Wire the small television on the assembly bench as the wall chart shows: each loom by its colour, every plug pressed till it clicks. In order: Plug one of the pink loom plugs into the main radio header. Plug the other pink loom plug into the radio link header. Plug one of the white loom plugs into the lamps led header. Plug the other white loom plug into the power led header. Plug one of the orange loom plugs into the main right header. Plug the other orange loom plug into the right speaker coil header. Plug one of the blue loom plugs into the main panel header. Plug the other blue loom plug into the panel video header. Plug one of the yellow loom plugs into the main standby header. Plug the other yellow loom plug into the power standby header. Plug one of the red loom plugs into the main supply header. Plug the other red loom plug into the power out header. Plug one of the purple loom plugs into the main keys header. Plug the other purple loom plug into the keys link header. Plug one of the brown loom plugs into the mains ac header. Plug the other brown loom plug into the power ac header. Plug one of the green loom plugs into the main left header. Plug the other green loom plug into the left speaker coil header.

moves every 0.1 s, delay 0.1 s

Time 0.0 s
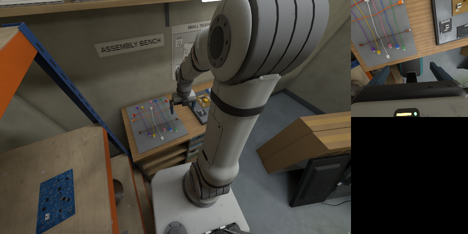C552 R511632363500600501597500524110e526516292 E486552

hold
R500497500
R500490500e500491500
R500481500e500482500
R500476500e500476499
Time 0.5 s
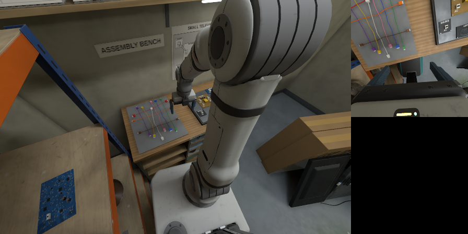C552 R511631363500600501597500524110e526517291 E486552

R500475500e500477498
R500477500e500478499
R500483500e499479503
R500492500e499487504
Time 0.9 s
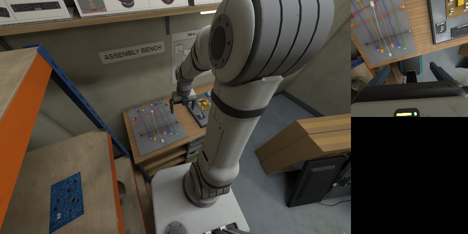C552 R511631363500600501597500524110e526517291 E486552

hold
hold
hold
hold
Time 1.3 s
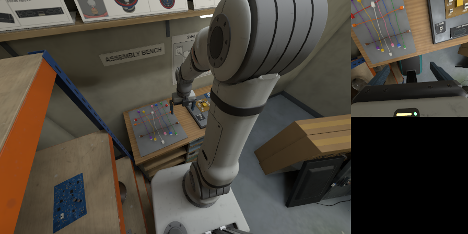C552 R511632363500600501597500524110e526516292 E486552

E499500
E489500
E469500
E443500
E415500
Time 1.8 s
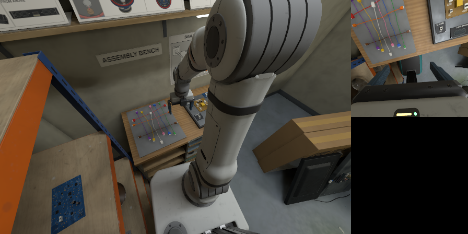C552 R508632363500600501597500526110e525516292 E485552

E389500
E365500
E345499
E330499
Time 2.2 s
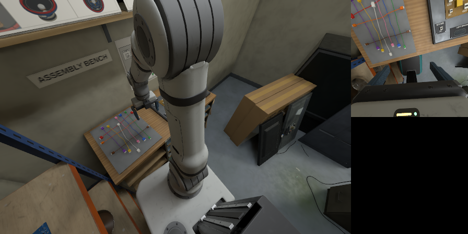C552 R453632354499600501577500564110e497516296 E461552

E321499
E318500
E320500
E328500
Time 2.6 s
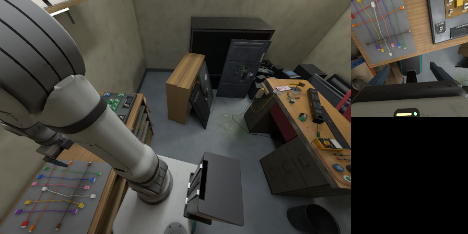C552 R383632290499600500516500599110e454516277 E419552

E341499
E359499
E381500
E407500
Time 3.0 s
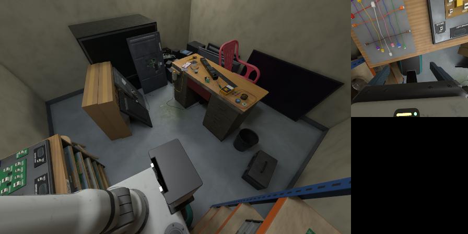C552 R372632201499600499449500586110e436516236 E380552

E437500
hold
hold
hold
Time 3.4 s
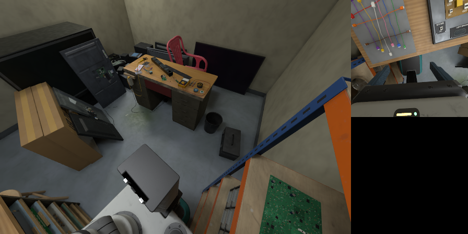C552 R387632162500600499425500566110e437516215 E362552

hold
hold
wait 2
B499500503
B497500514
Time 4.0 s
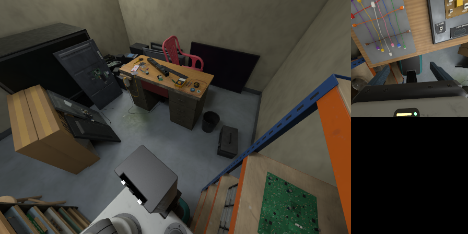C552 R390632159500600499423500564110e438516213 E360552

B494500532
B490500553
R502500500 B487500571
B486500584
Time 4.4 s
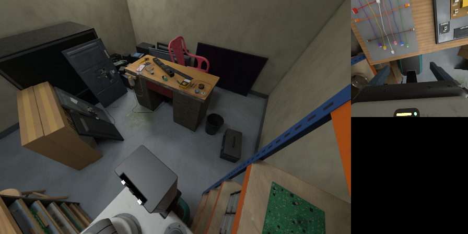C552 R390632159500600499423500564110e437516213 E360552

B487501592
B488501590
R500500499 B490501583
B494502569
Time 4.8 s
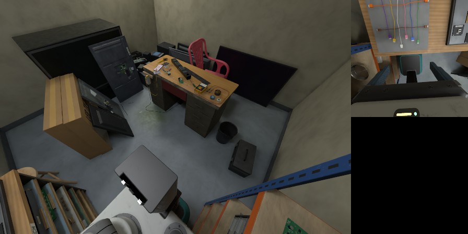C552 R390632159500600499423500564110e437516213 E360552

B497502548
R499501499 B494501529
B487500515
R500499503 B478501509
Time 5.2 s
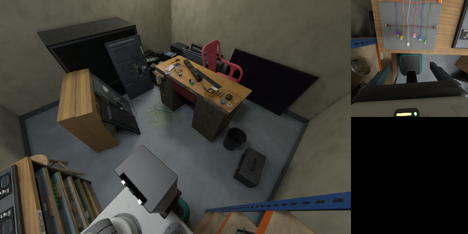C552 R390633159500600500423500564110e438516214 E360552

B469501507
B461501506
B455501504
B450500503
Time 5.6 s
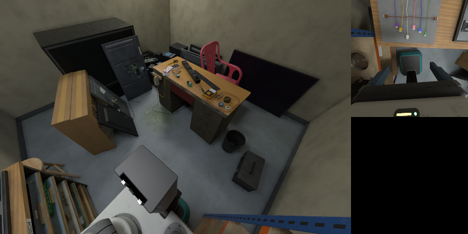C552 R390633159500600499423500564110e437516212 E360552

B446500501
B444500500
B444500498
B445500497
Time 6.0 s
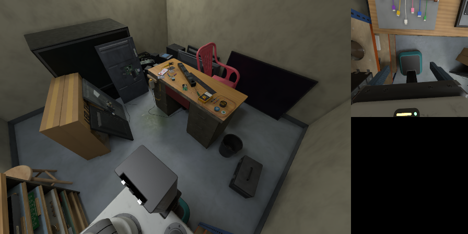C552 R390632159500600499423500564110e436516211 E360552

B448500497
B454500497
R499500500 B460500497
B468500497
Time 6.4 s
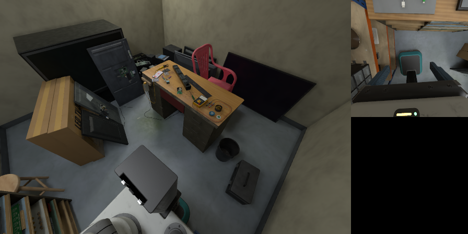C552 R390632158499600499423500564110e436516211 E360552

B476500498
B486500499
hold
hold
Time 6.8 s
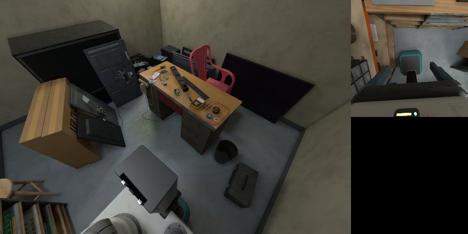C552 R389632159499600499423500564110e437516213 E360552

hold
hold
B500500500
E507500
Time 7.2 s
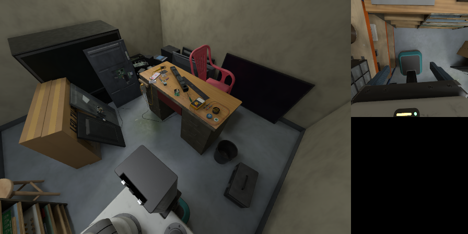C552 R390632159500600499423500564110e437516213 E360552

E524498
E548497
E574495
E600494
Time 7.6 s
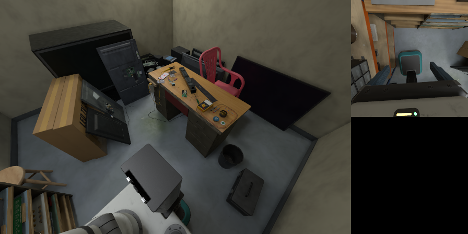C551 R382633172500600499430500572110e436516220 E366551

E624492
E645491
E662489
E675489
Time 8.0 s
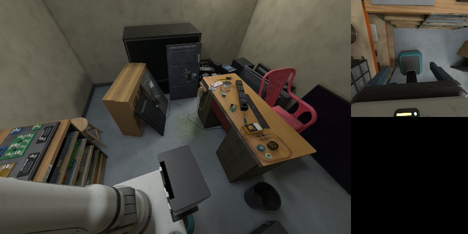C549 R369633237499600500475500597110e440517253 E396549

E683488
E686488
E684488
E677489
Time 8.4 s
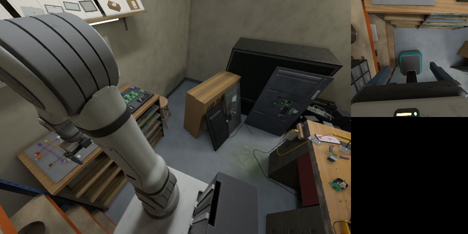C547 R411634326499600500548500588110e473518289 E439546

E666489
E650490
E631492
E608493
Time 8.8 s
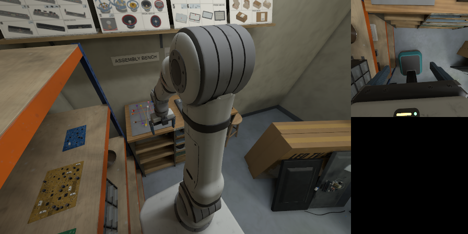C544 R484635361499600501590500543110e513519294 E475544

E582495
E553497
hold
hold
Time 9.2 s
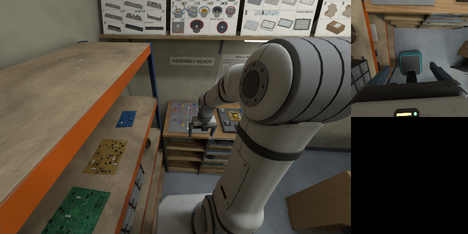C543 R538636356500600501600500503110e538519284 E498543

hold
hold
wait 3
B501500498
B502500493
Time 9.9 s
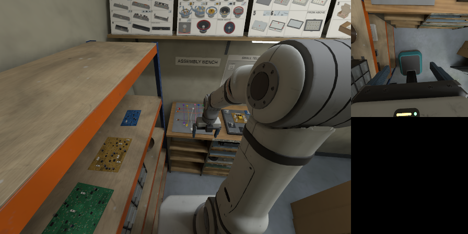C543 R541636356500600501600500501110e540519283 E500543

B505500484
B508500471
B511500459
R501500501 B513499447
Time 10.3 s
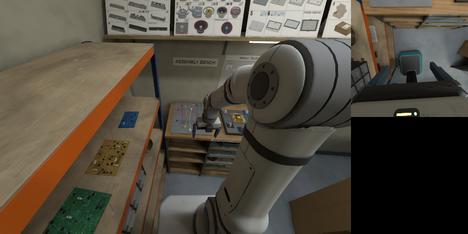C543 R541635356500600501600500501110e540519283 E500543

R501500500 B516499435
B518498424
B520497416
R501500500 B522496405
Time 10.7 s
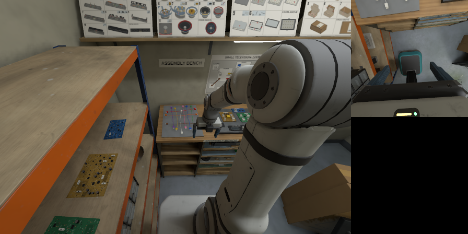C543 R541636355500600501600500501110e539519282 E500543

B525495399
B526495394
B526495389
B528492388
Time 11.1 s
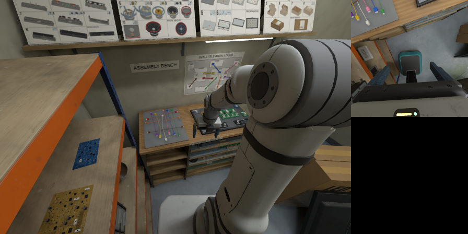C543 R542636355500600501600500501110e539519281 E500543

R501500500500501500500 B531488393
B529492398
B526493397
B530486413
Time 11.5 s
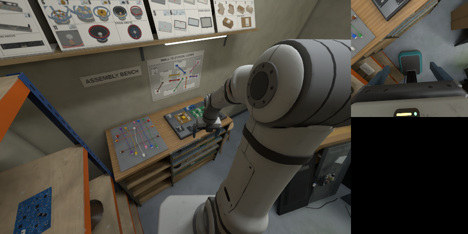C543 R542636355500600500600500500110e539519281 E500543

B529484417
B526488418
B526485422
B527480437
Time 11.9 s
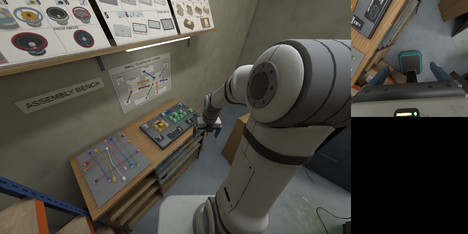C543 R542635356500600501600500500110e540519283 E500543

B524482435
B521483435
B520479444
R502501501500499500500 B518477452
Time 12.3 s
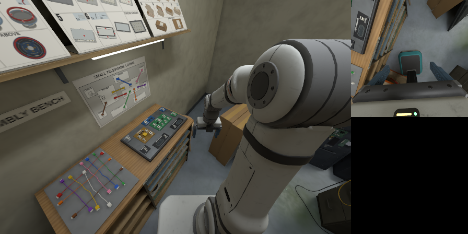C543 R542635356500600501600500500110e541519283 E500543

B513478455
B511477463
B509474478
R502501502 B506474487
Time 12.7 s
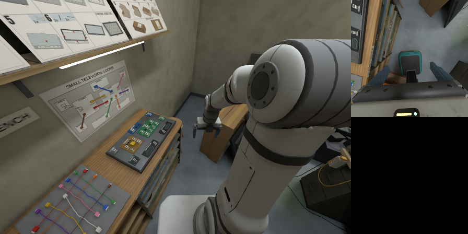C543 R542635356500600501600500501110e540519283 E500543

B502474495
R497498498 B500473501
B499473508
R501500501 B501473519
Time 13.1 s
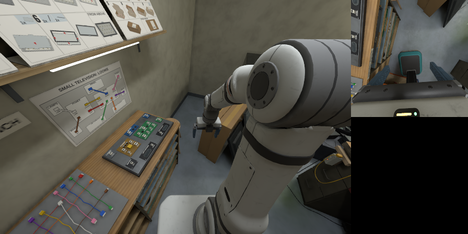C543 R542635356500600501600500501110e540519283 E500543

B504473533
R498500500 B506474551
B507474571
B509475589
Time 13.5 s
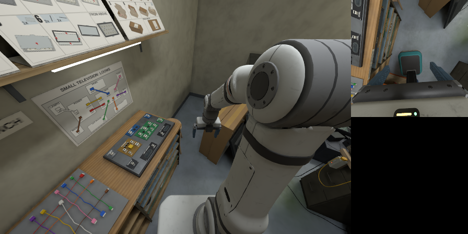C543 R541636356500600501600500501110e540519282 E500543

R499500500 B512476604
R499500500 B514477619
R499500500500499500500 B515479631
B516481639
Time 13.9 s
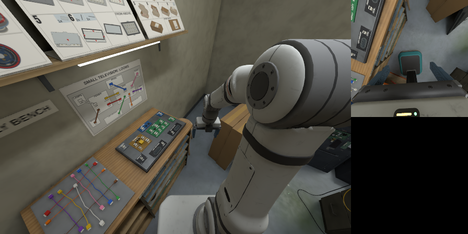C543 R541636355500600501600500501110e540519282 E500543

R499500500 B517483644
B519485649
B519487654
B520488654
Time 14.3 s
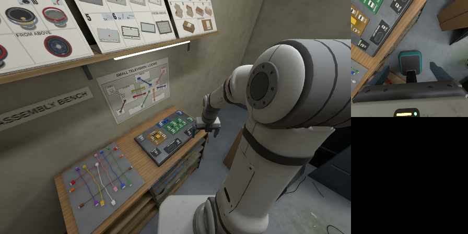C543 R541636356500600501600500502110e540519282 E500543

R500500499 B520491649
B521494644
B519494639
B517494631
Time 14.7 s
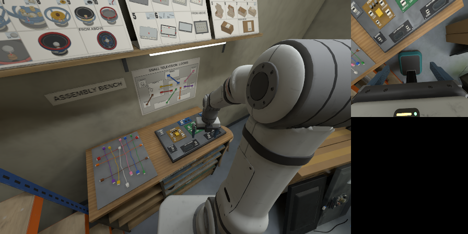C543 R541636355500600501600500502110e541519281 E500543

B518499613
B518502595
R498502504 B513498581
B511499569
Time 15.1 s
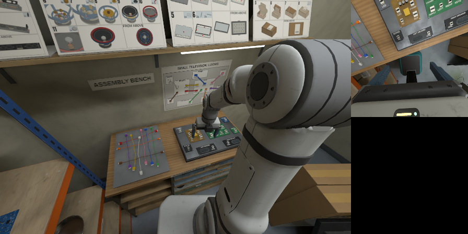C543 R541636355500600500600500502110e542519281 E500543

B508502549
B504502535
R500500500500501500500
R504498496
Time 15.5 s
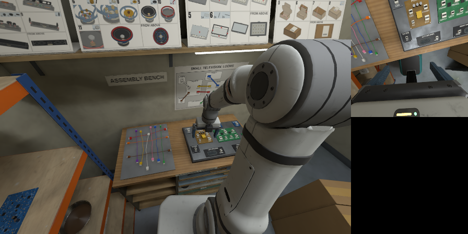C543 R541636355500600501600500502110e540519282 E500543

R501500500
hold
hold
hold
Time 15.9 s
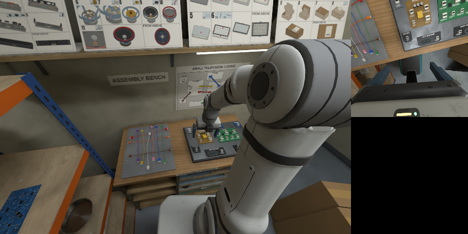C543 R541636355500600501600500501110e540519282 E500543

hold
hold
hold
hold
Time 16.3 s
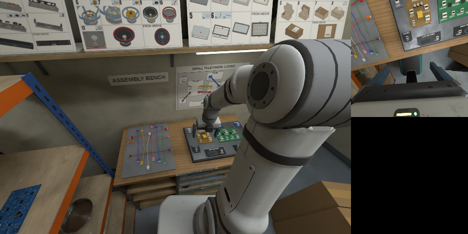C543 R541636356500600501600500501110e540519283 E500543

R490506501496499500460 B500500500
R480514502492498501460
R470522504488496501460
R463526504485496502460
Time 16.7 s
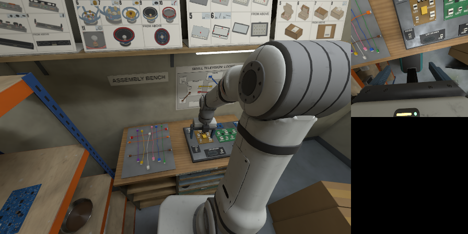C543 R536639356499600494600501503100e539520288 E500543

R459529504484495501460
R458530504484495500460
R458529504485496499460
R459529504486497499461
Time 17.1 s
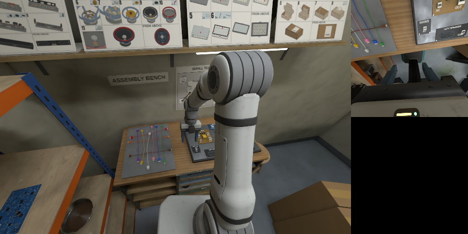C543 R519651358500596471600502509064e532528308 E500543

R459529504487497499500
R459529504487496499500
R459529504488496499500
R459529504489497498500
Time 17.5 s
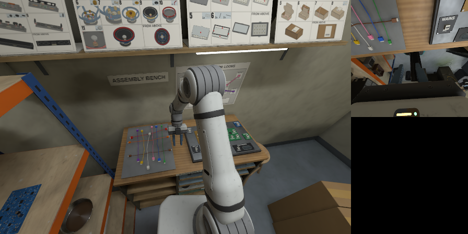C543 R502663359505588453599502514029e520541325 E500543

R459529504490498498500
R459530504491498498500
R459530504492498498500
R459529504493497498500
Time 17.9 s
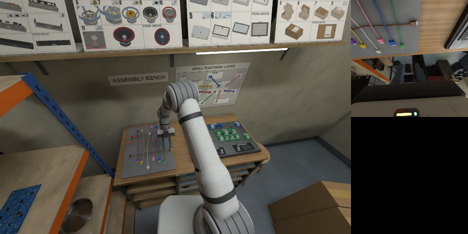C543 R485675361510580441598501518029e507558337 E500543

R459529504494498498500
R460528503494498499500
R465525503495499499500
R472520503497499499500
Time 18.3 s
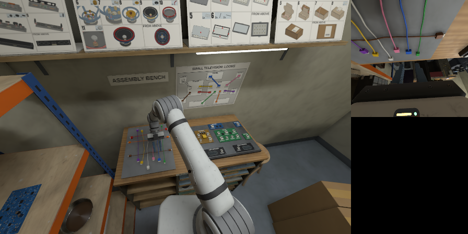C543 R468687362514574435598500521029e495577343 E500543

R480515502499499500500
R486510501499499500500
R492505500
hold
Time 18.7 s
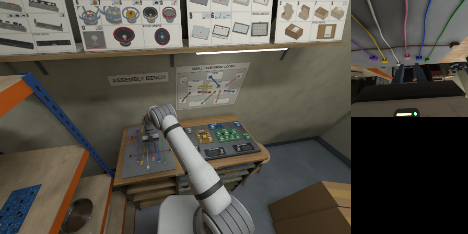C543 R460693363516572433597499523029e488588345 E500543

hold
hold
hold
R501506495502500501500
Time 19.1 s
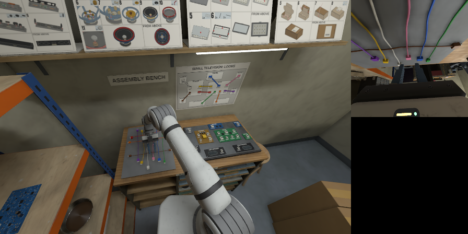C543 R460693363516572433597500523029e488589345 E500543

R502512489504500501500
R501515487504500501500
R501515490503500501500
R501513494
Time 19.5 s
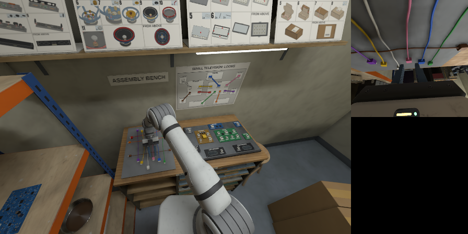C543 R460698359515575436597500523029e487587344 E500543

R501510497
R500507499
R500505499
hold
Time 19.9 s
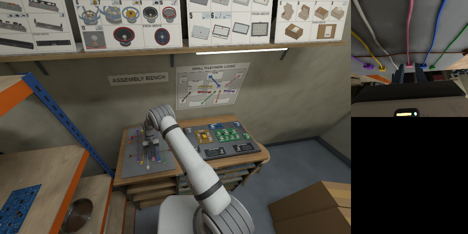C543 R460701358515576437597500523029e487589344 E500543

hold
R500500500501500500471
hold
R500500500500500500500
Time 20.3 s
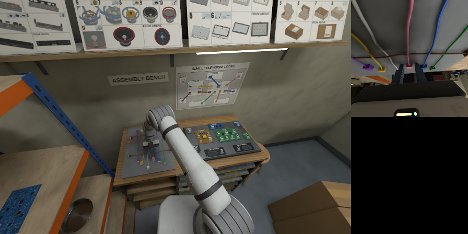C543 R460702358515576437597500523024e487589344 E500543

hold
hold
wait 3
R500492505503500501500
R498483512506500501500
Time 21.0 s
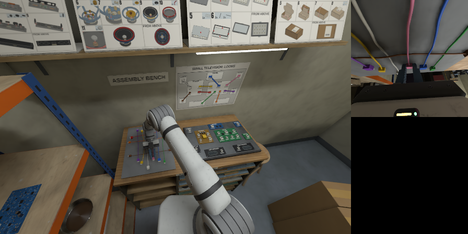C543 R460702358515576437597500523016e487589344 E500543

R496473521510500502500
R495469529513500503500
R494466536516500504500
R494466540518500504500
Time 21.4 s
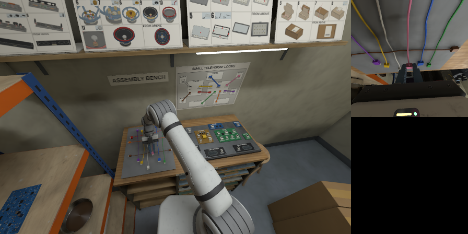C543 R459694364513583445597500522016e489580341 E500543

R493466541519500504500
R493466542519500504500
R493466542519500504500
R493466542518500504500
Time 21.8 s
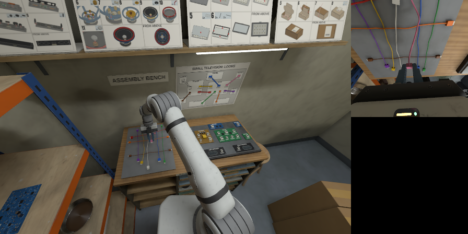C543 R456679383507595470597500522016e493568337 E500543

R493466542518500504500
R493466542519500504500
R493466542519500504500
R493466542519500504500
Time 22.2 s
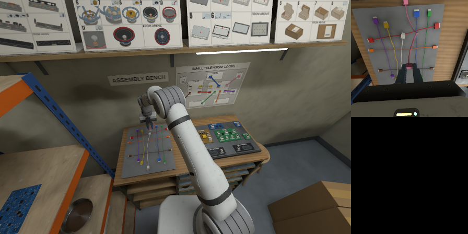C543 R454666398502600493598500522016e496561334 E500543

R493467542518500504500
R493467540519499504500
R494466535519499504500
R495467527518500504500
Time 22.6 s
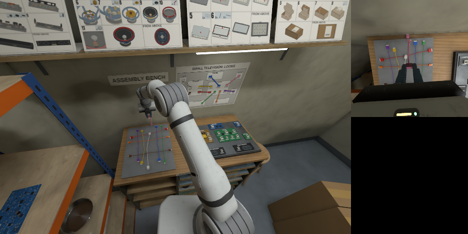C543 R450651417495597522597500523016e498557332 E500543

R497468518514501503500
R498471511510502502500
R500473505505504501500
R502476500502505500500
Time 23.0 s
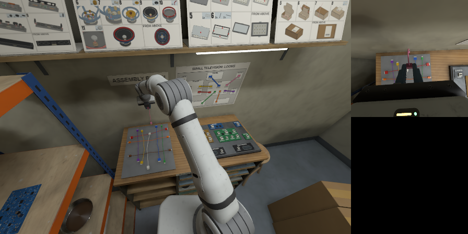C543 R449639425491591540598500522016e500552328 E500543

R506483496500506500500
R510491494500507500500
R516497492500508500500
R521498491500508500500
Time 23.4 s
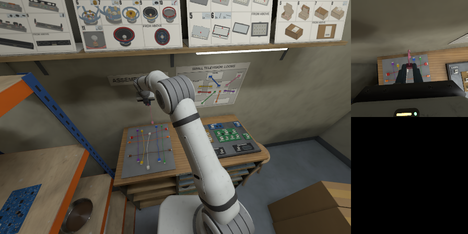C543 R451631425494590543599500515016e501549325 E500543

R527499488500508500500
R531499487500508500500
R536500484500508500500
R541500483499508499500
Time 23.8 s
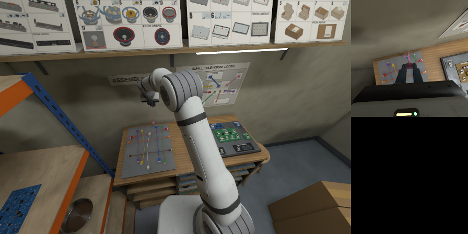C543 R462630420499590544600500502016e506543321 E500543

R545499481499508499500
R547497481500508500500
R548495480500508500500
R549492480500508500500
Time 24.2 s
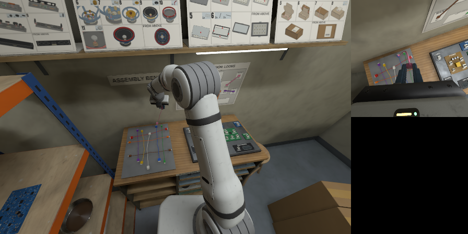C543 R480630413504590544600500490016e514535314 E500543

R549490481499508500500
R549489481499508499500
R549488481500508499500
R549488481500508499500
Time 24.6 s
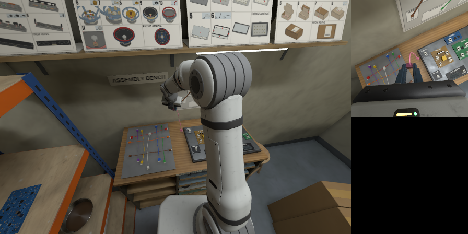C543 R500626405509590542598500479016e523528305 E500543

R549488481500508500500
R549489481500508500500
R549492481500508500500
R549495481499508499500
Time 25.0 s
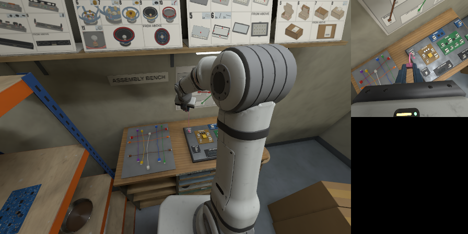C543 R518622399513590542595501470016e531523295 E500543

R549496482499508499500
R549496482500508499500
R549497481500508500500
R549498481500508500500
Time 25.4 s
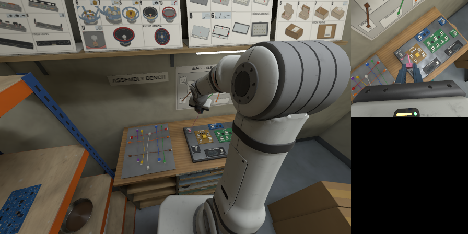C543 R541620390518590540591500458016e537520287 E500543

R549499482500508500500
R549500482500508499500
R547502482500508499500
R543503484500508499500
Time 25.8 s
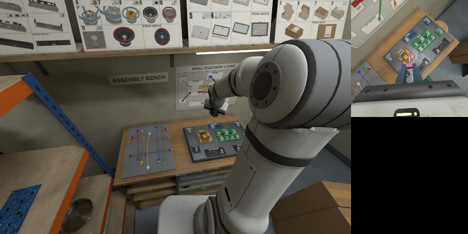C543 R561620383522590538586501448016e541519282 E500543

R539503486500508500500
R535502488499507500500
R529501490499507499500
R524502492500506499500
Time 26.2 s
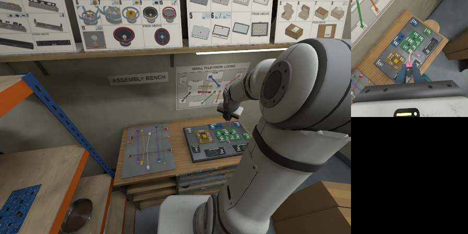C543 R576621377525590535580501440016e543519280 E500543

R520507493500505500500
R516512494500503500500
R511521496
R507528498
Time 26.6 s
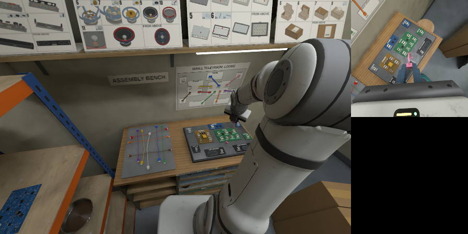C543 R586624374528590533575500434016e545519282 E500543

R506532502500496498500
R508531508500492496500
R515532517501488495500
R522534525502486495500
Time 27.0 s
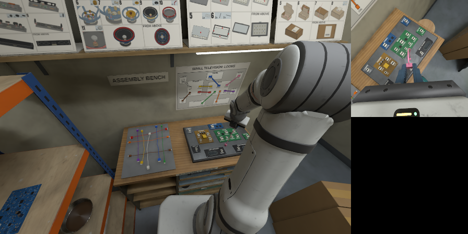C543 R589636375529589534578498438016e549522290 E500543

R527534530504484495500
R528532533506484496500
R528530533507484497500
R529529534507484498500
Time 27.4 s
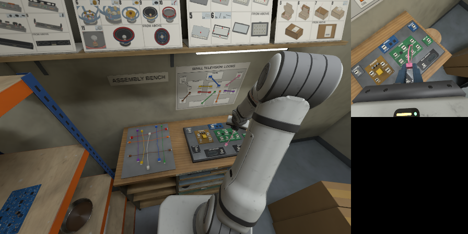C543 R598648385528586542588494454016e559529306 E500543

R530528535508484498500
R530528534508483499500
R529529533508483501500
R527531532508483501500
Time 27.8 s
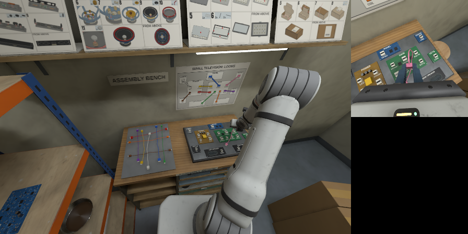C543 R611662401517580558597496477016e573542319 E500543

R525533530508483501500
R523534527508483501500
R519531521507485502500
R514527516505487501500
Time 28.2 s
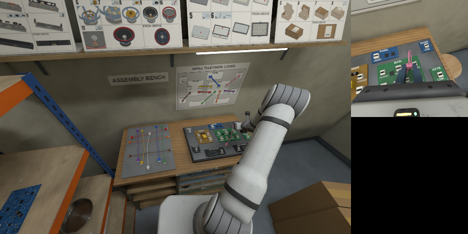C543 R620674412502575566600498498016e588559328 E500543

R508520510504490501500
R505515506503493501500
R503508503
hold
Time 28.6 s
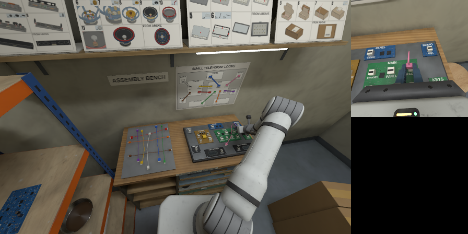C543 R625686418488570571599500516016e596572332 E500543

hold
hold
R500503500
R500506501500500499500
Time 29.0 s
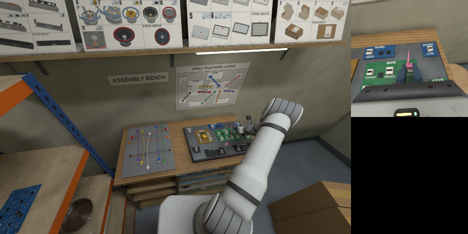C543 R625686418488569571599500517016e597573332 E500543

R500507501
R500506501
R500504501
R500504500
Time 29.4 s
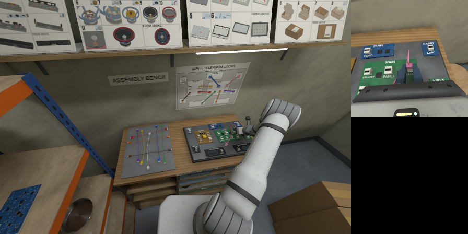C543 R625689418488570571599499517016e597575333 E500543

R500504500
R501505500
R500506499
R500508499
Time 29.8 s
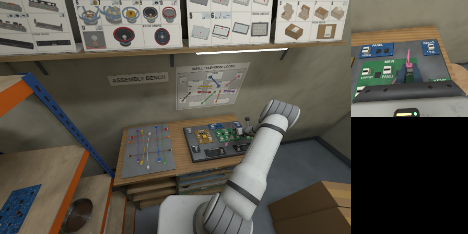C543 R625690419488569571599499517016e597576333 E500543

R500509499
R500511500
R500511500
R500511500
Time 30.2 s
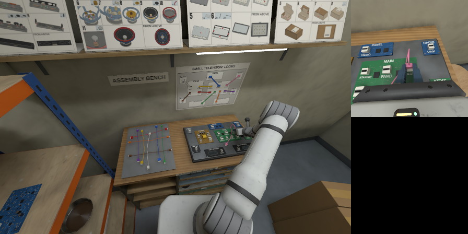C543 R626691419488568572599499517016e598578334 E500543

hold
hold
R500505499
R500503500
R500501500
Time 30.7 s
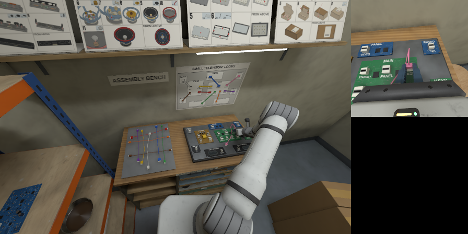C543 R625692419488568572598499517016e598578334 E500543

R500500500499500500515
hold
hold
hold
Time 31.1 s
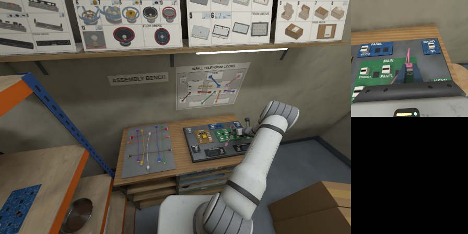C543 R625692419488569571598499517016e598578334 E500543

hold
hold
R500498499
R501489494
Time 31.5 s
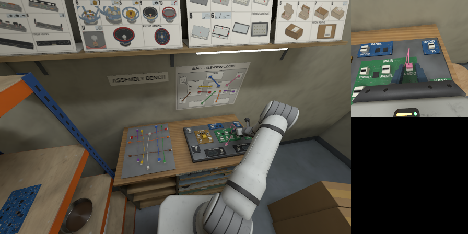C543 R625692419488569571598499517031e598578334 E500543

R501478488
R496466482498503497500
R489461479495507494500
R483468481491510492500
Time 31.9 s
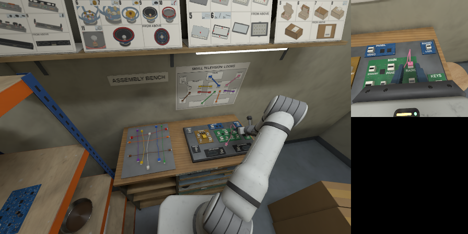C543 R624682413492571570599497514031e595569330 E500543

R482480484489511490500
R485492486487511490500
R486497486486511490500
R487500486485511491500
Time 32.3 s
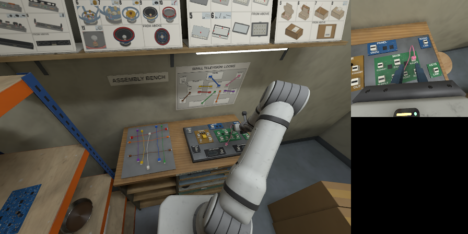C543 R618675407512580558599485500031e583554326 E500543

R486500486485511491500
R488500487485511491500
R489500487485511492500
R490501489484512494500
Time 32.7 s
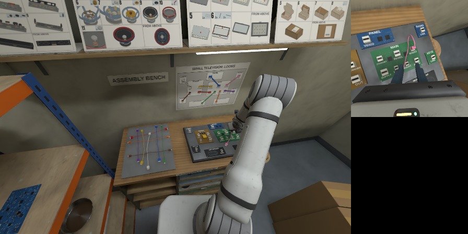C543 R613674402528587540596473491031e572549328 E500543

R491500490484512495500
R492501491484513496500
R493501493485513498500
R494503494485513500500
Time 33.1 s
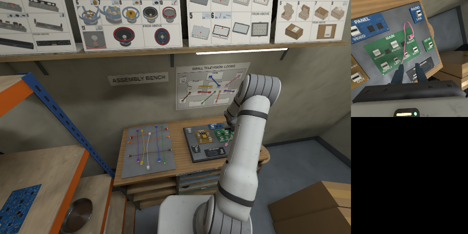C543 R610675397540591514591463481031e566551333 E500543

R495504494486513501500
R495505494486514503500
R495505495486514504500
R496506495487514506500
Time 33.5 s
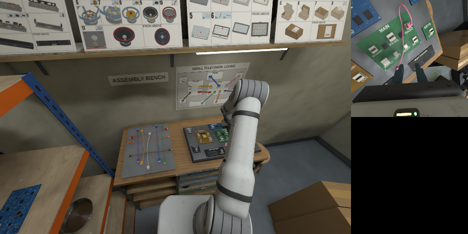C543 R607676395537592485587460471031e565558339 E500543

R496507495487514507500
R497507496488513509500
R497508496489513510500
R497508496490513511500
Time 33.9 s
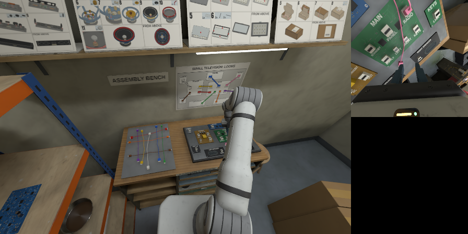C543 R605679393525590465585462463031e568568345 E500543

R497508496490512513500
R498508497491511514500
R498508497492511514500
R498508497493511515500
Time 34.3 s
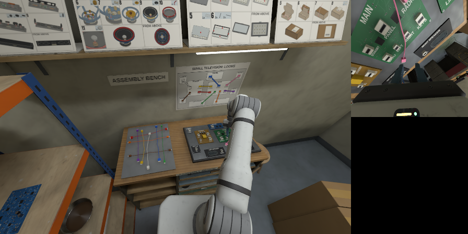C543 R604682392501587450584471453031e575581349 E500543

R498508497493510516500
R498508497494509517500
R497508497495508517500
R498507497496508518500
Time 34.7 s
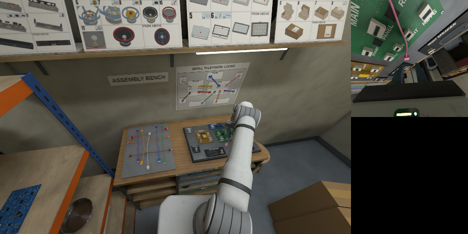C543 R603685391475578443581485444031e582595350 E500543

R498507497496506518500
R499505498498504512500
hold
hold
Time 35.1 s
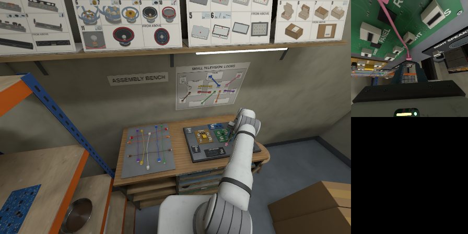C543 R602688390453567443578500437031e588610349 E500543

hold
R497506496504501496500
R493511492508501492500
R492512490509501492500
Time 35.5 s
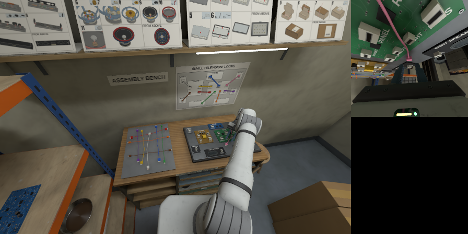C543 R601690389455571445577500436031e588607349 E500543

R494513493508501494500
R497513496
R498510498
R499507499
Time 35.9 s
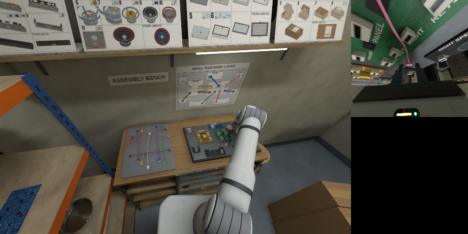C543 R599695386460578452576500435031e587595348 E500543

R500504499
R500502499
R500501499500500499500
R500500500500500499469
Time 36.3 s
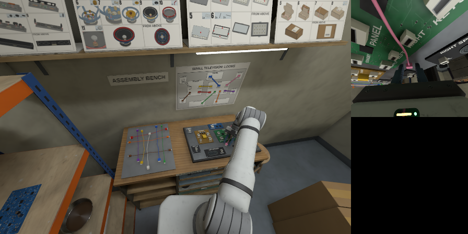C543 R599697386460578452576500435031e587596348 E500543

hold
hold
hold
hold
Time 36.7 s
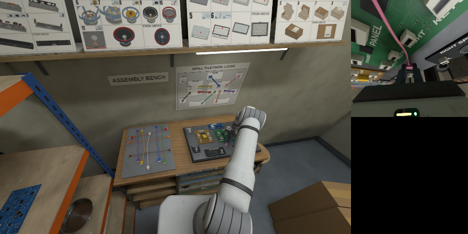C543 R599697386460578452576500435017e587596348 E500543

hold
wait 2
R501488501501500500500
R503476504503500500500
R509469511509499501500
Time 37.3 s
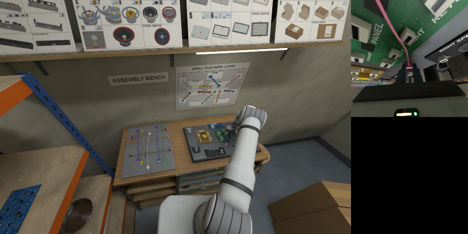C543 R599695386460579453576500435016e587595348 E500543

R515472518515498502500
R518478522519497503500
R517485521519497504500
R515490519519496504500
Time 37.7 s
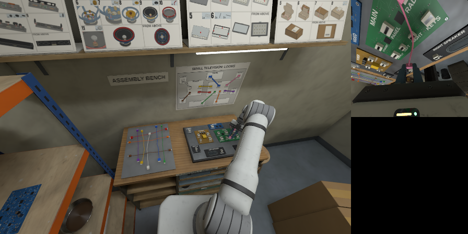C543 R604684393459585467578513439016e588586344 E500543

R514494518519496504500
R513496516519495503500
R513497515519495502500
R513498516519495501500
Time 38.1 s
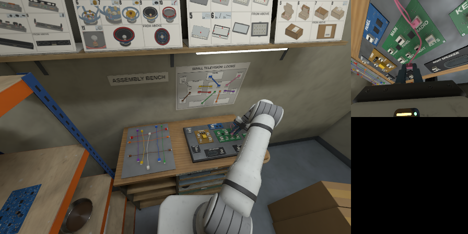C543 R611681401456589490581535452016e592583341 E500543

R513498516519495500500
R513498516519495499500
R513497516519495498500
R514497517519495497500
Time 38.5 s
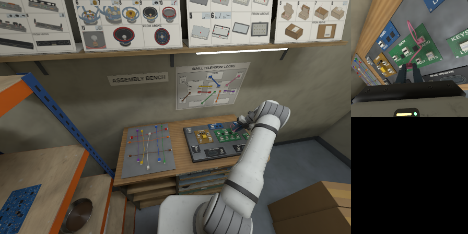C543 R616680408456589511584546469016e595581338 E500543

R514498517519495496500
R513499517518495495500
R514499517518495493500
R515499518517495492500
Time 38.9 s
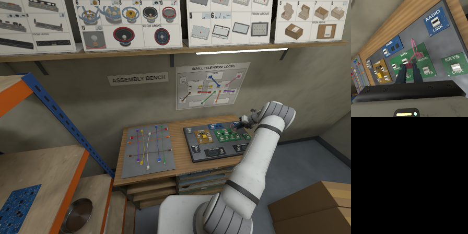C543 R621679414458586528587547486016e597580335 E500543

R515499518517495491500
R515499519516495490500
R515499519516496488500
R516500521515496487500
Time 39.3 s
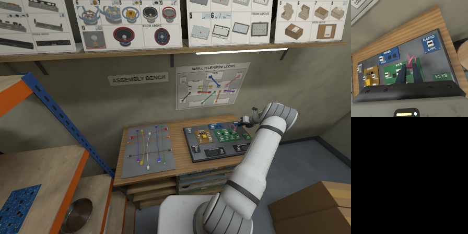C543 R627679421466582546593537503016e599580334 E500543

R518501522514496487500
R521504526513497486500
R523507528513498486500
R521512527511498487500
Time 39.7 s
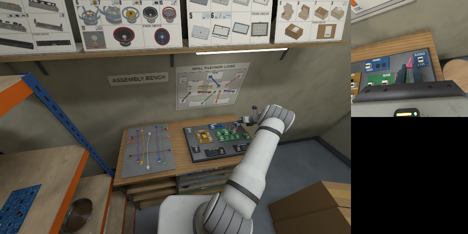C543 R636680432480576562598514514016e599583335 E500543

R518515523509499489500
R511517514506499493500
R504515505
R500509500
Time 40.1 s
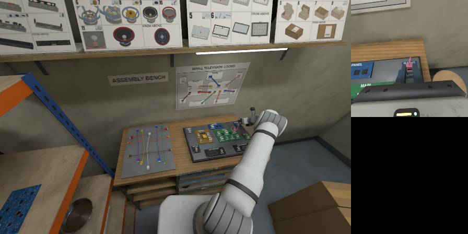C543 R642686440488571570598500518016e601594338 E500543

hold
R499500500
hold
hold
R499502500
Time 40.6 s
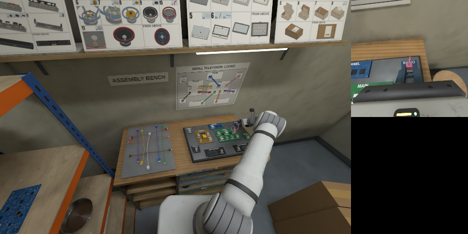C543 R642688440488571570598500517016e601595339 E500543

R498505500501500499500
R498506500
R499505500
R500504500
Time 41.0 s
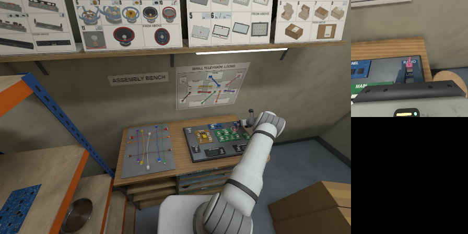C543 R641690440488570570598499517016e601596339 E500543

R501505500
R500506500
R500508500
R500510500
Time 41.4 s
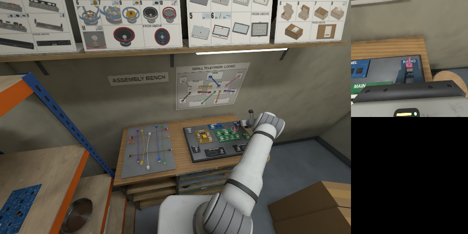C543 R642691440489570571598499517016e601597339 E500543

R500511500
R500512500
R500513500
hold
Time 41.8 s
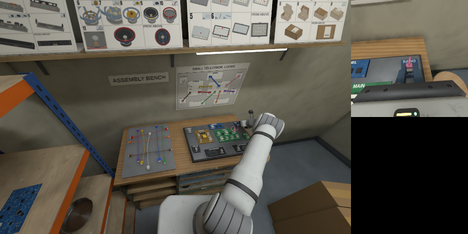C543 R642691441488569572598498518016e602598340 E500543

hold
R500505500
R500503500
R500501500
R500501500499500500515
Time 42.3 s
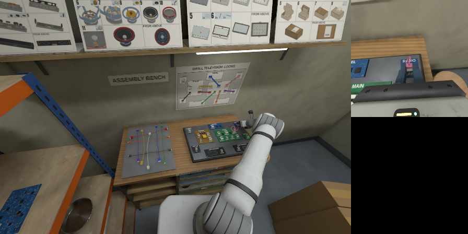C543 R642692440488569571598499518016e602598339 E500543

R500500500
hold
hold
R500498499
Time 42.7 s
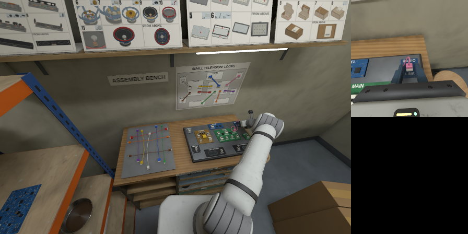C543 R642692440488570570598499518031e601598339 E500543

R501490494
R500479489
R492468484499500501500
R480464481498499503497
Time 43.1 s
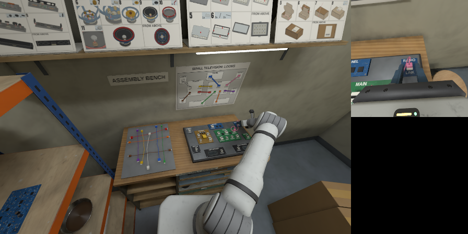C543 R642688438488570570598499518031e601594338 E500543

R466468481497497505500
R457477482496496506500
R451488481494495507500
R450496479493495508500
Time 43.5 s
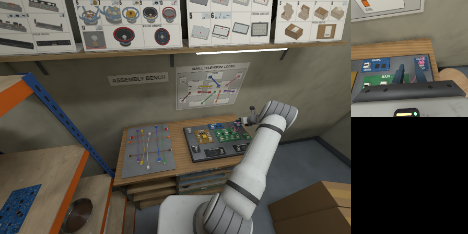C543 R630676431482572568598505520028e596576334 E500543

R449499477493495508500
R449500477492496509500
R449500477492496509500
R450501477492496509500
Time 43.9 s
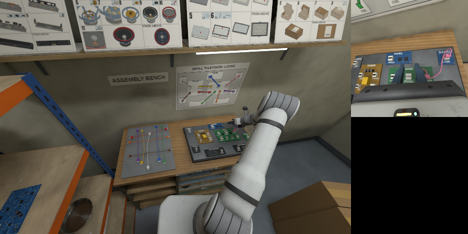C543 R612675423472575560596516525028e589566333 E500543

R450501477492495509500
R450501477491495509500
R450501477491496509500
R450501476490496509500
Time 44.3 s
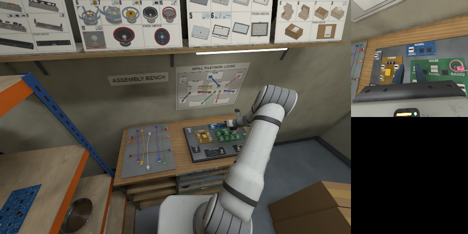C543 R589675412458577548591532528028e583560332 E500543

R450500476490496508500
R450501477489495508500
R450501477489495508500
R451501477488495508500
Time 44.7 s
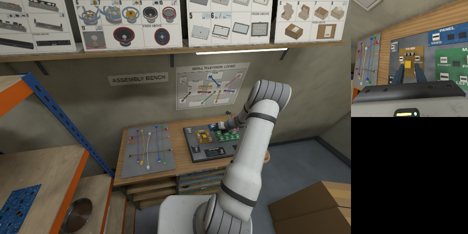C543 R568675402447578535585546527028e575556333 E500543

R451501477488495507500
R451502477487495507500
R450502477486494506500
R451502477485494505500
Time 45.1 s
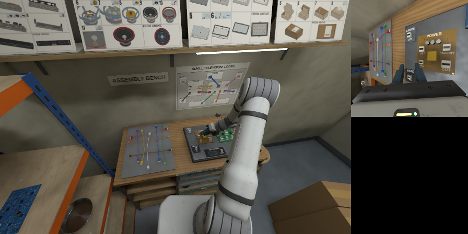C543 R548676393438576517578558523028e567554335 E500543

R451501477485493504500
R451502477485493503500
R451502477484493501500
R451502477483492500500
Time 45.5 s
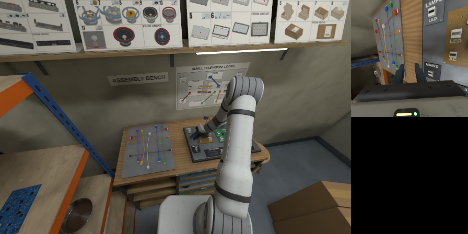C543 R528677383433574495573567517028e557555339 E500543

R452502478483491499500
R452503478484491497500
R454503478484491495500
R455503479485491493500
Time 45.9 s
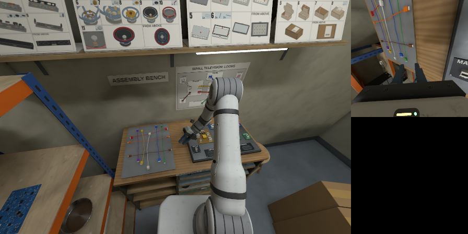C543 R507678373437571470573568509028e543558343 E500543

R457503480486491491500
R458503481487491490500
R460503481488491488500
R462503482489491487500
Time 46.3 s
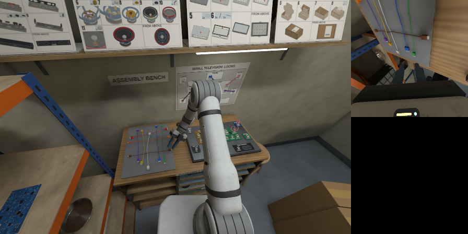C543 R489680365451570448580560505028e527562345 E500543

R463503483491492485500
R464504483492492484500
R466507484494493484500
R468512485495494483500
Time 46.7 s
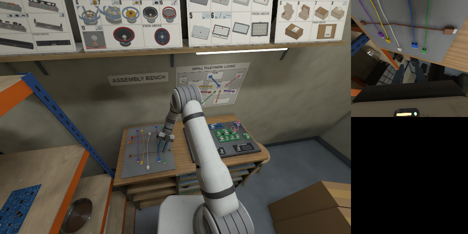C543 R474681358473570434590543509028e510567344 E500543

R471516486496494483500
R472518487498494482500
R474518488499495483500
R477517489500496485500
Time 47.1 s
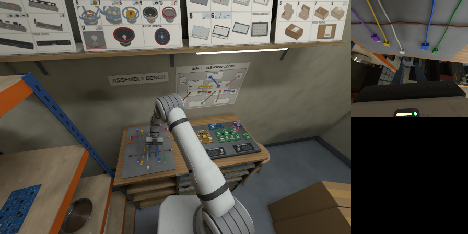C543 R461687352497570429597520515028e494576342 E500543

R483514492501497488500
R488509495502498491500
R493504497501499495500
hold
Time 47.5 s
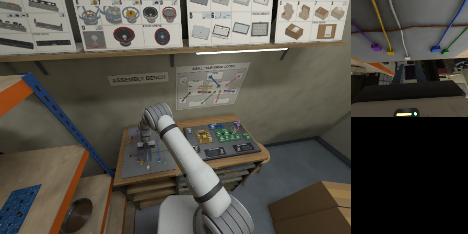C543 R454693348513570430598501520028e484584339 E500543

hold
hold
R501506493501500500500
R501512487
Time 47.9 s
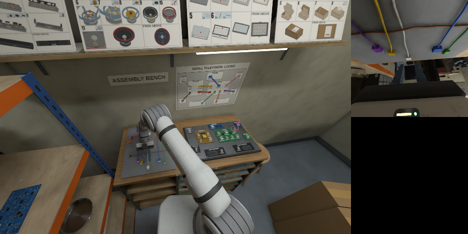C543 R453693348515570430598500520028e483585339 E500543

R501515486501500501500
R502515490
R502513494
R501510497
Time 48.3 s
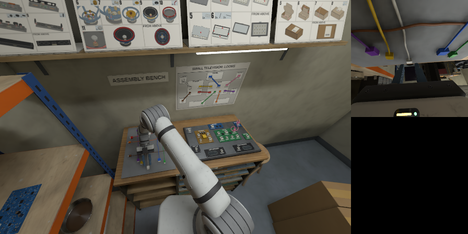C543 R453698343514571430598500520028e481586339 E500543

R500506498
R500504499
hold
R500501500
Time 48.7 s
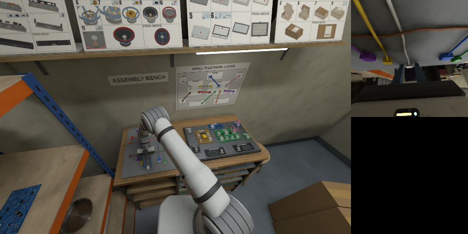C543 R454702342514570430598500520028e481587339 E500543

R500500500500499500472
hold
hold
hold
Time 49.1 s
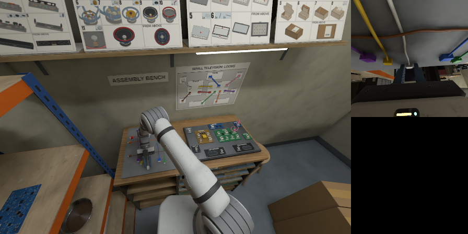C543 R454702342515571431598500521019e480588339 E500543

hold
hold
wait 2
R500491502508499497500
R499482504515498495500
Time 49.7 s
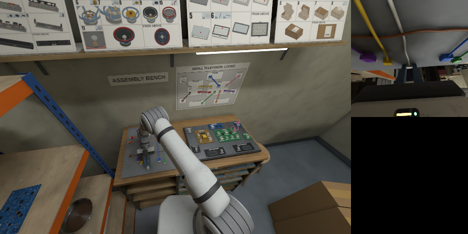C543 R454702342515571431598500521016e480588339 E500543

R498474506519496495500
R499474507519496496500
R498471509519497498500
R498467509519497500500
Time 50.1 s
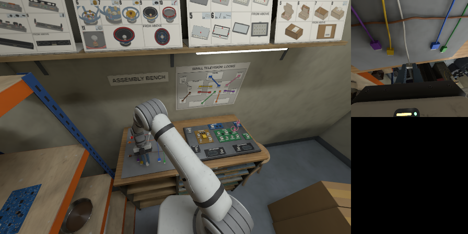C543 R453692345522585453596488523016e480573330 E500543

R498463509519497501500
R498461509519497502500
R497459510519498504500
R497456510519498506500
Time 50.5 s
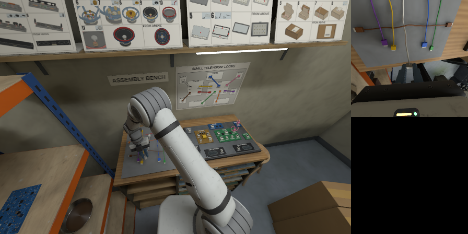C543 R452679348522594475596484523016e484556319 E500543

R498454511518498507500
R497452513518498508500
R496451516517499509500
R495450518517499510500
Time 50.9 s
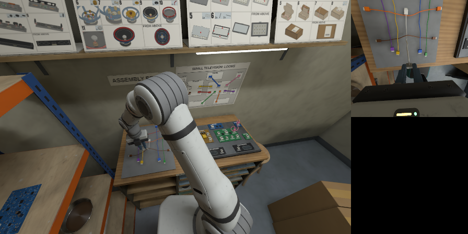C543 R451658353510599504597489522016e494539306 E500543

R495453524516500511500
R494459530514501510500
R493476536509502507500
R492493538504502503500
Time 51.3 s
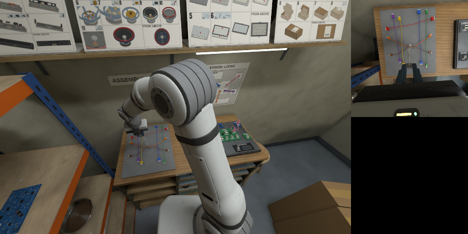C543 R449640364496597525598499520016e504530297 E500543

R492507538
R493514538501500500500
R493520540
R493525542
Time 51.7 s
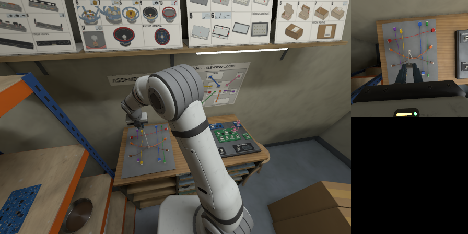C543 R446642378495596527598500518016e501535305 E500543

R493528539
R495527532
R496521522
R498514513
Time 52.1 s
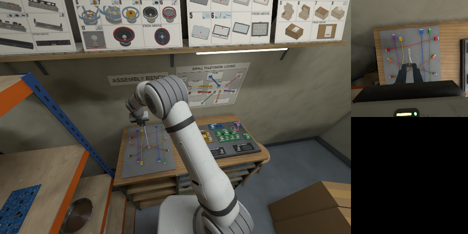C543 R443653394495596527598499519016e495546317 E500543

R500505498500500500500
R503496483499500499500
R505485469
R507478461
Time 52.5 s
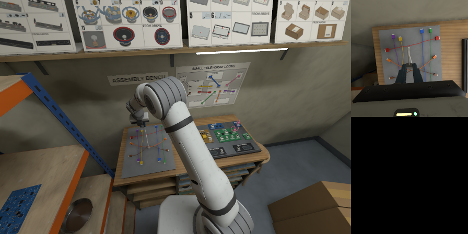C543 R443655392496596527598499519016e494547319 E500543

R508469460500500500500
R507463463501500501500
R505458471
R503459479
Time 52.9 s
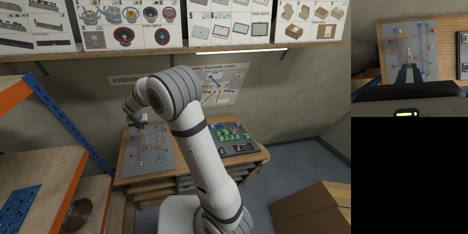C543 R446642377495596528598500519016e500536306 E500543

R502465488
R501475494
R500486498
hold
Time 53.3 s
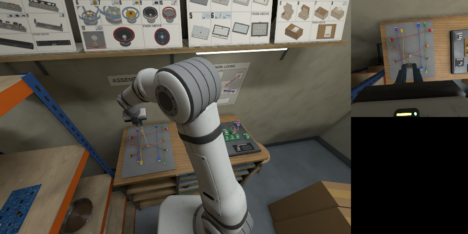C543 R447629372495596528598500519016e506529298 E500543

hold
hold
R502512498
R503524496
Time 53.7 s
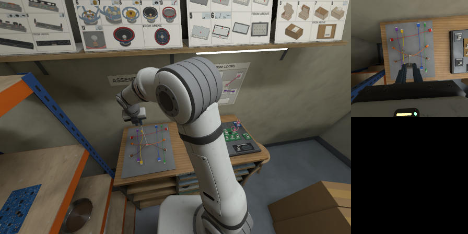C543 R447629372495596528598500519016e507529297 E500543

R505531489
R506528481
R507520470
R507513463
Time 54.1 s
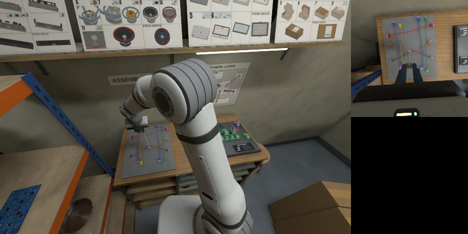C543 R449641366495596528598500519016e505530298 E500543

R507516457
R508523455
R507527459
R506526467
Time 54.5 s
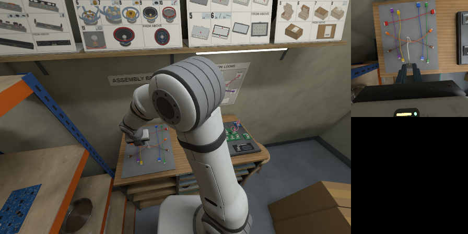C543 R452648349495596528598500519016e506527292 E500543

R504522476
R502516486
R500506501
R498496516
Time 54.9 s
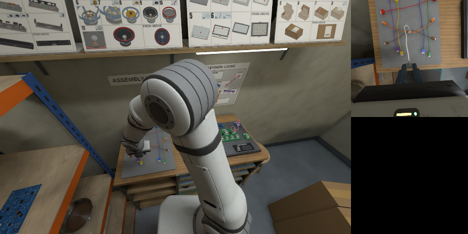C543 R454657341495596528598499519016e503528290 E500543

R495487531
R493480539
R493471542
R494464540
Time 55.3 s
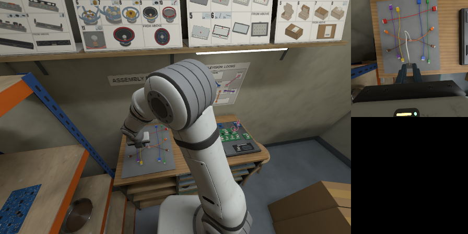C543 R451651353495596527598500519016e504529294 E500543

R495459532
R496460522
R497466513
R499474507
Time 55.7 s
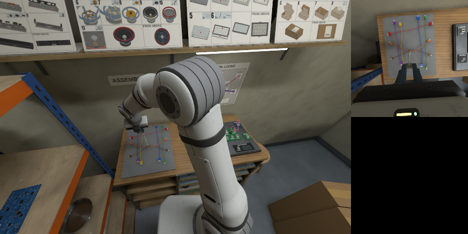C543 R450636364495596527598500519016e507528295 E500543

R500486503
hold
hold
hold
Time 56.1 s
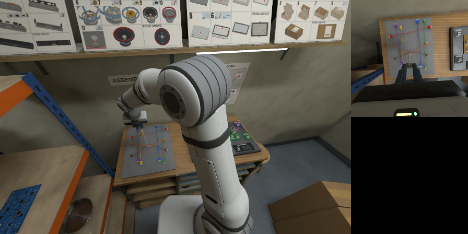C543 R449629366495596527598500519016e509527294 E500543

hold
hold
R499509505
R498519510
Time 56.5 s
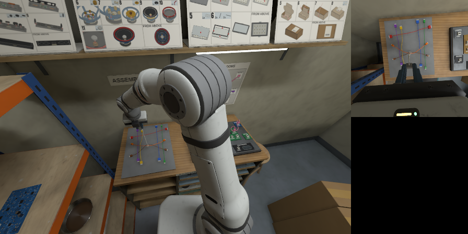C543 R449629366495596527598500519016e509527294 E500543

R498526510
R499526504
R502520491
R503514479
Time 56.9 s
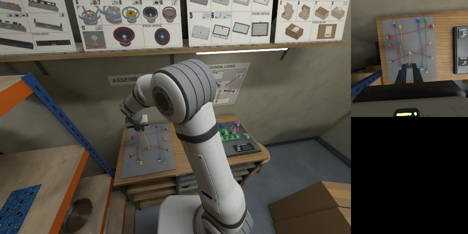C543 R449640369495596527598500519016e505530299 E500543

R505512470
R506514465
R507518465
R507522467
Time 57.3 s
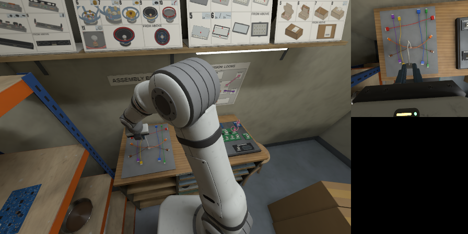C543 R451646357495596528598500519016e505529295 E500543

R507525470
R506526471499499500500
R506528472
R506530474
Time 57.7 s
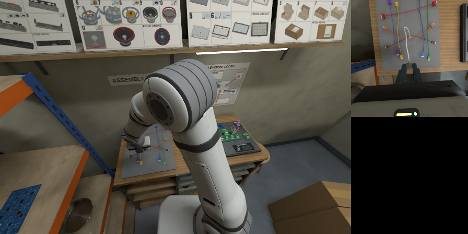C543 R454656345495596527598500519016e503529292 E500543

R507531476500501500500
R506531477
R506530480500500500500
R505527484
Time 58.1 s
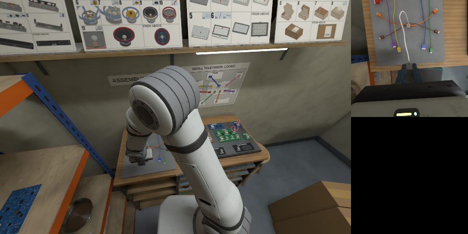C543 R456669335495596527598500519016e497532293 E500543

R504522488
R503517491
R501509495
hold
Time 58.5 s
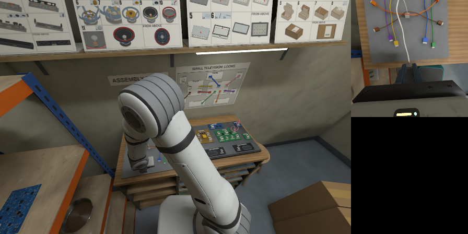C543 R457678330495596527598499519016e491536295 E500543

hold
hold
hold
R501503495499498494500
R502507489498496488500
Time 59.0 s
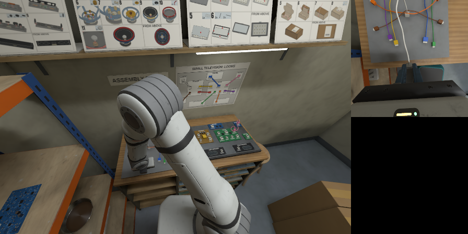C543 R457678330496596527598499519016e490536295 E500543

R502509485496496484500
R502509484493497484500
R502509485489498486500
R503509485486500489500
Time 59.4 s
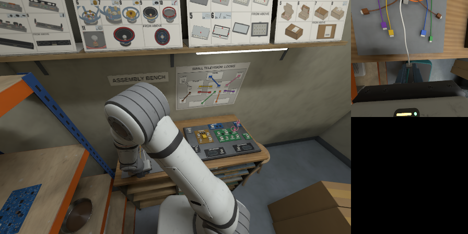C543 R458681325513597522595482524016e484540294 E500543

R502508486484501491500
R502507487483502493500
R502507488482503495500
R502506489482504497500
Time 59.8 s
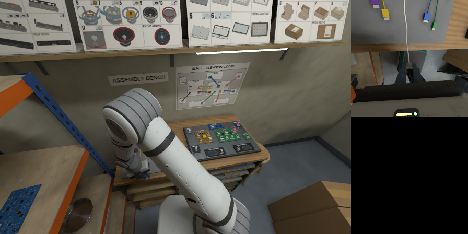C543 R459685319527596498592474529016e479545298 E500543

R502506489482505499500
R501506490482505501500
R501505491483506503500
R502505491483506503500
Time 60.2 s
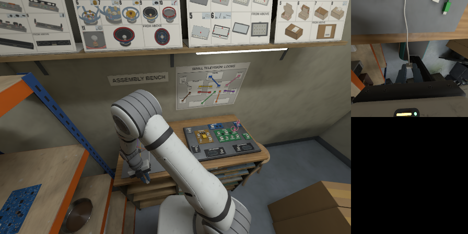C543 R460687314527592472594481529016e478550306 E500543

R502504491483507504500
R501505492483507505500
R501504493484507506500
R501504493486507506500
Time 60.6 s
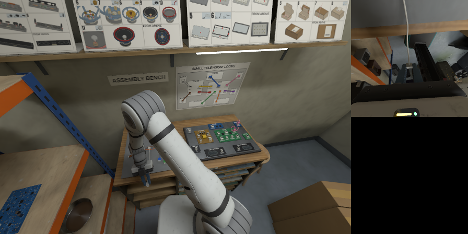C543 R460689311518584449597493523016e479556314 E500543

R501502495491505504500
hold
hold
R500500500
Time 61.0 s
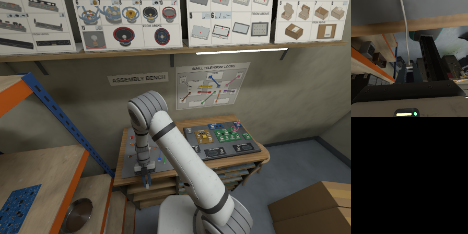C543 R461690309511579439598500518016e481559320 E500543

R500498501
R500490505501500501500
R499478511502500501500
R498466519505500501500
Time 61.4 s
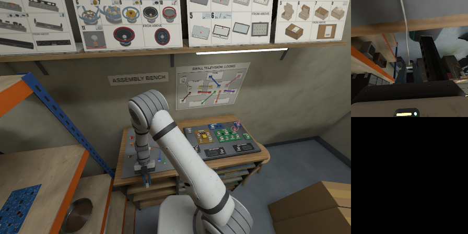C543 R461689310511579440598500518016e482558320 E500543

R497459526508500501500
R497457531511500502500
R497458533512500502500
R497459536514500502500
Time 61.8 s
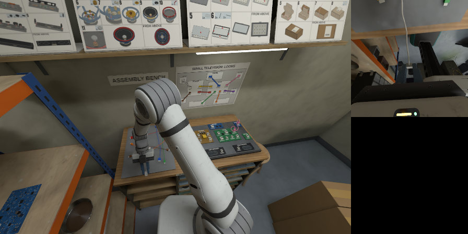C543 R459671322508586450598501517016e490546314 E500543

R496461537516500502500
R496464538518500502500
R496468538519500503500
R495472539520499503500
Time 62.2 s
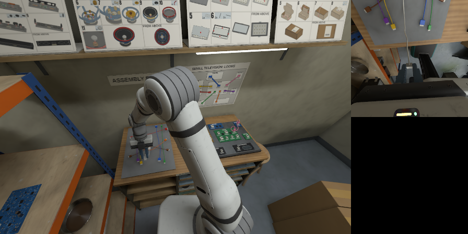C543 R458657335506595468598500517016e499536306 E500543

R495475539520499503500
R495480539519500503500
R495485540519500503500
R494489541520499502500
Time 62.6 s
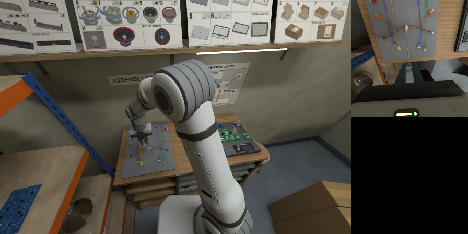C543 R456646351501600495598500518016e505531301 E500543

R493491539519499502500
R494490532517499503500
R496486525513499504500
R498478514508499503500
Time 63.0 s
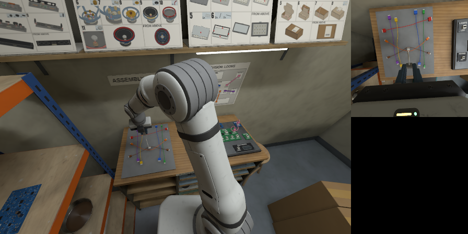C543 R453641368496597523598499519016e506530299 E500543

R499472505504500501500
R499472500
R500477499499500499500
R500487500
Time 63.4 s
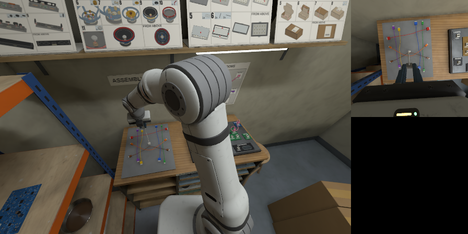C543 R453630370495596528598500519016e509528296 E500543

hold
hold
hold
hold
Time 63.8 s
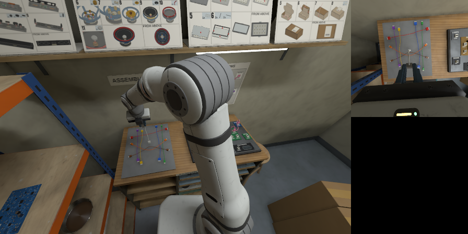C543 R453628370495596527598499519016e510527295 E500543

hold
hold
hold
hold
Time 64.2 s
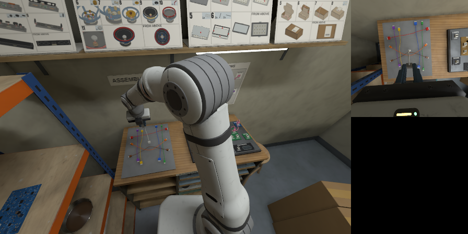C543 R453629370495596527598499519016e510527295 E500543

hold
hold
hold
R498500500501503500500
R495501500501506500500
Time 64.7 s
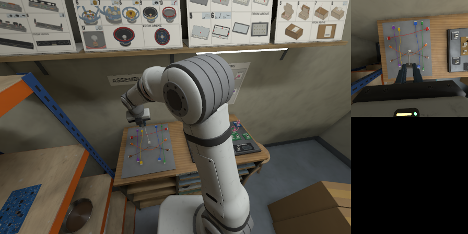C543 R453629370495596527598499519016e510527295 E500543

R492501499501510500500
R491502499502513501500
R493502500503516500500
R495503500503517500500
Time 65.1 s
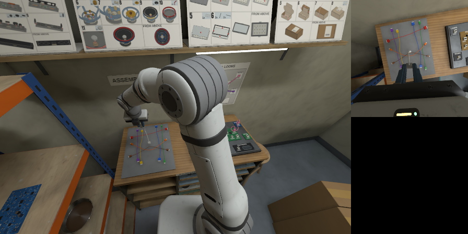C543 R450629370498596529600500509016e508528295 E500543

R496508501503518500500
R497514501503518500500
R500513503503518499500
R504507503502517499500
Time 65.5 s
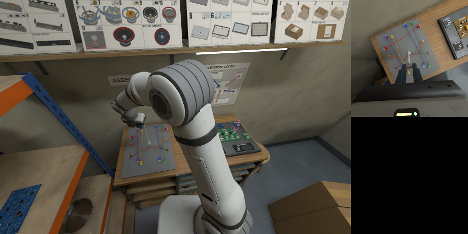C543 R448632370506594532598500481016e503531297 E500543

R510502504502517499500
R515501504503518499500
R520501505503518499500
R524501505502518499500
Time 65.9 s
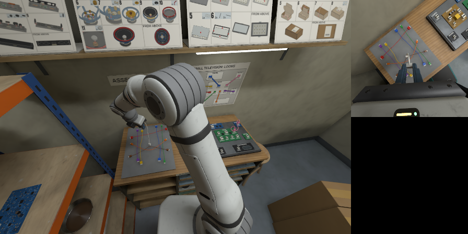C543 R452634372516593533590500457016e501532299 E500543

R530500507502518498500
R535500507502517498500
R538500506502513499500
R540499504501509499500
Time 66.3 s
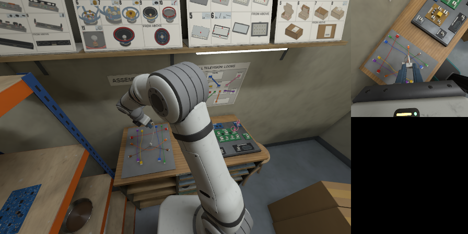C543 R463635375526592530576500435016e503532301 E500543

R538499502500505499500
R534500501
R529500501
R526500501
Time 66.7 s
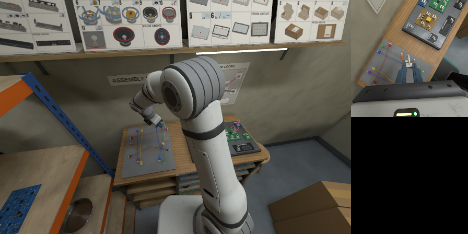C543 R477635376529592528570500429016e510529300 E500543

R520503501
R516507500
R510517500
R507526500500499500500
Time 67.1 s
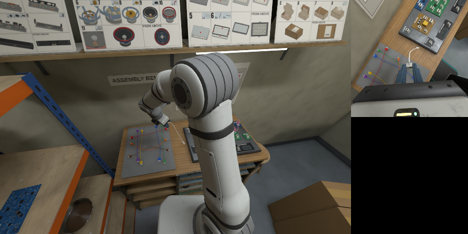C543 R488636376529591528570500429016e514528299 E500543

R506529503498495502500
R508528507496490504500
R514527513496486506500
R520528519497484507500
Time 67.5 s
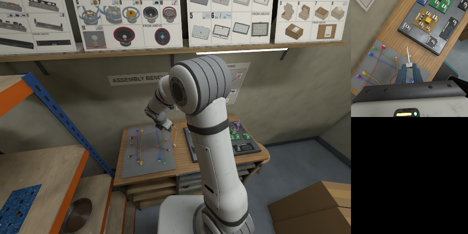C543 R491647378525593528575499434016e513530305 E500543

R525526525500484508500
R528523528502484508500
R530520529505484506500
R530518530508484505500
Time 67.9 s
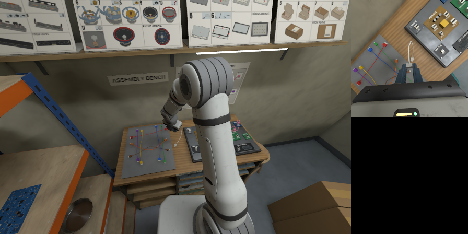C543 R500658388509595530588507453016e519533313 E500543

R529517531509485504500
R529515531510485502500
R527515530511485500500
R526516528512486499500
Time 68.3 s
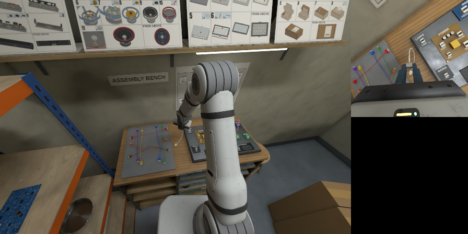C543 R512666400496591542595516474016e527538323 E500543

R525517527513487497500
R525519526513488495500
R523522524513488494500
R520524521512488493500
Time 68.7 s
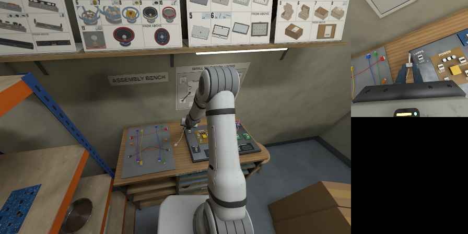C543 R521672410490584554599516493016e533545332 E500543

R516525517511489493500
R512524512509491493500
R507520507507493494500
R504514504505495495500
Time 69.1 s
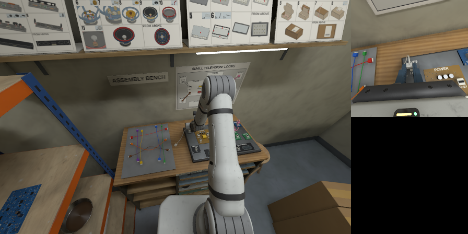C543 R529683419488574566599504513016e538556342 E500543

R501507502
hold
hold
R500500499
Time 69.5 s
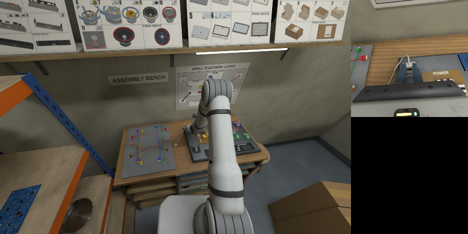C543 R531687421488572569598499517016e539560345 E500543

R500501499
R499505498
R499508498
R499508498
R500506500
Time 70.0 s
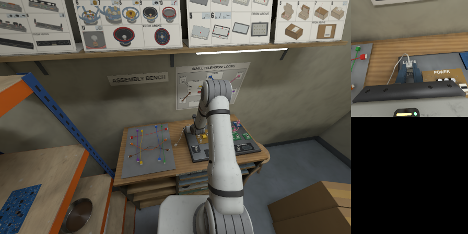C543 R530689420488572568598499517016e538561346 E500543

R500505500
R500505500
R500506499
R500508499500500500500
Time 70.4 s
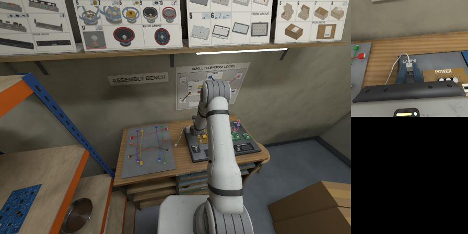C543 R530691420488572569598499517016e538563347 E500543

R500510500
R500511500
R500511500
R500509500
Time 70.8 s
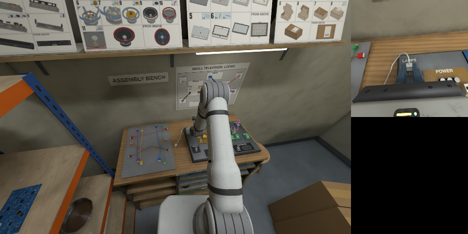C543 R530692420488571570598499517016e538564348 E500543

hold
hold
hold
hold
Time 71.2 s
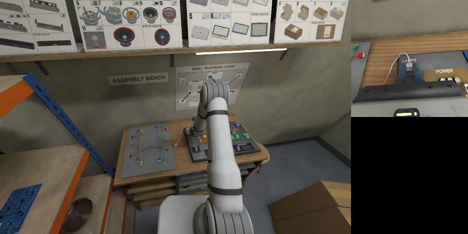C543 R530692421488570570598499517016e538565349 E500543

hold
hold
hold
hold
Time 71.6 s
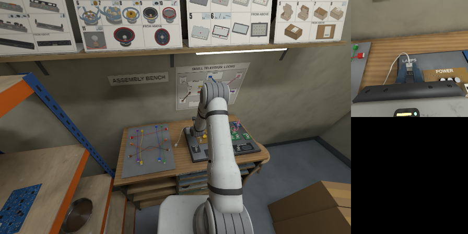C543 R530692421488570570598499517016e538565349 E500543

hold
hold
R500506500
R500503499
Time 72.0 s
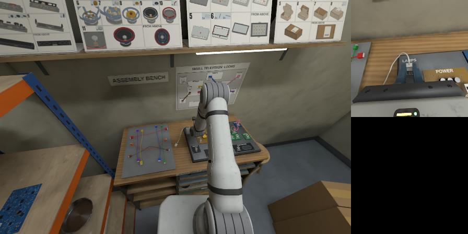C543 R530692421488570570598499517016e538565349 E500543

R500502499
R500501499499500500515
R500501499499500500500
hold
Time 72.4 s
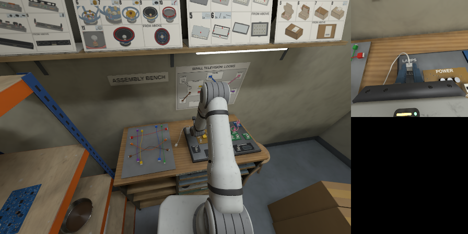C543 R530692420488571569598499517016e538564348 E500543

hold
hold
hold
R500498500
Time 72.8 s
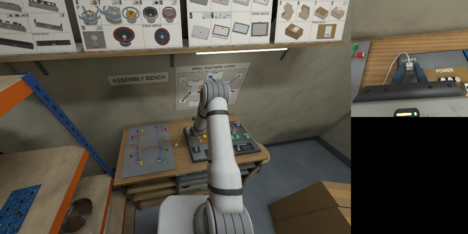C543 R530693420488572569598500517031e538564348 E500543

R501489495
R501478489
R495466483498500500500
R487462481495501500500
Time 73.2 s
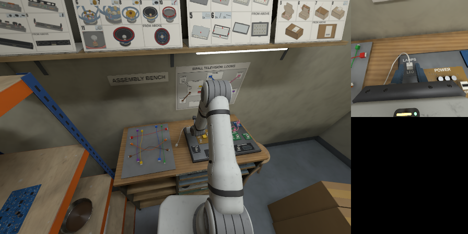C543 R531688418488572569598500517031e539560345 E500543

R479468480490502500500
R475480480486504500500
R477494482483505500500
R480504484481506500500
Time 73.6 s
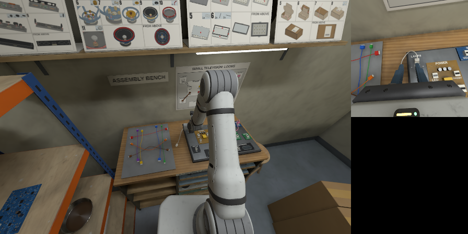C543 R523676410490579560599502514031e533547334 E500543

R483509486481506500500
R484510487481506500500
R486510488482507501500
R488510490482507502500
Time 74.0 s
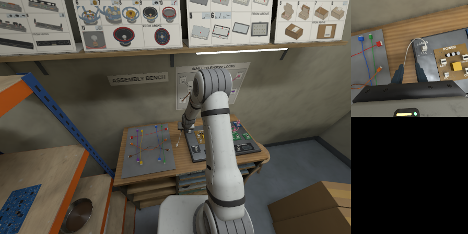C543 R516678403494592538600504505031e528546332 E500543

R490509492482507503500
R492509493482508503500
R493509493483508503500
R493509493483508503500
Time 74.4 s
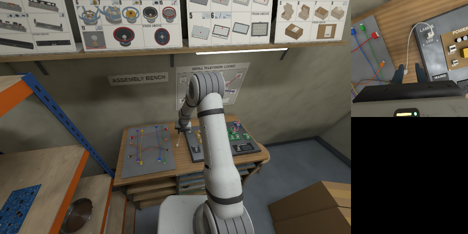C543 R511682400494599514599507493031e526551337 E500543

R494509494483508504500
R494509496483508505500
R495509496483508505500
R495509495483507505500
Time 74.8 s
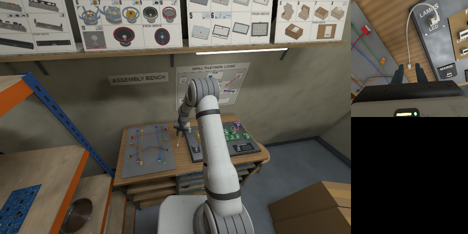C543 R509686397489599490597509479031e526559343 E500543

R495509495483507506500
R496509496483507506500
R496510497483507507500
R496510496483506507500
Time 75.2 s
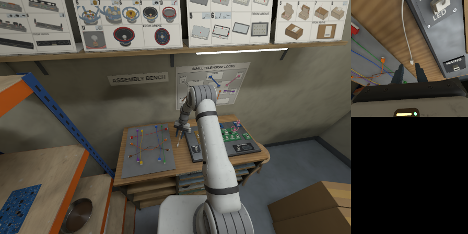C543 R507690396479593468594510467031e528569350 E500543

R497510496483506508500
R497509497483505508500
R497509497483505508500
R497509497484504508500
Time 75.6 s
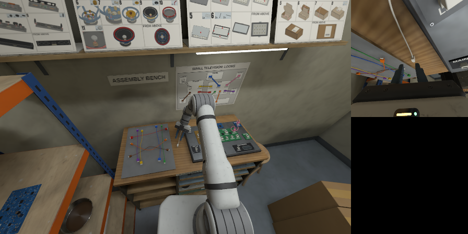C543 R505693394467579449590510457031e531584357 E500543

R498506498490503506500
hold
hold
R500500499
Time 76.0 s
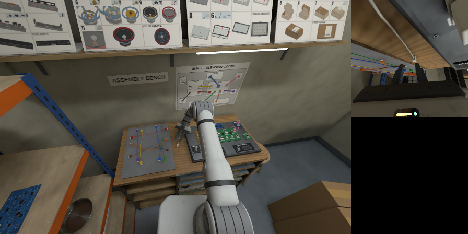C543 R504696394459568439587510452031e534594360 E500543

R501500500500498499492
R502500498500493497500
R502500496499486495500
R501501493499483494500
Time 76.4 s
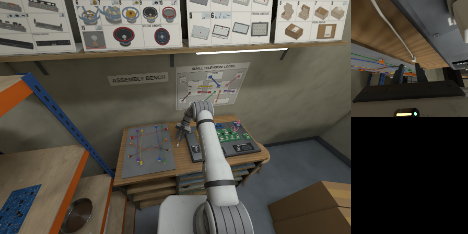C543 R505696393462569438589509456030e533595360 E500543

R501504492499484494500
R500510490500488496500
R499516489500492497500
R499516491
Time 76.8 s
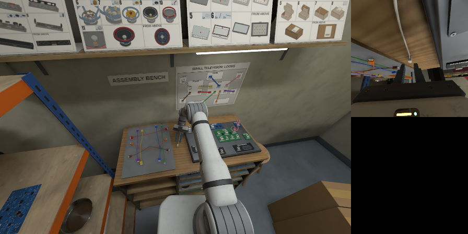C543 R505698390481570431597501475023e526597360 E500543

R499512494
R500508497
R500506498
hold
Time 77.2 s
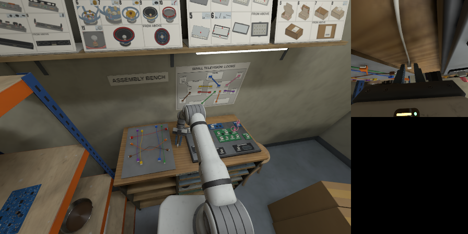C543 R505703388485570431598500479023e525600361 E500543

hold
R500499500500500500477
hold
hold
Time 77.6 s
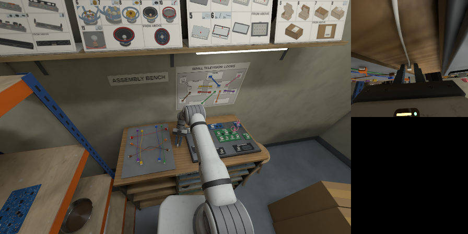C543 R505704387485570431598500478022e525600361 E500543

hold
hold
hold
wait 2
R500489500
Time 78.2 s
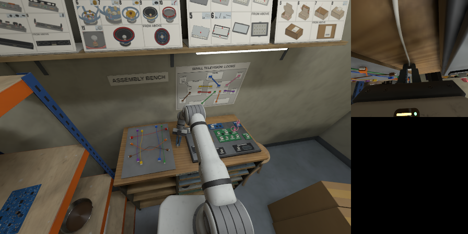C543 R505704387485570431598500479010e525600361 E500543

R501477501501500498500
R504467502503501492500
R508466503505503486500
R509470504506504483500
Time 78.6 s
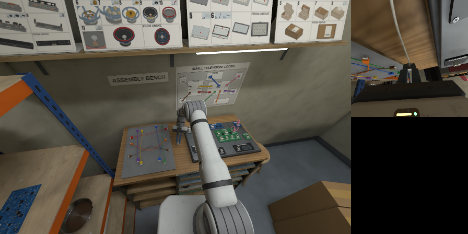C543 R506695388489573433597494477010e524593359 E500543

R510476505507504483500
R509482505507504483500
R509485505507504483500
R509488504508504483500
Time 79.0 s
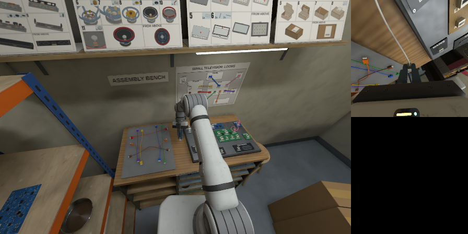C543 R509686390502580440592476470010e522581355 E500543

R509490504508504483500
R508493503508504483500
R508495504509504483500
R509496504510504484500
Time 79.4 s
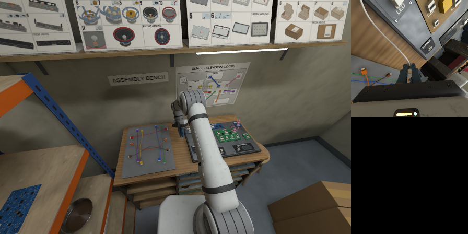C543 R513682391520584450581457460010e519575352 E500543

R509497504510505485500
R510498504511505485500
R511497505511505485500
R511497506512505486500
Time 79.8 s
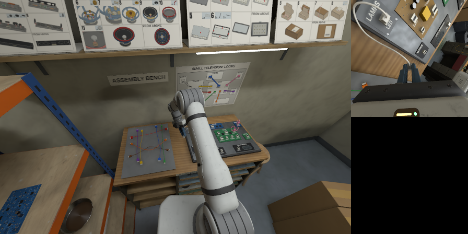C543 R517681393535585461567448447010e516572349 E500543

R512497506513505486500
R513498506513505487500
R513498506514505488500
R514498506514505489500
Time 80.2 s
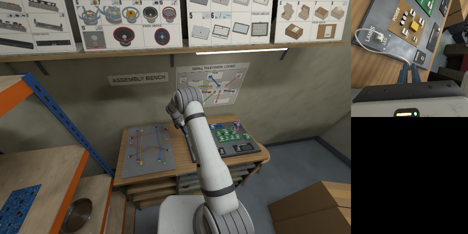C543 R522680396547583471553447434010e514569347 E500543

R515498507515505489500
R516498507515505489500
R516498507516505490500
R517498507517505492500
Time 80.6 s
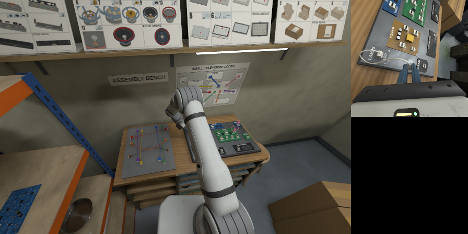C543 R529679399560579486538456419010e514567346 E500543

R517498508517505493500
R518499509517505494500
R519501509517505495500
R523503510518506496500
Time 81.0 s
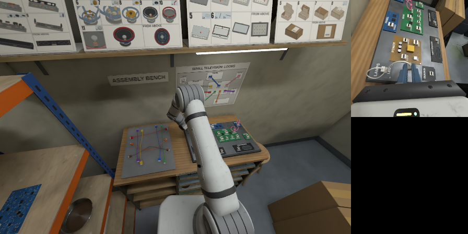C543 R535679402566575498530472409010e515565345 E500543

R525506511518506497500
R525512511515506498500
R522517510512505499500
R514518506507503500500
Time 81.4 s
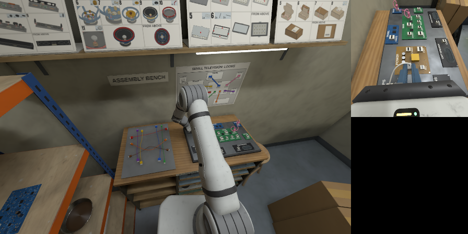C543 R546683407569571510519495402010e518566347 E500543

R505515502
R500508500
hold
hold
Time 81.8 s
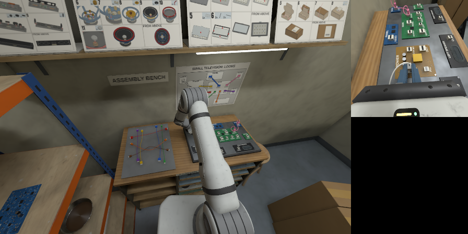C543 R548688408570571512518500402010e520570349 E500543

hold
R499504498501500500500
R499508497
R499508497
R499506499
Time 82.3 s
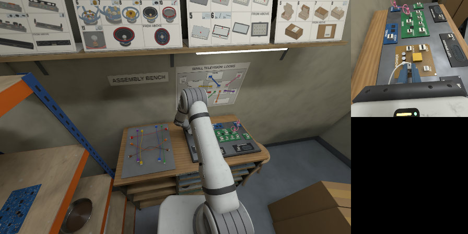C543 R548689408569571513518500402010e519571350 E500543

R500505500
R500505500
R500506499
R500508499500500501500
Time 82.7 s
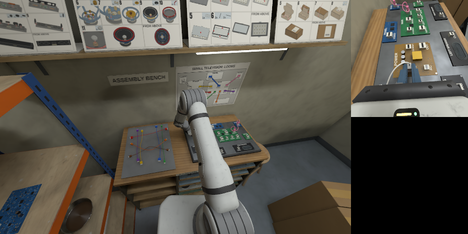C543 R548691408570571513518501402010e519573351 E500543

R500510500
R500511500
R501510500
hold
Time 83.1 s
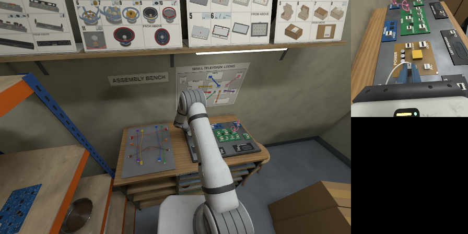C543 R548693408570570513518501402010e519574352 E500543

hold
R500506500
R500503499
R500502499
R500501499500500501515
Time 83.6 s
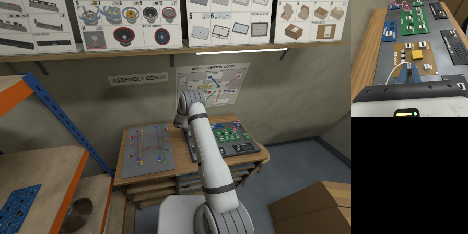C543 R548693408570570513518501402010e519574351 E500543

hold
hold
hold
R499497500
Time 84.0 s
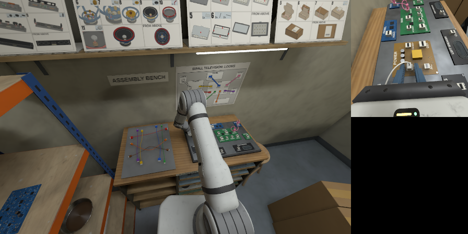C543 R548693407570571513518501402025e519574351 E500543

R494488499500501500500
R488478498499500500500
R478470497497494500500
R471467496495487499500
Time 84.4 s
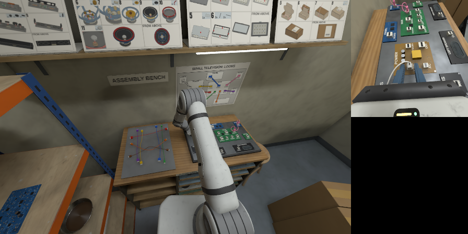C543 R545688407569571513517501402025e518571349 E500543

R469471495493484498500
R472479495491483498500
R476487497490483498500
R478492497489484497500
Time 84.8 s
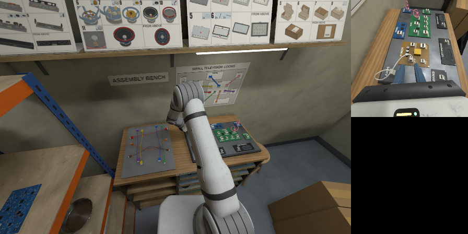C543 R534677405567571520537491408025e512561342 E500543

R479496497489484496500
R480499498489484496500
R482501498489484496500
R483501497489484496500
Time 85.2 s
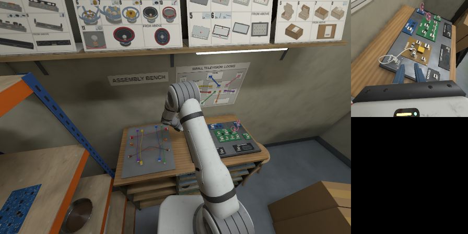C543 R525675404566571525557475421025e508559338 E500543

R484502497489484496500
R484502498489484496500
R485503498489485496500
R485503498489485495500
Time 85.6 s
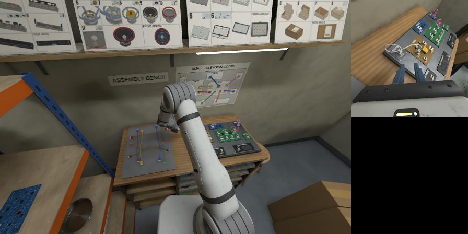C543 R518676403564571529571460441025e504559337 E500543

R485503497489484495500
R486503498489484495500
R487503498489484495500
R487503498489485495500
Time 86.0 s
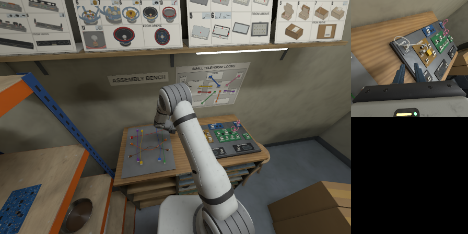C543 R512677402562572531577449462025e501560336 E500543

R487504498489485495500
R487504498489484495500
R488503498489484494500
R488503498490484494500
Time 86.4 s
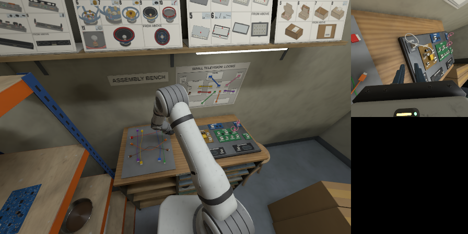C543 R506678401560572534578438493025e498561335 E500543

R488503498490484495500
R488503498490484495500
R489503498490485494500
R490503498490485494500
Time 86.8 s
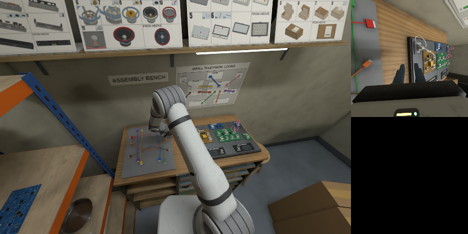C543 R501680400558572537571433519025e496561334 E500543

R490503499489484494500
R490503499489484494500
R490503498490484493500
R491504498490484493500
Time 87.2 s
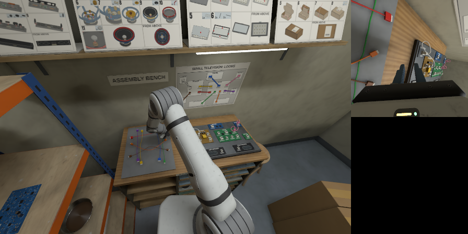C543 R497681400556573539558432545025e493562333 E500543

R491504498490484494500
R491504499490485494500
R491503499491484493500
R491504499491484493500
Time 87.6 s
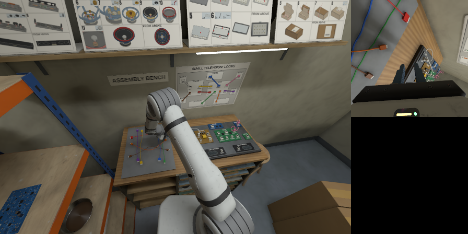C543 R494682399554573541541434563025e491563332 E500543

R492504499490484493500
R492504499490485493500
R492504499491484493500
R492504498491484494500
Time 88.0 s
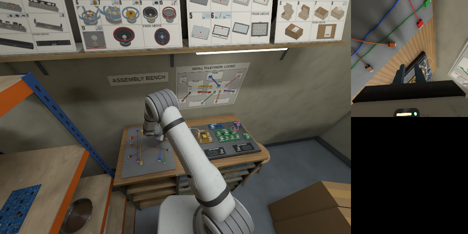C543 R490684398552574543515442580025e489564332 E500543

R492504498491484493500
R492504499491484493500
R492505499491484493500
R493505499491484493500
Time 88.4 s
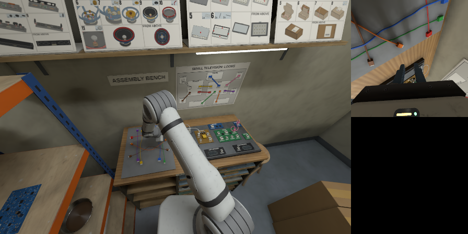C543 R487686398550574545494451587025e488565332 E500543

R493505499491484493500
R493505499491484492500
R493504499491484492500
R493504499491484493500
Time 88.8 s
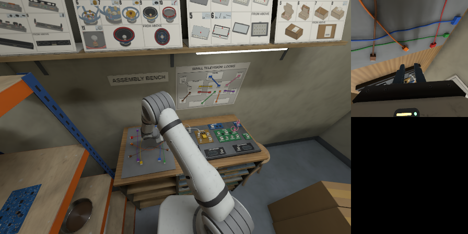C543 R483688398547575547466466588025e487566331 E500543

R493504499492484493500
R493505498492484492500
R493505498492484492500
R493505499492484493500
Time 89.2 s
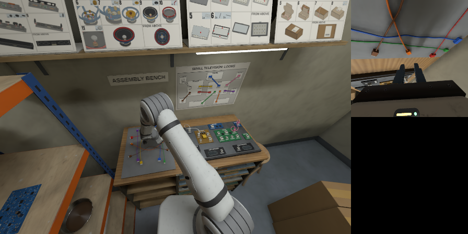C543 R481690397544576548446480582025e485567331 E500543

R494505499492484493500
R494504499492485493500
R496503499495490495500
hold
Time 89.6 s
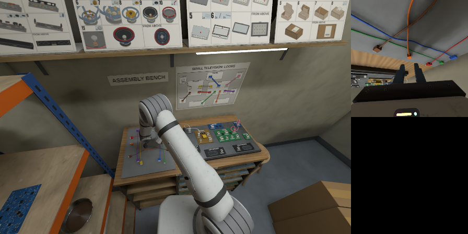C543 R478692397541577549425498566025e484568331 E500543

R500500500
hold
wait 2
R503507503
R505514506
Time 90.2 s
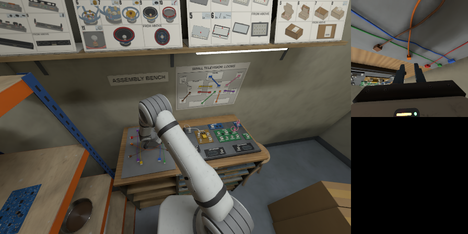C543 R477693397541577550423500564025e484569331 E500543

R506517506500501500500
R505515505
R503512503
R502509502
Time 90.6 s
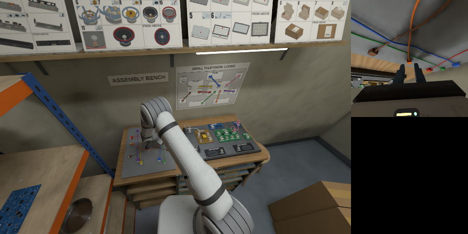C543 R479699399541577549424500564025e484574334 E500543

R501506501
R500504500
R500503500
R500501500
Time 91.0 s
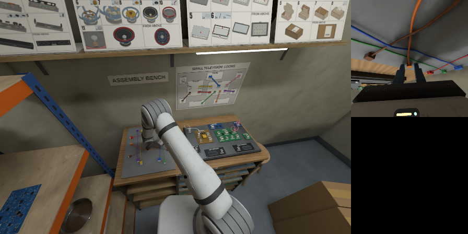C543 R480701400541577549423500564025e483576335 E500543

hold
R500499500500500500475
hold
R500500500
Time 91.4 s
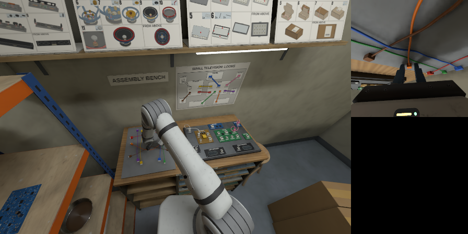C543 R480702400541577549423500564022e483576336 E500543

hold
hold
hold
R500492500500501499500
R500484500500503498500
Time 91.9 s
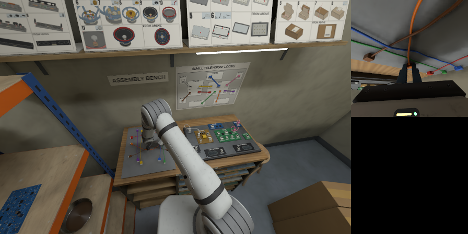C543 R480702400541577549423500564012e483576336 E500543

R499474503499505496500
R499469508499507495500
R497470516499509497500
R496474524500510499500
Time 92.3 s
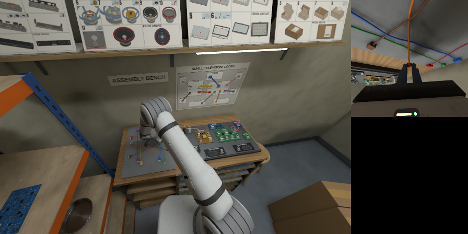C543 R479693401548575546428504569012e484573334 E500543

R496479530500509501500
R496484532501509502500
R495489533501508503500
R495492531501507503500
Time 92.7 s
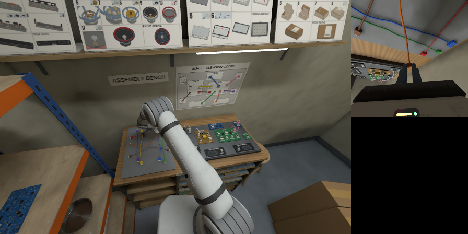C543 R478684412553575539438504578012e486575337 E500543

R496495527501505503500
R497496520501504503500
R498498511
hold
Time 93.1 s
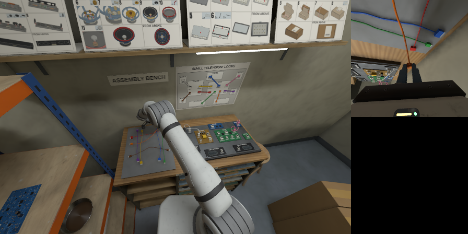C543 R476681423553578535444501583012e487582341 E500543

hold
hold
hold
R495493496500503501500
R489486492499506502500
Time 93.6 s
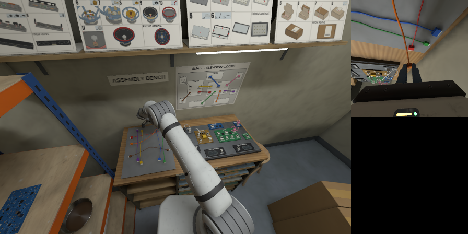C543 R476681424553578535445500583012e487582341 E500543

R480478486498510503500
R473474480498514504500
R466471476498517505500
R464470473498518505500
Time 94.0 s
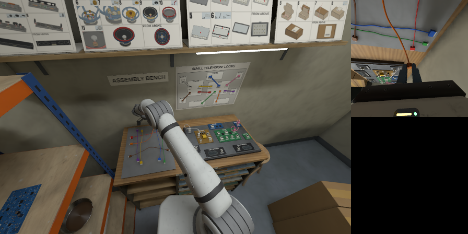C543 R468673419553580526456500590012e485580339 E500543

R462471472498519505500
R461471472498519506500
R461472472498519506500
R462471472499519506500
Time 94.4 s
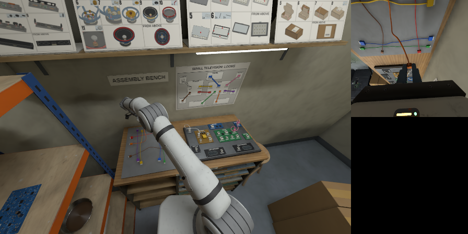C543 R453661407551585510481500598012e479581335 E500543

R462472472500519506500
R462472472500519506500
R462472471500519506500
R463472472501519506500
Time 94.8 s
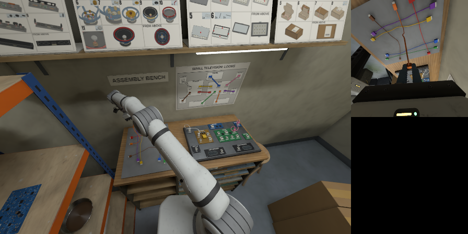C543 R439651397546589498504499600012e474583332 E500543

R467472476502519506500
R474472482502519506500
R483474488502518506500
R491477493502517505500
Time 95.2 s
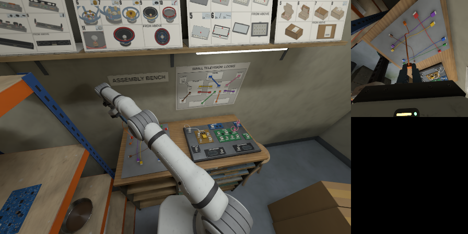C543 R425639386536593489531499595012e471585329 E500543

R496485496501511503500
hold
R500500500500501501500
hold
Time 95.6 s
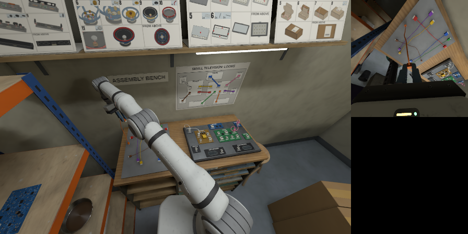C543 R421631383528595485549500587012e471583329 E500543

hold
hold
hold
hold
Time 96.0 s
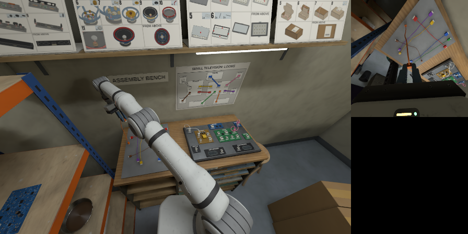C543 R421631384527595485549500587012e472582329 E500543

R500490497501507502500
R500483495503515504500
R504483494504518505500
R509491493504518505500
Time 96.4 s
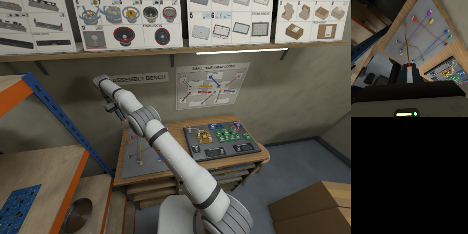C543 R421629383525596484555500584012e474577327 E500543

R513497493504519504500
R518500493505519504500
R524500493505518504500
R528500494505518504500
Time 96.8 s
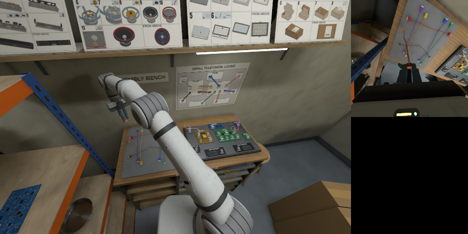C543 R425626380514598484575500566012e483560323 E500543

R533500494506519503500
R537500494506519502500
R541500494506518502500
R543500495506518502500
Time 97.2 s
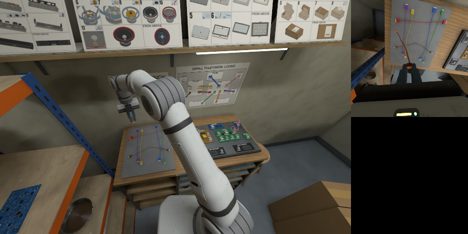C543 R437627378505599490590500544012e495545315 E500543

R544501495506518501500
R544501495506518501500
R544501496506518501500
R544500497506519500500
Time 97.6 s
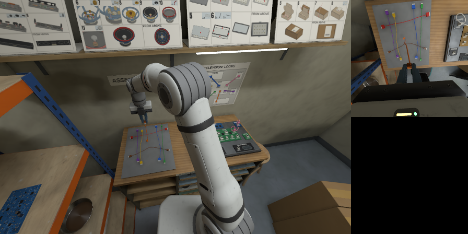C543 R457627376500600498599500515012e507534308 E500543

R545500497506519499500
R544501497506518499500
R544501498506518499500
R544501499506518498500
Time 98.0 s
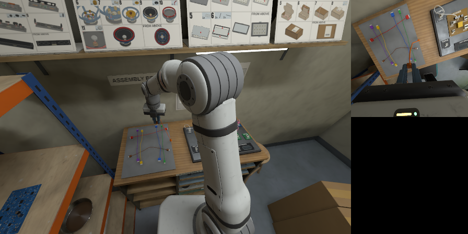C543 R473628375500600506600500492012e517527300 E500543

R545500499506519498500
R544498499506519497500
R545495500506519497500
R545492501505518497500
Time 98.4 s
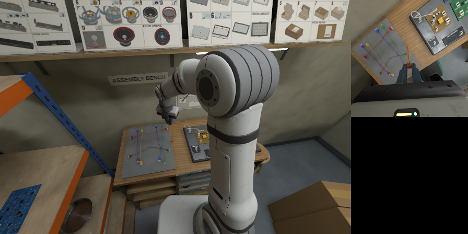C543 R492628374505599514594500466012e525523294 E500543

R545488501505518496500
R545485501505518496500
R546485502505519495500
R547487503505519495500
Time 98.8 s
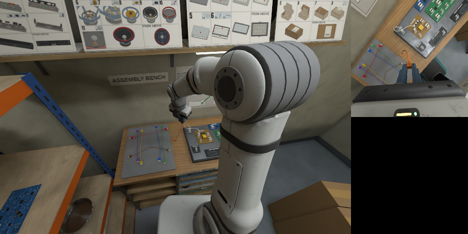C543 R512624375514597519580500440012e530521288 E500543

R547492503504519495500
R546497503504518494500
R544501503504518494500
R542503504503518494500
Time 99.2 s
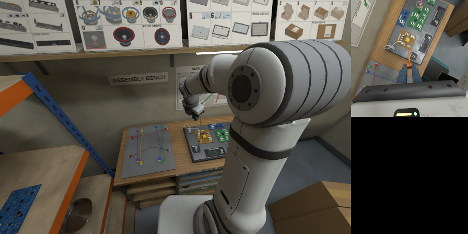C543 R532620376526595520561500421012e534520286 E500543

R538506505503519494500
R534509505502518494500
R529508504502514495500
R525505502501509496500
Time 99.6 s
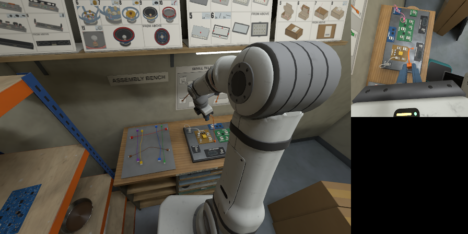C543 R548623378538591515538500407012e536521291 E500543

R521504500501505498500
R516506499
R511515499
R507523500499498500500
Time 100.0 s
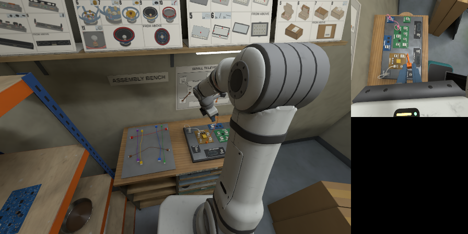C543 R556625379542590512529500404012e537522294 E500543

R507527501499493500500
R509527502498487500500
R515526504498483500500
R522526506499481500500
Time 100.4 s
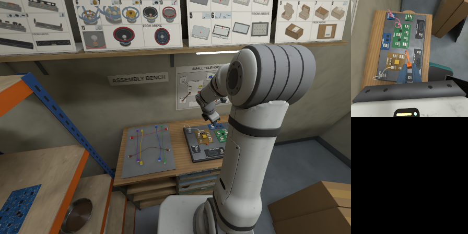C543 R560635379541590515538498407012e538524299 E500543

R527525509500481500500
R529524509501481500500
R529523510502481500500
R530523511502481500500
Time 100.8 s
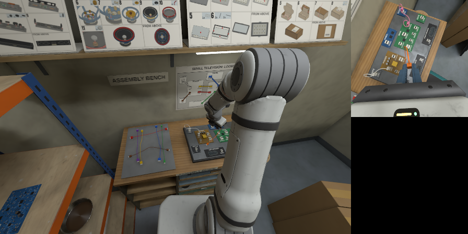C543 R570646383536590524561497421012e543526304 E500543

R531521513503482500500
R531521513503482500500
R531520513504482500500
R531520513505482500500
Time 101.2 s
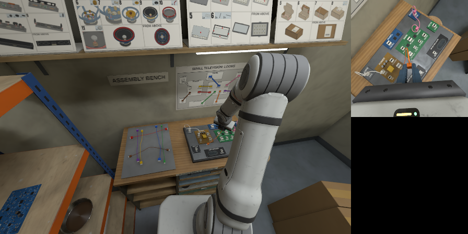C543 R581654387529589535578499437012e552531311 E500543

R530520513505482500500
R529520513506482499500
R529520514507482499500
R529521513508483499500
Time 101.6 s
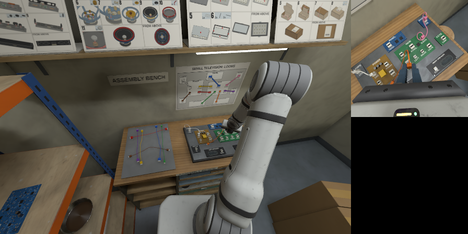C543 R595664393517586548593503463012e564537317 E500543

R527522512508483499500
R525523512508483498500
R523524511508483498500
R521525510509484498500
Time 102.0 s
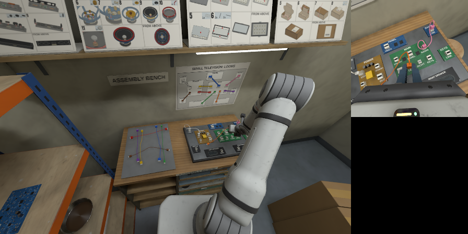C543 R605672398506581558599504484012e578547323 E500543

R518525508509485498500
R514524506508486498500
R509519504507489499500
R505514502505492500500
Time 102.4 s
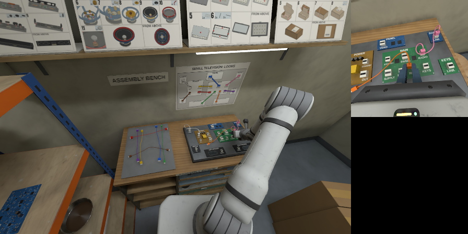C543 R614684402493573568600500510012e591560327 E500543

R502508501
R501503501501499499500
R500500500
R500500499500500500500
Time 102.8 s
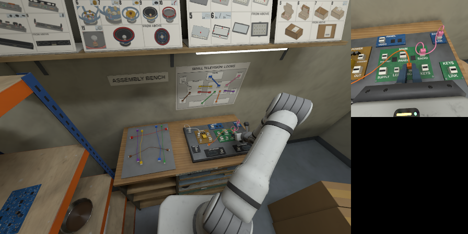C543 R616688403488570571599500517012e595566328 E500543

hold
R500500500
hold
hold
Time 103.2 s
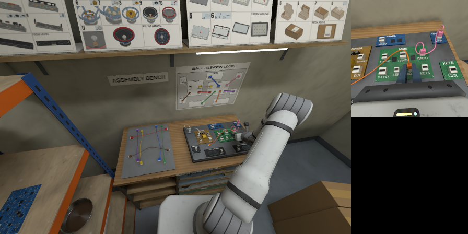C543 R616688403488570571599499517012e595566328 E500543

R501503500
R502506501
R502507501
R501505501
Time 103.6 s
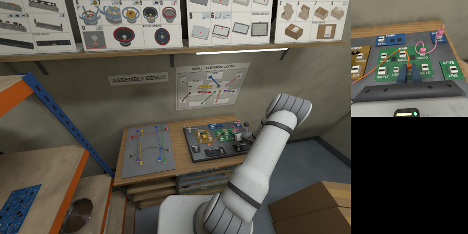C543 R616689403488570571599499517012e595567328 E500543

R500504500
R499504500
R500506499500500500500
R500508499
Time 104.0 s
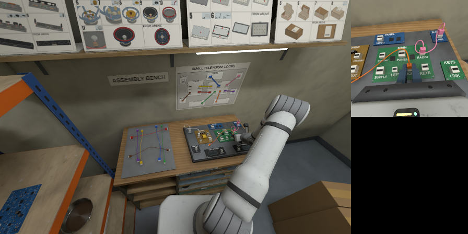C543 R616691404488569571599499517012e596568329 E500543

R500509499
R500510499
R500511499
hold
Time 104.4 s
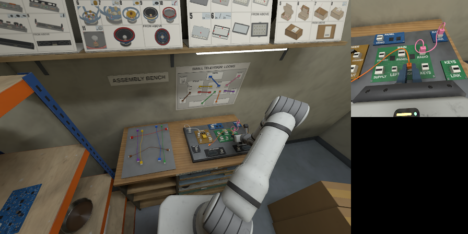C543 R617692404488568572598499517012e597570330 E500543

hold
hold
hold
hold
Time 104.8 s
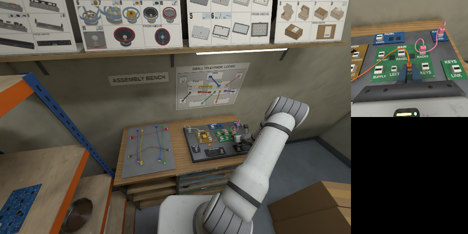C543 R617692404488568573598499517012e598570330 E500543

hold
R500505500
R500503500
R500501500
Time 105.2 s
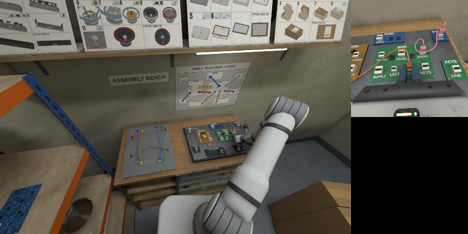C543 R617692404488568572598499517012e597570330 E500543

R500500500499500500515
hold
hold
hold
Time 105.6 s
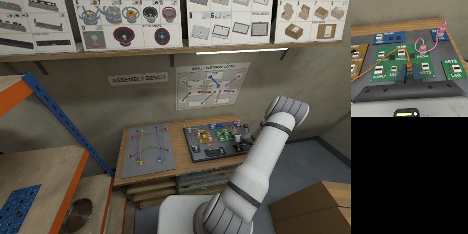C543 R616692404488569572598500517020e597570329 E500543

R500498499
R501489494
R500478489
R491467486498502498500
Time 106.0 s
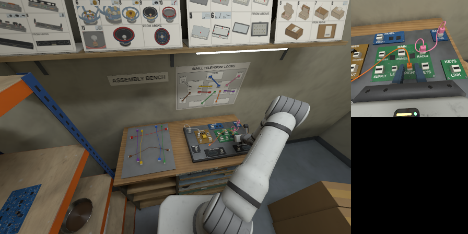C543 R616691403488569571598499517027e596568328 E500543

R479463487495503497496
R467468490492505495500
R462478491488507493500
R463489492485508493500
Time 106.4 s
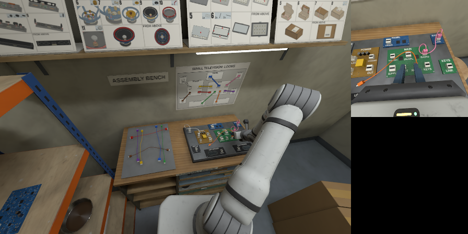C543 R609677398494573568599496513023e587553323 E500543

R467496492484509493500
R472500492484510494500
R474501492484510494500
R476500493484511495500
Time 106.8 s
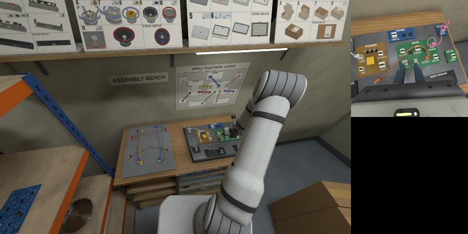C543 R595675394509586550599488502023e570544323 E500543

R478500493484512496500
R481500494484513499500
R483501495485513501500
R485502496485513502500
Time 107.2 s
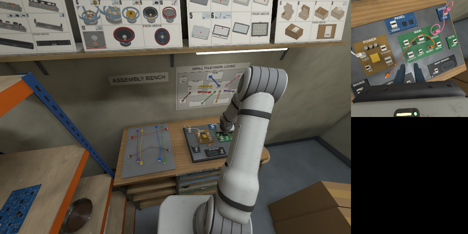C543 R586674391521594527598482488023e559543326 E500543

R487504496486513503500
R488505497487513506500
R490506497487514507500
R491507497487514508500
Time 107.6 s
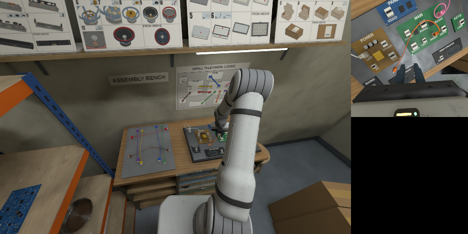C543 R581676390520598507595482475023e556546331 E500543

R491507498488513509500
R492507498489512511500
R493508497489512511500
R494508498490512512500
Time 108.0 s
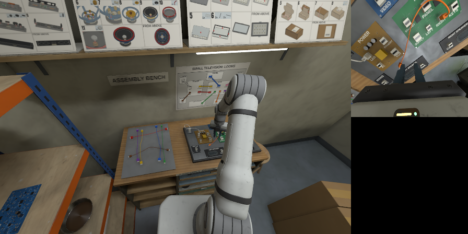C543 R577678389507599486591488460023e559553337 E500543

R494508498490512513500
R494508498491511514500
R494508498491511514500
R495508498492511514500
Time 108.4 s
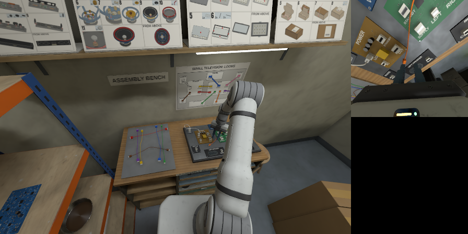C543 R574682388484594471583498445023e564562342 E500543

R495508498492510515500
R495508498492510516500
R495507499493510516500
R496507499494509516500
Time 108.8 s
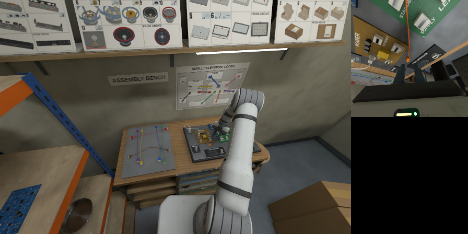C543 R572685387463586465575506435023e572572346 E500543

R497506498495508516500
R497504499496506511500
hold
hold
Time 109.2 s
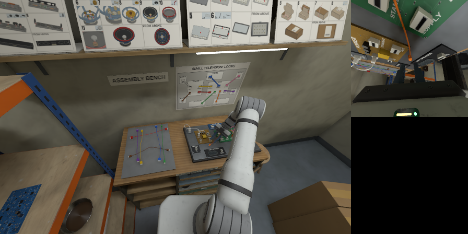C543 R570688387440571464564516424023e578581347 E500543

R500500499
hold
hold
R496506496503499503500
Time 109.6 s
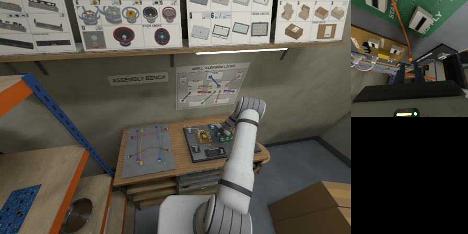C543 R570688387439571464563516424023e579582348 E500543

R492511493505498506500
R491515492505498506500
R493514495504499504500
R496512497
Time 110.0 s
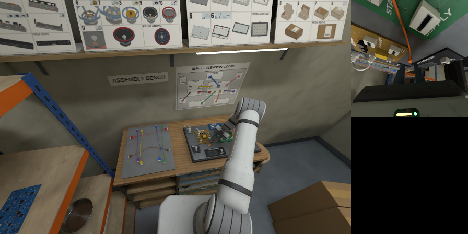C543 R568692385436569466564523426023e579583348 E500543

R498508498
R498506499
R498505499
R499503500
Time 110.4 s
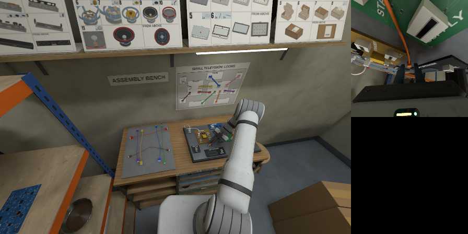C543 R566696384435568467563526427023e580585348 E500543

hold
R500501500500500500477
hold
hold
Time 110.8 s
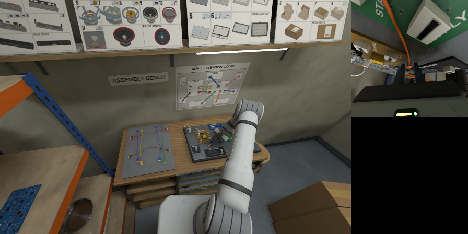C543 R566696384435568467563525427023e580585349 E500543

hold
hold
R500500500
hold
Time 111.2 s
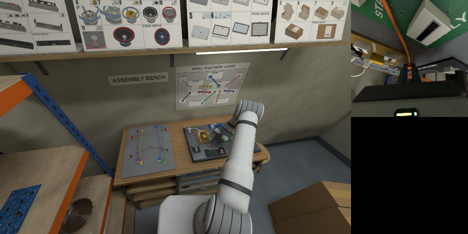C543 R566696384435568467563526427010e580586349 E500543

hold
R501489500501500500500
R503478500502502499500
R510471498506506497500
R516473497509511495500
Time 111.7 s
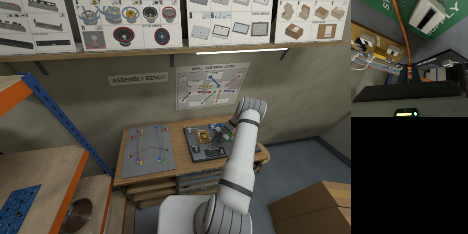C543 R567692384435569469563526427010e580582347 E500543

R519478497511513493500
R518484497510513492500
R516490498510513491500
R515493499509513490500
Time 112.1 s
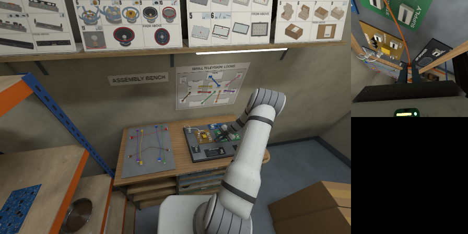C543 R574683383439579493551532420010e582566338 E500543

R514495499509513489500
R514496498509512488500
R515497498508512487500
R515497498507511486500
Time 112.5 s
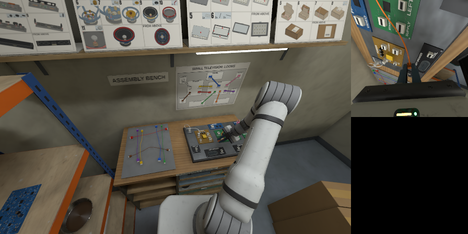C543 R580681382453587514542536417010e581556330 E500543

R515497498506511485500
R515497498506510484500
R515498498505509484500
R515498498504509484500
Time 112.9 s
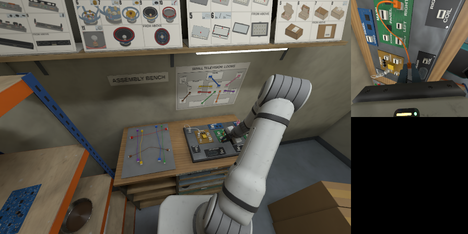C543 R587680381475593528536536414010e577548324 E500543

R516498498503509483500
R516498498502508482500
R516498498502507482500
R516499498501507482500
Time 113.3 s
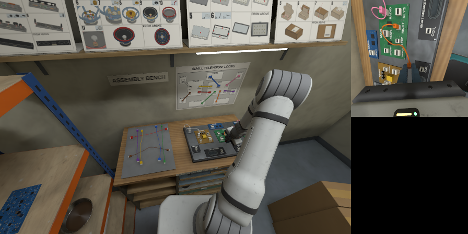C543 R593679381501594533534531411010e572543322 E500543

R516499498500507482500
R517499498499507482500
R517500498498506482500
R517500498498506482500
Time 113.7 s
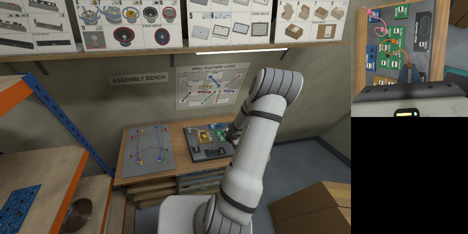C543 R600679380528591532531523408010e568543323 E500543

R518500498497506482500
R519501497497507482500
R523503497496507482500
R525507497495508483500
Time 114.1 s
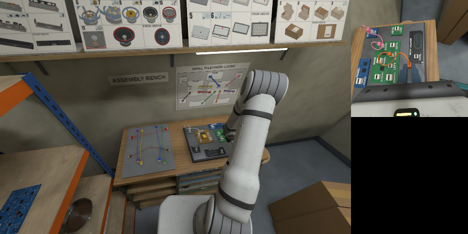C543 R607679379550583526528513405010e565546328 E500543

R525512497495508486500
R522516497495507489500
R514517498497504493500
R505515499
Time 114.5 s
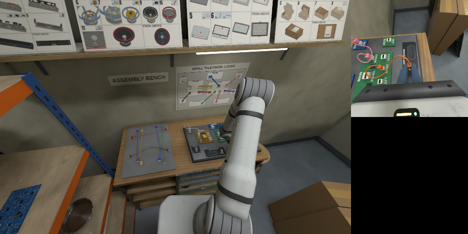C543 R617683378567573514519501402010e566555337 E500543

R500509500
R500503500
hold
hold
R500503499501500500500
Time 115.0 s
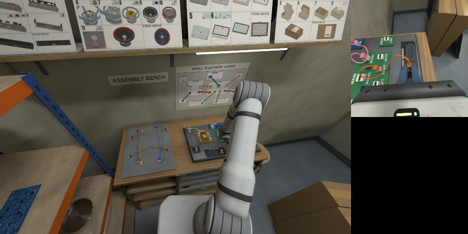C543 R618688378570571512518500402010e567560340 E500543

R500507499
R500508499
R500506500
R500504500
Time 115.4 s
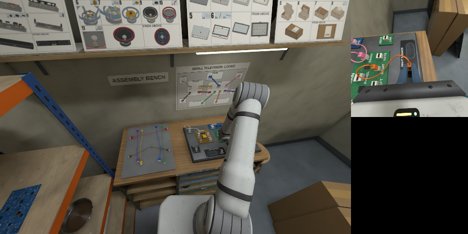C543 R618690377570571513518501402010e568561341 E500543

R500505500
R500506500
R500508500
R500509500
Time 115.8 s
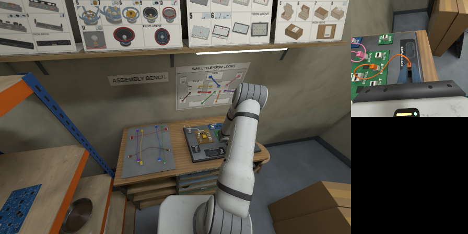C543 R618691378570570513518501402010e568563342 E500543

R500511500
R500510500
R500509500
hold
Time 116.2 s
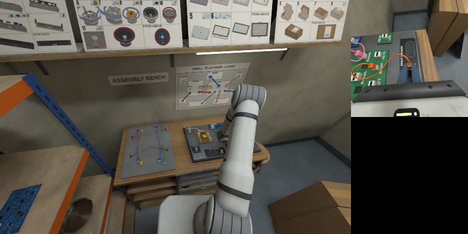C543 R618693378571569513517501402010e568564343 E500543

hold
R500506500
R500503500
R500501500
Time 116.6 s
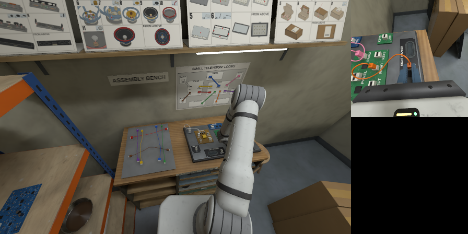C543 R618693378571569513517501402010e568564343 E500543

R500500500500500502515
R500500500500500501500
hold
hold
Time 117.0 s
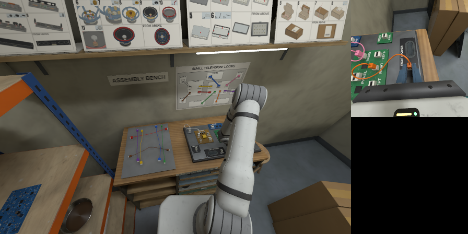C543 R618693377570571513518501402018e568564342 E500543

hold
hold
R499498499500500500509
R494489499
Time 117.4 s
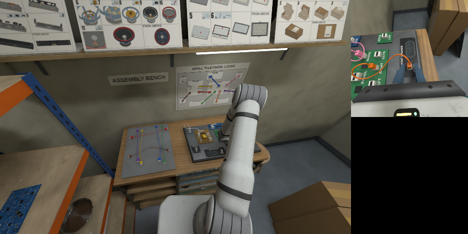C543 R618693377570571513518501402025e568564342 E500543

R488478498
R477469497501497500500
R467465496501494501500
R458468496501492503500
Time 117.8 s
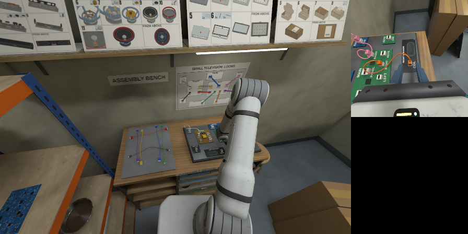C543 R611683376569571515520502402034e564557338 E500543

R453475495500490504500
R449487495499489506500
R447496495498489508500
R446501495497488510500
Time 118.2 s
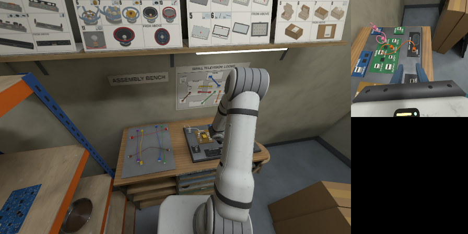C543 R592675374561575525534503406034e552544330 E500543

R445502495497488512500
R445502494498488513500
R445502495498488514500
R445503495497488515500
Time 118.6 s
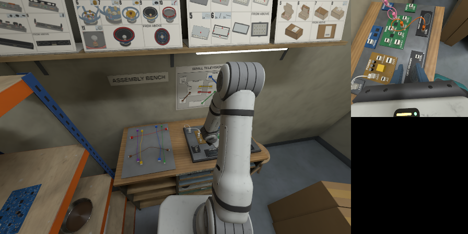C543 R569675372544584531548507413034e543539325 E500543

R446503495497488516500
R448503495496488517500
R450503495495488517500
R452503496495489517500
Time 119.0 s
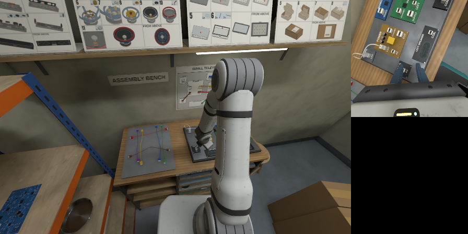C543 R547676370519593532560515422034e538535320 E500543

R453503496494490517500
R456504496493490516500
R458504496492490516500
R459503497491489515500
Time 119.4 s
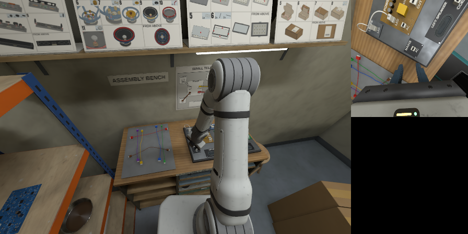C543 R531677368496596526566522428034e535535319 E500543

R460503497491489515500
R463503497490489514500
R465504498489489513500
R466504498488488512500
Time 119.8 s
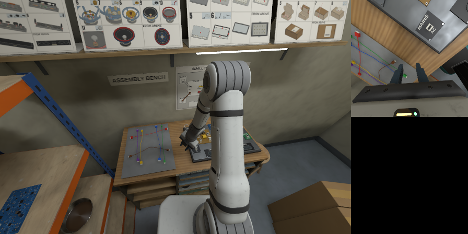C543 R513679366472596509573527437034e533537323 E500543

R467504497488488511500
R469504497488487509500
R471504497488487508500
R472504498487486506500
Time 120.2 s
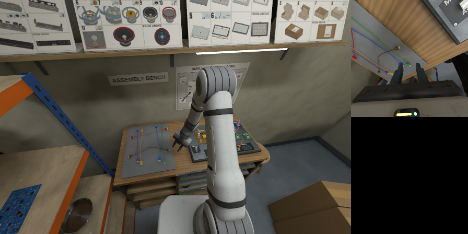C543 R499680365460591487580527446034e530544330 E500543

R474505498487485504500
R475507498488485502500
R477509498488485501500
R478511497488485500500
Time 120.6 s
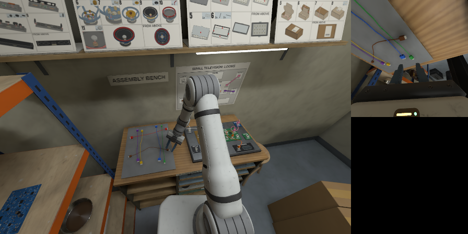C543 R488683364461584462588523459034e523553338 E500543

R479512498489484498500
R480513498490484496500
R481513498490484495500
R482513498491484494500
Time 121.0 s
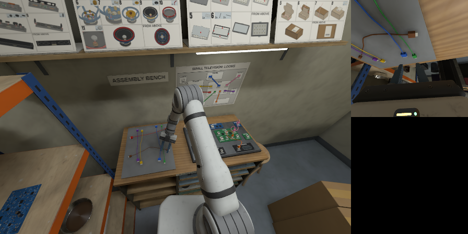C543 R480688363475578442596514478034e514566345 E500543

R483512499492485493500
R485510498494487492500
R488508498496489493500
R493504499498493496500
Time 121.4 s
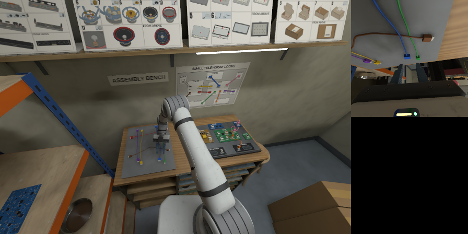C543 R473692362497573431600502497034e502579348 E500543

hold
R500500500
hold
R500501499
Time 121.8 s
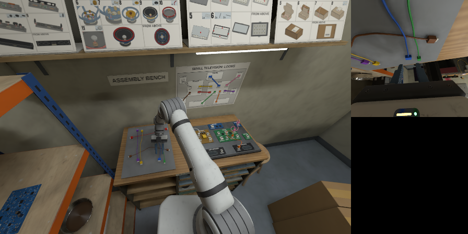C543 R472693362501572430600500501034e499582348 E500543

R499506494499501500500
R499512489
R499516488
R499515491
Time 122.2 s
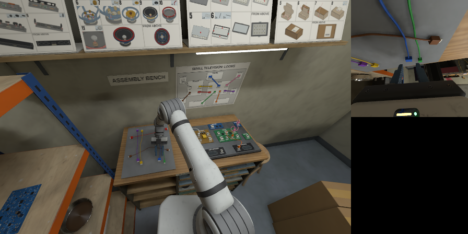C543 R472697359501571430600499500034e498583348 E500543

R500512495500501501500
R500510497
R501507498500500500500
R500505498
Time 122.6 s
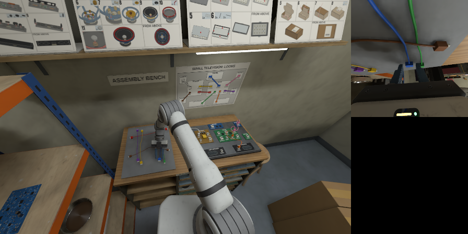C543 R471702357499571429600500500034e497586349 E500543

hold
hold
R500500500500500500466
hold
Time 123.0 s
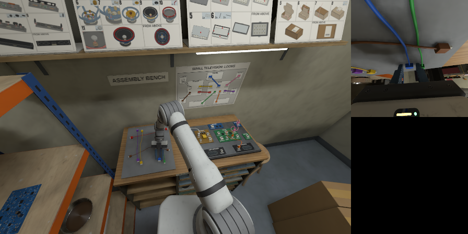C543 R471702357500571429600500500034e497587349 E500543

hold
hold
hold
hold
hold
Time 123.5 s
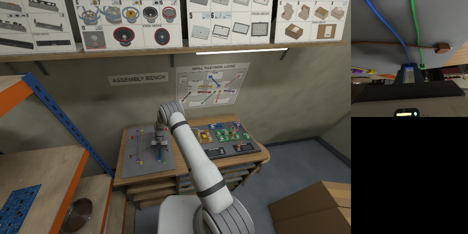C543 R471702357500571429600500500020e497587349 E500543

hold
R500493505503499500500
R499485510506498500500
R497477518510497500500
R496474524513496500500
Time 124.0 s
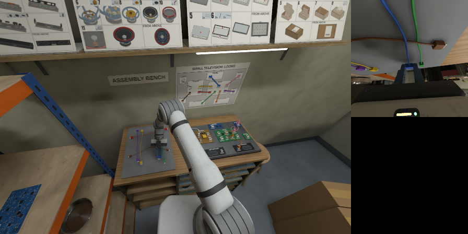C543 R471700359501574432600500501020e497584348 E500543

R495471531516495501500
R495471534517494501500
R495470535518494501500
R495471535518494502500
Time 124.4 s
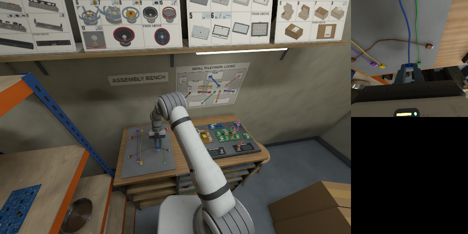C543 R469688371504586449600500508020e498573343 E500543

R495471535518494502500
R495471535517494502500
R494471535517494503500
R494471535518494503500
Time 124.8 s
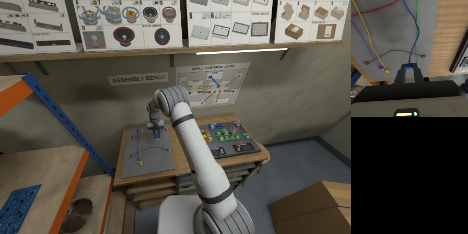C543 R467676385505596473599500516020e500563337 E500543

R495471535518494504500
R495470535518494504500
R495471536517494504500
R495471536517494505500
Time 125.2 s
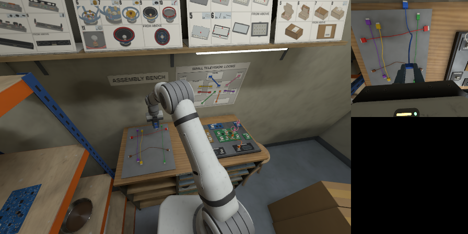C543 R465662401500600501597500526020e502556333 E500543

R495471536517494505500
R495470535518495506500
R495471535518495506500
R495471534517494506500
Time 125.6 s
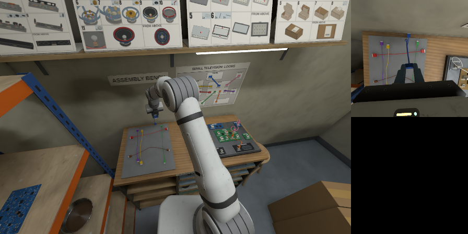C543 R462650416491597524594500533020e505551330 E500543

R496471530517494506500
R497472523516495507500
R498473515513497506500
R498474509509499504500
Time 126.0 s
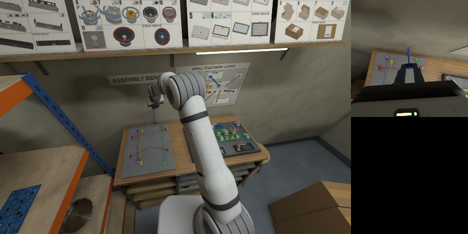C543 R461639427480587545591500541020e508547327 E500543

R499475503505504502500
R501476498501508500500
R504481495500510500500
R508488493500511500500
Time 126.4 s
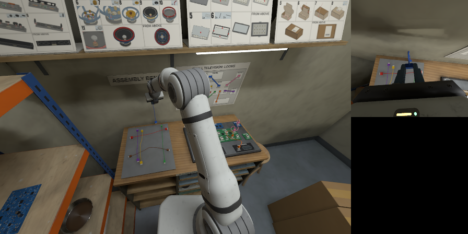C543 R461629428481584551594500534020e510543323 E500543

R513491491500512499500
R517488488500513499500
R521480486500513500500
R526473484500512500500
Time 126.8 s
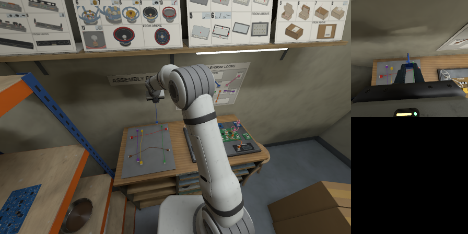C543 R466625425489584553598500520020e511539318 E500543

R531469482500512500500
R535470481500512500500
R539475479499513500500
R543480478499513499500
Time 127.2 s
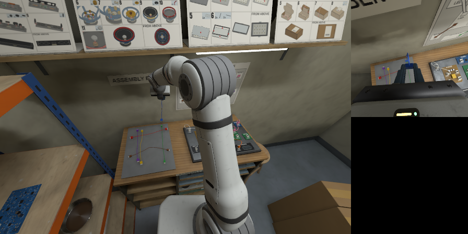C543 R478613418498584555600500503020e517531309 E500543

R544484477500512499500
R544486477500512499500
R544486477500512500500
R544486478499513500500
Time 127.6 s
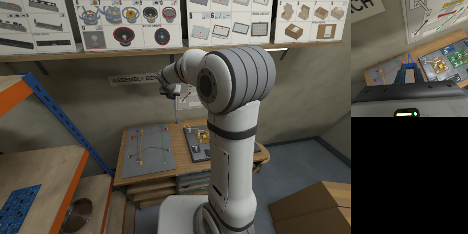C543 R496606409508584554599500485020e525525298 E500543

R544486479499513500500
R544486479500513499500
R543486479500512499500
R543487478500512499500
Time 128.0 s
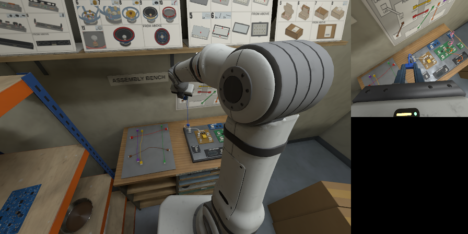C543 R516600399518584551594500466020e531521287 E500543

R544489479500512500500
R545494479500513500500
R545500479499513500500
R544508480499512499500
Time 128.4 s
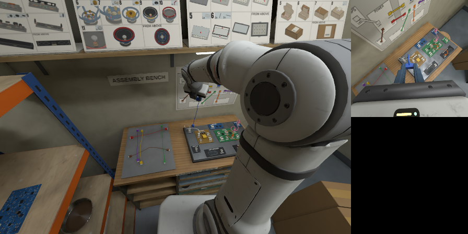C543 R534596390527584547586501450020e536519278 E500543

R541518481500512499500
R538525483500513499500
R534531485500513500500
R530533487500512500500
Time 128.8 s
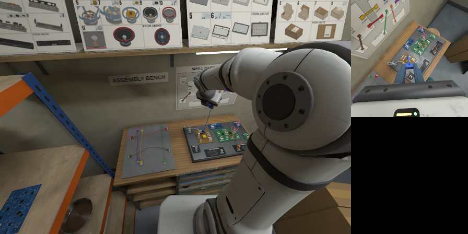C543 R551604383535584541576500435020e538518274 E500543

R525532489500511500500
R521528490500509500500
R517525492500507500500
R514522494500504500500
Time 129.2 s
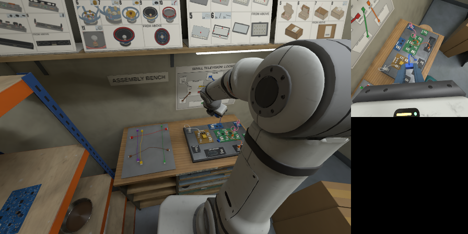C543 R561617378540584536566500425020e539519279 E500543

R509525495
R507529497
R507531502498495500500
R510532508496489500500
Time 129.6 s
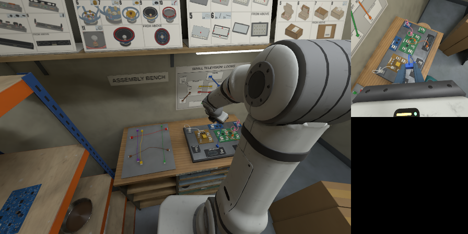C543 R565628377541584535565500424020e540520285 E500543

R519534515496485500500
R527536522498482501500
R532537527500481502500
R533536528501481502500
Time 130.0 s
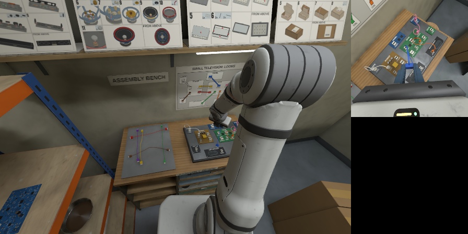C543 R572641383534586538578497437020e544524297 E500543

R533534529502481501500
R532533529503481501500
R531532528505481501500
R530530528506481500500
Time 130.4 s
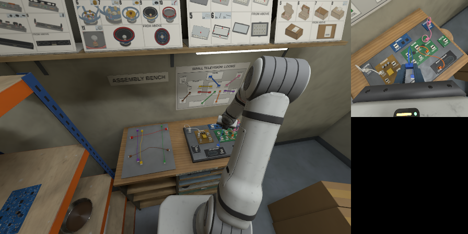C543 R587658396519586548593500463020e556533313 E500543

R529530527507482500500
R528531526508482499500
R527533525509482499500
R526534524509482499500
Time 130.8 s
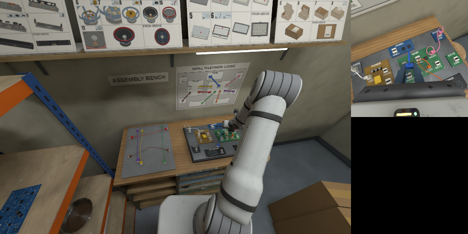C543 R598671407505581559599502489020e570545325 E500543

R522533520509483499500
R517530516508485499500
R511524511507489499500
R507518506505492500500
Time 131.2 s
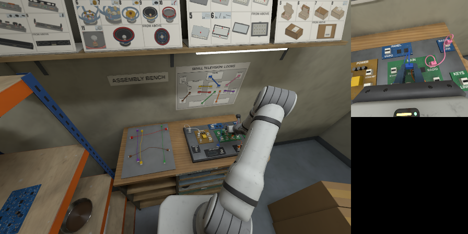C543 R606684415491574567599501512020e584561333 E500543

R504510503503496500500
hold
hold
hold
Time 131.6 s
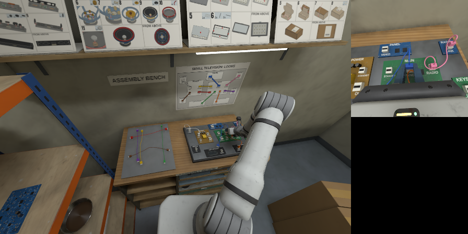C543 R608688416488571569599500517020e588568335 E500543

R500502500
R500504500501500500500
R500505500
R500505499
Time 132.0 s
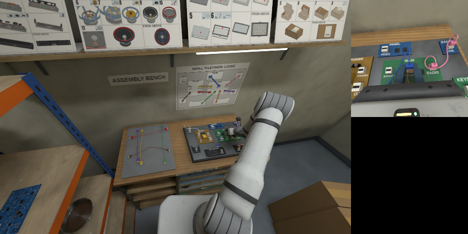C543 R608689416488571570599500517020e589568335 E500543

R500504500
R500505500
R500506500
R500508499
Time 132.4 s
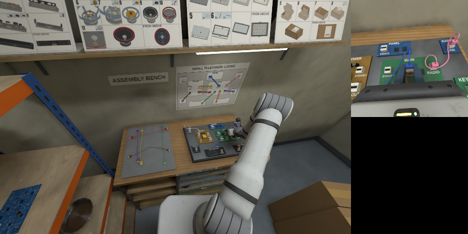C543 R608691416488570570599500517020e589570336 E500543

R500509499
R500511499
R500511499
R500511499
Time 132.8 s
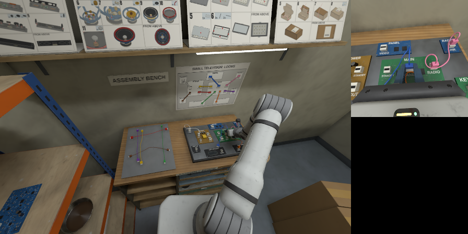C543 R608692416488569571598500517020e590571336 E500543

hold
hold
R500505499
R500503500
R500501500
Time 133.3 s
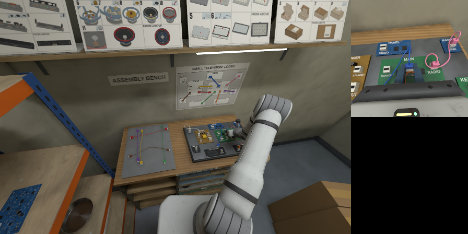C543 R608692416488569571598500517020e590572336 E500543

R500500500499500500515
R500500500499500500500
hold
hold
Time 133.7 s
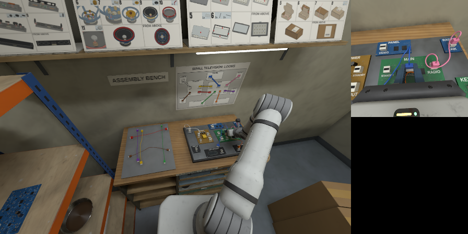C543 R608692416488570570598500517020e590571336 E500543

hold
hold
R500499498
R501490494
R501479489
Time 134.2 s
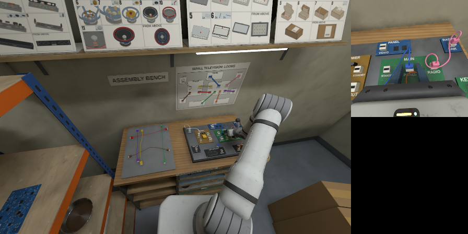C543 R608692416488571570599500517035e589571336 E500543

R497467483498502498500
R490462480496504495497
R483467481492506492497
R481478482488508491500
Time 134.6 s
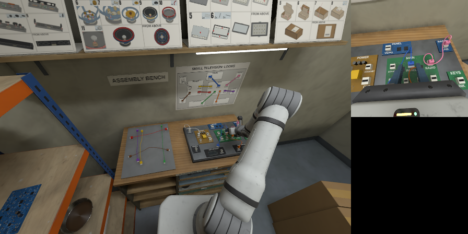C543 R606681410492573568599497515035e585559330 E500543

R482489484486508490500
R484496485485508491500
R484500485484508492500
R486501485484509492500
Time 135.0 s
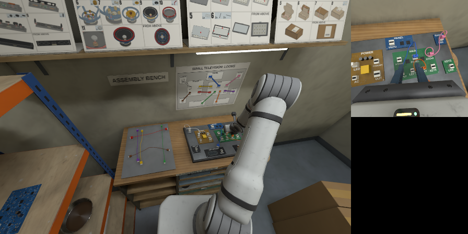C543 R600675403507582557599487506032e572548327 E500543

R487500486484509492500
R488500487484509493500
R488501488484509495500
R491501490484510497500
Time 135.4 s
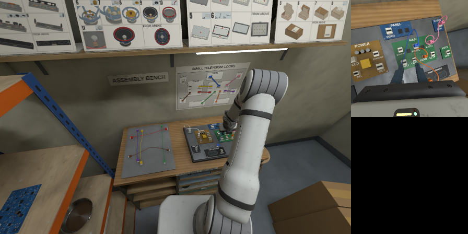C543 R595674398523591535597477497032e563545328 E500543

R492502491484511498500
R493503492484511500500
R494505494484511501500
R495506494485511503500
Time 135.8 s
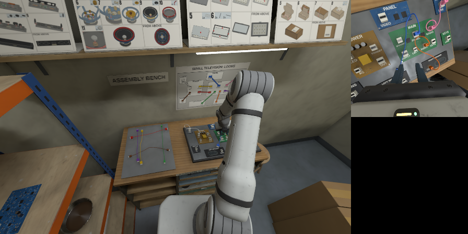C543 R590675393530595507595471488032e558548332 E500543

R495508494486511504500
R495508495486512505500
R495508495486512507500
R496508496487511508500
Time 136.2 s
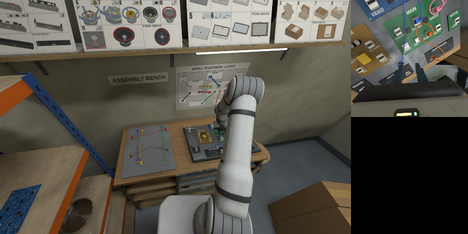C543 R588678391524595483594472479032e559555339 E500543

R497509496488511510500
R497509496488511510500
R497509496489510512500
R497508497490510512500
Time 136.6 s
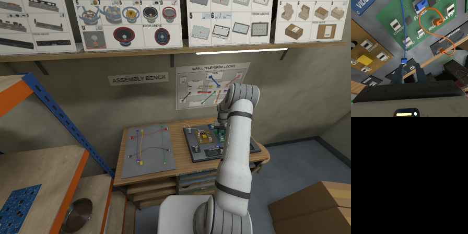C543 R586682389507593463593480468032e564566345 E500543

R498508497490510513500
R497508497490510514500
R498509497491509515500
R498508497493508514500
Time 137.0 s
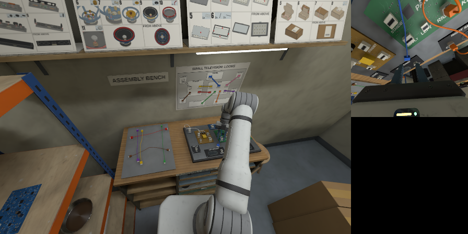C543 R585685388484585450590492458032e571577349 E500543

R499505498496505509500
hold
hold
hold
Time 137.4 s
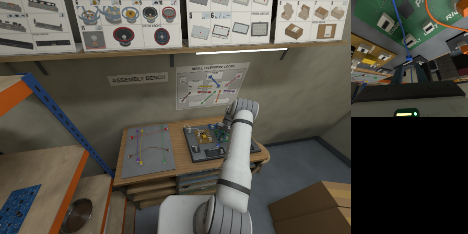C543 R584687387470579446587501451032e575585350 E500543

R498507495
R496513491501500499500
R495517490
R496515493501500499500
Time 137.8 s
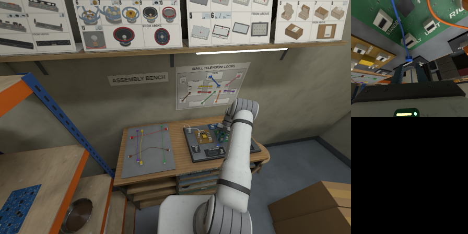C543 R584689386470579446587500451032e575585350 E500543

R497513496
R498510498
R499507498
R500504499
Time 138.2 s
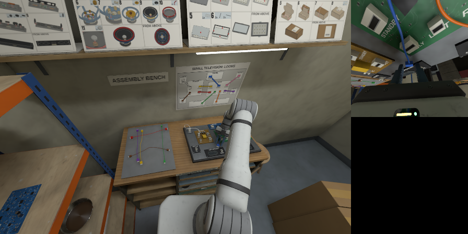C543 R582696383471580447587500451032e575586351 E500543

R500502500
hold
R500500500
R500500500500500500468
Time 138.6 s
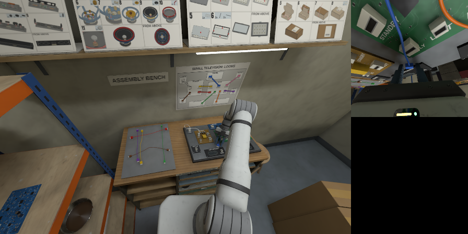C543 R582697383471580447587500451032e575587351 E500543

hold
hold
hold
R500499499
hold
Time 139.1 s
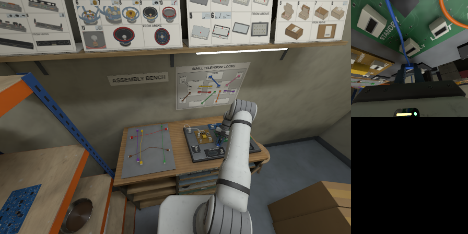C543 R582697383471580447587500451020e575587351 E500543

hold
hold
R501489501501500499500
R501477503502499497500
R500471508506496493500
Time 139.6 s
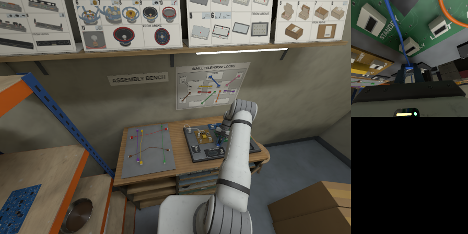C543 R582696383471580447587500451020e575586351 E500543

R499474513509494490500
R499479517511492488500
R500484517512492487500
R500489515512491487500
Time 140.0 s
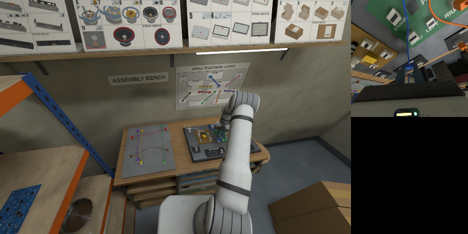C543 R582685388485588456590494457020e569573348 E500543

R500492514512491488500
R500494513512491489500
R501496513513490489500
R500497514513490490500
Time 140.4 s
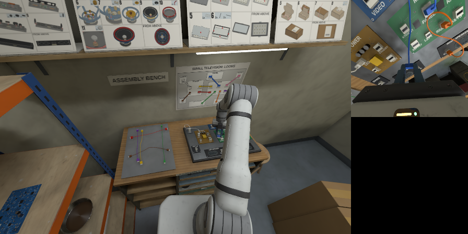C543 R582682394506595471593484467020e562564344 E500543

R500497515514490491500
R500497515514490493500
R500497515515489494500
R500497516515489495500
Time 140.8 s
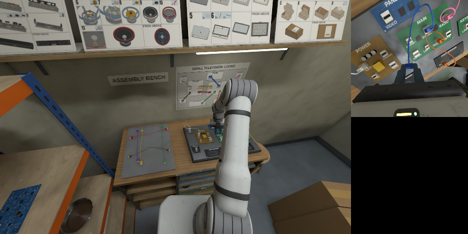C543 R582680400521597492595478477020e557558341 E500543

R500497517516489496500
R500498517516489498500
R500498517516490500500
R500498518516490502500
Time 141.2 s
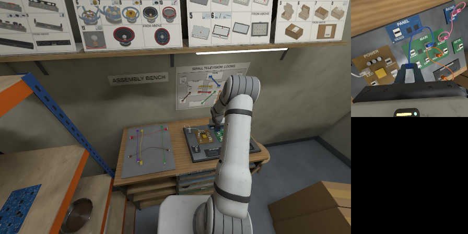C543 R582679407526595517596476487020e556553338 E500543

R500499518516490503500
R500499518516490504500
R500499519516490505500
R500499520515490507500
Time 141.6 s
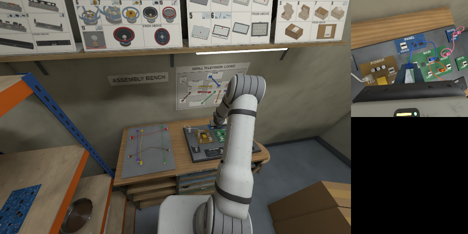C543 R582679414518589541598482496020e558552337 E500543

R500501521515490508500
R500503524514490508500
R500507527514490508500
R500513527512491508500
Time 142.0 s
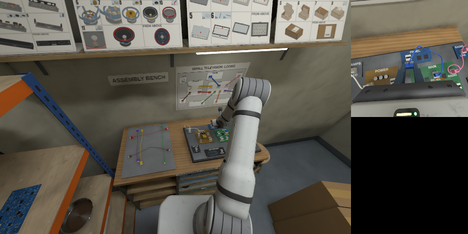C543 R582679422504581558599491506020e565556338 E500543

R501517523509493507500
R501517514505496505500
R501515505
R500509500501500500500
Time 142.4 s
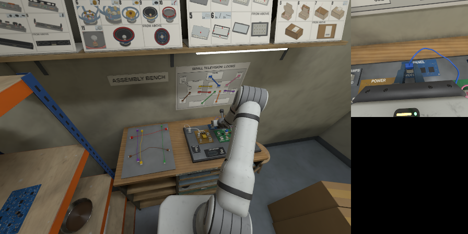C543 R582686432488571569599500517020e571567343 E500543

hold
hold
hold
R500502500501500500500
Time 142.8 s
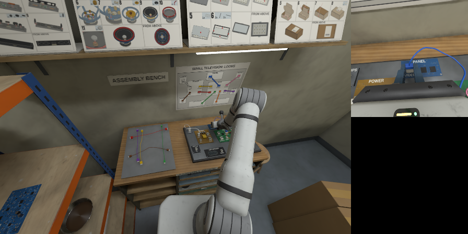C543 R582688432488571570598500517020e572569344 E500543

R499505501
R499507500501500499500
R499505500
R500505499
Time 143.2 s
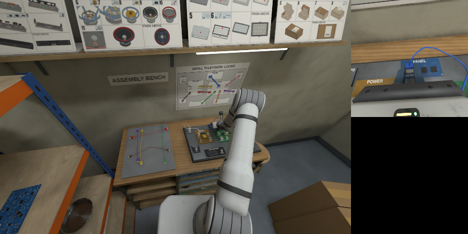C543 R582690433488570571598499517020e572570345 E500543

R500505500
R500506500
R500507499
R500509499
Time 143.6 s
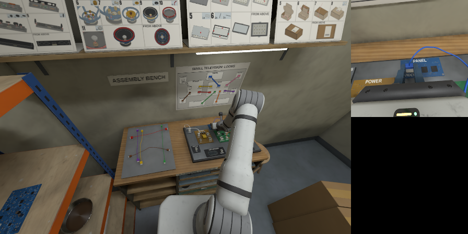C543 R582691433488569571598499517020e572572346 E500543

R500511500
R500511500
R500510500
hold
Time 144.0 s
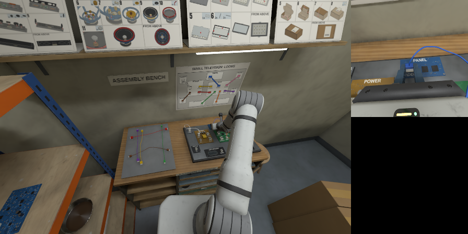C543 R582692433488569572598499517020e572573347 E500543

hold
R500505500
R500503500
R500501500
R500500500499500500515
hold
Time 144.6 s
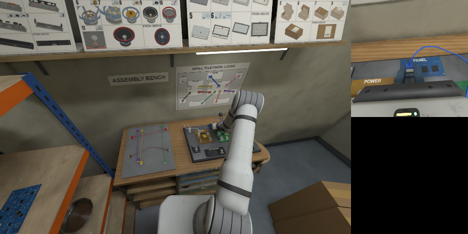C543 R582692433488569571598499517020e572573346 E500543

hold
hold
R500498499
R501489494
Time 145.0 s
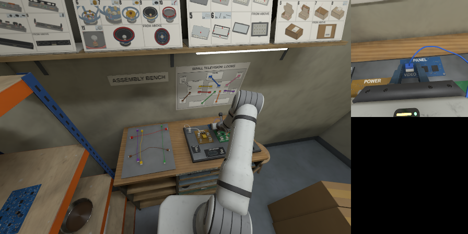C543 R582692433488570571598499517035e572573346 E500543

R500478488
R491467483500499500500
R479463480499498500495
R466468479498496500500
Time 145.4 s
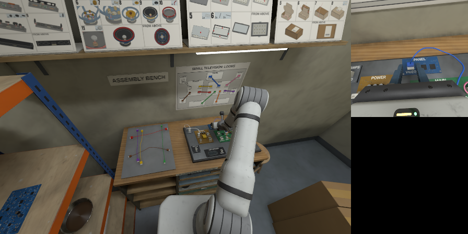C543 R581685428488570571598499518035e571565342 E500543

R456477479497495500500
R452488478495495500500
R450496476493495499500
R450500474492494499500
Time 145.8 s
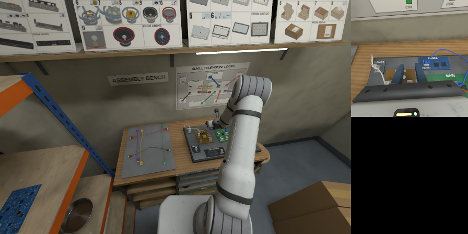C543 R565675420484573567597500523030e561552336 E500543

R450501473493494499500
R450501473493495498500
R450502473492495497500
R450501474492494496500
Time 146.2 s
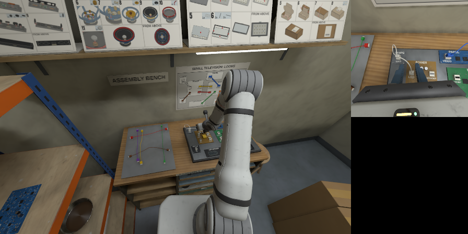C543 R547675410481579559595500530030e549546333 E500543

R451502474492494496500
R451502474492495495500
R451503473492495495500
R450502473493495494500
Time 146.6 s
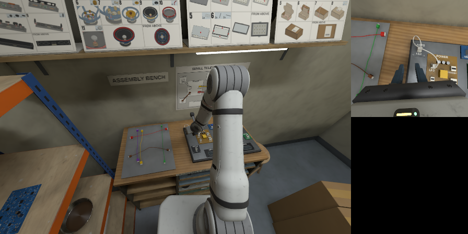C543 R526675399482586549593498537030e536542329 E500543

R451503473493495494500
R451504473492496494500
R451504474492496493500
R451505473492497493500
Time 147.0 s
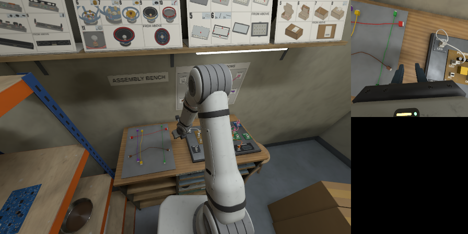C543 R503677387488592537590494544030e522540325 E500543

R451505473492498493500
R451505473492500494500
R451505473491501494500
R451506474490503494500
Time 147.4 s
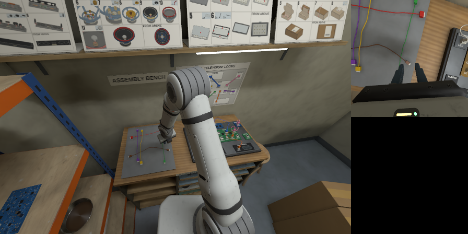C543 R483678376497596526588490547030e508542320 E500543

R451506475489504494500
R452507475487506495500
R453508475485508497500
R457513477483510498500
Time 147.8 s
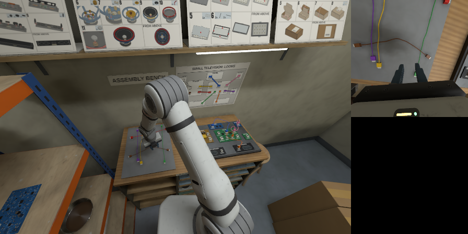C543 R463681365506599511589490543030e494547318 E500543

R462517480483510498500
R468519484483510499500
R473517486485509500500
R480513489487508501500
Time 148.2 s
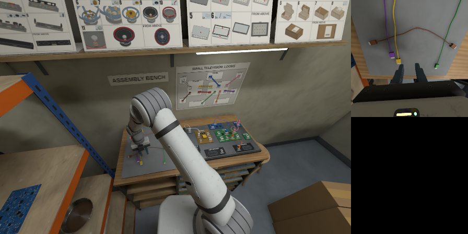C543 R447687356510599486595495532030e483559322 E500543

R486509492490506501500
R493505497
hold
R500500500500500500500
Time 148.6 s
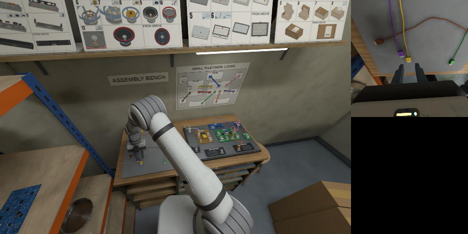C543 R440691352507596472597500525030e479566325 E500543

hold
R500500500499500500500
R499501501493498498500
R498503502486497496500
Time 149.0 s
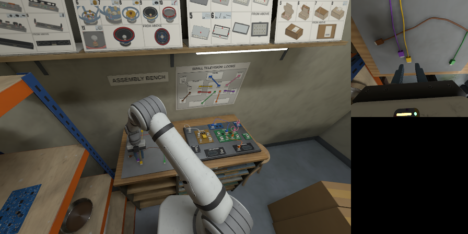C543 R440691352507595471597500525030e479567325 E500543

R498507502482496495500
R499509500482496495500
R501513495486497496500
R502518492491498497500
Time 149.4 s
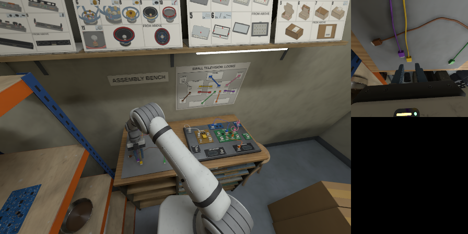C543 R439693353515586452595500530030e477580332 E500543

R503518492
R502514495
R501509498
R500506499
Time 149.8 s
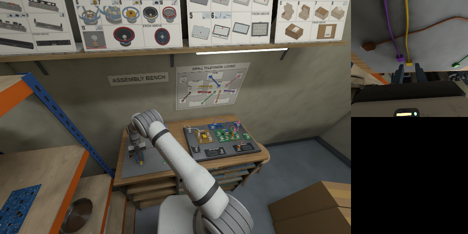C543 R440699350519581445595500532030e475588334 E500543

R500503499
hold
hold
R500500500500500500470
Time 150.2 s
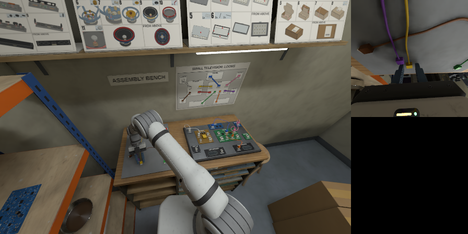C543 R440702350519582445595500532030e474589334 E500543

hold
hold
hold
hold
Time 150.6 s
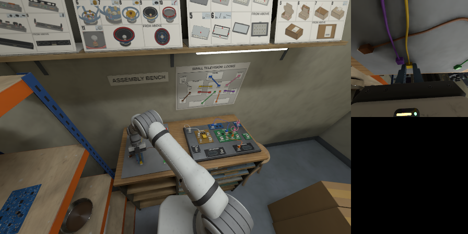C543 R440702350519582445595500532017e474589334 E500543

hold
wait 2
R499491506502500501500
R498482514505500502500
R496473524510500503500
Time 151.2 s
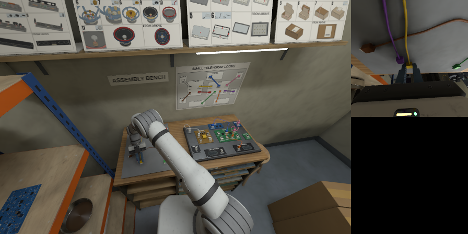C543 R440700351518583447595500532016e475588334 E500543

R495468531514500504500
R494464538516500505500
R494464543518500506500
R493464545518499506500
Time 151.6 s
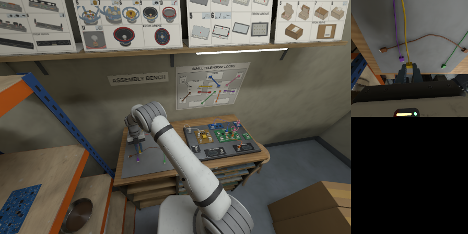C543 R438686365512592464595500531016e479577332 E500543

R493464545518499506500
R493464545519500506500
R493465546519500506500
R493465546519500506500
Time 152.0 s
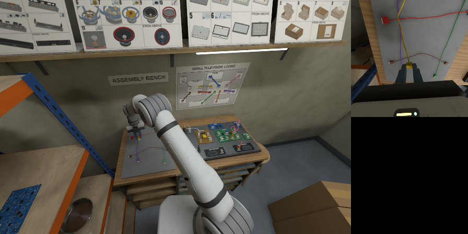C543 R435672384504599489595500532016e484567330 E500543

R493464546518500506500
R493464545518500506500
R493464544519500506500
R494466538519500506500
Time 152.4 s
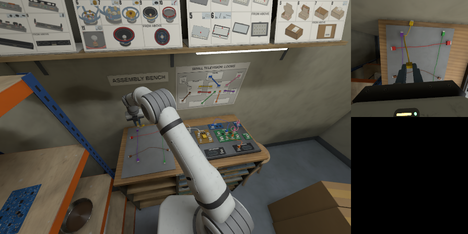C543 R432658400496599512595500532016e487562328 E500543

R495466530519500506500
R497467520519500506500
R498468512518500505500
R500472504514501504500
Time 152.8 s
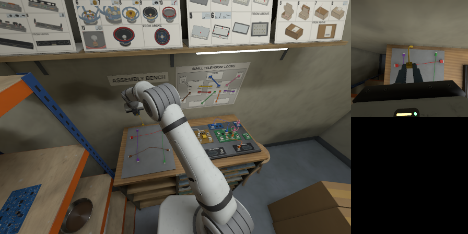C543 R430643414487591540595500532016e491555325 E500543

R503476499509502503500
R507484496505505502500
R512491494502507500500
R517497492500509500500
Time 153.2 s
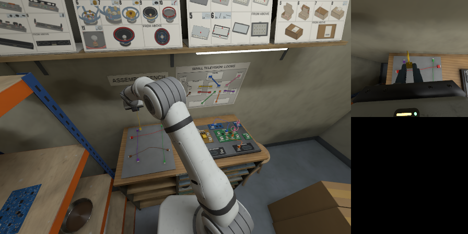C543 R432634413486585551596500527016e494548319 E500543

R521498490500511500500
R527499488500512500500
R531499486500511499500
R537500485500511499500
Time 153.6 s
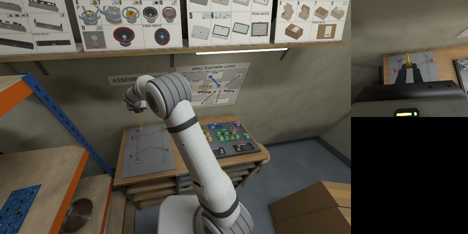C543 R440634410492584553599500514016e497543315 E500543

R542499484500511500500
R546499482500512500500
R548499481500512500500
R549500481499511499500
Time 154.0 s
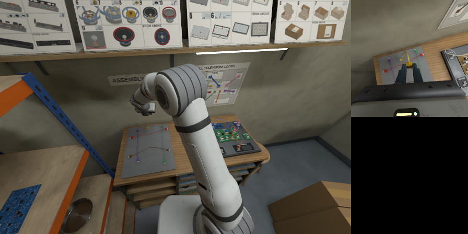C543 R459634402502584554600500496016e504536310 E500543

R550500481499511499500
R550499481500511499500
R549499481500512500500
R549498482500512500500
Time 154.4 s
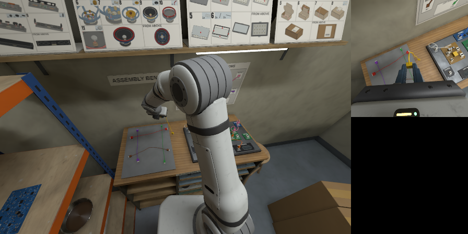C543 R479634395511584553598500481016e513530303 E500543

R549497482500511500500
R550494482500511499500
R550491482499512499500
R549489483499512499500
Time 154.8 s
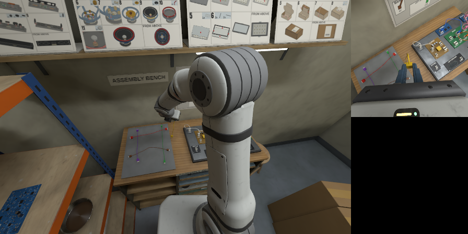C543 R500632388519584550594500465016e521525296 E500543

R549489483500511500500
R550489483500511500500
R550490483500511500500
R547490484500512499500
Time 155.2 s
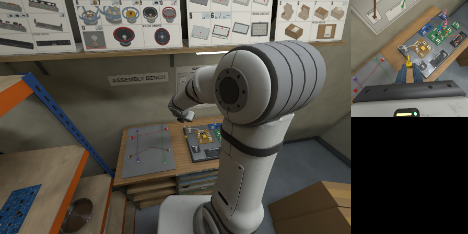C543 R518628382525585547588500452016e530521287 E500543

R544490485500512499500
R540493487500511499500
R536498489500511499500
R531503491500510500500
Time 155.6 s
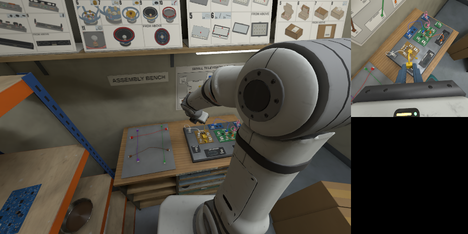C543 R538625375534585542578500437016e535519280 E500543

R526507492500509500500
R521508493500507500500
R516510495
R511517496
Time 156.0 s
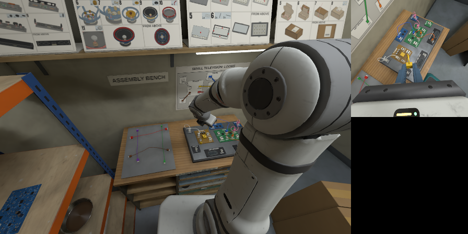C543 R549628372538585537570500429016e536519280 E500543

R507524498
R506528502498496501500
R508529506495491503500
R516530514495487505500
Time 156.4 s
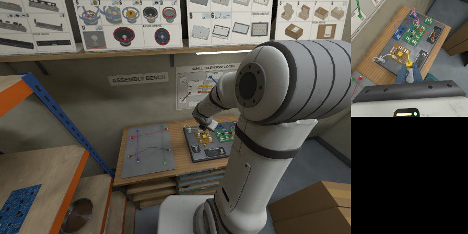C543 R552638372536586537572499431016e537520286 E500543

R522531521497484506500
R527531526500483506500
R528529528502483505500
R528527528505483504500
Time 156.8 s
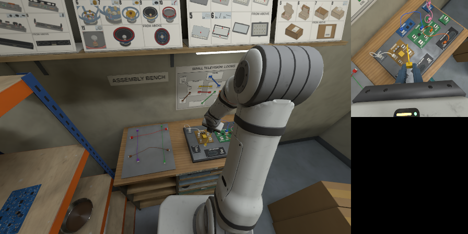C543 R560649379523589539584502446016e542524299 E500543

R528525529507483503500
R528524528508483502500
R527522528509484501500
R527522527511485499500
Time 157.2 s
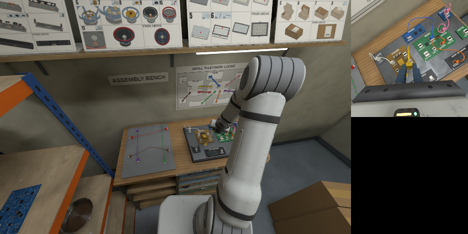C543 R572662393506586551595510472016e553532313 E500543

R525523526511485498500
R523524525512486497500
R521525523512487497500
R520526521513487496500
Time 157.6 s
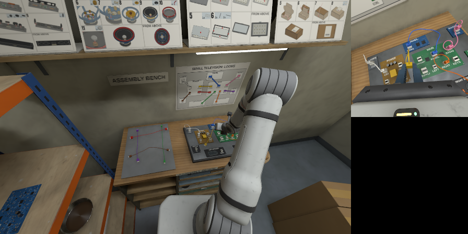C543 R581670402497578562599510491016e566543324 E500543

R519527519513487495500
R515527516511489495500
R511525512510491496500
R506519508508494497500
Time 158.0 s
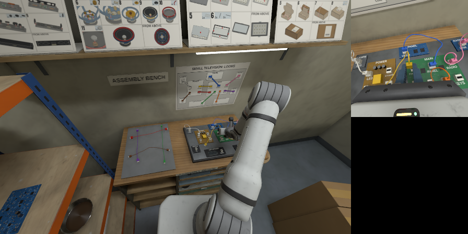C543 R589683411489566574599503512016e577558333 E500543

R504514504505496498500
R502507501503498499500
R500502500501499499500
hold
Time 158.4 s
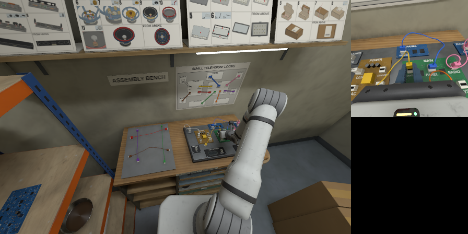C543 R591688412487561578599500517016e583566337 E500543

hold
R500500500
hold
hold
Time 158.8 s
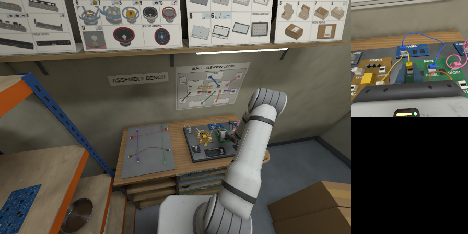C543 R591688412487561578599499517016e582566337 E500543

hold
hold
hold
hold
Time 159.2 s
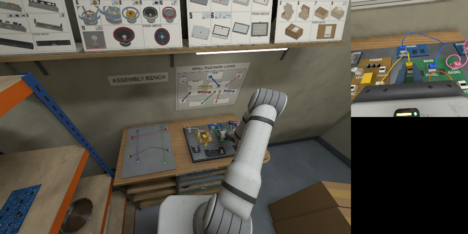C543 R591688412487561578599499517016e582566337 E500543

hold
hold
hold
hold
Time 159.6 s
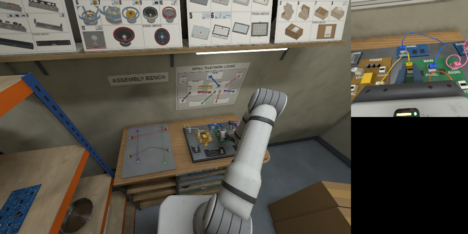C543 R591688412487561578599499517016e582566337 E500543

hold
hold
hold
hold
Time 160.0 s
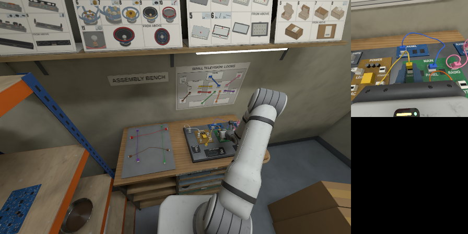C543 R591688412487561578599499517016e582566337 E500543

hold
R500504499
R501508499501500500500
R501508500
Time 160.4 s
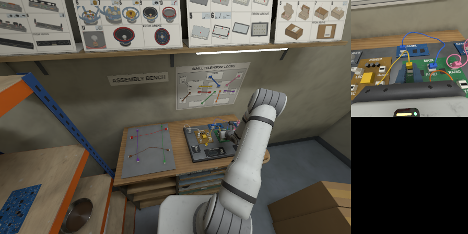C543 R591689412487561578599499517016e583566337 E500543

R501505500
R500504500
R500505500
R500506500
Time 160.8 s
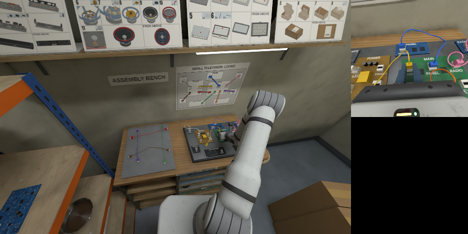C543 R591691412487561579599499517016e584569338 E500543

R499508499
R499510499
R500512499
R500511500
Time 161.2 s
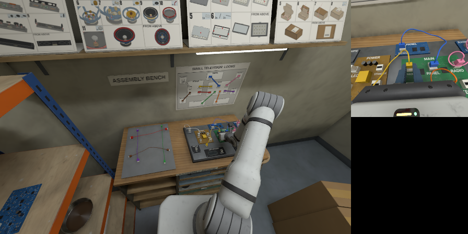C543 R591692413487559579598499517016e584570339 E500543

R500509500
hold
hold
hold
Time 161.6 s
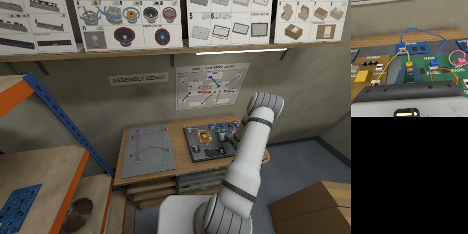C543 R592692413487559580598499517016e585571340 E500543

hold
hold
hold
hold
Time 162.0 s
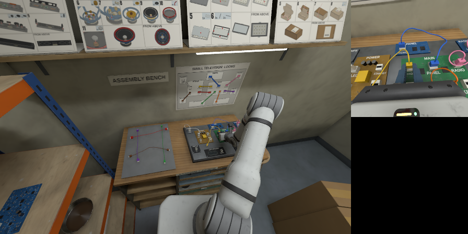C543 R592692413487559580598499517016e585571340 E500543

R500506500
R500503500
R500502500
R500501500498500500515
R500501500499500500500
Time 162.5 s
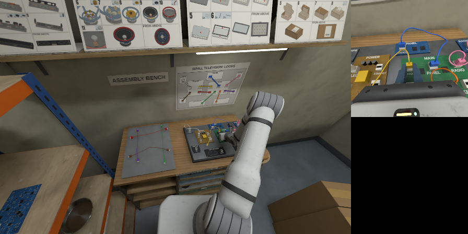C543 R591692413487560579598499517016e584570339 E500543

hold
hold
hold
hold
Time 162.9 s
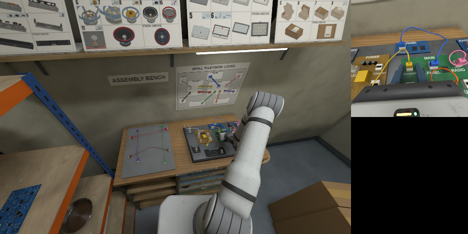C543 R591693412487561578598499517031e584570339 E500543

R500498499
R501489493
R501478487
R495466482497501498500
R487461481494502496492
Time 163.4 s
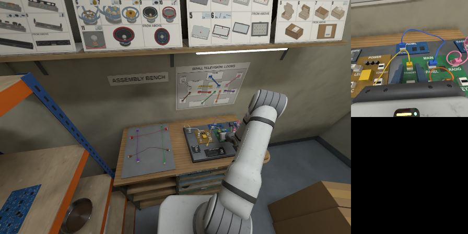C543 R591688410487561578598499517031e584566336 E500543

R479467483489503493500
R476479485484504492500
R478490486482506493500
R480496486482506494500
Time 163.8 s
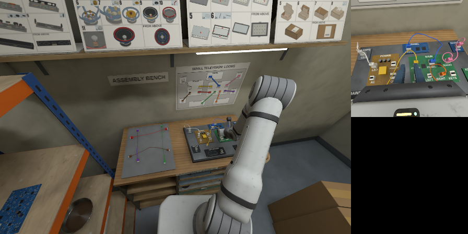C543 R584676403496572569599493514023e571549329 E500543

R482499487482506495500
R483500488481507495500
R484500488481508495500
R485500489482508496500
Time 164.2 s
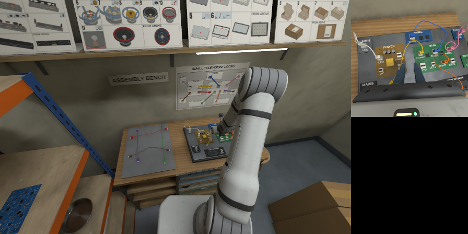C543 R577675397507587549599488507023e560543326 E500543

R488501490483509498500
R489502492483510499500
R491504493482510500500
R491505494482510501500
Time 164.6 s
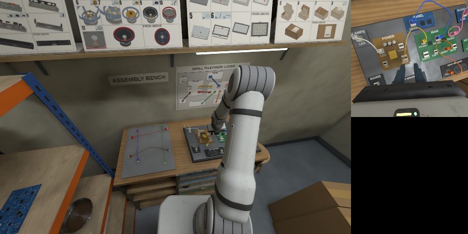C543 R572675393515595527599485499023e553542328 E500543

R492506495483511503500
R493507495484511504500
R495508495484511505500
R495508496484511505500
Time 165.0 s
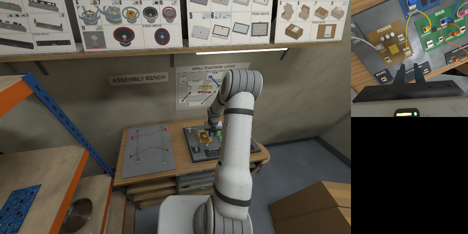C543 R568677391514599498598486486023e551548334 E500543

R495509496485511506500
R495509496485510507500
R496509496485510508500
R497509497485510509500
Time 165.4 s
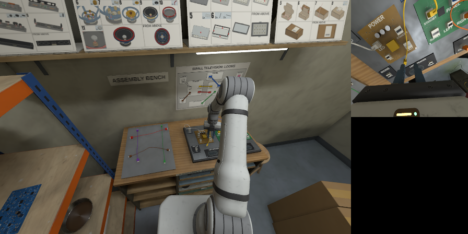C543 R566680389505597477596489475023e553557341 E500543

R496510497486510510500
R496509497486510510500
R497509497487510511500
R497508497488509511500
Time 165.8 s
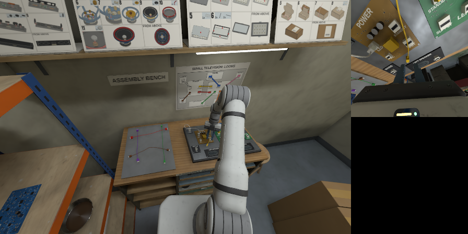C543 R564685388486589456592496462023e558569348 E500543

R499505498492506507500
R499502499
hold
hold
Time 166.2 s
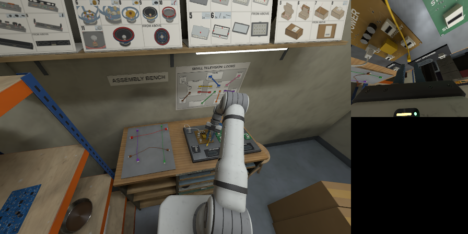C543 R563687387473581448589500454023e563577352 E500543

R498507496501500500500
R496514492502500499500
R495517491502500499500
R496516493502500499500
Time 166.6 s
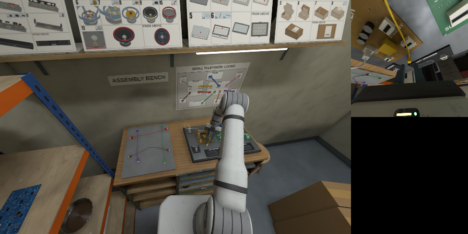C543 R563689386473581448589500454023e562577352 E500543

R498514496
R499510497
R499507499
R499505499
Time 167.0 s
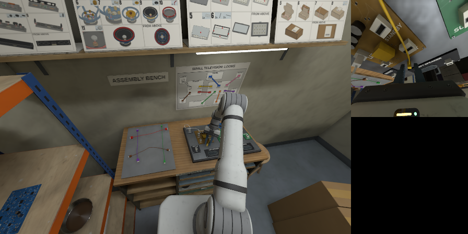C543 R561696383474583450589500454023e562579352 E500543

hold
hold
R500500499500500500477
hold
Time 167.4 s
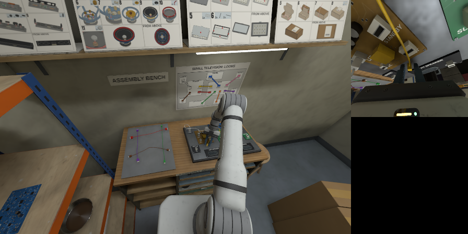C543 R561697383474583450589500454023e562580353 E500543

hold
hold
hold
hold
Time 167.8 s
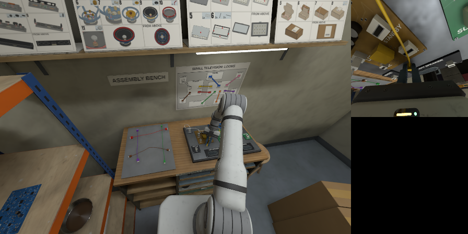C543 R561697383474583450589500454010e562580353 E500543

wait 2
R501488501501500498500
R501477502501500496500
R501473504501501490500
R501477506501503485500
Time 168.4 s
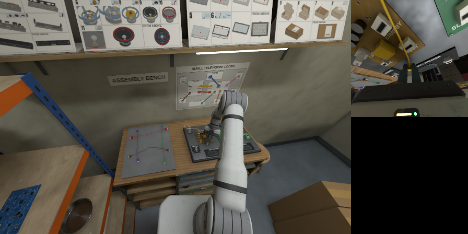C543 R561693384476584451589498454010e561576351 E500543

R502481508502504482500
R502485508502504481500
R502488507502504481500
R502491507503504482500
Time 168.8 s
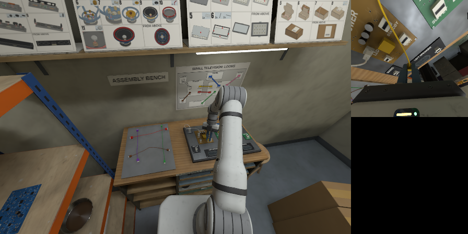C543 R562684386494588454583479449010e555568349 E500543

R502494507504505482500
R502495506504505482500
R501496507505505482500
R501496508507504482500
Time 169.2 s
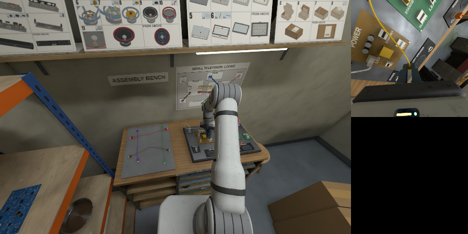C543 R563682389511590457573463443010e548565348 E500543

R502497508508505483500
R503497509509505484500
R503497510509505484500
R502497510510505485500
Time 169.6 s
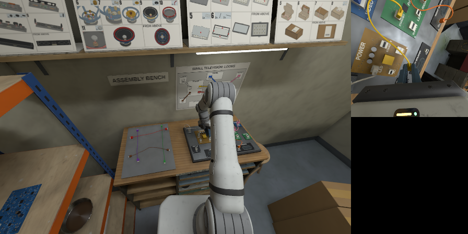C543 R564680393533588465556453432010e543564347 E500543

R502498510512505486500
R503498510513505486500
R503498511513505487500
R502498512514504488500
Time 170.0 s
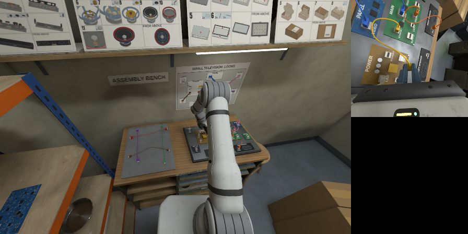C543 R564680396547585475543454423010e538563347 E500543

R503498512515504489500
R503498511516504490500
R503499512516505491500
R503500512517505492500
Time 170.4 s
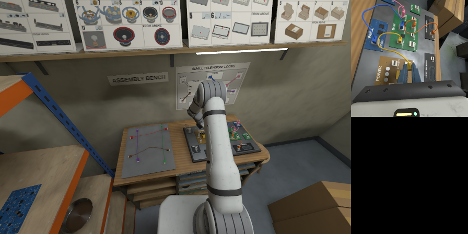C543 R566679401559580488530464412010e535563347 E500543

R503503514518504493500
R504506515518504494500
R504513515516504496500
R504519515514503498500
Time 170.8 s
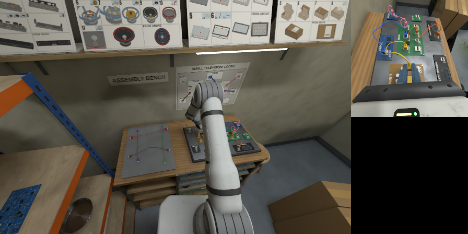C543 R567680408568573505520487403010e533564348 E500543

R503520509509501499500
R501515503
R500508500
hold
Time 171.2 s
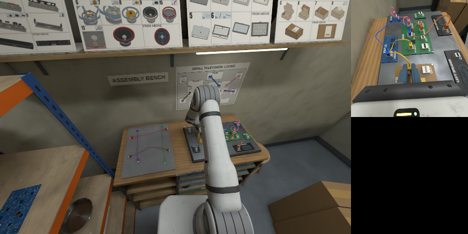C543 R568687411570571512517500402010e532570351 E500543

hold
hold
R499504498
R499508498501501500500
R499509498
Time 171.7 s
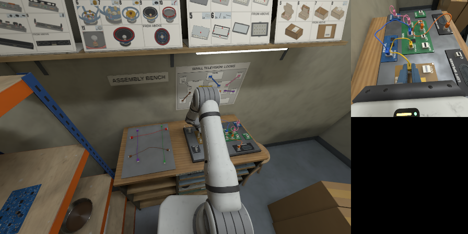C543 R568688411569571512518500402010e532571352 E500543

R500506499
R500504500
R500505500
R500506500
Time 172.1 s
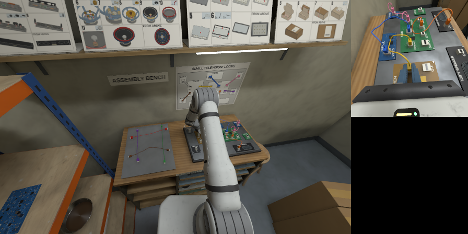C543 R568691411570571513517501401010e532573353 E500543

R500508500
R500510500
R500512500
R500513500
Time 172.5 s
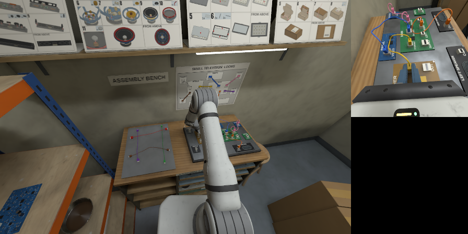C543 R568692412571570513517501401010e532574354 E500543

R499511500
R500501501500500500500
hold
hold
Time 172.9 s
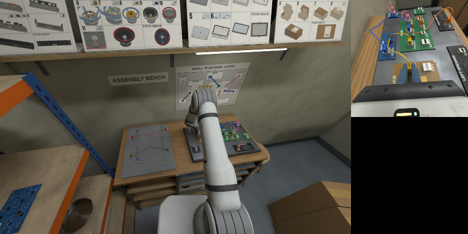C543 R568693411571569513517501401010e531575354 E500543

hold
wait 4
R500501501500500500515
hold
hold
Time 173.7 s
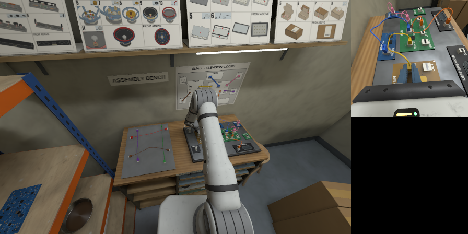C543 R568693411571569512516501401010e531575354 E500543

hold
hold
hold
R499498499500500500508
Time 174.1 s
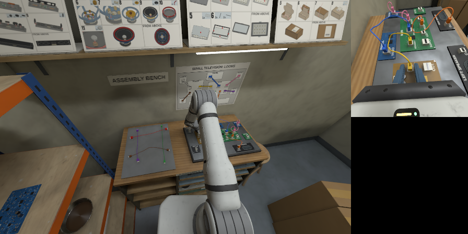C543 R568693411571569512516501401025e531575354 E500543

R495490499
R488479498
R477468498501499501500
R467465498500498503500
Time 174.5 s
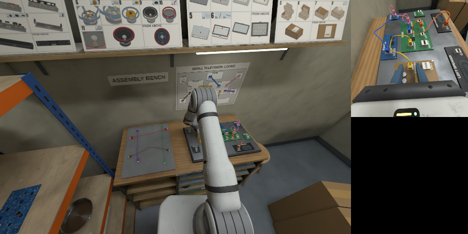C543 R565688411571569512516501401033e530572352 E500543

R459467499500498504500
R454475500499498505500
R450486500497498506500
R447495500496498507500
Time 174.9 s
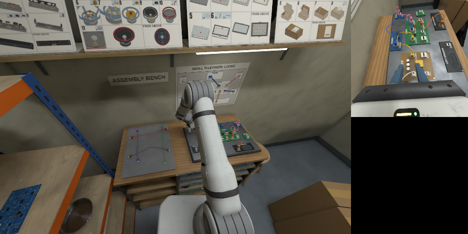C543 R547675410566574514520502402033e523562345 E500543

R446500499496498507500
R445501499496498508500
R446501499496498509500
R446501499496498510500
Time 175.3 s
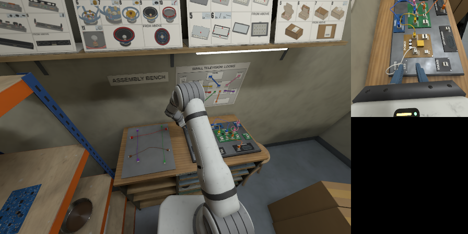C543 R525675410557581512523498403033e514562342 E500543

R446501499495498511500
R445502499495499512500
R446503500495499513500
R446503499496499513500
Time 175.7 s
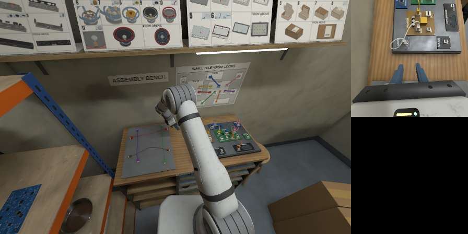C543 R502676409544590507526495403033e506563341 E500543

R446503499496499514500
R446503499495499515500
R446504500494499517500
R446504500494499518500
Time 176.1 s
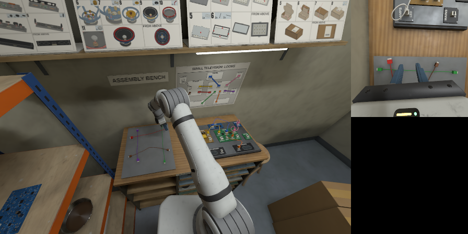C543 R479677409525597501528494404033e500567340 E500543

R447504499495499518500
R447504499495499518500
R449505500495499519500
R452506500494499520500
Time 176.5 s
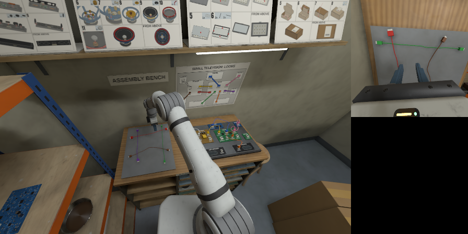C543 R457678408501600494532494405033e496572342 E500543

R454506500494500520500
R456505499495500520500
R457507499495500519500
R459510500495501519500
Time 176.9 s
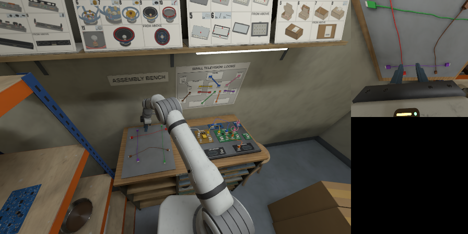C543 R440680408477596487534495406033e494580344 E500543

R461516500495501520500
R463520500496502520500
R467521500496502518500
R471520500497502515500
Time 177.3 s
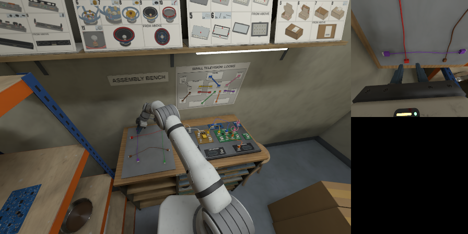C543 R422687407450584480534498406033e492592348 E500543

R479516500498502512500
R485512500498502509500
R493506500499501505500
hold
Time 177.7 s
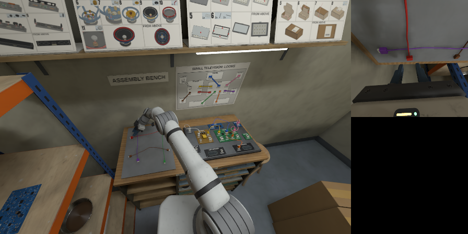C543 R413693407437575478532500405033e491603350 E500543

R500500500500500501500
hold
hold
R495506497500500499500
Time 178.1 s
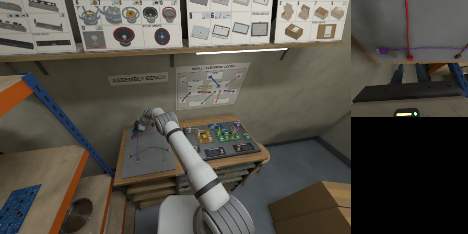C543 R413693407436574478532500405033e491604350 E500543

R490511494
R489516493500500499500
R492515496
R496512498
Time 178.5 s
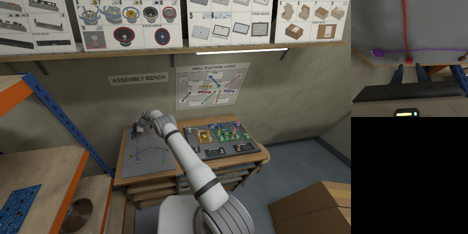C543 R410697406437575478532500405033e489607349 E500543

R497509499
R498507499
R499505499
hold
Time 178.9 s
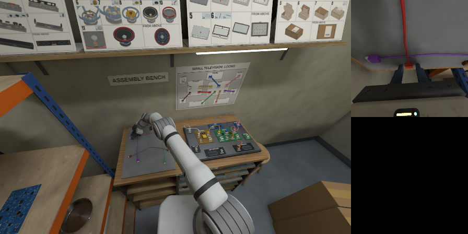C543 R408701405437575478532500405033e488612349 E500543

R500500500
R500500500501500500467
hold
hold
hold
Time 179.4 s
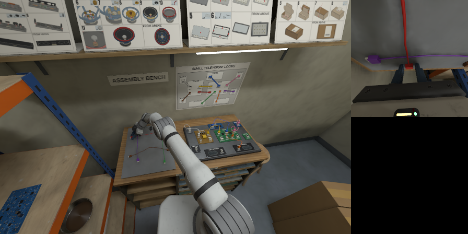C543 R408702405437575479532501405030e488612349 E500543

hold
hold
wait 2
R506491502500500497500
R513482504501499494500
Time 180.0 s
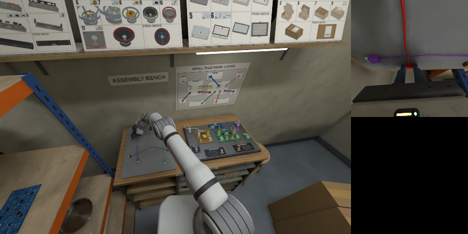C543 R408702405437575479532501405020e488612349 E500543

R522471508504499490500
R530468510505498487500
R537464512506498484500
R543464513506498482500
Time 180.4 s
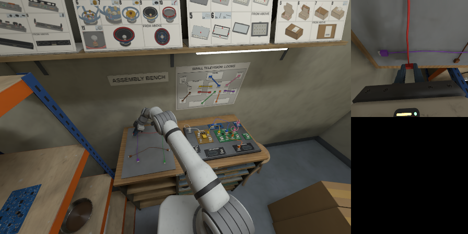C543 R416692408447583482534501406020e490600348 E500543

R545463515506498481500
R545463515506498481500
R544464515507498481500
R545463514507498482500
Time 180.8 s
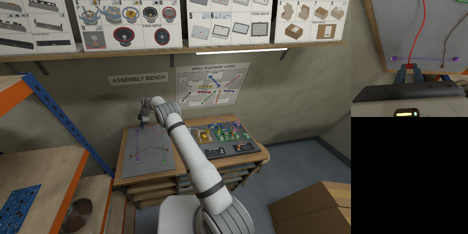C543 R434677414470595489536500407020e494585346 E500543

R545463514507498482500
R545463515507498481500
R545464515507497481500
R543464514507497482500
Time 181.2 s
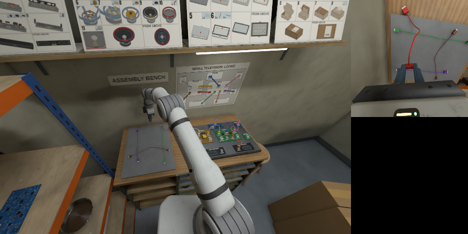C543 R450664419491600497538501408020e497574343 E500543

R538465512507498482500
R530465509508498482500
R519467506508498481500
R512469503508498482500
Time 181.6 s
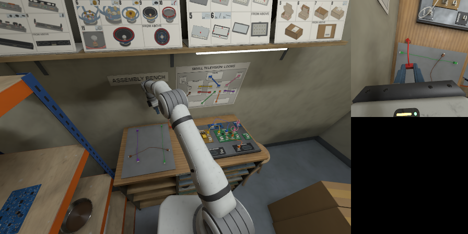C543 R468648425519598509542500409020e499568340 E500543

R508472501506499486500
R506475498504499491500
R509483494502499495500
R513490491
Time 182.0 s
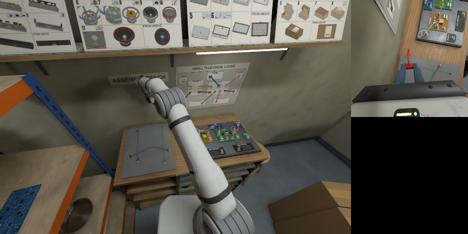C543 R472637425536592517543500410020e497564337 E500543

R518492488
R522490486
R527482482
R531475479
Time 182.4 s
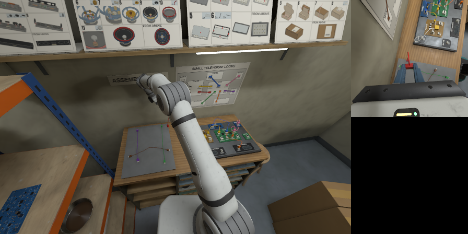C543 R479632421539590519544500410020e501556332 E500543

R537472475
R541475473
R544480471
R546483470
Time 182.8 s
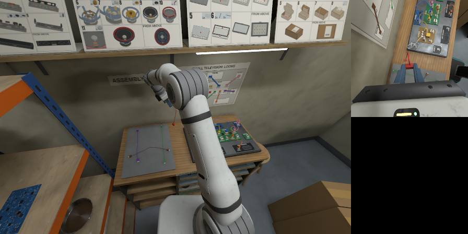C543 R493622411538590519544500410020e510541321 E500543

R547486468
R548488468
R548491469
R547495469
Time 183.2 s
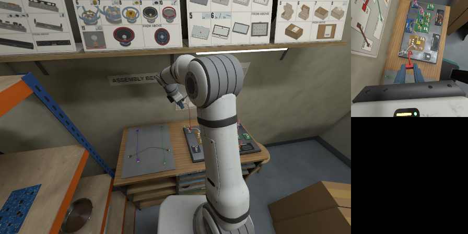C543 R513617399538590519544500410020e522530308 E500543

R545503470
R542511471
R538519475
R534523478
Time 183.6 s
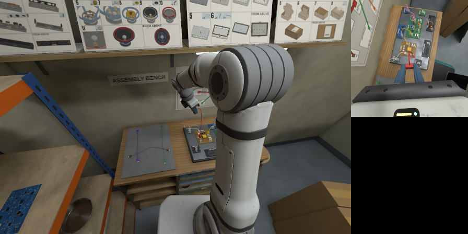C543 R532618386538590519544500410020e530523296 E500543

R530521481
R525516483
R520512486
R515511489
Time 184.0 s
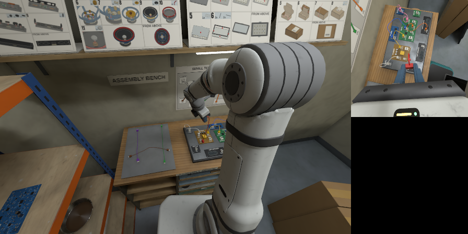C543 R545626378539590519544500410020e534522292 E500543

R510516493
R507523496500499500500
R506527500499493501500
R509527503498487502500
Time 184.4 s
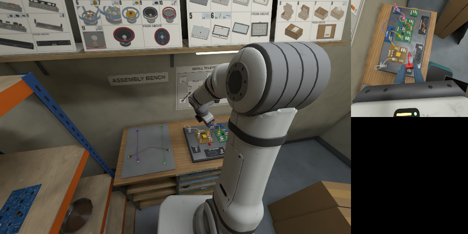C543 R549633375539590519544500410020e536522293 E500543

R514525506498483502500
R519525508499482502500
R522524511501481502500
R524524512502481502500
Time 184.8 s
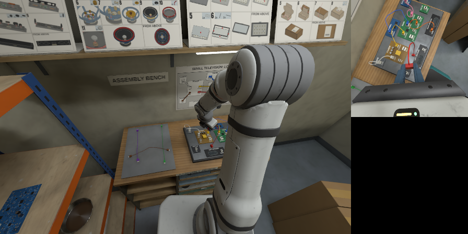C543 R555644378532592524563499422020e538524299 E500543

R525523513502481502500
R525523513503482501500
R525523514504482501500
R525522514505482500500
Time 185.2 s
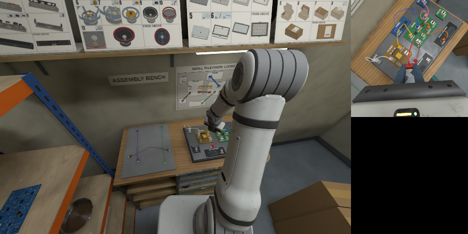C543 R565654383522591534581503442020e545528306 E500543

R526521514506482500500
R525522514506482500500
R524522514507482499500
R524522513508483499500
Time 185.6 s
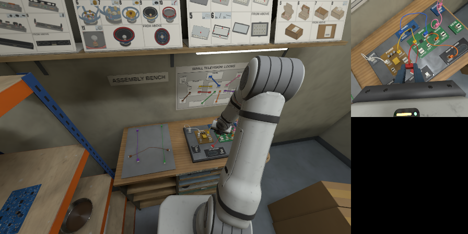C543 R575664389511589545593506465020e555534315 E500543

R524522513509484498500
R522524513509484498500
R521525512510484497500
R519525511511485497500
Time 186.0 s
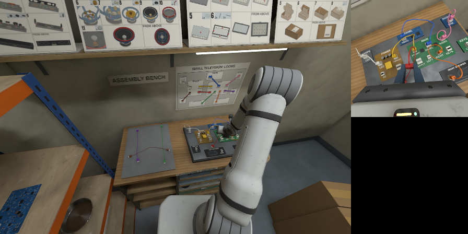C543 R585673395501582557599506489020e567543323 E500543

R517525509510486497500
R513524508509487497500
R509520505508490498500
R505515503506493499500
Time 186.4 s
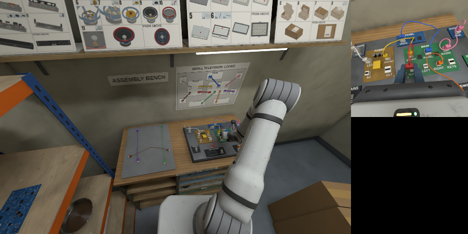C543 R592684399491574567599502511020e580555330 E500543

R503507501
R501502500501499500500
hold
hold
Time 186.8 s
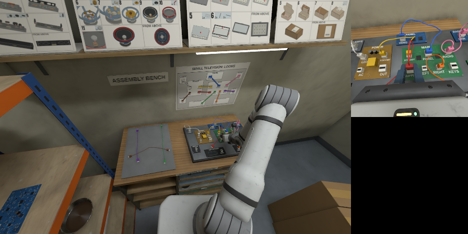C543 R593688400488570570599500517020e584560331 E500543

R500504499500500499500
R500507499501500499500
R500507500501500499500
R500505500
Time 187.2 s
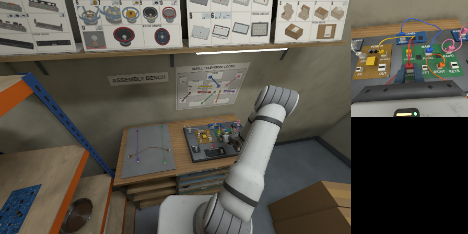C543 R593689399488570570598499517020e584561332 E500543

R500504500
R500505500
R500507499
R500508499
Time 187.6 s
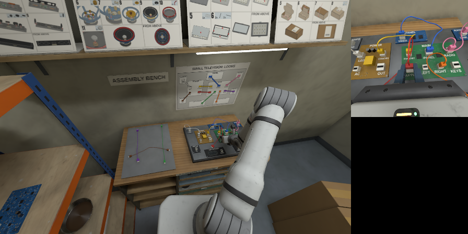C543 R594691400488569571598499517020e585563333 E500543

R500510499
R500510499
R500510499
R500509499
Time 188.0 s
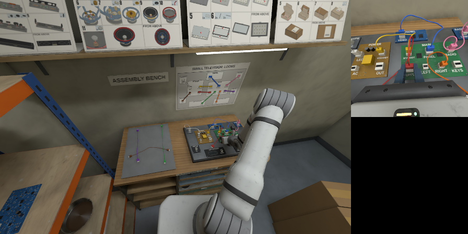C543 R594692400488569572598499517020e586564334 E500543

hold
hold
R500506499
R500503500
R500502500
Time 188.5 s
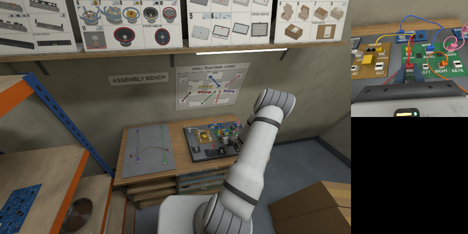C543 R594692400488568573598499517020e586565334 E500543

R500501500498500500515
hold
hold
hold
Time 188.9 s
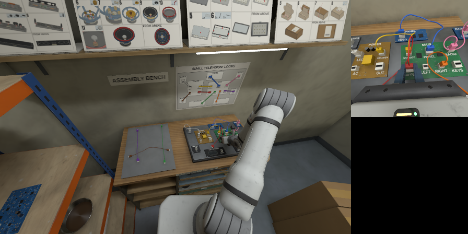C543 R594693400488569571598499517024e586564334 E500543

hold
hold
R500498499
R501489494
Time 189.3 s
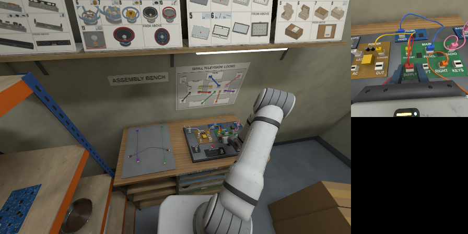C543 R594693400488570571598499517035e585564334 E500543

R501477488
R496464486497502497500
R490459488493504493500
R485467491488506491500
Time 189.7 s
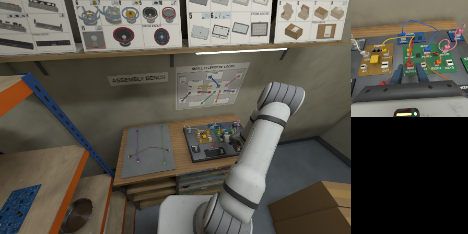C543 R592682395491572569599497516035e582556329 E500543

R484481492485507492500
R483493492483508494500
R483498491483509494500
R484499491483510495500
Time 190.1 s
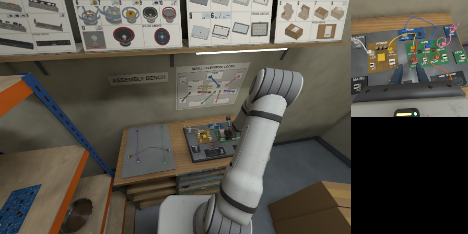C543 R586675392506585553599489507035e568543323 E500543

R485500492483510497500
R488501493483511498500
R491502494483512499500
R493503496484512500500
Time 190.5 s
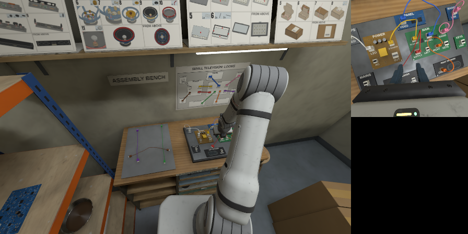C543 R581675389515593532599485497035e558541324 E500543

R493505497485513502500
R494506497485513503500
R495506497485513504500
R496507497486513505500
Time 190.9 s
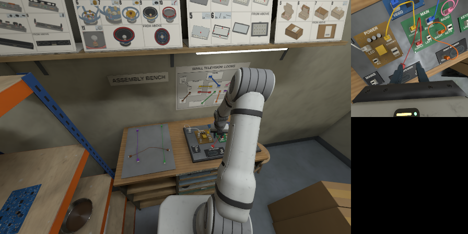C543 R578677387516599505597485480035e556544329 E500543

R497508498486513506500
R497509498486513507500
R497509498487513507500
R498509498488513508500
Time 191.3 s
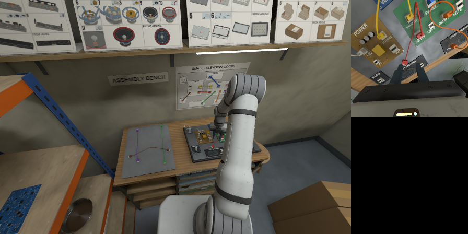C543 R576680386506598483593488465035e558552336 E500543

R498509498488513509500
R499509499488513511500
R498509499488512511500
R499509499489512512500
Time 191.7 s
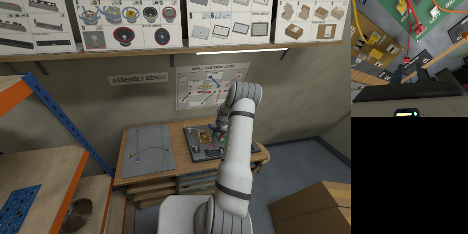C543 R575684386488593466586493450035e563562343 E500543

R499509499489512512500
R499509499490511513500
R499508499491510513500
R500505499494506508500
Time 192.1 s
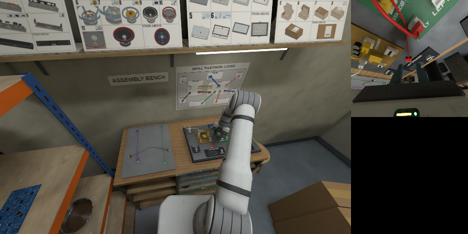C543 R575687385469585457579498439035e570574347 E500543

R500502499498503503500
hold
R500499500500500500500
hold
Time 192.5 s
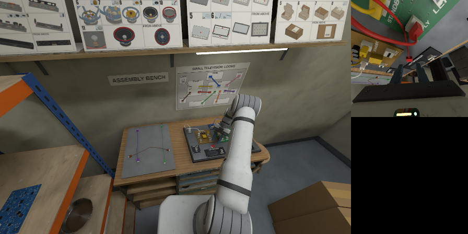C543 R575688385461580455575500434035e574578349 E500543

R500500500
hold
hold
hold
R500500499
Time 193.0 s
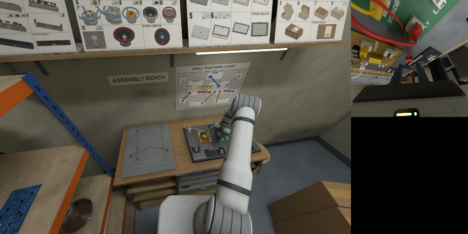C543 R575688385461580455576500434035e574579349 E500543

hold
hold
hold
R497505497505500495500
R494511493510501491500
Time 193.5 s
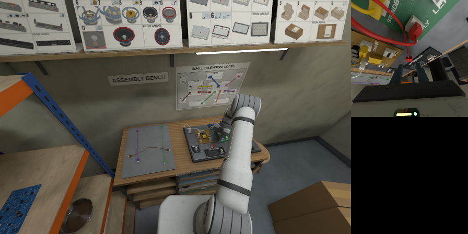C543 R575688385461580455576500435035e574579349 E500543

R492513492511501491500
R494514494509501493500
R497513497505501495500
R499511498
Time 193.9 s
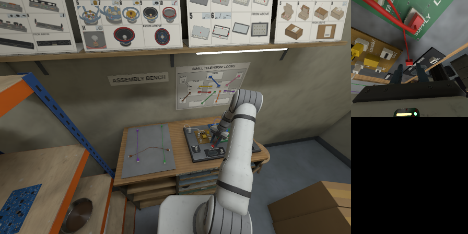C543 R572694383470589466575500434035e570571346 E500543

R500508499
R500506500
hold
hold
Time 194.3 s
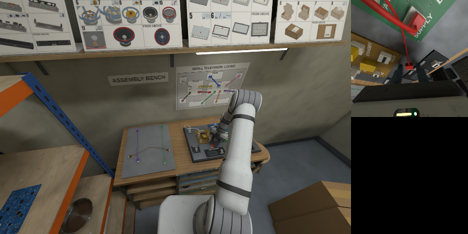C543 R572697382472590468574500433035e570572347 E500543

R500503500500500501465
hold
hold
R500503500501499500500
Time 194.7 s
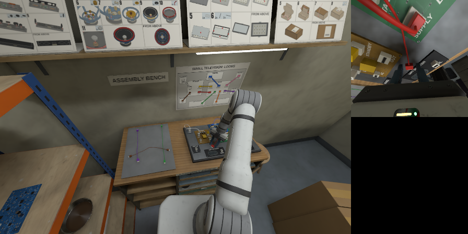C543 R572697382471590468574500433030e570572347 E500543

hold
hold
hold
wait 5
R500488500501501500500
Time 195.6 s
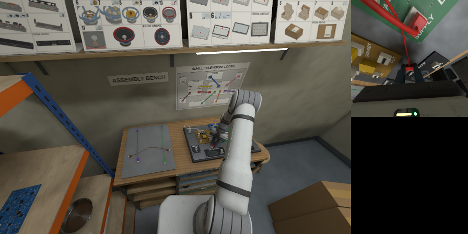C543 R572698382472590468575500434020e570572347 E500543

R498476499503502500500
R490469492503502500500
R482473485501502500500
R480491484498502501500
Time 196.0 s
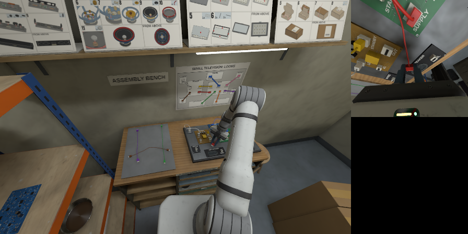C543 R571692382471591471574502432020e568565343 E500543

R484511487496503502500
R491522493496502502500
R497520497497502501500
R499515499
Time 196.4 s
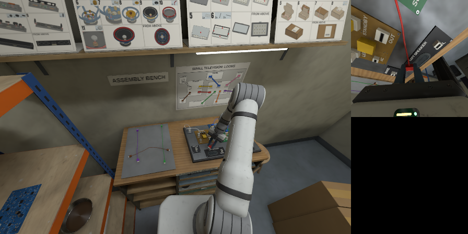C543 R564692376468590469571500430020e566564343 E500543

R500510500
R500506500
hold
hold
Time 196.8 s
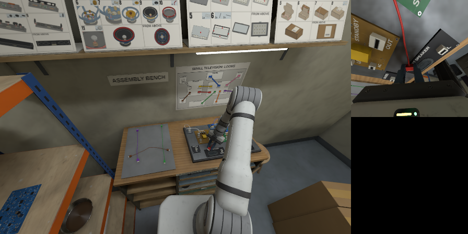C543 R564696376468589468570500429020e567568345 E500543

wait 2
R500500501
hold
R500500500499500501515
hold
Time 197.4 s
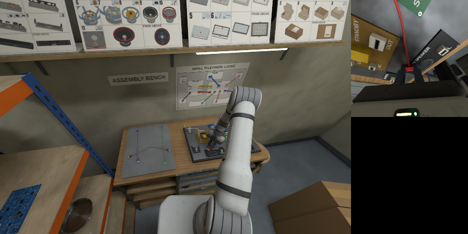C543 R564696376468589468570500429020e567568345 E500543

R500500500500500500500
R500500500
hold
hold
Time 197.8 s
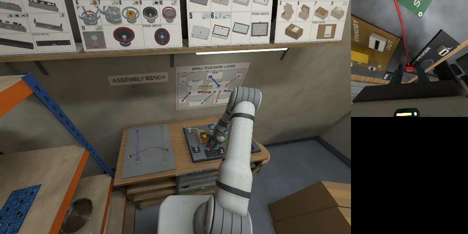C543 R564697376468589468570500429035e567568345 E500543

R501498500
R503488503
R506475505
R505460505500500501500
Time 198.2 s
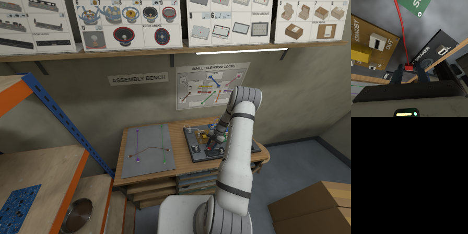C543 R564695376468589467570500429035e567567345 E500543

R503453503498500504497
R503462503494500507500
R504481504490500510500
R503505503488500512500
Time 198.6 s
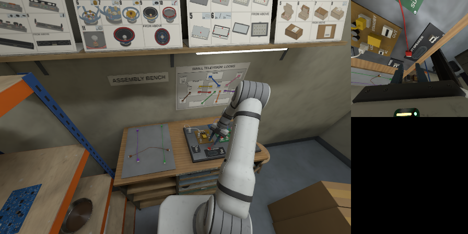C543 R566678378464586465570501429032e567560340 E500543

R502522501488500512500
R501525499490500509500
R500520500494500506500
R499510500
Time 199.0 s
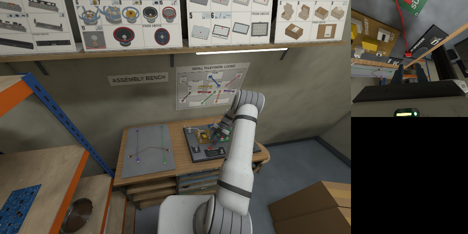C543 R567683378452574453570500429032e573574347 E500543

hold
R500500499500500500500
hold
R500500500499500500500
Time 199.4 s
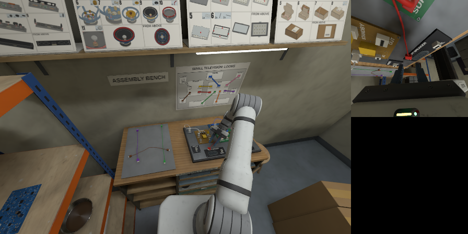C543 R567686378450571451570500429032e574578348 E500543

R500501502493500499500
R499504503487500498500
R496509501485499497500
R494512497487499498500
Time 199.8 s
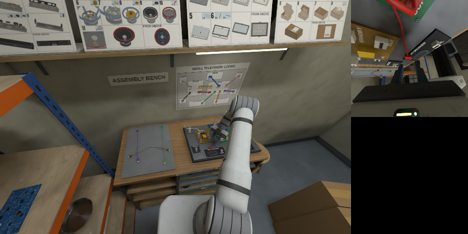C543 R567687379451567444570493429032e573583351 E500543

R493513493491500499500
R494513491495500499500
R495511493
R496509496499500500500
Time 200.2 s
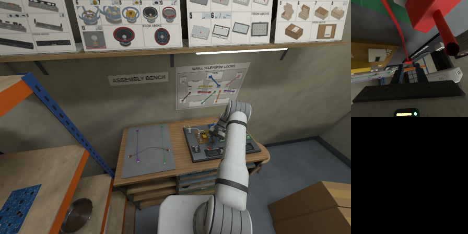C543 R565692377452560436570482431032e572591354 E500543

R498507498
R500505499
R500502499
hold
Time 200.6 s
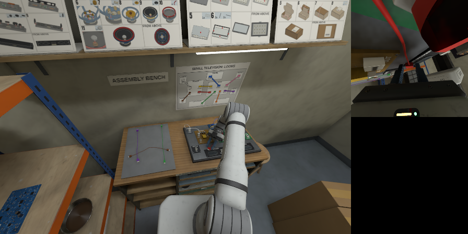C543 R563695376452559435570481432032e571593355 E500543

R500500500
R500500500500500500468
hold
hold
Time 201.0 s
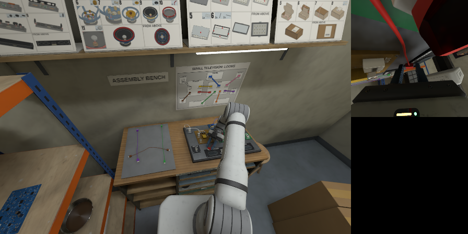C543 R563696376452559435570481432031e572593355 E500543

hold
hold
hold
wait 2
R500488501502499499500
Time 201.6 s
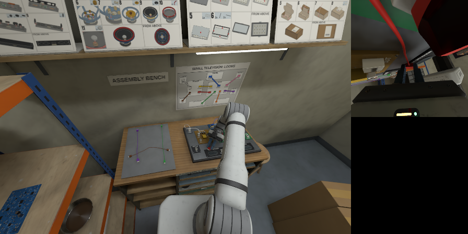C543 R563696376452559435570481432020e572593355 E500543

R501478502504498497500
R501475503509495494500
R501481503512493491500
R502485505514491489500
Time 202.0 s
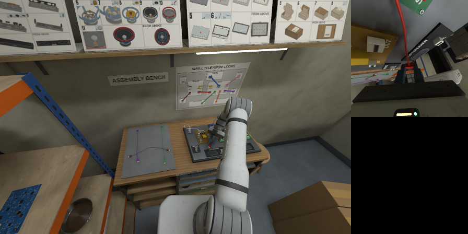C543 R564688377459567438572483433020e569584353 E500543

R502488505515491489500
R501490505515490490500
R501492505515490491500
R501494505515489491500
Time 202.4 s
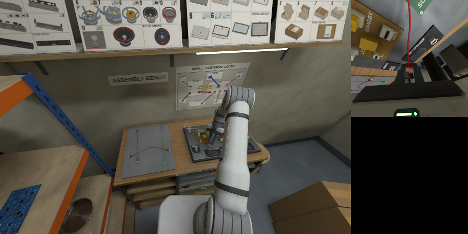C543 R564684379478584450578485440020e563569347 E500543

R502495505515489492500
R502495504514488492500
R502496504514488493500
R501497505515488493500
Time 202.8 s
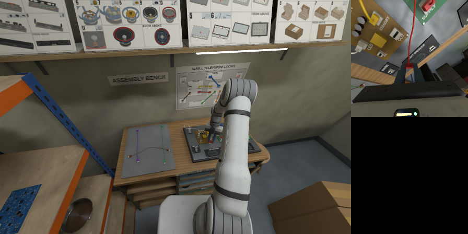C543 R565682380495594466586487450020e557558342 E500543

R501497506515488494500
R502497506515488495500
R502497507515488495500
R502497507516488496500
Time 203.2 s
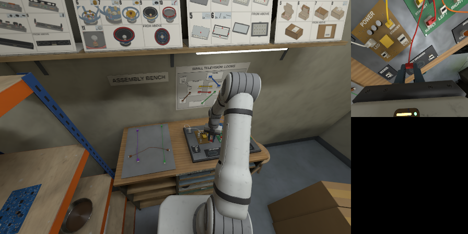C543 R566681383507599487592489463020e553550336 E500543

R502497508516488497500
R503497508516488497500
R503498509516488498500
R502498509516488499500
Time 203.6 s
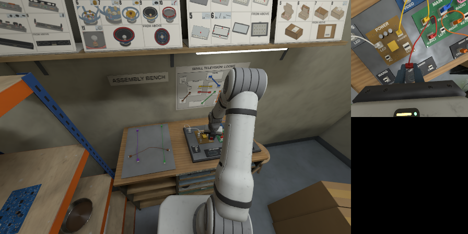C543 R567680386511599509597491476020e551545331 E500543

R503498509516488499500
R503498509516488500500
R503498509517488501500
R503499510517489502500
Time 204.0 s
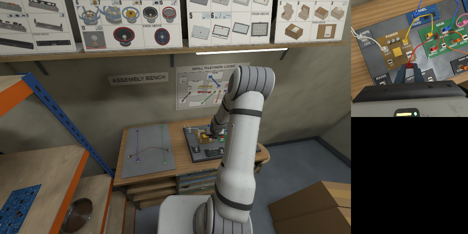C543 R568679390508593535600494493020e553542328 E500543

R503500509517490503500
R503502510517490503500
R504505512517490504500
R504512513516490504500
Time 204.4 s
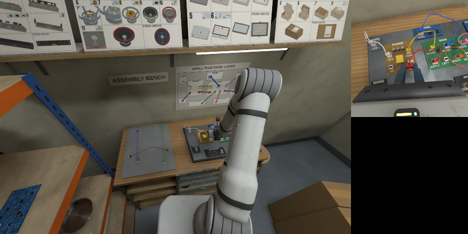C543 R569679394500584555600497505020e559544328 E500543

R504518512515491504500
R503519508509495503500
R501516503504498501500
R500509500
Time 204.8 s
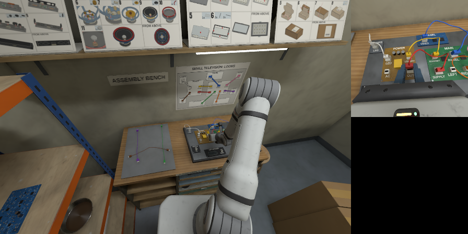C543 R570686398488571569599500517020e568554335 E500543

hold
hold
hold
R500503499
R500507499
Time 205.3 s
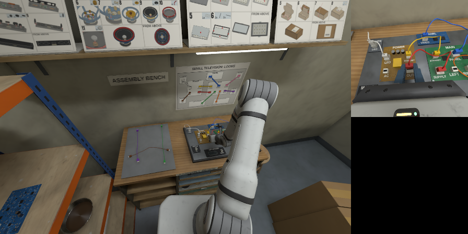C543 R570688398488571570599500517020e570557336 E500543

R500507500
R499505500
R499504500501500500500
R500505499
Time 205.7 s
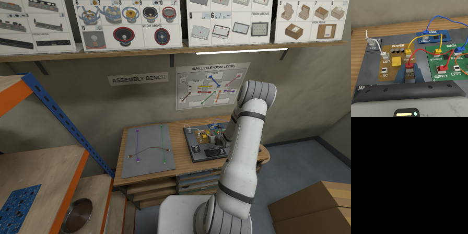C543 R570690398488571570599500517020e570559338 E500543

R501506500
R500508500
R500509500
R500510500
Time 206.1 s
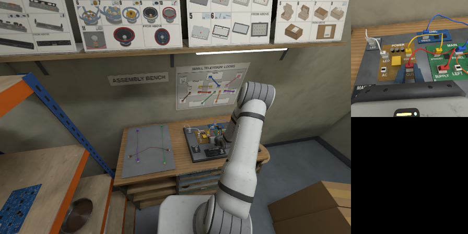C543 R570691399488569571599500517020e571560339 E500543

R500510500
R500508500
hold
hold
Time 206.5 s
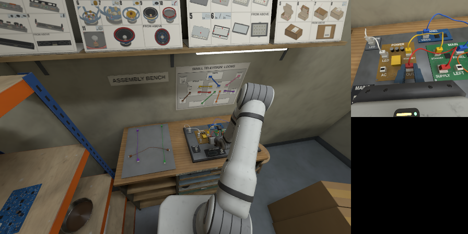C543 R571693399488569572599500517020e572562340 E500543

R500505500
R500503500
R500501500
R500500500498500499515
hold
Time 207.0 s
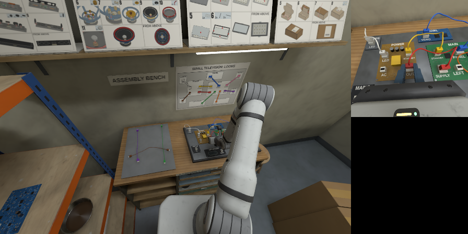C543 R570692398488570571599500517020e571561339 E500543

hold
hold
R500498499
R501489494
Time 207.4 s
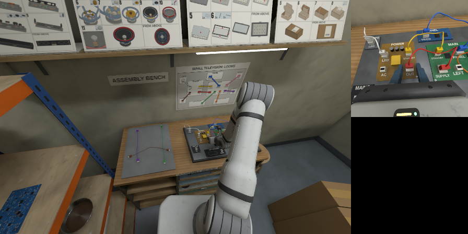C543 R570692398488571570599499517035e571561339 E500543

R500478488
R490467486500499500500
R476463487499497500495
R462469489497494499500
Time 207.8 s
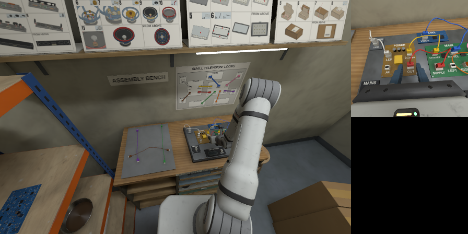C543 R569685394488571570598499517035e568553334 E500543

R453478490496492498500
R448489490494491498500
R446496488491491498500
R446500487490491496500
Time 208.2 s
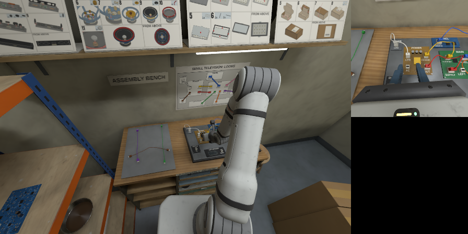C543 R551675390483575564596498527035e555542327 E500543

R446501487490491495500
R445501487489490494500
R446502487489490493500
R446502487490491492500
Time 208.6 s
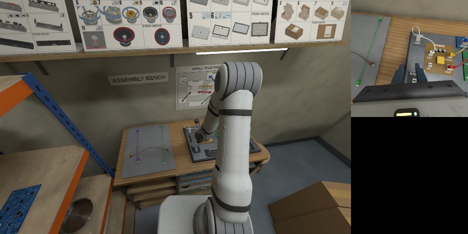C543 R529675384482584550592496539030e540538324 E500543

R446502487490492491500
R447503487489493490500
R447503487489493489500
R448505487489495489500
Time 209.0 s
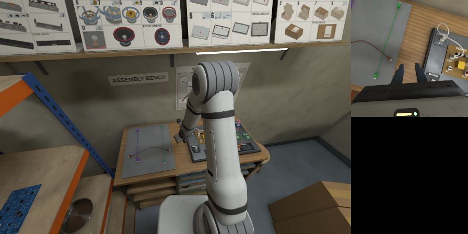C543 R507676379488593535586492551030e524537321 E500543

R448505486490497488500
R448505487489499488500
R448505488488500488500
R449505488487503489500
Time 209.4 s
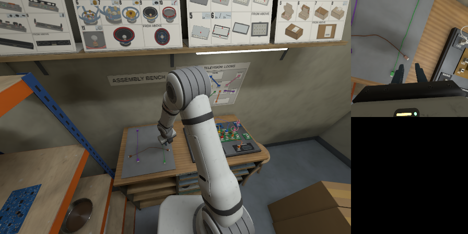C543 R485677374503598521581485556030e507541320 E500543

R450505488486505489500
R453505489485507489500
R457506490484508490500
R462506491484509492500
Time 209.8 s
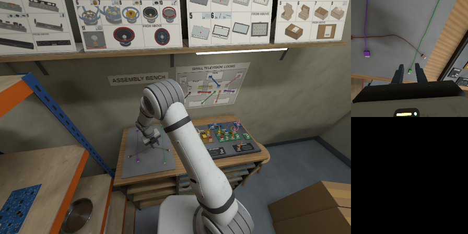C543 R464679368520598500582483554030e491552322 E500543

R465506491484509494500
R468509492483509495500
R471512492483509495500
R473515493482508496500
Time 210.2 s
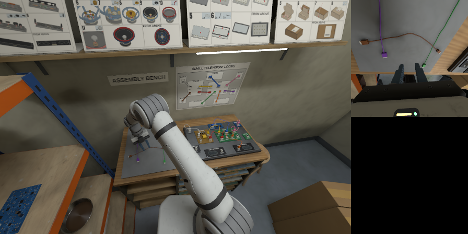C543 R449682365528593475587486547030e480568328 E500543

R474516494482508497500
R476518494482507498500
R477518495482506499500
R481515495485504501500
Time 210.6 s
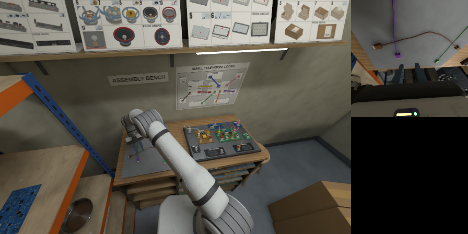C543 R438688362529581449591492540030e474591335 E500543

R486511496489503502500
R493505497494502501500
R498502499
hold
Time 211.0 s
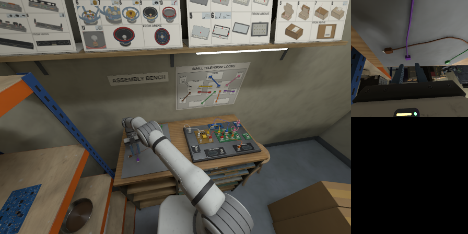C543 R432693360526572435593500537030e472609338 E500543

hold
R501506494
R502511488499500500500
R502514487
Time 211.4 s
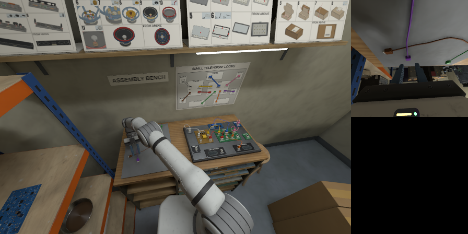C543 R432694360526572435593500537030e472609337 E500543

R502514491
R502513495
R502510497
R501507498
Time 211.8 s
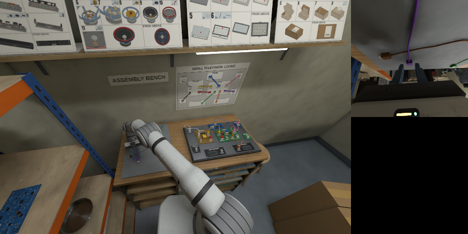C543 R433700356526571434593500537030e471609337 E500543

R501505499
hold
hold
R500499500500500500470
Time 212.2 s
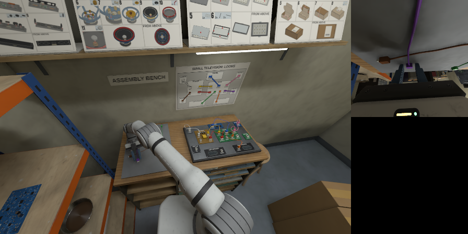C543 R433702355526571434593500537030e471611337 E500543

hold
hold
hold
hold
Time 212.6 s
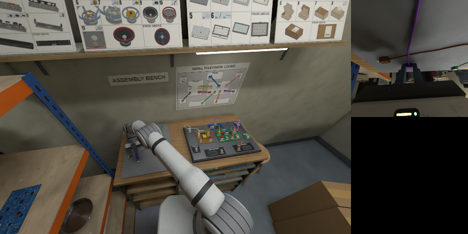C543 R433702355526571434593500537017e471610337 E500543

hold
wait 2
R499492505503500501500
R497483512506500502500
R495473522510500504500
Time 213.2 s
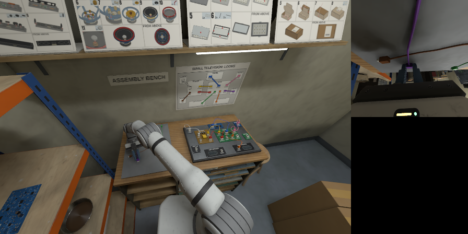C543 R433701356526572435593500537016e472609337 E500543

R494469530513500505500
R493465538516500506500
R491465541518500507500
R490465543518500507500
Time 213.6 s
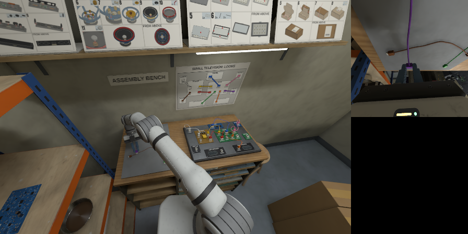C543 R430689367520583449593500537016e474597337 E500543

R491465544518500507500
R491465544518500507500
R491465544519500507500
R491466544519500506500
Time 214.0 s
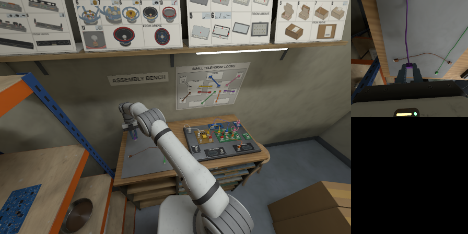C543 R427674385511595472593500536016e477587336 E500543

R491466544519500507500
R491466543518499507500
R491465542518499507500
R492466537518500507500
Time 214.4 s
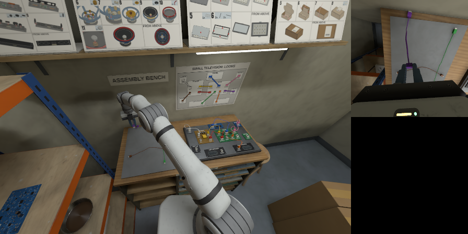C543 R423662401502600494593500536016e480581335 E500543

R494467530519500507500
R496468519519500507500
R498469511518500507500
R500472504514501505500
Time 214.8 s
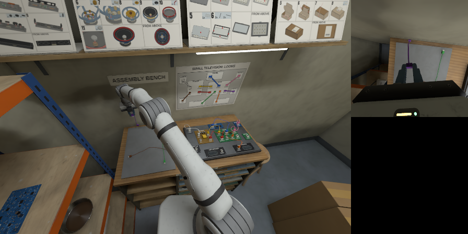C543 R420647416491597523593500537016e483571332 E500543

R504476499509502503500
R507484496505505502500
R511491495502507501500
R516497493500509500500
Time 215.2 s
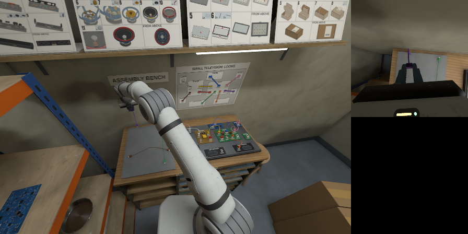C543 R421637416487592538594500533016e487559326 E500543

R521499492499511499500
R526499490500511499500
R531497489500511500500
R537495488500511500500
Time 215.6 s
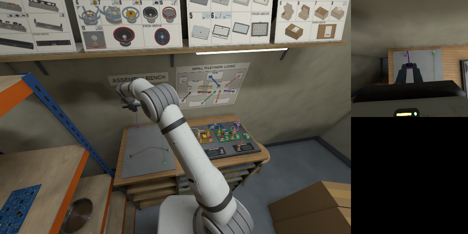C543 R430636413493592539598500520016e490554323 E500543

R542492487500511500500
R545489486500511499500
R547487486499511499500
R548487486499511500500
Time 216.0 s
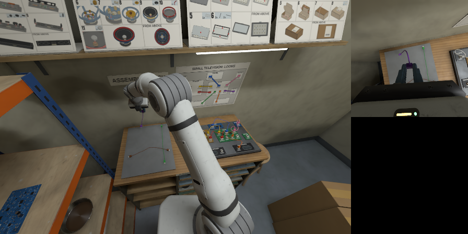C543 R444634409497591540600500506016e499543317 E500543

R548487486500511500500
R548487486500511499500
R547486486500511499500
R547487487500511500500
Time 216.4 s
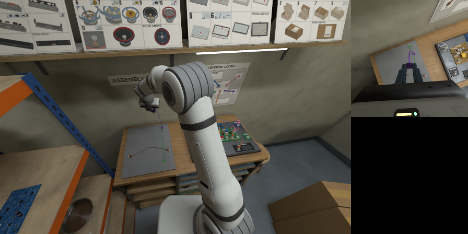C543 R466628403505592540599500489016e509534310 E500543

R548487487500511500500
R548487486499511499500
R548486487499511499500
R548486488500512500500
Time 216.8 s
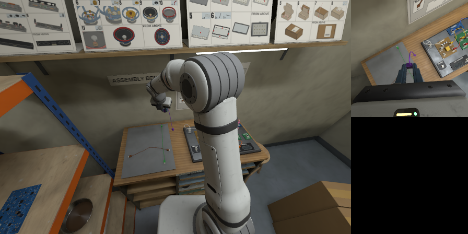C543 R483623398510592539597500475016e518528302 E500543

R548487487500512500500
R548487487500511499500
R548487488500511499500
R548487488500511500500
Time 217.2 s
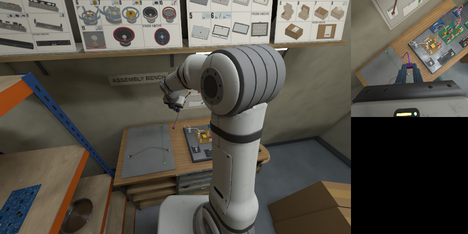C543 R506618392517592536591500458016e527523294 E500543

R548487488500511500500
R548487488500511499500
R548486488500511499500
R549487488499511499500
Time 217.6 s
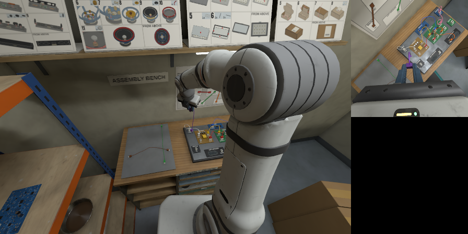C543 R523613388521592534584500446016e533520286 E500543

R549487488499511500500
R549488489500511500500
R548490489500511499500
R547496489500511499500
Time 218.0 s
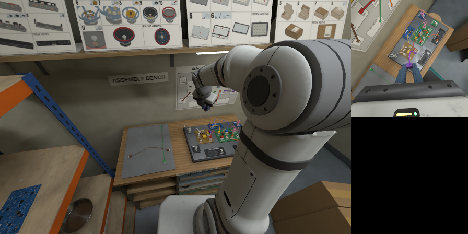C543 R546607383526592529574500432016e538519280 E500543

R545504491500511499500
R541513492500511500500
R536519493500511500500
R530522495500511499500
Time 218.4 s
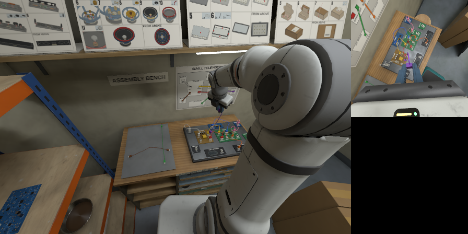C543 R562607379531592525564500423016e540519280 E500543

R525523496500511499500
R519524497500510499500
R515526498500509500500
R510529499500506500500
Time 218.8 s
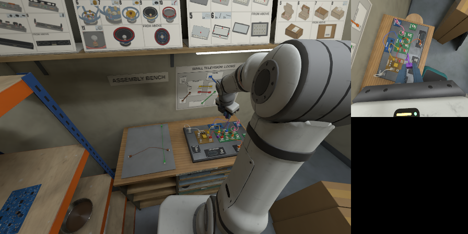C543 R575618377535592519549500413016e543520286 E500543

R507533499500504500500
R503536499
R501536500500499500500
R503533501500493499500
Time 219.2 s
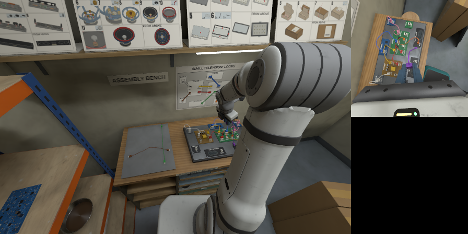C543 R579629377536592517543499410016e545523294 E500543

R508529503499488498500
R515526506500484497500
R522525510501482497500
R526525513502481498500
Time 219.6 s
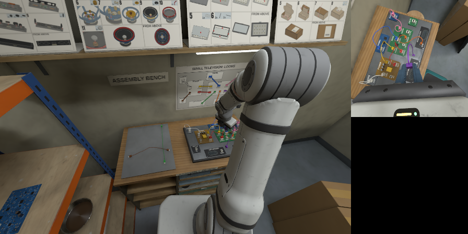C543 R582644379536591521556497417016e548526302 E500543

R528524515503482498500
R529523516503482498500
R529521516504482498500
R530520516505482499500
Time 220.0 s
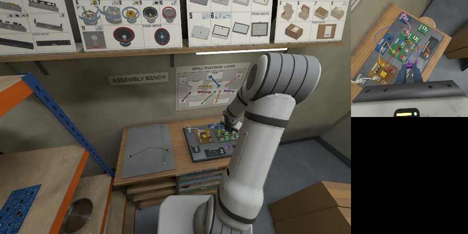C543 R593654385531589533576498435016e556531310 E500543

R530519517505482499500
R530519517505482499500
R529519517506483499500
R528519516506483499500
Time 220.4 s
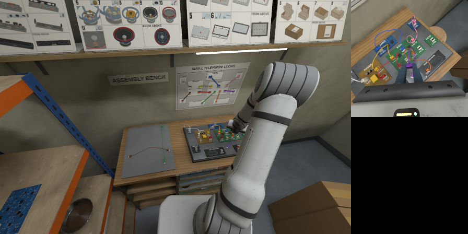C543 R604662391524587544589499453016e567538316 E500543

R528519516506483499500
R526520516507482499500
R524522515507482499500
R522523513507483499500
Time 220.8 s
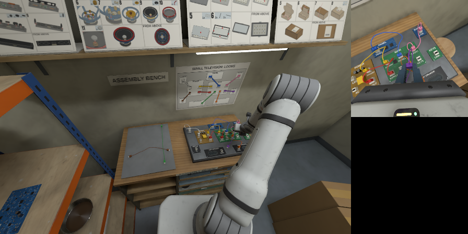C543 R616671398511582557598501480016e580548321 E500543

R520522511506484499500
R512515507504490499500
hold
R500499500
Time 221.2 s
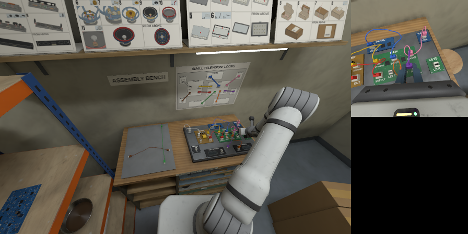C543 R624680403499577564600501502016e591559325 E500543

R500499499500500500500
hold
hold
hold
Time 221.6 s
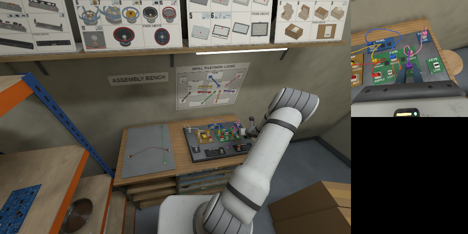C543 R624680403498576564600500502016e592559325 E500543

R505509503502494500500
R509518506504489500500
R509521506505488500500
R506515504504491500500
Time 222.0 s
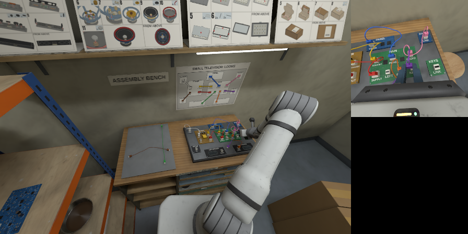C543 R626684404494575566600500510016e596564326 E500543

R502507501
hold
R500500500
hold
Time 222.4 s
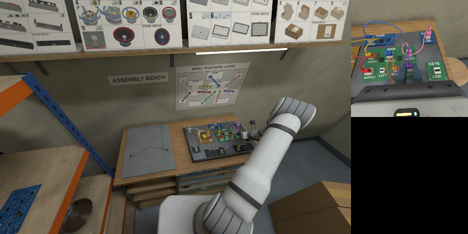C543 R627688405488573568598500517016e599569327 E500543

hold
R500502500
R500505500501500499500
R500506500
R500505500
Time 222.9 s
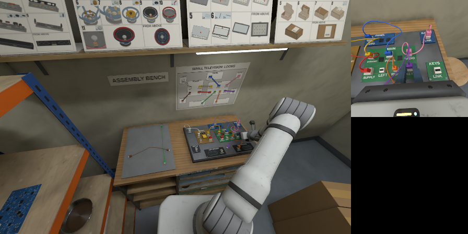C543 R627689405489572568598499517016e600570327 E500543

R500504500
R500505500
R500507500
R500508499
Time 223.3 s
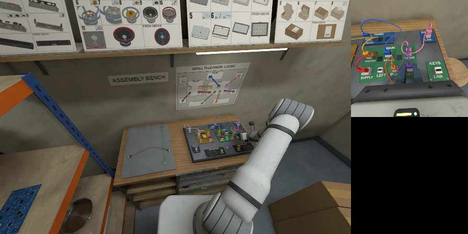C543 R628690405489572569598498517016e600571328 E500543

R500509499
R500511499
R500511499
hold
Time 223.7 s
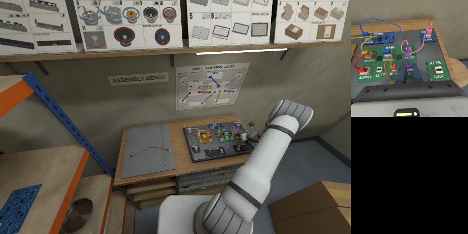C543 R628692406489571570598498517016e601573328 E500543

R499509499
hold
hold
R500506500
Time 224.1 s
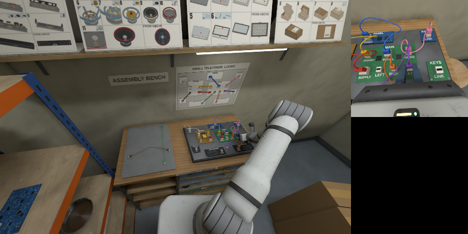C543 R628692406489570570598498518016e601573329 E500543

R500503500
R500501500
R500501500499500500515
R500500500499500500500
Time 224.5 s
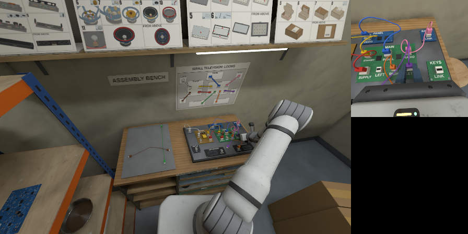C543 R628692406489572569598499518016e601572328 E500543

hold
hold
hold
hold
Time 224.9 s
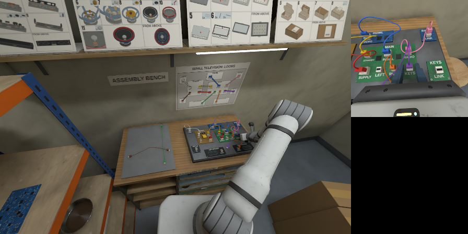C543 R628692405489572568598499518030e600572328 E500543

R500498499
R501489494
R501478488
R495466485498503497500
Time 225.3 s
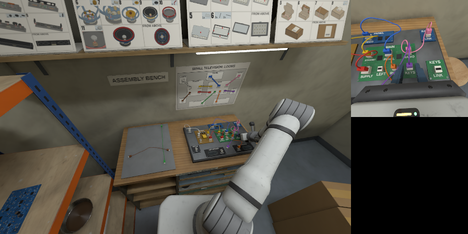C543 R628691404489572568598499518031e600571327 E500543

R488461484495506494500
R482468487492509491500
R481481489489511490500
R482492490487511490500
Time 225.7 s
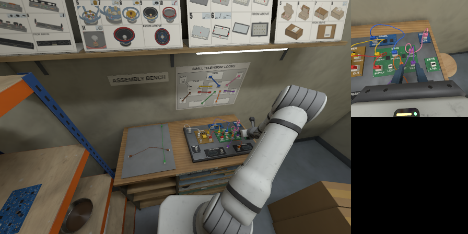C543 R623676398502578563599491508031e591555322 E500543

R484497489486511490500
R485500488485511491500
R485500489485510492500
R486501491485510493500
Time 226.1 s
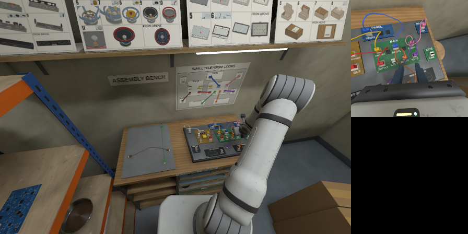C543 R616675393522587545597478496031e578547323 E500543

R488500492485511493500
R489500492484512494500
R491501493484512496500
R492502494485513497500
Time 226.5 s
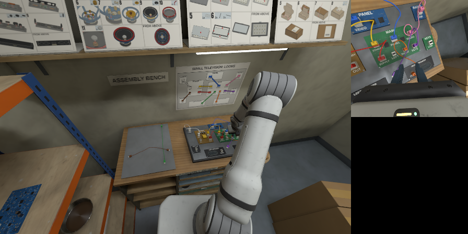C543 R611675390535591521594467486031e569547327 E500543

R493503495485513499500
R493504496485513501500
R495505496486514503500
R495507496487514505500
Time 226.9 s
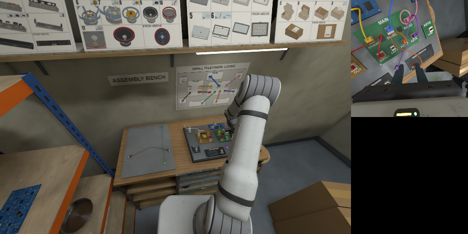C543 R608676388537593494590463477031e566551333 E500543

R495507496487514506500
R496507497488513507500
R497508497488513509500
R497508497489513510500
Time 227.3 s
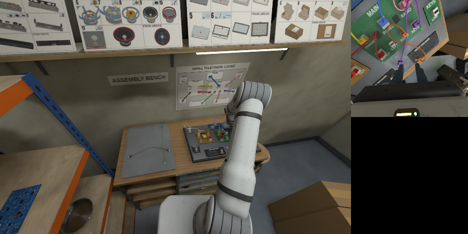C543 R606678387527593474588465467031e568560340 E500543

R497508497490513511500
R497507497491513512500
R497508497492512514500
R497508498493511515500
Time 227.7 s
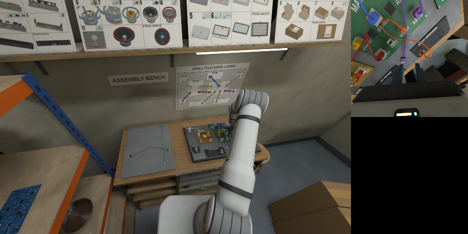C543 R605682385503590456585475454031e574571344 E500543

R498508498493511515500
R498507498494511515500
R498508498494510516500
R498508499495509517500
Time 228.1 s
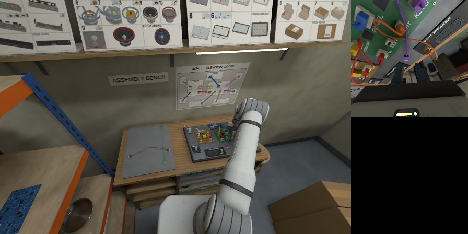C543 R604685385480584450582486444031e582583346 E500543

R499507499496508516500
R499504499498505511500
hold
hold
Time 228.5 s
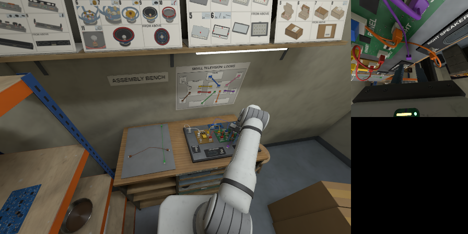C543 R603688384458574448577500436031e589595347 E500543

hold
R498507496501501499500
R495514493502502498500
R494517492502502498500
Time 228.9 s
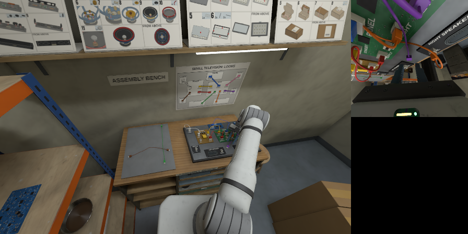C543 R603689384457575449576500435031e589595347 E500543

R495516494501502499500
R497513496
R498510498
R499506499
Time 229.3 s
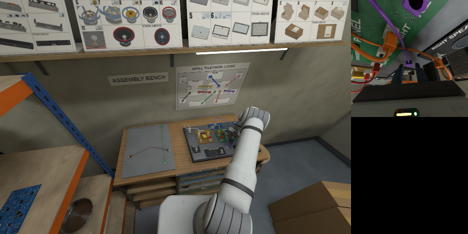C543 R601695381457576451575500434031e589595346 E500543

R499504499
R500502499
hold
R500500500500500500469
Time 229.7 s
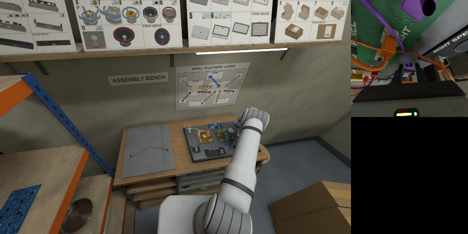C543 R601697381457576451575500434031e590596347 E500543

hold
hold
hold
hold
hold
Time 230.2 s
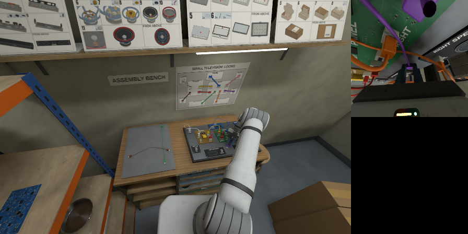C543 R601697381457576451575500434017e590596347 E500543

hold
hold
R501488500501499498500
R503476501502499496500
R507471504504497491500
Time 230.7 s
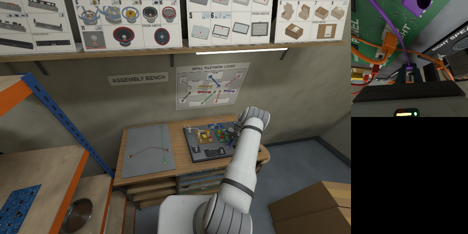C543 R601694381458577452575499434016e589594346 E500543

R512475506506495486500
R514480508507494483500
R514485507507493483500
R513489506507492483500
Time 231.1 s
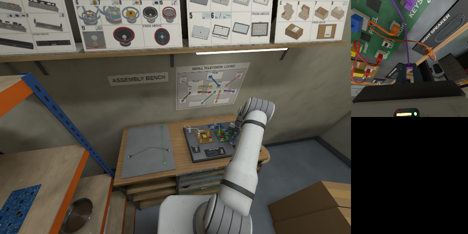C543 R606685384477587457578490439016e585580344 E500543

R512492506507491483500
R511494506508490484500
R510495505508490485500
R510496505509489486500
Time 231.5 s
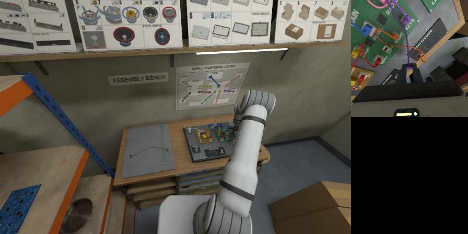C543 R611682386504594465582477447016e579570342 E500543

R511497506510489487500
R511497506511488488500
R512497506511488489500
R512498506512487491500
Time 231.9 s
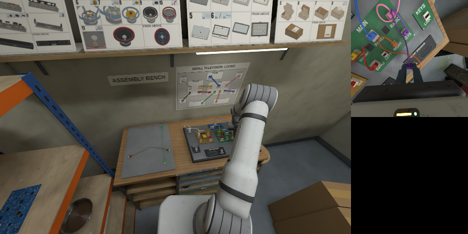C543 R615681389525595481585469457016e574562339 E500543

R513498506513487492500
R514498506513487494500
R514497507514487495500
R514498507515488497500
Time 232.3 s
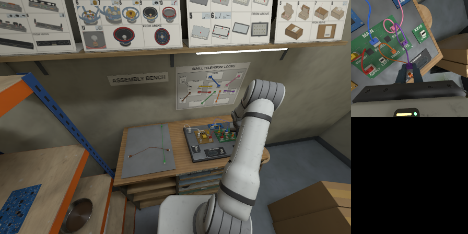C543 R621680391536593504588467467016e573556335 E500543

R514498507515488500500
R514499507515488502500
R515498508516488503500
R516499508516488504500
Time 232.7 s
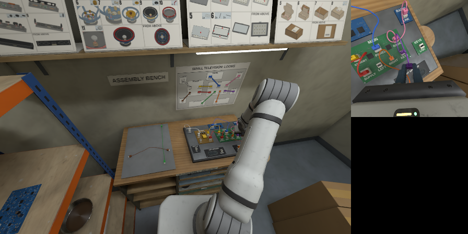C543 R626679394534589530593473476016e578553329 E500543

R516499508515488505500
R516499508515488507500
R516498508514488508500
R517500508513488508500
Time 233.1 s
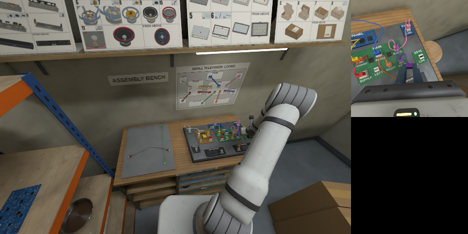C543 R633679398519583553598484488016e587555325 E500543

R519501510513487508500
R522503511513487508500
R525506512512487507500
R525512512510488506500
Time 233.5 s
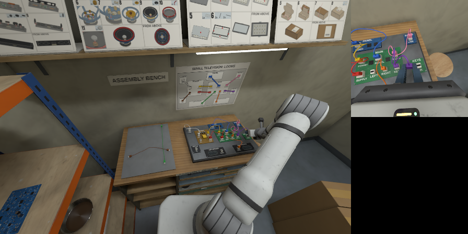C543 R641680402499573569600496505016e599563322 E500543

R522517511507490504500
R514518507504494502500
R506515502
R501508500
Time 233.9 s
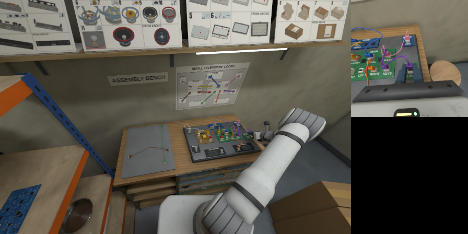C543 R648686406487567573598500517016e609578322 E500543

R500503500
hold
hold
R499503500501500500500
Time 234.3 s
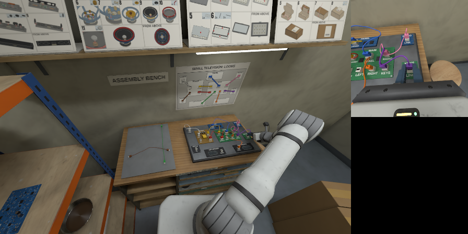C543 R649688406487566574599500517016e610580322 E500543

R499506500502500500500
R499507500502500500500
R500504500
R500504500
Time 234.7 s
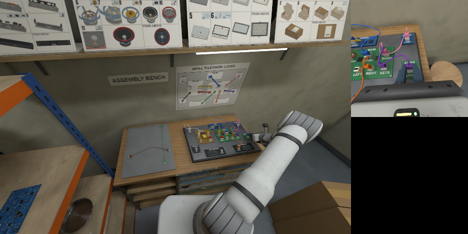C543 R648690406487565575599500517016e611581323 E500543

R500505500
R499506500
R499508500
R499510500
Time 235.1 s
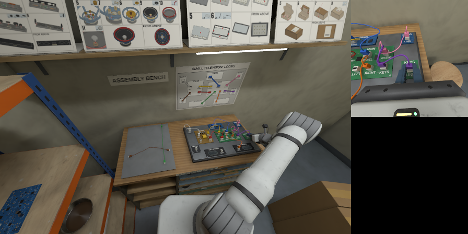C543 R649691406487564575599499517016e611582323 E500543

R499511500
R499511500
R499510500
hold
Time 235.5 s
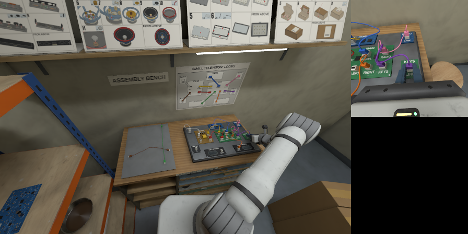C543 R649692406487564576599499517016e612584323 E500543

hold
R499506500
R499503500
R500501500
R500500500498500500515
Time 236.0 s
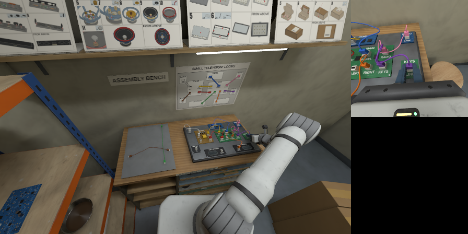C543 R649692406487564576599500517016e612583323 E500543

hold
hold
hold
R500498499
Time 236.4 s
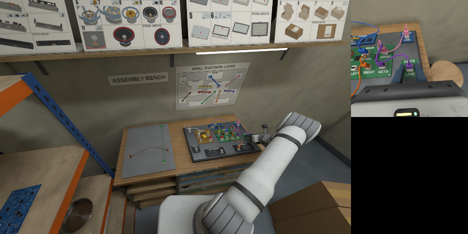C543 R649692406487565575599500517029e611583323 E500543

R501490494
R500479488
R490469486500499500500
R477464489500499501494
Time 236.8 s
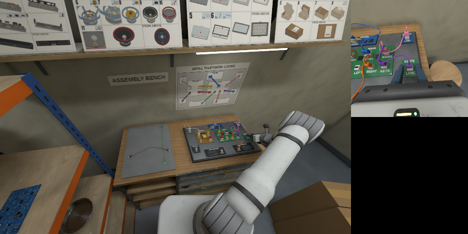C543 R649688403487565575599500517031e611579321 E500543

R462468492498498502500
R453476494497497503500
R448488494496497504500
R446496493496497506500
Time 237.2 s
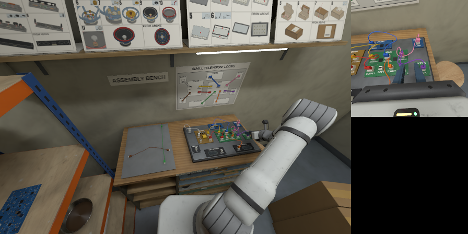C543 R635676400484566573598502519025e603564319 E500543

R445500492495498506500
R445500491495498505500
R445500491494499504500
R446500492494499504500
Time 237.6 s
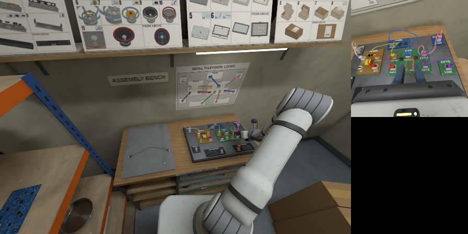C543 R613675396477569568597510522025e593556320 E500543

R446500492494499504500
R446500491494499504500
R446500491494500503500
R445501491494500502500
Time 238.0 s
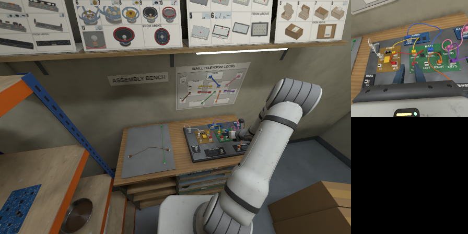C543 R593675393474573563596517521025e582549322 E500543

R445501492494499501500
R446501492494499500500
R446501491494499499500
R446500491494500499500
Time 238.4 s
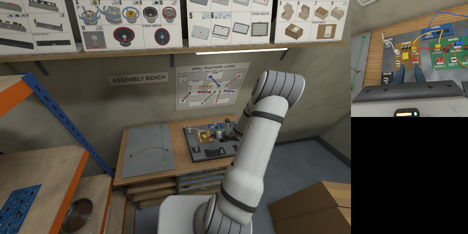C543 R571675390472578556596520520025e569544324 E500543

R446501491494500499500
R446501492494500498500
R446502492494499498500
R446501492495499498500
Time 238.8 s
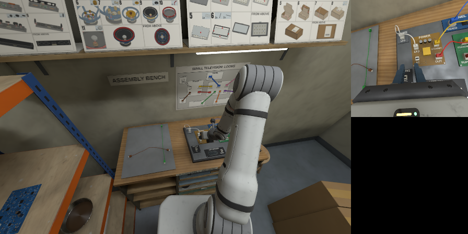C543 R548676386473583550596520518025e554541325 E500543

R447501491495500497500
R447501491495501497500
R446502491495502497500
R447502492495502497500
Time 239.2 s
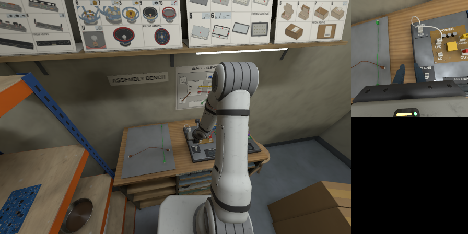C543 R523677382478588542597517516025e538538325 E500543

R447502492494503498500
R447502492494505498500
R447503491494507499500
R446503491493508500500
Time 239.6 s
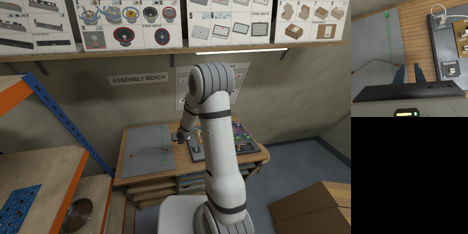C543 R501677378483592536598515509025e522539322 E500543

R447504492492510501500
R447504491491512501500
R449504491490514503500
R452504491489514505500
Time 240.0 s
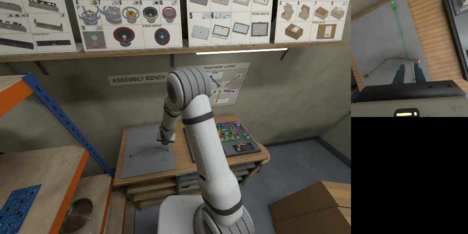C543 R482678375487595529599515496025e508541320 E500543

R457504493489514506500
R461503494488514506500
R464502495488514507500
R467502495488514507500
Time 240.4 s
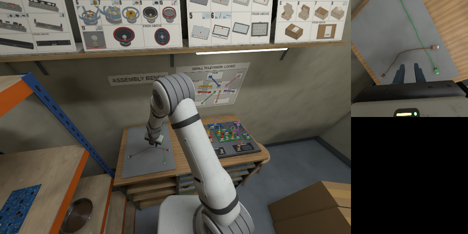C543 R463680372486598517595519474025e499546321 E500543

R471502496488513508500
R473502496487513508500
R474502496487512508500
R475503496487512508500
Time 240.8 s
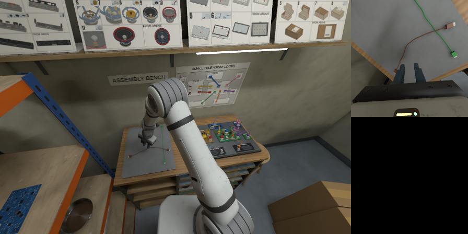C543 R448681370477597501584521450025e495551324 E500543

R476506496487512508500
R478508497486512508500
R479510497486511508500
R480511497486511509500
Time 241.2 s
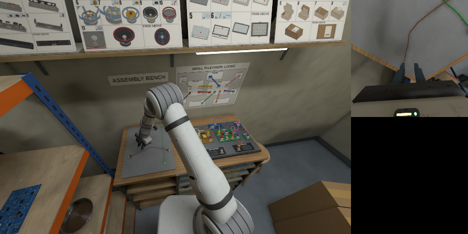C543 R438683368465593488572518432025e493557328 E500543

R480512497486511509500
R481513497486511509500
R481513497486511509500
R482512496487510509500
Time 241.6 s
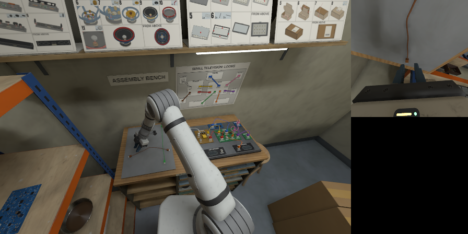C543 R429688367452584476558510419025e491566334 E500543

R484511497488509508500
R487509498490508507500
R492505499494505504500
hold
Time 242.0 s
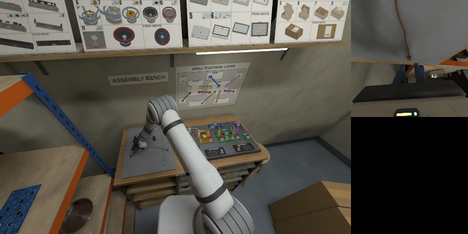C543 R423693365439573469546501411025e489575339 E500543

hold
hold
R495506497
R491512494500499500500
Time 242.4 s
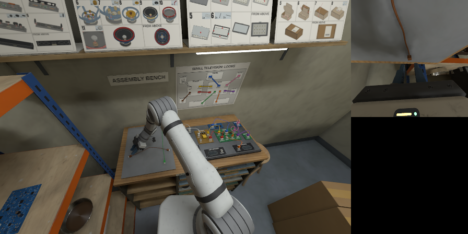C543 R422693365438572469545500411025e489576339 E500543

R490516493
R492515495500499501500
R495513497
R497510498
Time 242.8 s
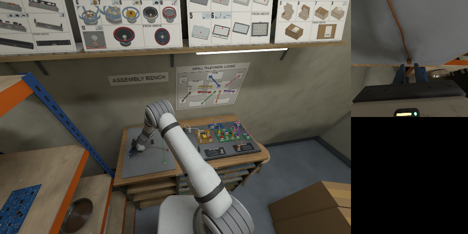C543 R418699363438572468546500411025e486581339 E500543

R499507499
R500504499
R500502500
hold
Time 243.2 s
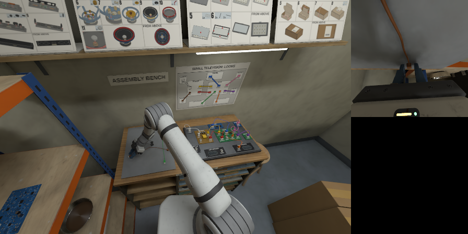C543 R418702362438572468546500411025e485583340 E500543

R500500500500500500475
hold
hold
hold
hold
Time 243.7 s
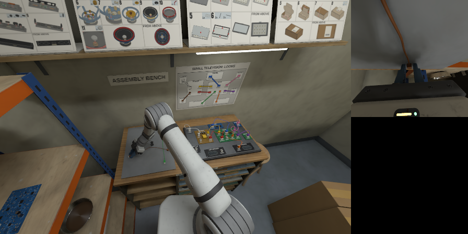C543 R417702363438571468546501411015e485584340 E500543

hold
hold
hold
R505492500501500497500
R512483501502500494500
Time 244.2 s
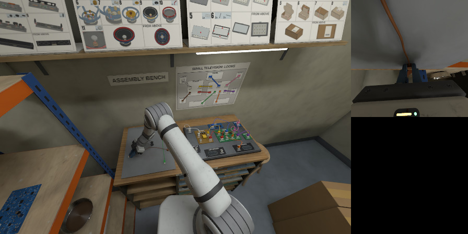C543 R418702363438572468546500411012e485584340 E500543

R521472503505500490500
R529466504507500487500
R536463505508500484500
R540463505508500483500
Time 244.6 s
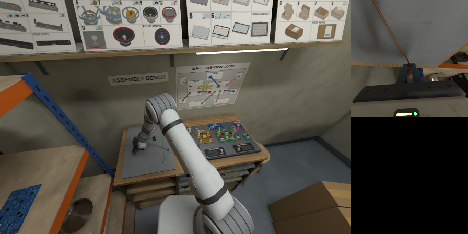C543 R425692364447580473546500411012e488571335 E500543

R542464506509500482500
R543464506509500481500
R543463506509500481500
R543463506509500482500
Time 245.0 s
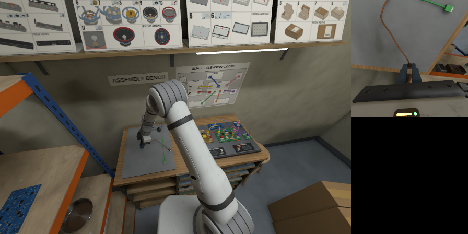C543 R442678366468593484545501411012e496553326 E500543

R542463506509500482500
R542464506508501481500
R542464506508501481500
R542464506509500481500
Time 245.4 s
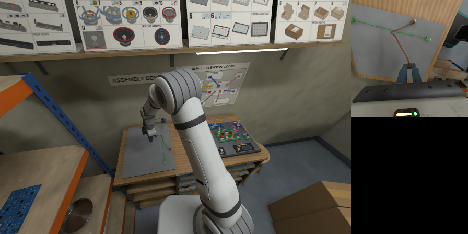C543 R462661369495600498545500410012e503541316 E500543

R537463505509500481500
R529464503509500481500
R518466503509501481500
R511469502508501482500
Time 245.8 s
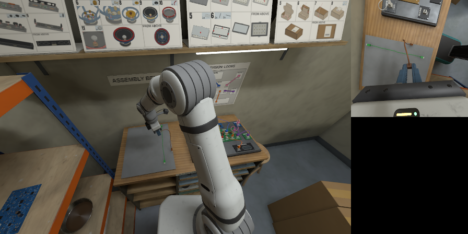C543 R476646371520597510544500410012e507533307 E500543

R506472500506500485500
R504477497504500490500
R504484494503500495500
R506491490
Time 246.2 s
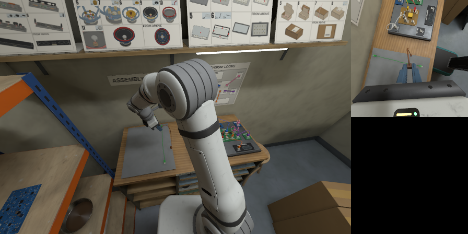C543 R478636370537591518544500410012e506531302 E500543

R508497485
R510499482
R512500478
R514499475
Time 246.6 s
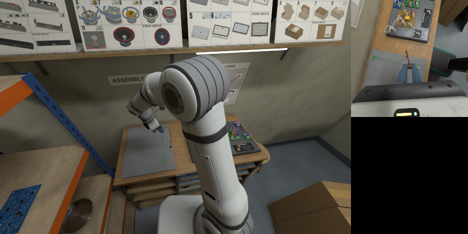C543 R482634364537591519544501410012e509528297 E500543

R515499473
R515499473
R513500476
R511501480
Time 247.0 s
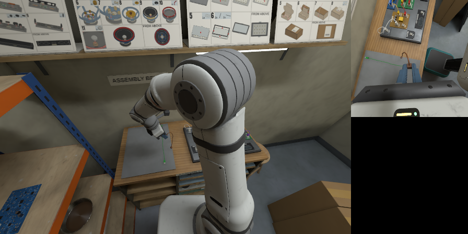C543 R487634354537591519544501410012e514524290 E500543

R509503484
R507507487
R505517491
R503526495499499500500
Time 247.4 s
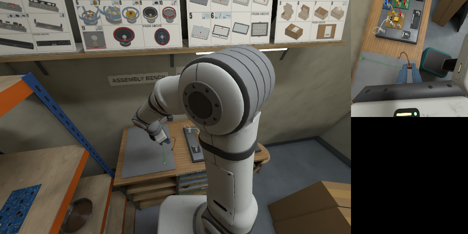C543 R491636347537591519544500410012e517522286 E500543

R504528499497494503500
R507525502495488506500
R512521504494485509500
R516521507495484510500
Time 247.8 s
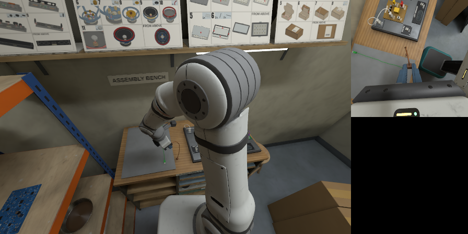C543 R494648347531593518554498416012e516524290 E500543

R519520510497484510500
R522519511499484511500
R524517513501484511500
R526516514504484510500
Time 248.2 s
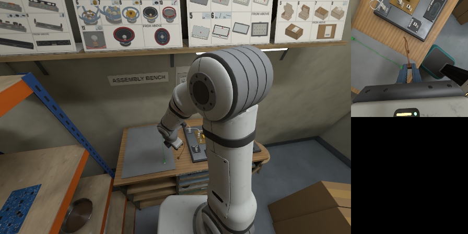C543 R501655350515597519569503428012e521524293 E500543

R527516515506484508500
R527515515508484506500
R523512514508486504500
R518509511507489503500
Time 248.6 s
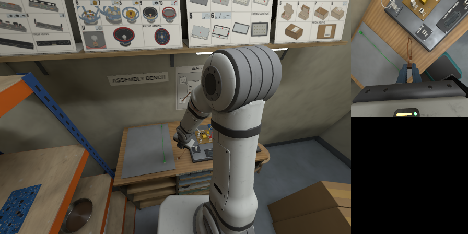C543 R513663358496596529584519449012e527525298 E500543

R517507510507491502500
R519508512509490501500
R523511515511488499500
R526514516513487497500
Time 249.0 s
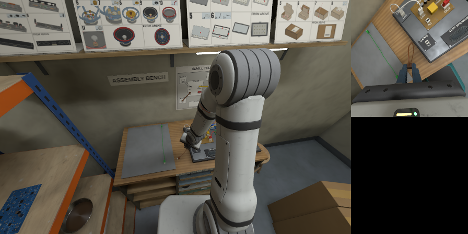C543 R519666361489592537589525462012e532527304 E500543

R526515515513487496500
R524516514514487495500
R521517514513488493500
R520519513513488492500
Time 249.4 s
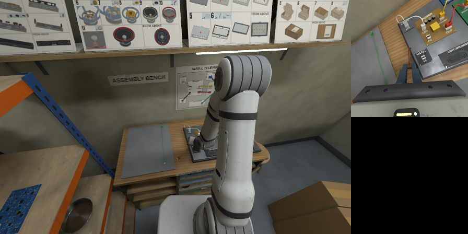C543 R530673369485584553596525487012e538532316 E500543

R518520512512488491500
R516521510512488490500
R513521509511489489500
R510520506509490490500
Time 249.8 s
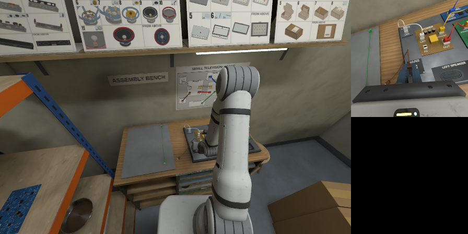C543 R537681374486576564599512507012e545543330 E500543

R507517504507492491500
R504511502505495494500
hold
hold
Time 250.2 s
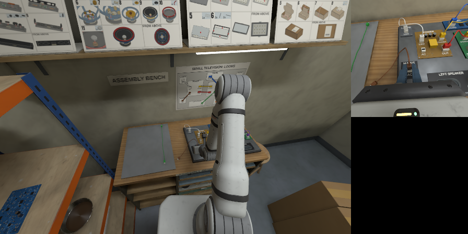C543 R540687375488571569598500518012e548553339 E500543

hold
hold
hold
hold
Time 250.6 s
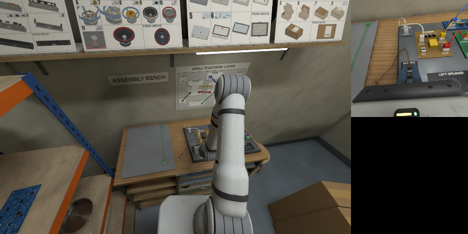C543 R540687375488571569598500517012e548553339 E500543

hold
hold
hold
hold
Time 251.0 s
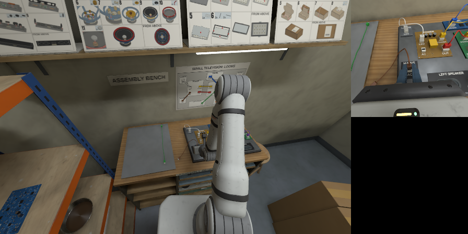C543 R540687375488571569598500517012e548553339 E500543

hold
hold
hold
hold
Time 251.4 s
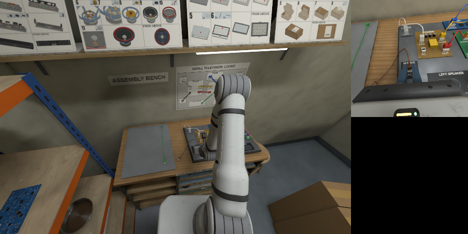C543 R540687375488571569598500517012e548553339 E500543

hold
hold
hold
hold
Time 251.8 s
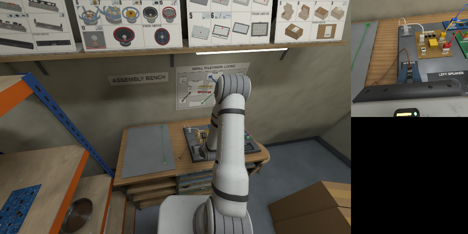C543 R540687375488571569598500517012e548553339 E500543

hold
R499505499
R498509498501500499500
R498509499
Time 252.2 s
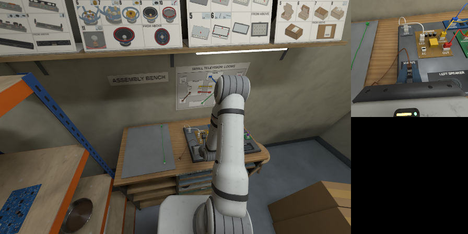C543 R540689375488571569598500517012e548554340 E500543

R499506499
R500504499
R501505499
R501507499
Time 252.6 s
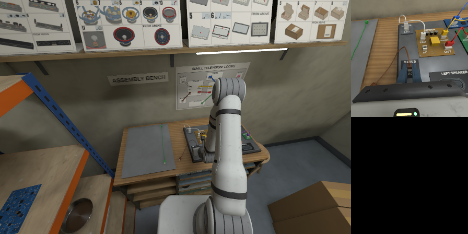C543 R539691375488570570598499517012e548558343 E500543

R500508499
R500510499
R500510499
R500508499498500500500
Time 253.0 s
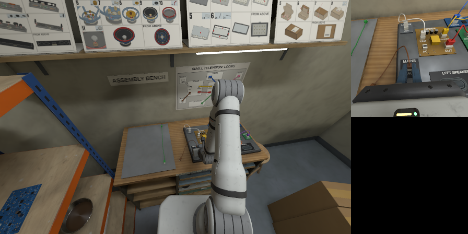C543 R539693375488569571598499517012e548560345 E500543

R500509499
hold
hold
R500506499
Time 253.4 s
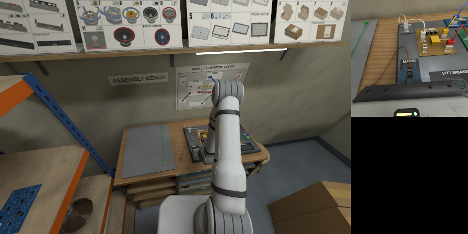C543 R540693375488568572598499517012e549561346 E500543

R500503500
R500502500
R500501500498500500515
hold
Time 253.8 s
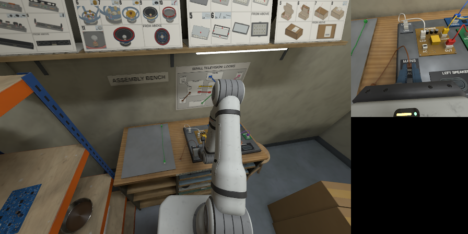C543 R540692375488570571598499517012e548560344 E500543

hold
hold
R500497499
R501488499
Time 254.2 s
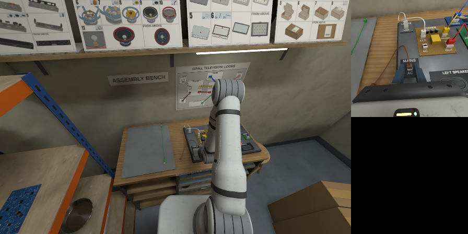C543 R540693375488571570598499517027e548560344 E500543

R500476500
R493465505499499499500
R483461511497497498496
R475469514492497497500
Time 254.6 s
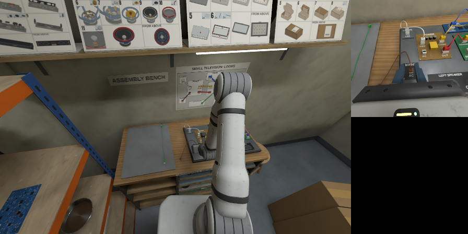C543 R538682376488571569598499518027e546550337 E500543

R473482510487499497500
R475495500483501497500
R478503490481502498500
R482507485481503498500
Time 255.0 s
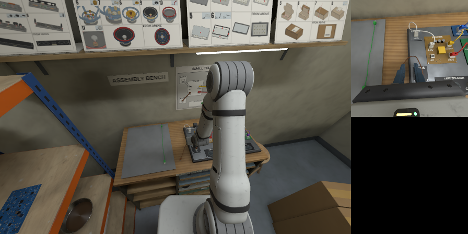C543 R527676378491584554598499519023e536538324 E500543

R485509484481503498500
R486510485481504498500
R488510487481505499500
R490509489481506499500
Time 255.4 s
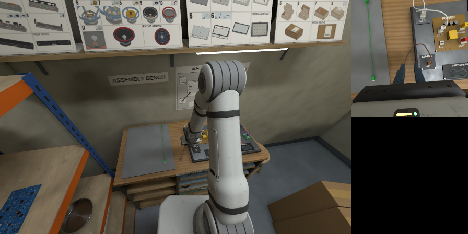C543 R521679373495594533599500515023e530537322 E500543

R491509491482507499500
R492509493482508500500
R492509494482508500500
R493509495482508501500
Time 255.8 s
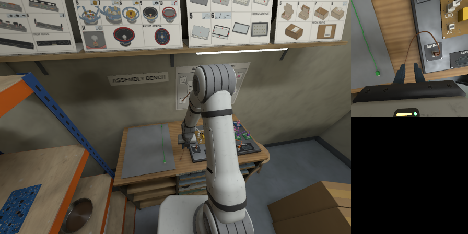C543 R518683369498600508600502505023e527541326 E500543

R494509495482508501500
R495509495483508501500
R495509495483508501500
R495509496483509502500
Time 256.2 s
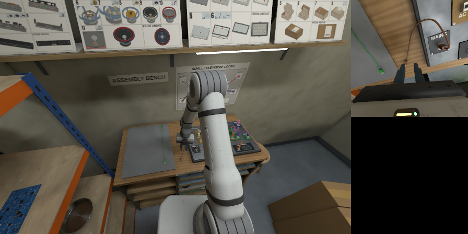C543 R515687366496598481600503491023e526548333 E500543

R496509496483509503500
R497509496482508503500
R497509496482508503500
R496509497483508503500
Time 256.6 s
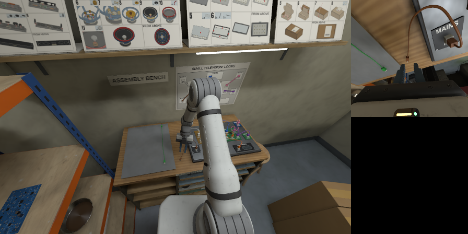C543 R513691365489590457598502479023e527557342 E500543

R497509497483508504500
R497509497483508504500
R498509498484508504500
R499505499490505503500
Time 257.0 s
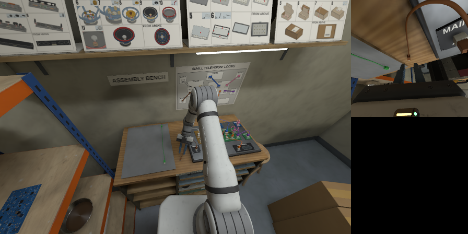C543 R511695364479576439595500467023e530570350 E500543

R499502499
hold
hold
R498506495499499500500
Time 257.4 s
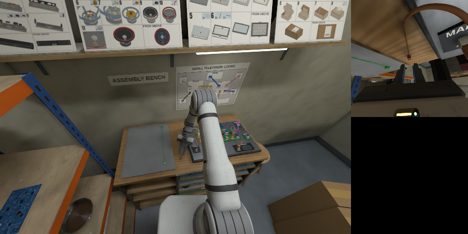C543 R511696363475572435594500465023e531575353 E500543

R497512490
R496516489499498500500
R497515492
R498513495
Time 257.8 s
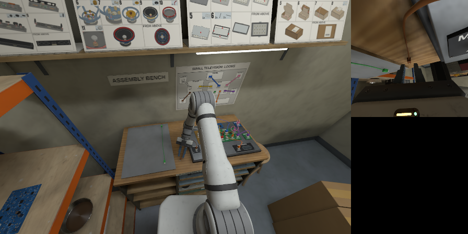C543 R510700360477571434594500466023e530577354 E500543

R499510496
R499507498
R499504499
R500502500
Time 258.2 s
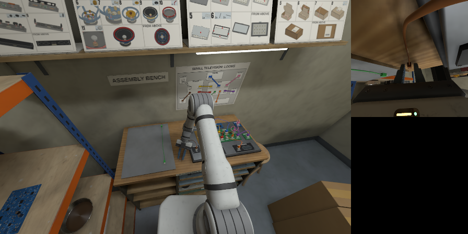C543 R509704359477571434594500467023e529581356 E500543

hold
R500500500500500500477
hold
hold
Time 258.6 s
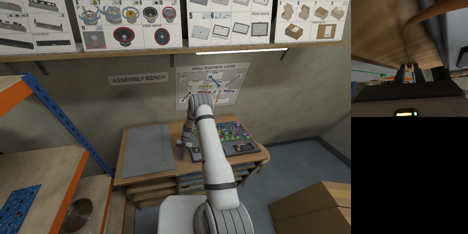C543 R509705359477571434594500467019e529581356 E500543

hold
hold
hold
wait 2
R501488500
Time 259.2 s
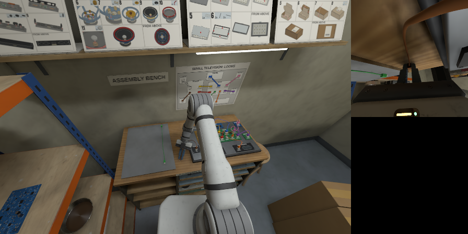C543 R509705359477571434594500467010e529581356 E500543

R501476501502502501500
R504468503507506502500
R506468505510511503500
R508472507512513502500
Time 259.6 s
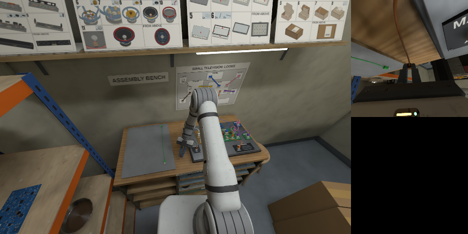C543 R511695360472574440592504461010e531573352 E500543

R509477507513514501500
R508482507513514501500
R508484507513514500500
R508487508513513499500
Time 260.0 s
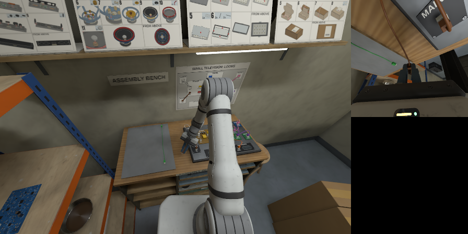C543 R513687362461582458584513447010e538558343 E500543

R508489507514513497500
R508492507514513496500
R508493507513513495500
R508495508512512493500
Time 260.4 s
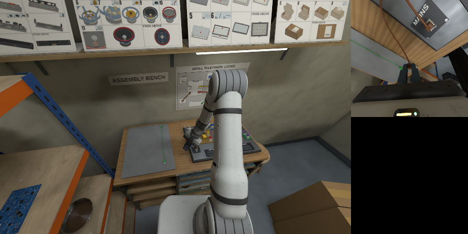C543 R517682365458589483573522436010e541547335 E500543

R509497508512512491500
R509497509513511490500
R510497509512510489500
R511497510511509488500
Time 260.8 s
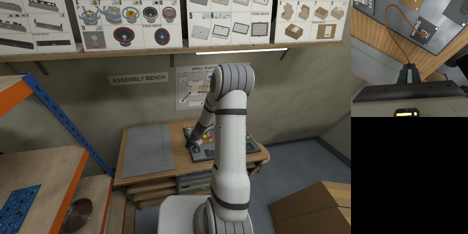C543 R520681369467594506564527428010e540541328 E500543

R512498510511509487500
R512498511510509485500
R513498511509509484500
R513498512508508484500
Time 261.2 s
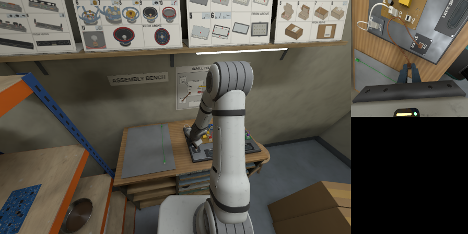C543 R526680374490596525559526423010e536538324 E500543

R514498512507508484500
R514498513505508484500
R514498513504509483500
R514499513504509483500
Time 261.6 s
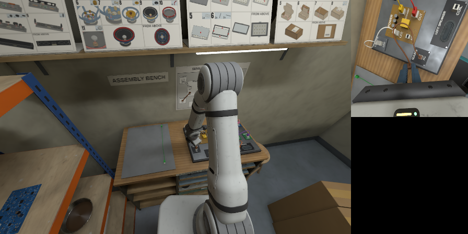C543 R532679379515593533555520419010e530539324 E500543

R514499513503509483500
R514499513502510483500
R515499513501511484500
R515500514501512485500
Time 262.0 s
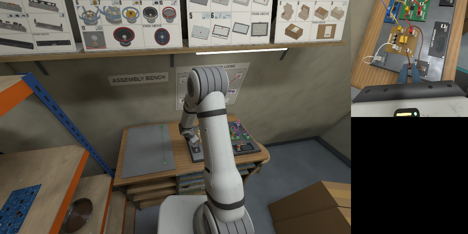C543 R537679383538587533548512413010e524543328 E500543

R517501515500513486500
R519504516499514487500
R520507518499515488500
R520512518499513491500
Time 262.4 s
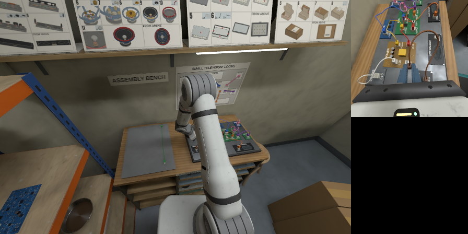C543 R545680390561576522530503405010e520552336 E500543

R517517516499511494500
R511517509499506496500
R504515503500502498500
R500509500
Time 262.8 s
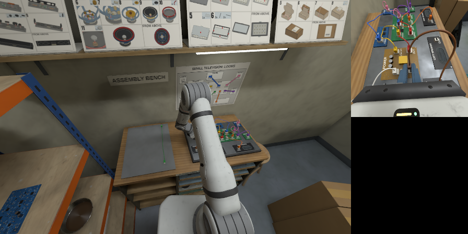C543 R550686395570571512517499401010e520563345 E500543

hold
hold
hold
R499503499500500501500
R498507498501500501500
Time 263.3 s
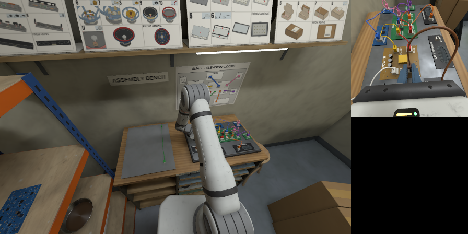C543 R550688396570571512518500402010e520565346 E500543

R499507498
R499505499
R500504500
R500505500
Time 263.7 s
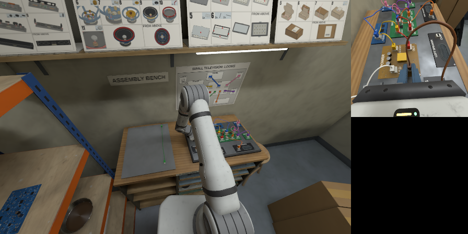C543 R550691395569571513518501402010e520567347 E500543

R500506500
R500507500
R500509500
R500511500
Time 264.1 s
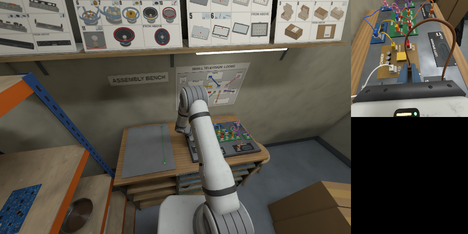C543 R550692395570570513517501402010e519568348 E500543

R501510500
R501509500
hold
hold
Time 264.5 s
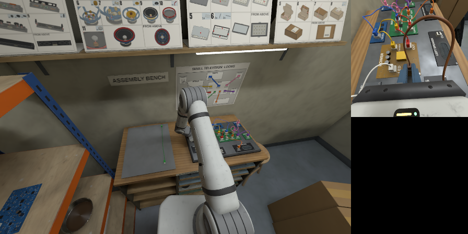C543 R550693396571570513517501402010e519569349 E500543

R500506500
R500503500
R500501500
R500500500499500502515
hold
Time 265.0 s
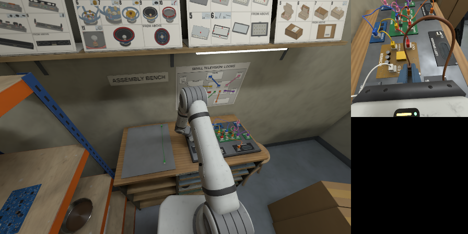C543 R550693395570570513517501402010e519568348 E500543

hold
hold
R499498499
R495489499
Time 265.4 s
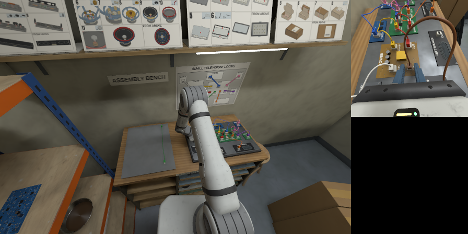C543 R550693395569571513517500402025e519568348 E500543

R489479498
R479469493501497501500
R471465488502492502500
R466468483502487504500
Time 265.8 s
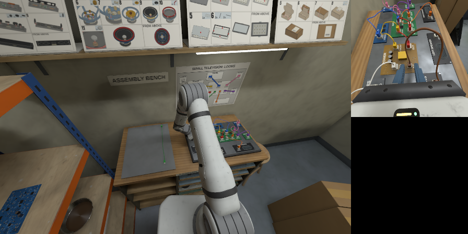C543 R545685394568572514519501402025e517562343 E500543

R466475480501485507500
R468486481500484509500
R471495483499484509500
R472501485498484510500
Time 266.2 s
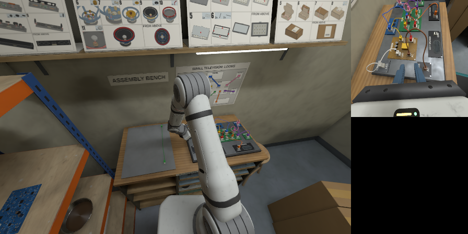C543 R531675386558577529538506408025e513548330 E500543

R473503486498485512500
R475504486498485513500
R477505486497486513500
R477505488496487514500
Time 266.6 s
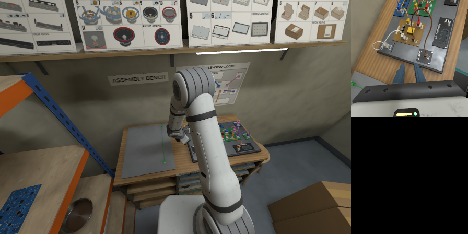C543 R520676380538585538557511418025e514542323 E500543

R478505488495488514500
R479505488495488515500
R480505488494489515500
R480505490493489515500
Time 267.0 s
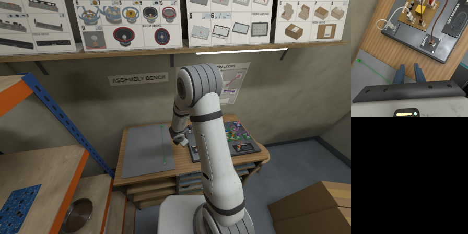C543 R511678375513592537568519429025e517539320 E500543

R481505490492490515500
R483505490491490514500
R484505491491490514500
R484506492490489513500
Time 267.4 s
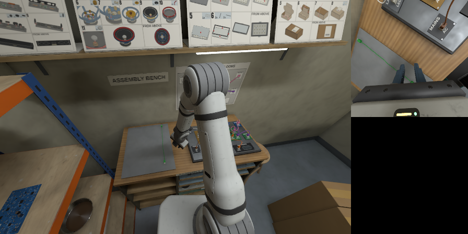C543 R503680371489596527573526437025e521538321 E500543

R485506492489489512500
R486506492488489511500
R486505492488489510500
R487506493487489509500
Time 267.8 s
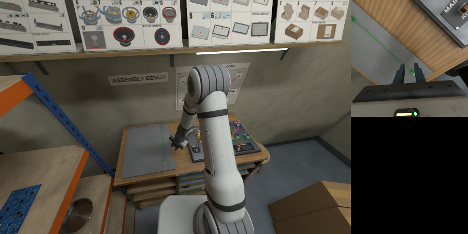C543 R498682368472595512577529444025e524542327 E500543

R488506493487488508500
R489507494487487507500
R489507494488486505500
R490507494488486503500
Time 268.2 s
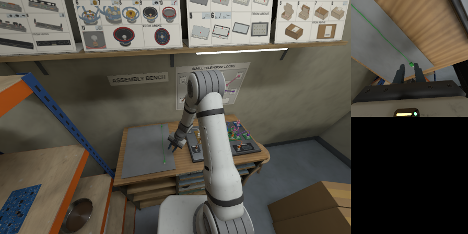C543 R492685364460591486584529453025e524548334 E500543

R490506494488485502500
R490506495488485501500
R491506495489485499500
R491506495489484498500
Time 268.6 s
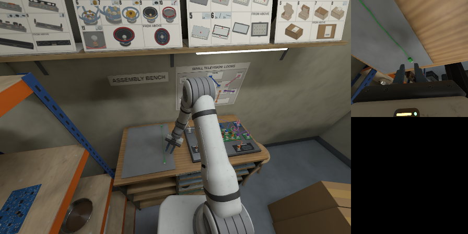C543 R488687362463585462591525467025e520557341 E500543

R492506495490484497500
R493506496491484495500
R493506496491484494500
R493506496492484493500
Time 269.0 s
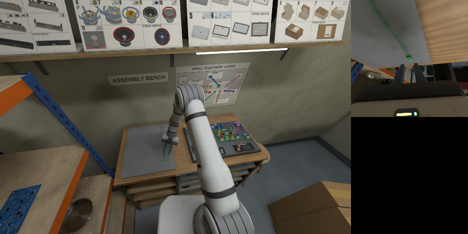C543 R485690360476580445597518483025e513566345 E500543

R493506496492485492500
R493505497493485491500
R494505497494486491500
R496503498496491494500
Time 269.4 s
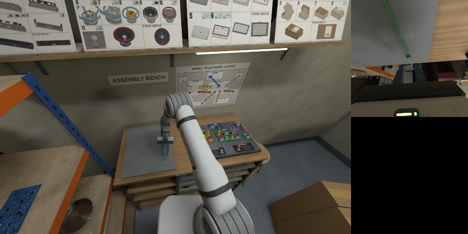C543 R482692359501574432600505507025e504576347 E500543

hold
hold
hold
R500506493
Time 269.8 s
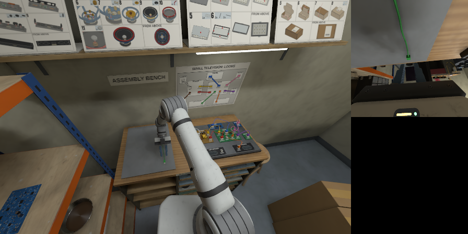C543 R480693358510571430599500515025e500580347 E500543

R500512488
R501515487501500500500
R500515490
R500513494
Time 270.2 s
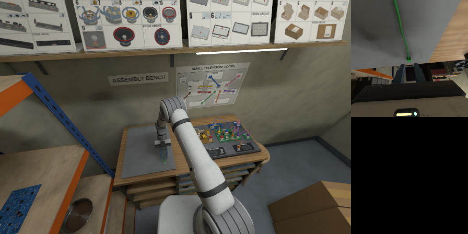C543 R481696355510571430599500514025e499580347 E500543

R500510496
R501507498
R501505498
hold
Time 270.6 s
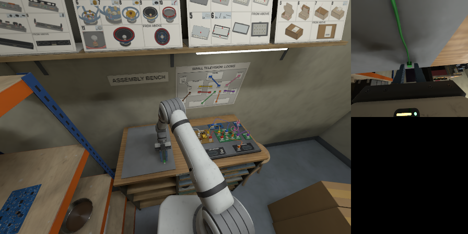C543 R481702353510572431599500514025e498583348 E500543

hold
R500500500500500500475
hold
hold
hold
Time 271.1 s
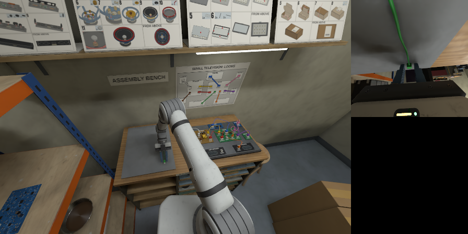C543 R481702353510572431599500514024e498583348 E500543

R500499500
hold
hold
hold
R499493504503500501500
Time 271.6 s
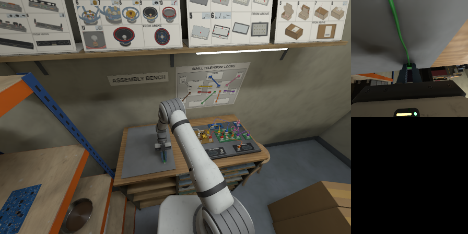C543 R481702353510572431599500514012e498583348 E500543

R498486510506500501500
R498478517511499502500
R497474523515499502500
R496471529517500502500
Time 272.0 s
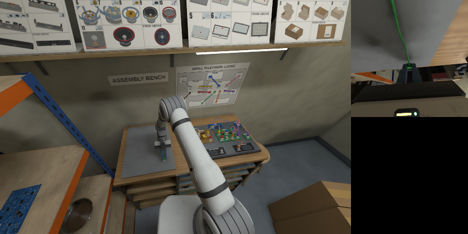C543 R480697356509577437599500515012e499577346 E500543

R495471533518500502500
R495471534519500503500
R495471534520500503500
R496471534520500503500
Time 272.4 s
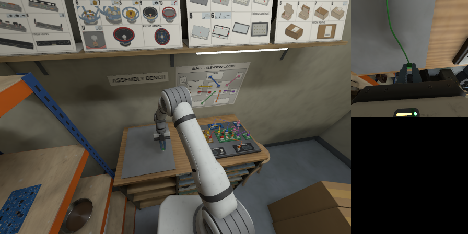C543 R479687367507589455599500515012e502563339 E500543

R495471534520500503500
R495471535520500503500
R495471534519500502500
R495471534519500502500
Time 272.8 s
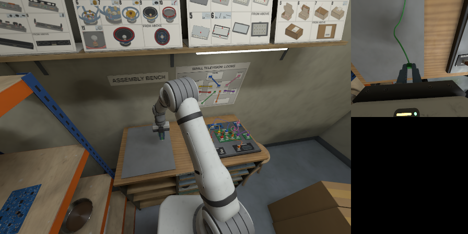C543 R476673383502599486599500515012e506552331 E500543

R495471534520500503500
R495471534520500503500
R496471534520500503500
R495471535520500503500
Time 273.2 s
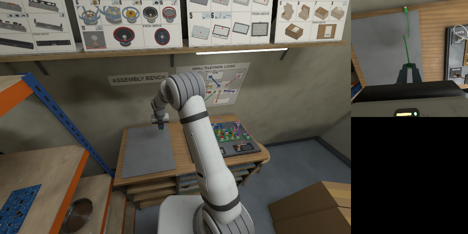C543 R474661397498599513599500515012e508546326 E500543

R495471534520500503500
R495471534519500502500
R495471534519500502500
R495472534515500502500
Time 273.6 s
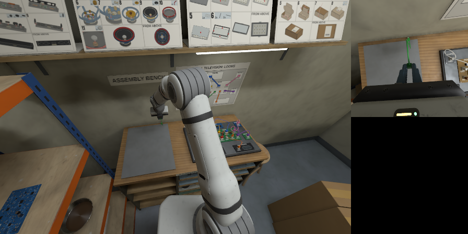C543 R472649411494592540599500515012e510542322 E500543

R495472533510500502500
R496472529505500501500
R497473523
R498473515501501500500
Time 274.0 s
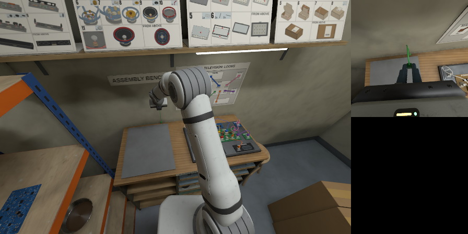C543 R470638425492584553599500515012e511542322 E500543

R499474509501503500500
R499474503501506500500
R500477499500509500500
R503483495500511500500
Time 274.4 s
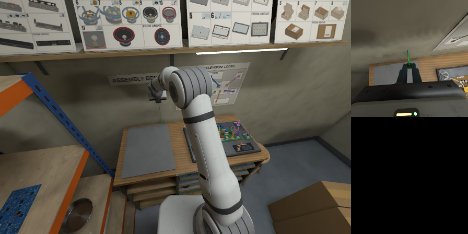C543 R470627429494584555599500510012e511541321 E500543

R506490492500512499500
R510494489500513499500
R514493487500514500500
R519485484500514500500
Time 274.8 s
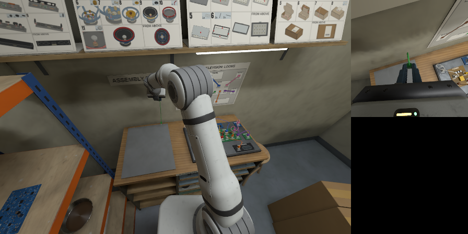C543 R471622427502584555600500496012e510539318 E500543

R523475482500513500500
R527471479500513500500
R531471477500513500500
R535476474499514499500
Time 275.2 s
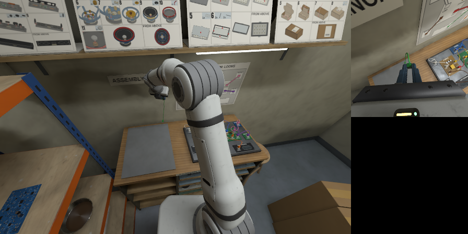C543 R479615420512584553597501477012e514533311 E500543

R538481472499514499500
R540485472500514500500
R540487472500513500500
R540487472500513500500
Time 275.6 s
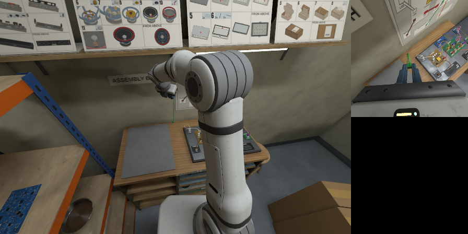C543 R496605408523584549590501457012e521526301 E500543

R540487472500513499500
R541488472499514499500
R541488472499514500500
R541489473500514500500
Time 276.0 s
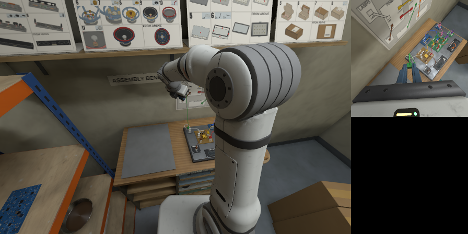C543 R511601398531584545582501443012e528522290 E500543

R540489473500513500500
R537492475500513499500
R535496478499514499500
R531499482499514499500
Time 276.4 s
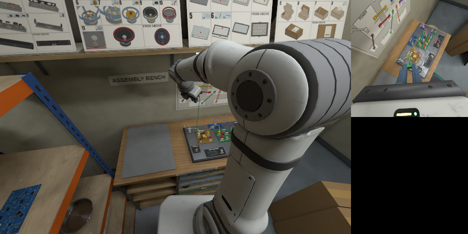C543 R529596386540584538568501426012e533519280 E500543

R527500484500513500500
R523501487500513500500
R519502489500513500500
R515509493500514500500
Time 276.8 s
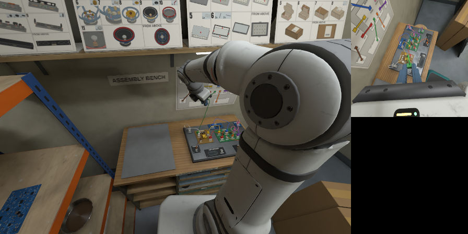C543 R541596379546584529552501415012e535518277 E500543

R511517496500513499500
R507525498500512499500
R504531500500510500500
R501535501500507500500
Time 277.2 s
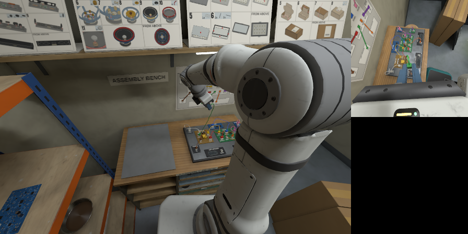C543 R546602377551584520536500407012e535519282 E500543

R500537501500505500500
R500537500
R500536500500499501500
R504533500498493501500
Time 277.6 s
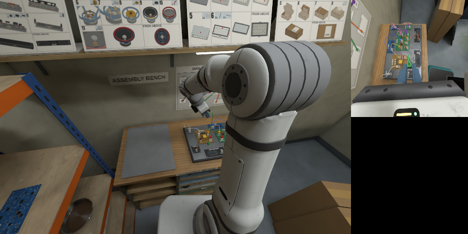C543 R546616377553584515528500404012e533522291 E500543

R509529502496487501500
R516527505495483502500
R522527506496481503500
R527527508497481503500
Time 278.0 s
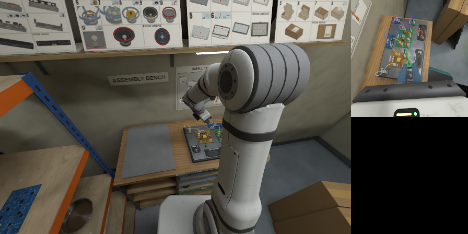C543 R550630379549585519543496410012e534523296 E500543

R529526509497481503500
R529526510498481503500
R530526511499481503500
R531526511500481503500
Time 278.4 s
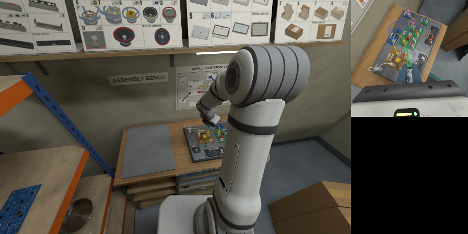C543 R560640382540588526563495423012e539525301 E500543

R531527511501481502500
R531527512502481502500
R530526513503481502500
R530525513504481502500
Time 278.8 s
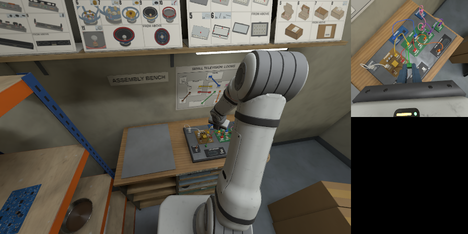C543 R574653387527589537584498445012e548529309 E500543

R529526512504481501500
R529526512506482501500
R529526513507482500500
R528526512508483500500
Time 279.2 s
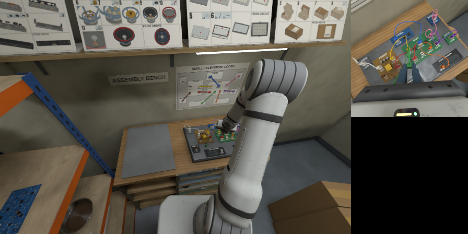C543 R586664393513587548595502470012e560536317 E500543

R526527512509483500500
R524528510509483499500
R521527509509484499500
R513517506506490499500
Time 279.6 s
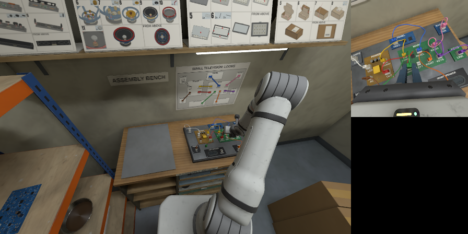C543 R596674397502581558600504492012e575547324 E500543

R505506502
hold
hold
hold
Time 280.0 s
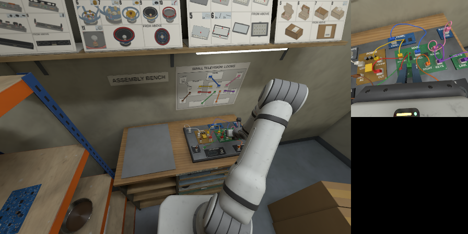C543 R601680399496577563600502504012e581552327 E500543

R506511503504495500500
R511520505507490499500
R511522504508490499500
R507515503506493500500
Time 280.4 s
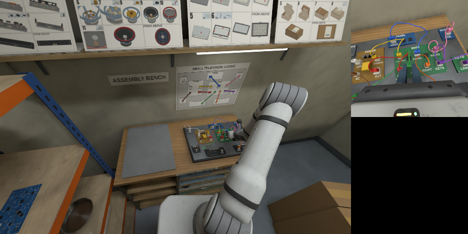C543 R602682400493575565600502509012e586557328 E500543

R502507501
R501503500501499500500
hold
hold
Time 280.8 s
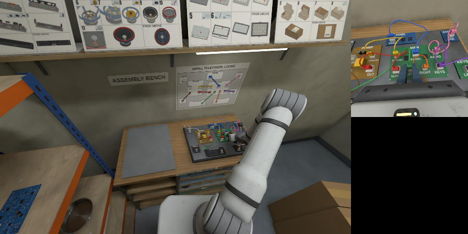C543 R605688401487571570599501517012e590563330 E500543

hold
hold
hold
hold
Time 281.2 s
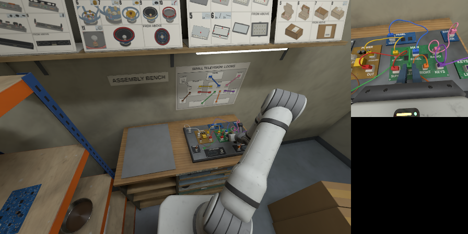C543 R605688401487571570599500517012e590563330 E500543

hold
hold
hold
hold
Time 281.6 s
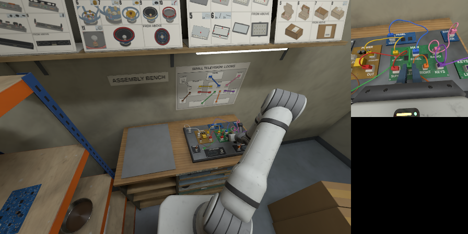C543 R604688401487571570599500517012e590563330 E500543

hold
hold
hold
hold
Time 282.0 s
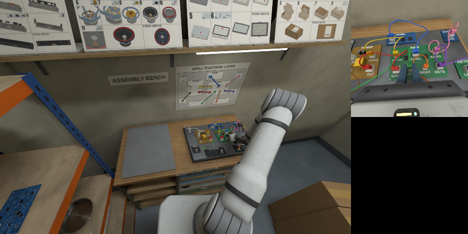C543 R605688401487571570599500517012e590563330 E500543

hold
hold
R501502500500500499500
R501505501
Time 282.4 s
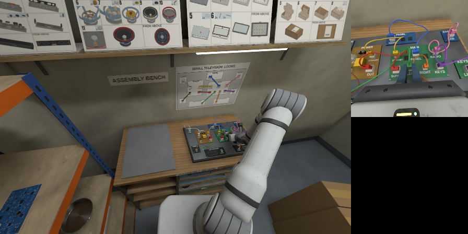C543 R605688401487571570599500517012e590563330 E500543

R501506501
R500505500
R500504500
R500505500
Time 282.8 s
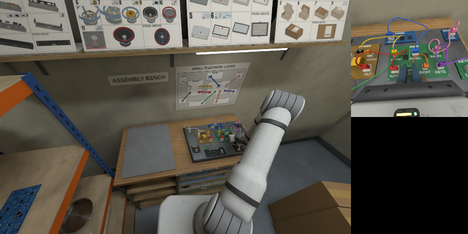C543 R605690401488571570598500517012e590564330 E500543

R500506499
R500507499
R500509499
R500511499499500500500
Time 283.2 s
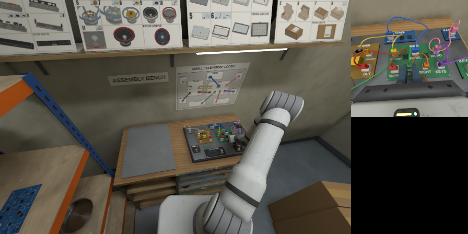C543 R605691402488570570598499517012e591566331 E500543

R500511500
R500509500
hold
hold
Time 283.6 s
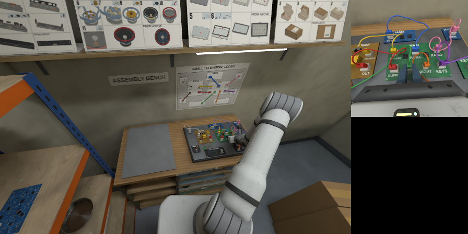C543 R605693402488569571598499517012e592567332 E500543

R500505500
R499502500
R499501500
R499500500499500500515
hold
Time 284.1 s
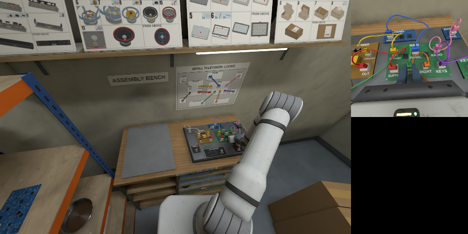C543 R605692402488570570599499517012e591566332 E500543

hold
hold
R501498499
R502489494
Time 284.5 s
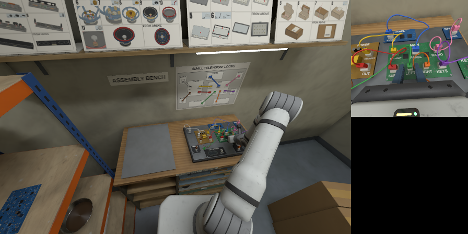C543 R605693402488570570598500517027e591566332 E500543

R500477488
R490466484498502500500
R479462484495505500500
R467468486491508499500
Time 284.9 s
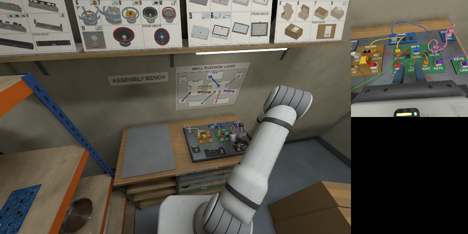C543 R602683397489572569599500515027e588558327 E500543

R461478488487509498500
R462489489485510497500
R467496490484511496500
R471500489484512496500
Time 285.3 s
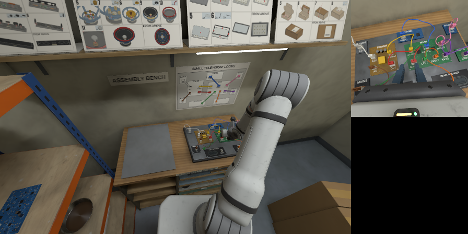C543 R588675391501583556600498502027e572544322 E500543

R474500490485513497500
R475501490485513497500
R478500492485514497500
R480501493486514498500
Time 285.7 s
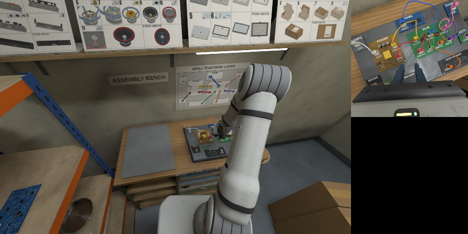C543 R577674387513593535598492484027e559540323 E500543

R482501493487515499500
R485501493487515501500
R486502495487515501500
R488503496487516502500
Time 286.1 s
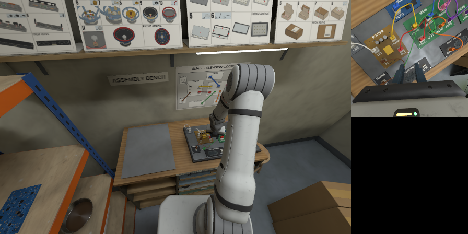C543 R570675385519597514593487465027e551540326 E500543

R489505496488516503500
R490506496488515504500
R491507496488515505500
R491507497488516505500
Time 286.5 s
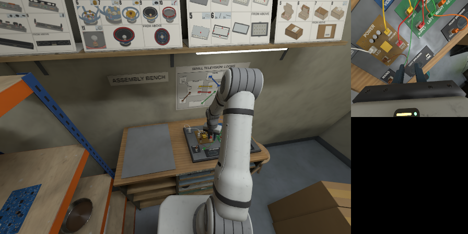C543 R565677383515599492584483448027e549545331 E500543

R492507497488516506500
R493507497489515507500
R494508497489514507500
R493508497489514507500
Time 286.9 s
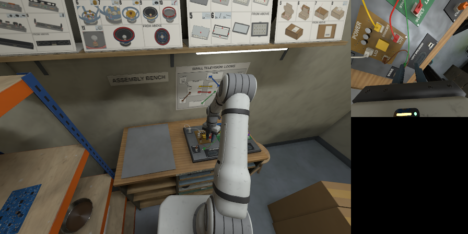C543 R562679382505597476574480435027e551552337 E500543

R493508498488515508500
R494507498489515509500
R495507497489514510500
R495507497489513510500
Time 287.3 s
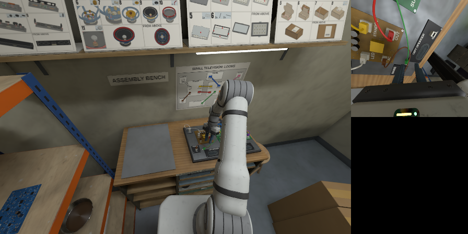C543 R559683381485590460560476424027e556560343 E500543

R494508498489513511500
R495508498489513511500
R496507498490512511500
R497504498494508507500
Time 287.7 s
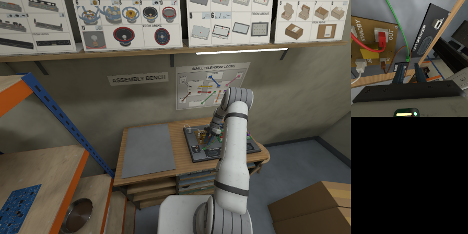C543 R557686380464579451549472418027e562570348 E500543

hold
hold
hold
R505493505
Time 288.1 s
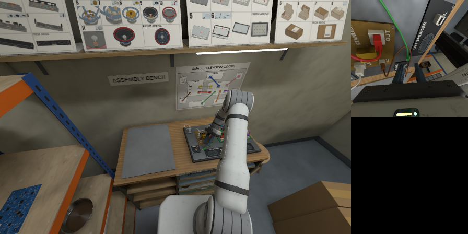C543 R557687380458576450547471416027e565574349 E500543

R509486510
R511483513
R511484512
R509487510
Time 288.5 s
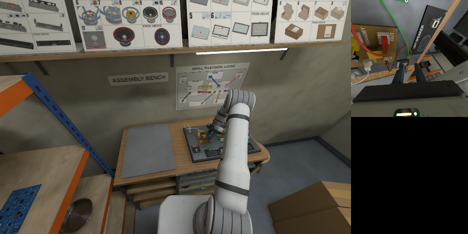C543 R560682384458576450547471416027e566573349 E500543

R506490508
R503494504
hold
hold
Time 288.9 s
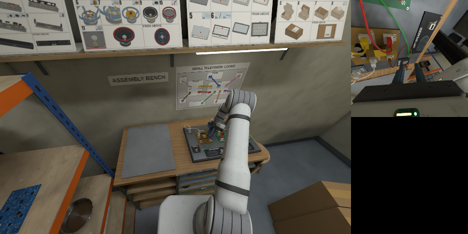C543 R562678386458576450547471416027e567573349 E500543

hold
R496504500499500500485
R491509500
R484515500
R481517499
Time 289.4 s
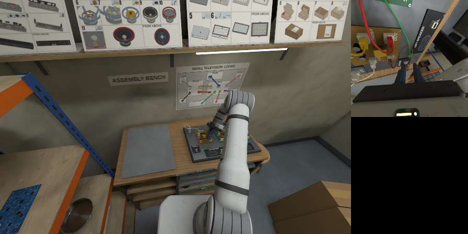C543 R560681386458575449547470417014e566575349 E500543

R481518496
R484519494
R487518492
R490516490
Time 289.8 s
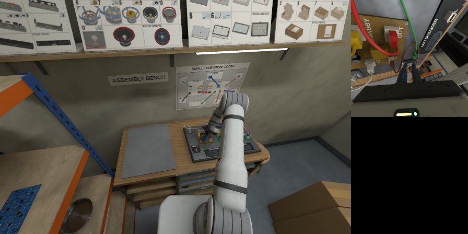C543 R553688385458575449547470417012e562577352 E500543

R492513490
R493511492
R496508494
R498504495500500501514
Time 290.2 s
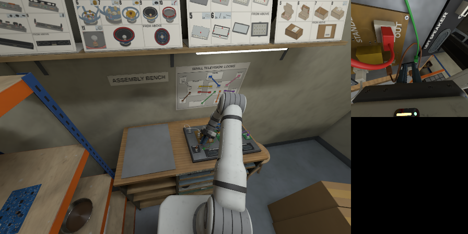C543 R549694381458575449547470417012e561579353 E500543

R501500494
R503498493
R504497493
R504497492
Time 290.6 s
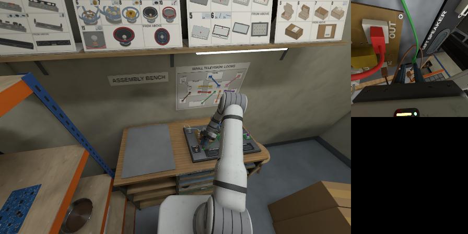C543 R550694379457575450547471417025e562578352 E500543

R504497493
R503498495
hold
hold
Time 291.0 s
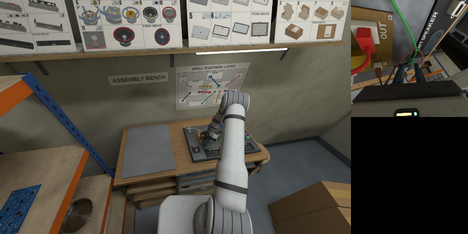C543 R551693376457575450547471417026e563576351 E500543

hold
hold
R501500498502506497497
R503500496504511493500
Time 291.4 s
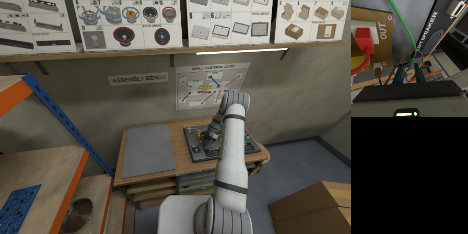C543 R551693376457575450546471416026e563576351 E500543

R503500496506513492500
R502501497505512493500
R501503499503508495500
R501505500502504497500
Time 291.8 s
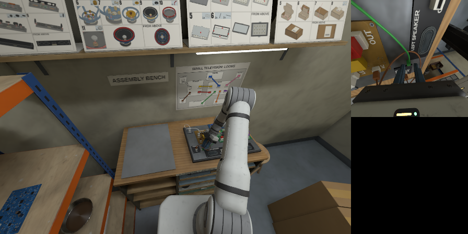C543 R552694375458583463528473408023e564569347 E500543

R500505500
R500505499
hold
hold
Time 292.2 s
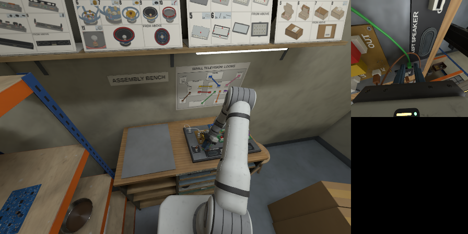C543 R552696375458584465526474407023e564569347 E500543

hold
R500499500500500500477
hold
hold
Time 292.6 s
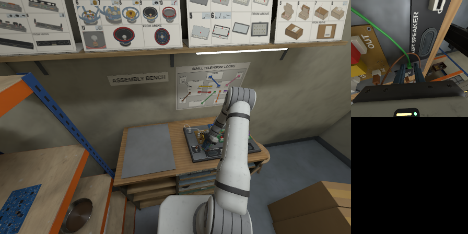C543 R552696375458584465526474407022e564569347 E500543

R500500500
hold
hold
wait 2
R502488503
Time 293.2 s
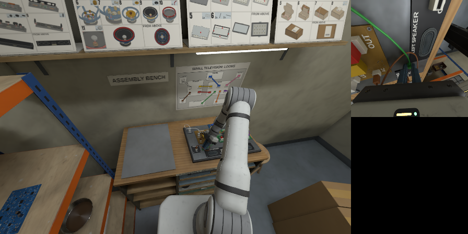C543 R552696375458584465526474407010e564569347 E500543

R505477507502501500500
R507470508508503499500
R508471505514506498500
R508475503517508497500
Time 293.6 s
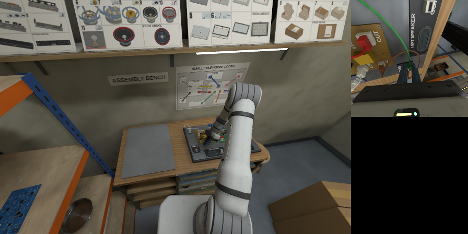C543 R554687377458586472523480405010e564563343 E500543

R507482502518508496500
R507490501517508494500
R509494500516507492500
R510496499515507490500
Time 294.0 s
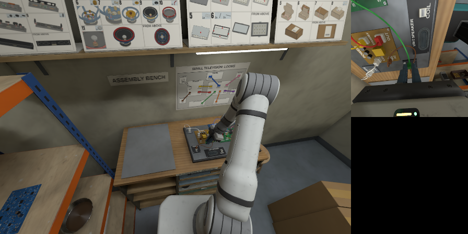C543 R557681378461592496512501401010e564550332 E500543

R511496498514506488500
R512497497513505485500
R513497496511504483500
R514498495509504482500
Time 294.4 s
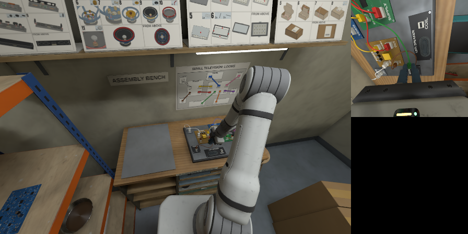C543 R562679377481596520505522403010e561542325 E500543

R514498496507503482500
R514499496505502481500
R514499496504501480500
R514498496502500480500
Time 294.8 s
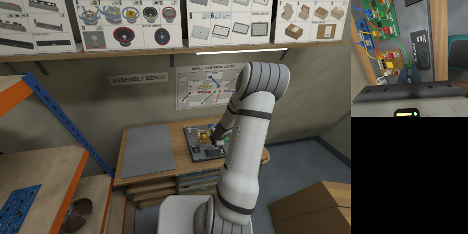C543 R568678376503596529508529405010e556538322 E500543

R514499495499500480500
R514500495498501479500
R513500496497500479500
R513499497496500480500
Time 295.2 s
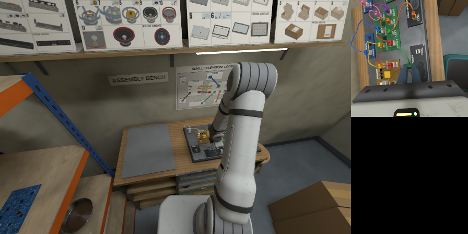C543 R573678374530591530515526405010e550539324 E500543

R514500497495501481500
R515503498494502481500
R516507498492502482500
R517513498491503484500
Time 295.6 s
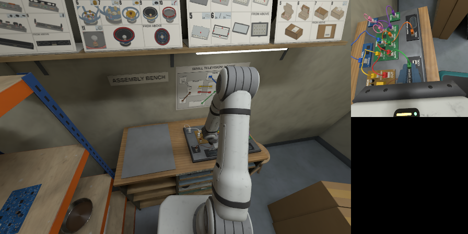C543 R580679373557579522520513403010e545543330 E500543

R517518497492503486500
R511519498495502491500
R503517499498501497500
R500509500
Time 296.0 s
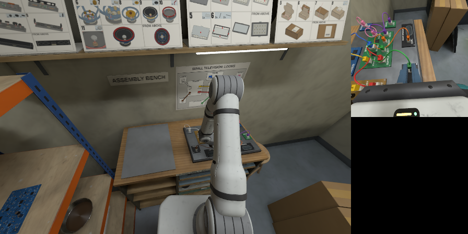C543 R586686372570570512517500401010e544554340 E500543

R500503500
R500500500500500500500
hold
hold
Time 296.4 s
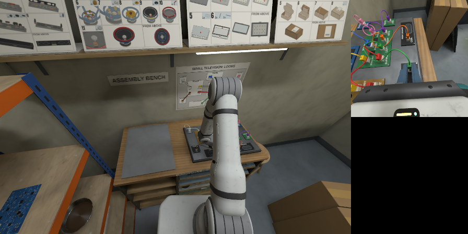C543 R585687372570570512517500401010e544556342 E500543

R499504500
R499508499501500500500
R499508499
R500506499
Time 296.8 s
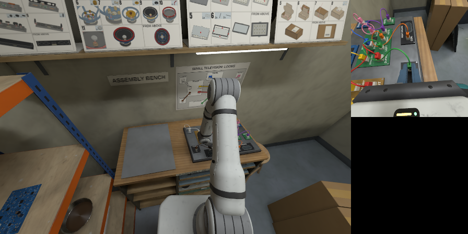C543 R585690372570570512517501401010e544558343 E500543

R500504500
R500505500
R500506500
R500508500
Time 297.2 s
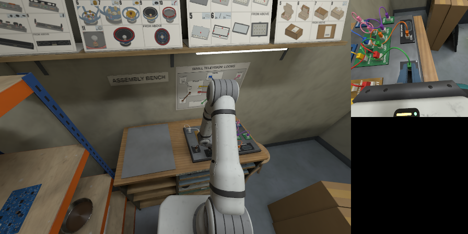C543 R585691372570570513517501401010e544560345 E500543

R500510500
R500512500
R501509500
R501509500
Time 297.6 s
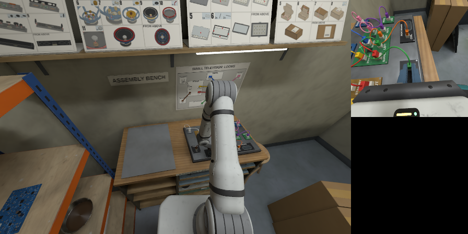C543 R585692372572569513517501401010e543562347 E500543

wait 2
R500506500
R500503500
R500502500
R500501500500500503515
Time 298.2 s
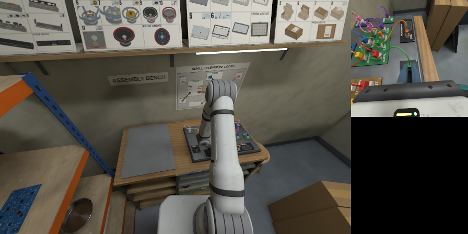C543 R585692372571569513517501401010e543561346 E500543

R499501500500500502500
hold
hold
R500498499
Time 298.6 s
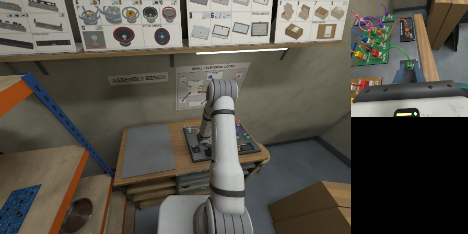C543 R585693372570570513517501401025e543561345 E500543

R495490499
R489479498
R486465496501501500500
R487455494502503500500
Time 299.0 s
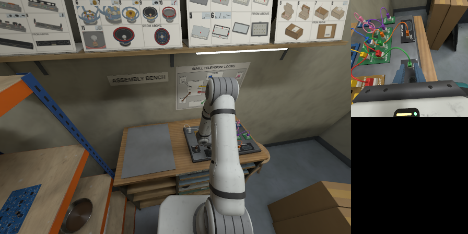C543 R582687371570571513517501401025e542557343 E500543

R488450492503504500500
R487450490503504500540
R481453487502504500540
R474458484501503500540
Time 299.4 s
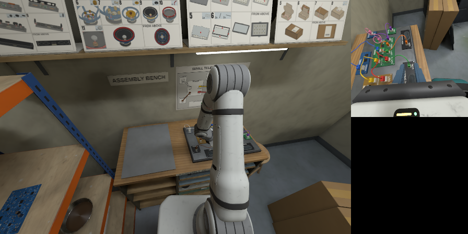C543 R576667367570570512512505401025e537541328 E500543

R467464483499500500540
R463469481498498500540
R461475481497497499536
R462481482497497499500
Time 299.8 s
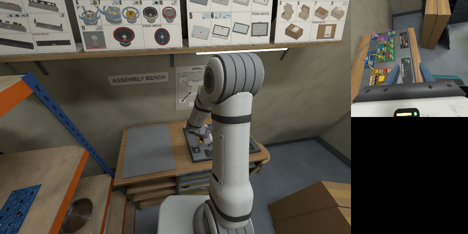C543 R564654361570571512512505401053e531530311 E500543

R468488485497497500500
R476492489498497500500
R487496494
hold
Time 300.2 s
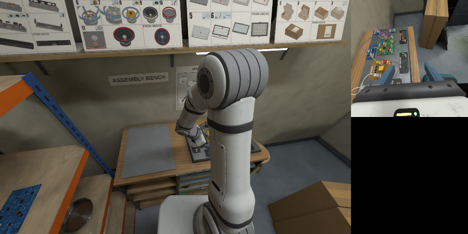C543 R550647354570571513517502401080e526526302 E500543

R500501500499500500500
hold
hold
hold
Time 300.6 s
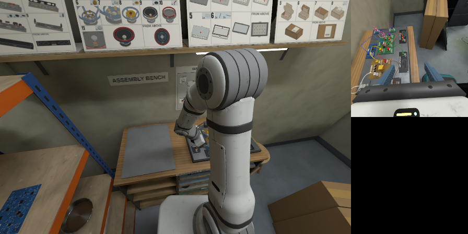C543 R550647353570571513517501401080e525526302 E500543

hold
hold
hold
hold
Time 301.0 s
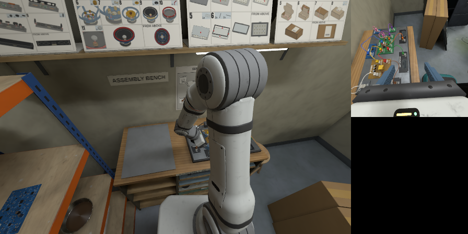C543 R550647353570571513517501401080e525526302 E500543

hold
hold
hold
hold
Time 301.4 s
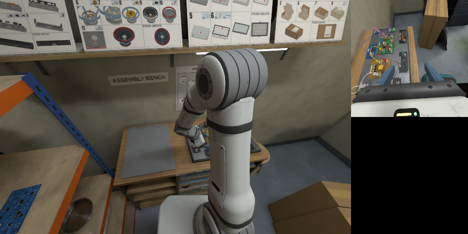C543 R550647354570571513517501401080e525526302 E500543

done
